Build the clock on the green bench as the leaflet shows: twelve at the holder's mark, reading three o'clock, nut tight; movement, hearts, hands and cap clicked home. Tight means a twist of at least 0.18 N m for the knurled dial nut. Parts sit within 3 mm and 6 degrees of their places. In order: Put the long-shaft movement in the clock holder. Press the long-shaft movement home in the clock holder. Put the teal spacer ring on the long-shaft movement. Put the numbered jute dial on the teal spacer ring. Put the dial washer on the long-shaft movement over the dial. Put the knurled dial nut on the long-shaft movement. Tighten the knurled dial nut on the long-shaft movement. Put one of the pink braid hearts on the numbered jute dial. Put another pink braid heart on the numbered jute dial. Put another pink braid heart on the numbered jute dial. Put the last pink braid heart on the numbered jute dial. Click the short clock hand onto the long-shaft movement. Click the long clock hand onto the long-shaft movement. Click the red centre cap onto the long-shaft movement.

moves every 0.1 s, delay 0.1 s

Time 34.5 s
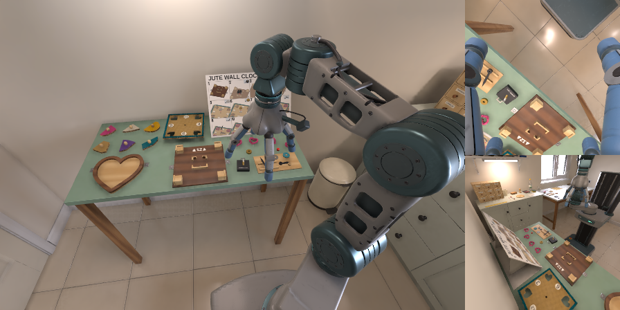C546 R520605357500600500401500487160t500407658i593500658m500593658r407500658e561549299

hold
B504500504
B514500513
B526501526
B538501538
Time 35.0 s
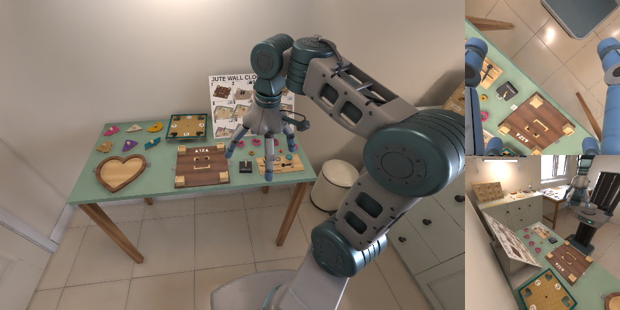C546 R520605357500600500401500487160t500407658i593500658m500593658r407500658e562549298

B548502546
R499500501 B555503553
B560503557
B561503556
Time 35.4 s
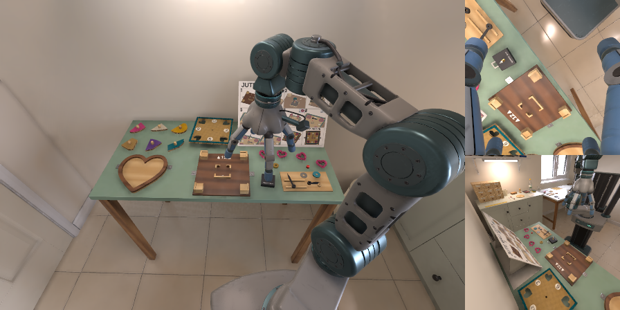C546 R520605357500600500401500487160t500407658i593500658m500593658r407500658e563549295

B559503555
B554503551
R499500499 B546502543
B536501533
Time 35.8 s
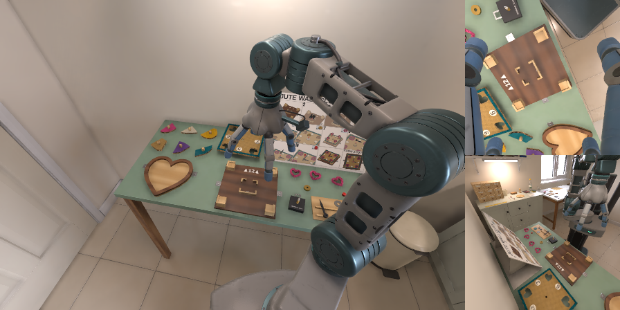C546 R520605357500600500401500487160t500407658i593500658m500593658r407500658e562549296

B524501522
R501499499 B511500510
hold
hold
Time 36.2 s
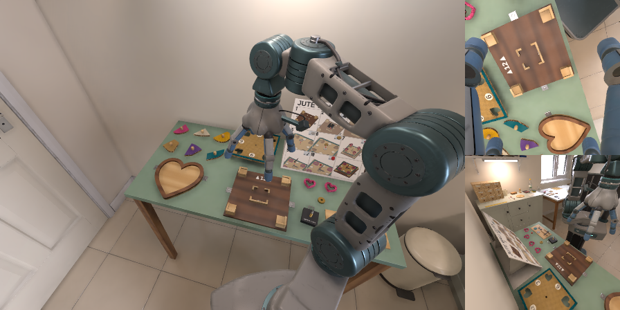C546 R520605357500600500401500487160t500407658i593500658m500593658r407500658e561549299

hold
hold
hold
R500494501t500503500i497500500m500497500r503500500
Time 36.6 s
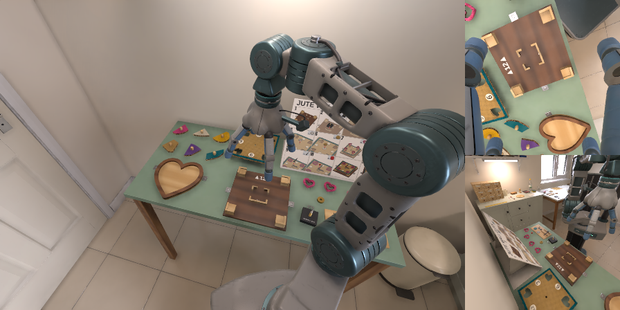C546 R520605357500600500401500487160t500407658i593500658m500593658r407500658e561549299

R501489500t500512500i488500500m500488500r512500500
R503485498500501500500t500512500
R508485496499503500500t500511499i489500499m500489499r511500499
R517494495500505500500t500511499i490500499m500490499r510500499
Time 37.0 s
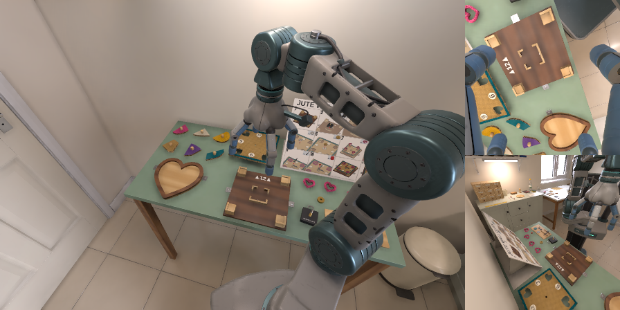C546 R521601357500600500401500488145t500419658i582500658m500582658r418500658e561549298

R525506493500508500500t500512500i489500500m500489500r511500500
R532519491500510500500t500513500i488500500m500488500r512500500
R534529490500511500500t500513500i488500500m500488500r512500500
R535536490500511500500t500512500i488500500m500488500r512500500
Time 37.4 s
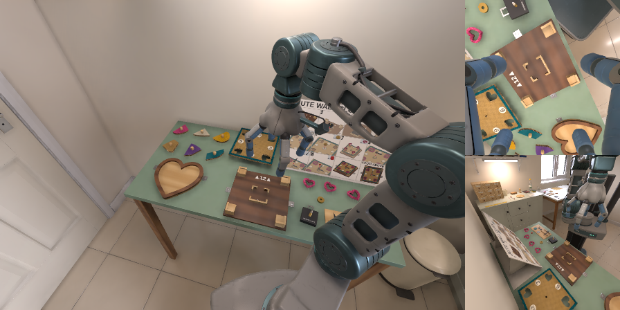C546 R532605353500600500400500500116t500434657i569500658m500569658r431500658e566549292

R536539490500512500500t500512500i488500500m500488500r512500500
R535540490500512500500t500512500i488500500m500488500r512500500
R535540489500511500500t500512500i488500500m500488500r512500500
R535540489500511499500t500511500i488500500m500488500r512500500
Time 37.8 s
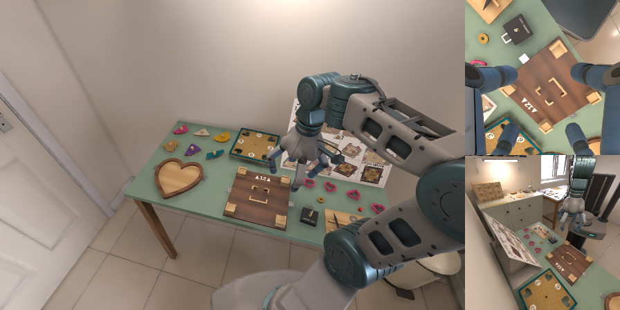C546 R547622349500600500402500518086t500450657i555500658m500555658r445500658e571550283

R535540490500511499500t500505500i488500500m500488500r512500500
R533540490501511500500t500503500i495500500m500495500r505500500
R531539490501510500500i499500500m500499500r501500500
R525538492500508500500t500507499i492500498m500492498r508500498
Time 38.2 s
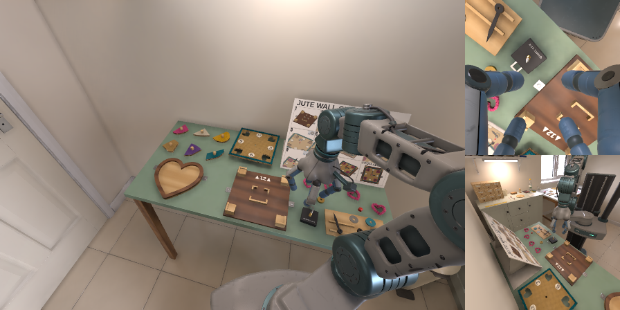C546 R562640344500600500406500533067t500458657i544500658m500544658r456500658e573550278

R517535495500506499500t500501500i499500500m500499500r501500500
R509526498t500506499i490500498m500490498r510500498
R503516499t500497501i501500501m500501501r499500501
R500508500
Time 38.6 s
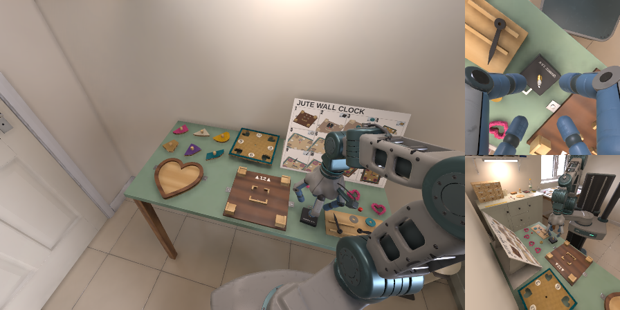C546 R568653342500600499408500540057t500462657i538500657m500538657r462500657e573549282

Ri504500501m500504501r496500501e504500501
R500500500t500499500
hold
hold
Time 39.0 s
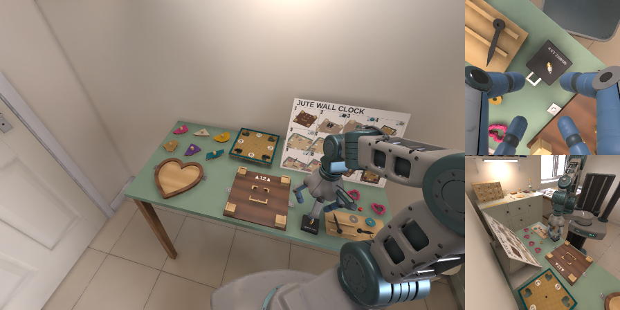C546 R568654343500600500408500540063t500459658i541500658m500541658r459500658e574549283

hold
R500504496
R500509491500499500500
R500514486500498501500
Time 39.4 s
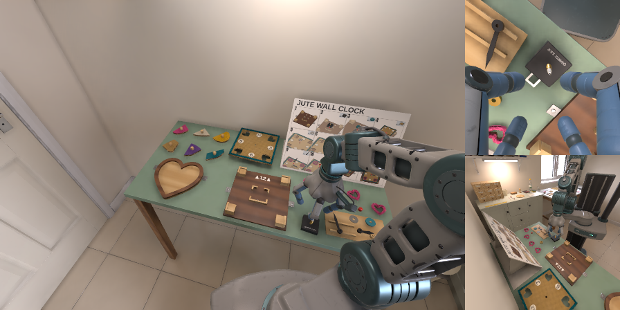C546 R568655341500600500408500540063t500459658i541500658m500541658r459500658e574549283

R501519483500497501500
R501521485e505501502
R501522489500499500500e504502506
R500520493e500502510
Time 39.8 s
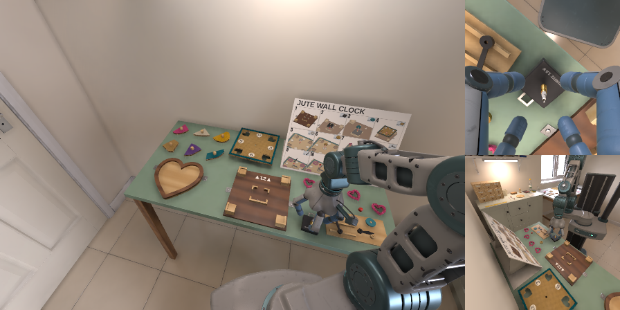C546 R568664335500600500407500537064t500459658i541500658m500541658r459500658e575549282

R499517499e500505510
R500513500
R501509499
hold
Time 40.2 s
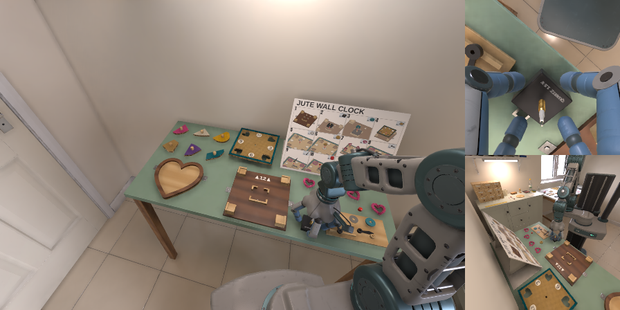C546 R568670334500600500407500536064t500459658i541500658m500541658r459500658e575551287

hold
R500500499
hold
Rt500506500i495500500m500495500r505500500
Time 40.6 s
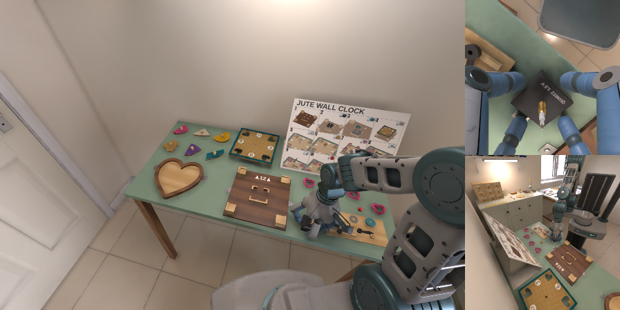C546 R568671334500600500407500536064t500459658i541500658m500541658r459500658e575551288

hold
Rt500506500i495500500m500495500r505500500
Rt500506500i495500500m500495500r505500500
Rt500501500i495500500m500499500r505500500
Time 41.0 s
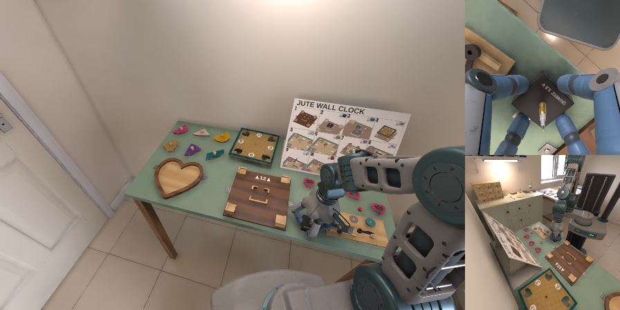C546 R568671334500600500407500536053t500465658i536500658m500537658r463500658e575551288

Rt500502499i498500499m500498499r502500499
Rt500507497i492500497m500490497r509500497
Rt500512496i485500494m500483494r516500494
Rt500514495i481500493m500479493r520500493
Rm500480493r519500493
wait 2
R500494500
R499487501
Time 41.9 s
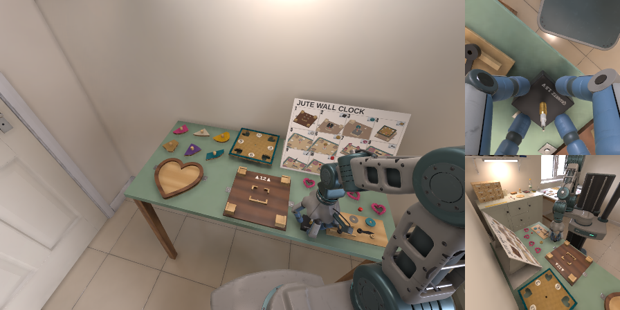C546 R568671334500600500407500536050t500467657i534500657m500536657r465500657e575551288

R494480504500499500500
R487477509
R475480518500498500500
R464486526500498500500
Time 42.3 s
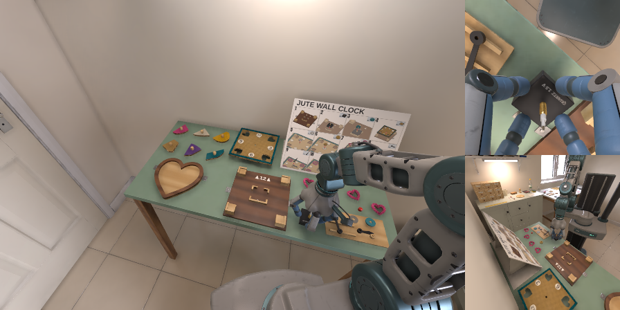C546 R565662337500600500407500536050t500467657i534500657m500536657r465500657e575550283

R455493532500497500500
R451498534500497500500
R450500534500497500500
R452500534500497500500
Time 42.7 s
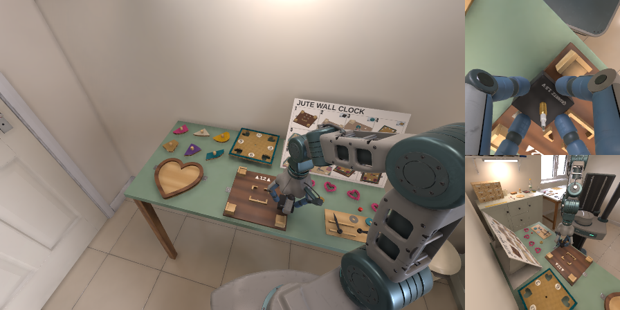C546 R545660350500600500405500531050t500467657i534500657m500536657r465500657e569551295

R457500531501497500500e478510531
R463500526501497500500e480511525
R476501516
R488502509
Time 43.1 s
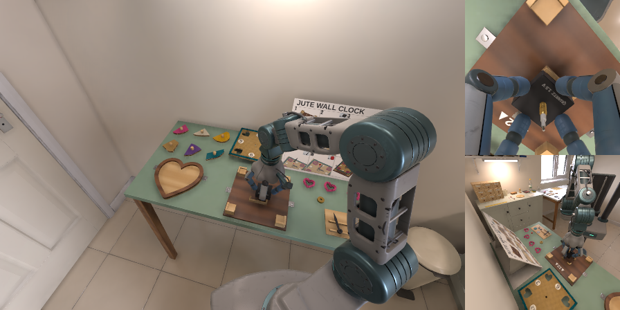C546 R528660363501600500404501527050t500467657i534500657m500536657r465500657e558555309

R496504503
R500506500
R500505500
R500503500
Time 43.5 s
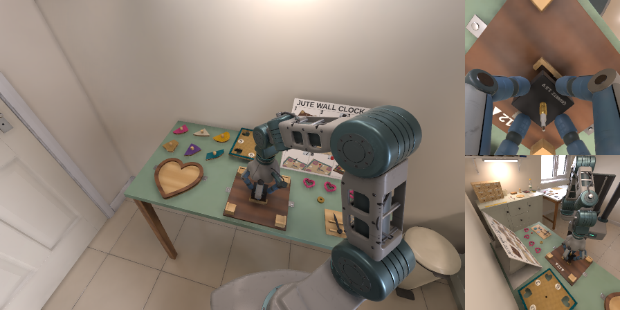C546 R526662364501600500404501527050t500467657i534500657m500536657r465500657e556556312

hold
hold
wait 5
R501502500
R501504500
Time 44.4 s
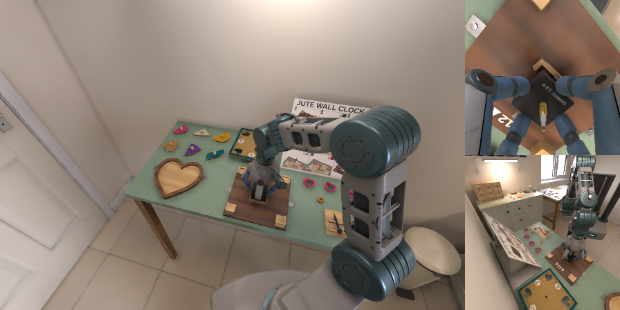C546 R526663364500600500404500527050t500467657i534500657m500536657r465500657e556556313

R501504500
R500504500
R500504500
R500504500
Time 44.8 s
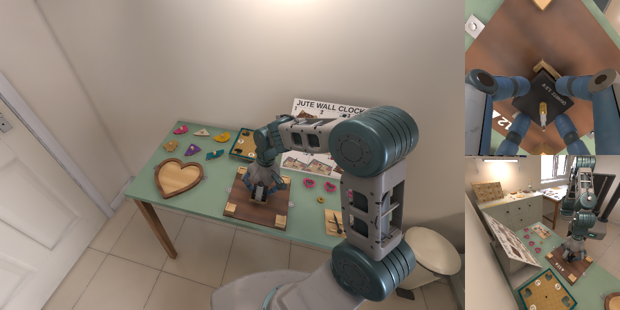C546 R527664364500600500404500527050t500467657i534500657m500536657r465500657e556557313

R500504499
R500503500
R500502501
R499502501500499501500
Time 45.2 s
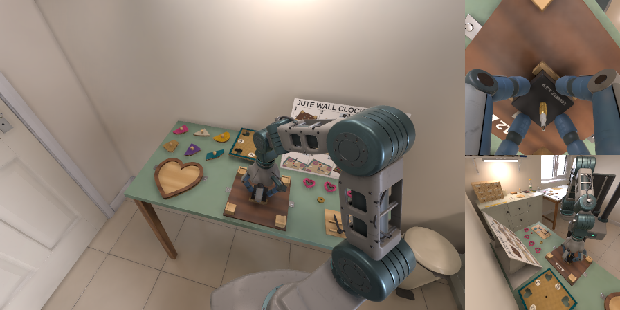C546 R527666364500600500404500527050t500467657i534500657m500536657r465500657e555557314

hold
R499500500500500500500
R500499499500502500500
R500499498500501500500
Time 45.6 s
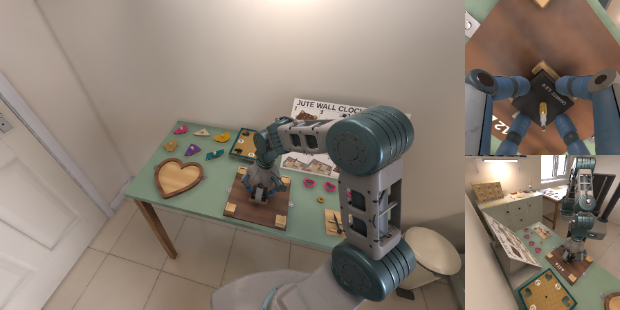C546 R526667364500600500404500527050t500467657i534500657m500536657r465500657e555558315

R501500498500498500500t500512496
R501500499
R502500500500502500500
R501500500500502500500
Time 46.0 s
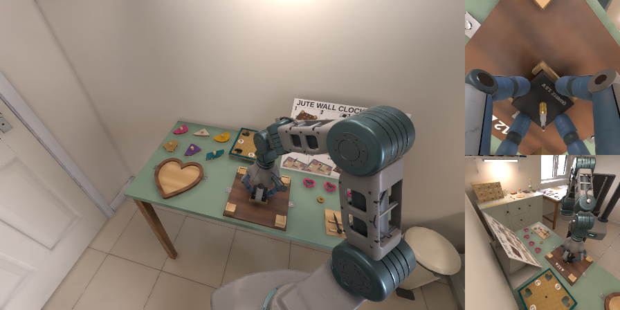C546 R527666364500600500403500526050t500467657i534500657m500536657r465500657e555557314

R500500501500498500500
R500500501500496500500
R499500501500498500500
R499499500500501500500
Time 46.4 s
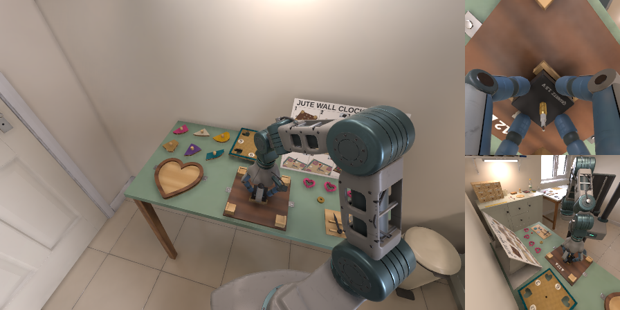C546 R527667364500600500403499525050t500467657i534500657m500536657r465500657e555557314

R500499499500502500500
R500500499
R500502499500501500500
R500503500
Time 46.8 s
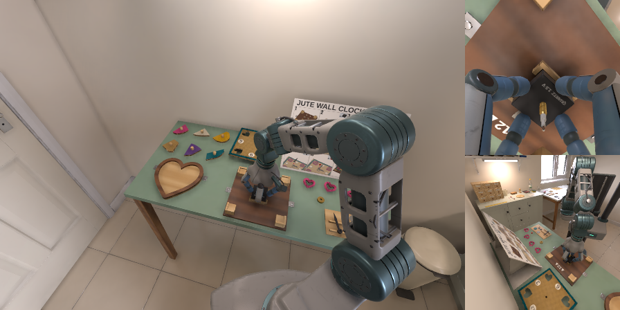C546 R526666364500600501404499526050t500467657i534500657m500536657r465500657e555557314

R500503500
R500503500
R500503500
hold
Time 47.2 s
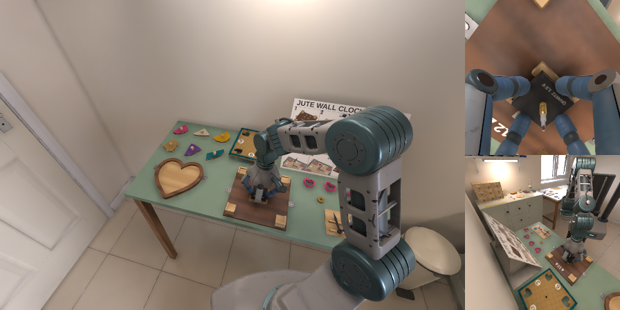C546 R526668364500600500404499527050t500467657i534500657m500536657r465500657e555558315

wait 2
Rt500506498i491500497m500490497r510500497
Rt500501500i499500500m500501500r499500500
Rt500498500i502500500m500502500r498500500
Rt500496500i503500500m500503500r497500500
hold
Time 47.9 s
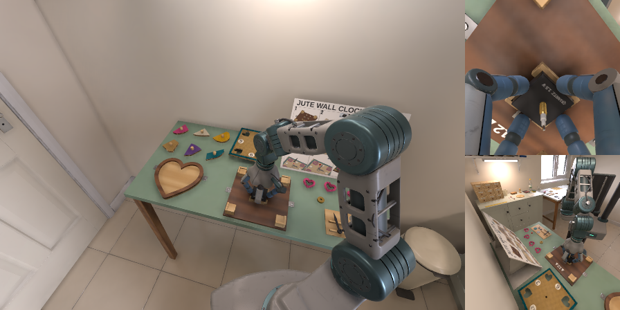C546 R526668364500600500404499527054t500465657i536500657m500538658r463500658e555558315

Rm500501500
Rt500499500i501500500
Rt500499500i501500500
hold
Ri501500500
R500498500
R500496500
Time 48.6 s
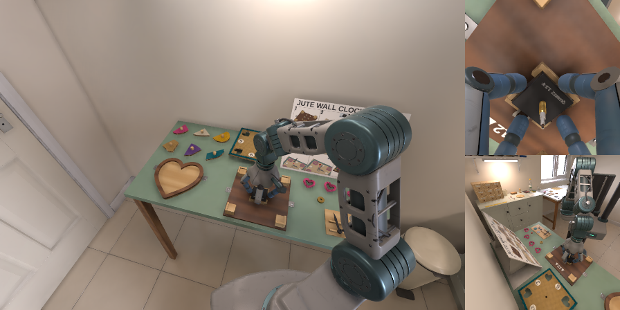C546 R526668364500600500404499527059t500461657i539500657m500539658r461500658e555558315

R500495501
R499494501
R499495500
hold
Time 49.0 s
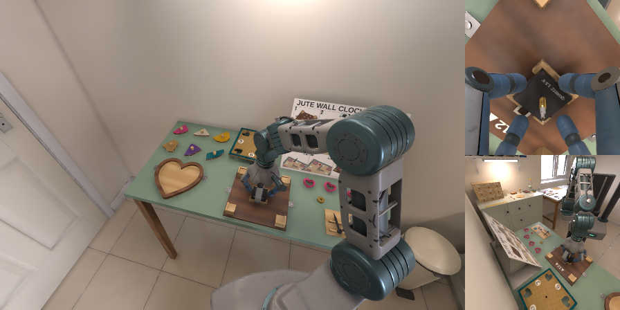C546 R526666364500600500404499527059t500461657i539500657m500539658r461500658e555557314

hold
hold
Rt500512500i488500500m500488500r512500500
hold
Rt500511500i488500500m500488500r512500500
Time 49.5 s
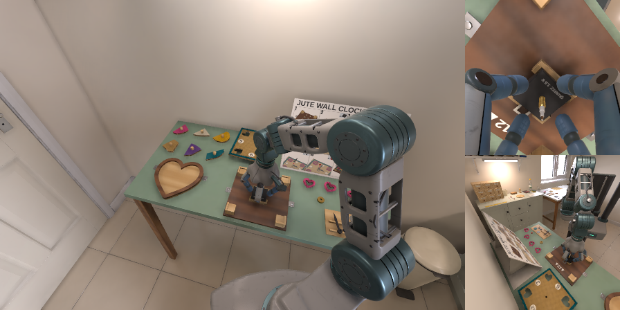C546 R526666364500600500404499527047t500468658i534500658m500534658r467500658e555557314

Rt500503499i495500498m500494498r506500498
Rt500503500i497500500m500497500r503500500
Rt500504499i494500498m500494498r506500498
Rt500501501i499500501m500499501r500500501
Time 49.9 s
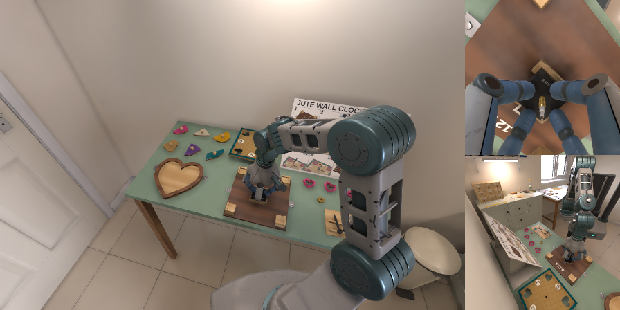C546 R526666364500600500404499527031t500475657i525500657m500525657r475500657e555557314

Rt500504499i495500498m500494498r506500498
R500501500t500499500i502500501m500502501r498500501
Rt500499500
R500502500
R500503500i501500501
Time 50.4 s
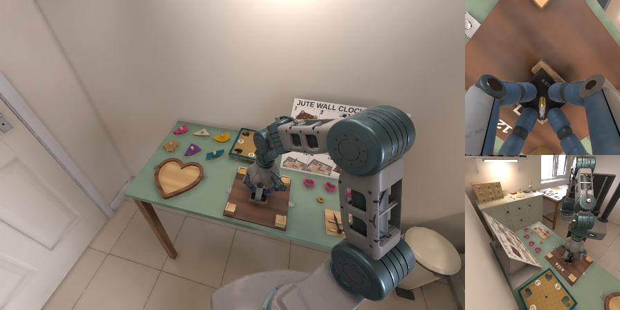C546 R526666364500600500404499527028t500476657i524500657m500523657r477500657e555557314

R500504500
R500505500
R500507500
R500508500
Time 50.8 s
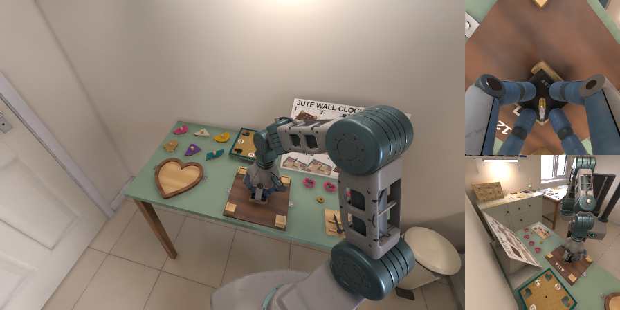C546 R526667365499600501404499527029t500476657i524500657m500524657r476500657e555557315

R500509500
hold
Rt500499501
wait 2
R500506500t500493501i506500501m500506501r494500501
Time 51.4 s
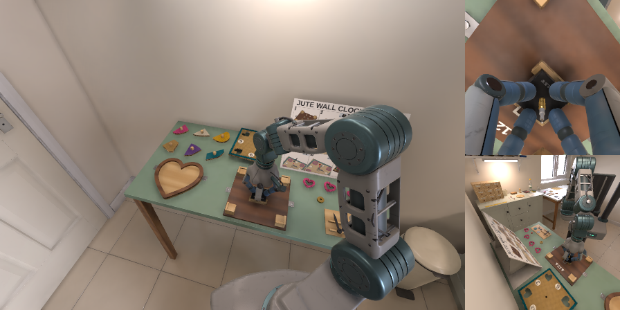C546 R526667365500600500404499527029t500476657i524500657m500524657r476500657e555558315

R500504500m500507501r493500501
R500503500t500492501i507500501m500508501r492500501
R500502500t500493501i507500501m500507501r492500501
R501501499i507500501m500502500r496500500
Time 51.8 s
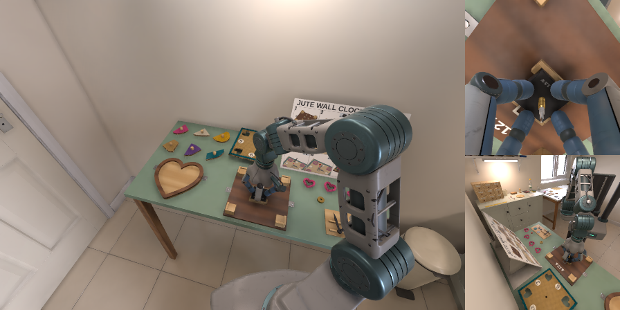C546 R526667365500600500404499527039t500472657i527500657m500530658r470500658e555558315

R501500499t500495502i504500501m500498500r501500500
R501498500t500501500i499500500
R500497500t500503500i497500500r503500500
R500496500
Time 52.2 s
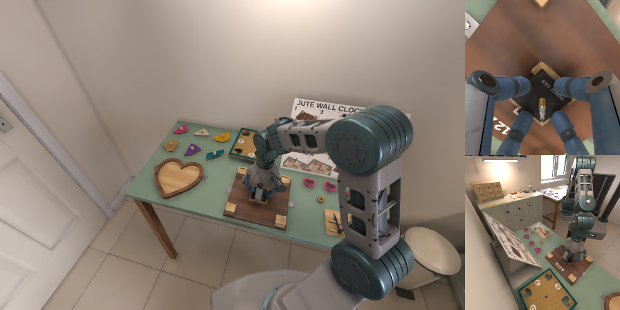C546 R526667364500600500404500527043t500468658i531500658m500530658r470500658e555557315

R500494500t500502500
R500491500
R500486500
R500477500
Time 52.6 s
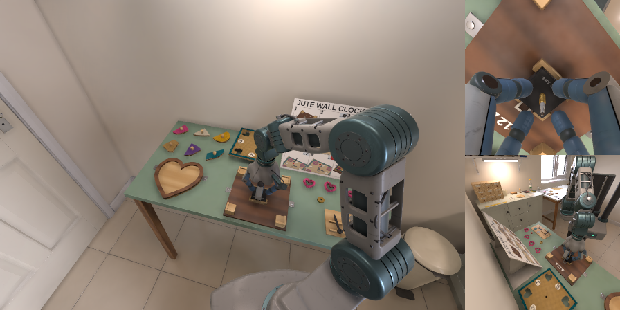C546 R526664364500600500404499527040t500471658i529500658m500529658r471500658e556557313

R502470500
R511471497
R524476493
R540485488
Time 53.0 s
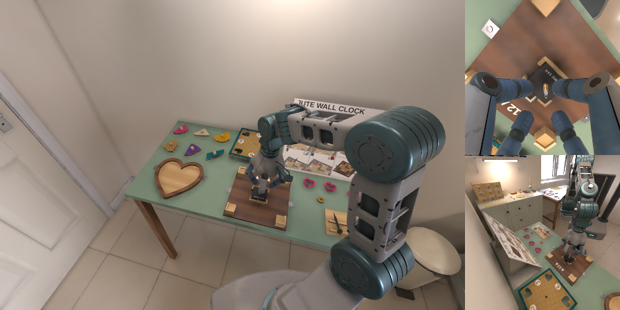C546 R530652363499600501404499527039t500471658i529500658m500529658r471500658e560553308

R551493485
R558498482
R560500482
R560500482
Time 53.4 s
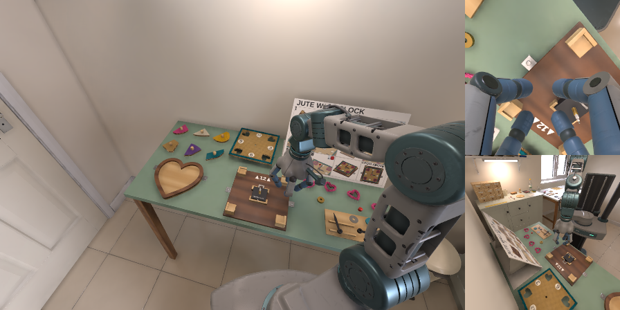C546 R552649357499600501404499527039t500471658i529500658m500529658r471500658e569551296

R560500482
R560500482499500499500
R560500482
R560500482
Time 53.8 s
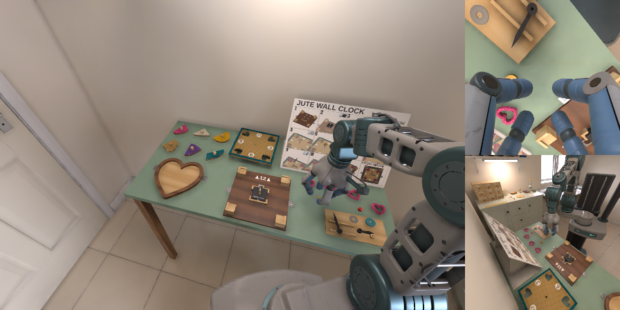C546 R577649349499600500404499527039t500471658i529500658m500529658r471500658e576550286

R561500482500500499500
R560500482e515504490
R559500482
R554500483
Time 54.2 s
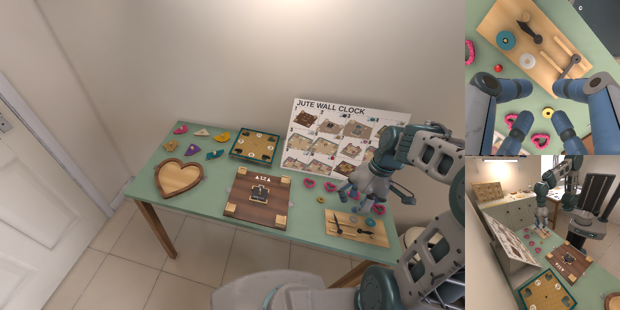C546 R603649341499600500404499526039t500471658i529500658m500529658r471500658e582551280

R547501487
R531501491
R517501495
R506504499
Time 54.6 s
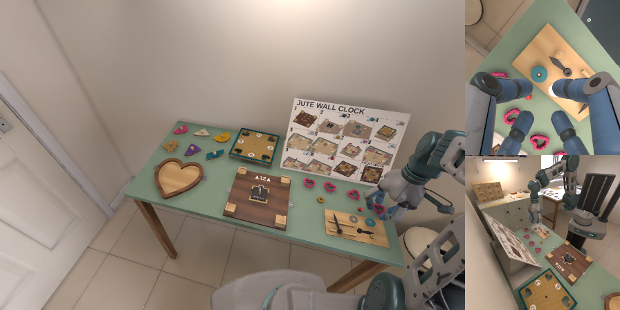C546 R620649336499600500404499527039t500471658i529500658m500529658r471500658e587552280

R501507500
R500506500
hold
hold
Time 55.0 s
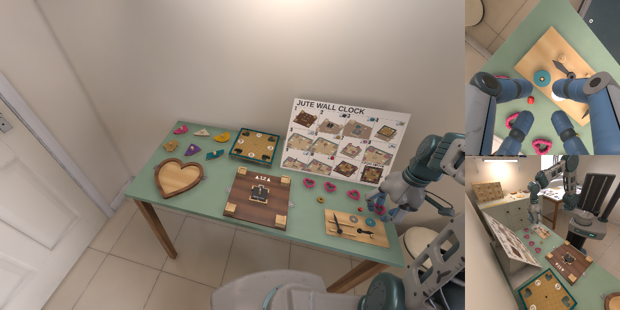C546 R621651335500600500404500527039t500471658i529500658m500529658r471500658e588553280

hold
R499504500t500506500i494500500m500494500r505500500
R500509500
R500516500t500506500i494500500m500494500r506500500
R501520500t500503498i496500498m500495498r504500498
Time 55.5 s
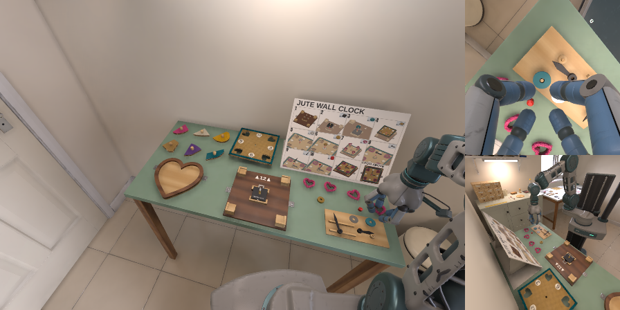C546 R621654335500600500404500527030t500476658i525500658m500524658r475500658e589553281

R501523500t500507497i490500496m500490496r510500496
R500523500t500501500i499500500m500499500r501500500
R500521500t500499501m500502501
R500517500
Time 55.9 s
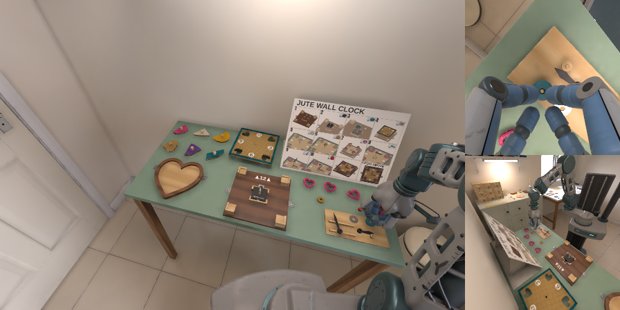C546 R621664335500600500404500527020t500480657i519500656m500519656r481500656e591555285

R500513500
R500509500
R500505500
hold
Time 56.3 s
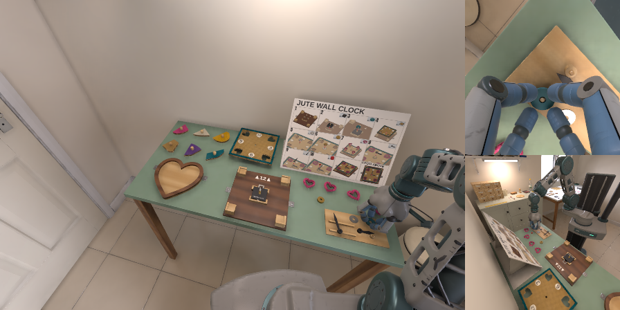C546 R621669335500600500404500527024t500479657i521500657m500522657r478500657e593557288

hold
hold
Rt500504500i495500500m500496500r504500500
hold
Rt500504500i495500500m500495500r505500500
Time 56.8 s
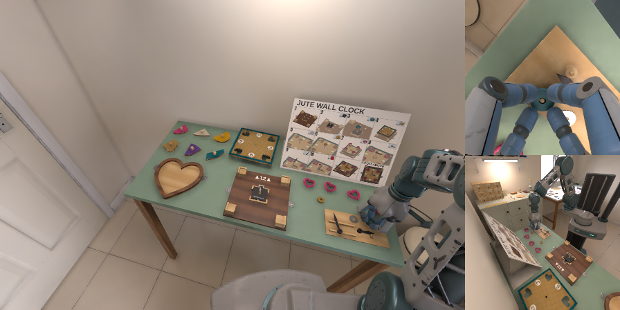C546 R621669335500600500404500527021t500480657i520500657m500520657r480500657e593557289

Rt500505500i495500500m500495500r505500500
Rt500502500i498500500m500498500r502500500
Rt500503499i494500498m500495498r505500498
Rt500506497i491500495m500491495r509500495
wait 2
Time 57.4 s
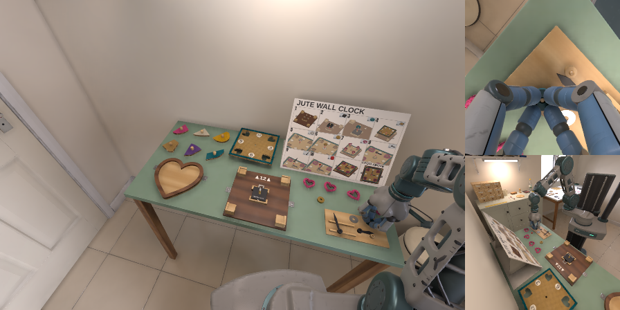C546 R621669335500600500404500527012t500484657i515500657m500516657r484500657e593557289

hold
R499494500m500491496
R498486501
R489476503
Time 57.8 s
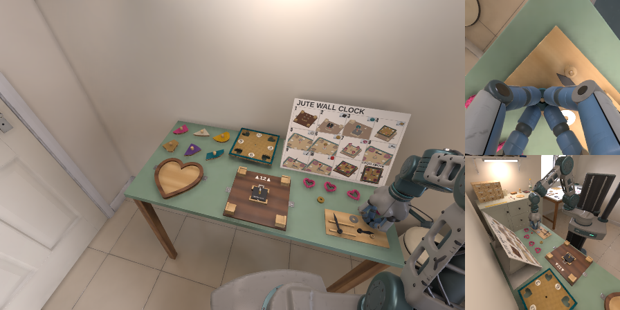C546 R621668335500600500404500527012t500484657i515500657m500516657r484500657e593556288

R477470507
R461469512
R449472515
R442482517
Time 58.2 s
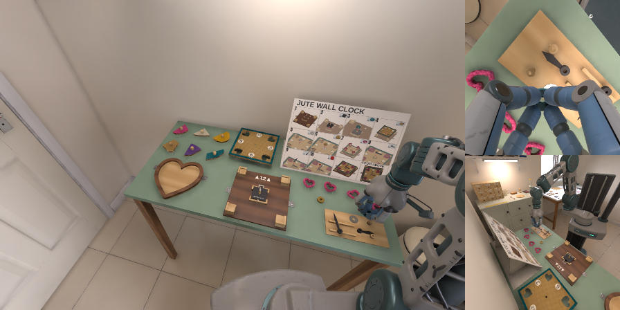C546 R612656338500600501404500527012t500484657i515500657m500516657r484500657e586552283

R439492518
R438498519
R439500518
R439500518
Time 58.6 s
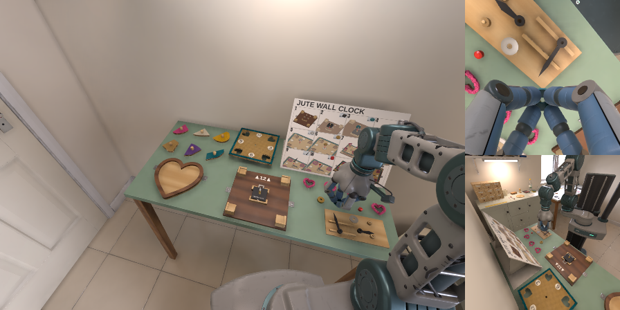C546 R587651346501600500404501527012t500484657i515500657m500516657r484500657e578550284

R439500518e488503519
R439500519500499501500
R439500517
R439501518
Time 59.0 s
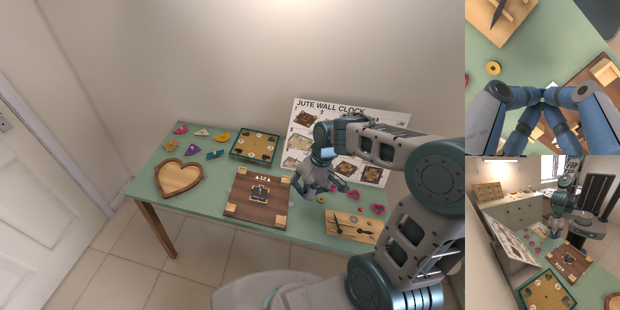C546 R561651354501600500404501527012t500484657i515500657m500516657r484500657e572551292

R440500518
R445500516
R452500514
R468501510
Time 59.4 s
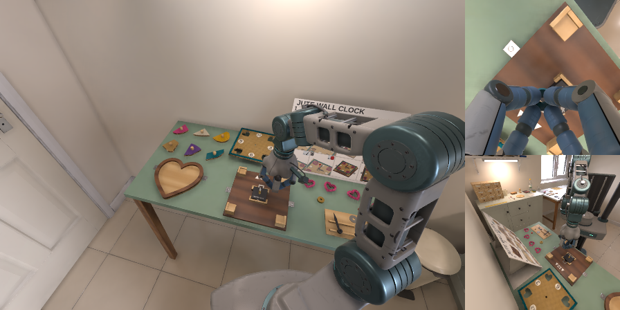C546 R535651361500600500403501526012t500484657i515500657m500516657r484500657e563552304

R483502505
R494504502
R499507501
R501506500
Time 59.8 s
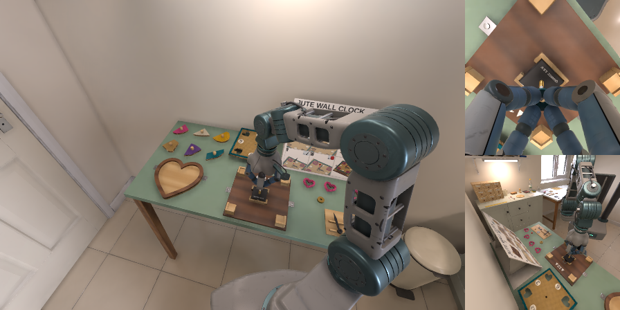C546 R526652364500600500403500526012t500484657i515500657m500516657r484500657e558553309

hold
hold
R500500500
hold
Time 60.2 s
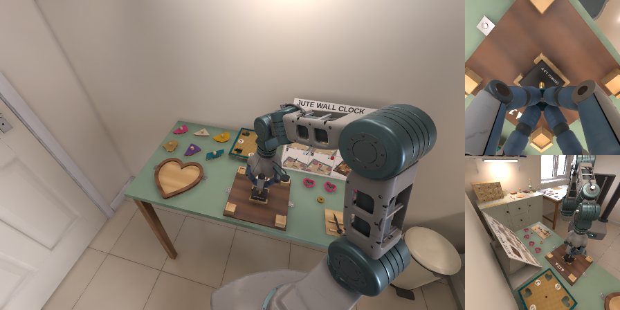C546 R526654364500600500403500526012t500484657i515500657m500516657r484500657e558554309

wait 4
R500501500
R500502500
R501504500
R501505500
R500506500
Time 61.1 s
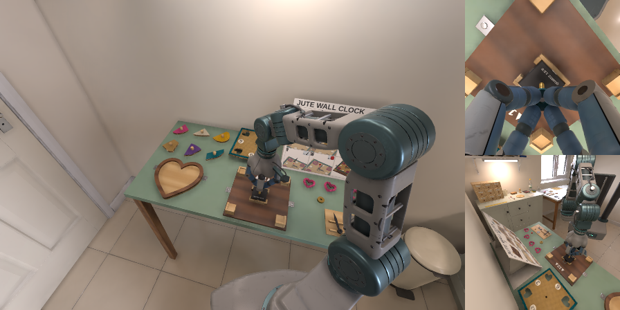C546 R526655364500600500403500526012t500484657i515500657m500516657r484500657e558554310

R500506500
R500506500
R500506500
R500506500
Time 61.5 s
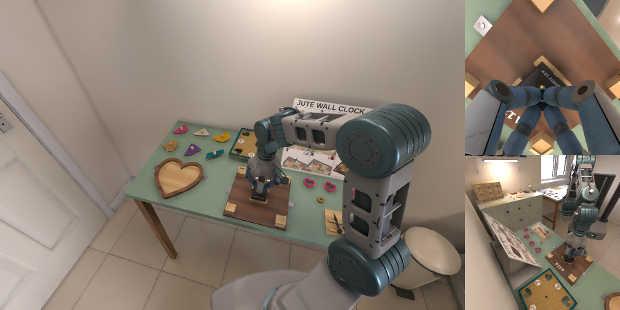C546 R526657364500600500403500526012t500484657i515500657m500516657r484500657e557554311

R500505500
R500505499
R500506500
R500506500
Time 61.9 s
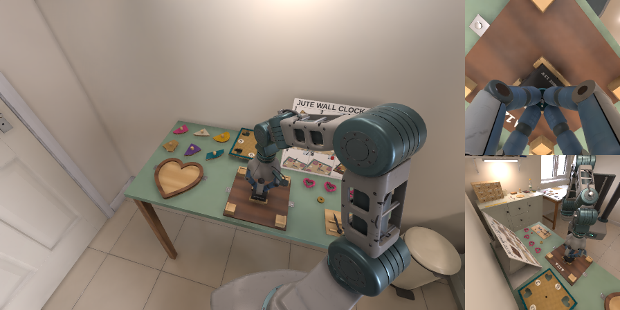C546 R526660364500600500403500526012t500484657i515500657m500516657r484500657e557555312

R500506500
R500505500e501506501
R500505500e499505501
R500506499
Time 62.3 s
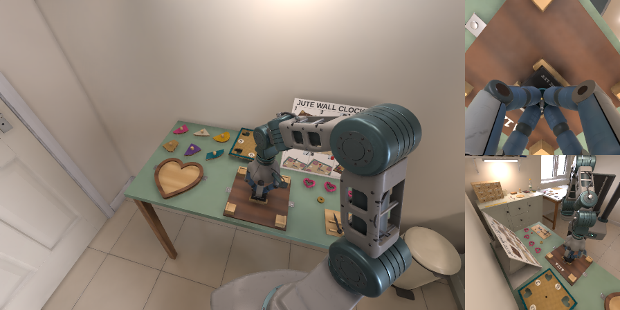C546 R526663364500600500403500526012t500484657i515500657m500516657r484500657e556556313

R500506500
R500505500
R500504500
R500504500
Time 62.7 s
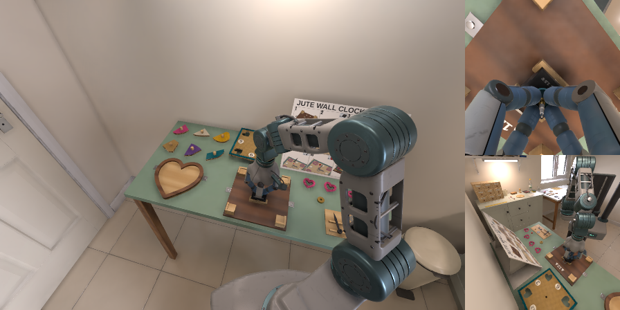C546 R526665364500600500403500526012t500484657i515500657m500516657r484500657e556557314

R500503500
hold
hold
hold
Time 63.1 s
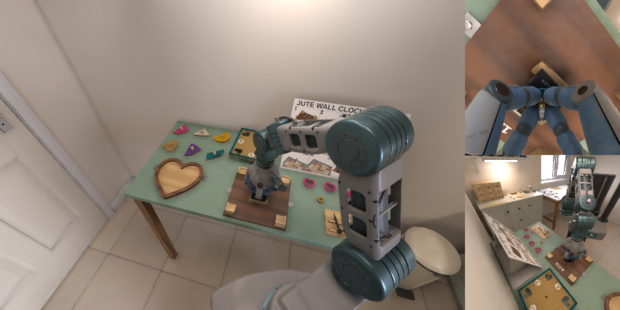C546 R526666364500600500403500526012t500484657i515500657m500516657r484500657e555557314

Rt500499500i497500499m500498499r502500499
Rt500472505i526500505m500526505r474500505
Rt500441504i553500505m500558504r442500504
Rt500439499i562500501m500566499r435500499
Rt500459494i548500495
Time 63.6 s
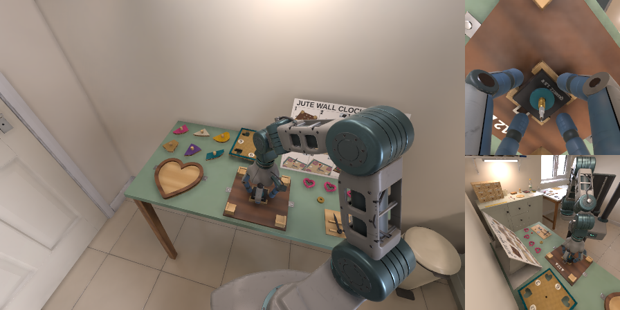C546 R526666364500600500403500526090t500442663i549500663m500552663r448500663e555557314

hold
Rt500494498
R500499500
R500498500
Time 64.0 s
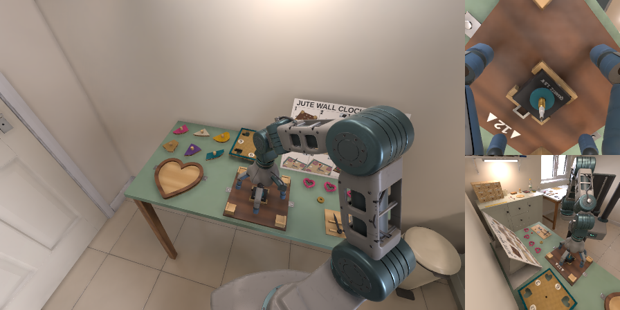C546 R526666364500600500403500526151t500415657i584500658m500585658r416500658e555557314

R500496500r499500500
R500493500
R500489500
R500483500
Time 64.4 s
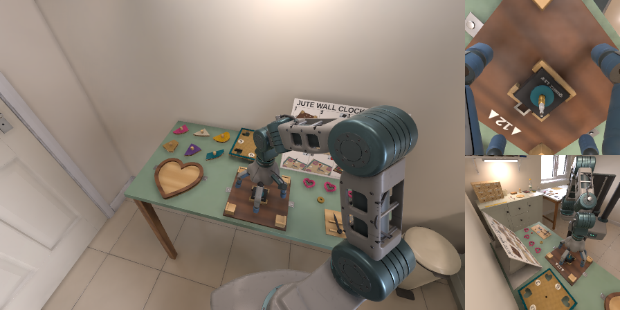C546 R526664364500600500403500526152t500414657i585500657m500585657r415500657e556557313

R500475500
R500472506500499500500
R500474516500495500500
R500482530500491500500
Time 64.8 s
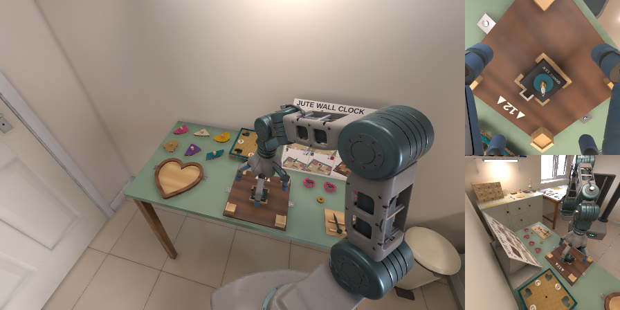C546 R526653366500600501403499525152t500414657i585500657m500585657r414500657e558555310

R500491544499487499500
R500497554499483499500
R500500559500482500500
R501500560501482500500
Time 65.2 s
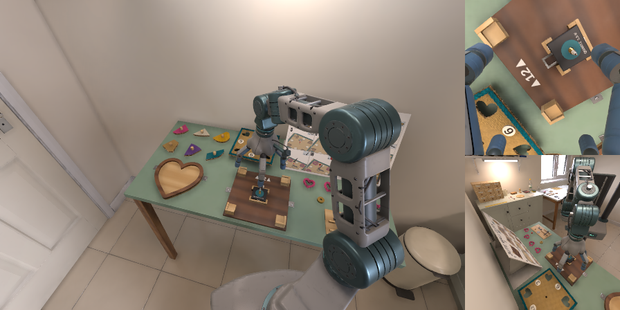C546 R527649385500600499400500504152t500414657i585500657m500585657r414500657e554558321

R501501561501482500500e487527545
R500501561501481500500e487530545
R501501560501482500500e486532545
R500501557502483500500
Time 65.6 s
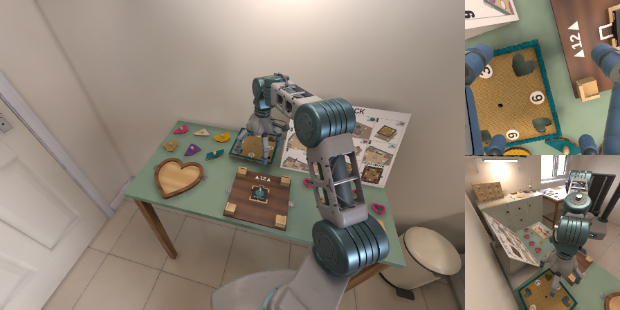C546 R527649411500600499403500476152t500414657i585500657m500585657r414500657e549569341

R499501550502485500500
R500501537501489500500
R500502522501493500500
R500504510
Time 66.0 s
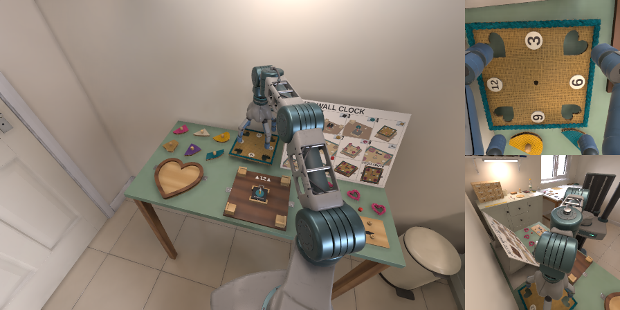C546 R528650429500600499409499458152t500414657i585500657m500585657r414500657e543582358

R500506503
R499506501
R499504500
R500502500
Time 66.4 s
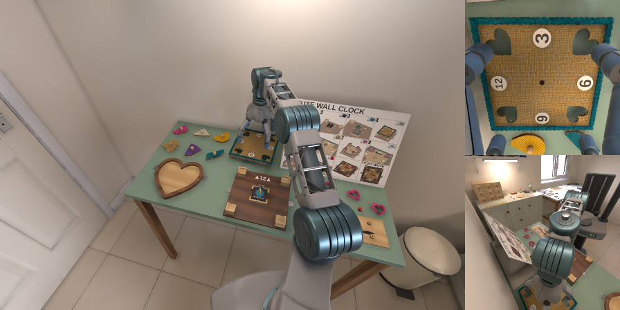C546 R527652431500600500410500457152t500414657i585500657m500585657r414500657e542585360

hold
hold
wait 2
R500503500
R500508500
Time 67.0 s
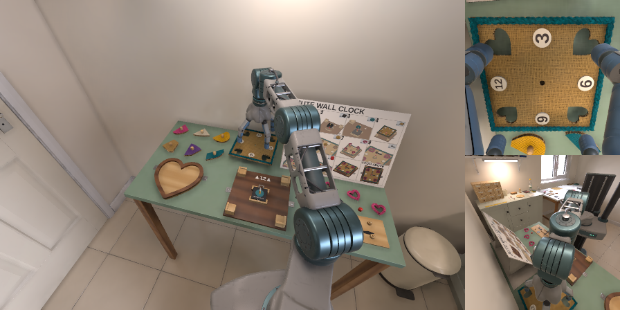C546 R527652431500600500410500457152t500414657i585500657m500585657r414500657e542585360

R500514500
R500518500
R500521500
R500521500
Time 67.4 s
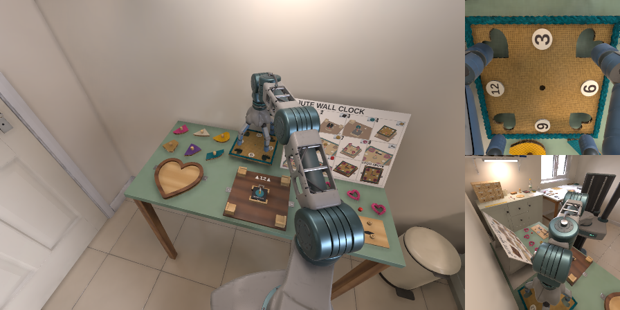C546 R527658431500600500410500457152t500414657i585500657m500585657r414500657e542586361

R500519500
R500516500
R500513500
R500509500
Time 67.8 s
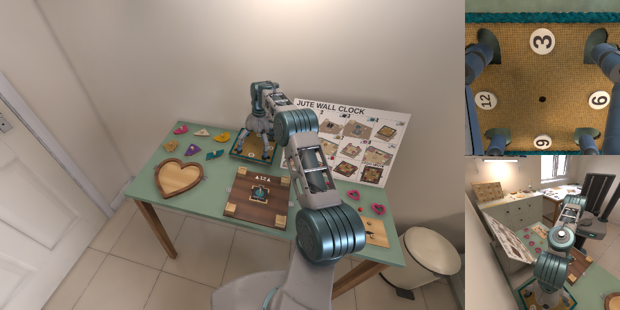C546 R527666431500600500410500457152t500414657i585500657m500585657r414500657e542588361

R500504500
R500501500
hold
hold
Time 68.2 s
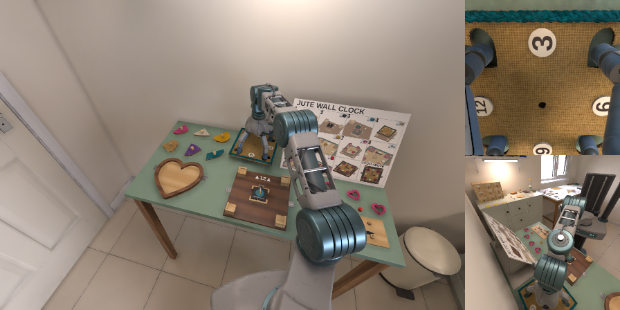C546 R527668431500600500410500457152t500414657i585500657m500585657r414500657e542589362

Rt500506500i495500500m500495500r505500500
hold
Rt500505500i495500500m500495500r505500500
Rt500505500i495500500m500495500r505500500
Rt500505500i495500500m500495500r505500500
Rt500505500i495500500m500495500r505500500
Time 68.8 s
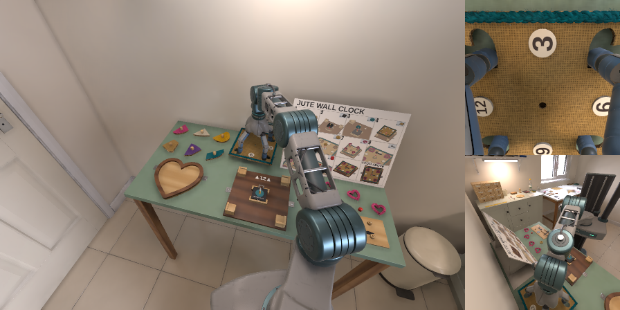C546 R527668431500600500410500457137t500423657i578500657m500578657r422500657e542589362

Rt500503501i496500501m500496501r504500501
Rt500508501i488500502m500488502r512500502
Rt500514502i480500502m500479502r520500502
Rt500515502i478500502m500478502r521500502
Rt500514501
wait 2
R500494500
R500488498
R498479489
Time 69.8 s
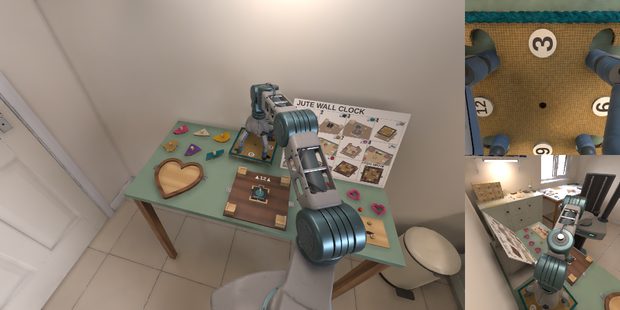C546 R527667431500600500410500457133t500424657i576500658m500576658r424500658e542589361

R496474476500499499500e505476478
R494473456e511467462
R492478438500499500500
R492486428
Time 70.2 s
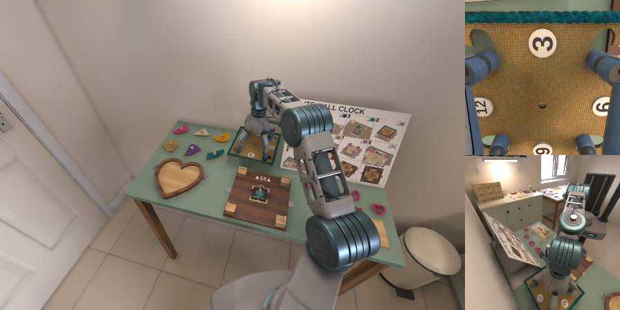C546 R525657417501600501410501456133t500424657i576500658m500576658r424500658e545579352

R492494426499499500500
R493498432498498500500
R495499439
R498500448
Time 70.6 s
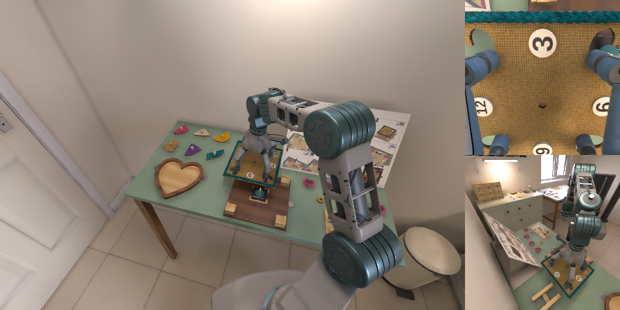C546 R522654388501600501411501454133t500424657i576500658m500576658r424500658e550563329

R500500454499498500500
R502500463
R504500470
R505501479499499500500
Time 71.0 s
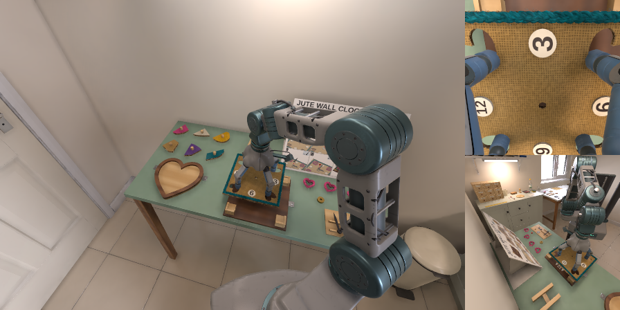C546 R522654370501600501412501453133t500424657i576500658m500576658r424500658e555557315

R507500485499498500500
R508500493
R508500498499499500500
R506501501
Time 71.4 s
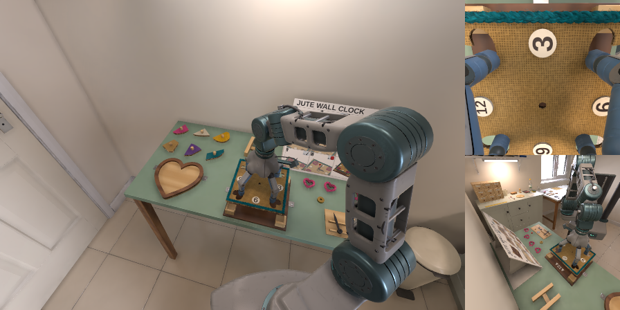C546 R525654364501600501413501451133t500424657i576500658m500576658r424500658e557555309

R503502501
R501505500
R500506500
R500505500
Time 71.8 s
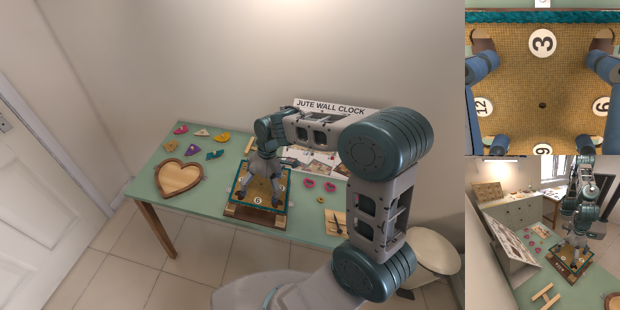C546 R527656364501600500413501451133t500424657i576500658m500576658r424500658e558555310

hold
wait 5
R500501500
R499502500
R499504500
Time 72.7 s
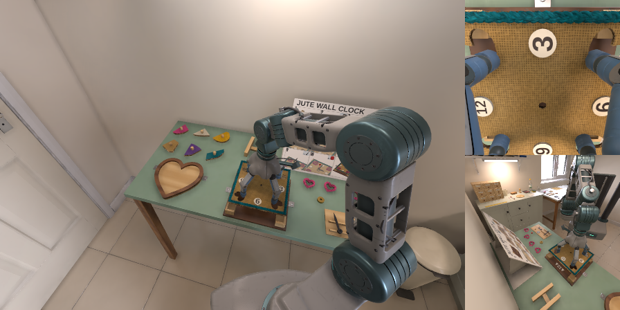C546 R527657364501600500413501451133t500424657i576500658m500576658r424500658e557555310

R500505500
R500506500
R500506500
R500506500
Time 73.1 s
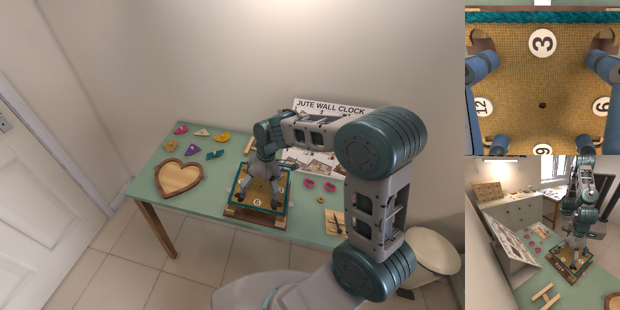C546 R526659364501600500413501451133t500424657i576500658m500576658r424500658e557556311

R500505500
R500505500
R500505500
R500506500
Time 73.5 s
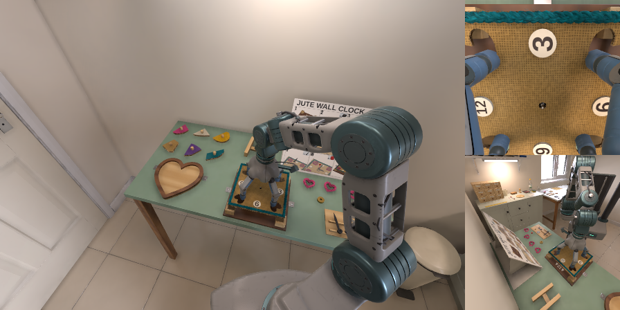C546 R526661364501600500413501451133t500424657i576500658m500576658r424500658e556556312

R500506500
R500505500
R500505499
R500506499
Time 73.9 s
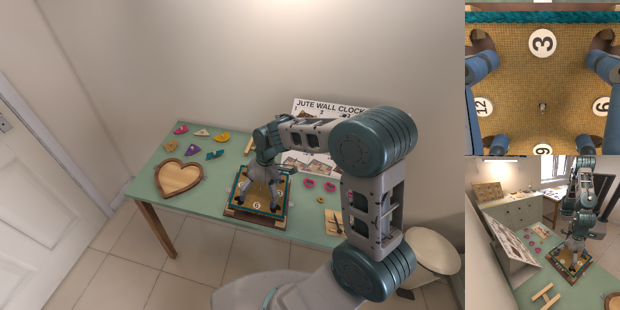C546 R526664364501600500413501451133t500424657i576500658m500576658r424500658e556557313

R500506500
R500505500
R500504500
R500503500
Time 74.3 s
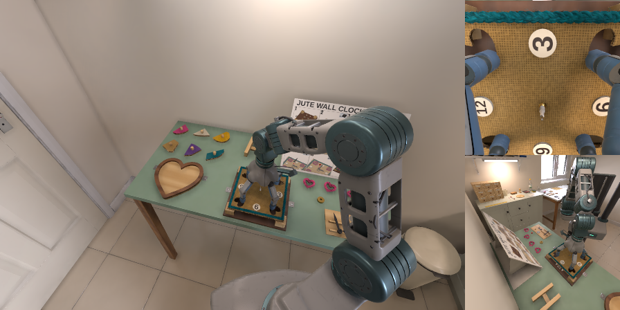C546 R526666364501600500413501451133t500424657i576500658m500576658r424500658e555558314

R500503500
R500503500
hold
hold
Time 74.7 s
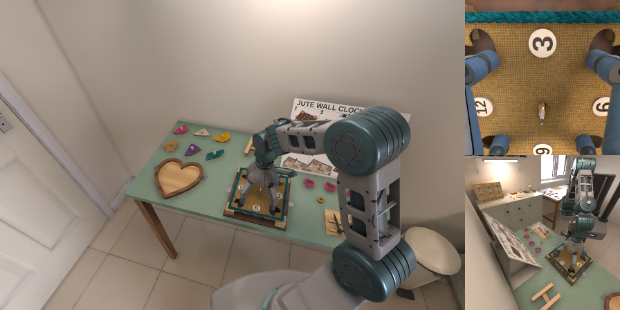C546 R526668364501600500413501451133t500424657i576500658m500576658r424500658e555558315

R501501500500500500500
hold
R500500500
R500500500
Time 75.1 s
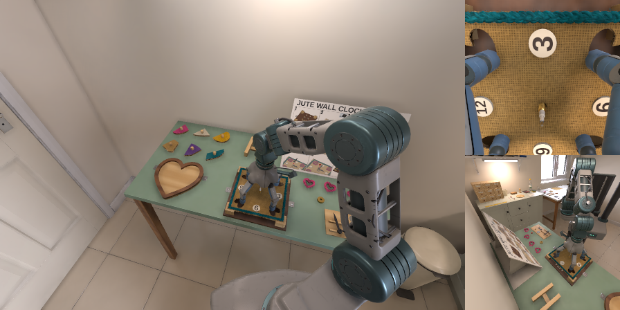C546 R526668364500600500413500451133t500424657i576500658m500576658r424500658e555558315

hold
Rt500507501i490500501m500490501r510500501
Rt500499500i500500501m500499500r501500500
Rt500498500i502500500m500502500r498500500
Rt500496500i504500500m500504500r496500500
Rt500494500i505500500m500506500r494500500
Rt500494500i506500500r494500500
Rt500498500i502500500m500502500r498500500
hold
R500499500
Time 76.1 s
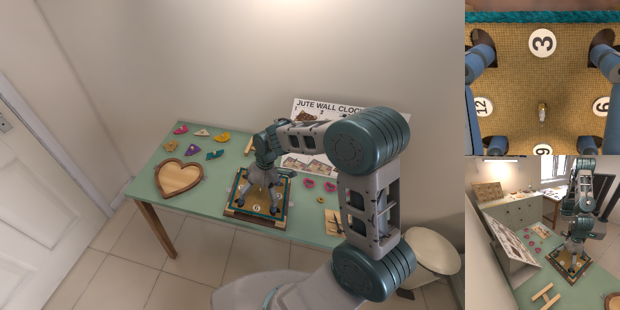C546 R526668364500600500413500451148t500416657i584500658m500584657r416500658e555558315

hold
R500497500
R500495500
R500491500
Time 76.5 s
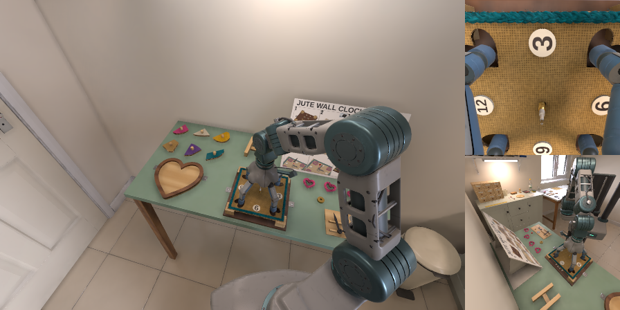C546 R526667364500600500413500451148t500417657i583500658m500584657r417500658e555558315

R500488500
R500487500
R500489500e505500494
R500493500
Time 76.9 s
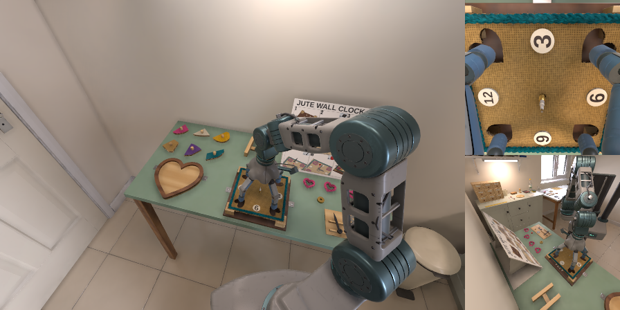C546 R526662364500600500413500451148t500417657i583500658m500584657r417500658e556557313

hold
hold
hold
R500495500t500512500i489500500m500488500r511500500
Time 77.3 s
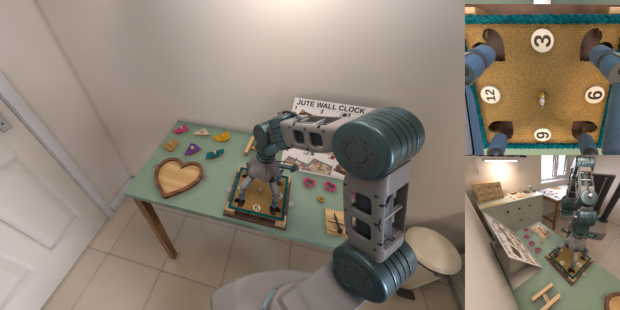C546 R526660364500600500413500451148t500417657i583500658m500584657r417500658e557556312

R501489500r512500500
R503483499t500512500i490500500m500488500r511500500
R507480498t500512500i490500499m500488500r511500500
R519484495t500512500i490500500m500488500r511500500
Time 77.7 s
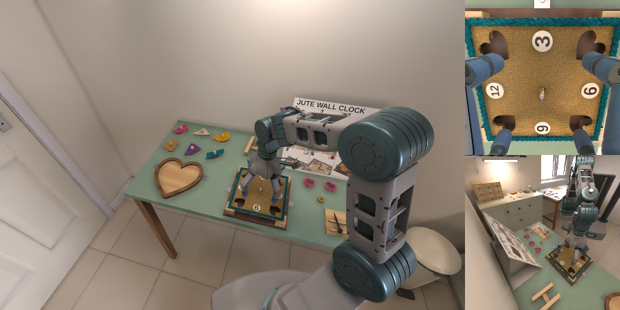C546 R527655364500600500413500451122t500431657i572500658m500571658r429500658e558555310

R531490491500501500500t500512500i489500500m500488500r511500500
R542496487500502500500t500512500i488500500m500488500r511500500
R548499486t500512500i489500500m500488500r512500500
R551500485499502500500t500512500i488500500m500488500r512500500
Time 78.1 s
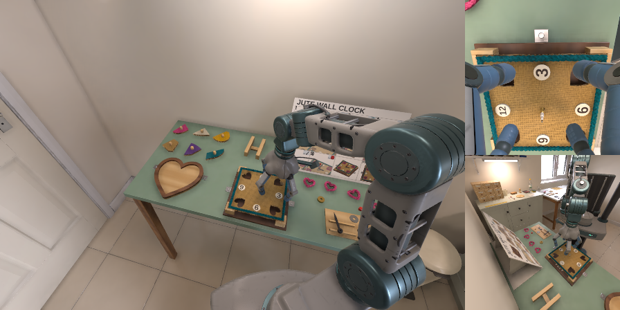C546 R541651360500600500412500452091t500447657i558500658m500556658r442500658e565552302

R551500485t500512500i488500500m500488500r512500500
R551500485500502500500t500512500i488500500m500488500r512500500
R551500485t500512500i487500500m500487500r513500500
R551500485500502499500t500512500i487500500m500487500r513500500
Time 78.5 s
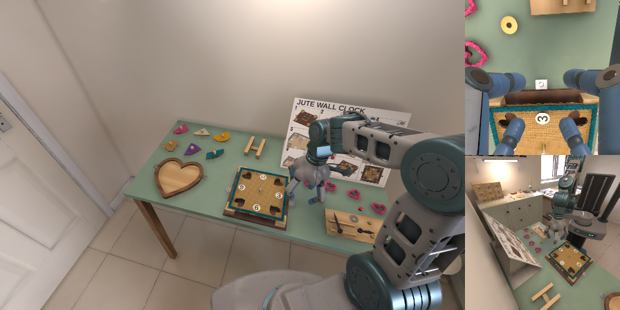C546 R563651353499600500411500454061t500462658i544500658m500542658r456500658e573551292

R550500485t500512500i487500500m500487500r513500500
R550499485500502499500t500512500i487500500m500487500r513500500
R551500485t500505500i487500500m500488500r513500500
R551500485500502500500t500504500i494500500m500494500r506500500
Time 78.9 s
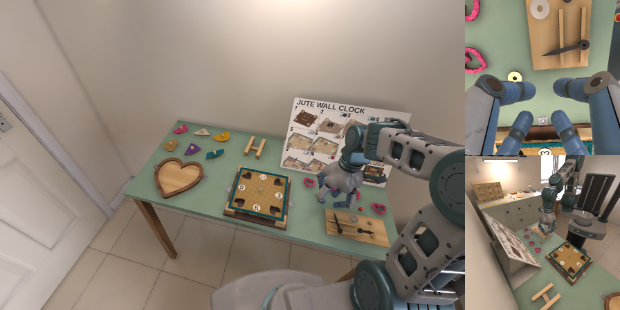C546 R585651347500600500410500456030t500477658i529500658m500526658r472500658e578550285

R549500486i494500500m500496500r505500500
R544500487500501499500t500504499i495500498m500495498r505500498e514503494
R536500489500501499500t500501500i497500500m500498500r503500500
R523501493i499500500r501500500
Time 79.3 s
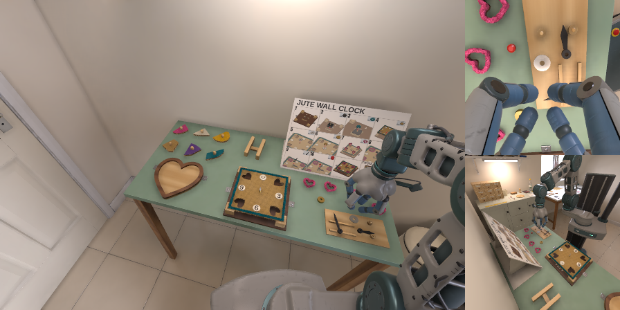C546 R605652341500600500409500458020t500480657i521500657m500520657r479500657e583552281

R511502498
R503504500
R501506499
R500506500
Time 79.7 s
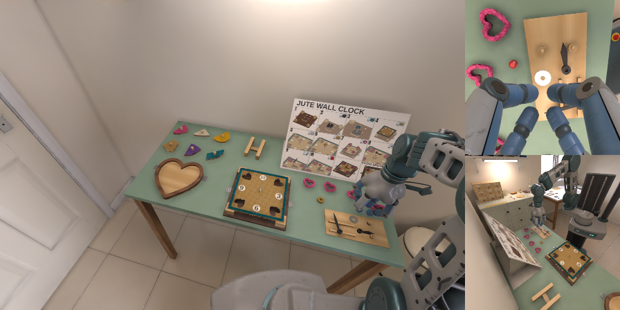C546 R609653339500600501409500458021t500480658i521500658m500520658r480500658e586553281

hold
hold
hold
R500504500
R500509500
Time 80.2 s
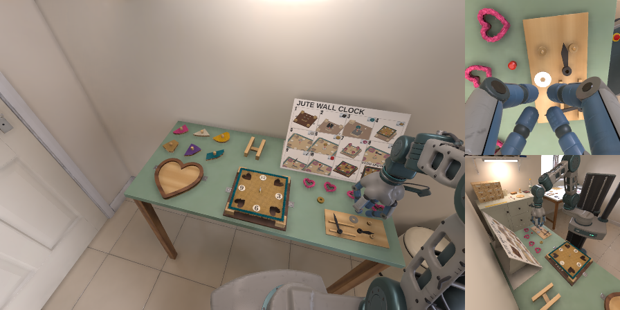C546 R609655339500600501409500458021t500480658i521500658m500520658r480500658e586553281

R500515500499501500500
R500520500
R500523500500500500500
R500522500
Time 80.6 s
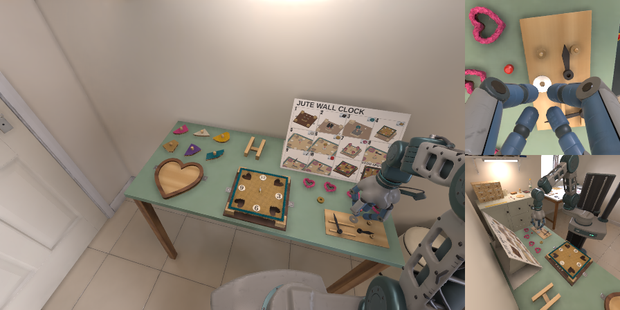C546 R609661339500600500409500459021t500480658i521500658m500520658r480500658e587554285

R500520500
R499518500
R500514499
R500509500
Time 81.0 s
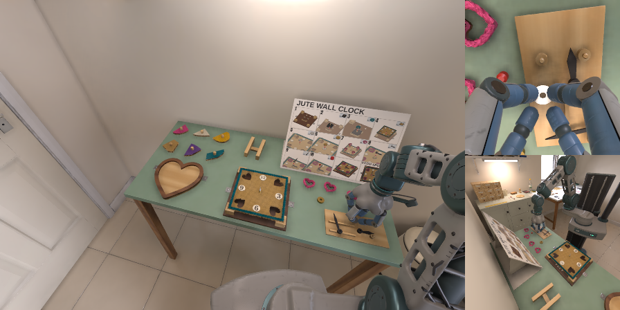C546 R609670339500600500409500459021t500480658i521500658m500520658r480500658e589557290

R500504500
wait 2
Rm500501500
hold
Rt500505500i495500500m500495500r505500500
hold
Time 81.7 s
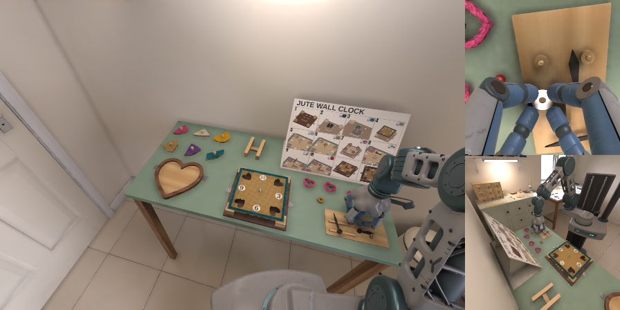C546 R609672339500600500409500459021t500480658i521500658m500520658r480500658e589557291

Rt500506500i494500500m500494500r505500500
Rt500506500i494500500m500494500r506500500
Rt500506500i494500500m500494500r505500500
Rt500500499i497500500m500499500r506500500
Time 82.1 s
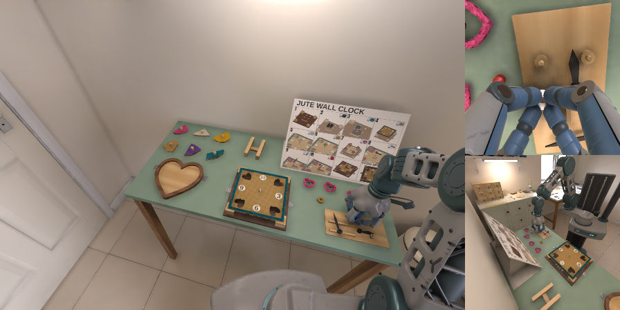C546 R609672340500600500409500459010t500486658i515500658m500515658r486500658e589557291

Rt500504497i495500497m500494497r505500497
Rt500507496i490500494m500490494r509500494
Rt500508496i489500493m500489493r510500493
Ri489500494m500489494
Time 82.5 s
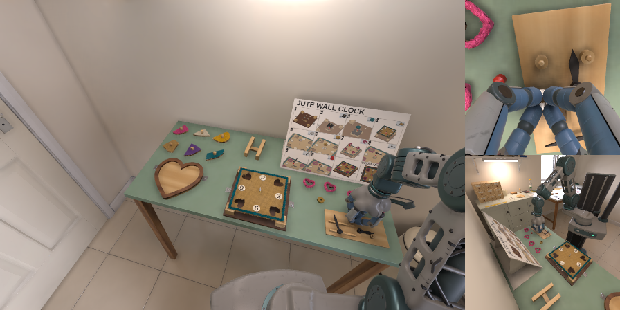C546 R609672340500600500409500459009t500486658i514500658m500514658r486500658e589557291

hold
hold
R500495500
R499489500
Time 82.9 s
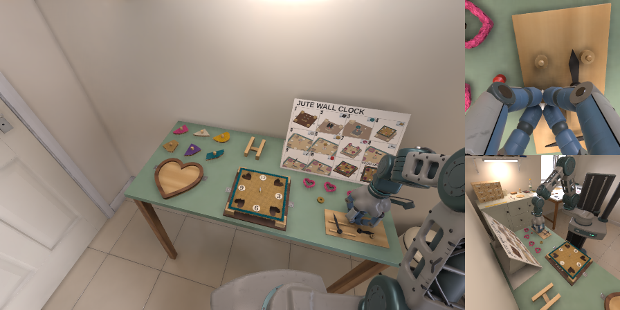C546 R609672339500600500409500459008t500487658i514500658m500514658r486500657e589557291

R492479502
R482471505t500506498i495500498m500492496r503500499
R468467510m500491496
R457469513t500507497i494500497m500490495r504500498
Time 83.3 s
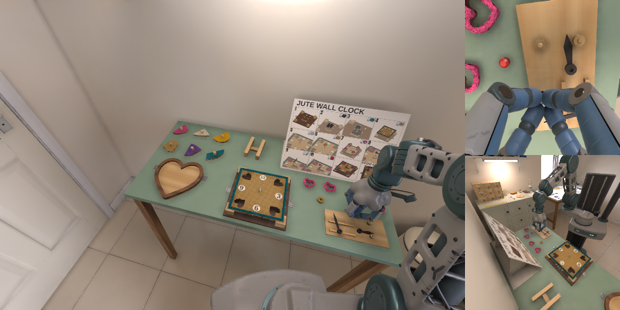C546 R604662341500600500409500459008t500487658i511500657m500514658r490500656e586554287

R449476515500501500500i493500496r506500497
R445483517t500507496i492500496m500489494
R444491517
R444497517499500501500i493500496
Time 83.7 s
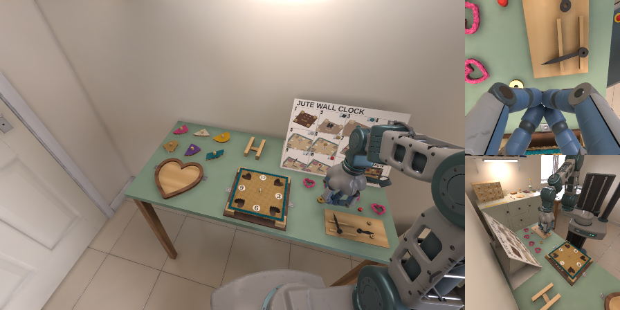C546 R582652348501600501409501460008t500487658i511500657m500514658r491500656e579551284

R444501516499501501500
R444501517
R444500517e485505521
R444500517
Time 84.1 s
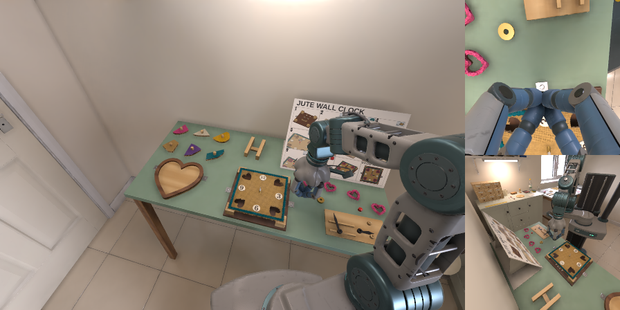C546 R559652355501600500408500460008t500487658i511500656m500514658r491500656e573551292

R446500515
R446500516500501501500
R452500514
R462500511
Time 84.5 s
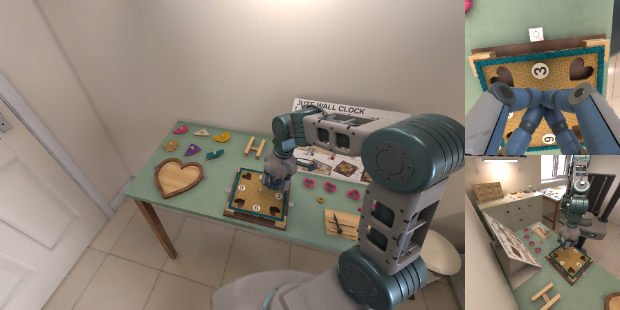C546 R535652362500600499408500461008t500487658i511500656m500514658r491500656e564553303

R476501508501500500500t500506497i494500497m500490495r504500498
R488502504t500505498i496500498m500492496r503500499
R496505501
R500506500
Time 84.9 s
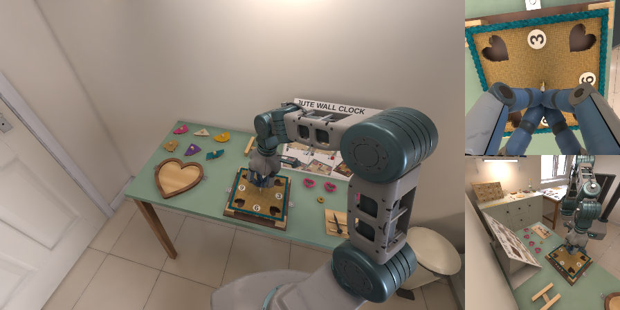C546 R526653364501600500408501462008t500487658i511500656m500514658r490500656e558555309

R501505500
hold
R500501500
hold
hold
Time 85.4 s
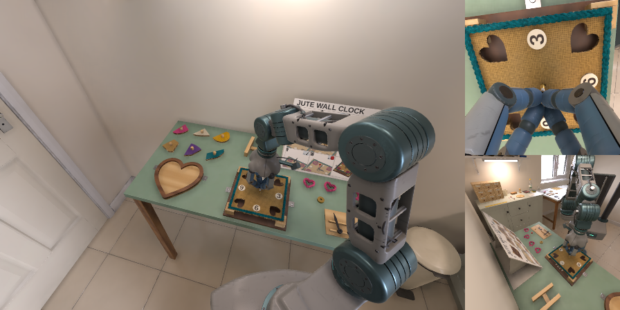C546 R526654364500600500408500462008t500487658i511500656m500514658r490500656e558555309

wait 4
R500501500
R500502499
R500504499
R500505499
R500506500
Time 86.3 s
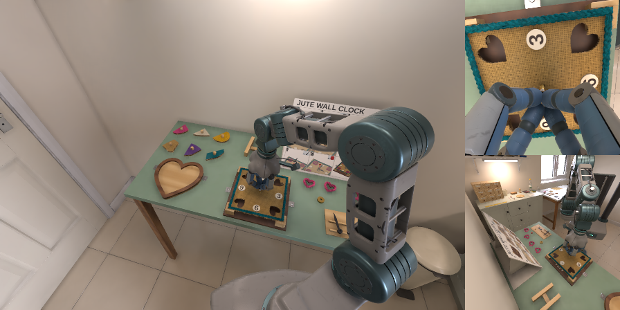C546 R526655364500600500408500461008t500487658i511500656m500514658r490500656e558555310

R500506500
R500505500
R500505500
R500506500
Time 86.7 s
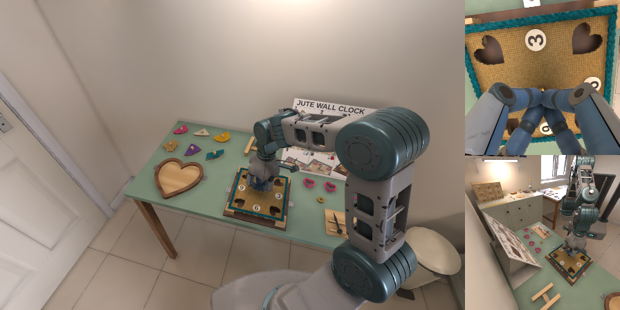C546 R526658364500600500408500461008t500487658i511500656m500514658r490500656e557556311

R500506500
R501506500
R501506500t500506497i495500497m500491496r504500498
R500499500i494500497m500490495r505500497
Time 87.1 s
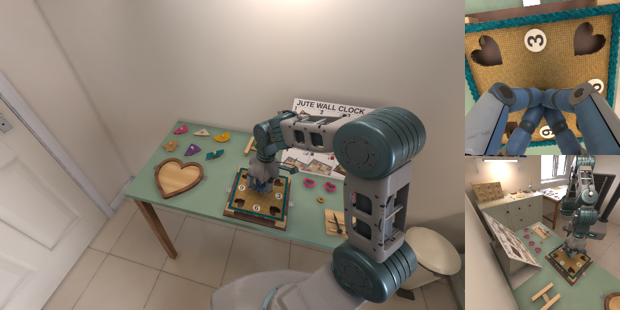C546 R526660364500600500408500461008t500487658i511500657m500514658r490500656e557556312

hold
R500500500
hold
hold
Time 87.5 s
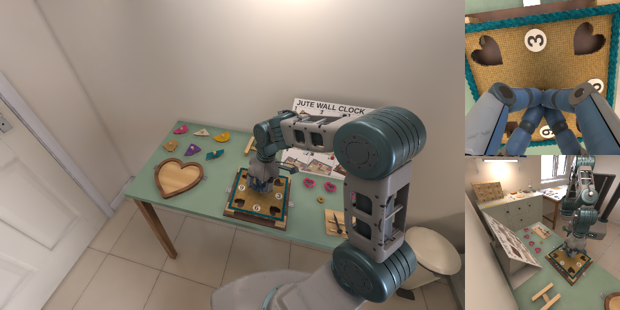C546 R526659364500600500408500461008t500487658i511500656m500514658r490500656e557556311

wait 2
Rt500507497
R500501501i493500497
Rm500489495r506500497
R499501500t500507496i493500496
hold
R500501499
hold
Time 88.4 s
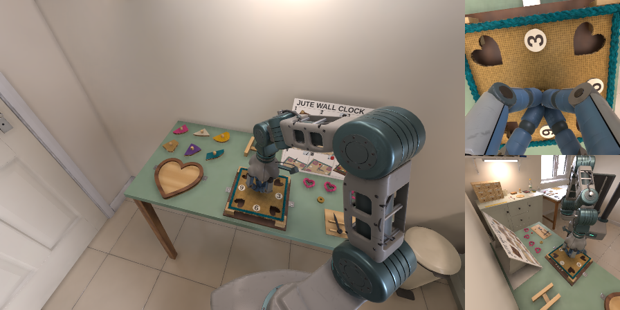C546 R526660364500600500408500462008t500487658i511500656m500514658r490500656e557556312

R501501499
R502501500
hold
R501500501
R500500501
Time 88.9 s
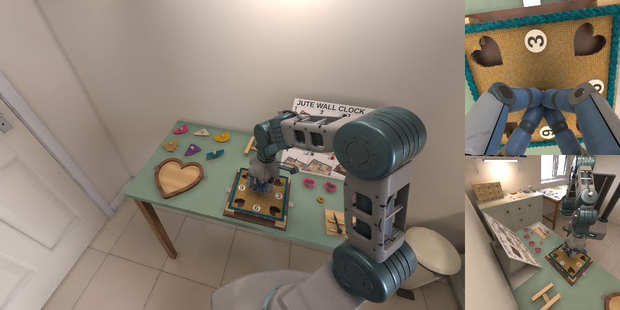C546 R527660364500600500408500461008t500487658i511500656m500514658r490500656e557556311

R499500501
R499501500
hold
R500502500
R500504500
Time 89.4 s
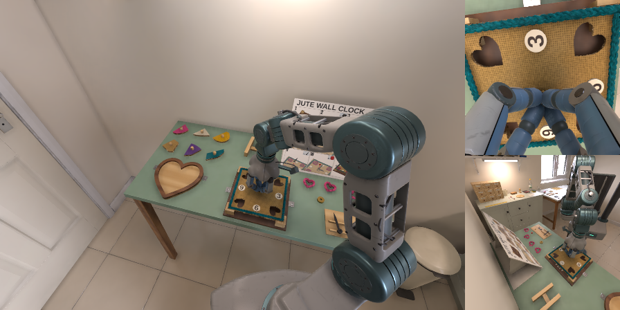C546 R526660364500600500408500462008t500487658i511500656m500514658r490500656e557556312

R500506500
R500500500
hold
hold
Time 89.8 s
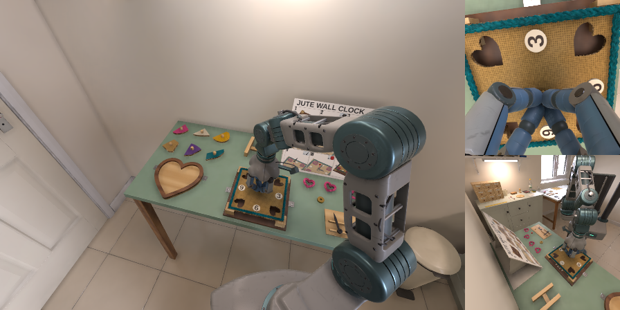C546 R526660364500600500408500461008t500487657i511500656m500514658r490500656e557556311

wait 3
R500499500
R500497500
R500494500
R500491500
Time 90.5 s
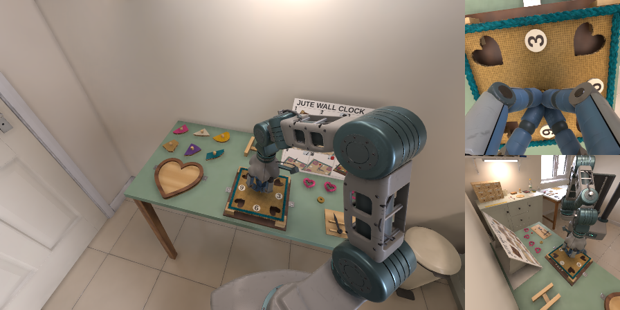C546 R526659364500600500408500461008t500487657i511500656m500514658r490500656e557556311

R500488500
R500488500t500505498i495500498m500492496r503500499
R500489500
R500491500
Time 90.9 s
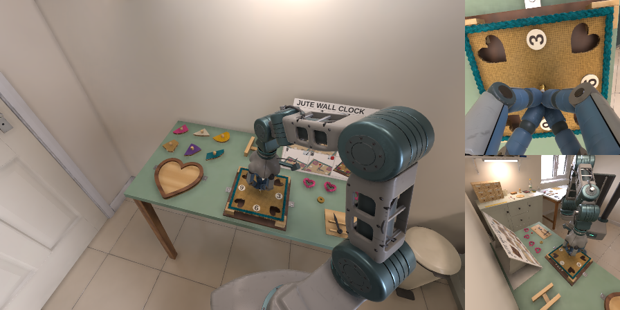C546 R526655364500600500408500461008t500487657i511500656m500514658r491500656e558555309

R500495500r503500498
hold
R500500500
hold
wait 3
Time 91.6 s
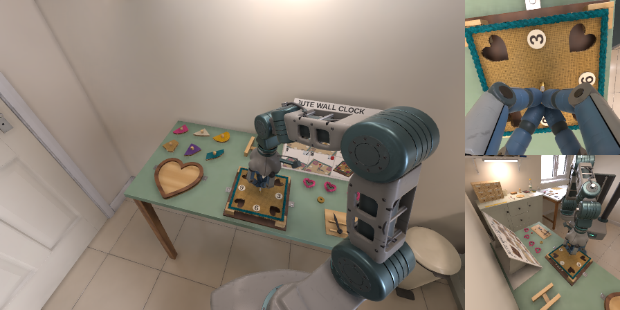C546 R526652364500600500408500461008t500487658i511500657m500514658r491500656e559554309

hold
R500501500
R500502500
R500504500
R500505500
R500506500
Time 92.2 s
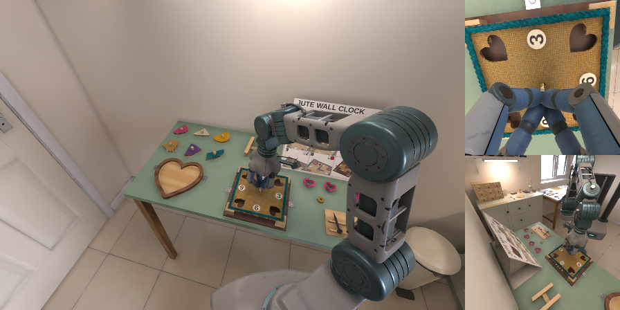C546 R526654364500600500408500461008t500487658i511500657m500514658r491500656e558554309

R500506500
R500506500
R500505500
R500505500
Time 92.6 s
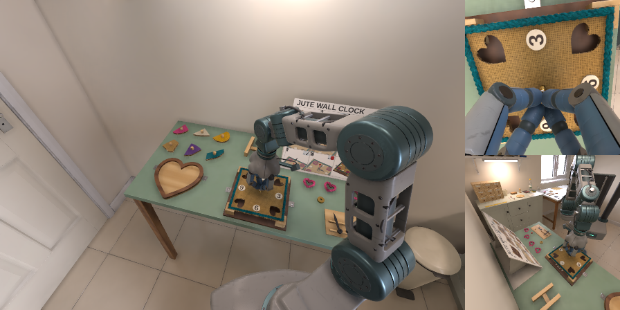C546 R526656364500600500408500461008t500487658i511500657m500514658r491500656e558555310

R500506500
R500506500
R500506500
R500505500
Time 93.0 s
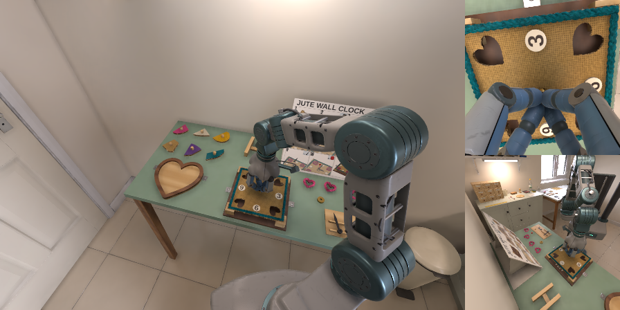C546 R526659364500600500408500461008t500487658i511500657m500514658r491500656e557555311

R500506500
R500506499
R500500500t500506497m500491495r504500498
Ri494500497
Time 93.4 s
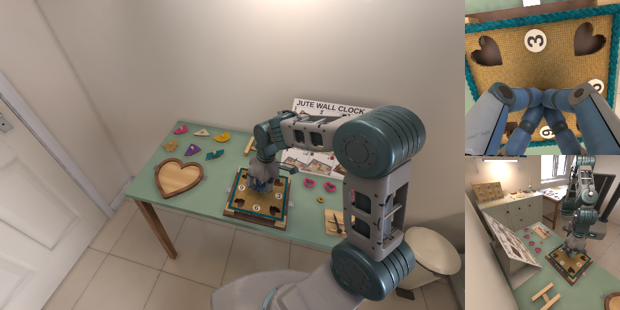C546 R526660364500600500408500462008t500487658i511500657m500514658r490500656e557556312

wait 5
Rr505500498
R500501501m500490496
R499501501t500507497m500490495r505500497
Ri493500496m500489495r506500497
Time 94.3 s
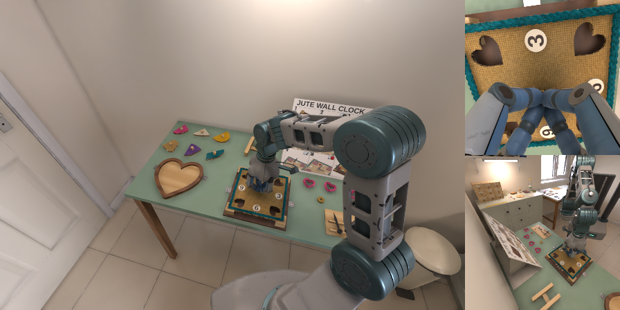C546 R526660364500600500408500461008t500487658i511500657m500514658r490500656e557556312

R498501499
R499501498
R500501498
R502501498
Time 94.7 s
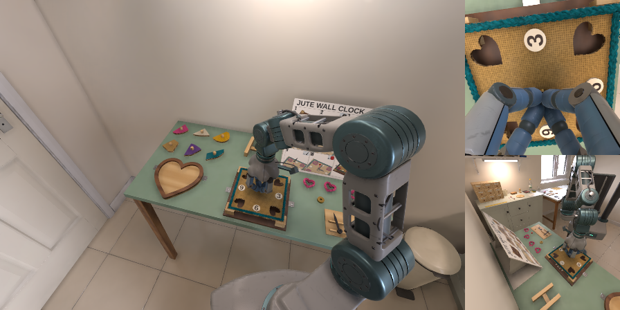C546 R526660364500600500408500462008t500487658i511500657m500514658r490500656e557556311

R502501499
R502501500
R501500501
R500500502
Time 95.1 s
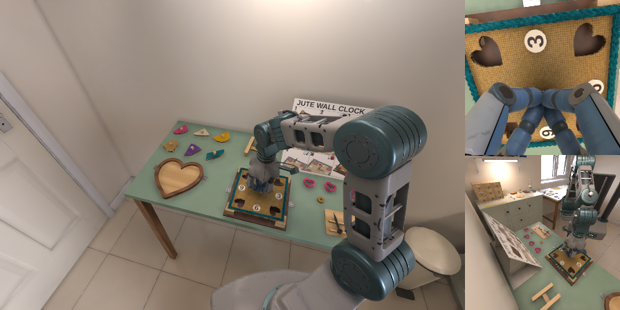C546 R527660364500600500408500461008t500487658i511500656m500514658r490500656e557556311

R499500502
R498500501
R499500500
R499501500
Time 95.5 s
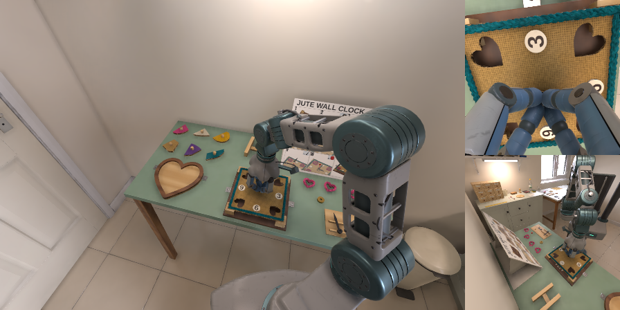C546 R527660364500600500408500462008t500487658i511500656m500514658r490500656e557556312

R500503500
R500505500
R500507500
R500508500
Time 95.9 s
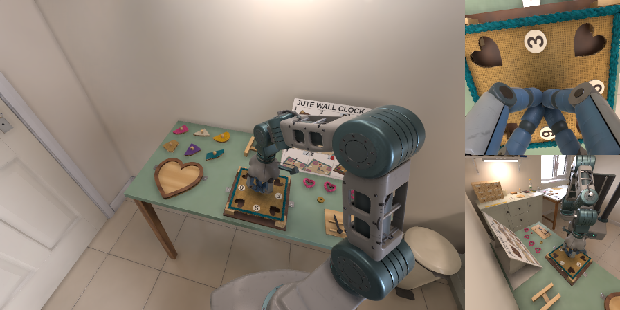C546 R527660364500600500408500461008t500487658i511500656m500514658r490500656e557556312

R500508500
R500506500
R500500500
hold
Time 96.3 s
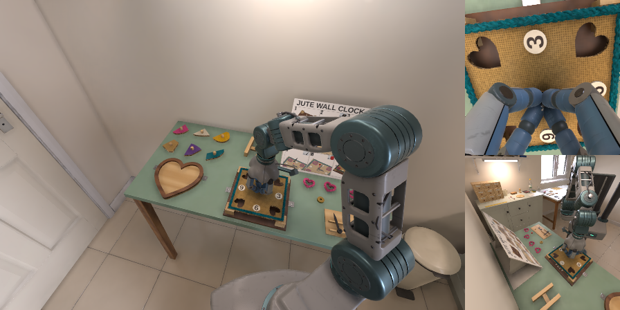C546 R526662365500600500408500461008t500487658i511500657m500514658r490500656e556556313

hold
hold
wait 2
Rt500506497i494500497m500491495r505500497
R500500500t500500498i501500499m500498497r498500499
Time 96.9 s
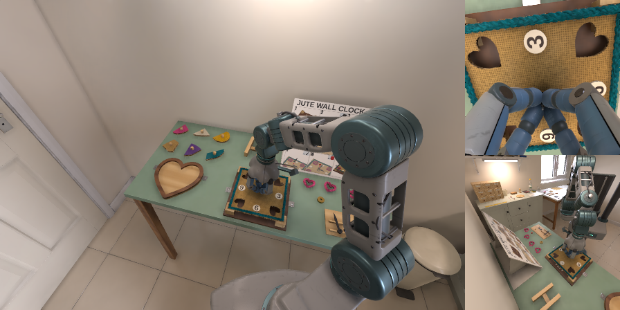C546 R527661364500600500408500461008t500487658i511500657m500514658r490500656e556556312

Rt500493499i508500500m500505499r491500501
Rt500491500i511500501m500508500r489500502
Rr490500502
Ri505500501r495500501
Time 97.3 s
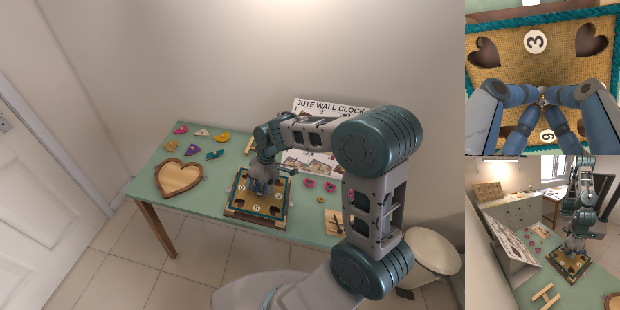C546 R527661364500600500408500461020t500480657i519500657m500519657r481500657e556556312

Rr498500500
hold
R500499500
hold
R499498500
R499496500
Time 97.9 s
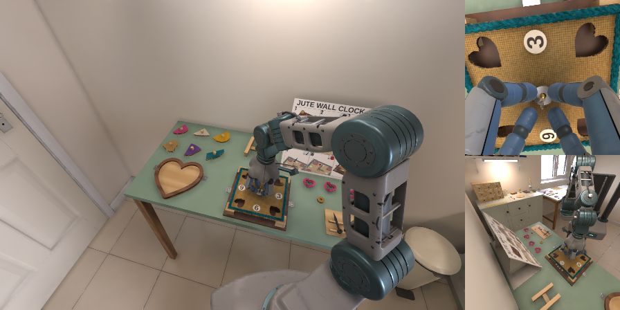C546 R527661364500600500408500461025t500478658i522500657m500522658r478500658e556556312

R500496500
hold
hold
hold
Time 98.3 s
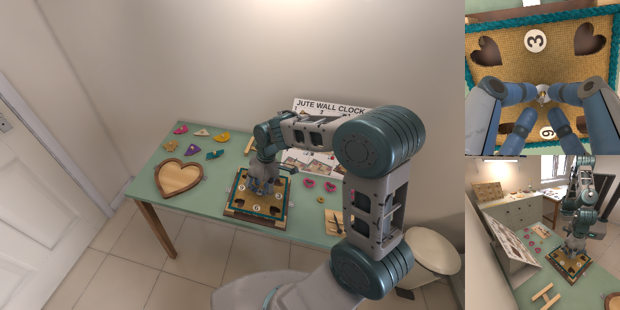C546 R526660364500600500408500461025t500478658i522500657m500522658r478500658e557556312

R500494500t500503499i497500499m500496499r504500499
R501488500t500506498i492500497m500491497r508500497
R504483500t500502499i497500499m500497499r503500499
R510482499t500499501i501500501m500502501r498500501
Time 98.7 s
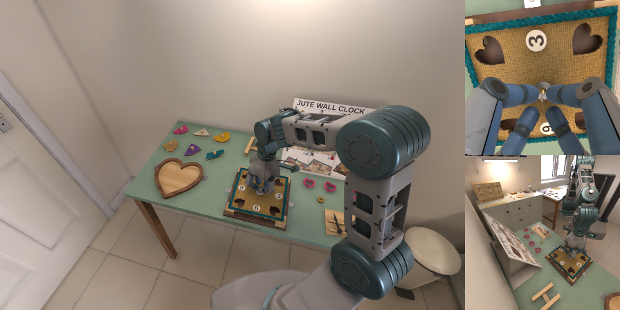C546 R527657364500600500408500461016t500482656i518500656m500517656r483500656e557555311

R524487499
R539493498499499500500m500503501
R550498498
R556499497500499500500
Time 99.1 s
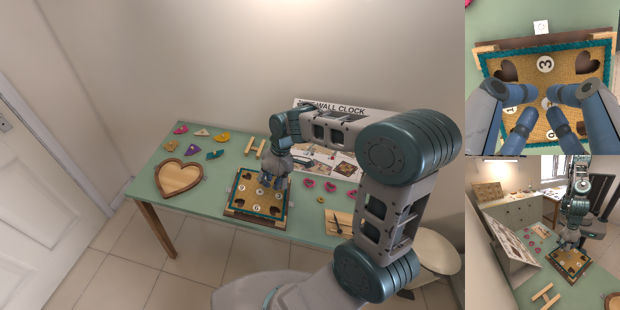C546 R539652364500600500408500461021t500480658i520500657m500520658r480500657e563553306

R559500497
R559500497
R559500497500499500500
R557500497
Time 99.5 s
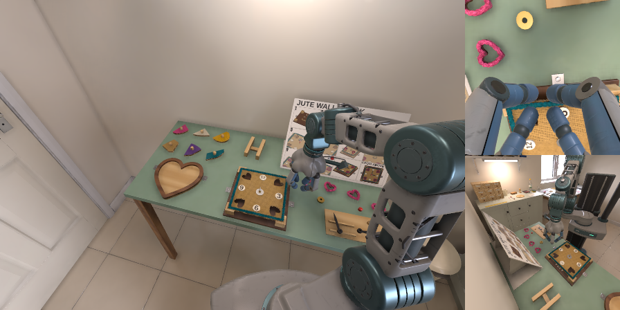C546 R564652362500600500408500460022t500480658i520500657m500521658r480500658e571552300

R551500497
R542500498
R527501499
R513503499
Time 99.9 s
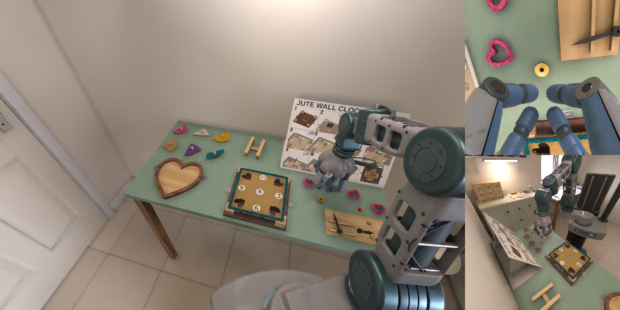C546 R584652361499600500409499459022t500480658i520500657m500521658r480500658e578553298

R504505500
R501506500
R500505500
hold
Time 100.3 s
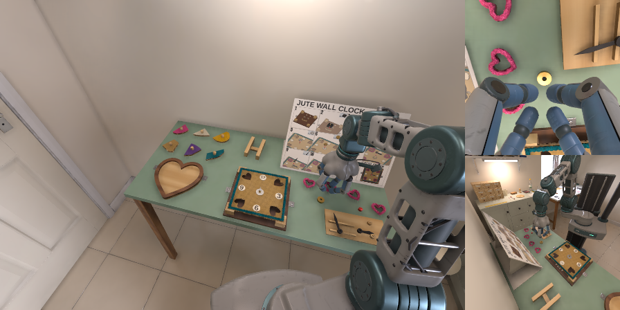C546 R586654361500600500409500459022t500480658i520500657m500521658r480500658e579553298

R499501500
R499500500500499500500
R500500500
R500500500
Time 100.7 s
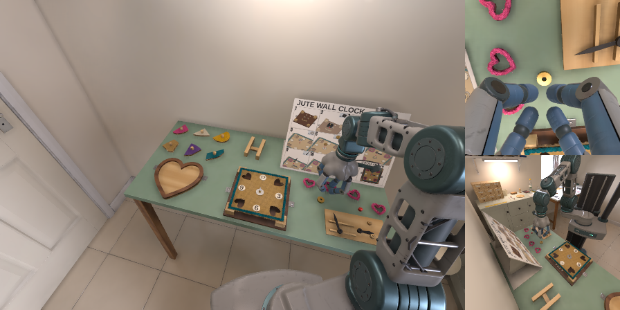C546 R586654361500600500409500458022t500480658i520500657m500521658r480500658e579553299

R500501500
R500504500
R500509499
R500515498e502505504
R500520498e503507506
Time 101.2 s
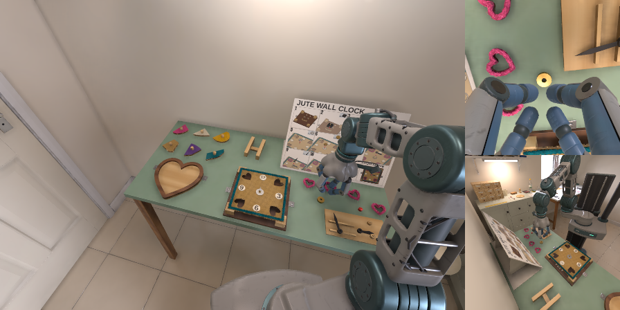C546 R586656361500600500409500458022t500480658i520500657m500521658r479500658e579554300

R500522499
R500522499
R499520499
R500518500
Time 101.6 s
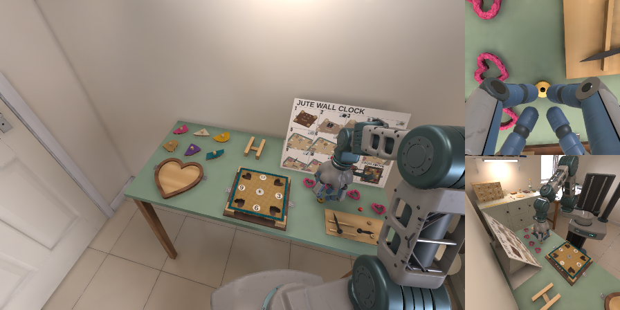C546 R586665360500600500409499458022t500480658i520500657m500521658r479500658e580556303

R500514500
R500509500
R500504499
hold
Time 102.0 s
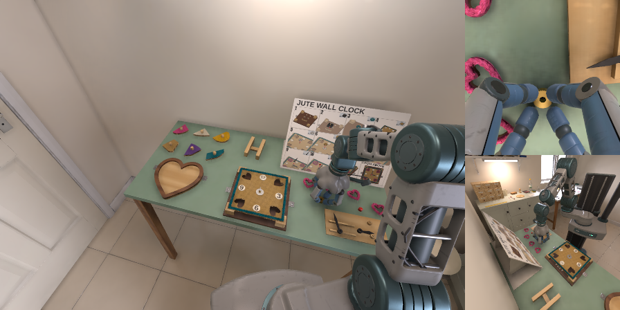C546 R586672360500600500409499458022t500480658i520500657m500521658r479500658e580558307

R500500500
hold
Rt500505500i495500500m500495500r505500500
hold
Rt500506500i495500500m500495500r505500500
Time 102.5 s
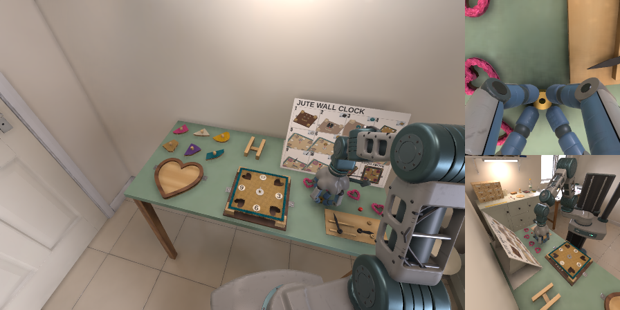C546 R586672360500600500409500458017t500482658i518500657m500518658r482500658e580558307

Rt500501500i495500500m500494500r505500500
Ri495500500m500494500r506500500
Ri494500499m500494499r506500499
Ri494500499m500493499r507500499
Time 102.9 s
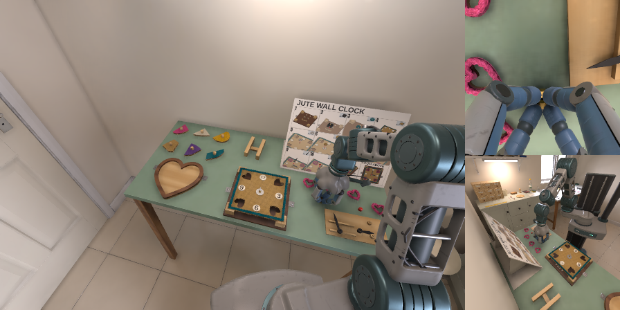C546 R586671360500600500409500458010t500484658i513500658m500514658r486500658e580558307

Ri499500499m500493499r506500499
Rt500502500i498500499m500497499r502500499
Rt500506497i491500495m500491494r509500494
Rt500510494i484500491m500484490r516500490
Rt500511494i480500489m500480488r520500488
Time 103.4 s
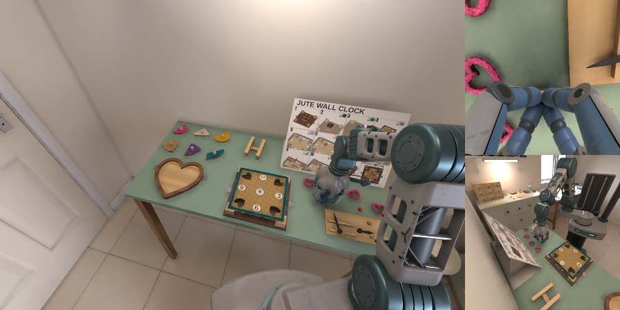C546 R586671360499600500409499458006t500487657i512500658m500512659r488500658e580558307

hold
Ri481500489
Rt500507496
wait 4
Rt500504498i485500492m500486492r515500492
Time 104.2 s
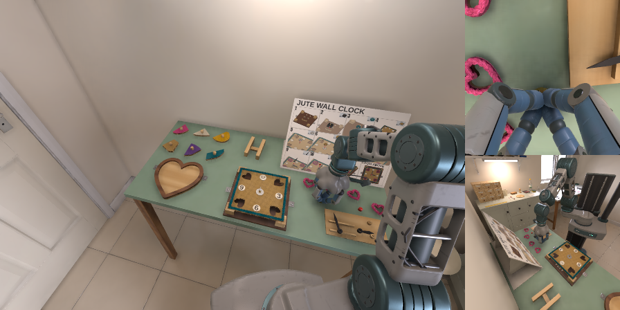C546 R586671360500600500409500458002t500489656i512500658m500510657r488500658e580558307

Rt500498501i494500497m500496498r506500497
hold
R500500500
R500495500t500503499i489500495m500490495r511500495
R497486500500499500500t500499502i499500500m500497500r501500500
R490476501500495500500t500502502m500495500
R479470501500488500500t500503501
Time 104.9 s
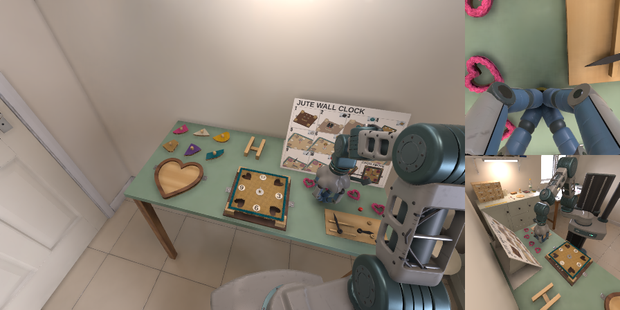C546 R585669360500600500409500458003t500488657i512500658m500510658r488500658e580557305

R465467502500480500500t500506500
R454468503500474500500t500504498i492500497m500492496r508500497
R447474504499470500500t500509495i485500492m500484491r516500492
R444482504499468500500t500513492i478500488m500478487r522500488
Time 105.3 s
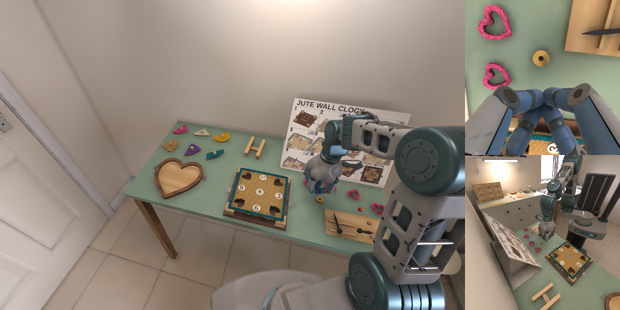C546 R572655361500600501424500435000t500490659i513500659m500510659r487500659e575553299

R443491503500468500500t500513492i478500487m500478486r523500487
R443497503500468500500t500511494i480500489m500480488r520500489
R444500503499468500500t500505498i490500495m500490495r510500495
R447500503500470500500t500502498i493500496m500493496r507500496
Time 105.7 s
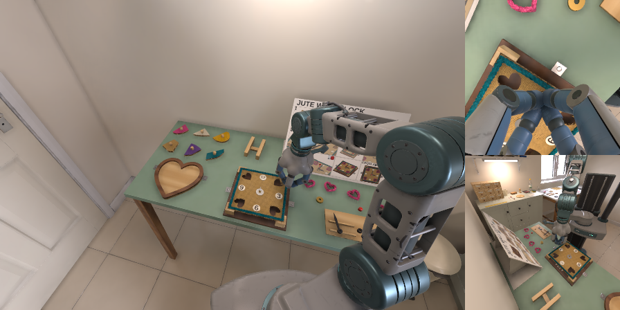C546 R548650363500600500462500408000t500491657i511500658m500508659r489500659e567552301

R454500503500474501500t500503498i493500496m500493496r507500496
R466500502500480501500t500503498i493500496
R481502502500489501500r507500496
R492504500500495500500m500493496
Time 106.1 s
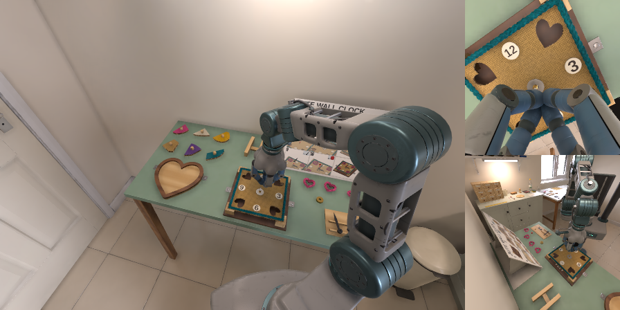C546 R529650364500600500500500400000t500490657i512500658m500509659r488500659e560553307

R497505500
R499506500
R501504500
R501502500i494500496
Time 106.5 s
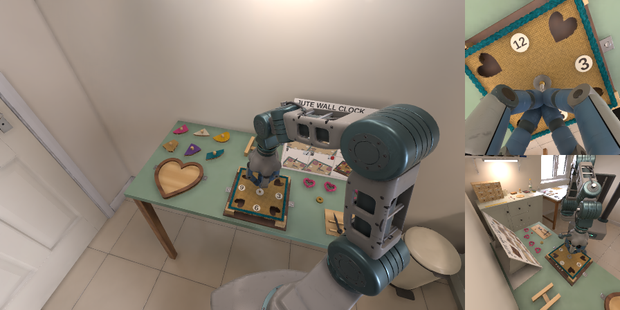C546 R526652364500600500504500400000t500490657i512500658m500509659r488500658e558553309

hold
Rr506500496
Ri494500497m500494496
hold
R500498500t500501499i495500498m500495497r505500498
R500493500t500494500i502500499m500504499r498500499
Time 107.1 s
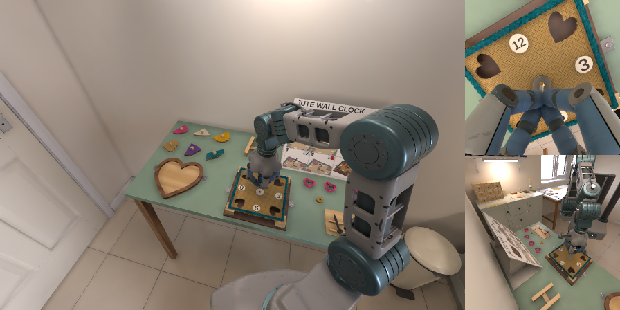C546 R526653364500600500504500400000t500490657i512500658m500509658r488500658e558553309

R503488500500501500500t500486501i512500500m500515500r487500500
R508485499500504500500t500483501i516500500m500519500r483500500
R518487499500509500500t500488500m500515500r487500500
R534493498500516500500i507500500
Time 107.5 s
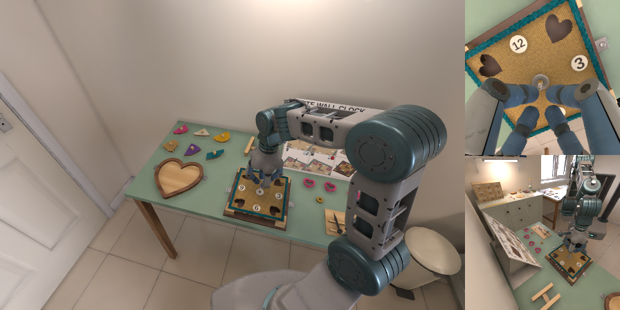C546 R528648364500600500502500400024t500478658i522500658m500521658r478500658e560552307

R547498497500521500500m500502500
R556499496500525500500
R559500496500528500500i499500500r501500500e521500483
R561500496500528500500e520502486
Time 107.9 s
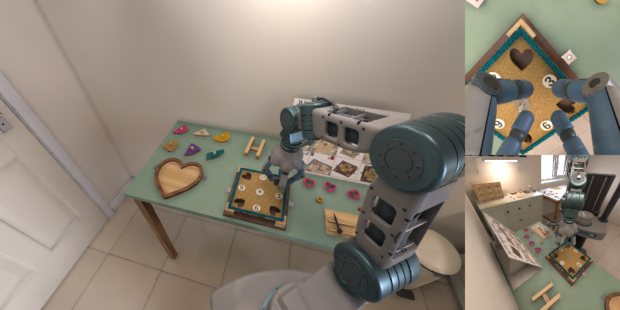C546 R546647362500600500473500404037t500472657i528500658m500528658r471500657e567551300

R561501496500528500500t500501500e518502488
R558503497500527500500i499500500m500499500r501500500
R551507497500524500500
R538514497500518499500
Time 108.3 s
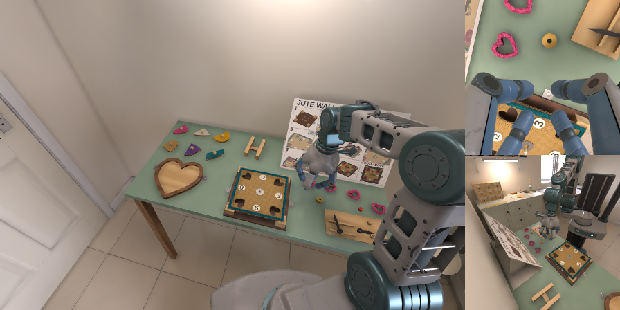C546 R572647361499600500436500423036t500473657i527500658m500528658r472500657e575552295

R524519498500511499500
R511517500500505499500
R503512500
R499506500
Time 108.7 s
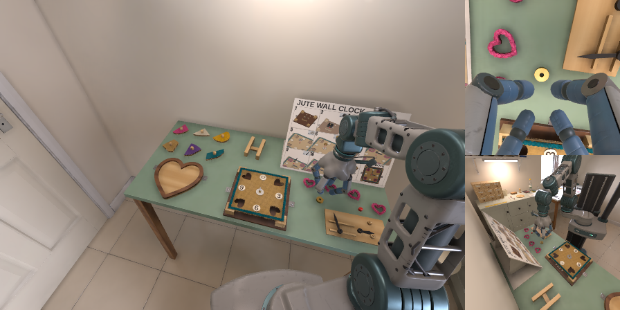C546 R583654360500600500423500437035t500473657i527500658m500527658r473500657e578553297

R499503500
hold
hold
hold
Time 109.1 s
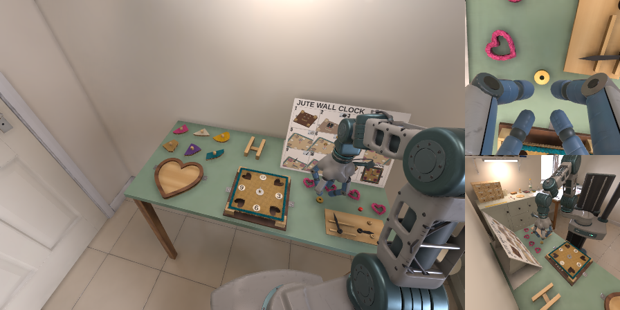C546 R583656360500600500423500436035t500473657i527500658m500527658r473500657e578554298

R501504500
R502509500
R503515500
R503519500
R502522500
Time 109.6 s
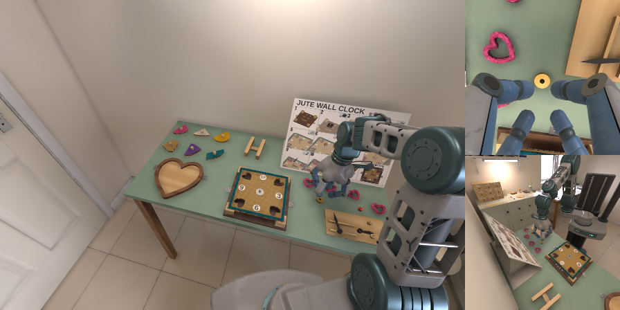C546 R584659360500600500423500437035t500473657i527500658m500527658r473500657e579554300

R502522500
R501521500
R500518500
R500513500
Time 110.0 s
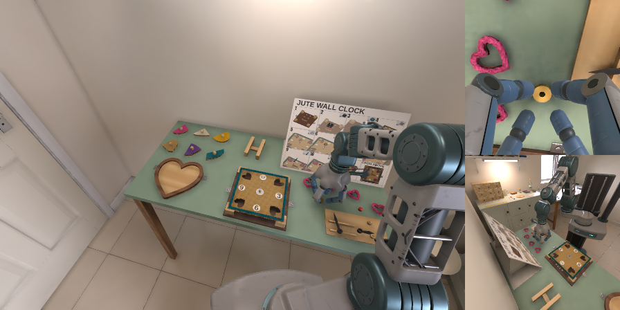C546 R585669360500600500423500436035t500473657i527500658m500527658r473500657e579557305

R500509500
R500505499
hold
hold
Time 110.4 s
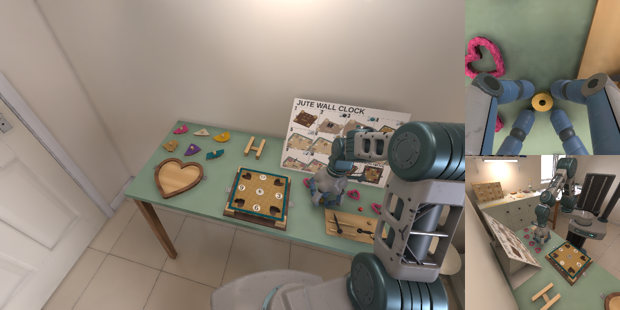C546 R585673360500600500423500436035t500473657i527500658m500527658r473500657e580558308

Rt500505500i495500500m500495500r505500500
hold
Rt500505500i495500500m500494500r505500500
Rt500505500i495500500m500494500r505500500
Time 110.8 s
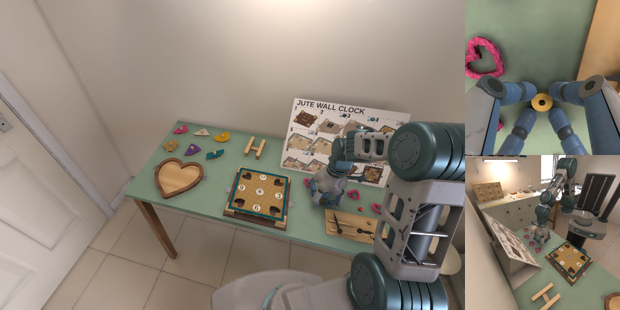C546 R585673360500600500423500436027t500477657i523500658m500523658r477500657e580558308

Rt500505500i495500500m500494500r505500500
Rt500501500i495500500m500499500r505500500
Rt500503499i496500498m500495498r504500498
Rt500506497i492500496m500490495r508500496
hold
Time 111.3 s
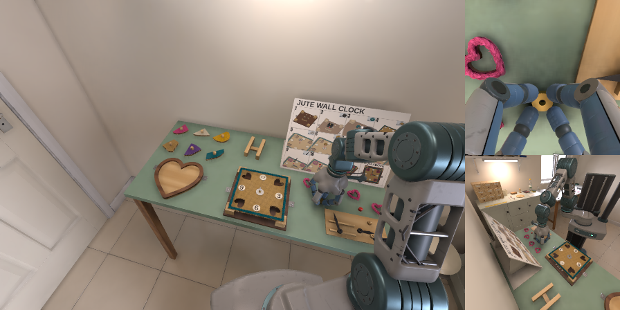C546 R585673360500600500423500436022t500480658i520500658m500520658r480500658e580558308

Rm500491496
Rm500492496
hold
hold
R500494500
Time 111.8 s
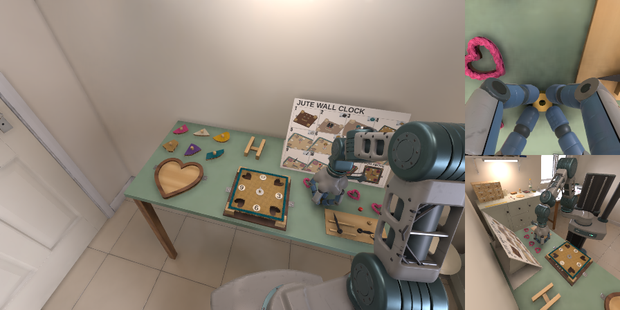C546 R585673360500600500423500436019t500481657i519500658m500519657r480500658e580558308

R498486501500499500500
R488475501500495500500t500503499i495500498m500495498r505500498
R476467502500489500500t500502499i496500498m500496499r504500498
R462465503500483500500t500500502i501500502m500502503r499500502
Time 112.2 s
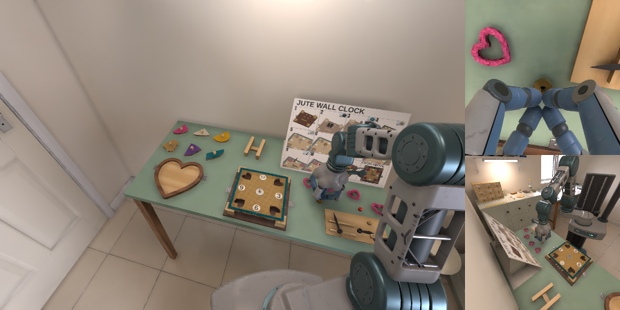C546 R581665360500600500426500433007t500486655i513500655m500512654r487500655e578556304

R470478502499487500500t500500502i501500503m500502503r499500503
R487493501t500501502i500500503m500500503
R499500500500499501500t500504501i497500501m500497501r502500501
Rt500505500i495500500m500496500r504500500
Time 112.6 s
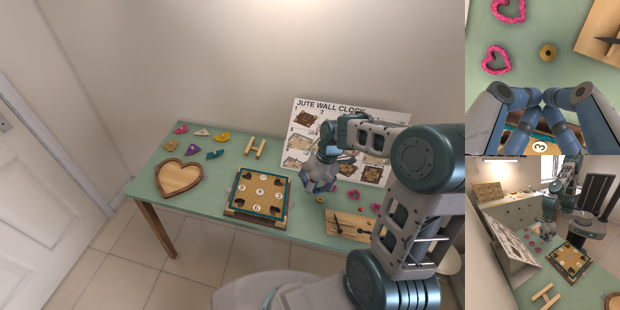C546 R572657361500600500436500423008t500487657i513500658m500513658r486500657e574553300

Rt500506500i494500500m500495500r505500500
Rt500506500i494500500m500494500r505500500
R500499500t500492499i507500499m500507499r494500499
R500494500t500485500i511500498m500512499r489500499
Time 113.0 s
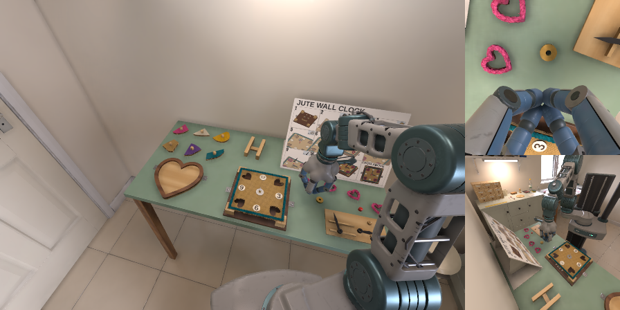C546 R572657361500600500437500423003t500489660i512500660m500511659r488500659e575553300

R501489500t500488499
R505486500500502500500t500495499i507500499m500507499
R512486499500505500500
R522491499500510500500
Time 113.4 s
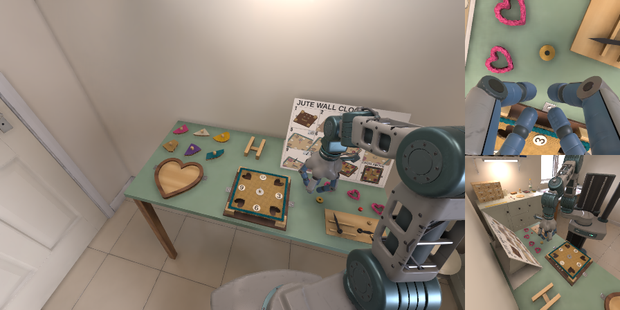C546 R574653361500600500435500424027t500477658i522500657m500523658r477500658e575552298

R528498498499513500500
R524503498499511500500
R516506499500507500500
R508507500500504499500
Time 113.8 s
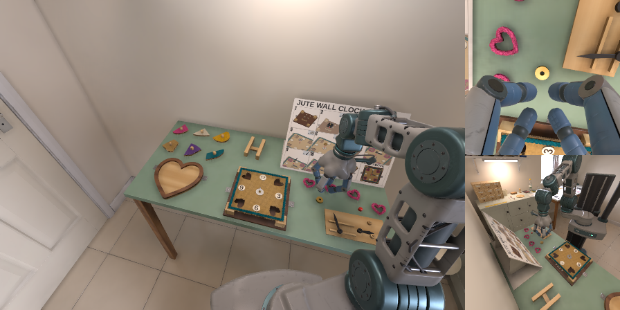C546 R583652360499600500424499435027t500477657i523500657m500523657r477500658e578552297

R503508500
hold
R499502500
hold
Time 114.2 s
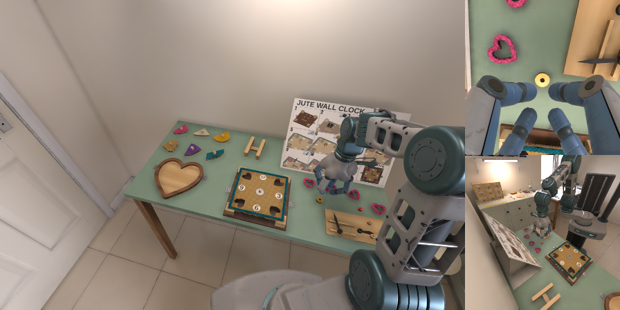C546 R585655360500600500423500437027t500477657i523500657m500523657r477500658e578553298

hold
hold
R500504500
R500509500
R500515499
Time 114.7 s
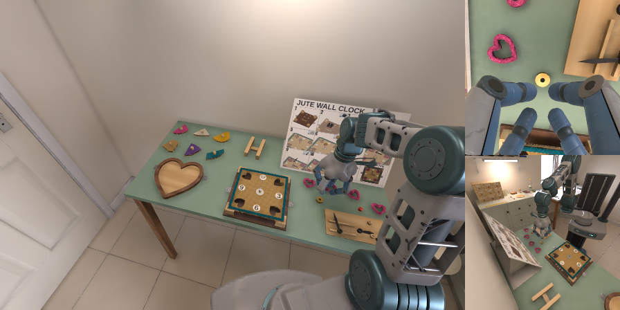C546 R585655360500600500423500437027t500477657i523500657m500523657r477500658e578553299

R500520499
R500523500
R500523500
R500520500
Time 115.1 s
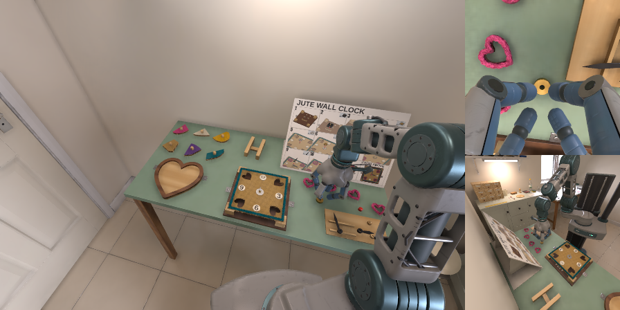C546 R585663360500600499423500437027t500477657i523500657m500523657r477500658e579555303

R500517500501500500500
R500513500
R500509500
R500505500
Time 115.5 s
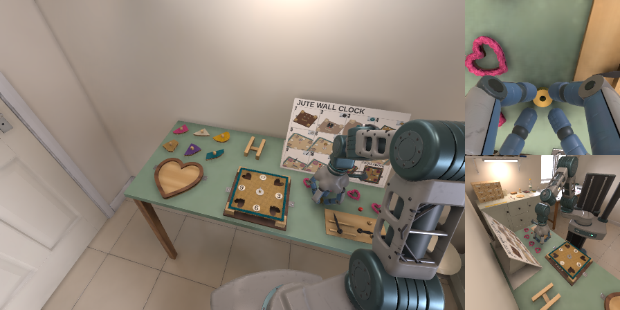C546 R585671360500600500423500437027t500477657i523500657m500523657r477500658e579557307

hold
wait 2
Rt500505500i495500500m500496500r506500500
hold
Rt500505500i495500500m500496500r506500499
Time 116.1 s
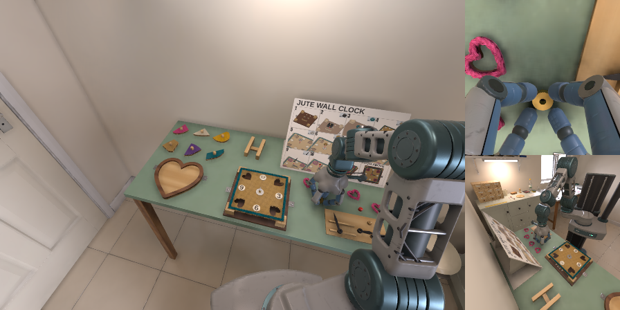C546 R585672360500600500423500437025t500478658i522500657m500523657r478500658e579557308

Rt500505500i495500500m500496500r506500499
Rt500501500i498500500m500496500r501500500
Ri500500499m500495500
Rt500503499i495500498m500498499r504500498
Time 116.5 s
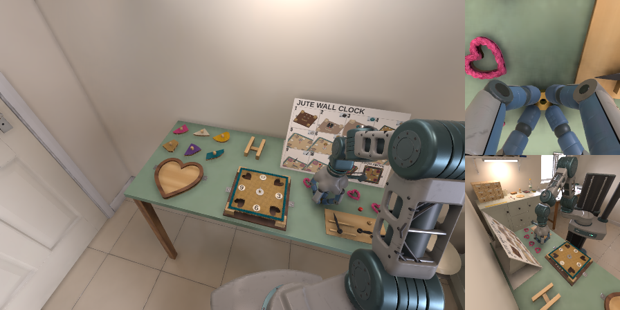C546 R585672360500600500423500437016t500483658i518500658m500518658r483500658e579557308

Rt500507497i491500496m500494497r509500496
Rm500494496r509500496
Ri493500497m500493497
Rt500503498i494500497m500495497r506500497
Rt500504498i493500496m500494497r507500496
Rt500505498i491500496m500493496r508500496
Rm500492496r509500496
hold
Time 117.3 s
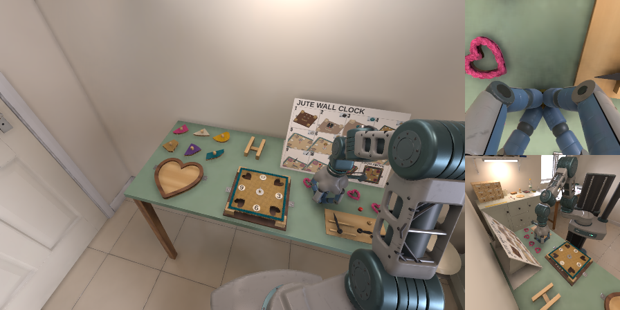C546 R585672360500600500423500437007t500488656i513500656m500514656r488500656e579557308

hold
Rr509500495
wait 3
R500500500
R500499500
R500497500
R500494500
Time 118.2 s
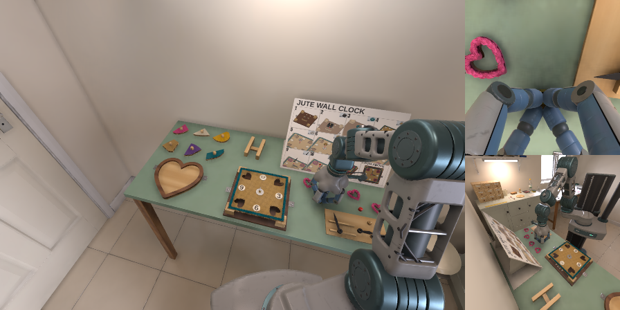C546 R585672360500600500423500437007t500488656i513500656m500514656r488500656e579557307

R500493500
R500491500
R500490500
hold
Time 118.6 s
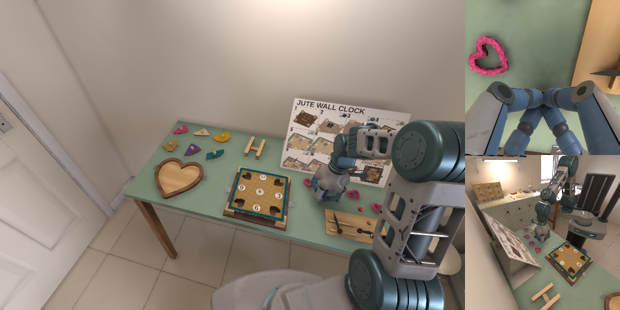C546 R585668360500600500423500437007t500488656i513500656m500514656r488500656e579556306

hold
R500500500
hold
R500498500
R500493500
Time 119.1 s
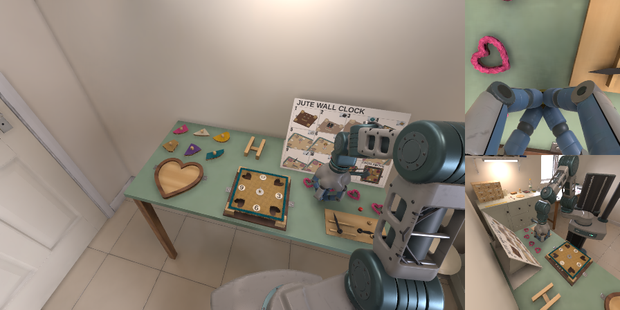C546 R585667360500600500423500437007t500488656i513500656m500514656r488500656e579556305

R498486500500499500500
R488477501500495500500
R475470502500490500500
R459470503500483500500
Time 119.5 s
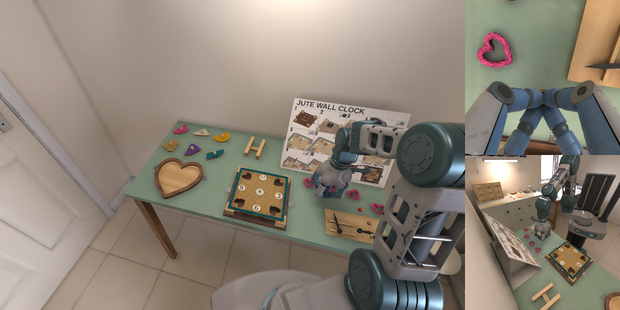C546 R583661360500600500425500434007t500488656i513500656m500514656r488500656e578554301

R448474504499477500500
R440484505499474500500
R437494505499473500500
R436499504500473501500
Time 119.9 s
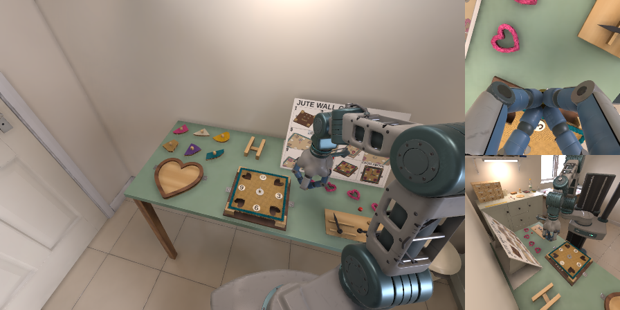C546 R562651362500600500448501415007t500488656i513500656m500514656r488500656e571551299

R437500505500474501500
R443500504500476500500
R450500503500479500500e482507514
R466500502500485501500e488504509
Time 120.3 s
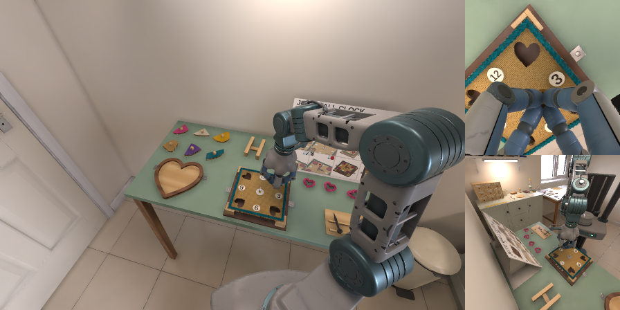C546 R536651364501600500484500401007t500488656i513500656m500514656r488500656e562552305

R483501500500492501500e493502506
R493505502500497501500
R499507500
R501505500
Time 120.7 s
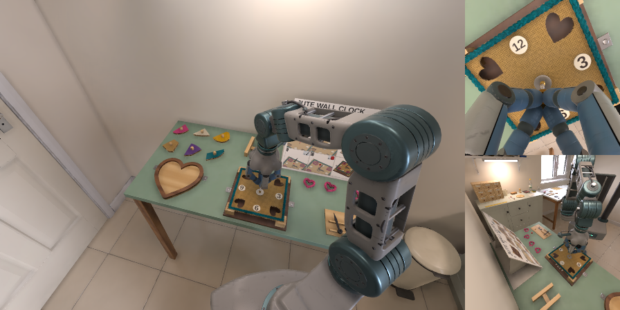C546 R526652364500600500499500400007t500488656i513500656m500514656r488500656e558553309

R500502500
R500501500
hold
hold
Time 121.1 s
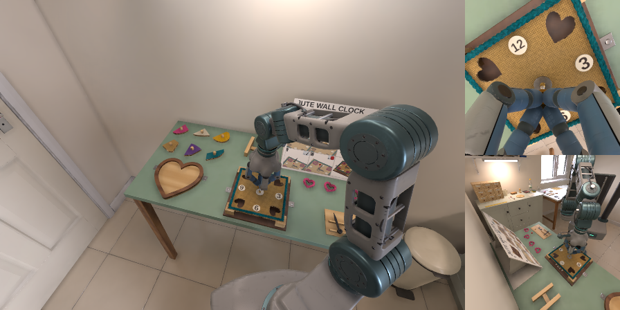C546 R526653364500600500499500400007t500488656i513500656m500514656r488500656e558554309

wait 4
R500500500
R500502500500502500500
R501504500
R501505500
R500506500
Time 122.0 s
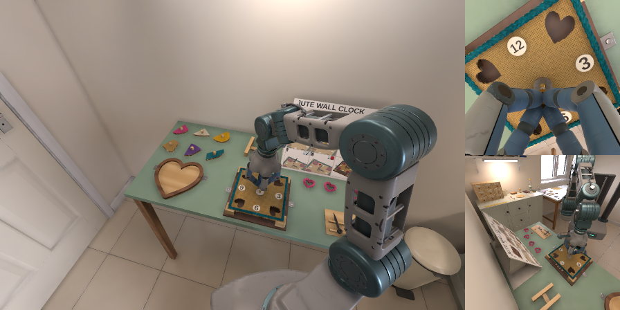C546 R526654364500600500497500400007t500488656i513500656m500514656r488500656e558554310

R500506500
R500506500
R500506500
R500505500
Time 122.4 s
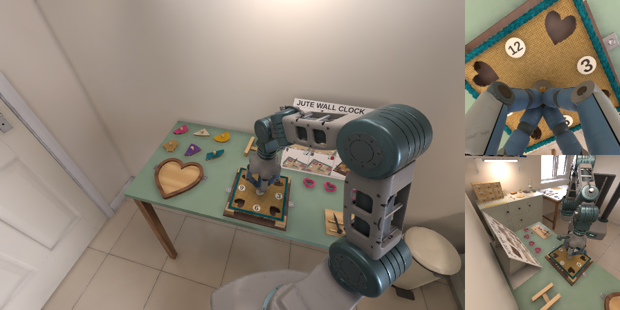C546 R526657364500600500497500400007t500488656i513500656m500514656r488500656e557554311

R500505500
R500506500
R500506500
R500505500
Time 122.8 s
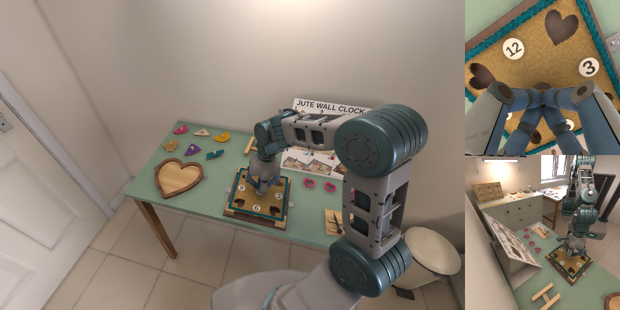C546 R526659364500600500497500400007t500488656i513500656m500514656r488500656e557555312

R500504500
R500503500
R500503500
R500503500
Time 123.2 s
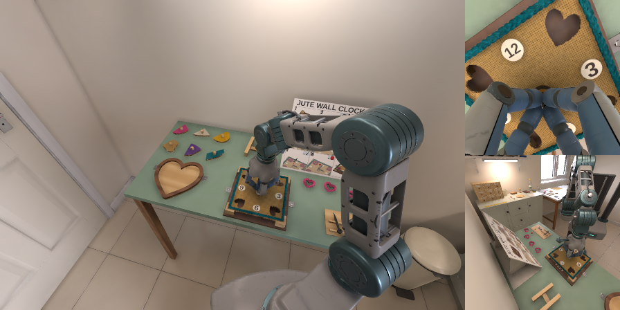C546 R526661364500600500497500400007t500488656i513500656m500514656r488500656e556555313

R500502500
Rt500505497i493500496
R500499500t500503499
hold
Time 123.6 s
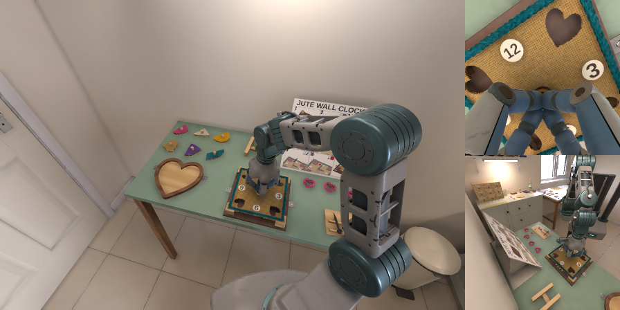C546 R526662364500600500497500400000t500491655i510500654m500510654r491500654e556556313

hold
Rt500503498
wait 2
R500500500500514500500
R500500500500529500500
R501499500500542500500m500495497
R501499500500550500500
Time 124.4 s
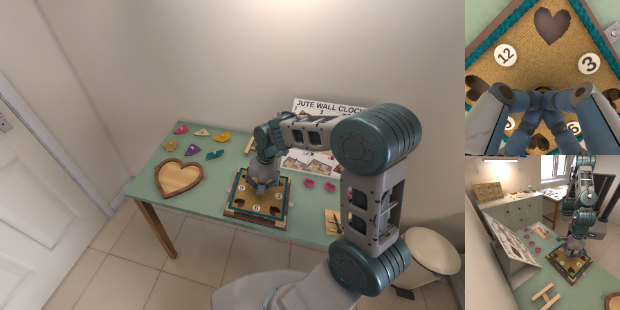C546 R526662364500600500477500403000t500491655i510500654m500510654r491500654e556555313

R501500499500554500500
R501500499500556500500
R501500499499556500500r507501497
R500500500499556500500t500502499
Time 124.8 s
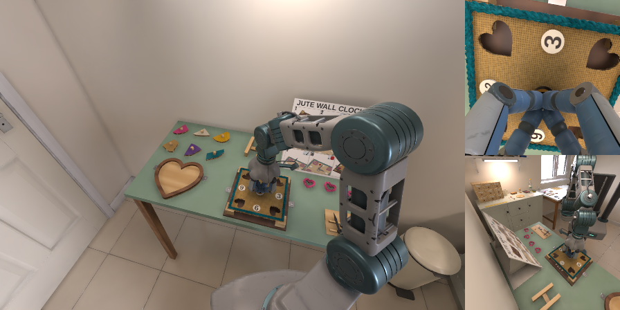C546 R527662364500600501415500447000t500491655i509500654m500510654r490500654e556555313

R500500500500555500500r508501496e501502499
R500500500500555500500i495501498r508501496
R501500499500556500500r507501496
R500500499499556500500i495501498r507501496
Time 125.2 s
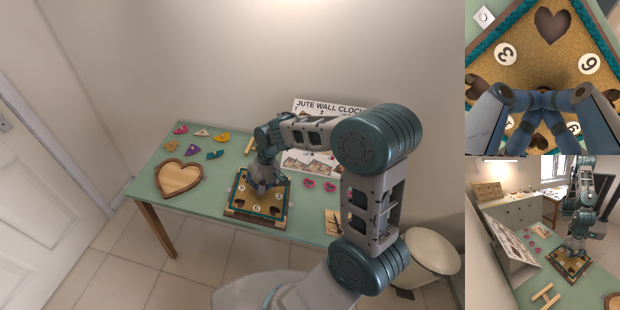C546 R526662364500600500403500525001t500491655i509500654m500510654r491500655e556555313

R500500499500556500500i495501497r507501496
R500500499500555500500i495501497r507501496
R500500500500555500500i495501497m500494497r507501496
R500500500500555501500i495501497r507501496
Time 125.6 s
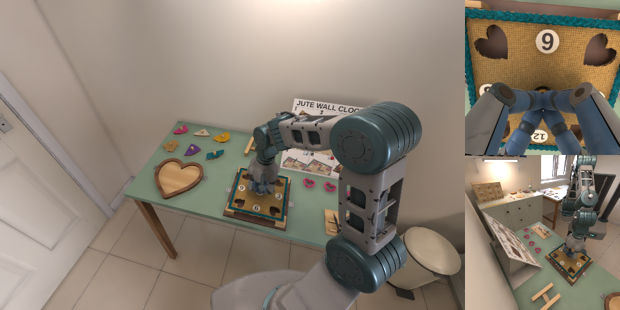C546 R526662364500600500453500588001t500491655i509500654m500511654r491500655e556555313

R500500500500556501500i495501497r507501496
R500500499500556500500i495501497r507501496e501503499
R499500499500555500500i494501497r507501496
R500500500500555500500i494501497r507501496
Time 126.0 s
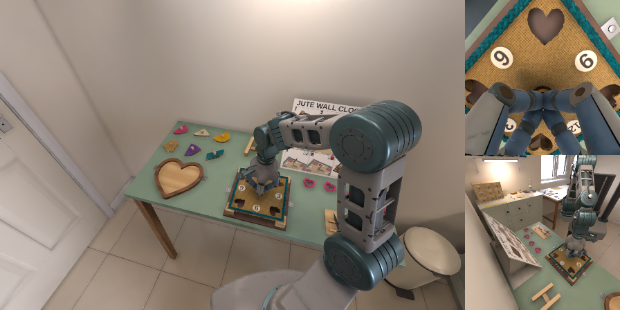C546 R526662364500600500533500595000t500491655i510500655m500511654r491500655e556555313

R500500500500556500500i494502497r507502497
R500500500500556500500i494502497r507502497
R500500500500555500500i494502497r506502497
R500500500500555500500i493502496r506502496
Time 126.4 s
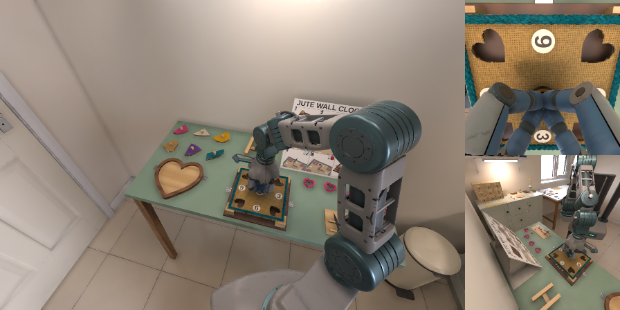C546 R526662364500600500591500541000t500491655i510500655m500510654r491500655e555554313

R500500500500556500500i493502496r506502496
R500500501500554500500i493502496r506502496
R500500501500546500500i493502496r506502496
R500500500500536500500i493502496r506502496
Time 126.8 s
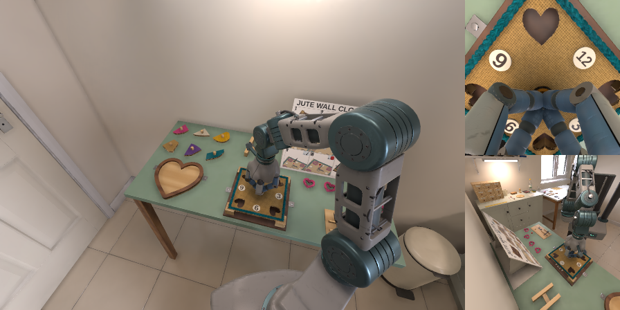C546 R526662364500600500592500462000t500491655i510500655m500510654r491500654e555554314

R500500500501521500500i494502497r507502497
Ri494502497r506502497
Ri494502497r507502497
Ri493502496r507502496
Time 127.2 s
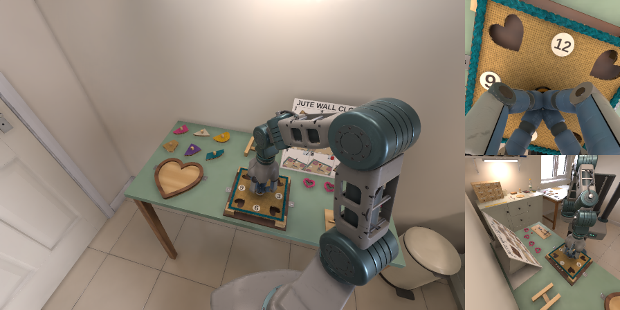C546 R526662364500600500574500433000t500491655i510500655m500510654r491500655e555554314

Rt500501500i495502497m500496498r505502497
R500500500500499500500i498501499m500499499r502501499
R500500500500498500500t500499500i501500500m500501500r499500500
R500501500500498500500t500497500i503500500m500503500r497500500
R500501500499496500500t500494500i505500500m500505500r495500500
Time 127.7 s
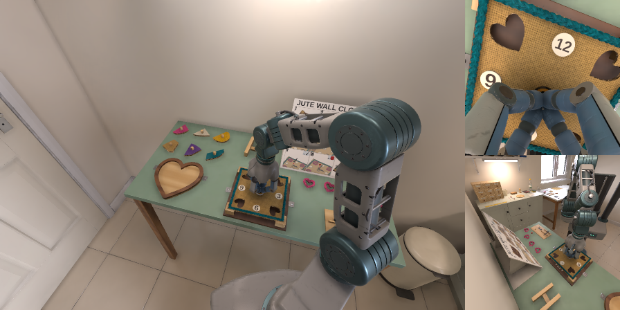C546 R526662364500600500575500434002t500490655i511500655m500511654r490500655e555554314

R500501500499486500500t500485501i514500501m500513502r485500501
R500500500500474500500t500483502i517500502r486500502
R500500500501460500500t500489502i513500502m500508502r490500502e503503497
R500500500500449500500t500497502i504500502m500504502
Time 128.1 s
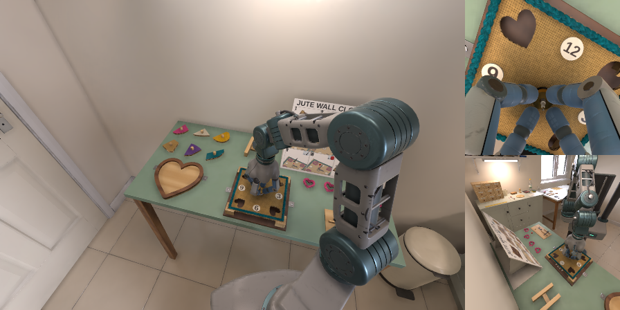C546 R526662364500600500587500451026t500477656i522500656m500521656r479500656e555554314

R501501500500443500500t500501501r498500501
R500501501500442500500m500502501
R500501500500442500500i499500500
R500501499500442500500
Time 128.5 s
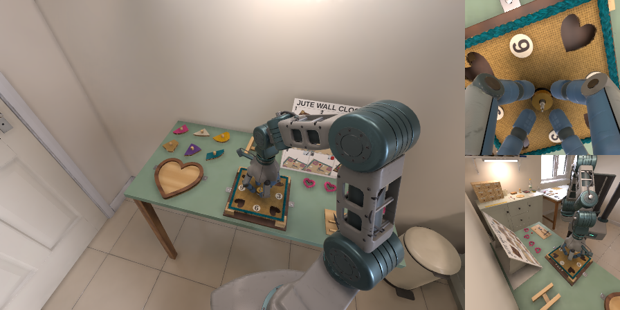C546 R526662364500600500596500528032t500474658i527500658m500525657r475500657e555555314

R500501500500442500500
R500501500500442500500
R500501500500443500500
R500501500500443500500
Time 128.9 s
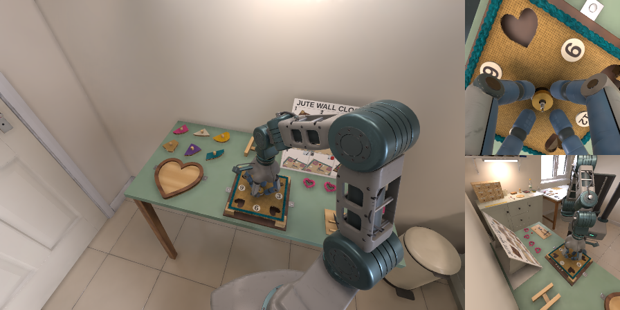C546 R526663364500600500541500591033t500474658i526500658m500526657r475500657e555555314

R500500500500442500500
R500500500500442500500e502505499
R500501500500442500500
R501501499500442500500
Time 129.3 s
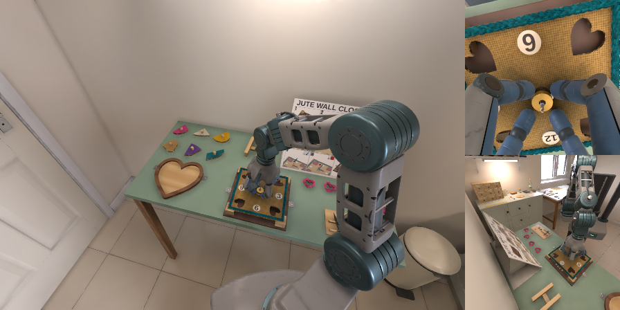C546 R526663364500600500458500591033t500474658i526500658m500526657r475500657e556555314

R499501501500442500500
R500501500500442500500
R500501500500442500500
R500501500501443500500
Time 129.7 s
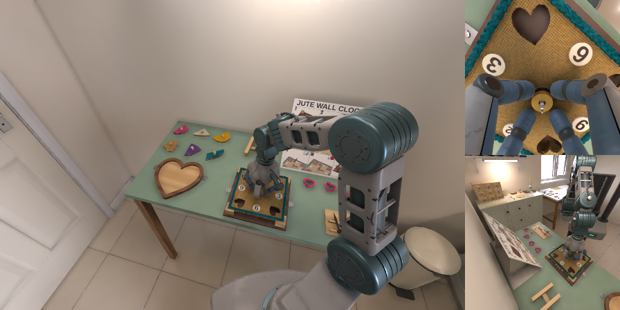C546 R526663364500600499404500528033t500474658i526500658m500526657r475500657e556556314

R500501500501443500500
R500500499500442499500
R500500500500442499500
R500501500500442500500
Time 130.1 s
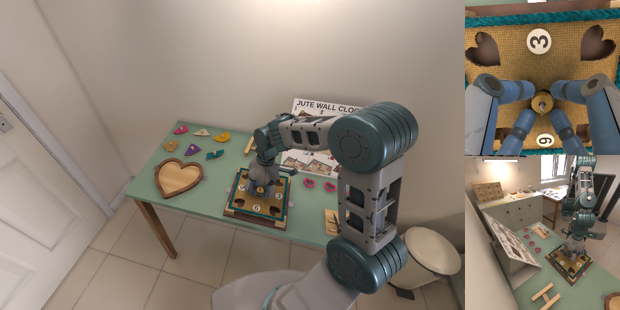C546 R526664364500600500416500446033t500474658i526500658m500526657r475500657e555555314

R500501500500442500500
R500500500500444500500e501503499
R500500500500452500500
R501501499500463500500
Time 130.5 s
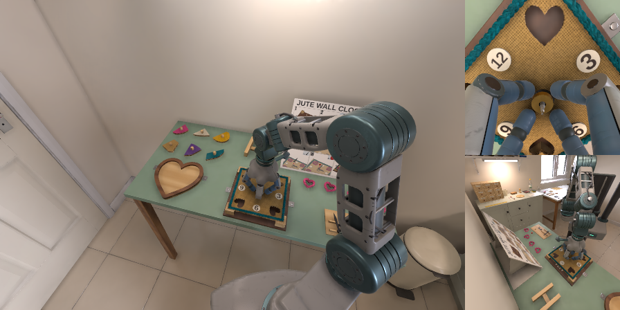C546 R526664364500600500485500401033t500474658i526500658m500526657r475500657e555556314

R500501500501479501500
hold
R500499500500499500500
hold
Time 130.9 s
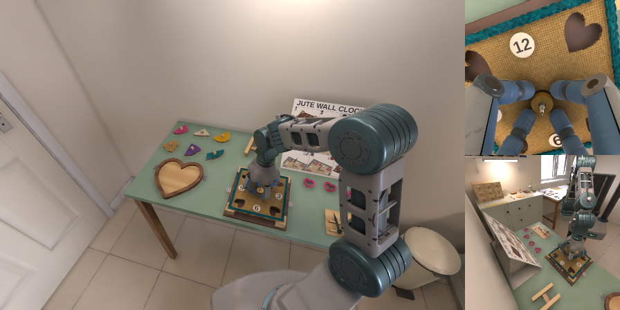C546 R526664364500600500520500402033t500474658i526500658m500526657r475500657e556556314

hold
R500500500500501500500t500505500i495500500m500495500r504500500
R500500500500502500500
R500500500500503500500t500505500i495500500m500495500r505500500
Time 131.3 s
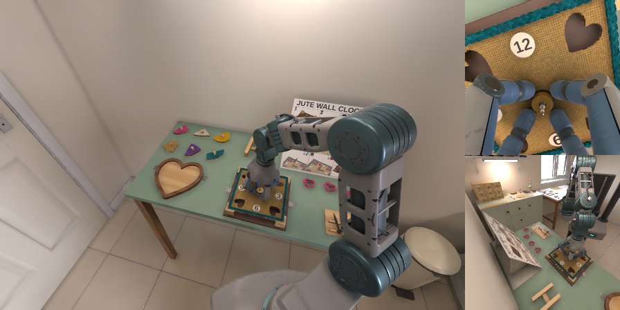C546 R526664364500600500520500402031t500475658i525500658m500525657r475500657e555556314

R500500500500503500500t500505500i495500500m500495500r505500500
R500500500500503500500t500503500i495500500m500495500r504500500
R500500500500505500500t500502499i498500499m500498499r501500499
R500500500500513500500t500506496i492500495m500492495r507500496
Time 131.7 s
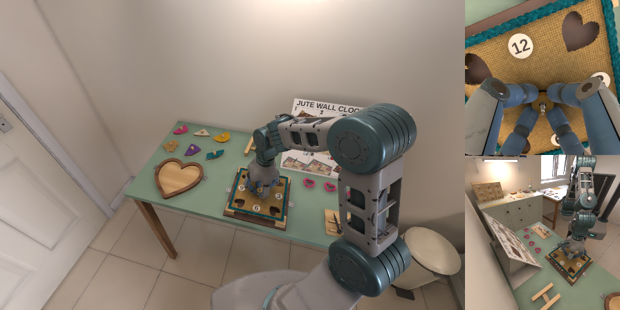C546 R526664364500600500516500401022t500480658i521500658m500520658r480500658e555556314

R500500500500523500500t500510495i485500492m500485492r514500493
R500500500500538500500t500512494i482500490m500482490r518500491
R500500500500551500500
R500499500500557500500i483500491
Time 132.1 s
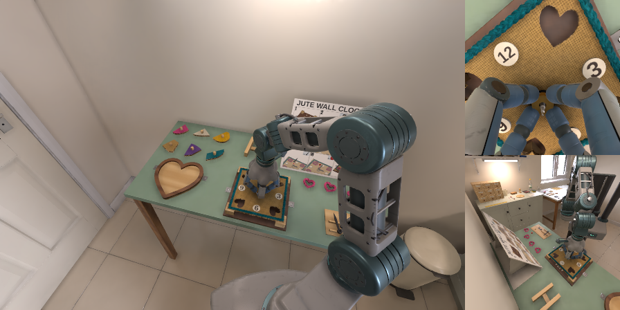C546 R526664364500600500481500402019t500481657i519500657m500519657r481500657e555556314

R500499500500558500500r516500492
R500499500500558500500e501502499
R500499500500558500500
R500499499500558500500
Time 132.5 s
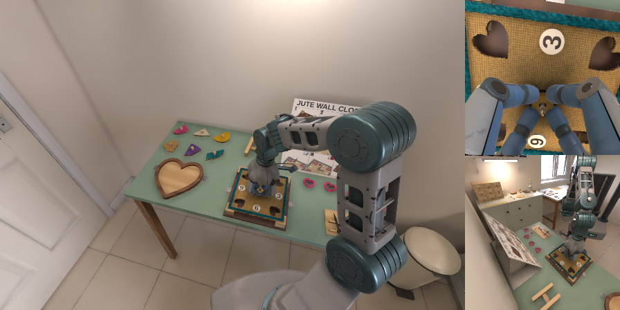C546 R526664364500600500414500449019t500481657i519500657m500519657r481500657e555556314

R500499500500558500500
R500499500500558500500
R500499500500558500500
R500499500499558500500
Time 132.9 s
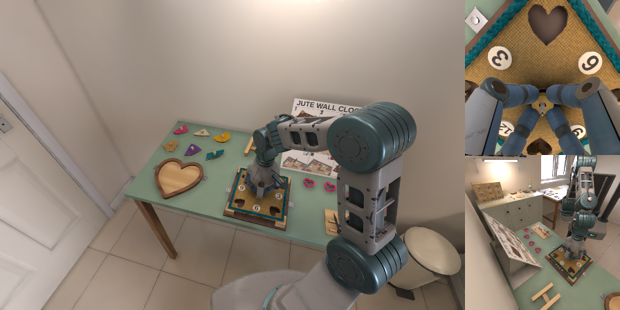C546 R526665364500600500405500531019t500481657i519500657m500519657r481500657e555556314

R500499500500558501500
R500499500500558501500e503502498
R500499500500558500500
R500499500500558500500
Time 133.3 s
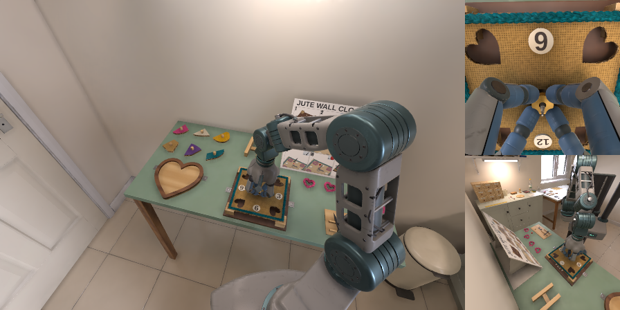C546 R526665364500600500462500592019t500481657i519500657m500519657r481500657e555556314

R500500500500558500500
R500499500500558500500
R500499500500558500500
R500499500500558500500
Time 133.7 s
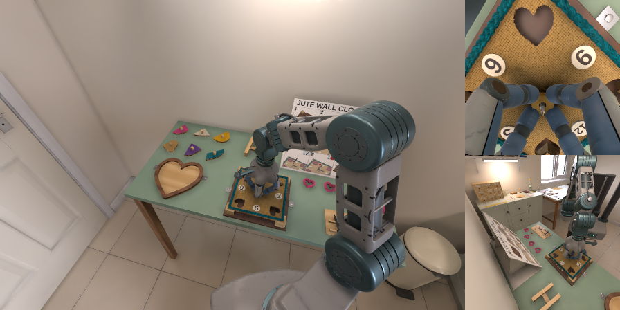C546 R526664364500600500545500589019t500481657i519500657m500519657r481500657e555555315

R500499500500558500500
R500499500500558500500
R500499500501557500500e501500498
R500499500501557500500
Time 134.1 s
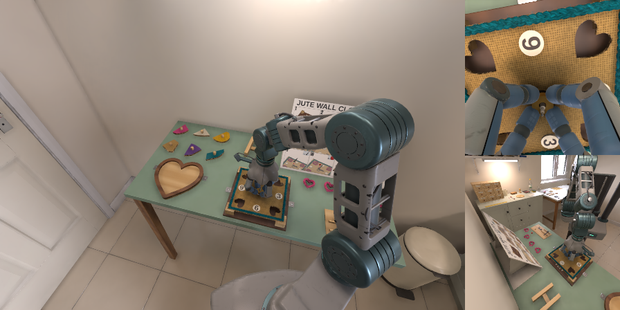C546 R526665364500600499597500525019t500481657i519500657m500519657r481500657e554555315

R500499500500557500500
R500500500500549500500
R500499500500537500500
R500499500500521500500
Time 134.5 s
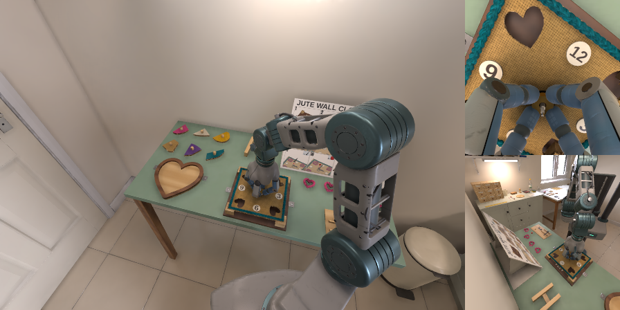C546 R526665364500600500585500448019t500481657i519500657m500519657r481500657e554554315

hold
R500499500500501500500
hold
Rt500508496i487500494m500487494r513500494
R500499500500499500500t500503499i496500498m500496498r504500498
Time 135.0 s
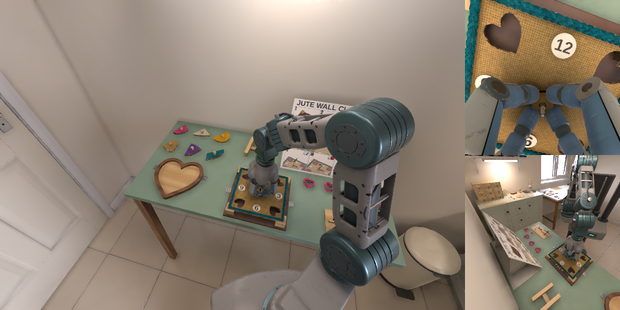C546 R526665364500600500574500433019t500481657i519500657m500519657r481500657e554554315

R500499500500498500500t500499500i501500500m500501500r499500500
R500499500500497500500t500497500i503500500m500503500r497500500
R500500500500495500500t500496500i504500500m500504500r496500500
R500500500500486500500
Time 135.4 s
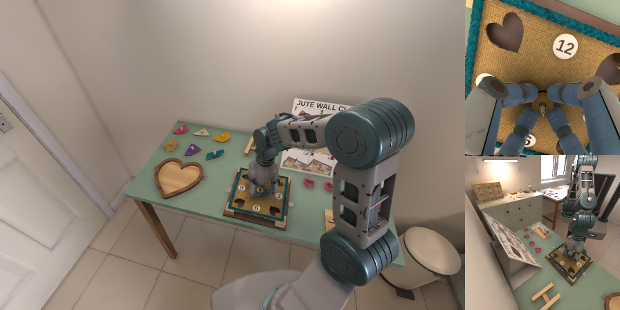C546 R526664364500600500576500435024t500479657i522500657m500522657r479500657e554554315

R500500499500475500500t500497500
R500500499500460500500t500498500i502500500m500502500r498500500e503503497
R501500500500449500500t500498500
R501500500500444500500r498500500
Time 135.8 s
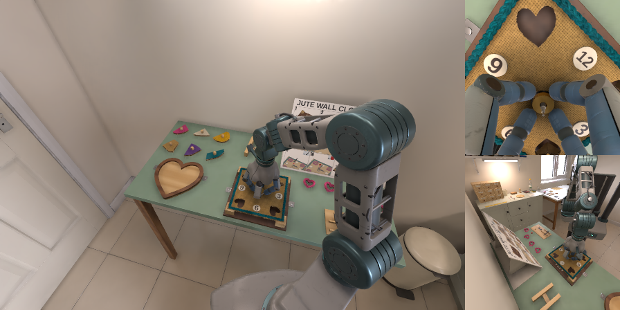C546 R526664364500600500597500476031t500475657i525500657m500525657r476500657e555555315

R500500500500442500500i501500500m500501500
R500500500500442500500
R500500500500442500500
R500500500500442500500
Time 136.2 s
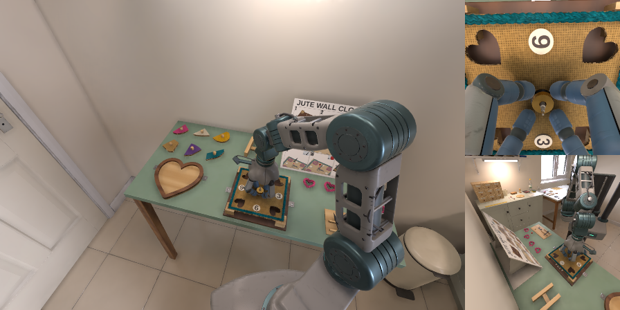C546 R526664364500600500582500557032t500474657i526500657m500526657r474500657e555555315

R500500500500442500500
R500499500500442500500
R500500500500442500500
R500500500500442500500
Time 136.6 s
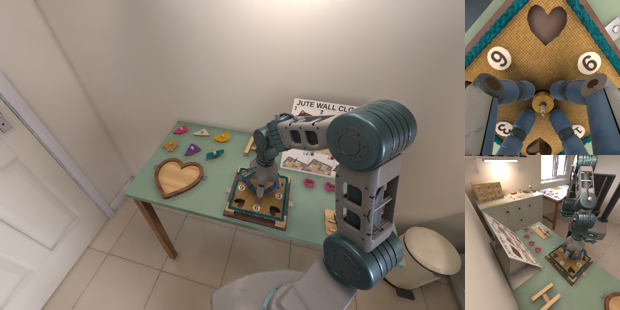C546 R526664364500600500511500599033t500474657i526500657m500526657r474500657e555555315

R500500500500442500500e501503500
R500500500500443500500
R500500500500443500500
R499499501500442500500
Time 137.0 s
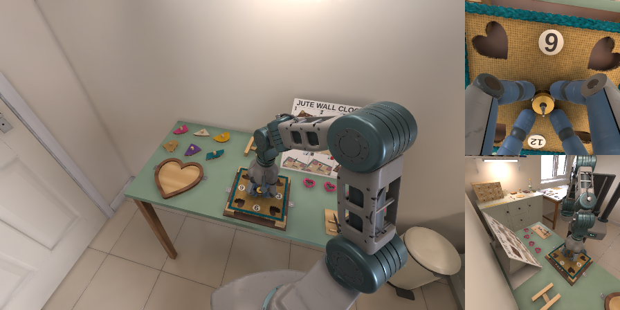C546 R526664364500600500432500574033t500474657i526500657m500526657r474500657e555556314

R500499500500442499500
R500500500500442499500
R500500500500442500500
R500500500500442500500
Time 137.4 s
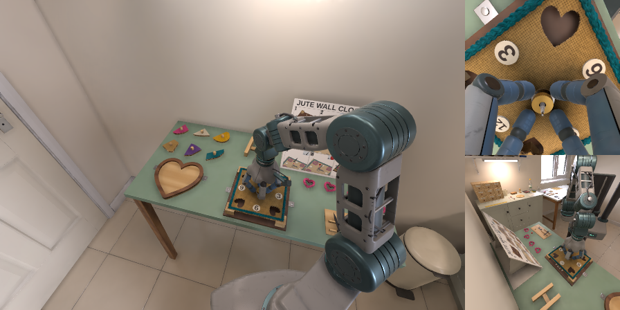C546 R526664364500600500400500496033t500474657i526500657m500526657r474500657e555555315

R500500500500443500500e502504498
R500500500500443500500
R501500499500442500500
R500500500501442500500
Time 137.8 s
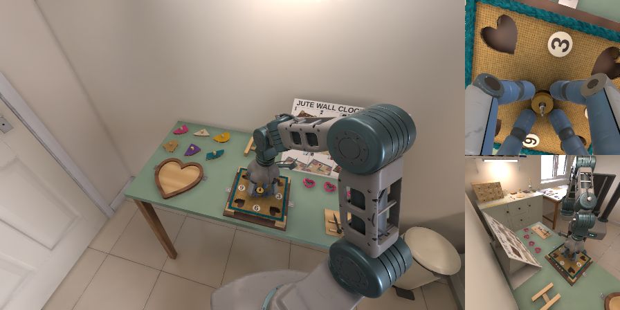C546 R526664364500600500437500422033t500474657i526500657m500526657r474500657e555557314

R499500500501444500500
R500499500500452500500
R500499500500462500500
R500500500500479500500
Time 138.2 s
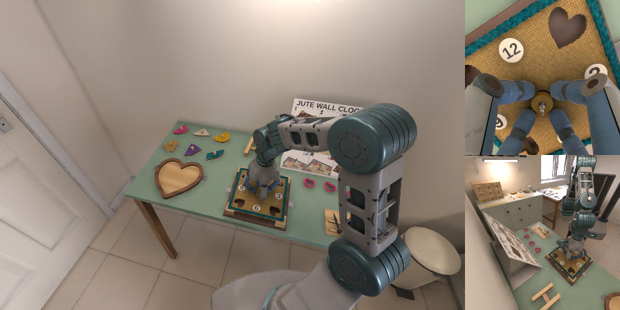C546 R526664364500600500508500400033t500474657i526500657m500526657r474500657e555556314

R500500500500493500500
R500500500
hold
Rt500504500i496500500m500496500r504500500
R500500500500501500500
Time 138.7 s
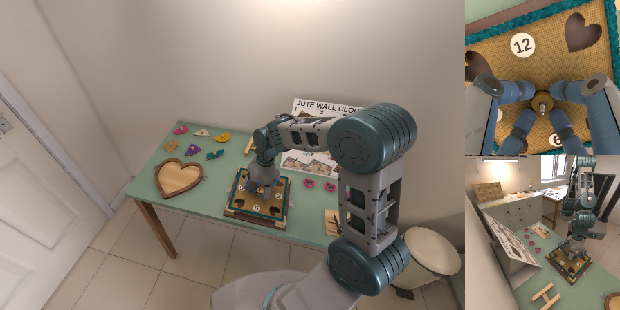C546 R526664364500600500520500402033t500474657i526500657m500526657r474500657e555556314

R500500500500502500500t500504500i496500500m500496500r504500500
R500500500500503500500t500504500i496500500m500495500r504500500
R500500500500503500500t500505500i496500500r504500500
R500500500500503500500t500499500i498500500m500495500r504500500
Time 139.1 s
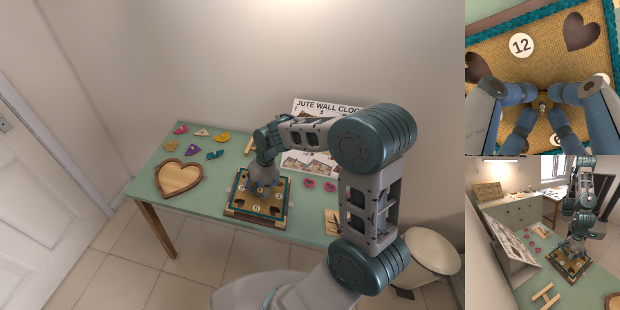C546 R526664364500600500517500402024t500479657i522500657m500521657r479500657e555556314

R500500500500504500500t500503498i496500498m500496498r503500498
R500500500500512500500t500507496i489500494m500489494r510500495
R500500500500523500500t500511495i484500492m500485492r515500492
R500500500500539500500t500509496i487500494m500487493r512500494
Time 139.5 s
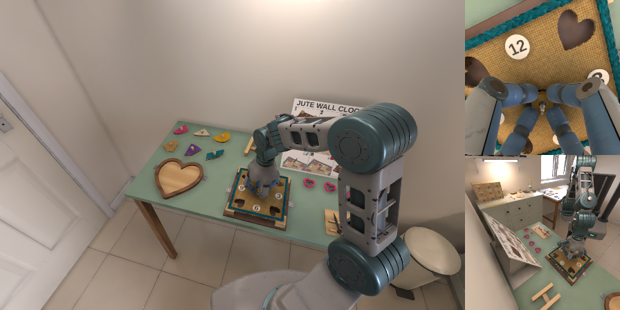C546 R526664364500600500508500400021t500480657i520500657m500519657r480500657e555556314

R500500500500551500500t500509496i486500493m500486493r513500493
R500500500500557500500t500510495i485500492m500484491r515500492e501502499
R500500500500558500500t500511495i484500492r516500492
R501500500500558500500
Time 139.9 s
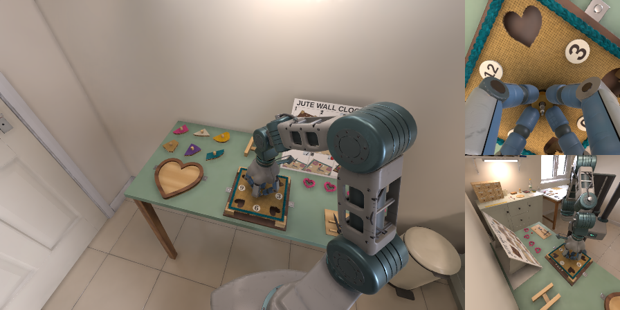C546 R526664364500600500443500418019t500481657i519500657m500519657r481500656e555556314

R500500500500558500500
R500500500500558500500
R500500500500558500500
R500500500499558500500
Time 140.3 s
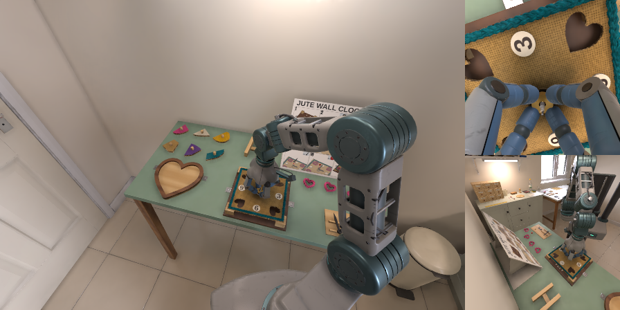C546 R526664364500600501401500489019t500481656i519500657m500519657r481500656e555556314

R500500500500558501500
R500500500500558501500e502502499
R500499500500558500500
R500500500500558500500
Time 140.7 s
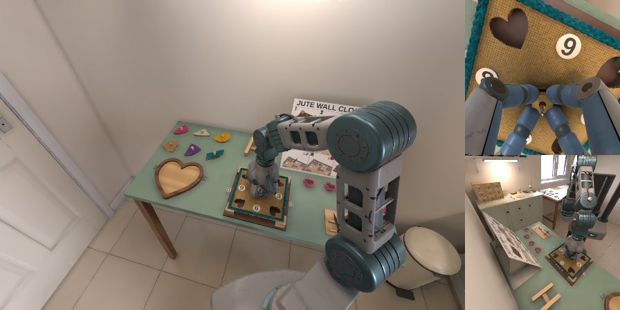C546 R526664364500600500427500568019t500481656i519500656m500519657r481500656e555556314

R500500500500558500500
R500499500500558500500
R500500500500558500500
R500500499500558500500
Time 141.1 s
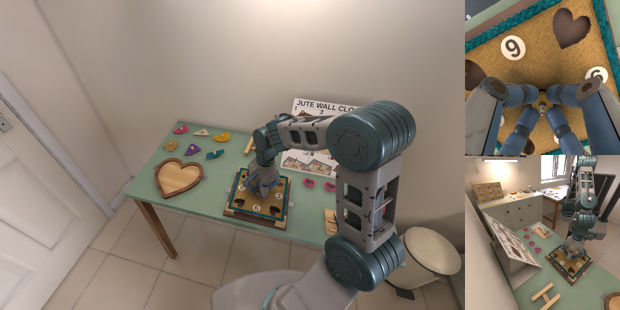C546 R526664364500600500504500600019t500481656i519500657m500519657r481500656e555555315

R500500499500557501500
R500500500500557501500e503501498
R500500500500558500500
R500500500500558500500
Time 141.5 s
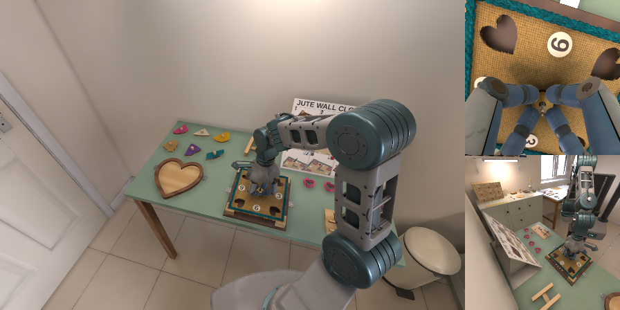C546 R526664364500600500578500563019t500481656i519500657m500519657r481500656e555555315

R500500500500558500500
R500500500500558500500
R500500500500556500500
R500500500500548500500
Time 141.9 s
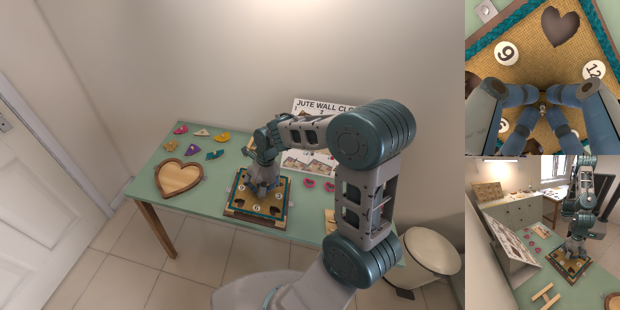C546 R526664364500600500598500483019t500481656i519500657m500519656r481500656e554555315

R500500500500538500500
R500500500500522500500
hold
hold
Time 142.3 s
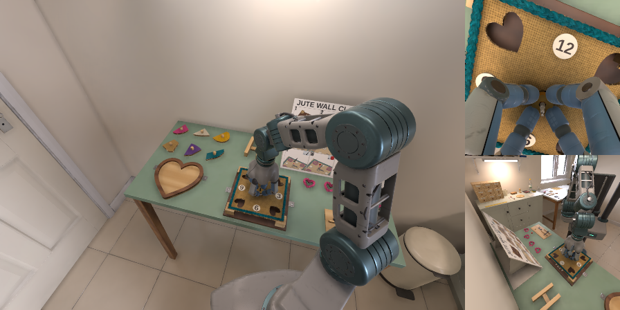C546 R526664364499600500574500433019t500481656i519500657m500519657r481500656e554554315

hold
R500500500500499499500t500505498i492500496m500491496r508500496
R500500500500498499500t500500501i499500500m500499500r501500500
R500500500500497500500t500498500i502500500m500502500r498500500
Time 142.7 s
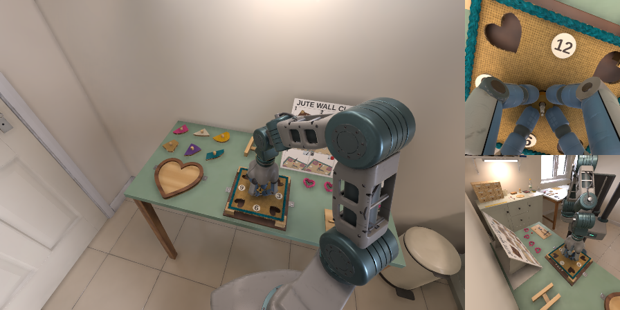C546 R526664364500600500575500433020t500481657i519500657m500519657r481500656e554554315

R500500500500495500500t500496500i504500500m500504500r496500500
R500500500500486500500t500497499e502503499
R500500500500475500500
R501499499500460500500t500498500i502500500m500502500r498500500
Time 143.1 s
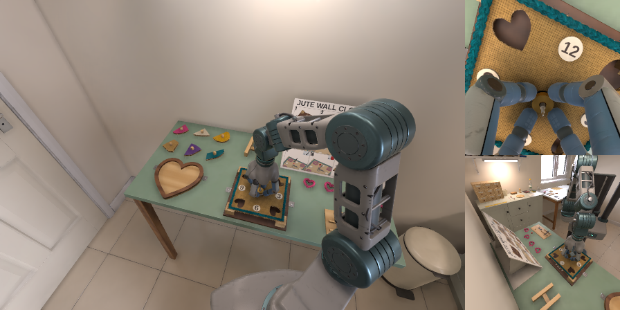C546 R526664364500600500584500446027t500477657i523500657m500523657r477500657e554555315

R500500500500448500500i502500500m500502500
R499500500500443500500t500498501r498500501
R500500500500443500500
R500500500500442500500i501500501m500501501
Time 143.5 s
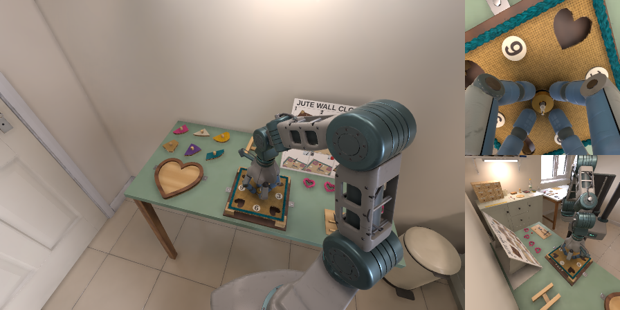C546 R526664364500600500598500518031t500475657i525500657m500525657r475500657e555555315

R500500500499442500500
R500500500499442500500m500501500
R500500501500442500500e502502498
R500500500500442500500
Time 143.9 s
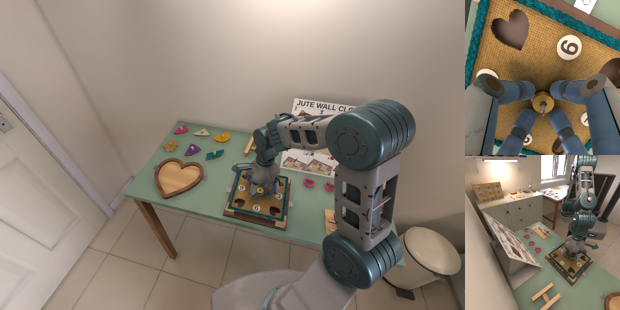C546 R526664364500600500551500586032t500474658i526500658m500526658r474500658e555555315

R500499500500443500500
R499500500500443500500
R500500500500442500500
R500500500500442500500
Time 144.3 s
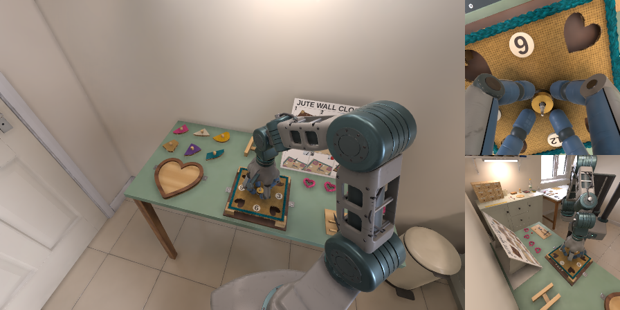C546 R526664364500600500469500595033t500474658i526500658m500526657r474500658e555555314

R500500500500442500500
R500500500500442500500
R500500500500442500500
R500500500500442500500e502502498
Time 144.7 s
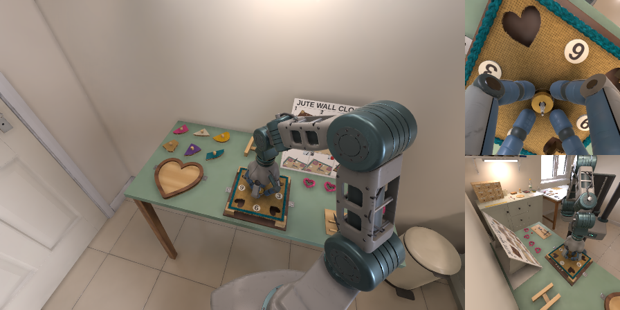C546 R526664364500600500408500538033t500474658i526500658m500526657r474500658e555555315

R500500500500442499500
R500499500500443500500
R500500500500443500500
R500500500500442500500
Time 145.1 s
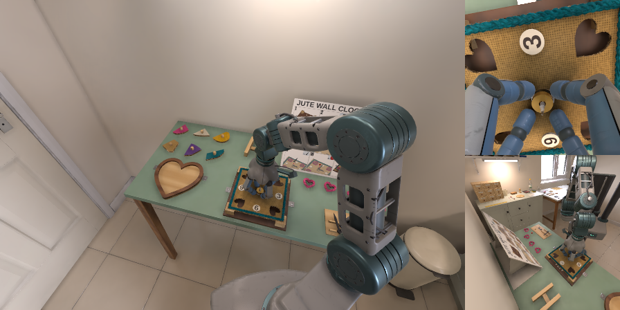C546 R526664364500600500410500456033t500474658i526500658m500526657r474500658e555556314

R500500499501442500500
R500500500500442500500
R500500500500444500500
R500499500500452500500
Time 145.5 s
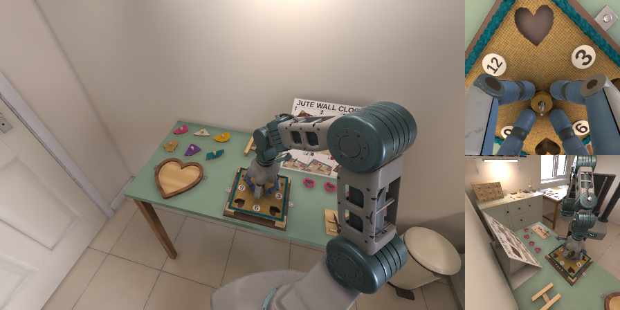C546 R526664364500600500475500403033t500474658i526500658m500526657r474500658e555556314

R500499500500462500500
R500500500500479500500
R500500500501493500500
R500500500
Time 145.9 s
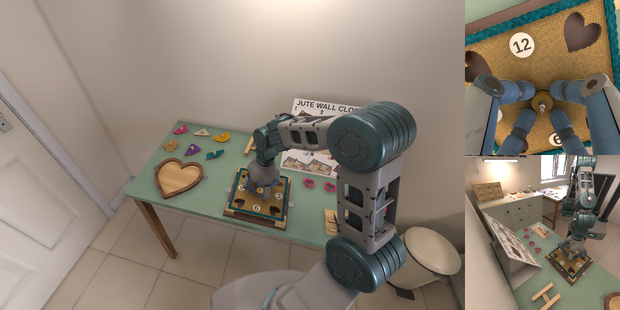C546 R526664364500600500520500402033t500474658i526500658m500526657r474500658e555556314

R500500500500500500500
hold
Rt500505500i494500500m500496500r505500500
R500499500500502500500
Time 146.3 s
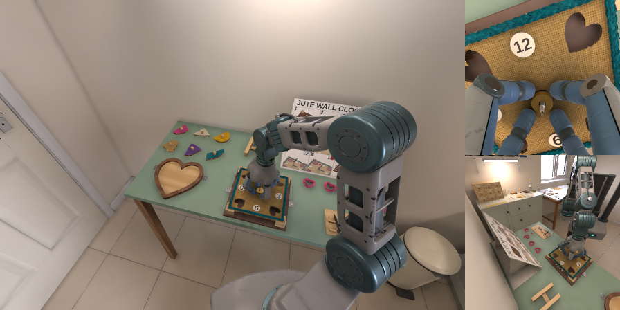C546 R526664364500600500521500402032t500474658i526500658m500526657r475500658e555555314

Rt500505500i494500500m500496500r505500500
R500500500500503500500t500503500i494500500m500496501r505500500
R500500500500503500500t500500499i499500499m500496500r501500499e502503498
R500500500500503500500t500500499m500495500r500500499
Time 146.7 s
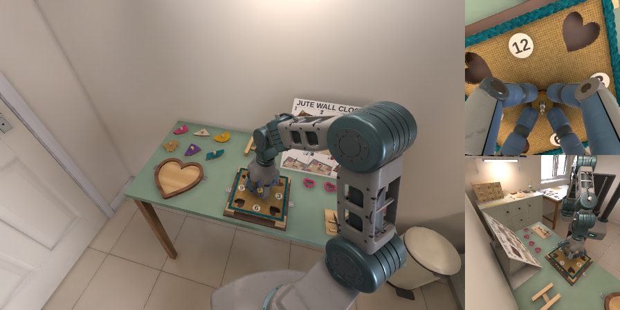C546 R526664364500600500517500401023t500479658i521500659m500521658r479500658e555555314

R500500500500504500500t500504499i493500497m500496498r506500498
R500500500500512500500t500509497i487500495m500491495r513500495
R500500500500523500500t500510496i484500493m500487493r516500493
R500500500500539500500t500509496i484500493m500486493
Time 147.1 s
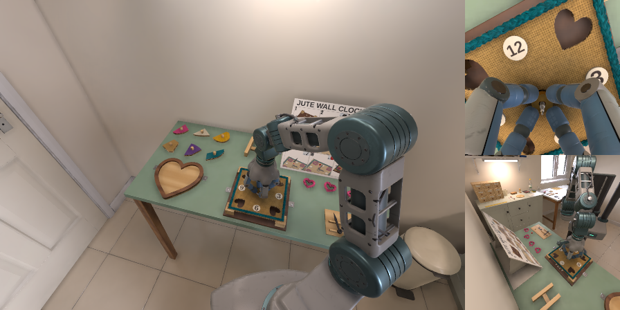C546 R526664364500600500503500400020t500481657i519500658m500519657r480500658e555556314

R500501500500551500500t500510496i483500492m500485493r517500492
R500501500500557500500t500511495i481500491m500484492r518500491
R500500500500558500500i480500490m500483491r519500490
R500501500500558500500t500511494
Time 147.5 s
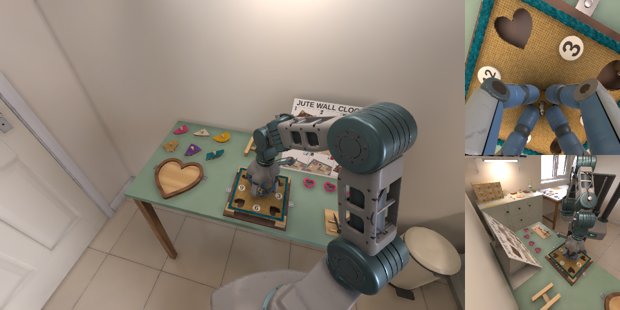C546 R526664364500600500435500424018t500481657i518500658m500519657r481500657e555556314

R500501500500558500500i481500490
R500501500500558500500e501502499
R500501500500558500500
R500500500500558500500
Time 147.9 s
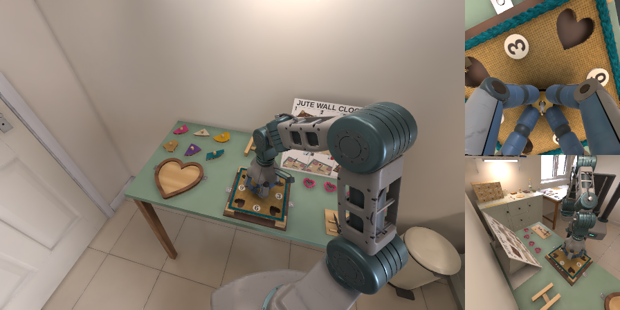C546 R526664364500600500400500500018t500482657i518500658m500519657r481500657e555556314

R500501500499558500500
R500501500500558500500
R500501500500558500500
R500501500500558501500
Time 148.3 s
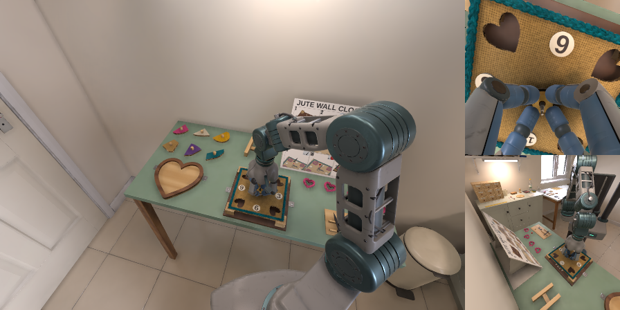C546 R526664364501600500434500576018t500482656i518500658m500519657r481500657e555555314

R501501500500558501500
R501501500500558500500e501502500
R500501500500558500500
R500501500500558500500
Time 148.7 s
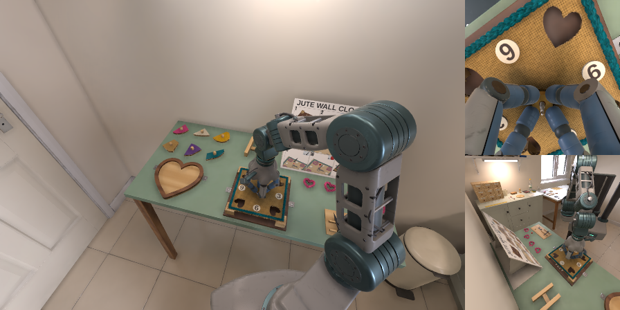C546 R526664364500600500514500599018t500482656i518500658m500519657r481500657e555555315

R500501500500558500500
R500501500500558500500
R500501499500558500500
R500501499500558500500
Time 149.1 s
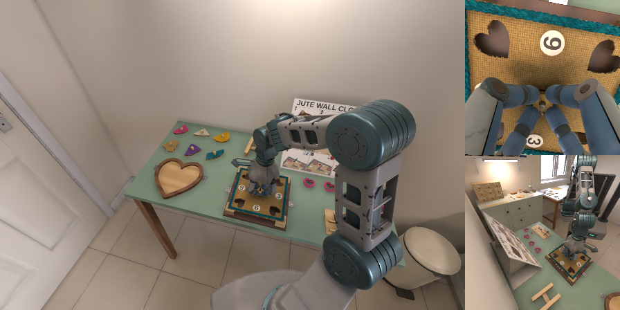C546 R526664364500600500584500554018t500482656i518500658m500519657r481500657e555555315

R500501499500557500500e501501499
R500501499500557500500t500510496r519500490
R500501499500556500500
R500501500500549500500
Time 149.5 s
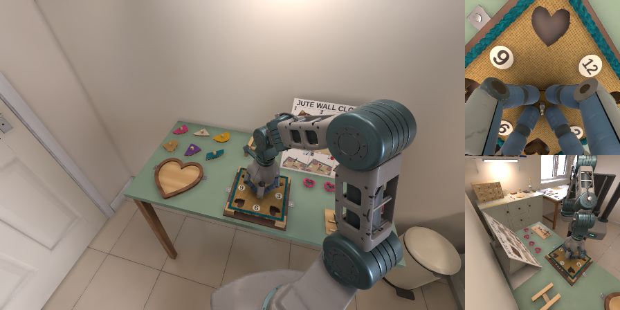C546 R526664364500600500596500473018t500482657i518500658m500518657r481500657e555555315

R500501500500538500500
R500501500500521500500
R500501500500507500500
hold
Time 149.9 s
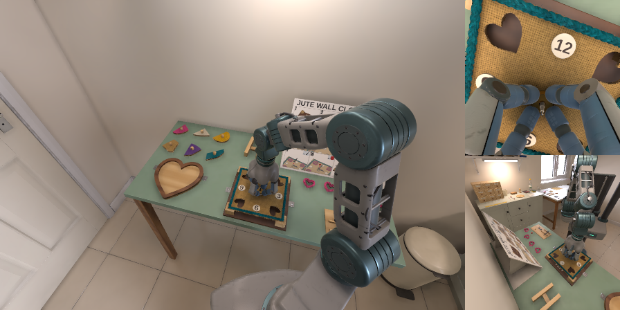C546 R526664364500600500574500433018t500482657i518500658m500519657r481500657e554554315

hold
R500501500500498500500t500505498i490500496m500491496r510500496
R500501500500497500500t500501500i499500500m500499500r499500500
R500501500500497500500t500498500i502500500m500502500r498500500
R500501500500495500500t500496500i504500500m500504500r496500500
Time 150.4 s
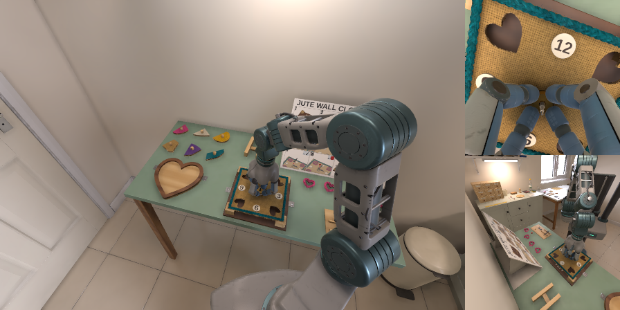C546 R526664364500600500575501434020t500481657i519500658m500519657r480500658e555554315

R500501500500486500500t500494499i507500499m500506499r495500499
R500500500500474500500t500494500i507500499m500506500r495500500
R500500500500459500500t500497500i504500499m500503500r497500500
R500500500500448500500i501500500
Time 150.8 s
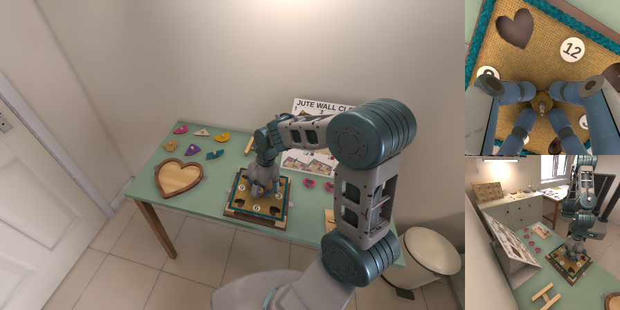C546 R526664364500600500587500450031t500475657i525500658m500525657r475500657e555554315

R500500500500444500500e501502500
R500499500500442500500
R500500500500442500500
R499500500500442500500
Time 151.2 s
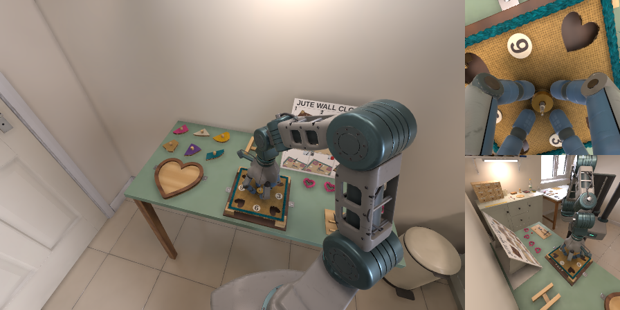C546 R526664364500600500596500528033t500474657i527500658m500526657r474500658e555555315

R500500500500442500500
R500500500500442500500
R500500500500442500500e501504500
R500500500500442500500
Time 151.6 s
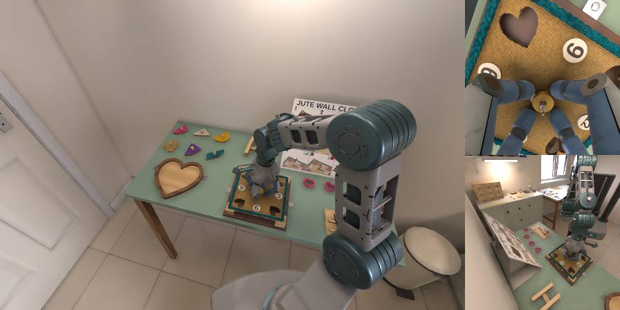C546 R526664364500600500541500591033t500474657i526500658m500526657r474500658e555555315

R501500499500443500500
R500500500500443500500
R499500501500442500500
R500500500500442500500
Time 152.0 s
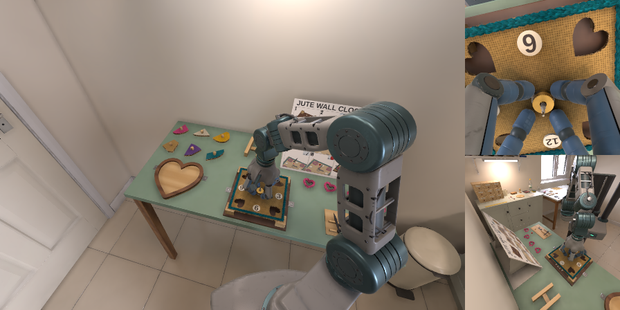C546 R526664364500600500459500591033t500474657i526500658m500526657r474500658e555556314

R500500500500442500500
R500500500500442500500
R500500500501442500500
R500500500501442500500e501503498
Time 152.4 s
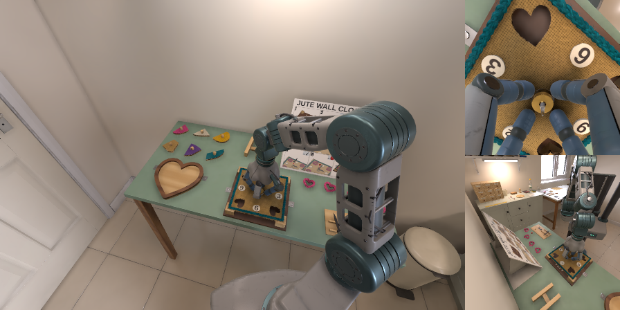C546 R526664364500600499404500528033t500474657i526500658m500526657r474500658e555556315

R500500500500442500500
R500500500500443500500
R500500500500443500500
R500500499500442499500
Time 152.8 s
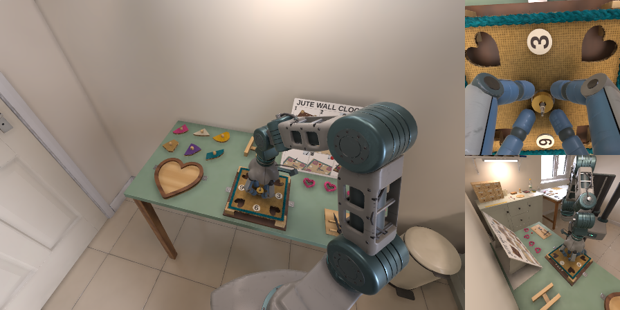C546 R526664364500600500416500446033t500474657i526500658m500526657r474500658e555556314

R500500500500442500500
R500500500500444500500
R500500500501452500500
R500500500501462500500
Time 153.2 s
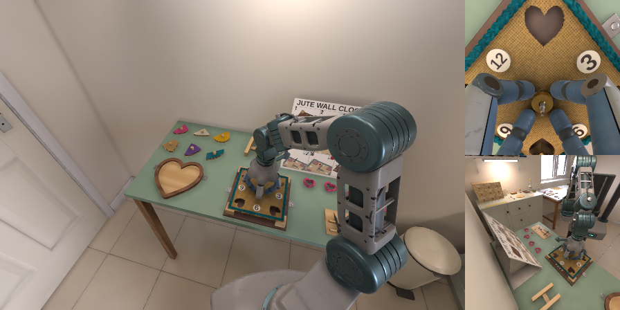C546 R526664364500600499485500401033t500474657i526500658m500526657r474500658e555556314

R500500500500478500500
hold
hold
hold
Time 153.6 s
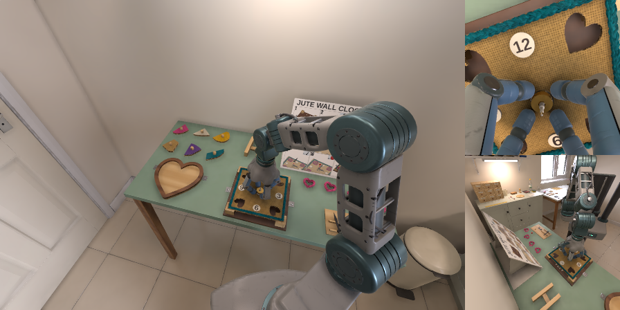C546 R526664364500600500521500402033t500474657i526500658m500526657r474500658e555556314

R500499500500502500500t500504500i495500500m500496500r505500500
R500499500500503500500
R500500500t500504500i495500500m500496500r505500500
R500500500500502500500t500504500i495500500m500496500r505500500
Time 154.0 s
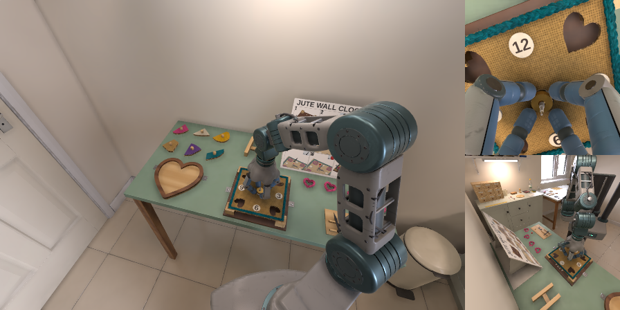C546 R526664364500600500519500402028t500477657i523500658m500523657r477500658e555555314

R500500500500503500500t500504500i495500500m500496500r503500500
R500500500500505500500t500499500i499500499m500496500r500500499
R500501500500513500500t500502499i496500498m500498499r505500498
R500501500500523500500t500507497i489500495m500491496r512500495
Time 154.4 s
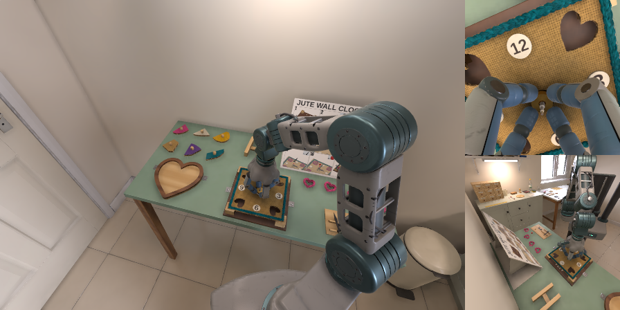C546 R526664364500600500514500401022t500479658i521500658m500520658r479500658e555555314

R500500500500538500500t500511495i483500492m500485492r518500492e501504500
R500500500500551500500t500512494i481500490m500483491r519500490
R500500500500557500500
R500500500500558500500t500510495i482500491
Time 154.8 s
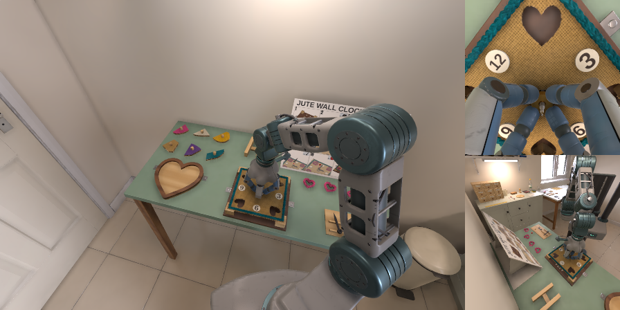C546 R526664364500600500462500407018t500481656i518500657m500518657r481500657e555556314

R500500500500558500500
R500500500500558500500
R500500500500558500500
R500500500500558500500
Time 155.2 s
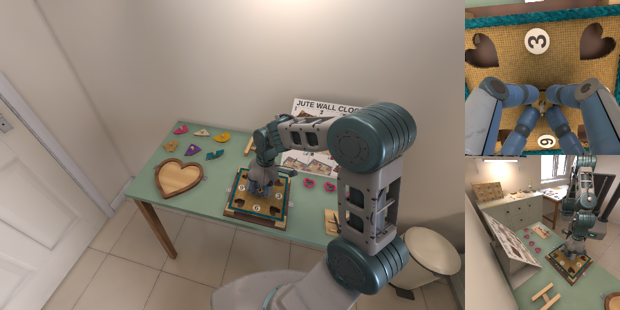C546 R526664364500600500405500468018t500481656i518500657m500518657r481500657e555556314

R501500500500558500500e501501499
R501500500500558500500
R501500500500558500500
R500500500499558500500
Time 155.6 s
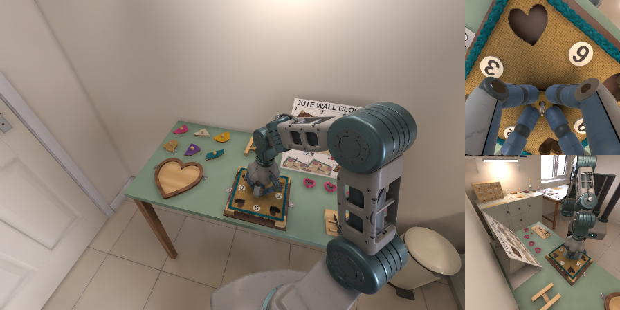C546 R526664364500600501414500551018t500481656i518500657m500518657r481500657e555556314

R500500500500559501500
R500500499500558500500
R500500499500558500500
R500500500500558500500e502501498
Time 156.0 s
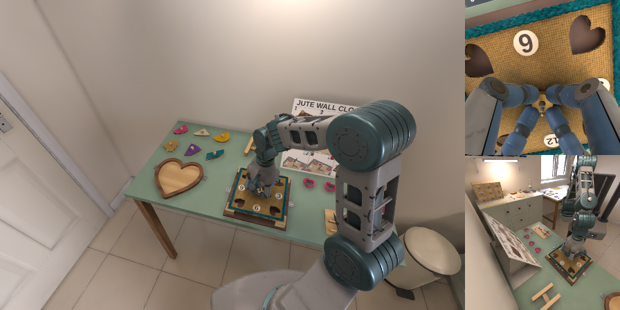C546 R526664364500600500482500598018t500481656i518500657m500518657r481500657e554555315

R500500499500558500500
R500500499500558501500
R500500500500558501500
R500500499500558500500
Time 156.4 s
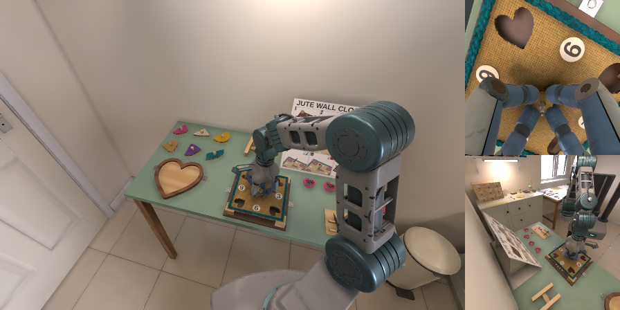C546 R526665364500600500563500578018t500481656i519500657m500518657r481500657e555555315

R500500499500558500500
R500500500500558500500
R500500500500558500500
R500500500500556500500e501502499
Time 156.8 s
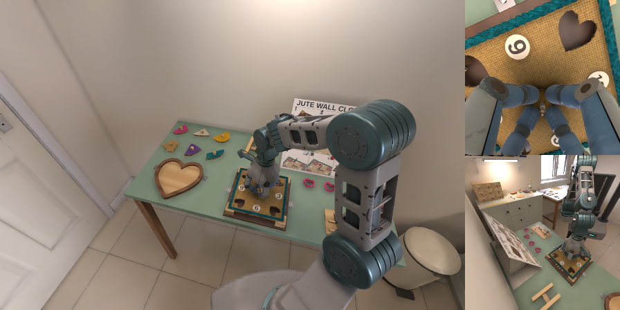C546 R526665364500600500600500503018t500481656i519500657m500518657r481500657e554555315

R500500500500548500500
R500500500500538500500
R500500500500522500500
hold
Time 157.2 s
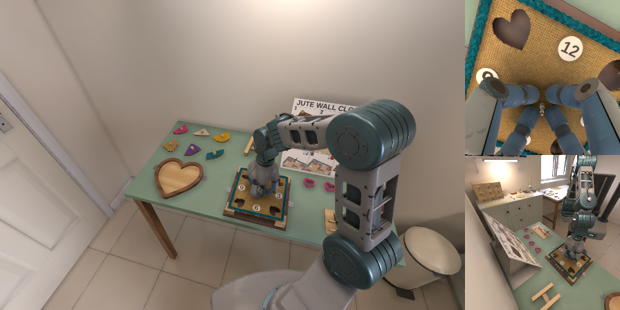C546 R526664364500600500578500437018t500481656i519500657m500518656r481500657e555555315

hold
hold
R500500500500499500500t500505498i491500496m500492496r509500496
R500500500500498500500t500500501i499500500m500499500r501500500
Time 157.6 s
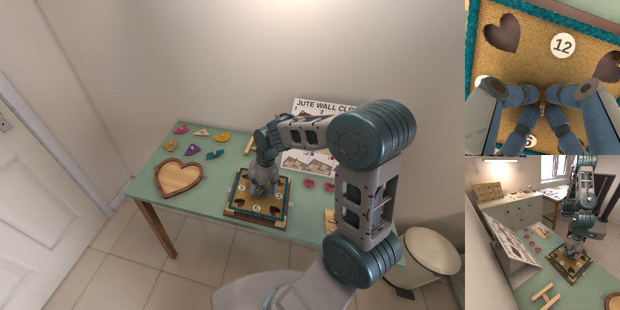C546 R526664364500600500574500432018t500481656i519500657m500518656r481500657e555555315

R500500500500497500500t500498500i502500500m500502500r498500500
R500500500500495500500t500496500i504500500m500504500r496500500
R500501500500486500500t500496499i504500499
R500501500500475500500m500503500
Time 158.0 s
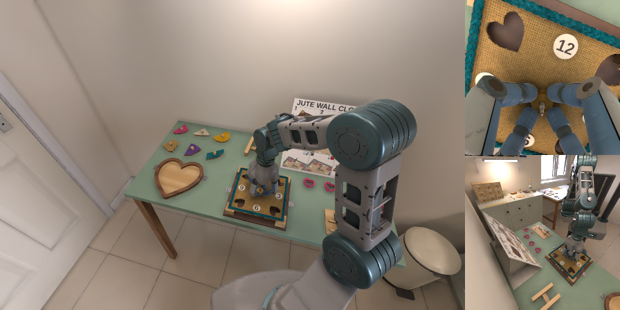C546 R526664364500600500578500438025t500478657i522500658m500521657r478500658e555555315

R500500500500460500500t500499500i503500500m500503500r497500500
R500500500500448500500m500502500r497500500
R500500500500443500500
R500500500500442500500
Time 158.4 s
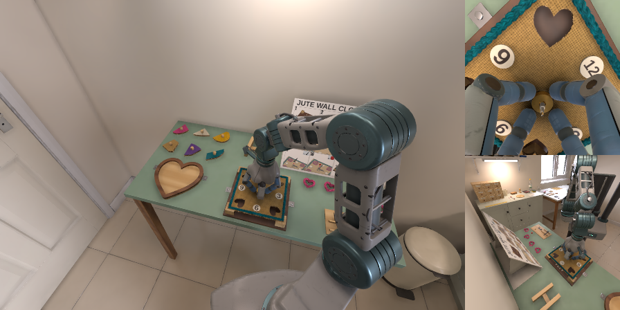C546 R526664364500600500600500496030t500476657i525500657m500524657r475500657e555555315

R500500500500442500500
R500500500500442500500
R500500500500442500500
R500500500500442500500e502503499
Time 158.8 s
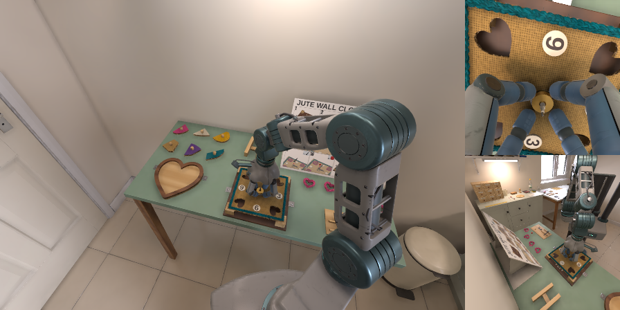C546 R526664364500600500568500573030t500476657i525500657m500525657r474500657e555555315

R500499500500442500500
R500499500500442500500
R499500501500442500500t500499500
R500500500500442500500i501500500m500501500
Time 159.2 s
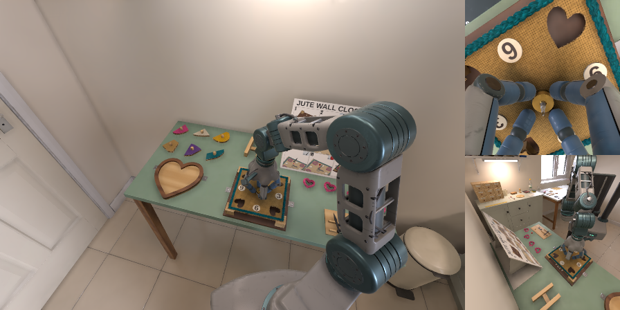C546 R526665364500600500489500599030t500476657i525500657m500525657r474500657e555556315

R501500500500442500500t500499501
R500500500500442500500
R499500500500443500500
R500500500500443500500
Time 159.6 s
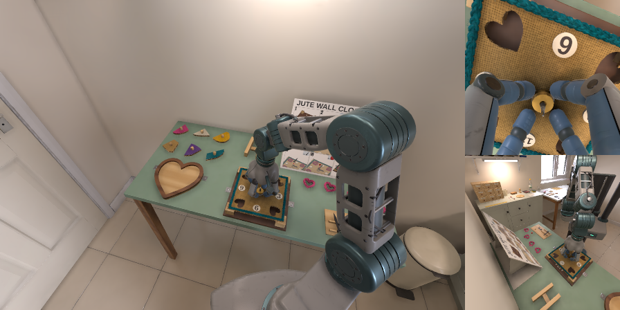C546 R526665364500600500418500557032t500474658i526500657m500525657r474500657e555556315

R500500500501442500500e502503497
R500500500501442500500
R500499499500442499500
R500500500500442499500
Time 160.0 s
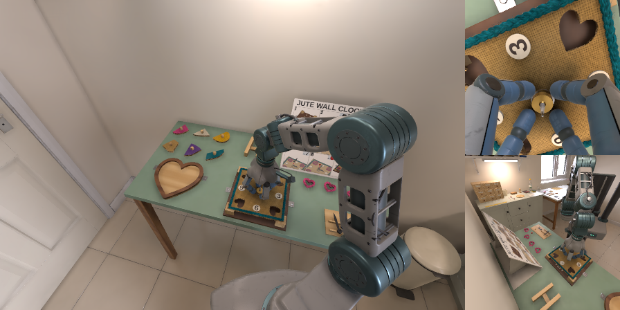C546 R526664364500600500403500475032t500474658i526500657m500525657r474500657e555556314

R500500500500442500500
R501500500500442500500
R500500500500442500500
R499500500500444500500
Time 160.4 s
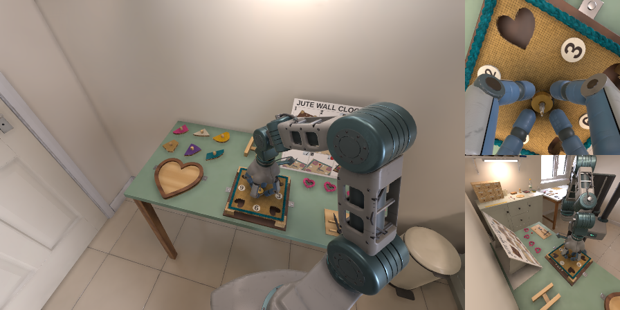C546 R526664364500600500456500410032t500474658i526500657m500525657r474500657e555556314

R500500500500452500500
R500500500500462500500
R500500500500479500500
R500500500500493500500
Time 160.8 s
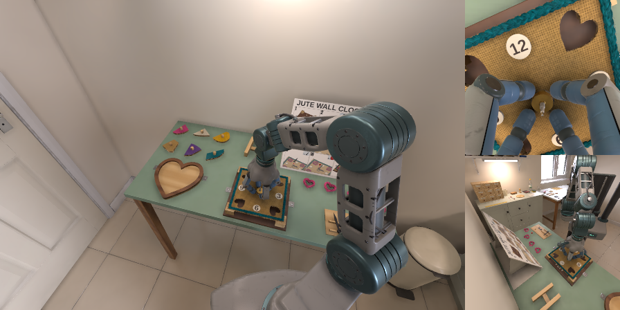C546 R526664364500600500518500402032t500474658i526500657m500525657r474500657e555556315

hold
hold
R500500500500501500500t500505500i495500500m500496501r505500500
R500500500500502500500
R500500500500503500500t500506500i495500500m500496500r505500500
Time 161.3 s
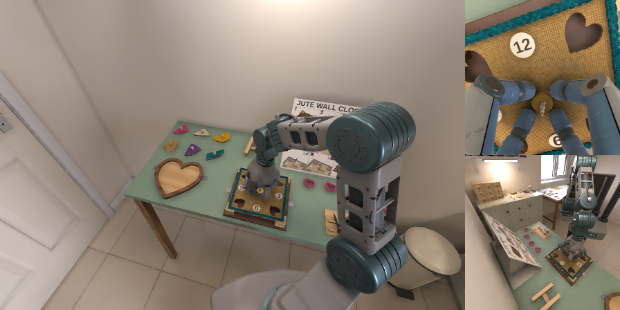C546 R526664364500600500520500402030t500476658i525500657m500525657r475500657e555556315

R500500500500503500500t500506500i495500500m500494500r505500500
R500500500500503500500t500500499i495500500r505500500
R500500499500504500500t500502499i498500499m500498499r502500499
R500500500500512500500t500507497i492500496m500492496r508500496
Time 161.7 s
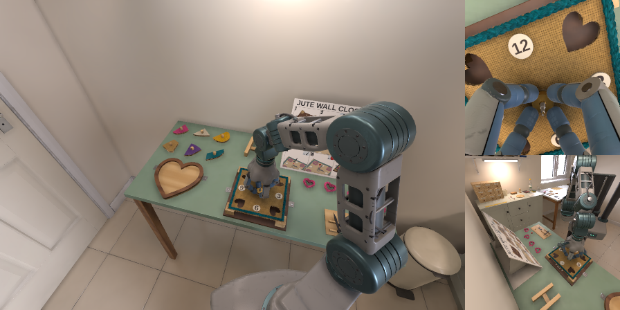C546 R526664364500600500516500401022t500480658i521500658m500521658r480500658e555556315

R500500500500523500500t500512495i485500492m500486492r515500492e502503498
R500500500500537500500t500514493i482500490m500482490r518500490
R501500499500549500500
R500500500500555500500m500484491
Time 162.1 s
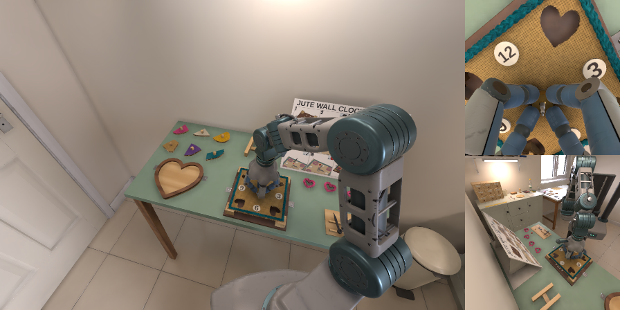C546 R526664365500600500483500401018t500481657i519500657m500519657r481500657e555557314

R500500500500556500500t500512494
R500500500500556500500
R500500500500556500500
R500500500500556500500
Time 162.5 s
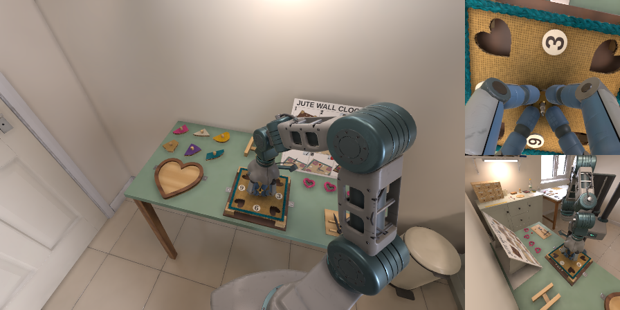C546 R526664364500600500417500445018t500482657i519500657m500519657r482500657e555556314

R500500500500556500500
R500500500500556500500e501502499
R500500500500556500500
R500500500500556501500
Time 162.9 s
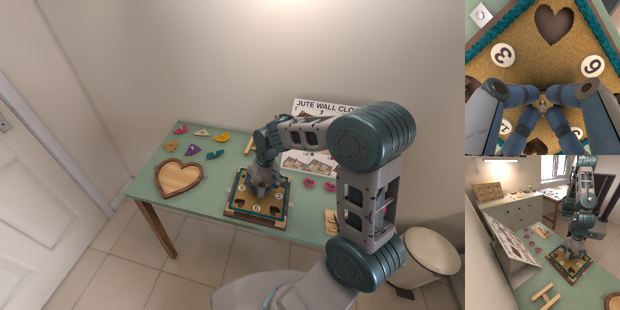C546 R527665364500600500403500524018t500482657i519500657m500519657r482500657e555556314

R500500500500556501500
R500500500500556500500
R500500500499556500500
R500500500500556500500
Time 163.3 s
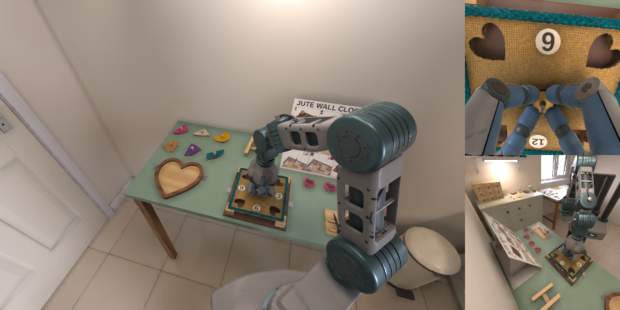C546 R526665364500600500452500588018t500482657i519500657m500519657r482500657e555556315

R500500500500554500500
R500500500500547500500
R500500500500536500500e502502498
R500500500500521500500
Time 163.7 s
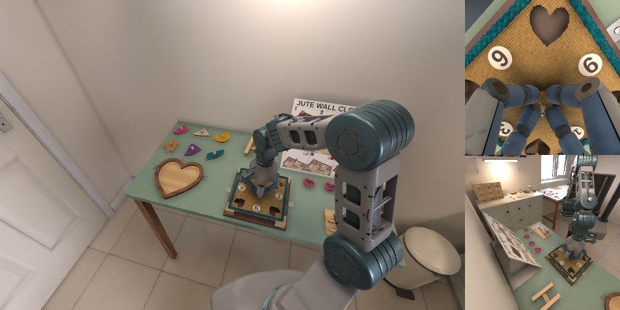C546 R526665364500600500527500596018t500482657i519500657m500519657r482500657e554555315

hold
hold
hold
R500500500500513500500
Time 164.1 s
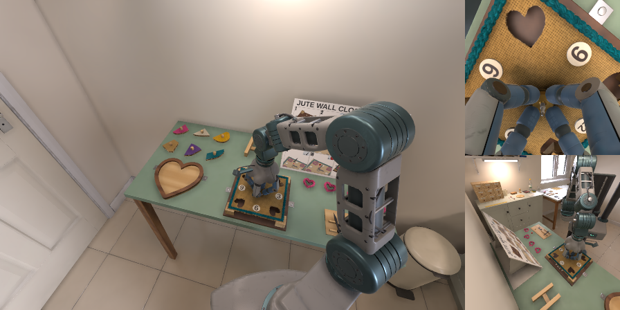C546 R526665364500600500544500590018t500482657i519500657m500519657r482500657e555556315

R500500500500526500500
R500500500501531500500
R500500500501532500500
R500500500500532500500
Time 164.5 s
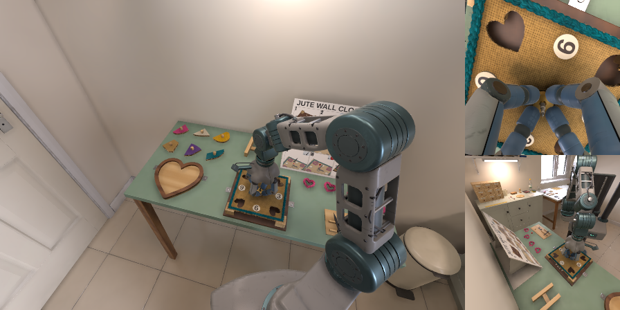C546 R526665364500600500569500573018t500482657i519500657m500519657r482500656e555555315

R500500500500529501500
R501501500500519500500t500509496i487499493m500487494r512499494
Rt500501500i497500499m500496499r504500499
Rt500502500i495500498m500494498r505500498
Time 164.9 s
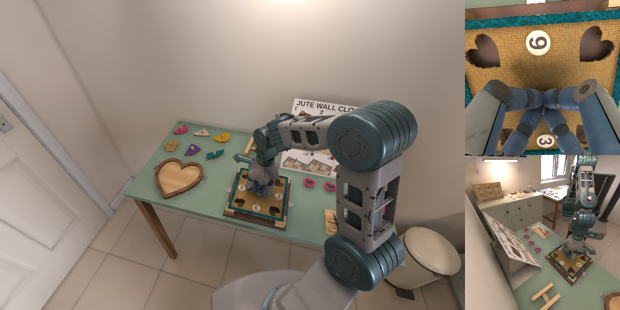C546 R526664365500600500591500541007t500488654i513500654m500514654r487500654e555555315

Rt500503499i494500497m500493497r507500497
R501504500500502500500t500504498i493500496m500492496r508500496
R501504500500510500500i491500496m500491495r509500495
R501504500500519500500t500505497i490500495m500490494r510500494
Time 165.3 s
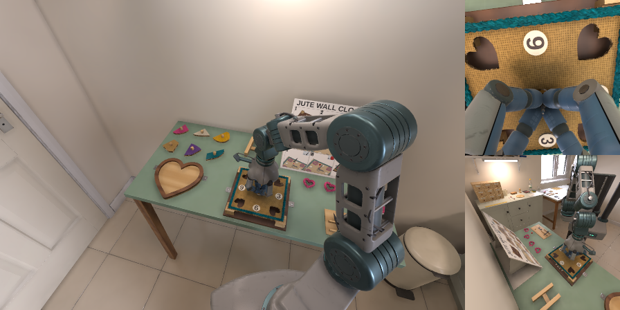C546 R526664365500600500593500537007t500488655i513500654m500514655r487500654e555555315

R501504500500524500500
R501504500499525500500
R501504500499525500500
R501504500500523500500
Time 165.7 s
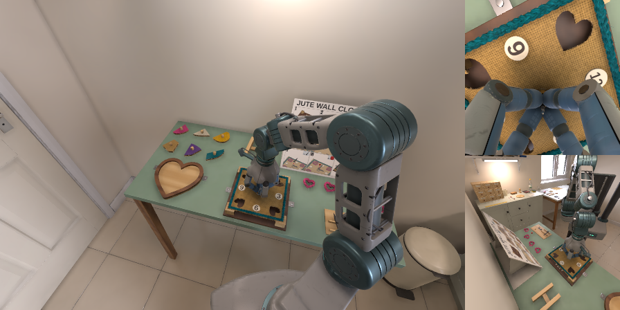C546 R526664365500600500600500505007t500488654i513500654m500514654r487500654e555555315

R501504500500515500500
hold
hold
R501503499m500489494r511500494
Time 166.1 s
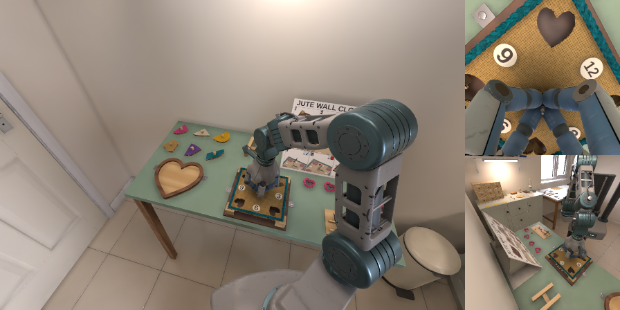C546 R526664365499600500599501488007t500487654i513500654m500514654r487500654e555555315

R501502499t500501499i496500497m500495497r505500497
R501501500t500491502i507500501m500506501r494500501
Rt500485503i515500503m500514503r486500503
R500500500t500484504i516500504m500515504r484500504
Rt500490502i510500503r487500503
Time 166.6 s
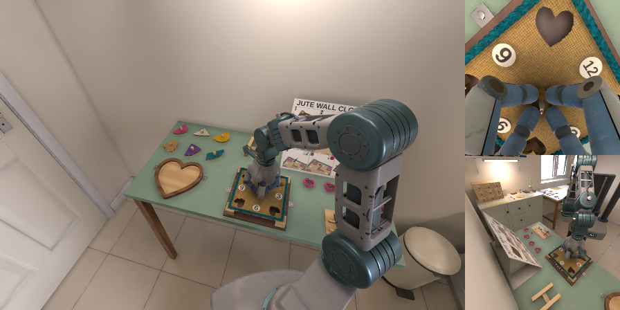C546 R526664364499600500599501487026t500477657i522500656m500522656r479500656e555555315

R500498499t500497500i504500501r495500501
R500498500
R500497500
R500495500
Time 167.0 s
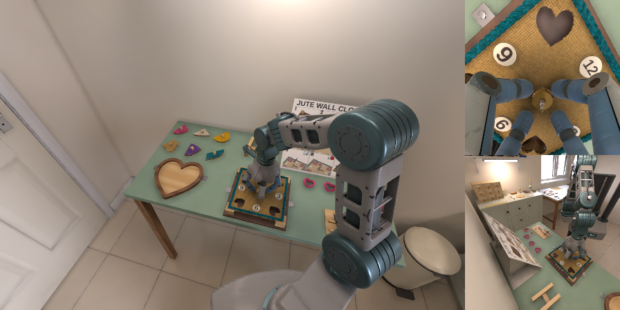C546 R526663364499600500599501487038t500471657i528500657m500528658r471500658e555554314

R500491500
R500488500
R501482500
R505478501
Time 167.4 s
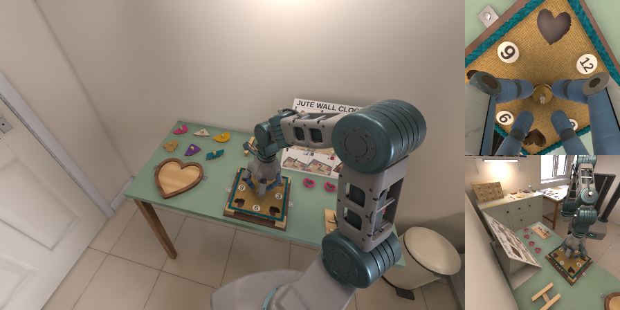C546 R526659364499600500599501487038t500471657i528500657m500528658r471500658e556553312

R516480505500497500500
R529487509500493499500
R541494513500490499500
R550498516500488500500
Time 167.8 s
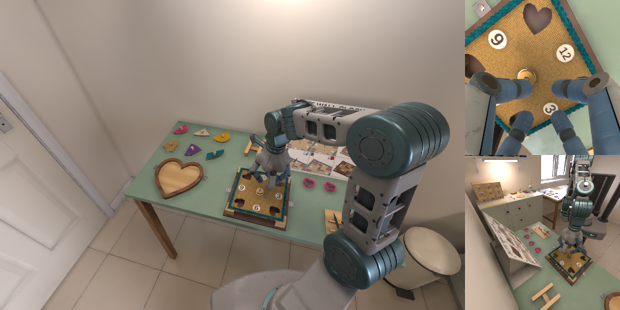C546 R535651367500600500600500494038t500471657i528500657m500528658r471500658e560552309

R555500518500487500500e519506504
R556500518500487500500e519507505
R556500516500487500500e518507507
R554500517500487499500e517507509
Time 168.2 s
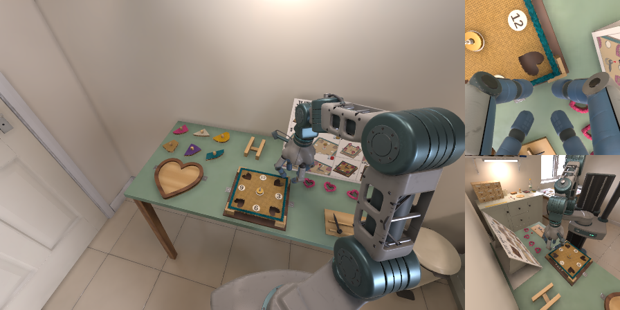C546 R558651374499600500599501513038t500471657i528500657m500528658r471500658e567554310

R549501515500488499500
R540501512500490499500
R525501508501494500500
R513502504501497500500
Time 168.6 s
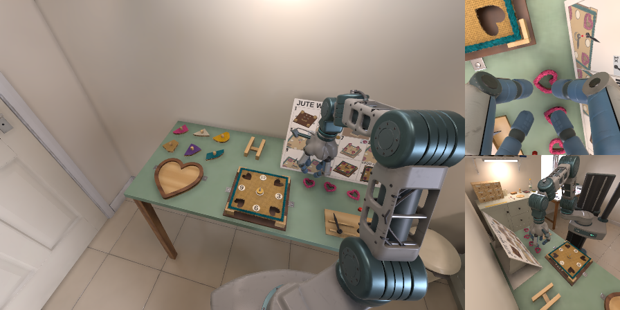C546 R578651380500600500596500529038t500471657i528500657m500528658r471500658e574557314

R505504501
R500506501
R499505500
R499503500
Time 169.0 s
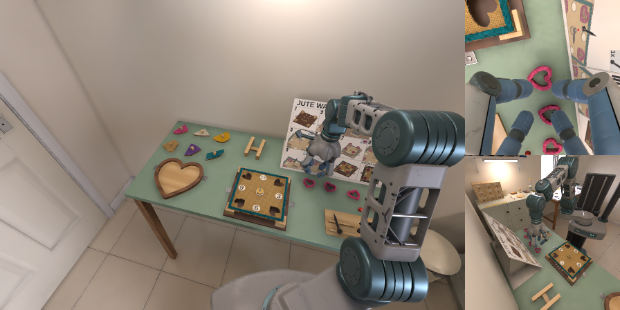C546 R580653381500600500595500530038t500471657i528500657m500528658r471500658e576558315

hold
hold
hold
R500504500
R500509500
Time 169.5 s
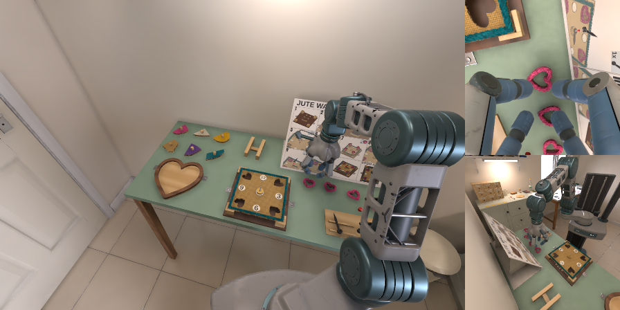C546 R580654381500600500595500530038t500471657i528500657m500528658r471500658e576558315

R500515500
R500520501
R500523500
R501523500
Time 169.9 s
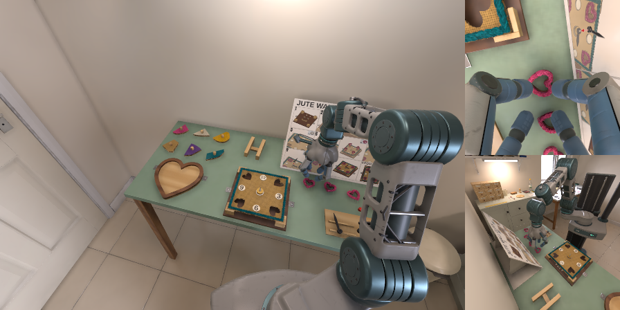C546 R580660381500600500595500530038t500471657i528500657m500528658r471500658e576559318

R501520500
R500517500
R499514500
R500509500
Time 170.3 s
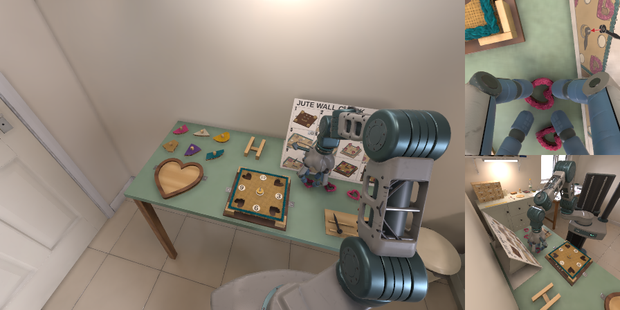C546 R580669381500600500595500530038t500471657i528500657m500528658r471500658e576562322

R500504500
hold
R500501500r501500500
hold
hold
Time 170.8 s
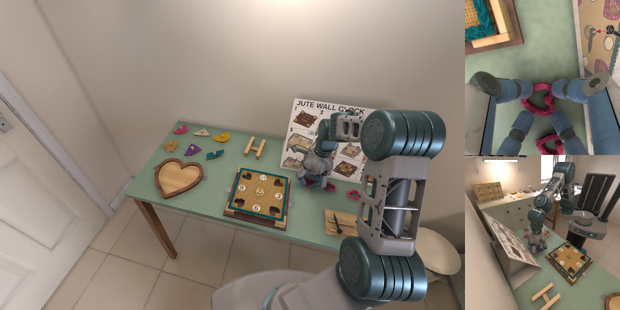C546 R580671381500600500595500530037t500472657i528500658m500528658r471500658e576563323

hold
Rt500504500i495500500
hold
Rt500505500i501500500
Rt500501499i496500498m500495498r505500498
Rt500503498i492500496m500490496r510500496
Rm500491497r509500497
Rt500505498i492500497m500492497r508500497
R500501500i493500498m500494498r506500498
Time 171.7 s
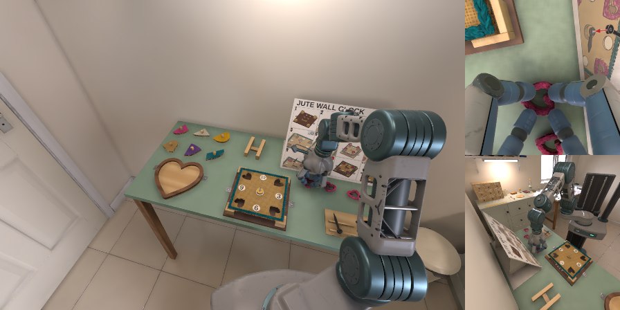C546 R580671381500600500595500530028t500476656i523500656m500523656r477500656e576563323

Rt500504499i492500497m500492497r508500497
Ri491500497m500491497r509500497
Rt500504498i491500496
R500498500
R500494500m500491496
R497485499500501500500
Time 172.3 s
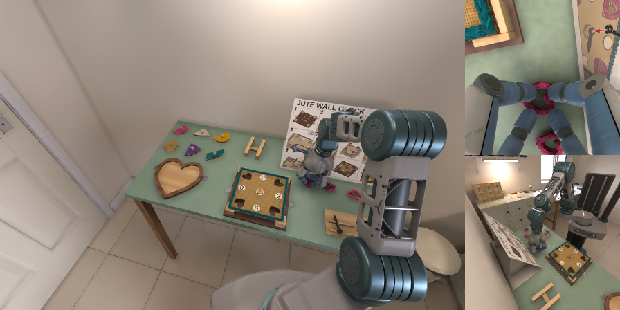C546 R580670381500600500595500530027t500477656i523500656m500523656r477500656e576563323

R492477498500504500500
R481473497500510500500
R467474495499517500500
R455480494499523500500e483492489
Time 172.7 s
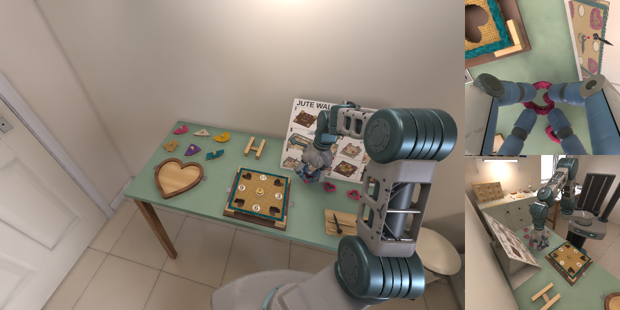C546 R574661380500600501598500520027t500477656i523500656m500523656r477500656e574559318

R449488493500527500500e482495492
R451495492500526500500
R457498493499523500500
R469501495499517500500
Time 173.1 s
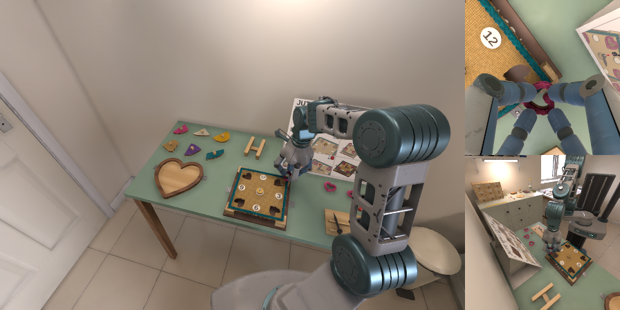C546 R554656377500600500599500483027t500477656i523500656m500523656r477500656e566556315

R483502497500509500500
R493504499500504501500
R498506500500501501500
R500506500
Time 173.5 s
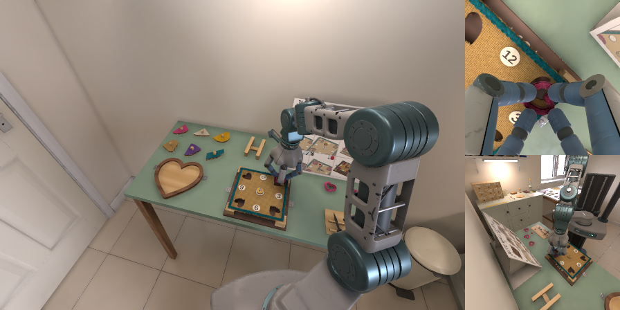C546 R547657376500600500596500470027t500477656i523500656m500523656r477500656e563555316

R501503500
hold
hold
R500500500
hold
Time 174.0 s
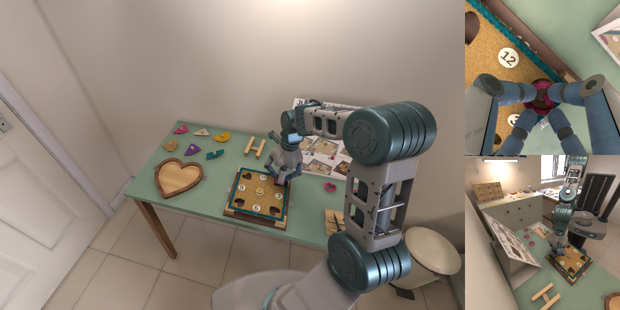C546 R547658376500600500596500471027t500477656i523500656m500523656r477500656e563555316

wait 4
R500501500
R500503500500501500500
R500504499
R500505499
R500505500
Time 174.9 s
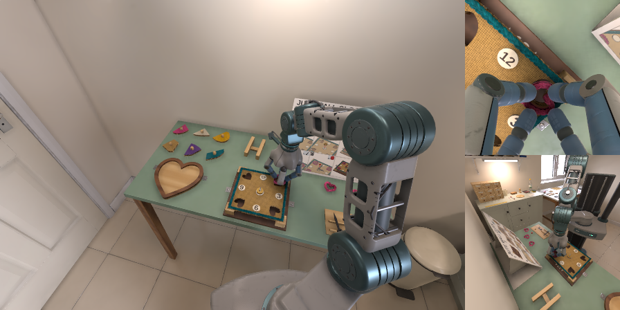C546 R547659376500600500595500470027t500477656i523500656m500523656r477500656e563556317

R500505500
R500505500
R500504500
R500502501
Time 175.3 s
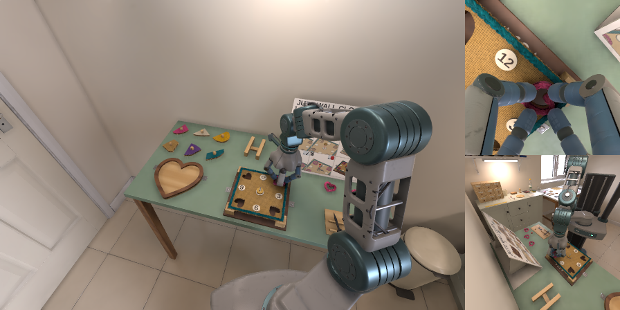C546 R547662376500600500595500470027t500477656i523500656m500523656r477500656e562556318

hold
R499500500
R499500499500502500500
R500500498500501500500
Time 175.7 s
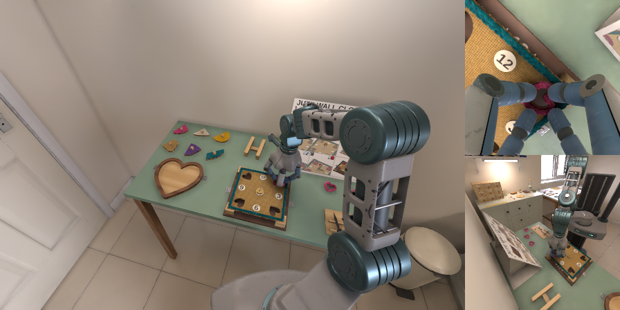C546 R547662376500600500595500470027t500477656i523500656m500523656r477500656e562556318

R500500498500498500500
R501500499
R502500500500502500500
hold
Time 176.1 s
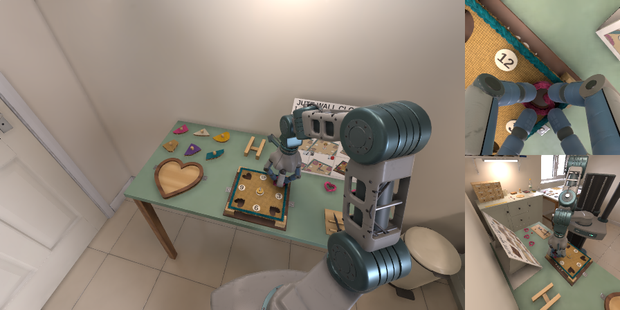C546 R547662375500600500596500471027t500477656i523500656m500523656r477500656e562556318

R501500501500498500500
R500500502500496500500
R499500501
R499499500500501500500
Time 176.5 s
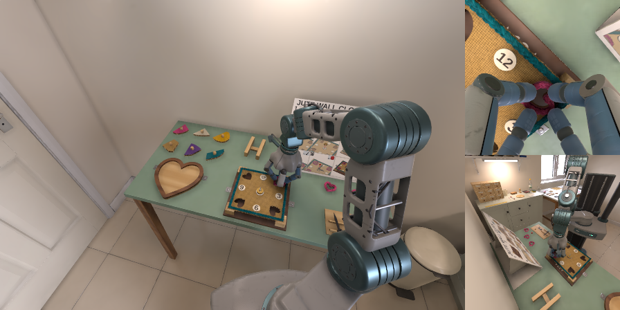C546 R547662376500600500596500472027t500477656i522500656m500523656r477500656e562556318

R499499499500502500500
R500501499
R500502500
R500502500
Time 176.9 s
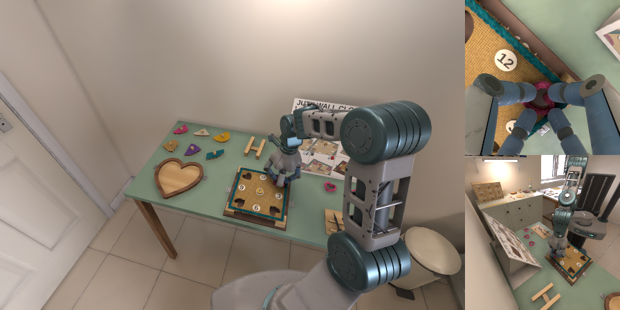C546 R547662376500600500595500470027t500477656i523500656m500523656r477500656e562556318

hold
R500500500
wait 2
R500503500
R500505500
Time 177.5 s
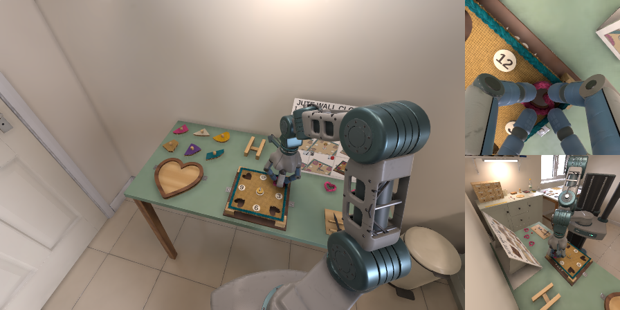C546 R547663376500600500595500470027t500477656i523500656m500523656r477500656e562556318

R500506500
R500508500
hold
hold
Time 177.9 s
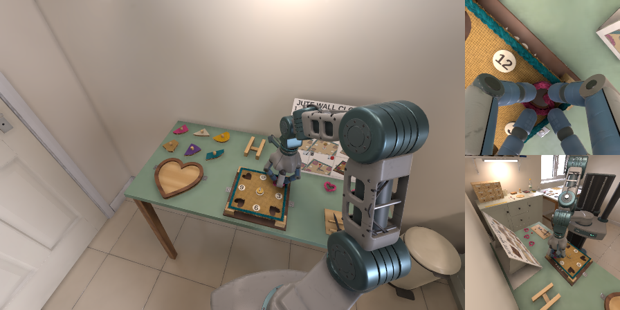C546 R547663376500600500595500470027t500477656i523500656m500523656r477500656e562557319

R500505500
R500504500t500502500i495500498m500495498r506500498
R500503500t500498501i501500500m500501500r499500500
R500502500t500495501i505500501m500505501r495500501
R500501500t500495502i506500502m500506502
Rt500494502i507500502m500507502r494500502
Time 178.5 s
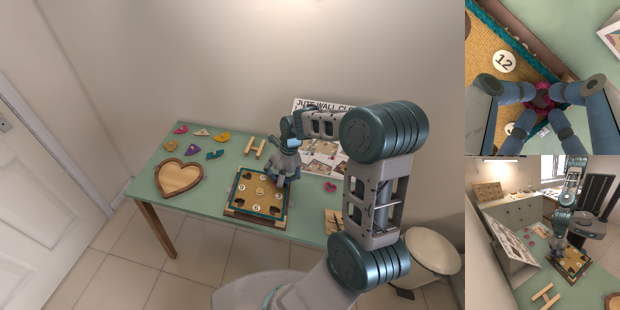C546 R547663376500600500595500470031t500474656i524500656m500524656r475500656e562556319

R500500500t500498501i506500502m500507502r495500502
R500499500i506500502r498500501
R500497500i505500502m500505502r501500500
R500495500r501500500
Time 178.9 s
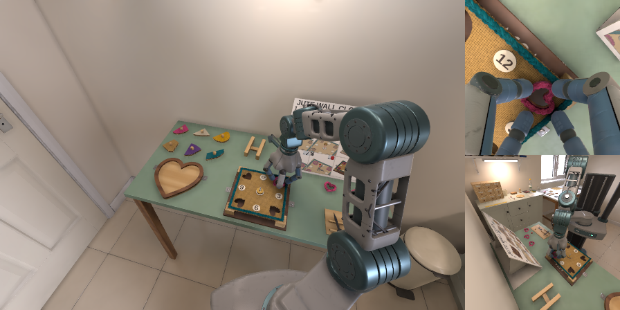C546 R547663376500600500595500470040t500471658i530500658m500530658r471500658e562556318

R500492500i499500500m500499500
R502488500i498500499m500497499
R510482500500498500500i497500499
R521477500500496500500
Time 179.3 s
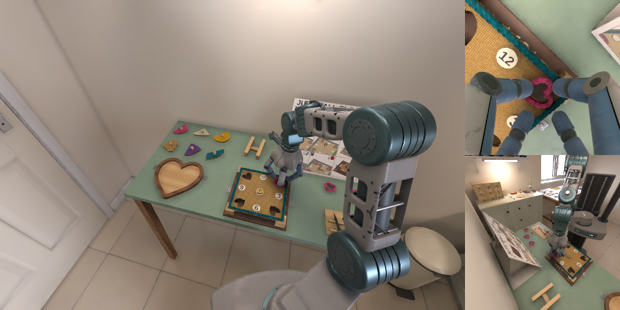C546 R548658376500600500596500471040t500471658i530500658m500530658r471500658e563555316

R537481500499493500500
R549487500499490500500
R556494500500488500500
R558498500500488499500
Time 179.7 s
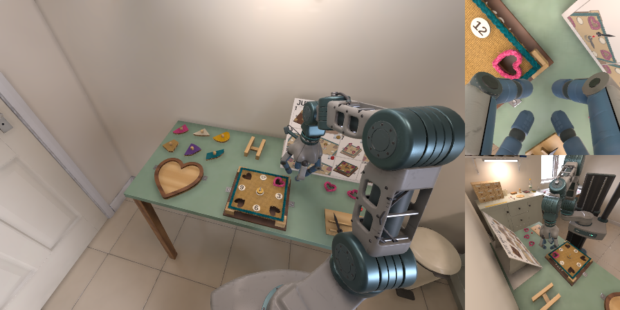C546 R564651375499600500598501482039t500471658i529500658m500529658r471500658e569554311

R559500500500488499500e523506498
R557501500500488500500
R552500499500490500500
R543500500500491499500
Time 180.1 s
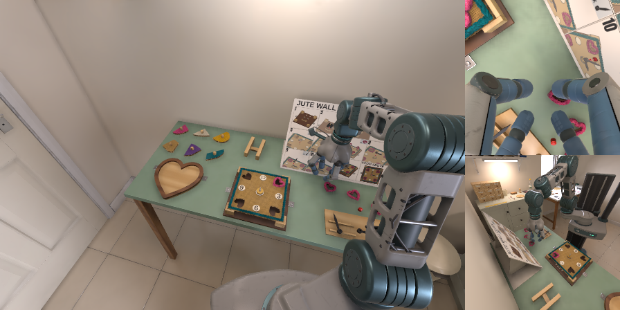C546 R589651375499600500600501500039t500471658i529500658m500529658r471500658e578556311

R527501500500494499500
R514502499
R505505500
R501507501
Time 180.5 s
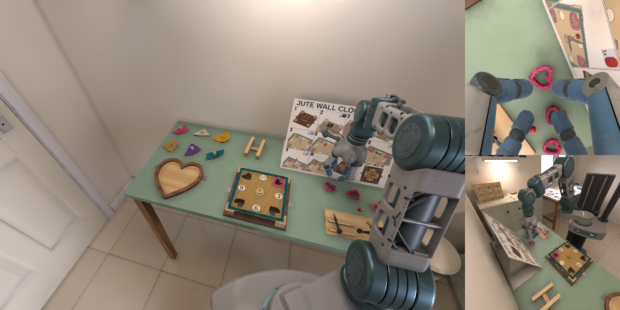C546 R599652375500600500600500507039t500471658i529500658m500529658r471500658e583558311

R500505500500500500500
hold
R500500500
hold
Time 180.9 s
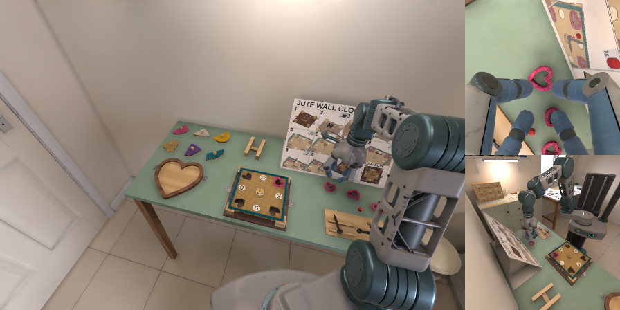C546 R600654375500600500600500507039t500471658i529500658m500529658r471500658e583558312

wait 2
R500504500
R500509500500499500500
R500516500
R500520500
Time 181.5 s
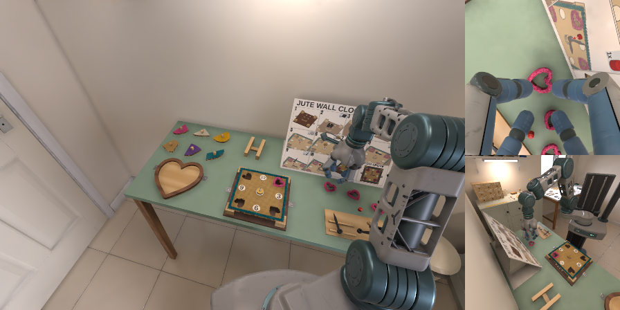C546 R600656375500600500600500508039t500471658i529500658m500529658r471500658e583559313

R500523500
R500523500
R500521500
R500517500
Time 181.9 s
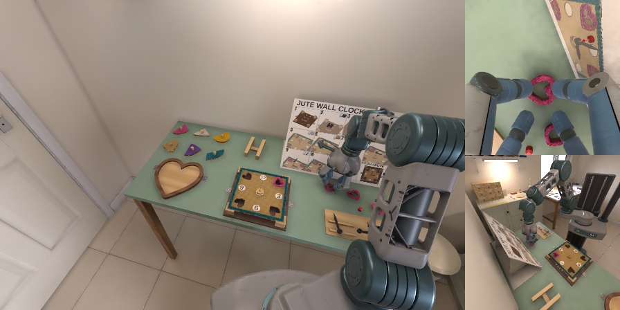C546 R600666375500600500600500508039t500471658i529500658m500529658r471500658e584561317

R500513500
R500509500
R500505500
hold
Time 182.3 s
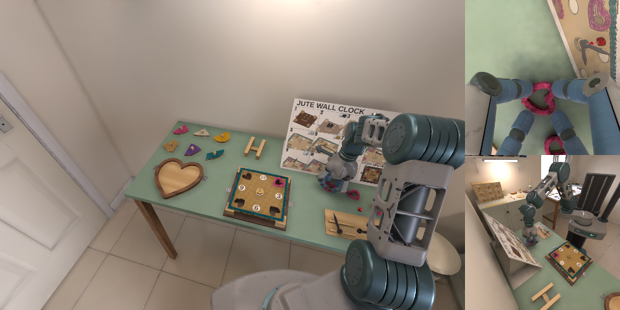C546 R600671375500600500600500508039t500471658i529500658m500529657r471500658e585563319

hold
Rt500506500r501500500
hold
Rt500501499i498500499m500499499r502500499
Rt500502498i493500498m500493498r507500498
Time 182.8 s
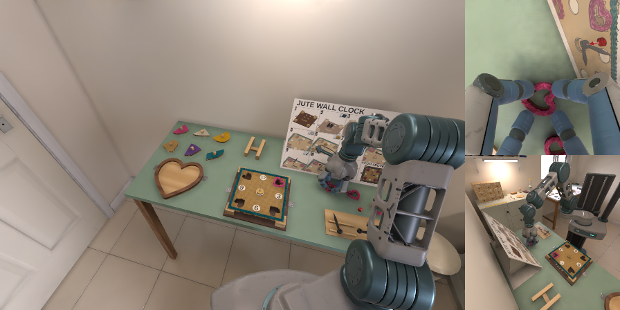C546 R600671375500600500600500508036t500474658i528500658m500529657r472500658e585563319

Rt500504498i491500497m500490497r509500497
Rt500505498m500492497
Rt500505498i493500497m500493498r508500497
Rt500504498i493500497m500494497r506500497
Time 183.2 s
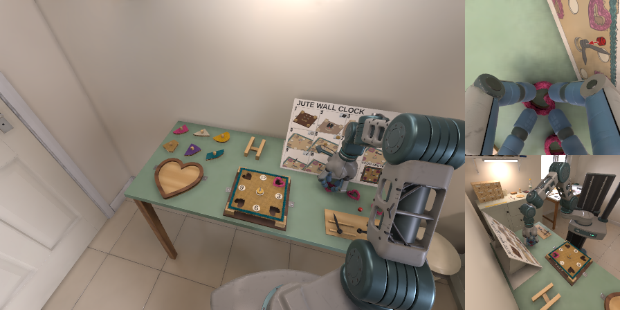C546 R600671375500600500600500508027t500477656i523500656m500524656r477500656e585563319

Rt500504499i492500497m500492497r508500497
R500500500t500505498i491500496m500491496r509500496
R500496500
R499489500500499500500
R494480501500497500500e496494490
R486474502500494500500e493493488
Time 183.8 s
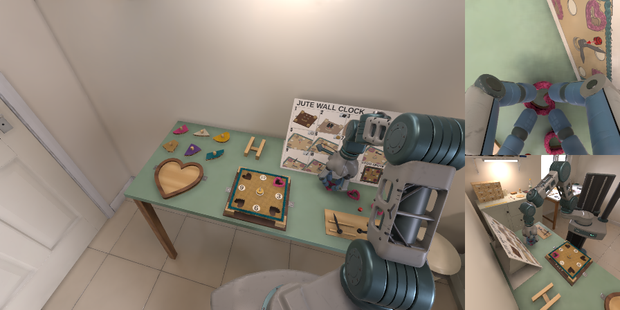C546 R599668375500600500600500509027t500477656i523500656m500523656r477500656e585562318

R472473503500489500500
R458476505500483500500
R448485506500479500500
R444493506499478500500
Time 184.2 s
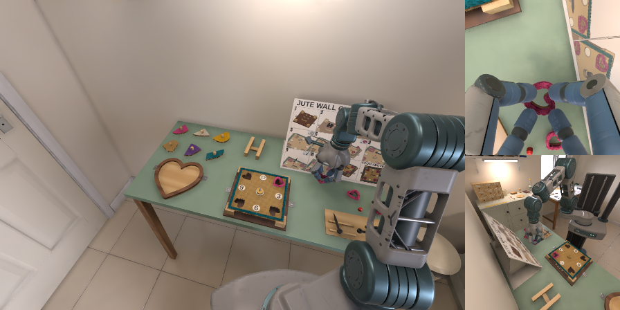C546 R586657377500600500596500528027t500477656i523500656m500523656r477500656e580558314

R442498506499477500500
R441499506500477500500
R442500506500477500500
R442500506500476500500
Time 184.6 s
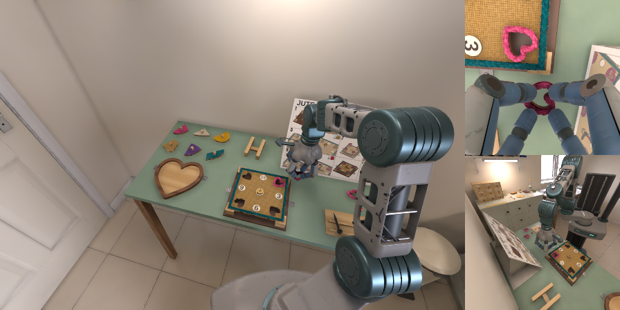C546 R561656380501600500581499558027t500477656i523500656m500523656r477500656e570557316

R442500506500476501500e478505511
R442500505500477501500
R443500505500477501500
R444501506500478500500
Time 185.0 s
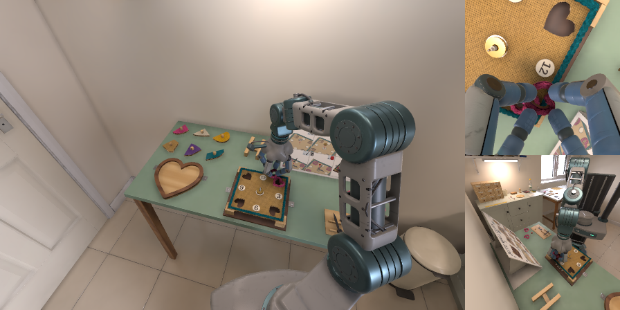C546 R536656382500600500556500583027t500477656i523500656m500523656r477500656e559558321

R450500506500480500500
R460500504500484500500
R475501503500490501500
R488503501500495501500
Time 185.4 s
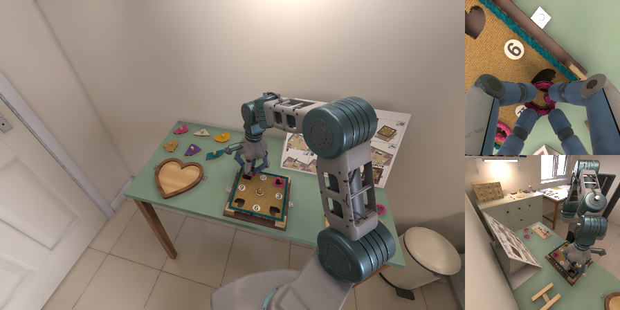C546 R517656384501600500532500595027t500477656i523500656m500523656r477500656e548560326

R496504500
R499506500
R500505500
R501503500
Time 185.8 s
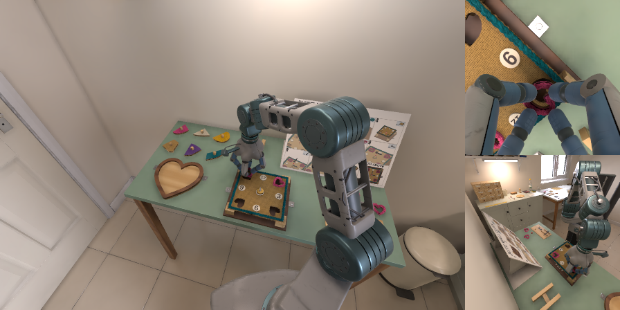C546 R515658384500600500529500596027t500477656i523500656m500523656r477500656e546561328

hold
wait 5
R500501500
R501502500
R501504500
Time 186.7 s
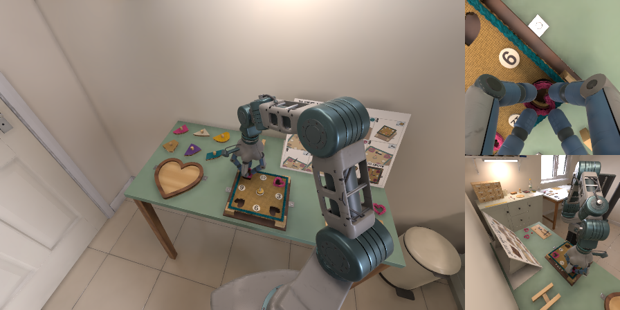C546 R515659384500600500529500596027t500477656i523500656m500523656r477500656e546561328

R500505500
R500505500
R500505500
R500504500
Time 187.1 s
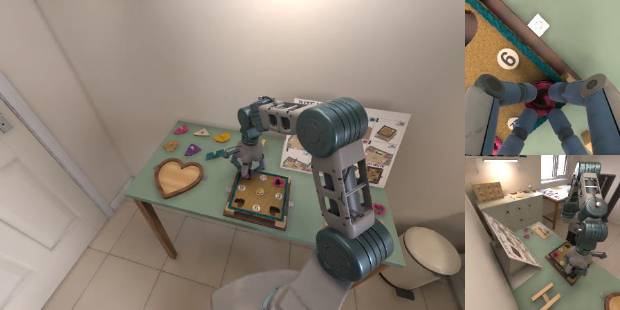C546 R515661384500600500529500596027t500477656i523500656m500523656r477500656e546562329

R500503501
hold
R499501501
R499500500
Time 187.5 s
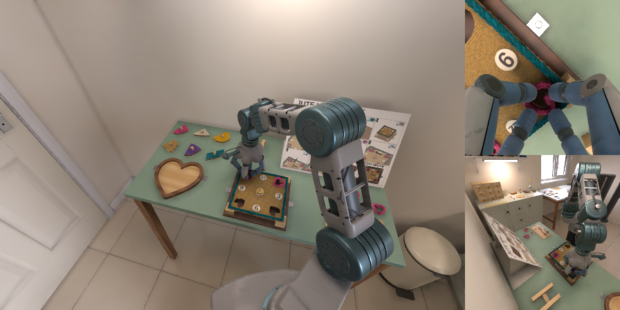C546 R515662385500600500529500596027t500477656i523500656m500523656r477500656e546562329

R499500499500501499500
R500500498
R501500498500498500500
R502500499
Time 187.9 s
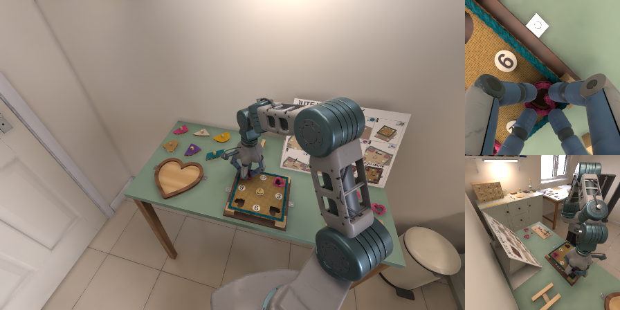C546 R515662384501600500530500595027t500477656i523500656m500523656r477500656e545562329

R502500501500502500500
hold
R500500502500498500500
R499500501500496500500
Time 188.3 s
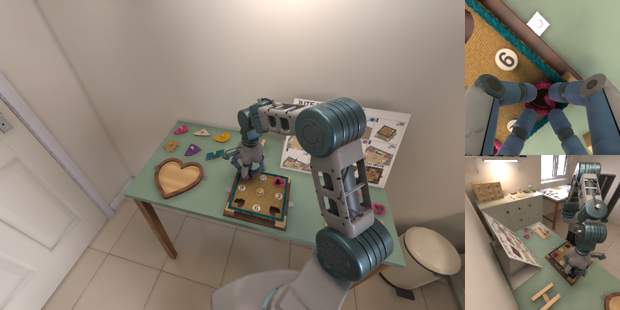C546 R515662384500600500531500595027t500477656i523500656m500523656r477500656e546562329

hold
R499500500500501500500
R500500499500502500500
R500501499
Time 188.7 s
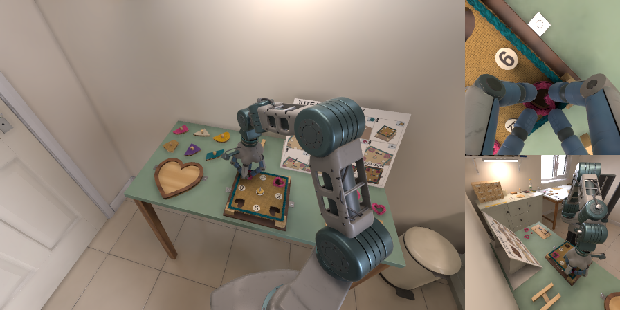C546 R515662385500600500528500596027t500477656i523500656m500523656r477500656e546562329

R500502499500501500500
R500502500
hold
hold
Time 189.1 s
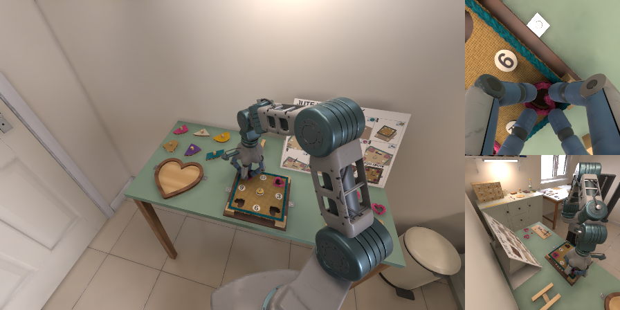C546 R515663384500600500530500596027t500477656i523500656m500523656r477500656e545562329

R500503500
R500505500
R500506500
R500508500
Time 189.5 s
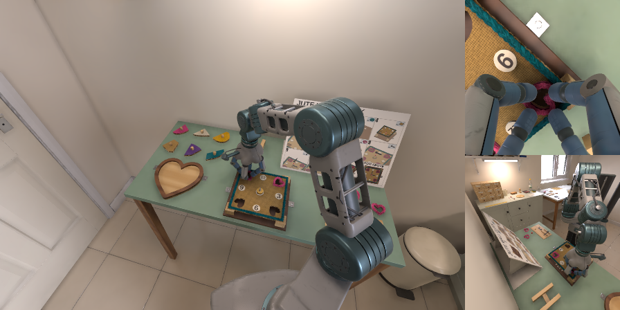C546 R515663385500600500530500595027t500477656i523500656m500523656r477500656e545563330

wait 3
R501505500t500504499i492500497m500492497r508500497
R501504500t500499500i497500499m500497499r502500499
R501503500t500496501i503500501m500503501r497500501
R501502500t500494502i505500502m500505502r494500502
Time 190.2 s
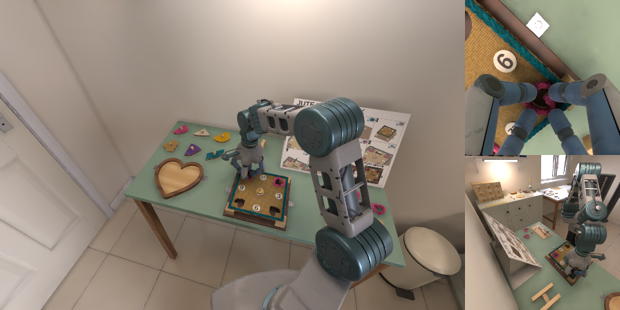C546 R515663385500600500530500596027t500477656i523500656m500523656r477500656e545563330

Rt500494502i506500502m500506502r493500502
R500501500t500495502i506500502m500506502r493500502
R500500500t500498500i507500502m500507502r496500501
R500499500i507500502m500507502r499500500
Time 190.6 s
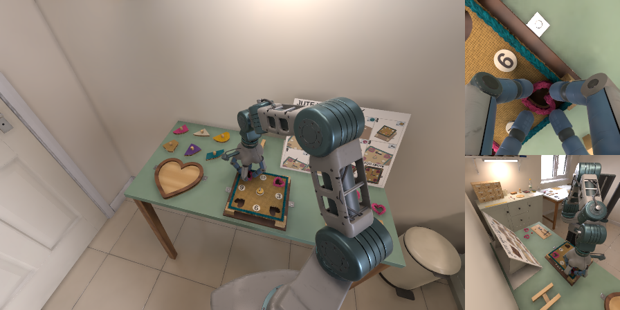C546 R515663385500600500530500596036t500471658i526500657m500526657r471500658e545563330

R500498500t500501500i506500502r501500500
R500496500t500501500
R500491500i499500500m500499500
R502487499500499500500i497500499m500497499
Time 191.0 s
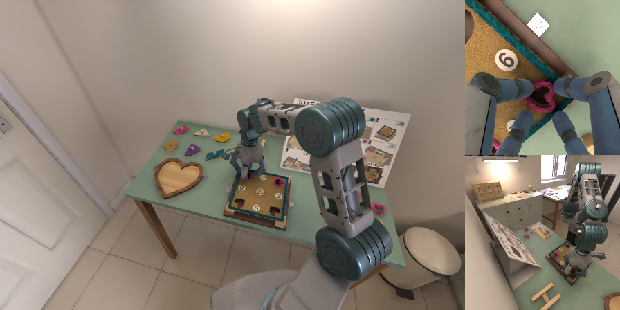C546 R515662384500600500530500596041t500471658i532500659m500532658r471500658e546562329

R511481498500496500500
R523477496500492500500
R538480494500486500500m500499500e526493480
R549487492500481500500
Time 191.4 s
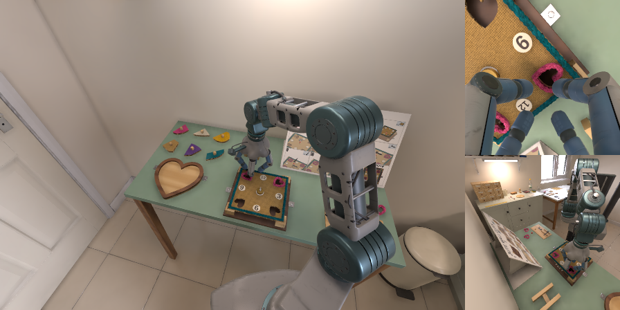C546 R522654383500600500521500598039t500471658i529500658m500529657r471500658e550559325

R557494491500479500500
R559498490499479500500
R559500490499478499500
R560500490500478499500
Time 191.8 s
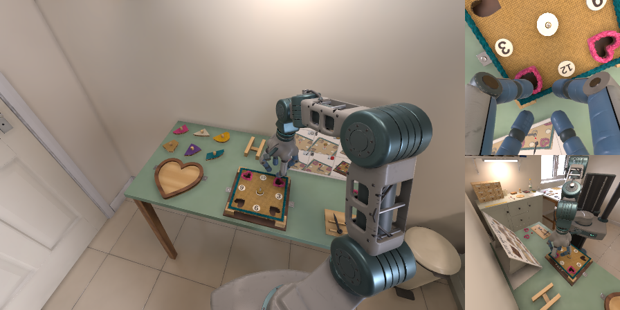C546 R546651379500600500490500600038t500471658i529500658m500529658r471500658e562557316

R559500490500478500500
R560500489500478500500
R560500490500478499500
R559500490500478499500
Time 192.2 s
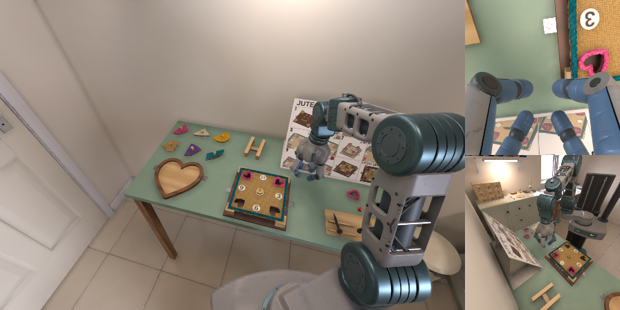C546 R572651375500600501459499591038t500471658i529500658m500529658r471500658e572555310

R559500490499478499500
R560500490500478499500e523507493
R559500490500478500500
R558499490500478500500
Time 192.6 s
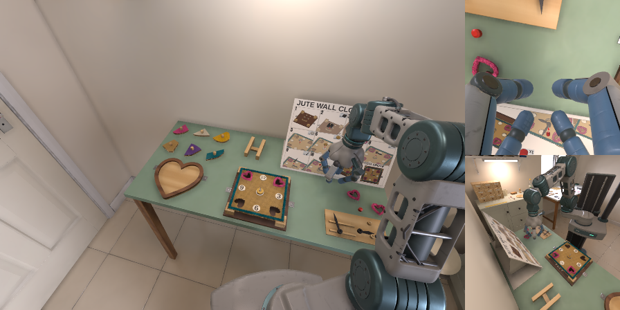C546 R597651370500600500432500573038t500471658i529500658m500529658r471500658e582557306

R552500492500480499500
R543501493500484499500
R528501495500490499500
R515502498500495499500
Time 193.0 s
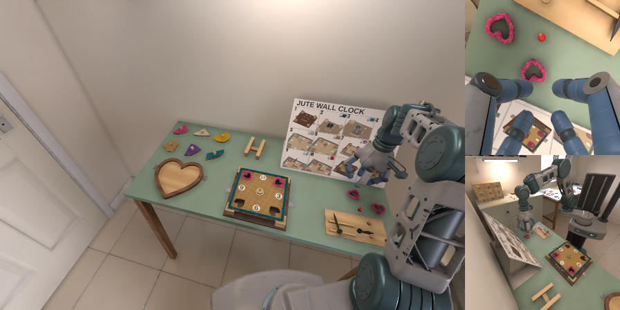C546 R618651367500600500415500552038t500471658i529500658m500529658r471500658e591560305

R505504500
R501506500
R499505500
R499503500
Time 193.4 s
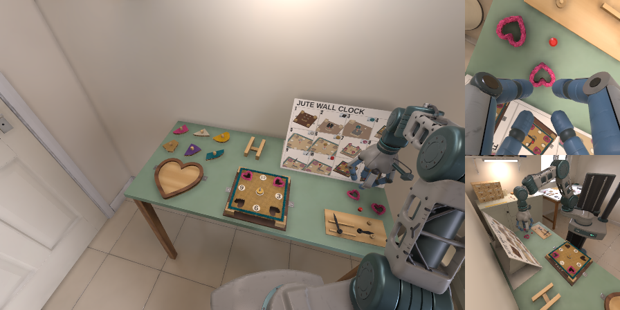C546 R620653366500600500413500550038t500471658i529500658m500529658r471500658e592561306

hold
hold
hold
R500504500500499500500
R500509500
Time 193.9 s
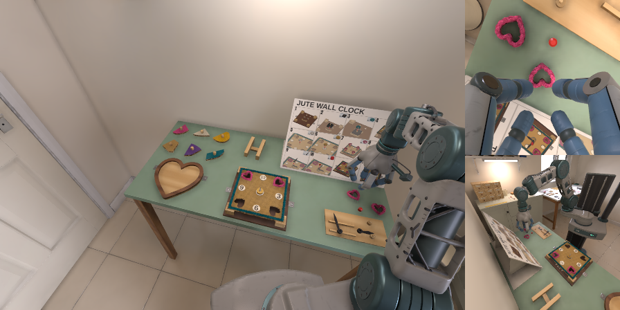C546 R620654366500600500413500550038t500471658i529500658m500529658r471500658e592561306

R500515500500499500500
R500520500
R501523500501499500500
R501523500
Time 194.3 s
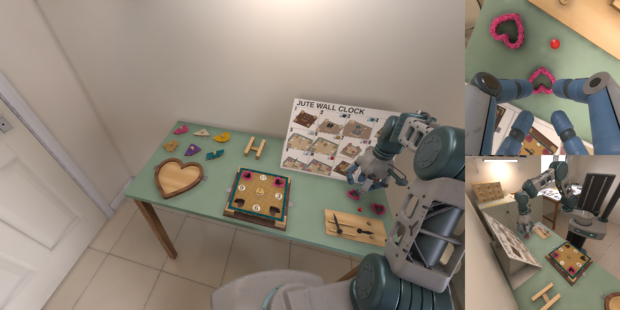C546 R620661366500600500413500549038t500471658i529500658m500529658r471500658e593562308

R500520499
R500518499
R500514500
R500509500500500500500
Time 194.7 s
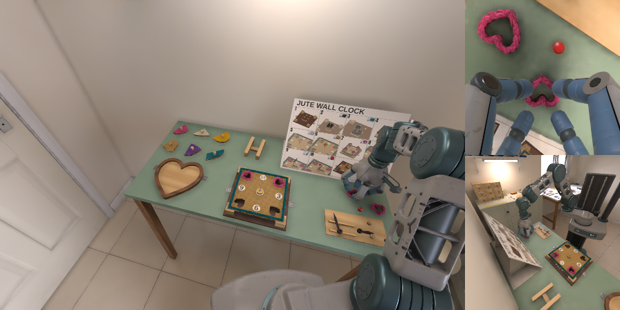C546 R620669366500600500412500548038t500471658i529500658m500529658r471500658e595565310

R500504500
R500501500
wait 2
Rt500505500i495500500r506500500
hold
Rt500500499i498500500r500500499
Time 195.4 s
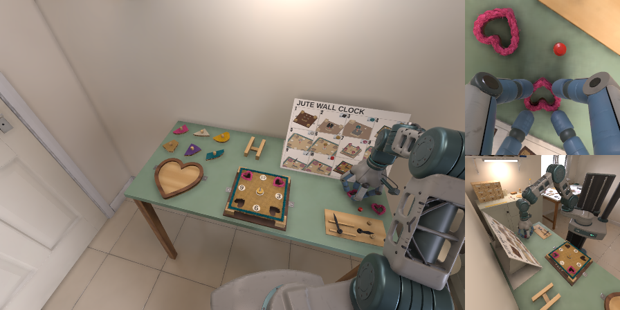C546 R620671366500600500412500548037t500472658i528500658m500529657r472500658e595566311

Rt500503498i495500497m500495498r505500497
Rt500505498i492500496m500491497r509500496
hold
Rt500504499i493500498m500493498r507500498
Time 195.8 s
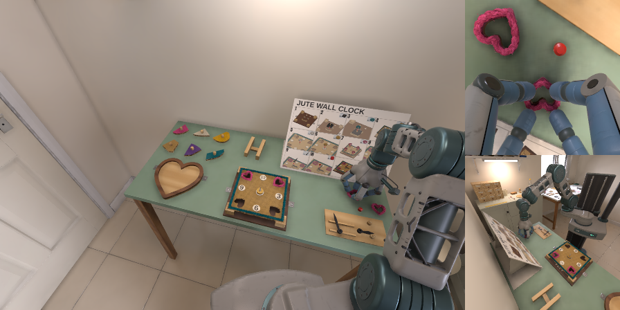C546 R620671366500600500412500548028t500477656i523500656m500524656r477500656e595566311

Rt500503499i494500498m500494498r507500498
Rt500504498i492500497m500493497r508500497
Ri491500496m500491496r509500496
hold
R500498500
R500492500
R496483500500498500500t500503499i493500497m500493497r507500497e496495492
R489475499500495500500t500502499i495500498m500495498r505500498e492492488
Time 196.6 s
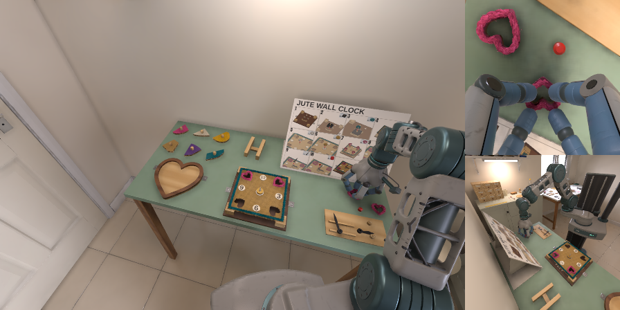C546 R620669366500600500412500548027t500478656i523500656m500524656r477500656e595565311

R477473497500490500500
R462474495500483500500i494500498r506500497
R450481494499478500500t500503499i493500497m500493497r507500497
R443490493499475500500t500504498i492500496m500492496r509500496
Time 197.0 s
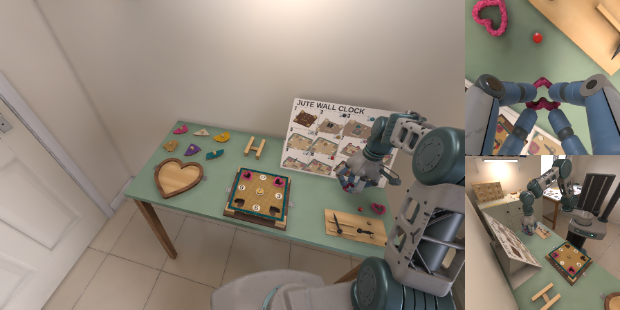C546 R608657365500600501405500530027t500477656i523500656m500524656r477500656e589560304

R441497493499473500500i491500496
R440499493500473501500t500503499i493500497m500493497r507500497
R440500493500473501500t500502499i494500498m500495498r506500497
R441500493499473500500t500503499i493500497m500493497r507500497
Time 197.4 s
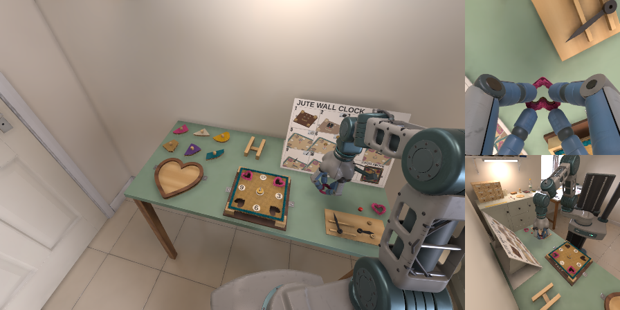C546 R583656362500600501400500492027t500477656i523500656m500524656r477500656e579555299

R440500493499473500500t500502499i495500498m500495498r505500498
R440500493499474501500
R441500492500474501500
R441500493500473501500
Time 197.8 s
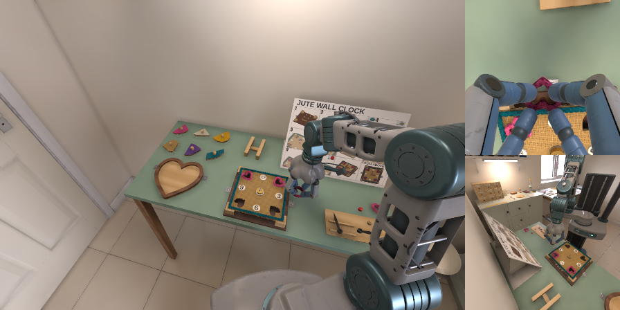C546 R557656359500600500411501454027t500477656i523500656m500524656r477500656e571553299

R440500493499473500500e480503508
R440500493499474500500e480504508
R441500492500474501500
R441500493500473501500
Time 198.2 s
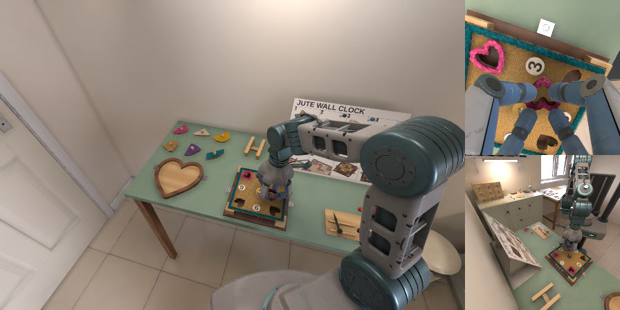C546 R532656356501600500436500423027t500477656i523500656m500524656r477500656e563553302

R445500494500475500500
R452500494500479500500
R464501495500484501500
R480501497500491501500
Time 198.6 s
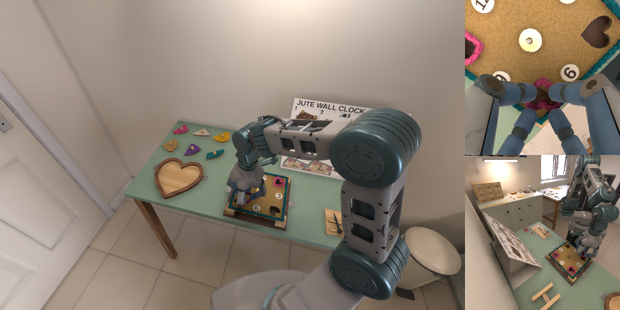C546 R510656353501600500466500406027t500477656i523500656m500524656r477500656e553555307

R492503499500496501500
R498506500
R500507500
R500504500
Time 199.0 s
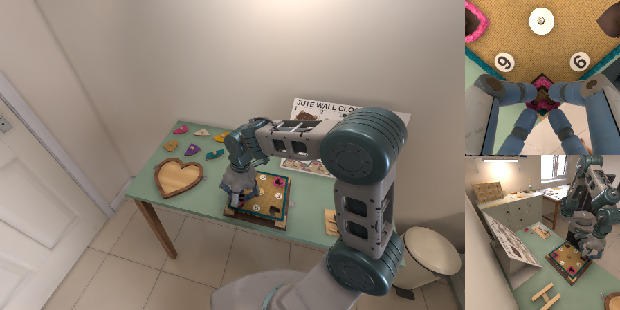C546 R506658353500600500472500404027t500477656i523500656m500524656r477500656e550555309

hold
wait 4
R500501501
R500502501500499500500
R500504500
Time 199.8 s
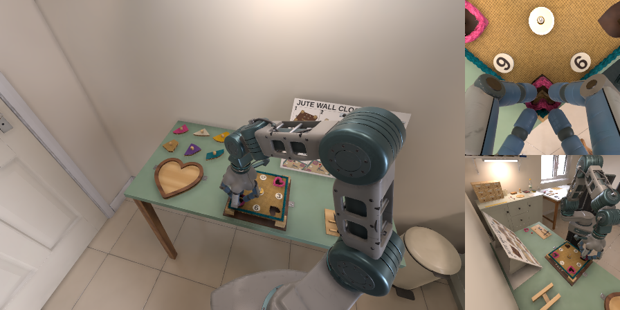C546 R506659353500600500472500404027t500477656i523500656m500524656r477500656e549556309

R500505500
R500506500
R500506500
R500505500
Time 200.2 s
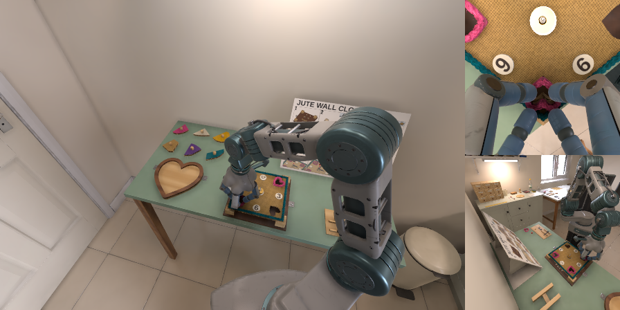C546 R506661353500600500473500404027t500477656i523500656m500524656r477500656e549556310

R500503500
R500502501
R499501500500499500500
R499500500500500500500
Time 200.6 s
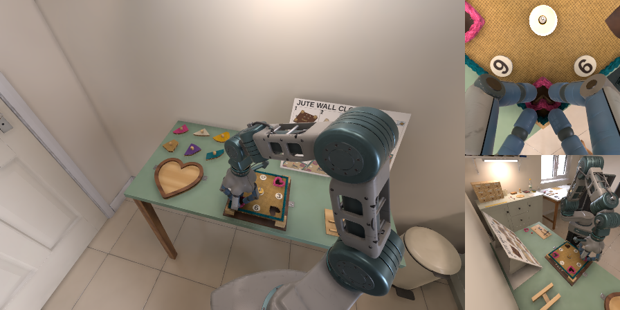C546 R506662353500600500473500404027t500477656i523500656m500524656r477500656e548557311

R499499499500502500500
R500500498500501500500
R501500498500498500500
R502500499
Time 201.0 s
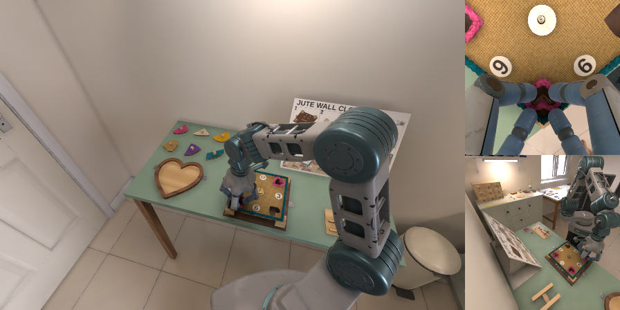C546 R506662353500600500472500404027t500477656i523500656m500524656r477500656e548556311

R502500501500502500500
hold
R500500502500498500500
R499500501500496500500
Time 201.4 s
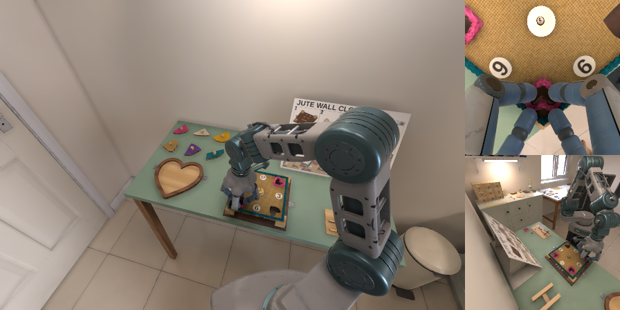C546 R506662353500600500471500404027t500477656i523500656m500524656r477500656e548556311

hold
R499500500500501500500
R500500499500502500500
hold
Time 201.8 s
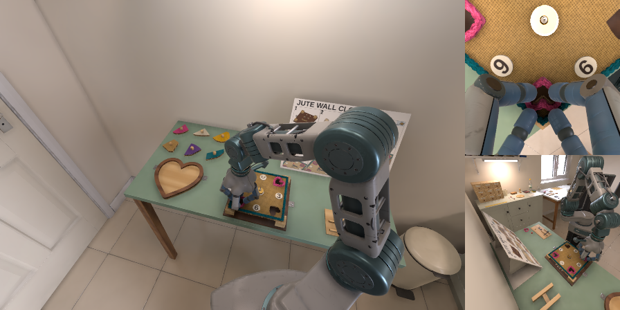C546 R506662353500600500474500403027t500477656i523500656m500524656r477500656e548556311

R500501500
R500502500
hold
hold
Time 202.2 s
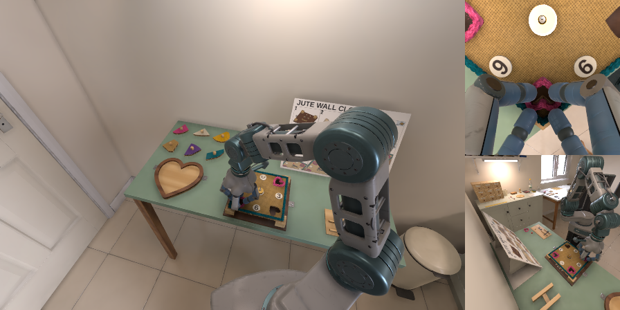C546 R506663353500600500473500404027t500477656i523500656m500524656r477500656e548557311

R500502500
R500505500
R500506500i494500498r506500498
R500507500t500503499i493500497m500493497r507500497
R500508500t500504499i492500497m500492497r509500497
Ri491500496r509500496
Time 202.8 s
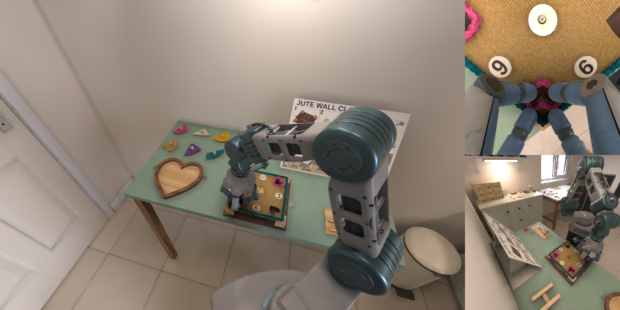C546 R506663353500600500473500404027t500477656i523500656m500524656r477500656e548557311

Rt500504498
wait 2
R500505500t500502499i494500498m500495498r506500498
R500504500t500498501i501500500m500501500r499500500
R500502500t500495502i505500502m500504502r495500502
R500501500t500494502m500505502r494500502
Rt500493502i506500502m500506502r493500502
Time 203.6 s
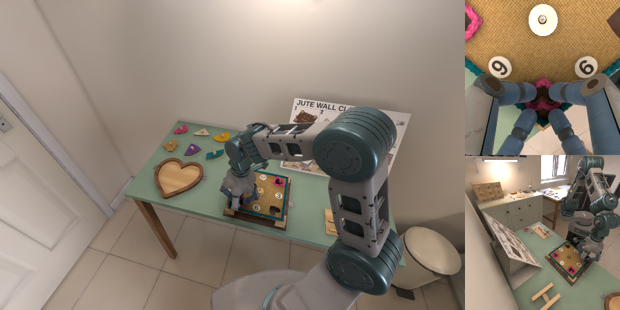C546 R506663353500600500473500404030t500475656i524500656m500524656r476500656e548557311

R500501499i505500502m500506502r493500502
R500500499t500499500i504500501m500507502r493500502
R500499499t500501500i501500500
R500497500i499500499m500505501r495500501
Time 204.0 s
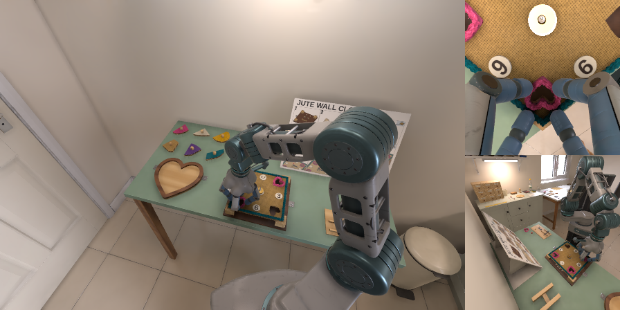C546 R506663353500600500473500404039t500470658i530500658m500528657r471500658e548556311

R500495500
R500491500i499500500m500499500r501500500
R502487500500502500500m500497499r503500499
R511482500500506500500r504500499
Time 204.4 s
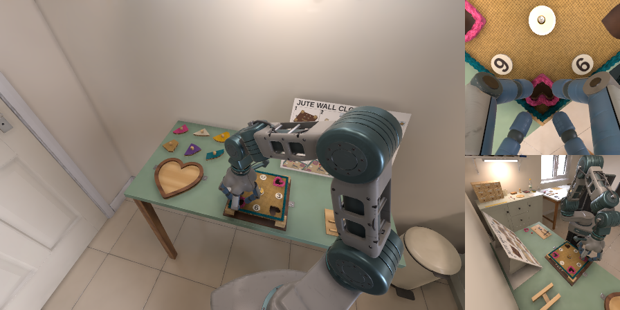C546 R506660353500600500473500404041t500471658i529500657m500531658r468500658e549556310

R523478500500512500500
R538481500500520500500
R549487500500526500500
R557494499499529499500
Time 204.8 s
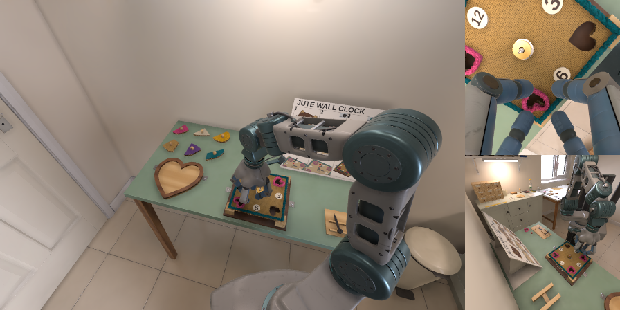C546 R518652353500600501452500412039t500471658i529500658m500529657r471500657e557553304

R560498499499531499500
R560500500500532500500
R560500500500531500500
R560500499500531499500
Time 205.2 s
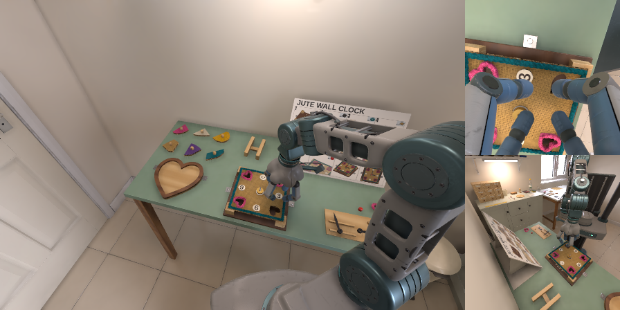C546 R543651352499600500418500443039t500471658i529500658m500529657r471500657e567551295

R559500499500531499500e516502486
R559500499500531500500e516504487
R560500498500532500500
R560500500500532499500
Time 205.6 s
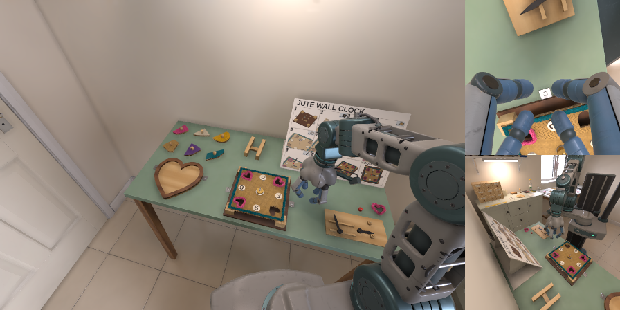C546 R569651352499600500401499486039t500471658i529500658m500529657r471500657e574552289

R560500501500531499500
R560500499500531500500
R560500499500532500500
R560500499500531499500
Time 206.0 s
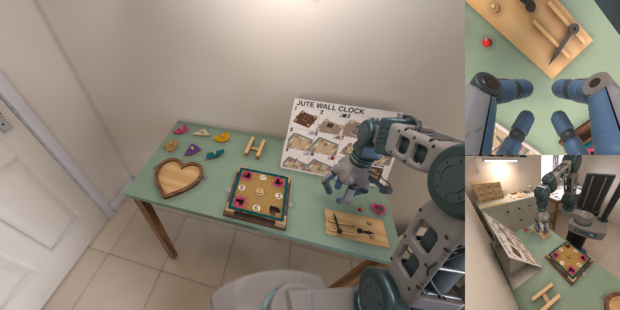C546 R595651351499600500405499533039t500471658i529500658m500529657r471500657e581553288

R560500500500531499500
R559500499500531499500
R558501499500531499500
R552500500500527499500
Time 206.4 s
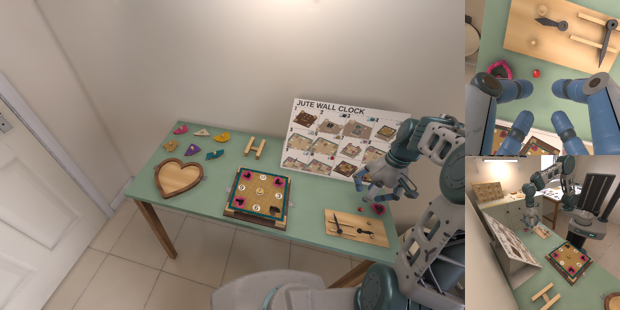C546 R620651351499600500430500572039t500471658i529500658m500529657r471500657e590555292

R543500499500523499500e519511506
R528501500501515499500
R514502499501507499500
R505504501
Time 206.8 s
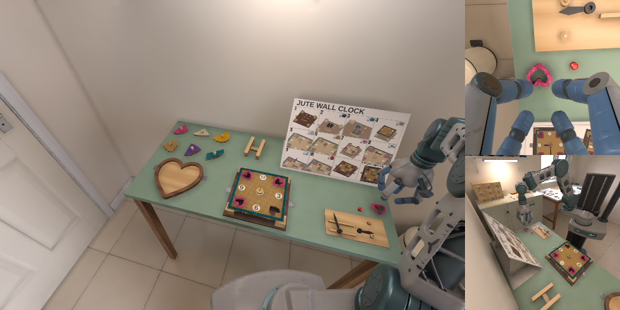C546 R636651351500600500454500589039t500471658i529500658m500529657r471500657e598560296

R501507501500501500500
hold
R499502500
hold
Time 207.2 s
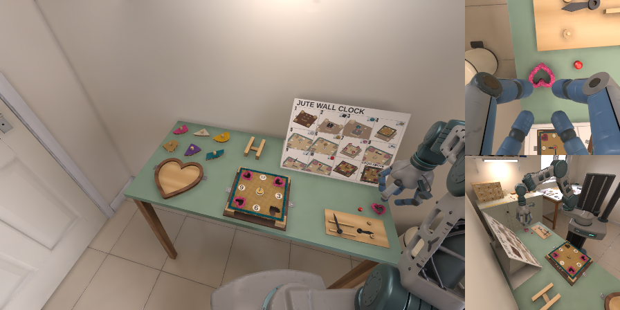C546 R637653351500600500455500589039t500471658i529500658m500529657r471500657e599561296

hold
hold
R500505500
R501510500500499500500
R501516500
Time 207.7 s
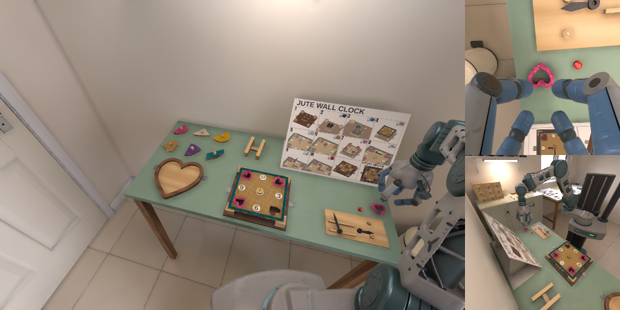C546 R637654351500600500455500589039t500471658i529500658m500529657r471500657e599561296

R501520499
R501523499500499499500
R501522500
R500521500
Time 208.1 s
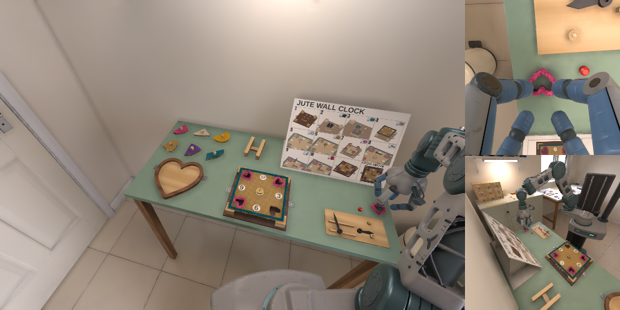C546 R637662351500600500454500589039t500471658i529500658m500529657r471500657e601563299

R499518500
R500514500
R500509500
R500505500
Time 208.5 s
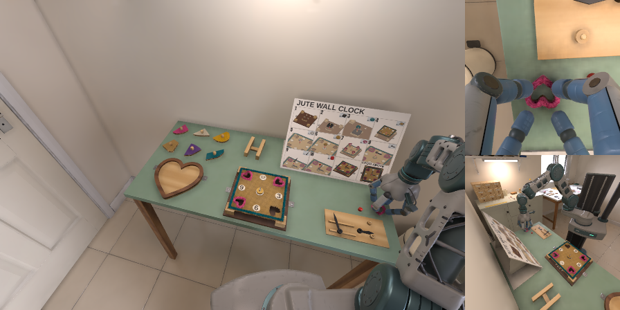C546 R637670351500600500454500589039t500471658i529500658m500529657r471500657e602565301

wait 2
Rt500501500r505500500
hold
Ri498500500m500499500r501500500
Rt500505498i493500497m500494498r504500497
Rt500506497i491500496m500492497r506500496
Rt500505498i492500497r507500497
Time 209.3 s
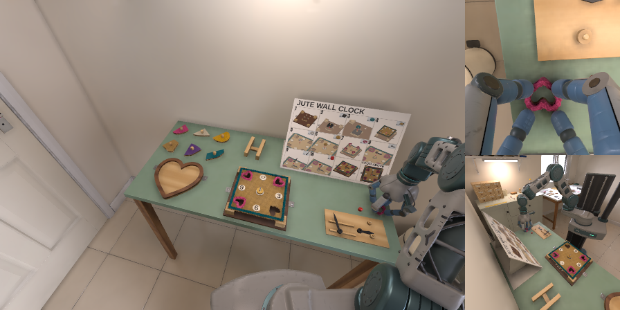C546 R638671351501600500454500589036t500473658i528500657m500528657r473500658e603566302

Rt500504499i493500498m500494498r506500498
Rt500503499i494500498m500495498r505500498
Rt500503499i493500498m500494498r507500498
Rt500504498i492500497m500493497r508500497
hold
R500498500
R500493500
R496484500500503500500
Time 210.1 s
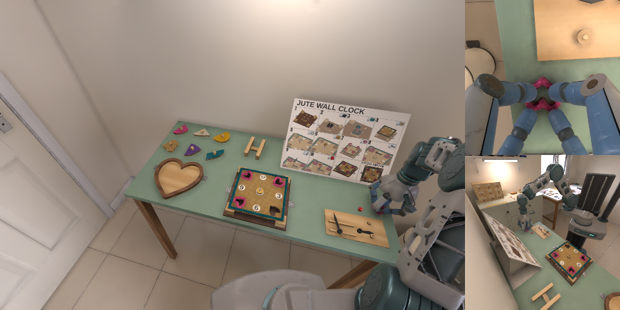C546 R637671351500600500454500589027t500477655i523500656m500524655r477500656e603566302

R489476499500507500500
R477472498500514500500
R463474497500524500500
R452481497500532501500
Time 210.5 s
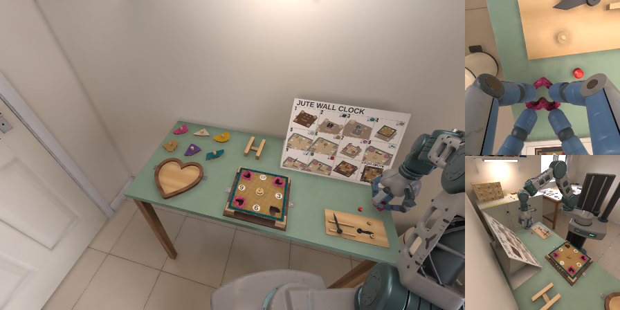C546 R633662350501600500464500593027t500477655i523500656m500524655r477500656e598561298

R445489497500537501500e475487484
R442496496500539501500
R440499495500540501500
R440500496500540501500
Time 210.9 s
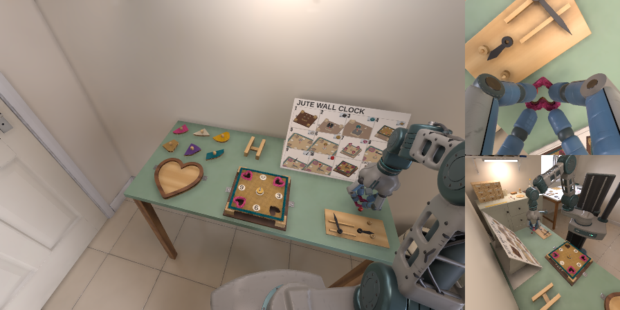C546 R610656349501600501515499599027t500477655i523500656m500524655r477500656e587554291

R441500496499539501500
R441500495499539501500
R440501496500540501500
R440501496500540501500
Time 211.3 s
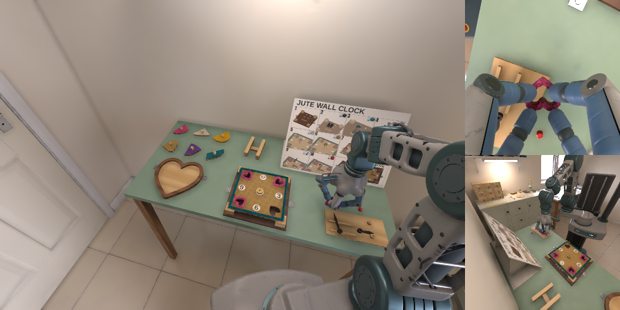C546 R585656347501600500567499574027t500477655i523500656m500524655r477500656e578551287

R441500496500539501500
R441500496500539501500
R441500496500539501500
R445500496500537501500
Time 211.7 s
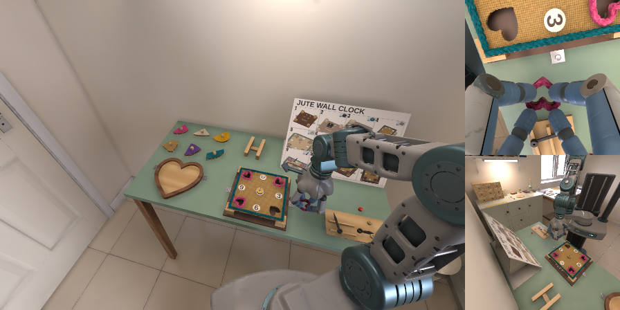C546 R560656345501600500597499525027t500477655i523500656m500524655r477500656e572549288

R453500496500532501500
R466500497500524501500
R480501499500514501500
R491504500500506501500
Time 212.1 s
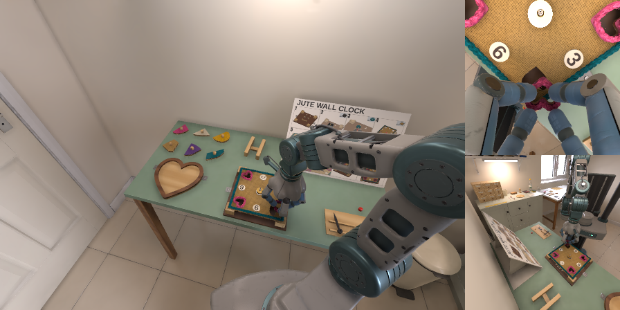C546 R540656344501600500598499479027t500477655i523500656m500524655r477500656e568549292

R498506500
R500506500
R501504500
hold
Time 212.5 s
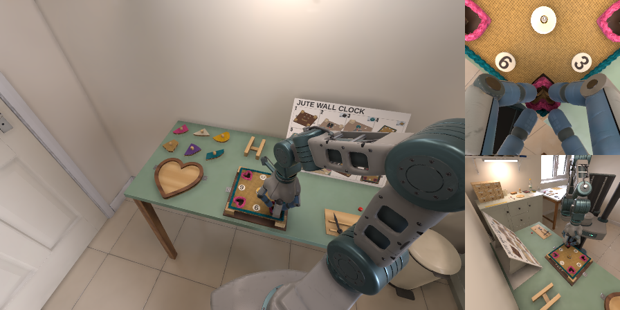C546 R538658344500600500596500474027t500477655i523500656m500524655r477500656e567549294

hold
hold
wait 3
R500501500
R500502500
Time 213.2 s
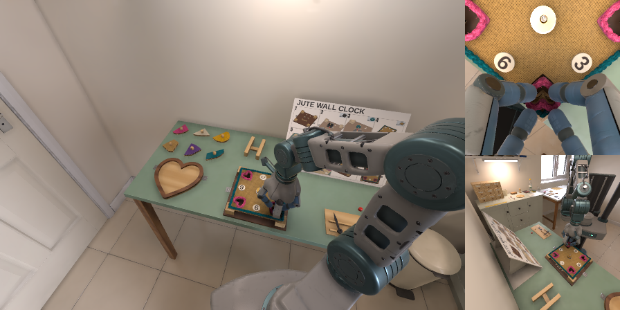C546 R538659344500600500597500474027t500477655i523500656m500524655r477500656e567549294

R500504500500499500500
R500504500
R500504500
R499505500
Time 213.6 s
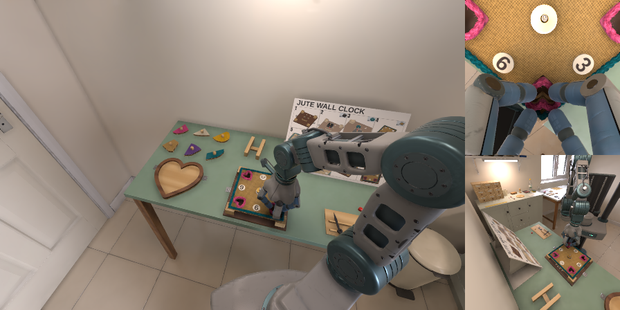C546 R538660344500600500597500475027t500477655i523500656m500524655r477500656e566549295

R500504501
R500503501
hold
R499501500
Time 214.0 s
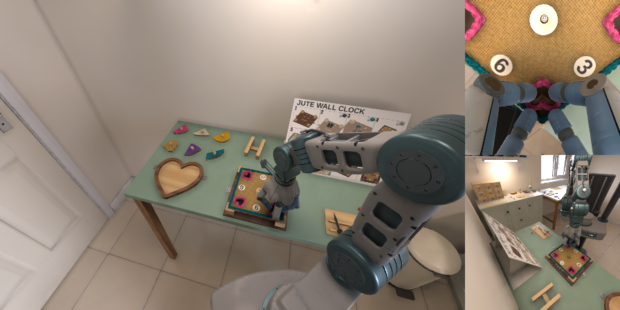C546 R538662344500600500597500475027t500477655i523500656m500524655r477500656e565550297

hold
R499500499500501500500
hold
R501500499500498500500
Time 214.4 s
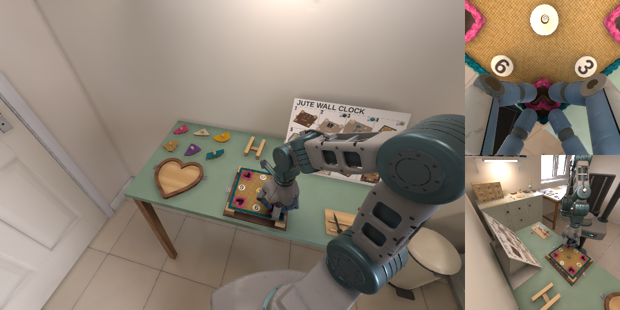C546 R537662344500600500597500474027t500477655i523500656m500524655r477500656e565550297

R502500499500498500500
R502500500500502500500
R501500501
R500500502500498500500
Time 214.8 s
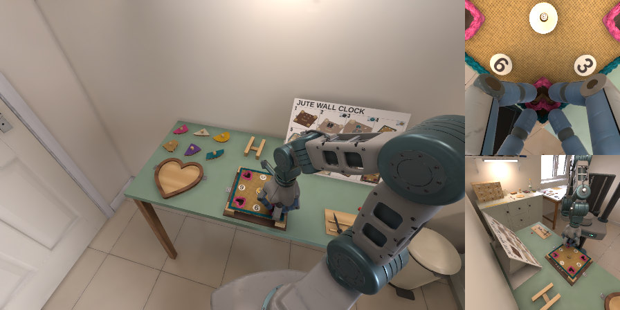C546 R538662344500600500596500474027t500477655i523500656m500524655r477500656e565550296

R499500502500496500500
R498500501
R499500499500501500500
R500500499500502500500
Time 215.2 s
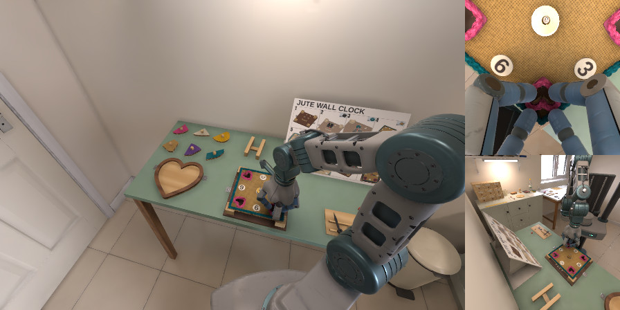C546 R538662344500600500597500477027t500477655i523500656m500524655r477500656e565550297

hold
R500501500500501500500
R500502500
hold
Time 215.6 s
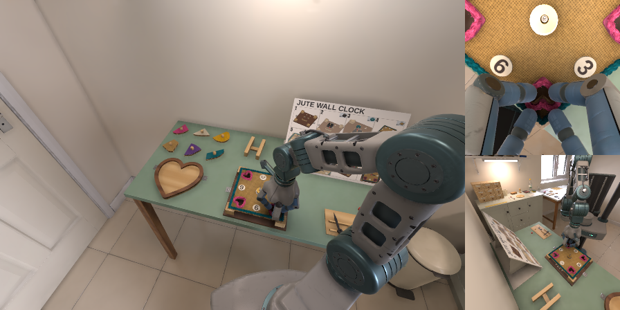C546 R538662344500600500597500475027t500477655i523500656m500524655r477500656e565550297

hold
hold
R500502499
R500505499
R500506500
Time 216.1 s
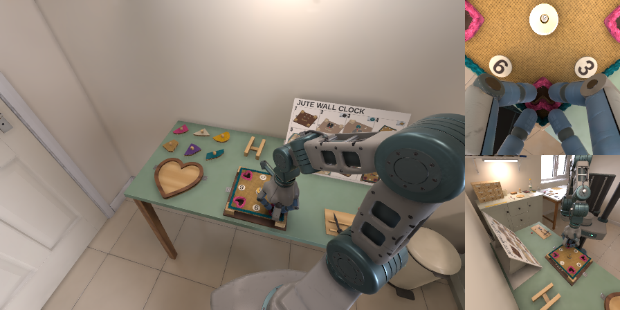C546 R538663344500600500597500474027t500477655i523500656m500524655r477500656e565550297

R500507500t500504499
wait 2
R500505499t500503499i493500497m500494498r507500497
R500504499t500499500i498500499m500498499r502500499
R500503499t500496501i503500501m500503501r496500501
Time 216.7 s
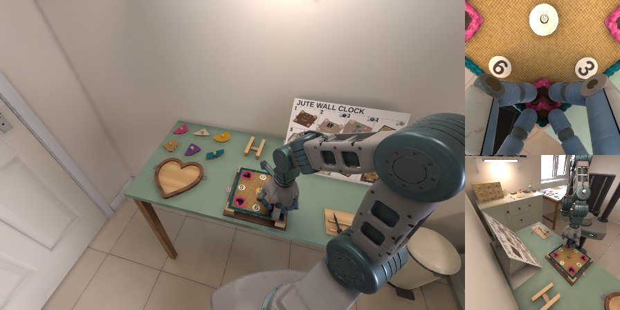C546 R538663344500600500597500474027t500477656i523500656m500524655r477500655e565550298

R500502500t500494502i505500502m500505502r494500502
R500501500t500494502i506500502m500506502r493500502
Rt500495502i507500502m500506502r493500502
R501500499t500498501i506500503m500506503r494500503
R501499499t500501500i502500501m500506503r494500503
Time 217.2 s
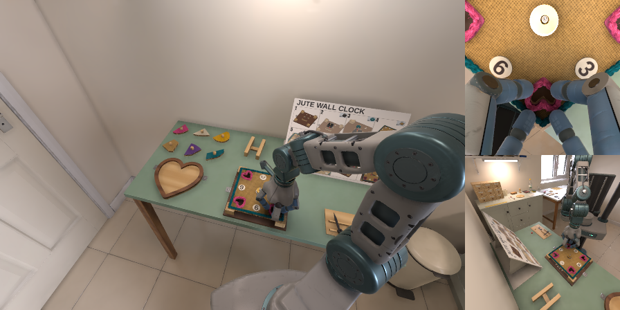C546 R538663344500600500597500475036t500471657i528500657m500526656r474500656e565550298

R501498499t500501500i499500500
R500496500r496500501
R500494500m500501500r499500500
R500492500m500498499r502500499
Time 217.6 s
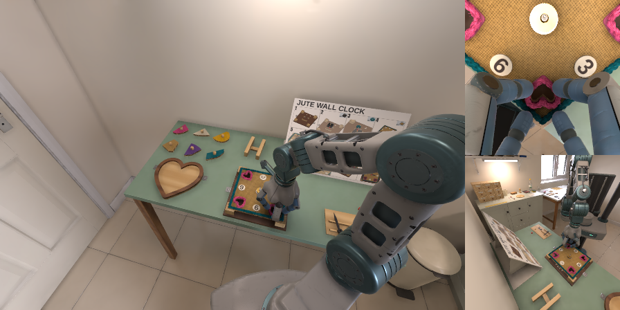C546 R538662344500600500597500475041t500471658i529500658m500531659r469500659e565550297

R500488500m500497499r503500499
R500486500
R500487500
R500491500
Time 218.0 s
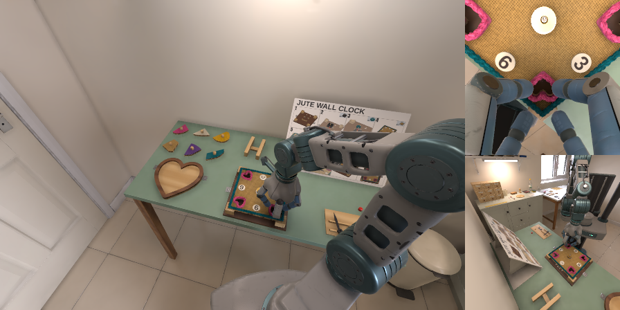C546 R538657344500600500597500475039t500471658i529500658m500529658r470500658e567549293

hold
R500499500
hold
hold
Rt500497501i505500501m500503501r496500501
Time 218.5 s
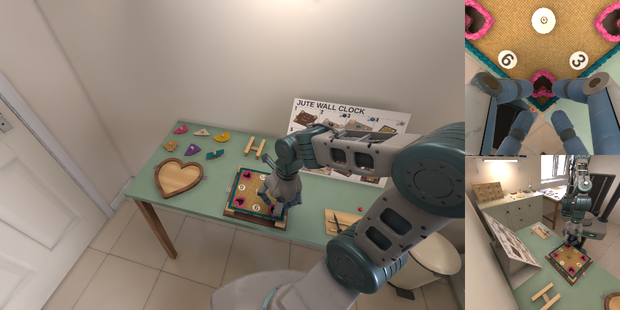C546 R538655344500600500597500475038t500471658i529500658m500529658r471500658e568549292

Rt500481505i520500504m500518505r480500504
Rt500462505i564500499m500542505r436500499
Rt500450500i575500489m500555499r425500489
Rt500456495i564500481m500547495r436500481
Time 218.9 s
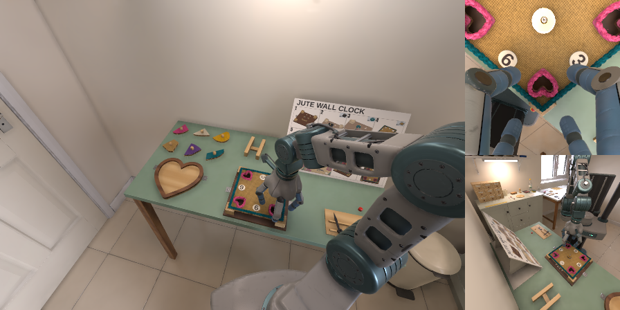C546 R538655344500600500597500475094t500443664i568500663m500556664r432500663e568549292

Rt500473494i536500483m500528494r464500483
Ri518500489r482500489
Ri510500492r490500493
Ri507500494r493500494
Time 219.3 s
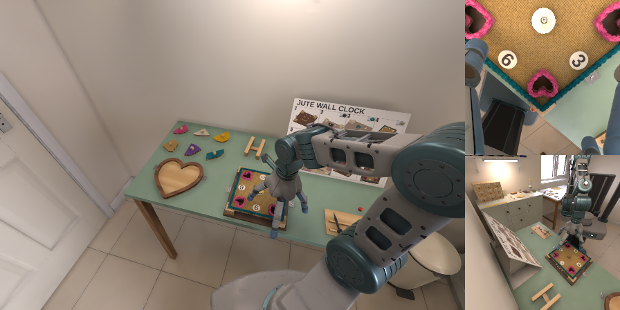C546 R538655344500600500597500475160t500407658i618500643m500592658r382500643e568549292

R502498500500498500500t500512500m500489500
R507494499500495500500r497500497
R515493497500491500500t500511499i501500499m500490499
R523495495500486500500t500511500m500490499
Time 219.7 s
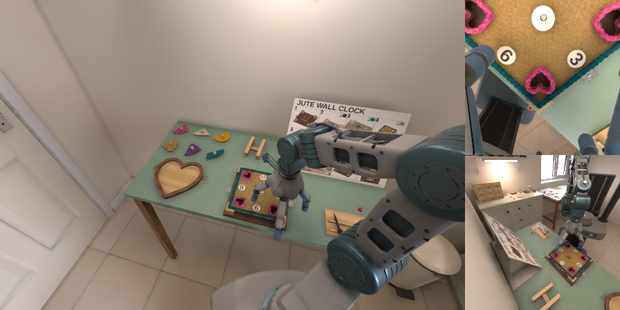C546 R540653343500600500598500480146t500418658i624500638m500583658r376500639e569549291

R528498494500482500500t500512500m500490499
R531499493500480500500t500512500m500489500
R532500493500479499500t500511500m500488500
R532500493500479499500t500512500m500488500
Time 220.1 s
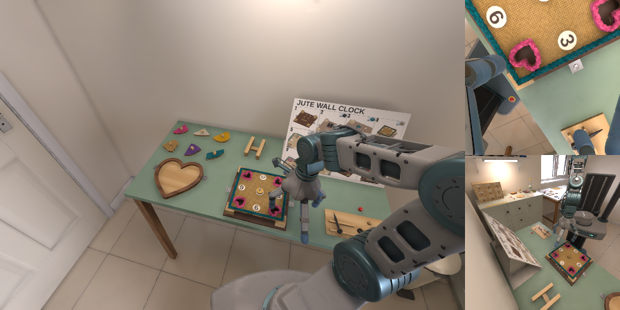C546 R552652341500600500600500507119t500433657i624500638m500571657r376500638e573549284

R531500493500480499500t500512500m500488500
R532500493500480500500t500512500m500488500
R532500494500479500500t500512500m500488500
R532499494500479499500t500512491m500488500
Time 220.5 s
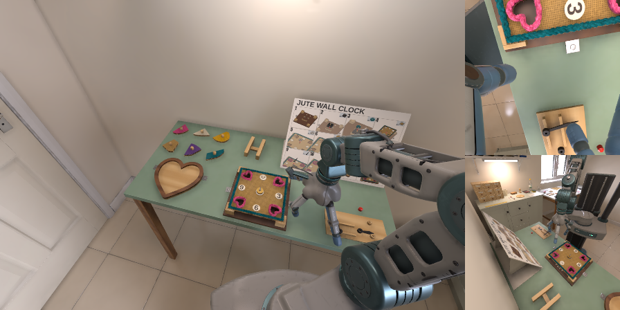C546 R566652338499600500593500537090t500448658i624500638m500556658r376500638e575549277

R531499493500479499500t500512481m500488493
R531500493500480499500t500513473m500488484
R532501493500480499500t500511479m500487472
R532500494500479499500t500511489m500488477
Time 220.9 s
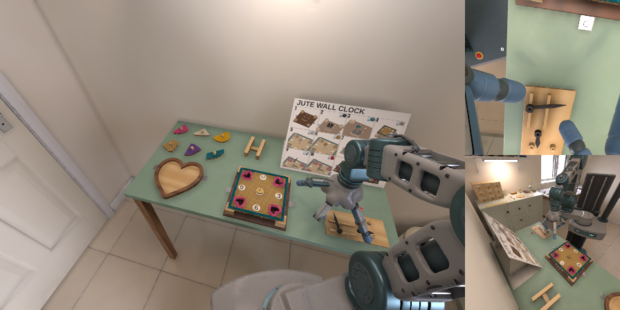C546 R579652335500600500577500564056t500466634i624500638m500541647r376500638e576549273

R532499494500479500500t500510497m500489485
R532500493499479500500t500506499m500490494
R532500493500479499500t500505500m500491498
R531500494500480499500e509501499
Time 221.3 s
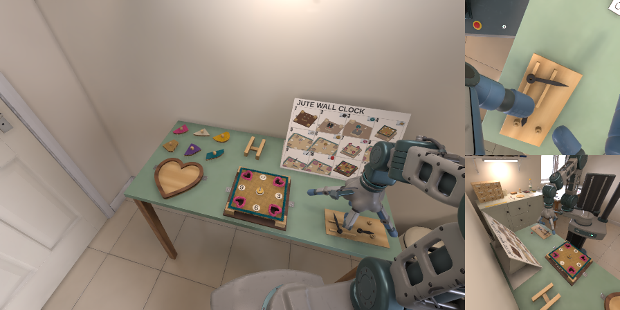C546 R593652332499600500554500584032t500476628i624500638m500527628r376500638e577549272

R531501494500480499500t500501499m500499499
R530503493500481499500t500502498i497500503m500497497r502500502
R525508495500484499500t500501500i501500500m500498500r500500499
R518515496500488500500t500500501
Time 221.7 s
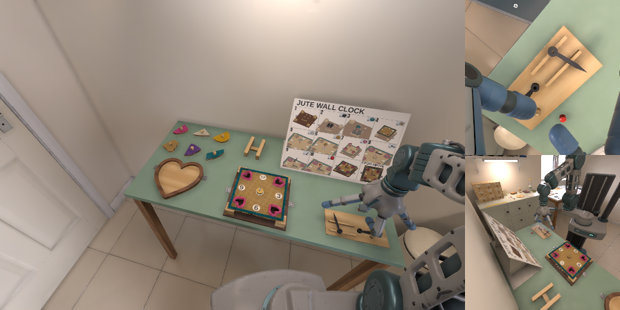C546 R606653329500600500527500596024t500479626i623500639m500522626r377500639e581550273

R510518498500493500500r499500499
R504516499
R501510499
R500505500500500499500
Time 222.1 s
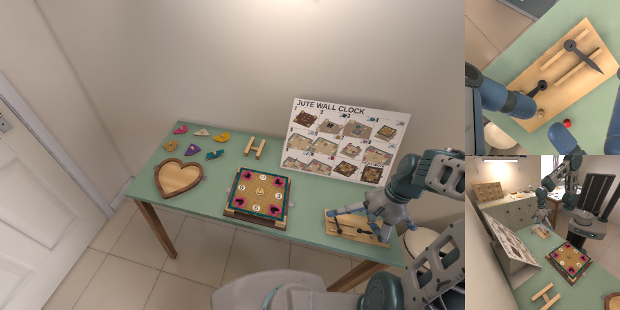C546 R610660328500600500518500598024t500479628i624500638m500521627r376500638e584551277

hold
hold
hold
R500504500
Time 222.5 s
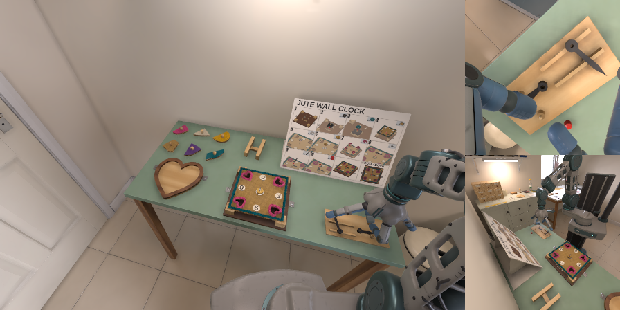C546 R610661328500600500518500598024t500479628i624500638m500521627r376500638e585551277

R500509500
R500515500
R500520500
R500523500
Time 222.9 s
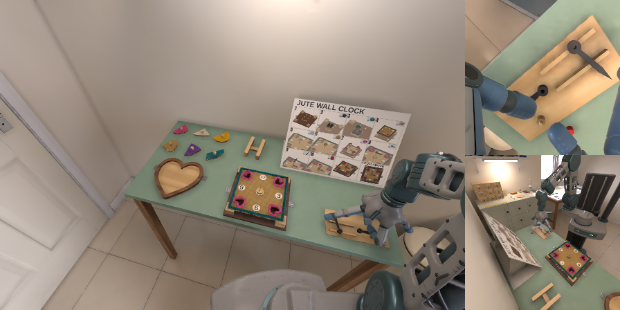C546 R610666328500600500518500598024t500479628i624500638m500521627r376500638e586552280

R500523500
R499520500
R499518500
R500514500
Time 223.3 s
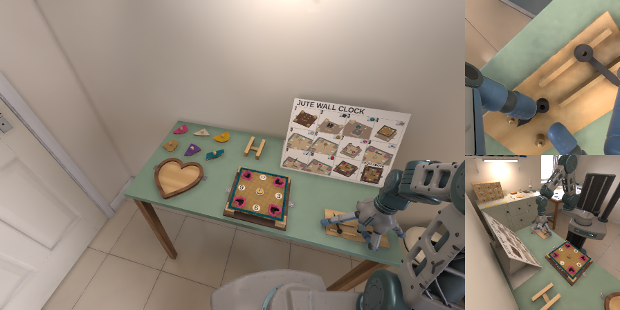C546 R610675328500600500518500598024t500479628i624500638m500521627r376500638e589554286

R500509500
R500504500
hold
Ri501500499
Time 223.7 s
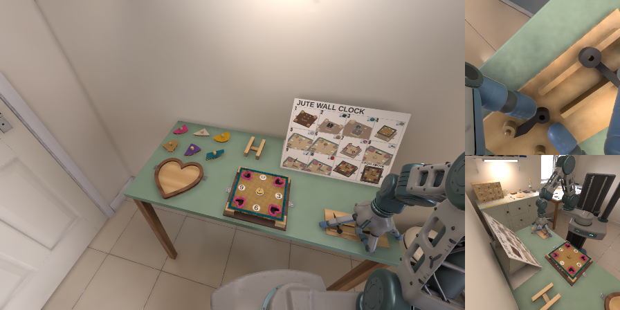C546 R610678328500600500518500598024t500479628i624500638m500521627r376500638e590556290

hold
Rt500505500i499500500m500495500
Ri499500501
Rt500505500m500495500
Rt500505500m500495500
Rt500505500m500495500
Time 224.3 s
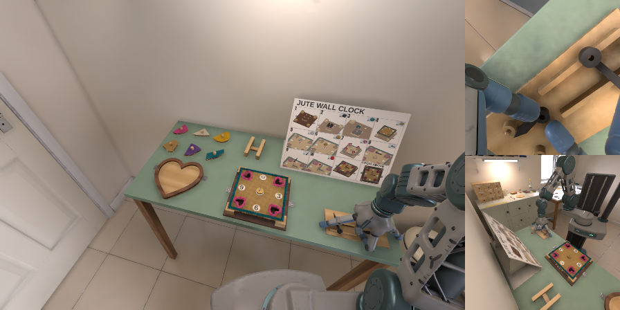C546 R610678328500600500518500598014t500484628i624500638m500517628r376500638e590556290

Rt500505500m500495500
Rt500501499m500499499
Rt500501497i498500502m500497496r503500502
Ri496500504r505500505
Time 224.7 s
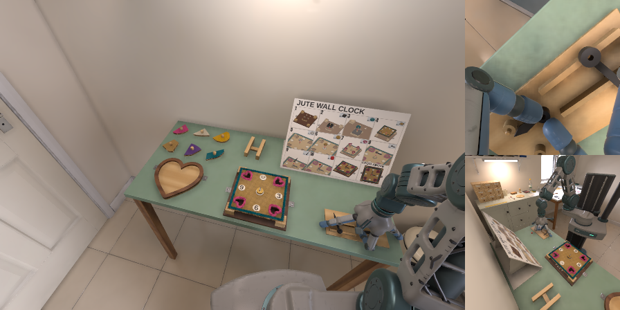C546 R610678328500600500518500598008t500487629i624500638m500514629r376500638e590555289

Rt500502499i494500505m500496498r507500506
Rt500503499i494500506r507500505
Ri493500506m500496497r507500505
Rt500503497m500495496r507500505
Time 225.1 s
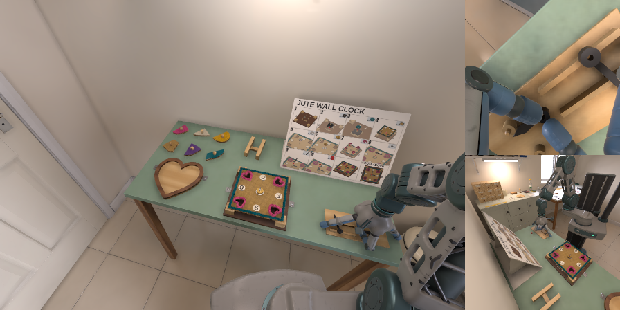C546 R610678328500600500518500598007t500487628i622500640m500513628r379500641e590555289

Ri502500498r496500496
Ri503500497
Rt500503498r495500496
Ri503500497r498500499
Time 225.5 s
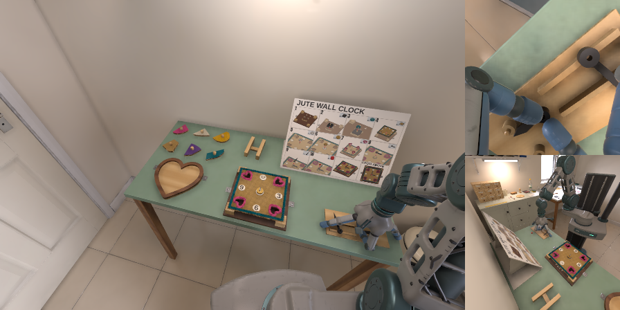C546 R610678328500600500518500598007t500487627i623500639m500513627r378500639e590555289

Ri502500499
Rr499500499
Ri499500501r498500498
hold
hold
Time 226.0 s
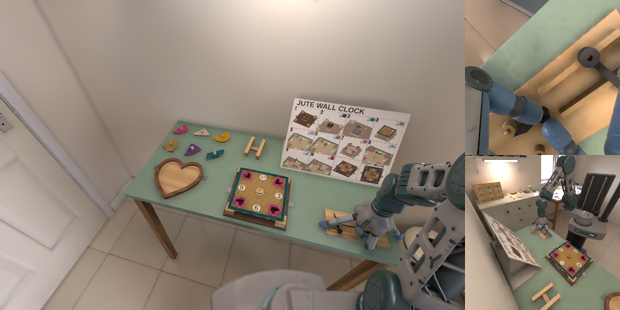C546 R610678328500600500518500598007t500487627i624500638m500513627r374500637e590555289

hold
R500495500
R499488500
R493477502
R484469507
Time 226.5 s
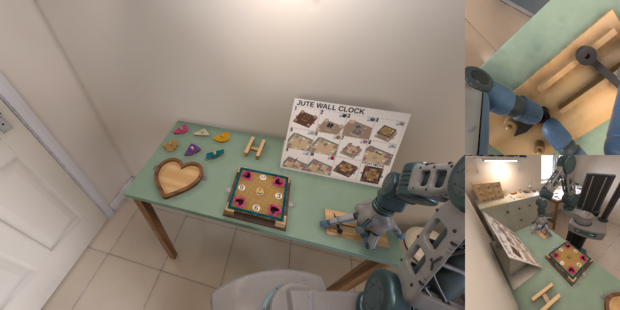C546 R610676328500600500518500598007t500487628i624500638m500513628r374500636e589555288

R470467513500501500500
R457469518
R449477522499501501500
R445485524499502501500
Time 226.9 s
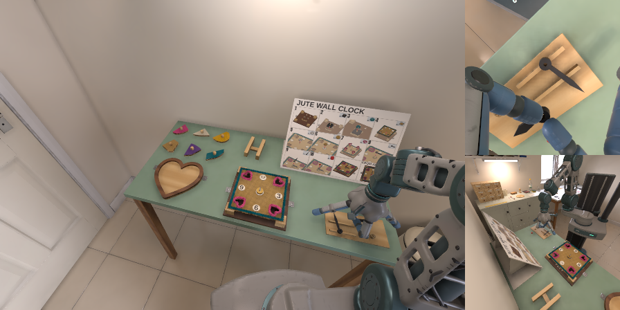C546 R598662333501600501519499598007t500487628i624500638m500513628r374500636e581550281

R443494524
R443498524500501500500
R444500524500501501500
R444500524500501501500e487504526
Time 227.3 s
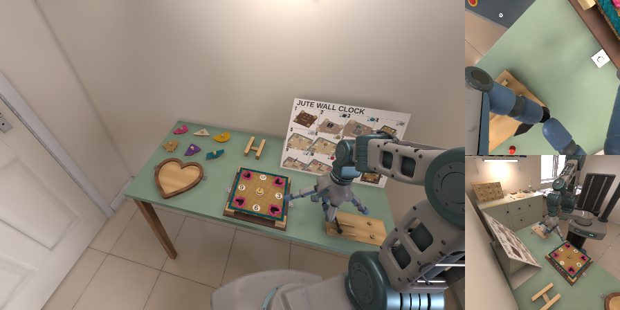C546 R575659343501600500522500598007t500487628i624500638m500513628r374500636e575550286

R444500523500501501500
R444500523
R444500524501501501500
R446501524
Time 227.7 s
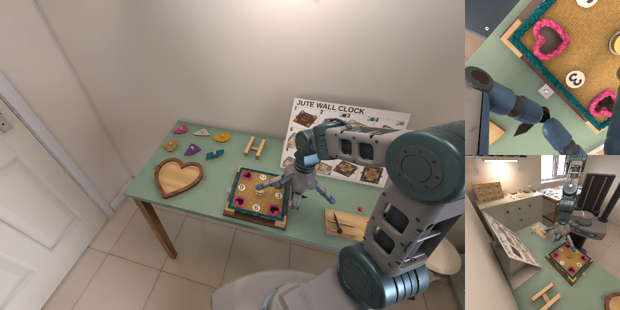C546 R551658354501600500524500597007t500487628i624500638m500513628r374500636e568551298

R451500521500501500500
R459500518500501500500
R473501511
R487502505
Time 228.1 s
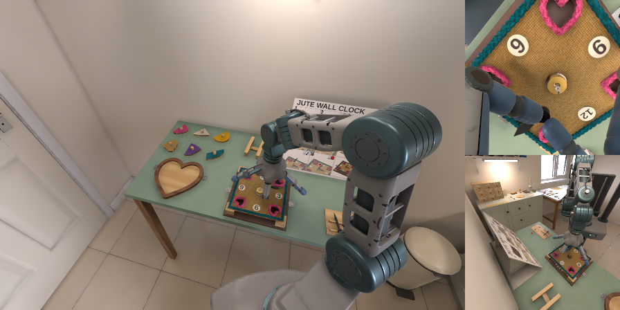C546 R530658363501600499525500597007t500487628i624500638m500513628r374500636e558553310

R496504502
R499506501501500501500
R500505500
R500503499
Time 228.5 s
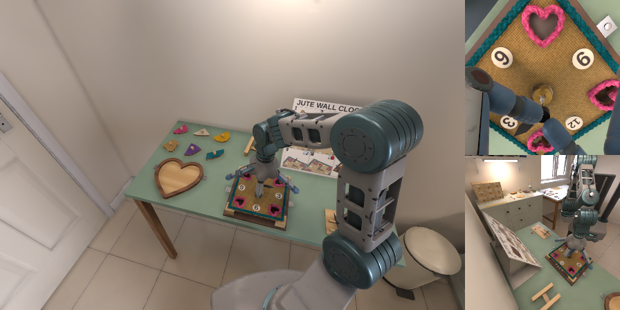C546 R526660364500600500526500597007t500487628i624500638m500513628r374500636e556554313

R500501500
hold
hold
hold
hold
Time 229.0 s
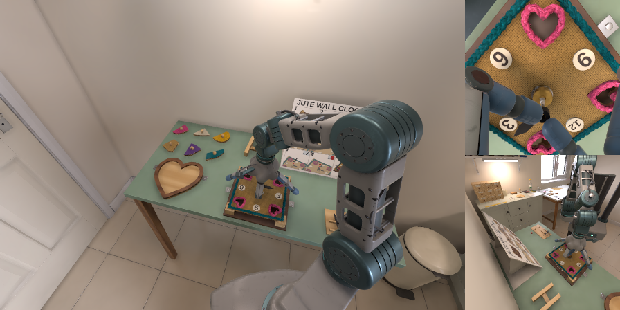C546 R526661364500600500526500597007t500487628i624500638m500513628r374500636e555554313

hold
R500501500
R500503500
R500504500
R500505500
R501505500
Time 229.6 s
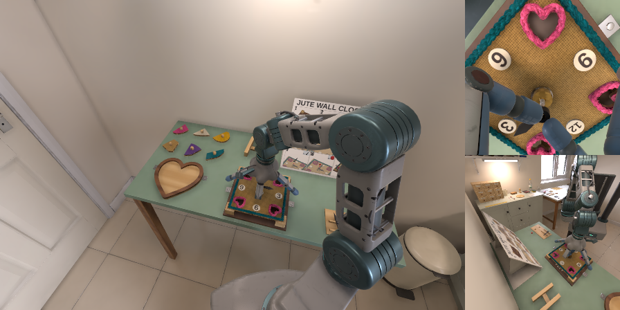C546 R526662364500600501526499597007t500487628i624500638m500513628r374500636e555554313

R501506500
R500506500
R500506500
R500505500
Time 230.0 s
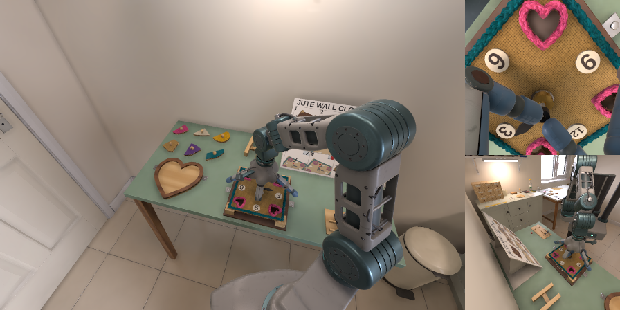C546 R526665364500600500526500597007t500487628i624500638m500513628r374500636e555555315

R500505500
R500505500
R500504500
R500503500
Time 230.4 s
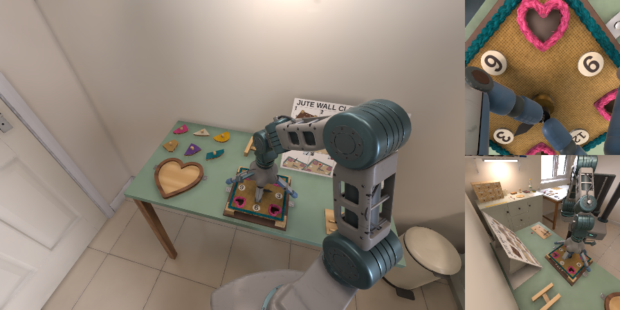C546 R526667364500600500526500597007t500487628i624500638m500513628r374500636e554555316

hold
hold
hold
R500502500
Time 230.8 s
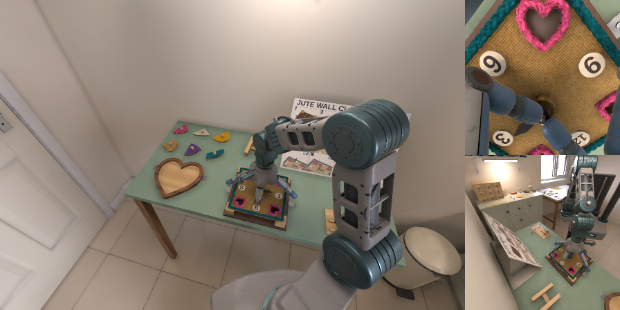C546 R526668364500600500526500597007t500487628i624500638m500513628r374500636e554556316

R500505500
R500507499
R500509499499501500500m500496497
R500510500m500496498
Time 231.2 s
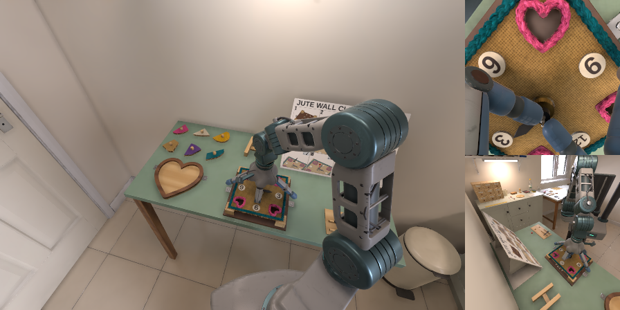C546 R526668365500600501526499597008t500487626i624500638m500514626r374500636e553556317

R500510500
R500510500
hold
Rt500502500m500497500
hold
Rm500498500
R500507501t500501501m500499501
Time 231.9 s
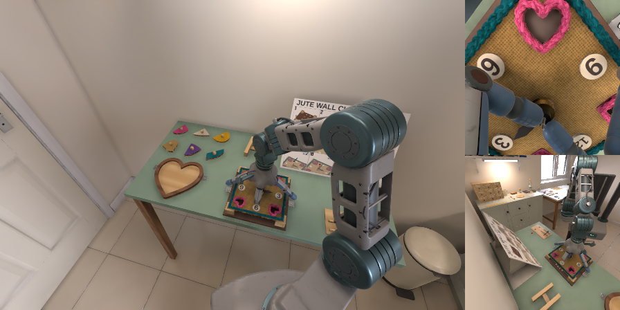C546 R526669365500600501526500596008t500487624i624500638m500514624r374500636e553556318

R501505501t500499501m500501501
R500504501t500496501m500503501
R500503501t500494501m500506501
R500501500
Rm500503501
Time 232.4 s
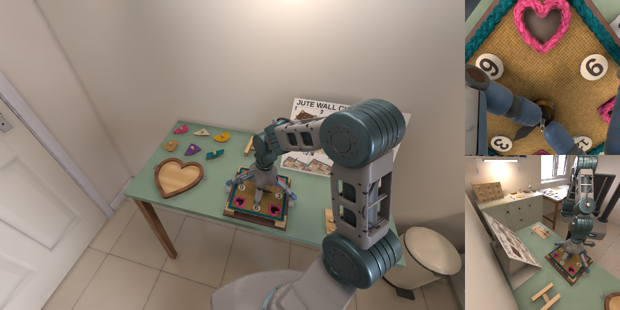C546 R526669364500600500526500596014t500484624i624500638m500517625r374500636e553556318

R500497500t500498501m500501501r501500501
R500497500t500498502m500501502
R500496500t500498502r502500502
R500495500
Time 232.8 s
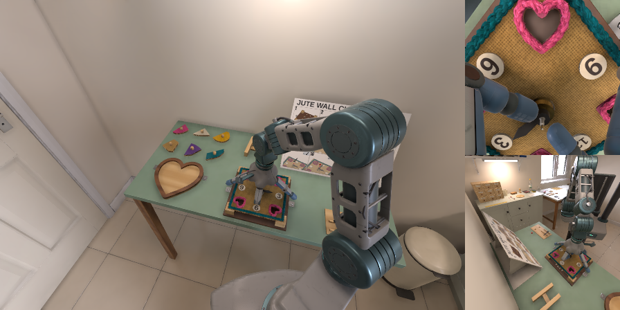C546 R526669364500600500526500596021t500480626i624500638m500520626r374500636e553556317

R500491500t500499501m500501501
R501487500
R504481498
R510477494
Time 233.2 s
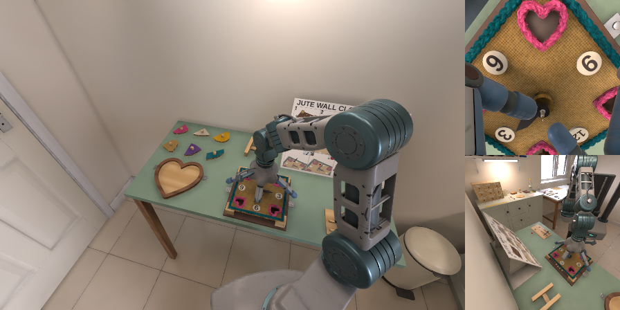C546 R526665364500600500526500596023t500479627i624500638m500521627r376500638e554555315

R522480487500502500500
R535486480500504500500
R545493475500505500500
R550497472499505500500
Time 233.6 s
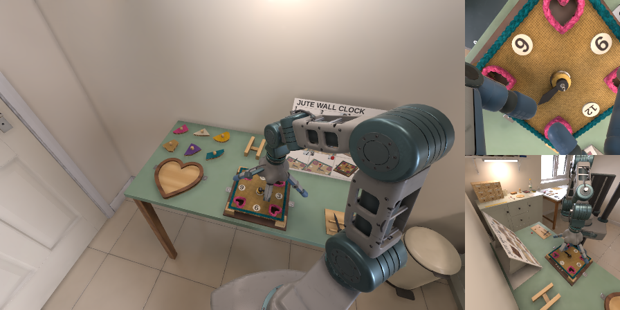C546 R535657359500600500529500596023t500479628i624500638m500521627r376500638e562551305

R552500470499505499500
R553500470499506499500
R553500470500506500500
R552500470500505500500
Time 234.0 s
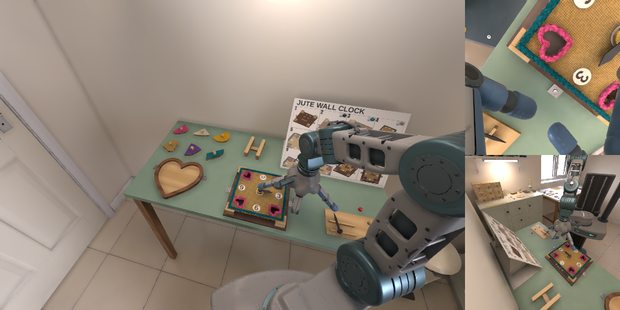C546 R557656347500600500536500593023t500479628i624500638m500521627r376500638e572549289

R552500470499505499500
R551500471499505499500
R546500474499505499500
R539500478500505500500
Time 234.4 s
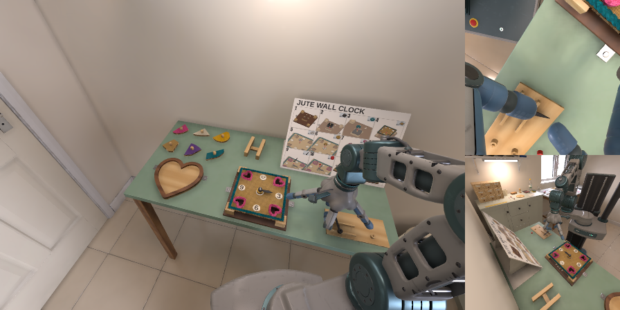C546 R579656334500600500543500590023t500479628i624500638m500521627r376500638e577549275

R525501486e505500490
R513502493e505500496
R504505498499501499500e503501502
R501507500e502501504
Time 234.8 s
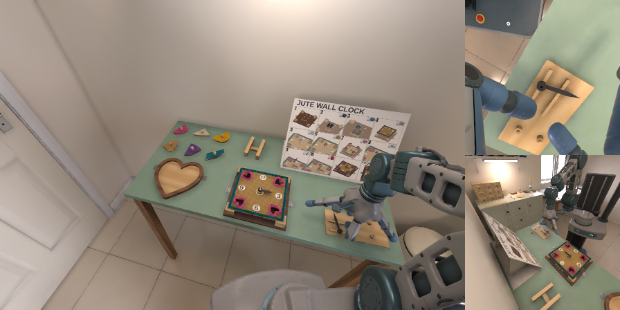C546 R591657327499600500547500588023t500479628i624500638m500521627r376500638e578549270

R500505500
R500502500
hold
hold
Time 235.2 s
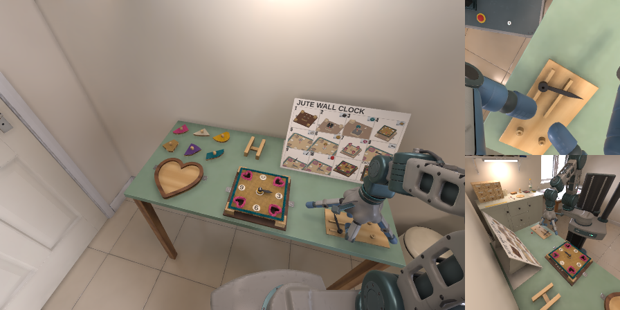C546 R591658327500600500548501588023t500479628i624500638m500521627r376500638e579549271

hold
R500504500
R500509500
R500515500
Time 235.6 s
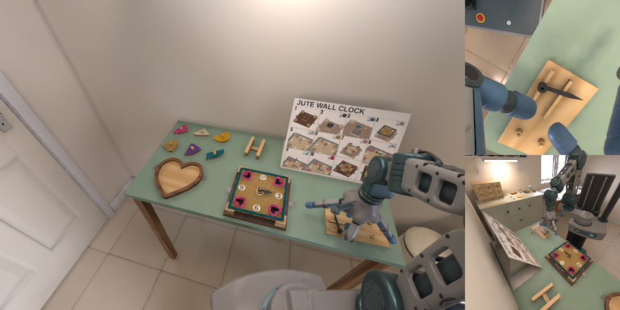C546 R591660327500600500548500588023t500479628i624500638m500521627r376500638e579549272

R500520499
R500523500e505505514
R501523500
R500520499
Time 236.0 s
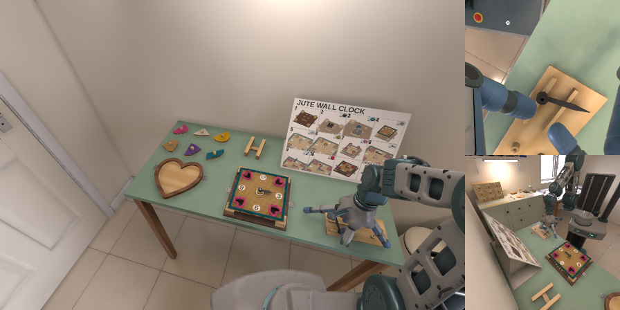C546 R591668327500600499548501588023t500479628i624500638m500521627r376500638e581551278

R500517501501499500500
R500514500e503507507
R500510499
hold
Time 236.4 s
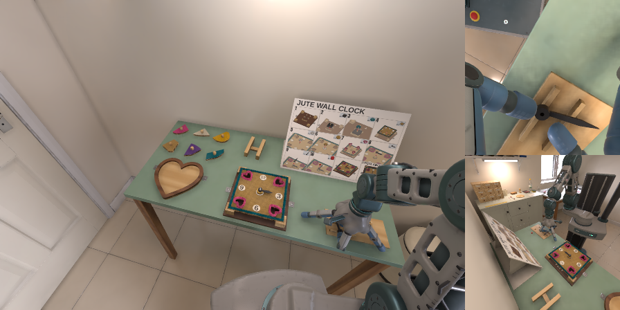C546 R591676327500600499547501588023t500479628i624500638m500521627r376500638e582554283

hold
hold
hold
Rt500505500m500495500
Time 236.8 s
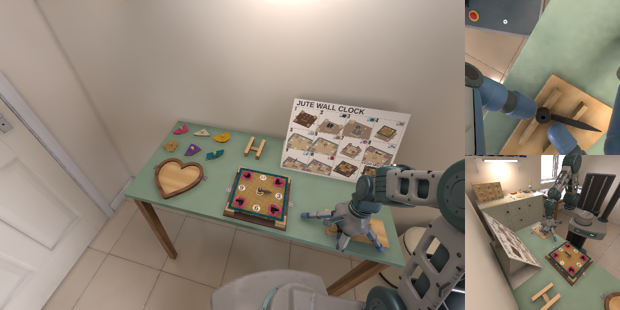C546 R591676327500600500547500588023t500479628i624500638m500521627r376500638e582554284

hold
Rt500505500m500495500
Rt500505500m500495500
Rt500505500m500495500
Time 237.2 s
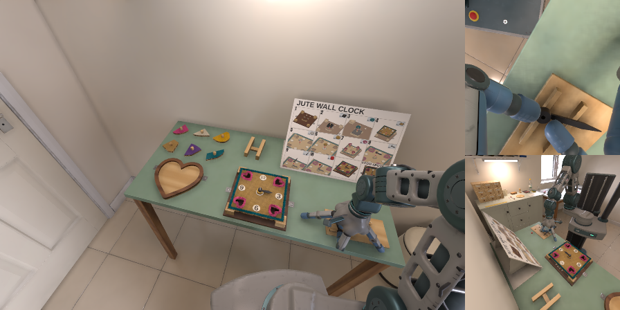C546 R591676327500600500547500588013t500484628i624500638m500516627r376500638e582554283

Rt500505500m500495500
Rt500500499m500499499
Rt500501498i499500501m500498497r502500501
Ri496500503m500497497r504500504
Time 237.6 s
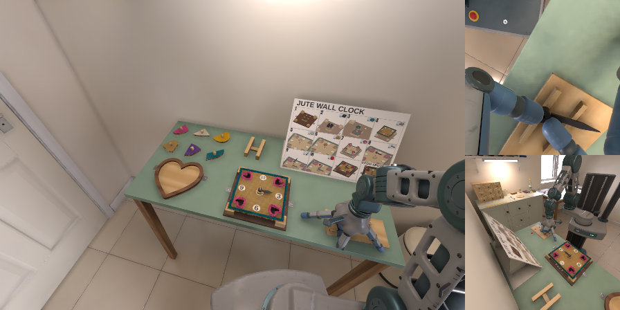C546 R591676327500600500547500588007t500488628i624500638m500513628r376500638e582554283

Rt500502499i495500505r507500506
Rt500502498i493500506r507500505
Rt500503498i493500505m500496497r507500505
Ri493500505r507500505
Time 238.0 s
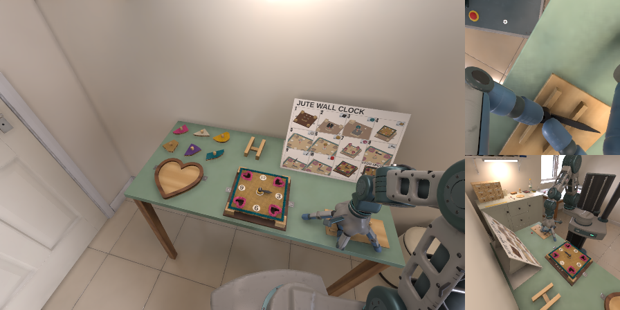C546 R591676327500600500547500588007t500488627i618500644m500513627r383500644e582554283

Ri493500505m500495496r507500505
Ri493500505r507500505
Ri504500497r495500496
Ri503500498r495500496
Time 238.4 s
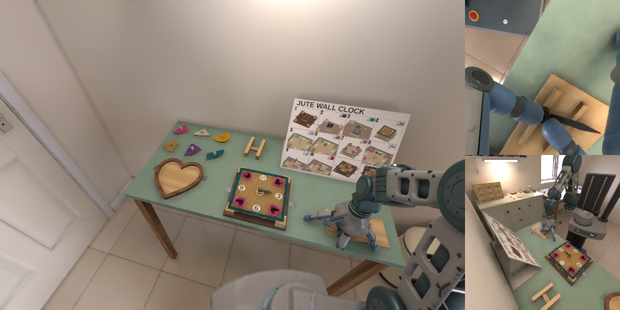C546 R591676327500600500547500588006t500488627i611500649m500513627r389500649e582554283

Ri502500498r495500496
Ri502500498r495500496
Ri502500498r495500496
Ri505500496r495500496
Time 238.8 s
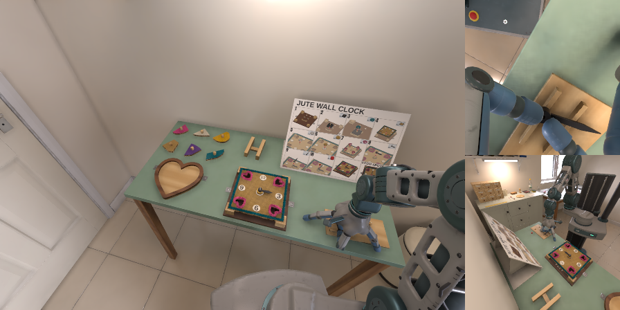C546 R591676327500600500547500588006t500488627i614500646m500513627r383500643e582554283

Ri505500496r495500496
hold
hold
hold
R500495500
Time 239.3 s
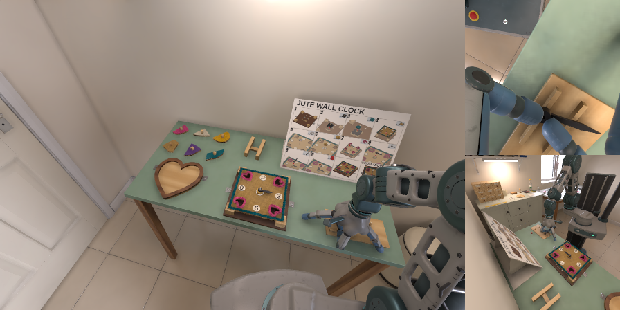C546 R591676327500600500547500588006t500488627i619500642m500513627r378500639e582554283

R499487501
R496477502500501500500
R491470505
R479467512500502500500
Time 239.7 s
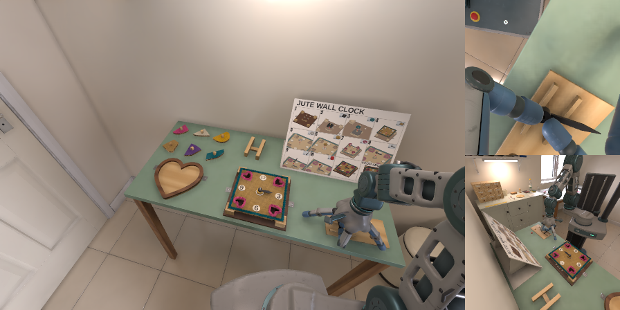C546 R591671327500600500548500588006t500488627i619500642m500513627r377500639e581552279

R467469519500503500500
R456476526499504500500
R451484529499504500500
R448492530500504500500
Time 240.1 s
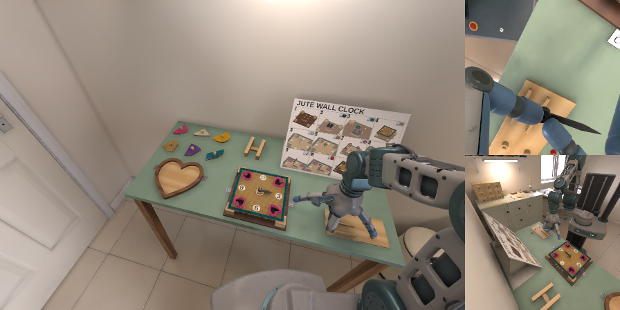C546 R578658335500600500551500586006t500488627i620500642m500513627r377500639e578550277

R447497530500505501500
R448500529500505501500
R448501530500504500500
R448500529500504500500
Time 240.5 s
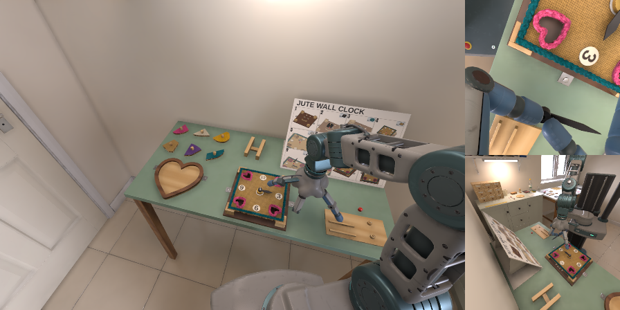C546 R556656347500600500557500582006t500488627i620500642m500513627r377500639e572551289

R449500529500504501500
R453500527501504501500e478510529
R460501523501503501500e480510525
R472505516501502501500e484509520
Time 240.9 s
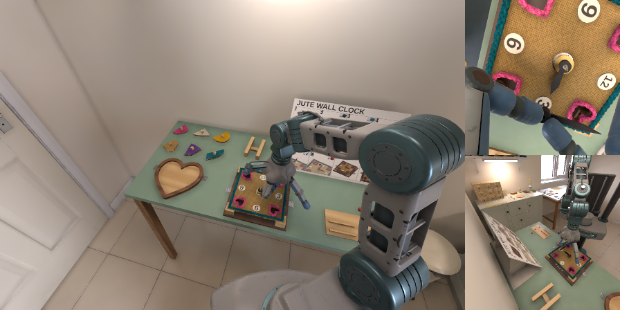C546 R535656359501600499563500578006t500488627i620500642m500513627r377500639e562554304

R484510509
R494512503501501500500
R499511501
R500507500
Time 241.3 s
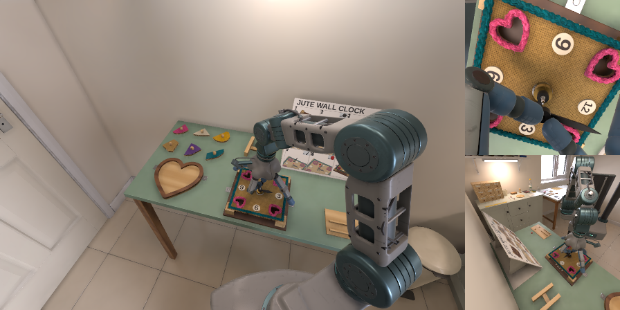C546 R526659364500600500565500576006t500488627i620500642m500513627r377500639e557557311

R500503500
hold
hold
R501500500
hold
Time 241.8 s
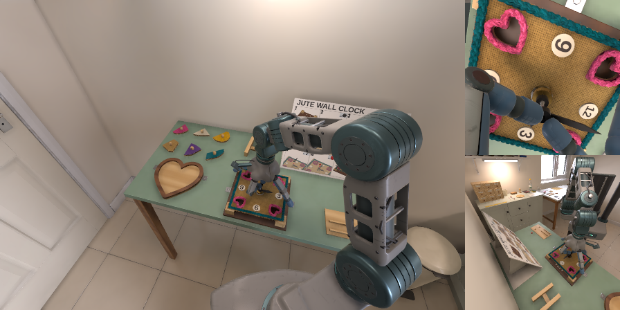C546 R526661364500600500565500576006t500488627i620500642m500513627r377500639e557557312

hold
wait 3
R500501500
R500502499500499500500
R500504499
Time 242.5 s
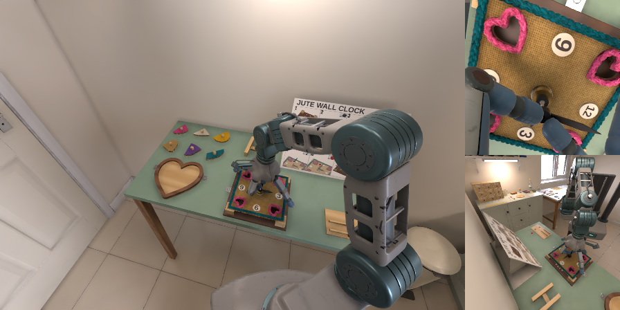C546 R526662364500600500565500576006t500488627i620500642m500513627r377500639e557557312

R500505500
R500506500
R500506500
R500505500
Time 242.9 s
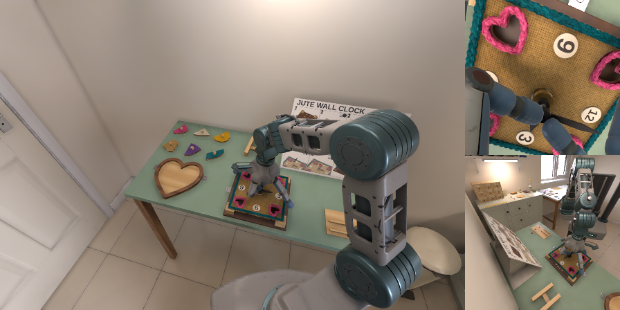C546 R526664364500600500564500577006t500488627i620500642m500513627r377500639e556558312

R500504500
R500503500
R500502500
hold
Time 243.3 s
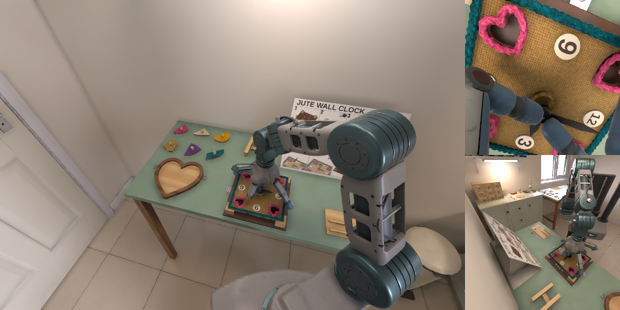C546 R526665364500600500564500577006t500488627i620500642m500513627r377500639e556558313

hold
hold
R500500500500498500500
R500500500500495500500
hold
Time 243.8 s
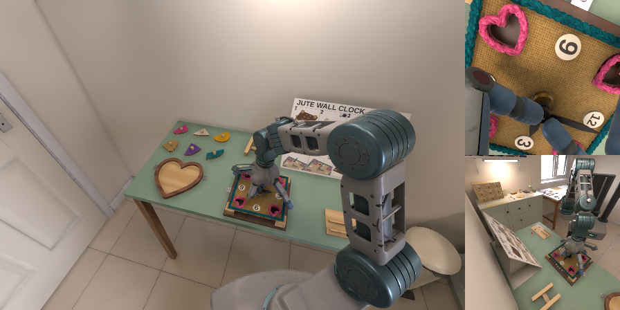C546 R526666364500600500562500578006t500488627i620500642m500513627r377500639e556558313

hold
hold
R500503500
R500506500
R500507500
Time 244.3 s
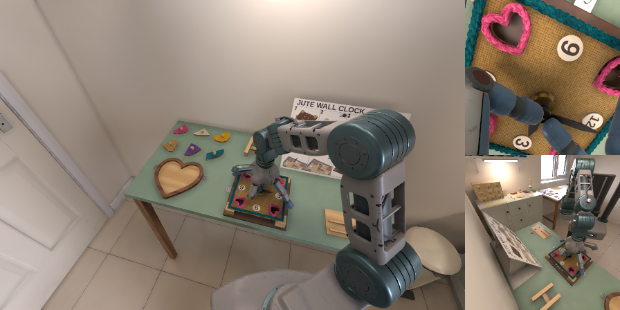C546 R526666364500600500561500580006t500488627i620500642m500513627r377500639e556559313

R500509500t500502499i505500496m500496497r497500497
R500511500499500500500m500496498
R501511500i503500497r497500497
Ri502500498
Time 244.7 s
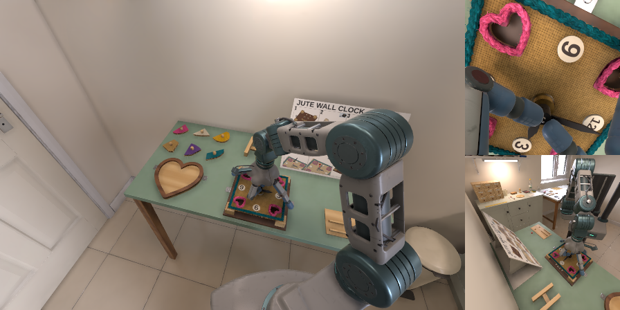C546 R526667365500600501561500580007t500488625i623500639m500514625r375500637e555559314

hold
Rt500501501i502500498m500497500
hold
Rm500498500
R501508500t500500501i500500501m500499501
R501506500t500499501i499500501m500501501
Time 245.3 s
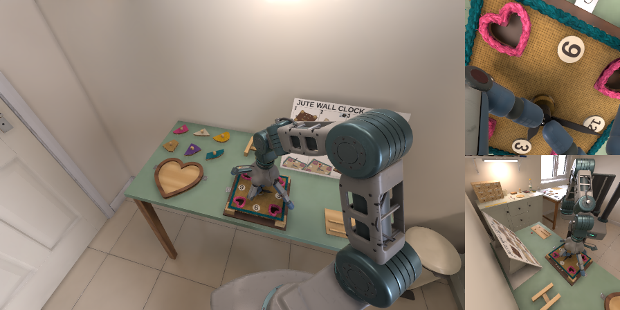C546 R526667365500600501560500580007t500488624i626500636m500514624r374500636e555559315

R501504500t500497501m500503501
R501503500t500495501m500505501
R500502500
R500500500m500504501
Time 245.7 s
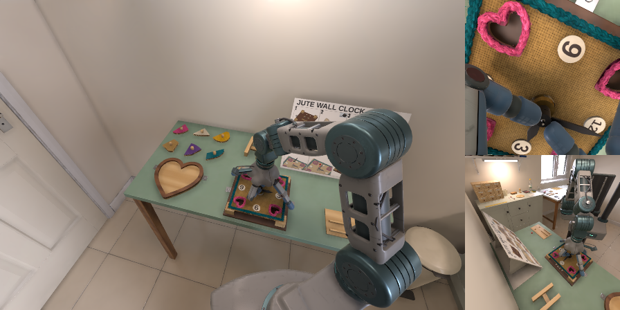C546 R526668364500600500560500580013t500484624i625500637m500516623r374500636e555559314

R500498500
R501498500
R500497500t500498501m500501502r501500501
R500495500t500498502m500501502
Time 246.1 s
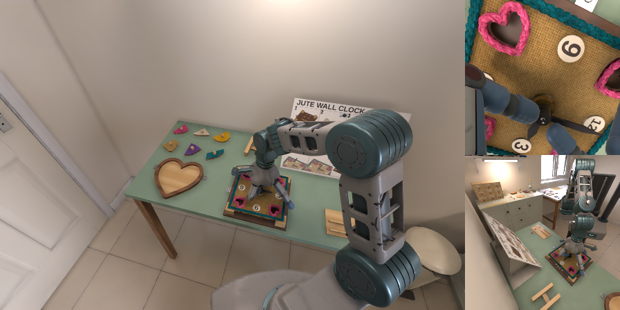C546 R527667364500600500561500580018t500482625i625500637m500519625r374500636e555559314

R500491500t500498502i499500501m500501502r501500502
R502488500t500498502
R509485499m500501501r501500501
R519485497
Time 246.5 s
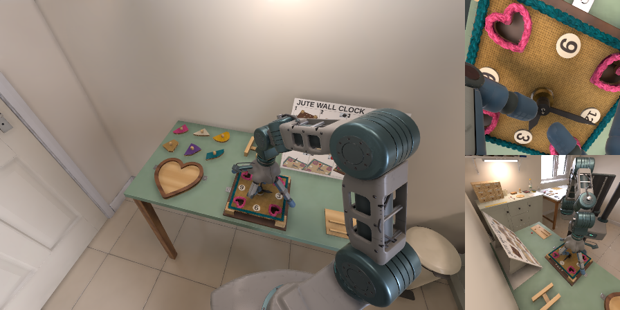C546 R527663364500600500561500580022t500480627i624500638m500520627r375500637e556558313

R534490494
R547496492500499500500
R557500492
R560500491
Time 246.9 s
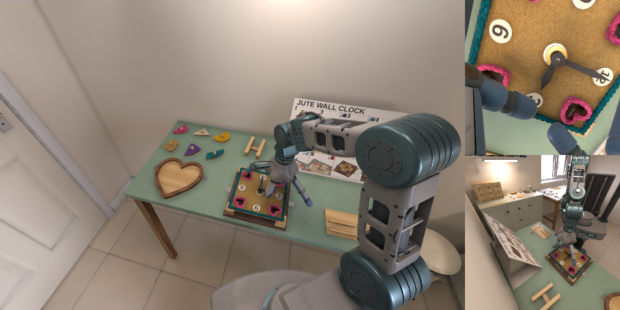C546 R543659362500600500560500580023t500479627i624500638m500521627r376500638e564555306

R561500491
R561500491
R561500491e521504485
R561500491499499499500e520504488
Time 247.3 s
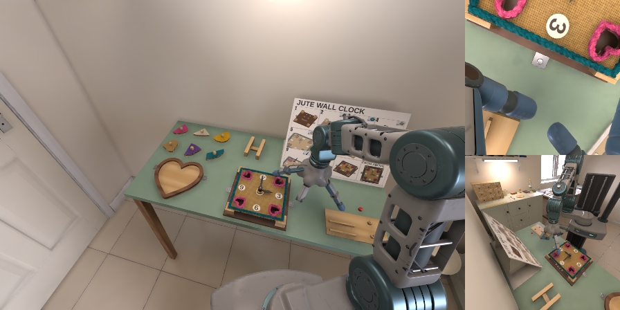C546 R569659358499600500560500580023t500479627i624500638m500521627r376500638e574554298

R561500490
R561501491
R561501490
R560500490
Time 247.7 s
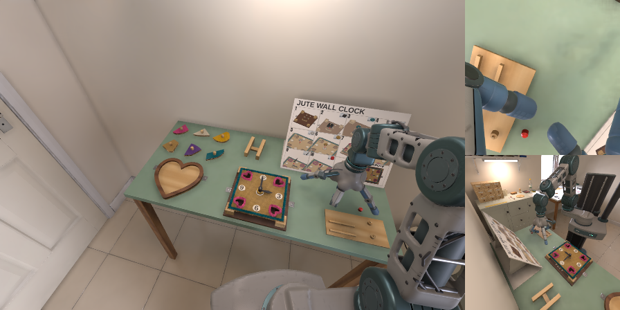C546 R596660353500600499559501581023t500479627i624500638m500521627r376500638e582555294

R554500492
R546500494500500499500
R531500496
R516502498
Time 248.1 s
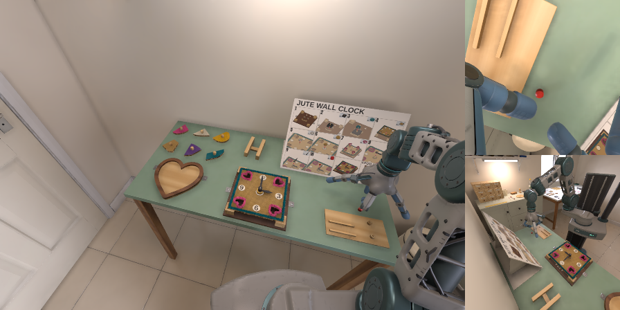C546 R617660350500600499559501581023t500479627i624500638m500521627r376500638e590557294

R506505499
R501507500
R500505500
R499502500
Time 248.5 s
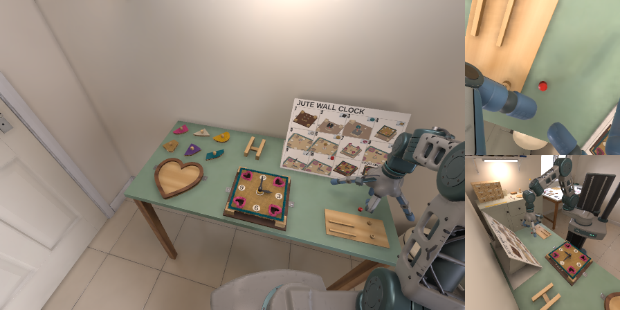C546 R620662349500600499559501581023t500479627i624500638m500521627r376500638e592558295

hold
hold
hold
R500504500
R500509500
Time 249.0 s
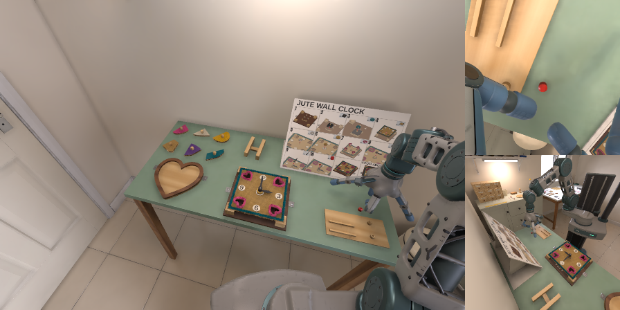C546 R620662350500600499559500581023t500479627i624500638m500521627r376500638e592559295

R501516501
R501520501
R500522500501499500500e505510505
R500523500
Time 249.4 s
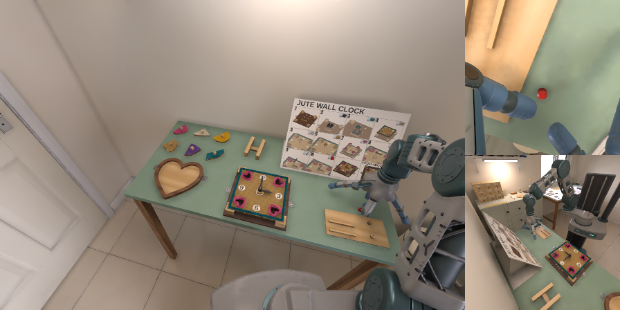C546 R620669350500600499558500581023t500479627i624500638m500521627r376500638e594560298

R500521499
R500518500
R500513500
R500509500
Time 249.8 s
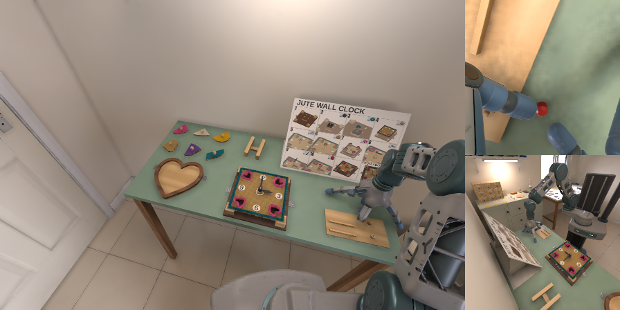C546 R620678350500600500558500582023t500479627i624500638m500521627r376500638e596564301

R500505500
Rr501500501
hold
hold
Rt500505500m500495500r501500501
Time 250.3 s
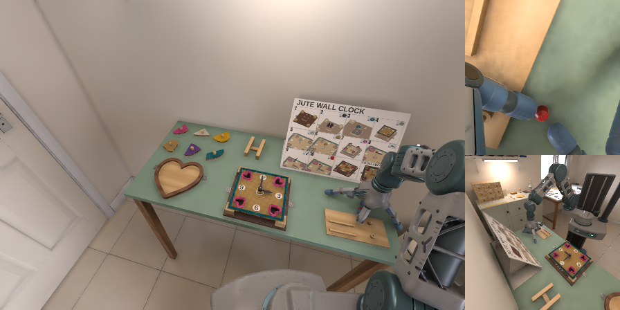C546 R620679350500600501558500582023t500479627i625500637m500521627r375500637e597565302

hold
Rt500505500
Rt500505500m500495500
Rt500505500m500495500
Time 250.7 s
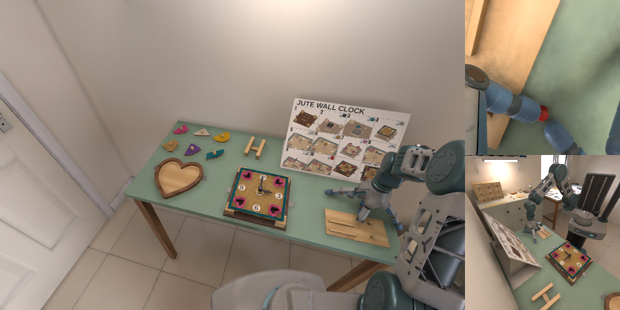C546 R620679350500600501558499582013t500485627i625500637m500516627r375500637e597565302

Rt500505500
Rt500505500m500495500
Rt500500499m500499499
R499502500499500500500t500501497i496500504m500497496r504500504
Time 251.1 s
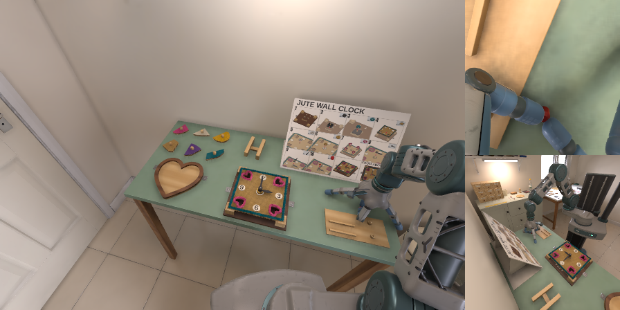C546 R620679350500600501558499582005t500489629i625500637m500513628r375500637e597565302

Rt500502496i493500506m500495495r507500506
Rt500503497
hold
hold
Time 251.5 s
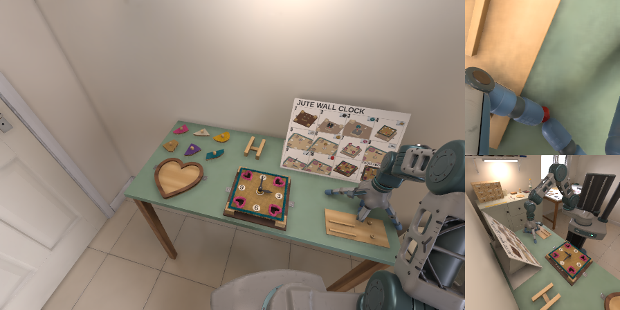C546 R620679350500600500558500582006t500488627i624500638m500513627r376500638e597565302

Rt500503498i501500500r499500500
Ri499500501r500500501
Ri499500501
Ri499500501m500497498r501500501
R500501500r499500499
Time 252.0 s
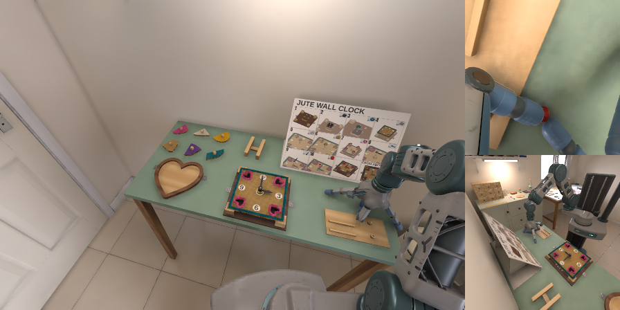C546 R620679350499600500558500582006t500488627i625500637m500513627r375500637e597565302

Rr498500498
Ri499500500
Ri501500499r499500499
Rm500498498
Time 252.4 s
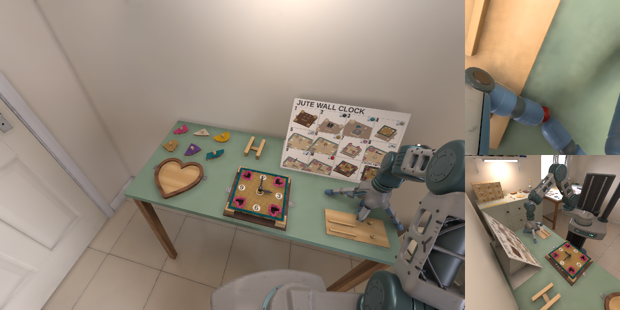C546 R620679350499600500558500582005t500488627i625500637m500513627r373500635e597565302

Ri499500501r501500501
hold
Ri497500503
R500500500
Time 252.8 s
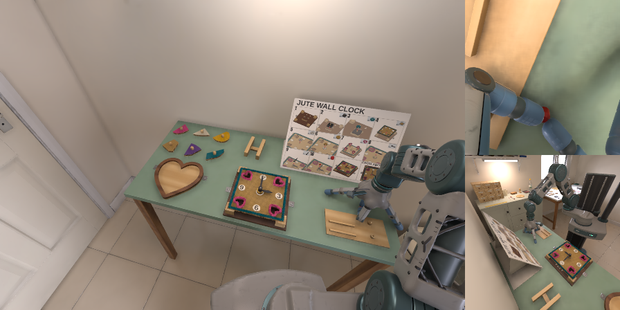C546 R620679350500600500558500582006t500489627i626500636m500513627r374500636e597565302

R500494500
R499486500
R493475500i501500499
R485467502
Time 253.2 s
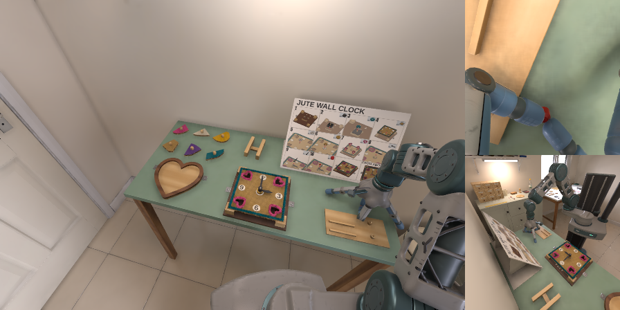C546 R620676350500600500558500582006t500489627i624500638m500514628r374500636e596564301

R470464505
R455466507
R444474509499499500500
R439484509
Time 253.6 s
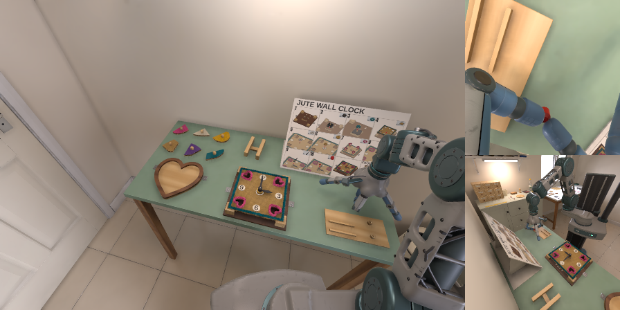C546 R608662352500600501558499582005t500489627i626500637m500514628r374500636e588557295

R437493510499498501500
R437498509e482499503
R437500509500499501500
R437500509500499500500
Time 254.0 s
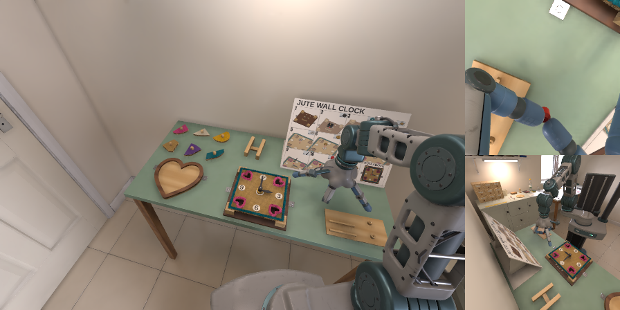C546 R582658356500600500556500583005t500489627i626500637m500514628r374500636e578554295

R437500511500498500500
R437500510
R438500509500499501500
R439500509500498501500
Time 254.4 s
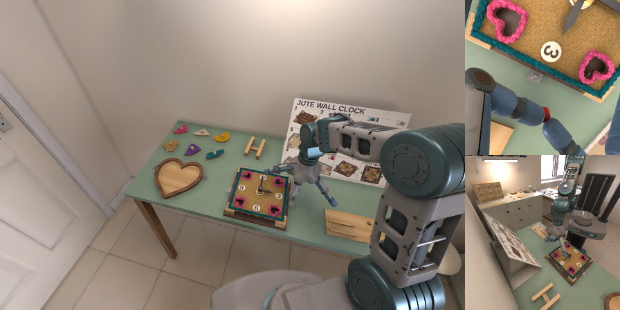C546 R555658360501600500555500583005t500489627i626500637m500514628r374500636e569554301

R443500509
R451500507
R467501504
R483502503
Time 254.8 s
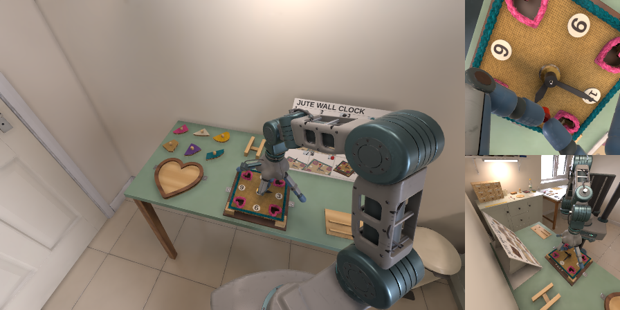C546 R531658363501600499554500584005t500489627i626500637m500514628r374500636e560555309

R494504501
R499507501
R500506500
hold
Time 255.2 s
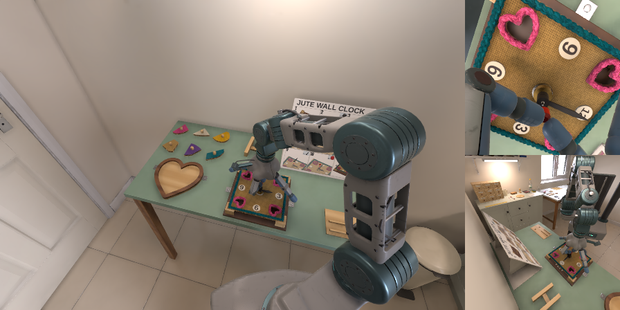C546 R526660364500600500554500584005t500489627i626500637m500514628r374500636e557556312

hold
hold
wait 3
R500501500
R500503499
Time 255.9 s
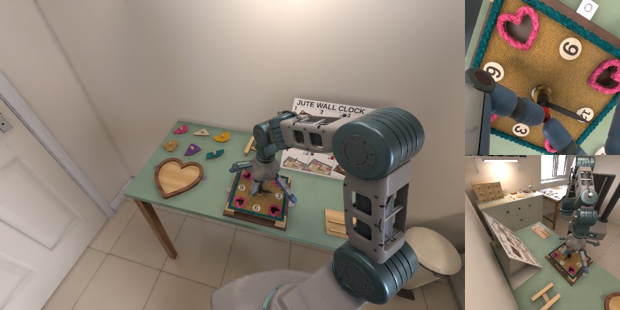C546 R526660364500600500554500584005t500489627i626500637m500514628r374500636e557556312

R500504499
R501505500
R501505500
R500505500
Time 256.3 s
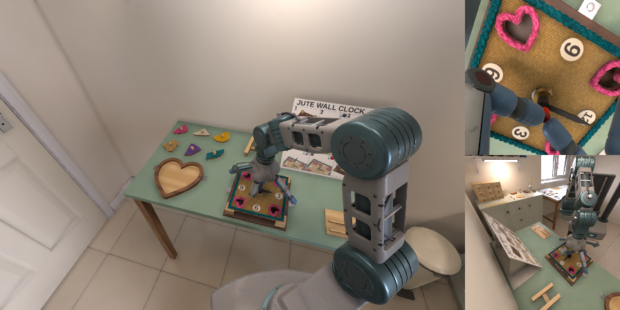C546 R526662364500600500554500584005t500489627i626500637m500514628r374500636e556557312

hold
hold
R500500500
hold
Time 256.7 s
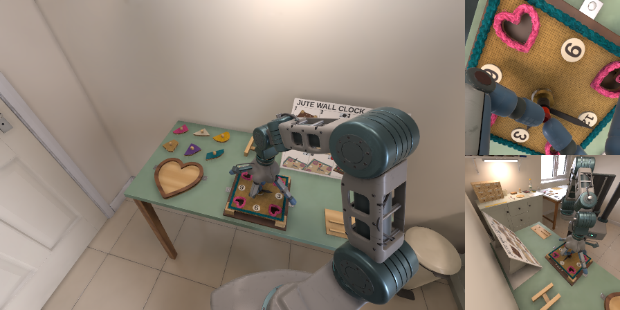C546 R526663364500600500554500584005t500489627i626500637m500514628r374500636e556557313

hold
R500503500e501503497
R500505500
R500506500
R500508500
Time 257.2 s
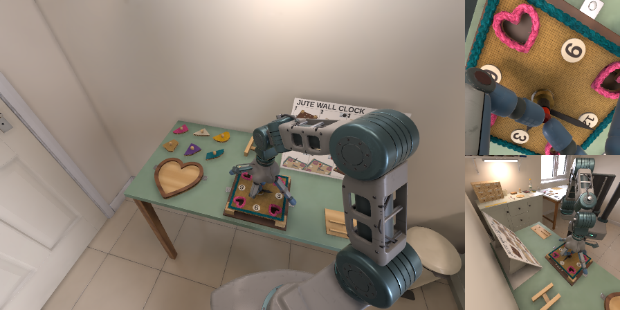C546 R526663364500600500554500584006t500489626i626500637m500514627r374500636e556558313

R500509500
R500509500t500501500m500498499
hold
Rm500497500
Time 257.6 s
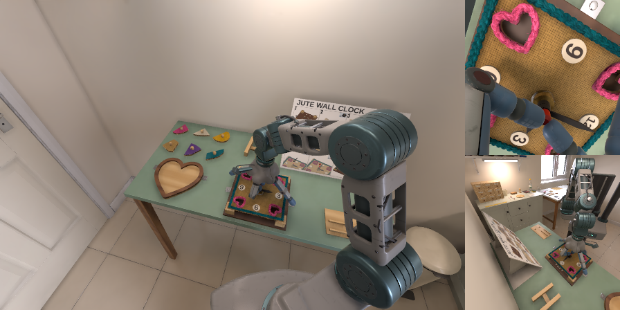C546 R526664364500600500554500584006t500490624i626500637m500514626r374500636e556558313

hold
hold
R500506500m500499500
R500504500t500501500m500501500
R500502500t500498500m500502500
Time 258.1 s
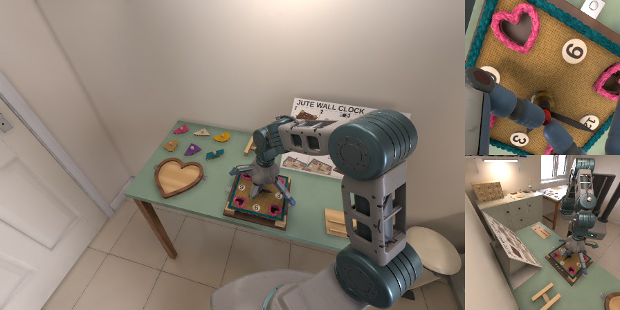C546 R526664364500600500554500584006t500489624i626500637m500515625r374500636e556558313

R500501501t500495500m500504501
R500500501t500491502m500507502
R500498500t500491503i499500501m500507502r501500501
R500493500m500503502
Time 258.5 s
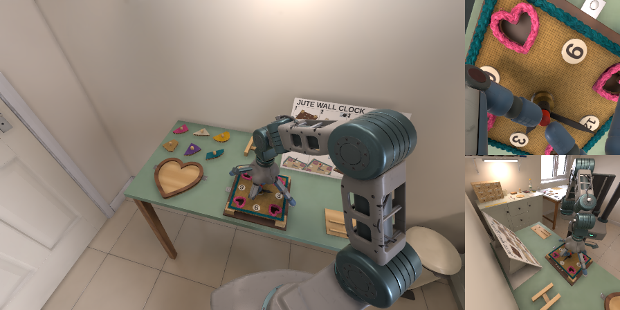C546 R526665364500600500554500584015t500484624i626500637m500518625r374500636e556558313

R500488500r502500502
R500481500t500499501i499500501
R500477500
R500480500
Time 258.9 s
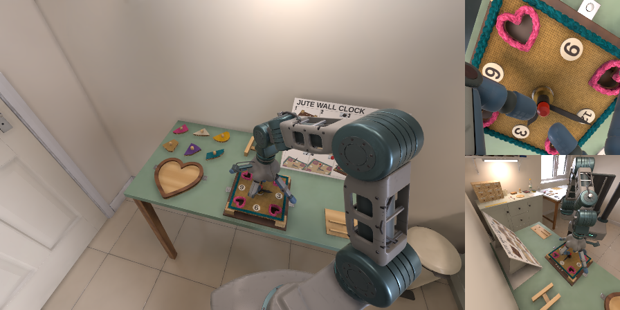C546 R526659364500600500554500584024t500479627i625500638m500522627r375500638e557557311

R500486500500500500500
R500492500
hold
hold
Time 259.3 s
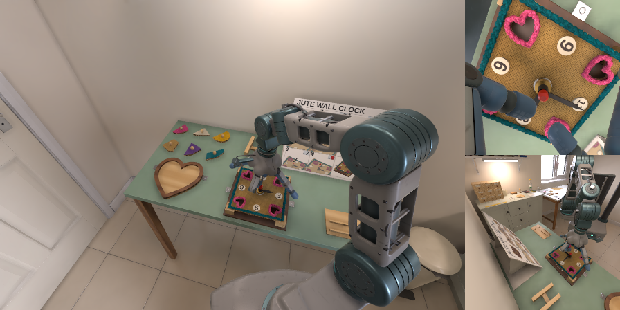C546 R526653364500600500554500584024t500478627i624500638m500521627r376500638e559555308

hold
R500495497t500488502m500512501
R501487492t500481519m500522524
R501478486t500481524
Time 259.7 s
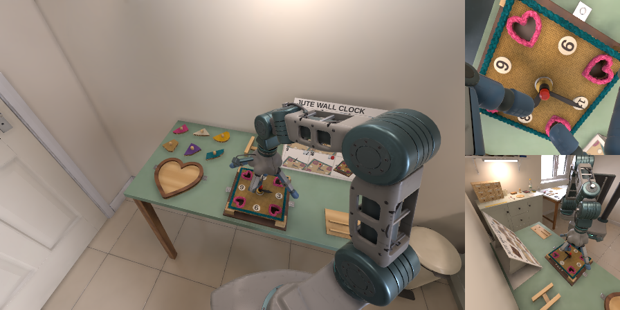C546 R526651363500600500554500584036t500472629i624500638m500527629r376500638e559555308

R502471482
R503468480m500504506
R502468481t500500501
R502475485
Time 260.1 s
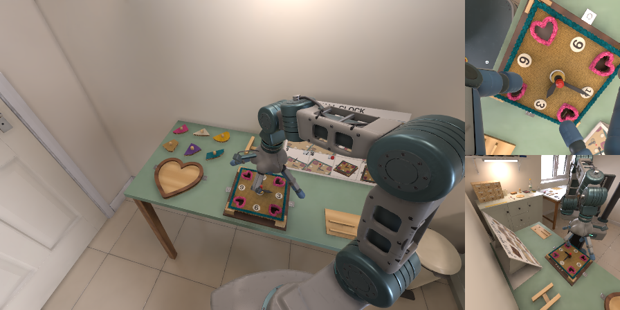C546 R527639356500600501554500584068t500456652i624500638m500543651r376500638e563551299

R501484490
R500492495
hold
R500500500
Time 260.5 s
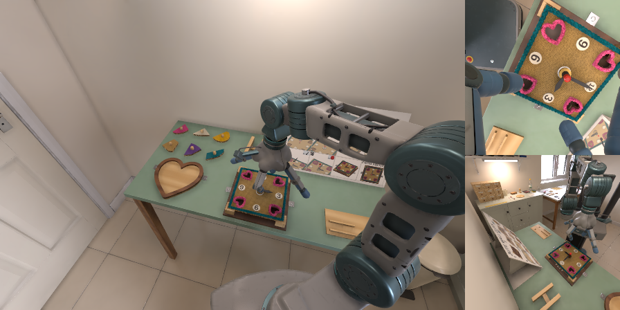C546 R527633352500600500554500584067t500457651i624500638m500543652r376500638e566550294

hold
hold
hold
hold
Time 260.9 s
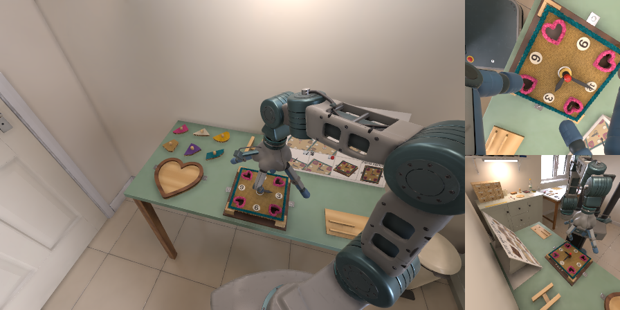C546 R527633352500600500554500584067t500457651i624500638m500543652r376500638e566550294

hold
hold
hold
hold
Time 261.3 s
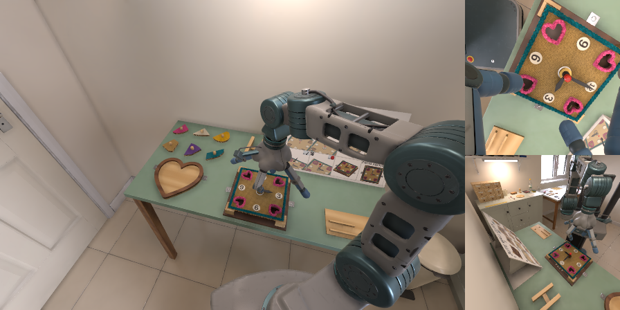C546 R527633352500600500554500584067t500457651i624500638m500543652r376500638e566550294

done
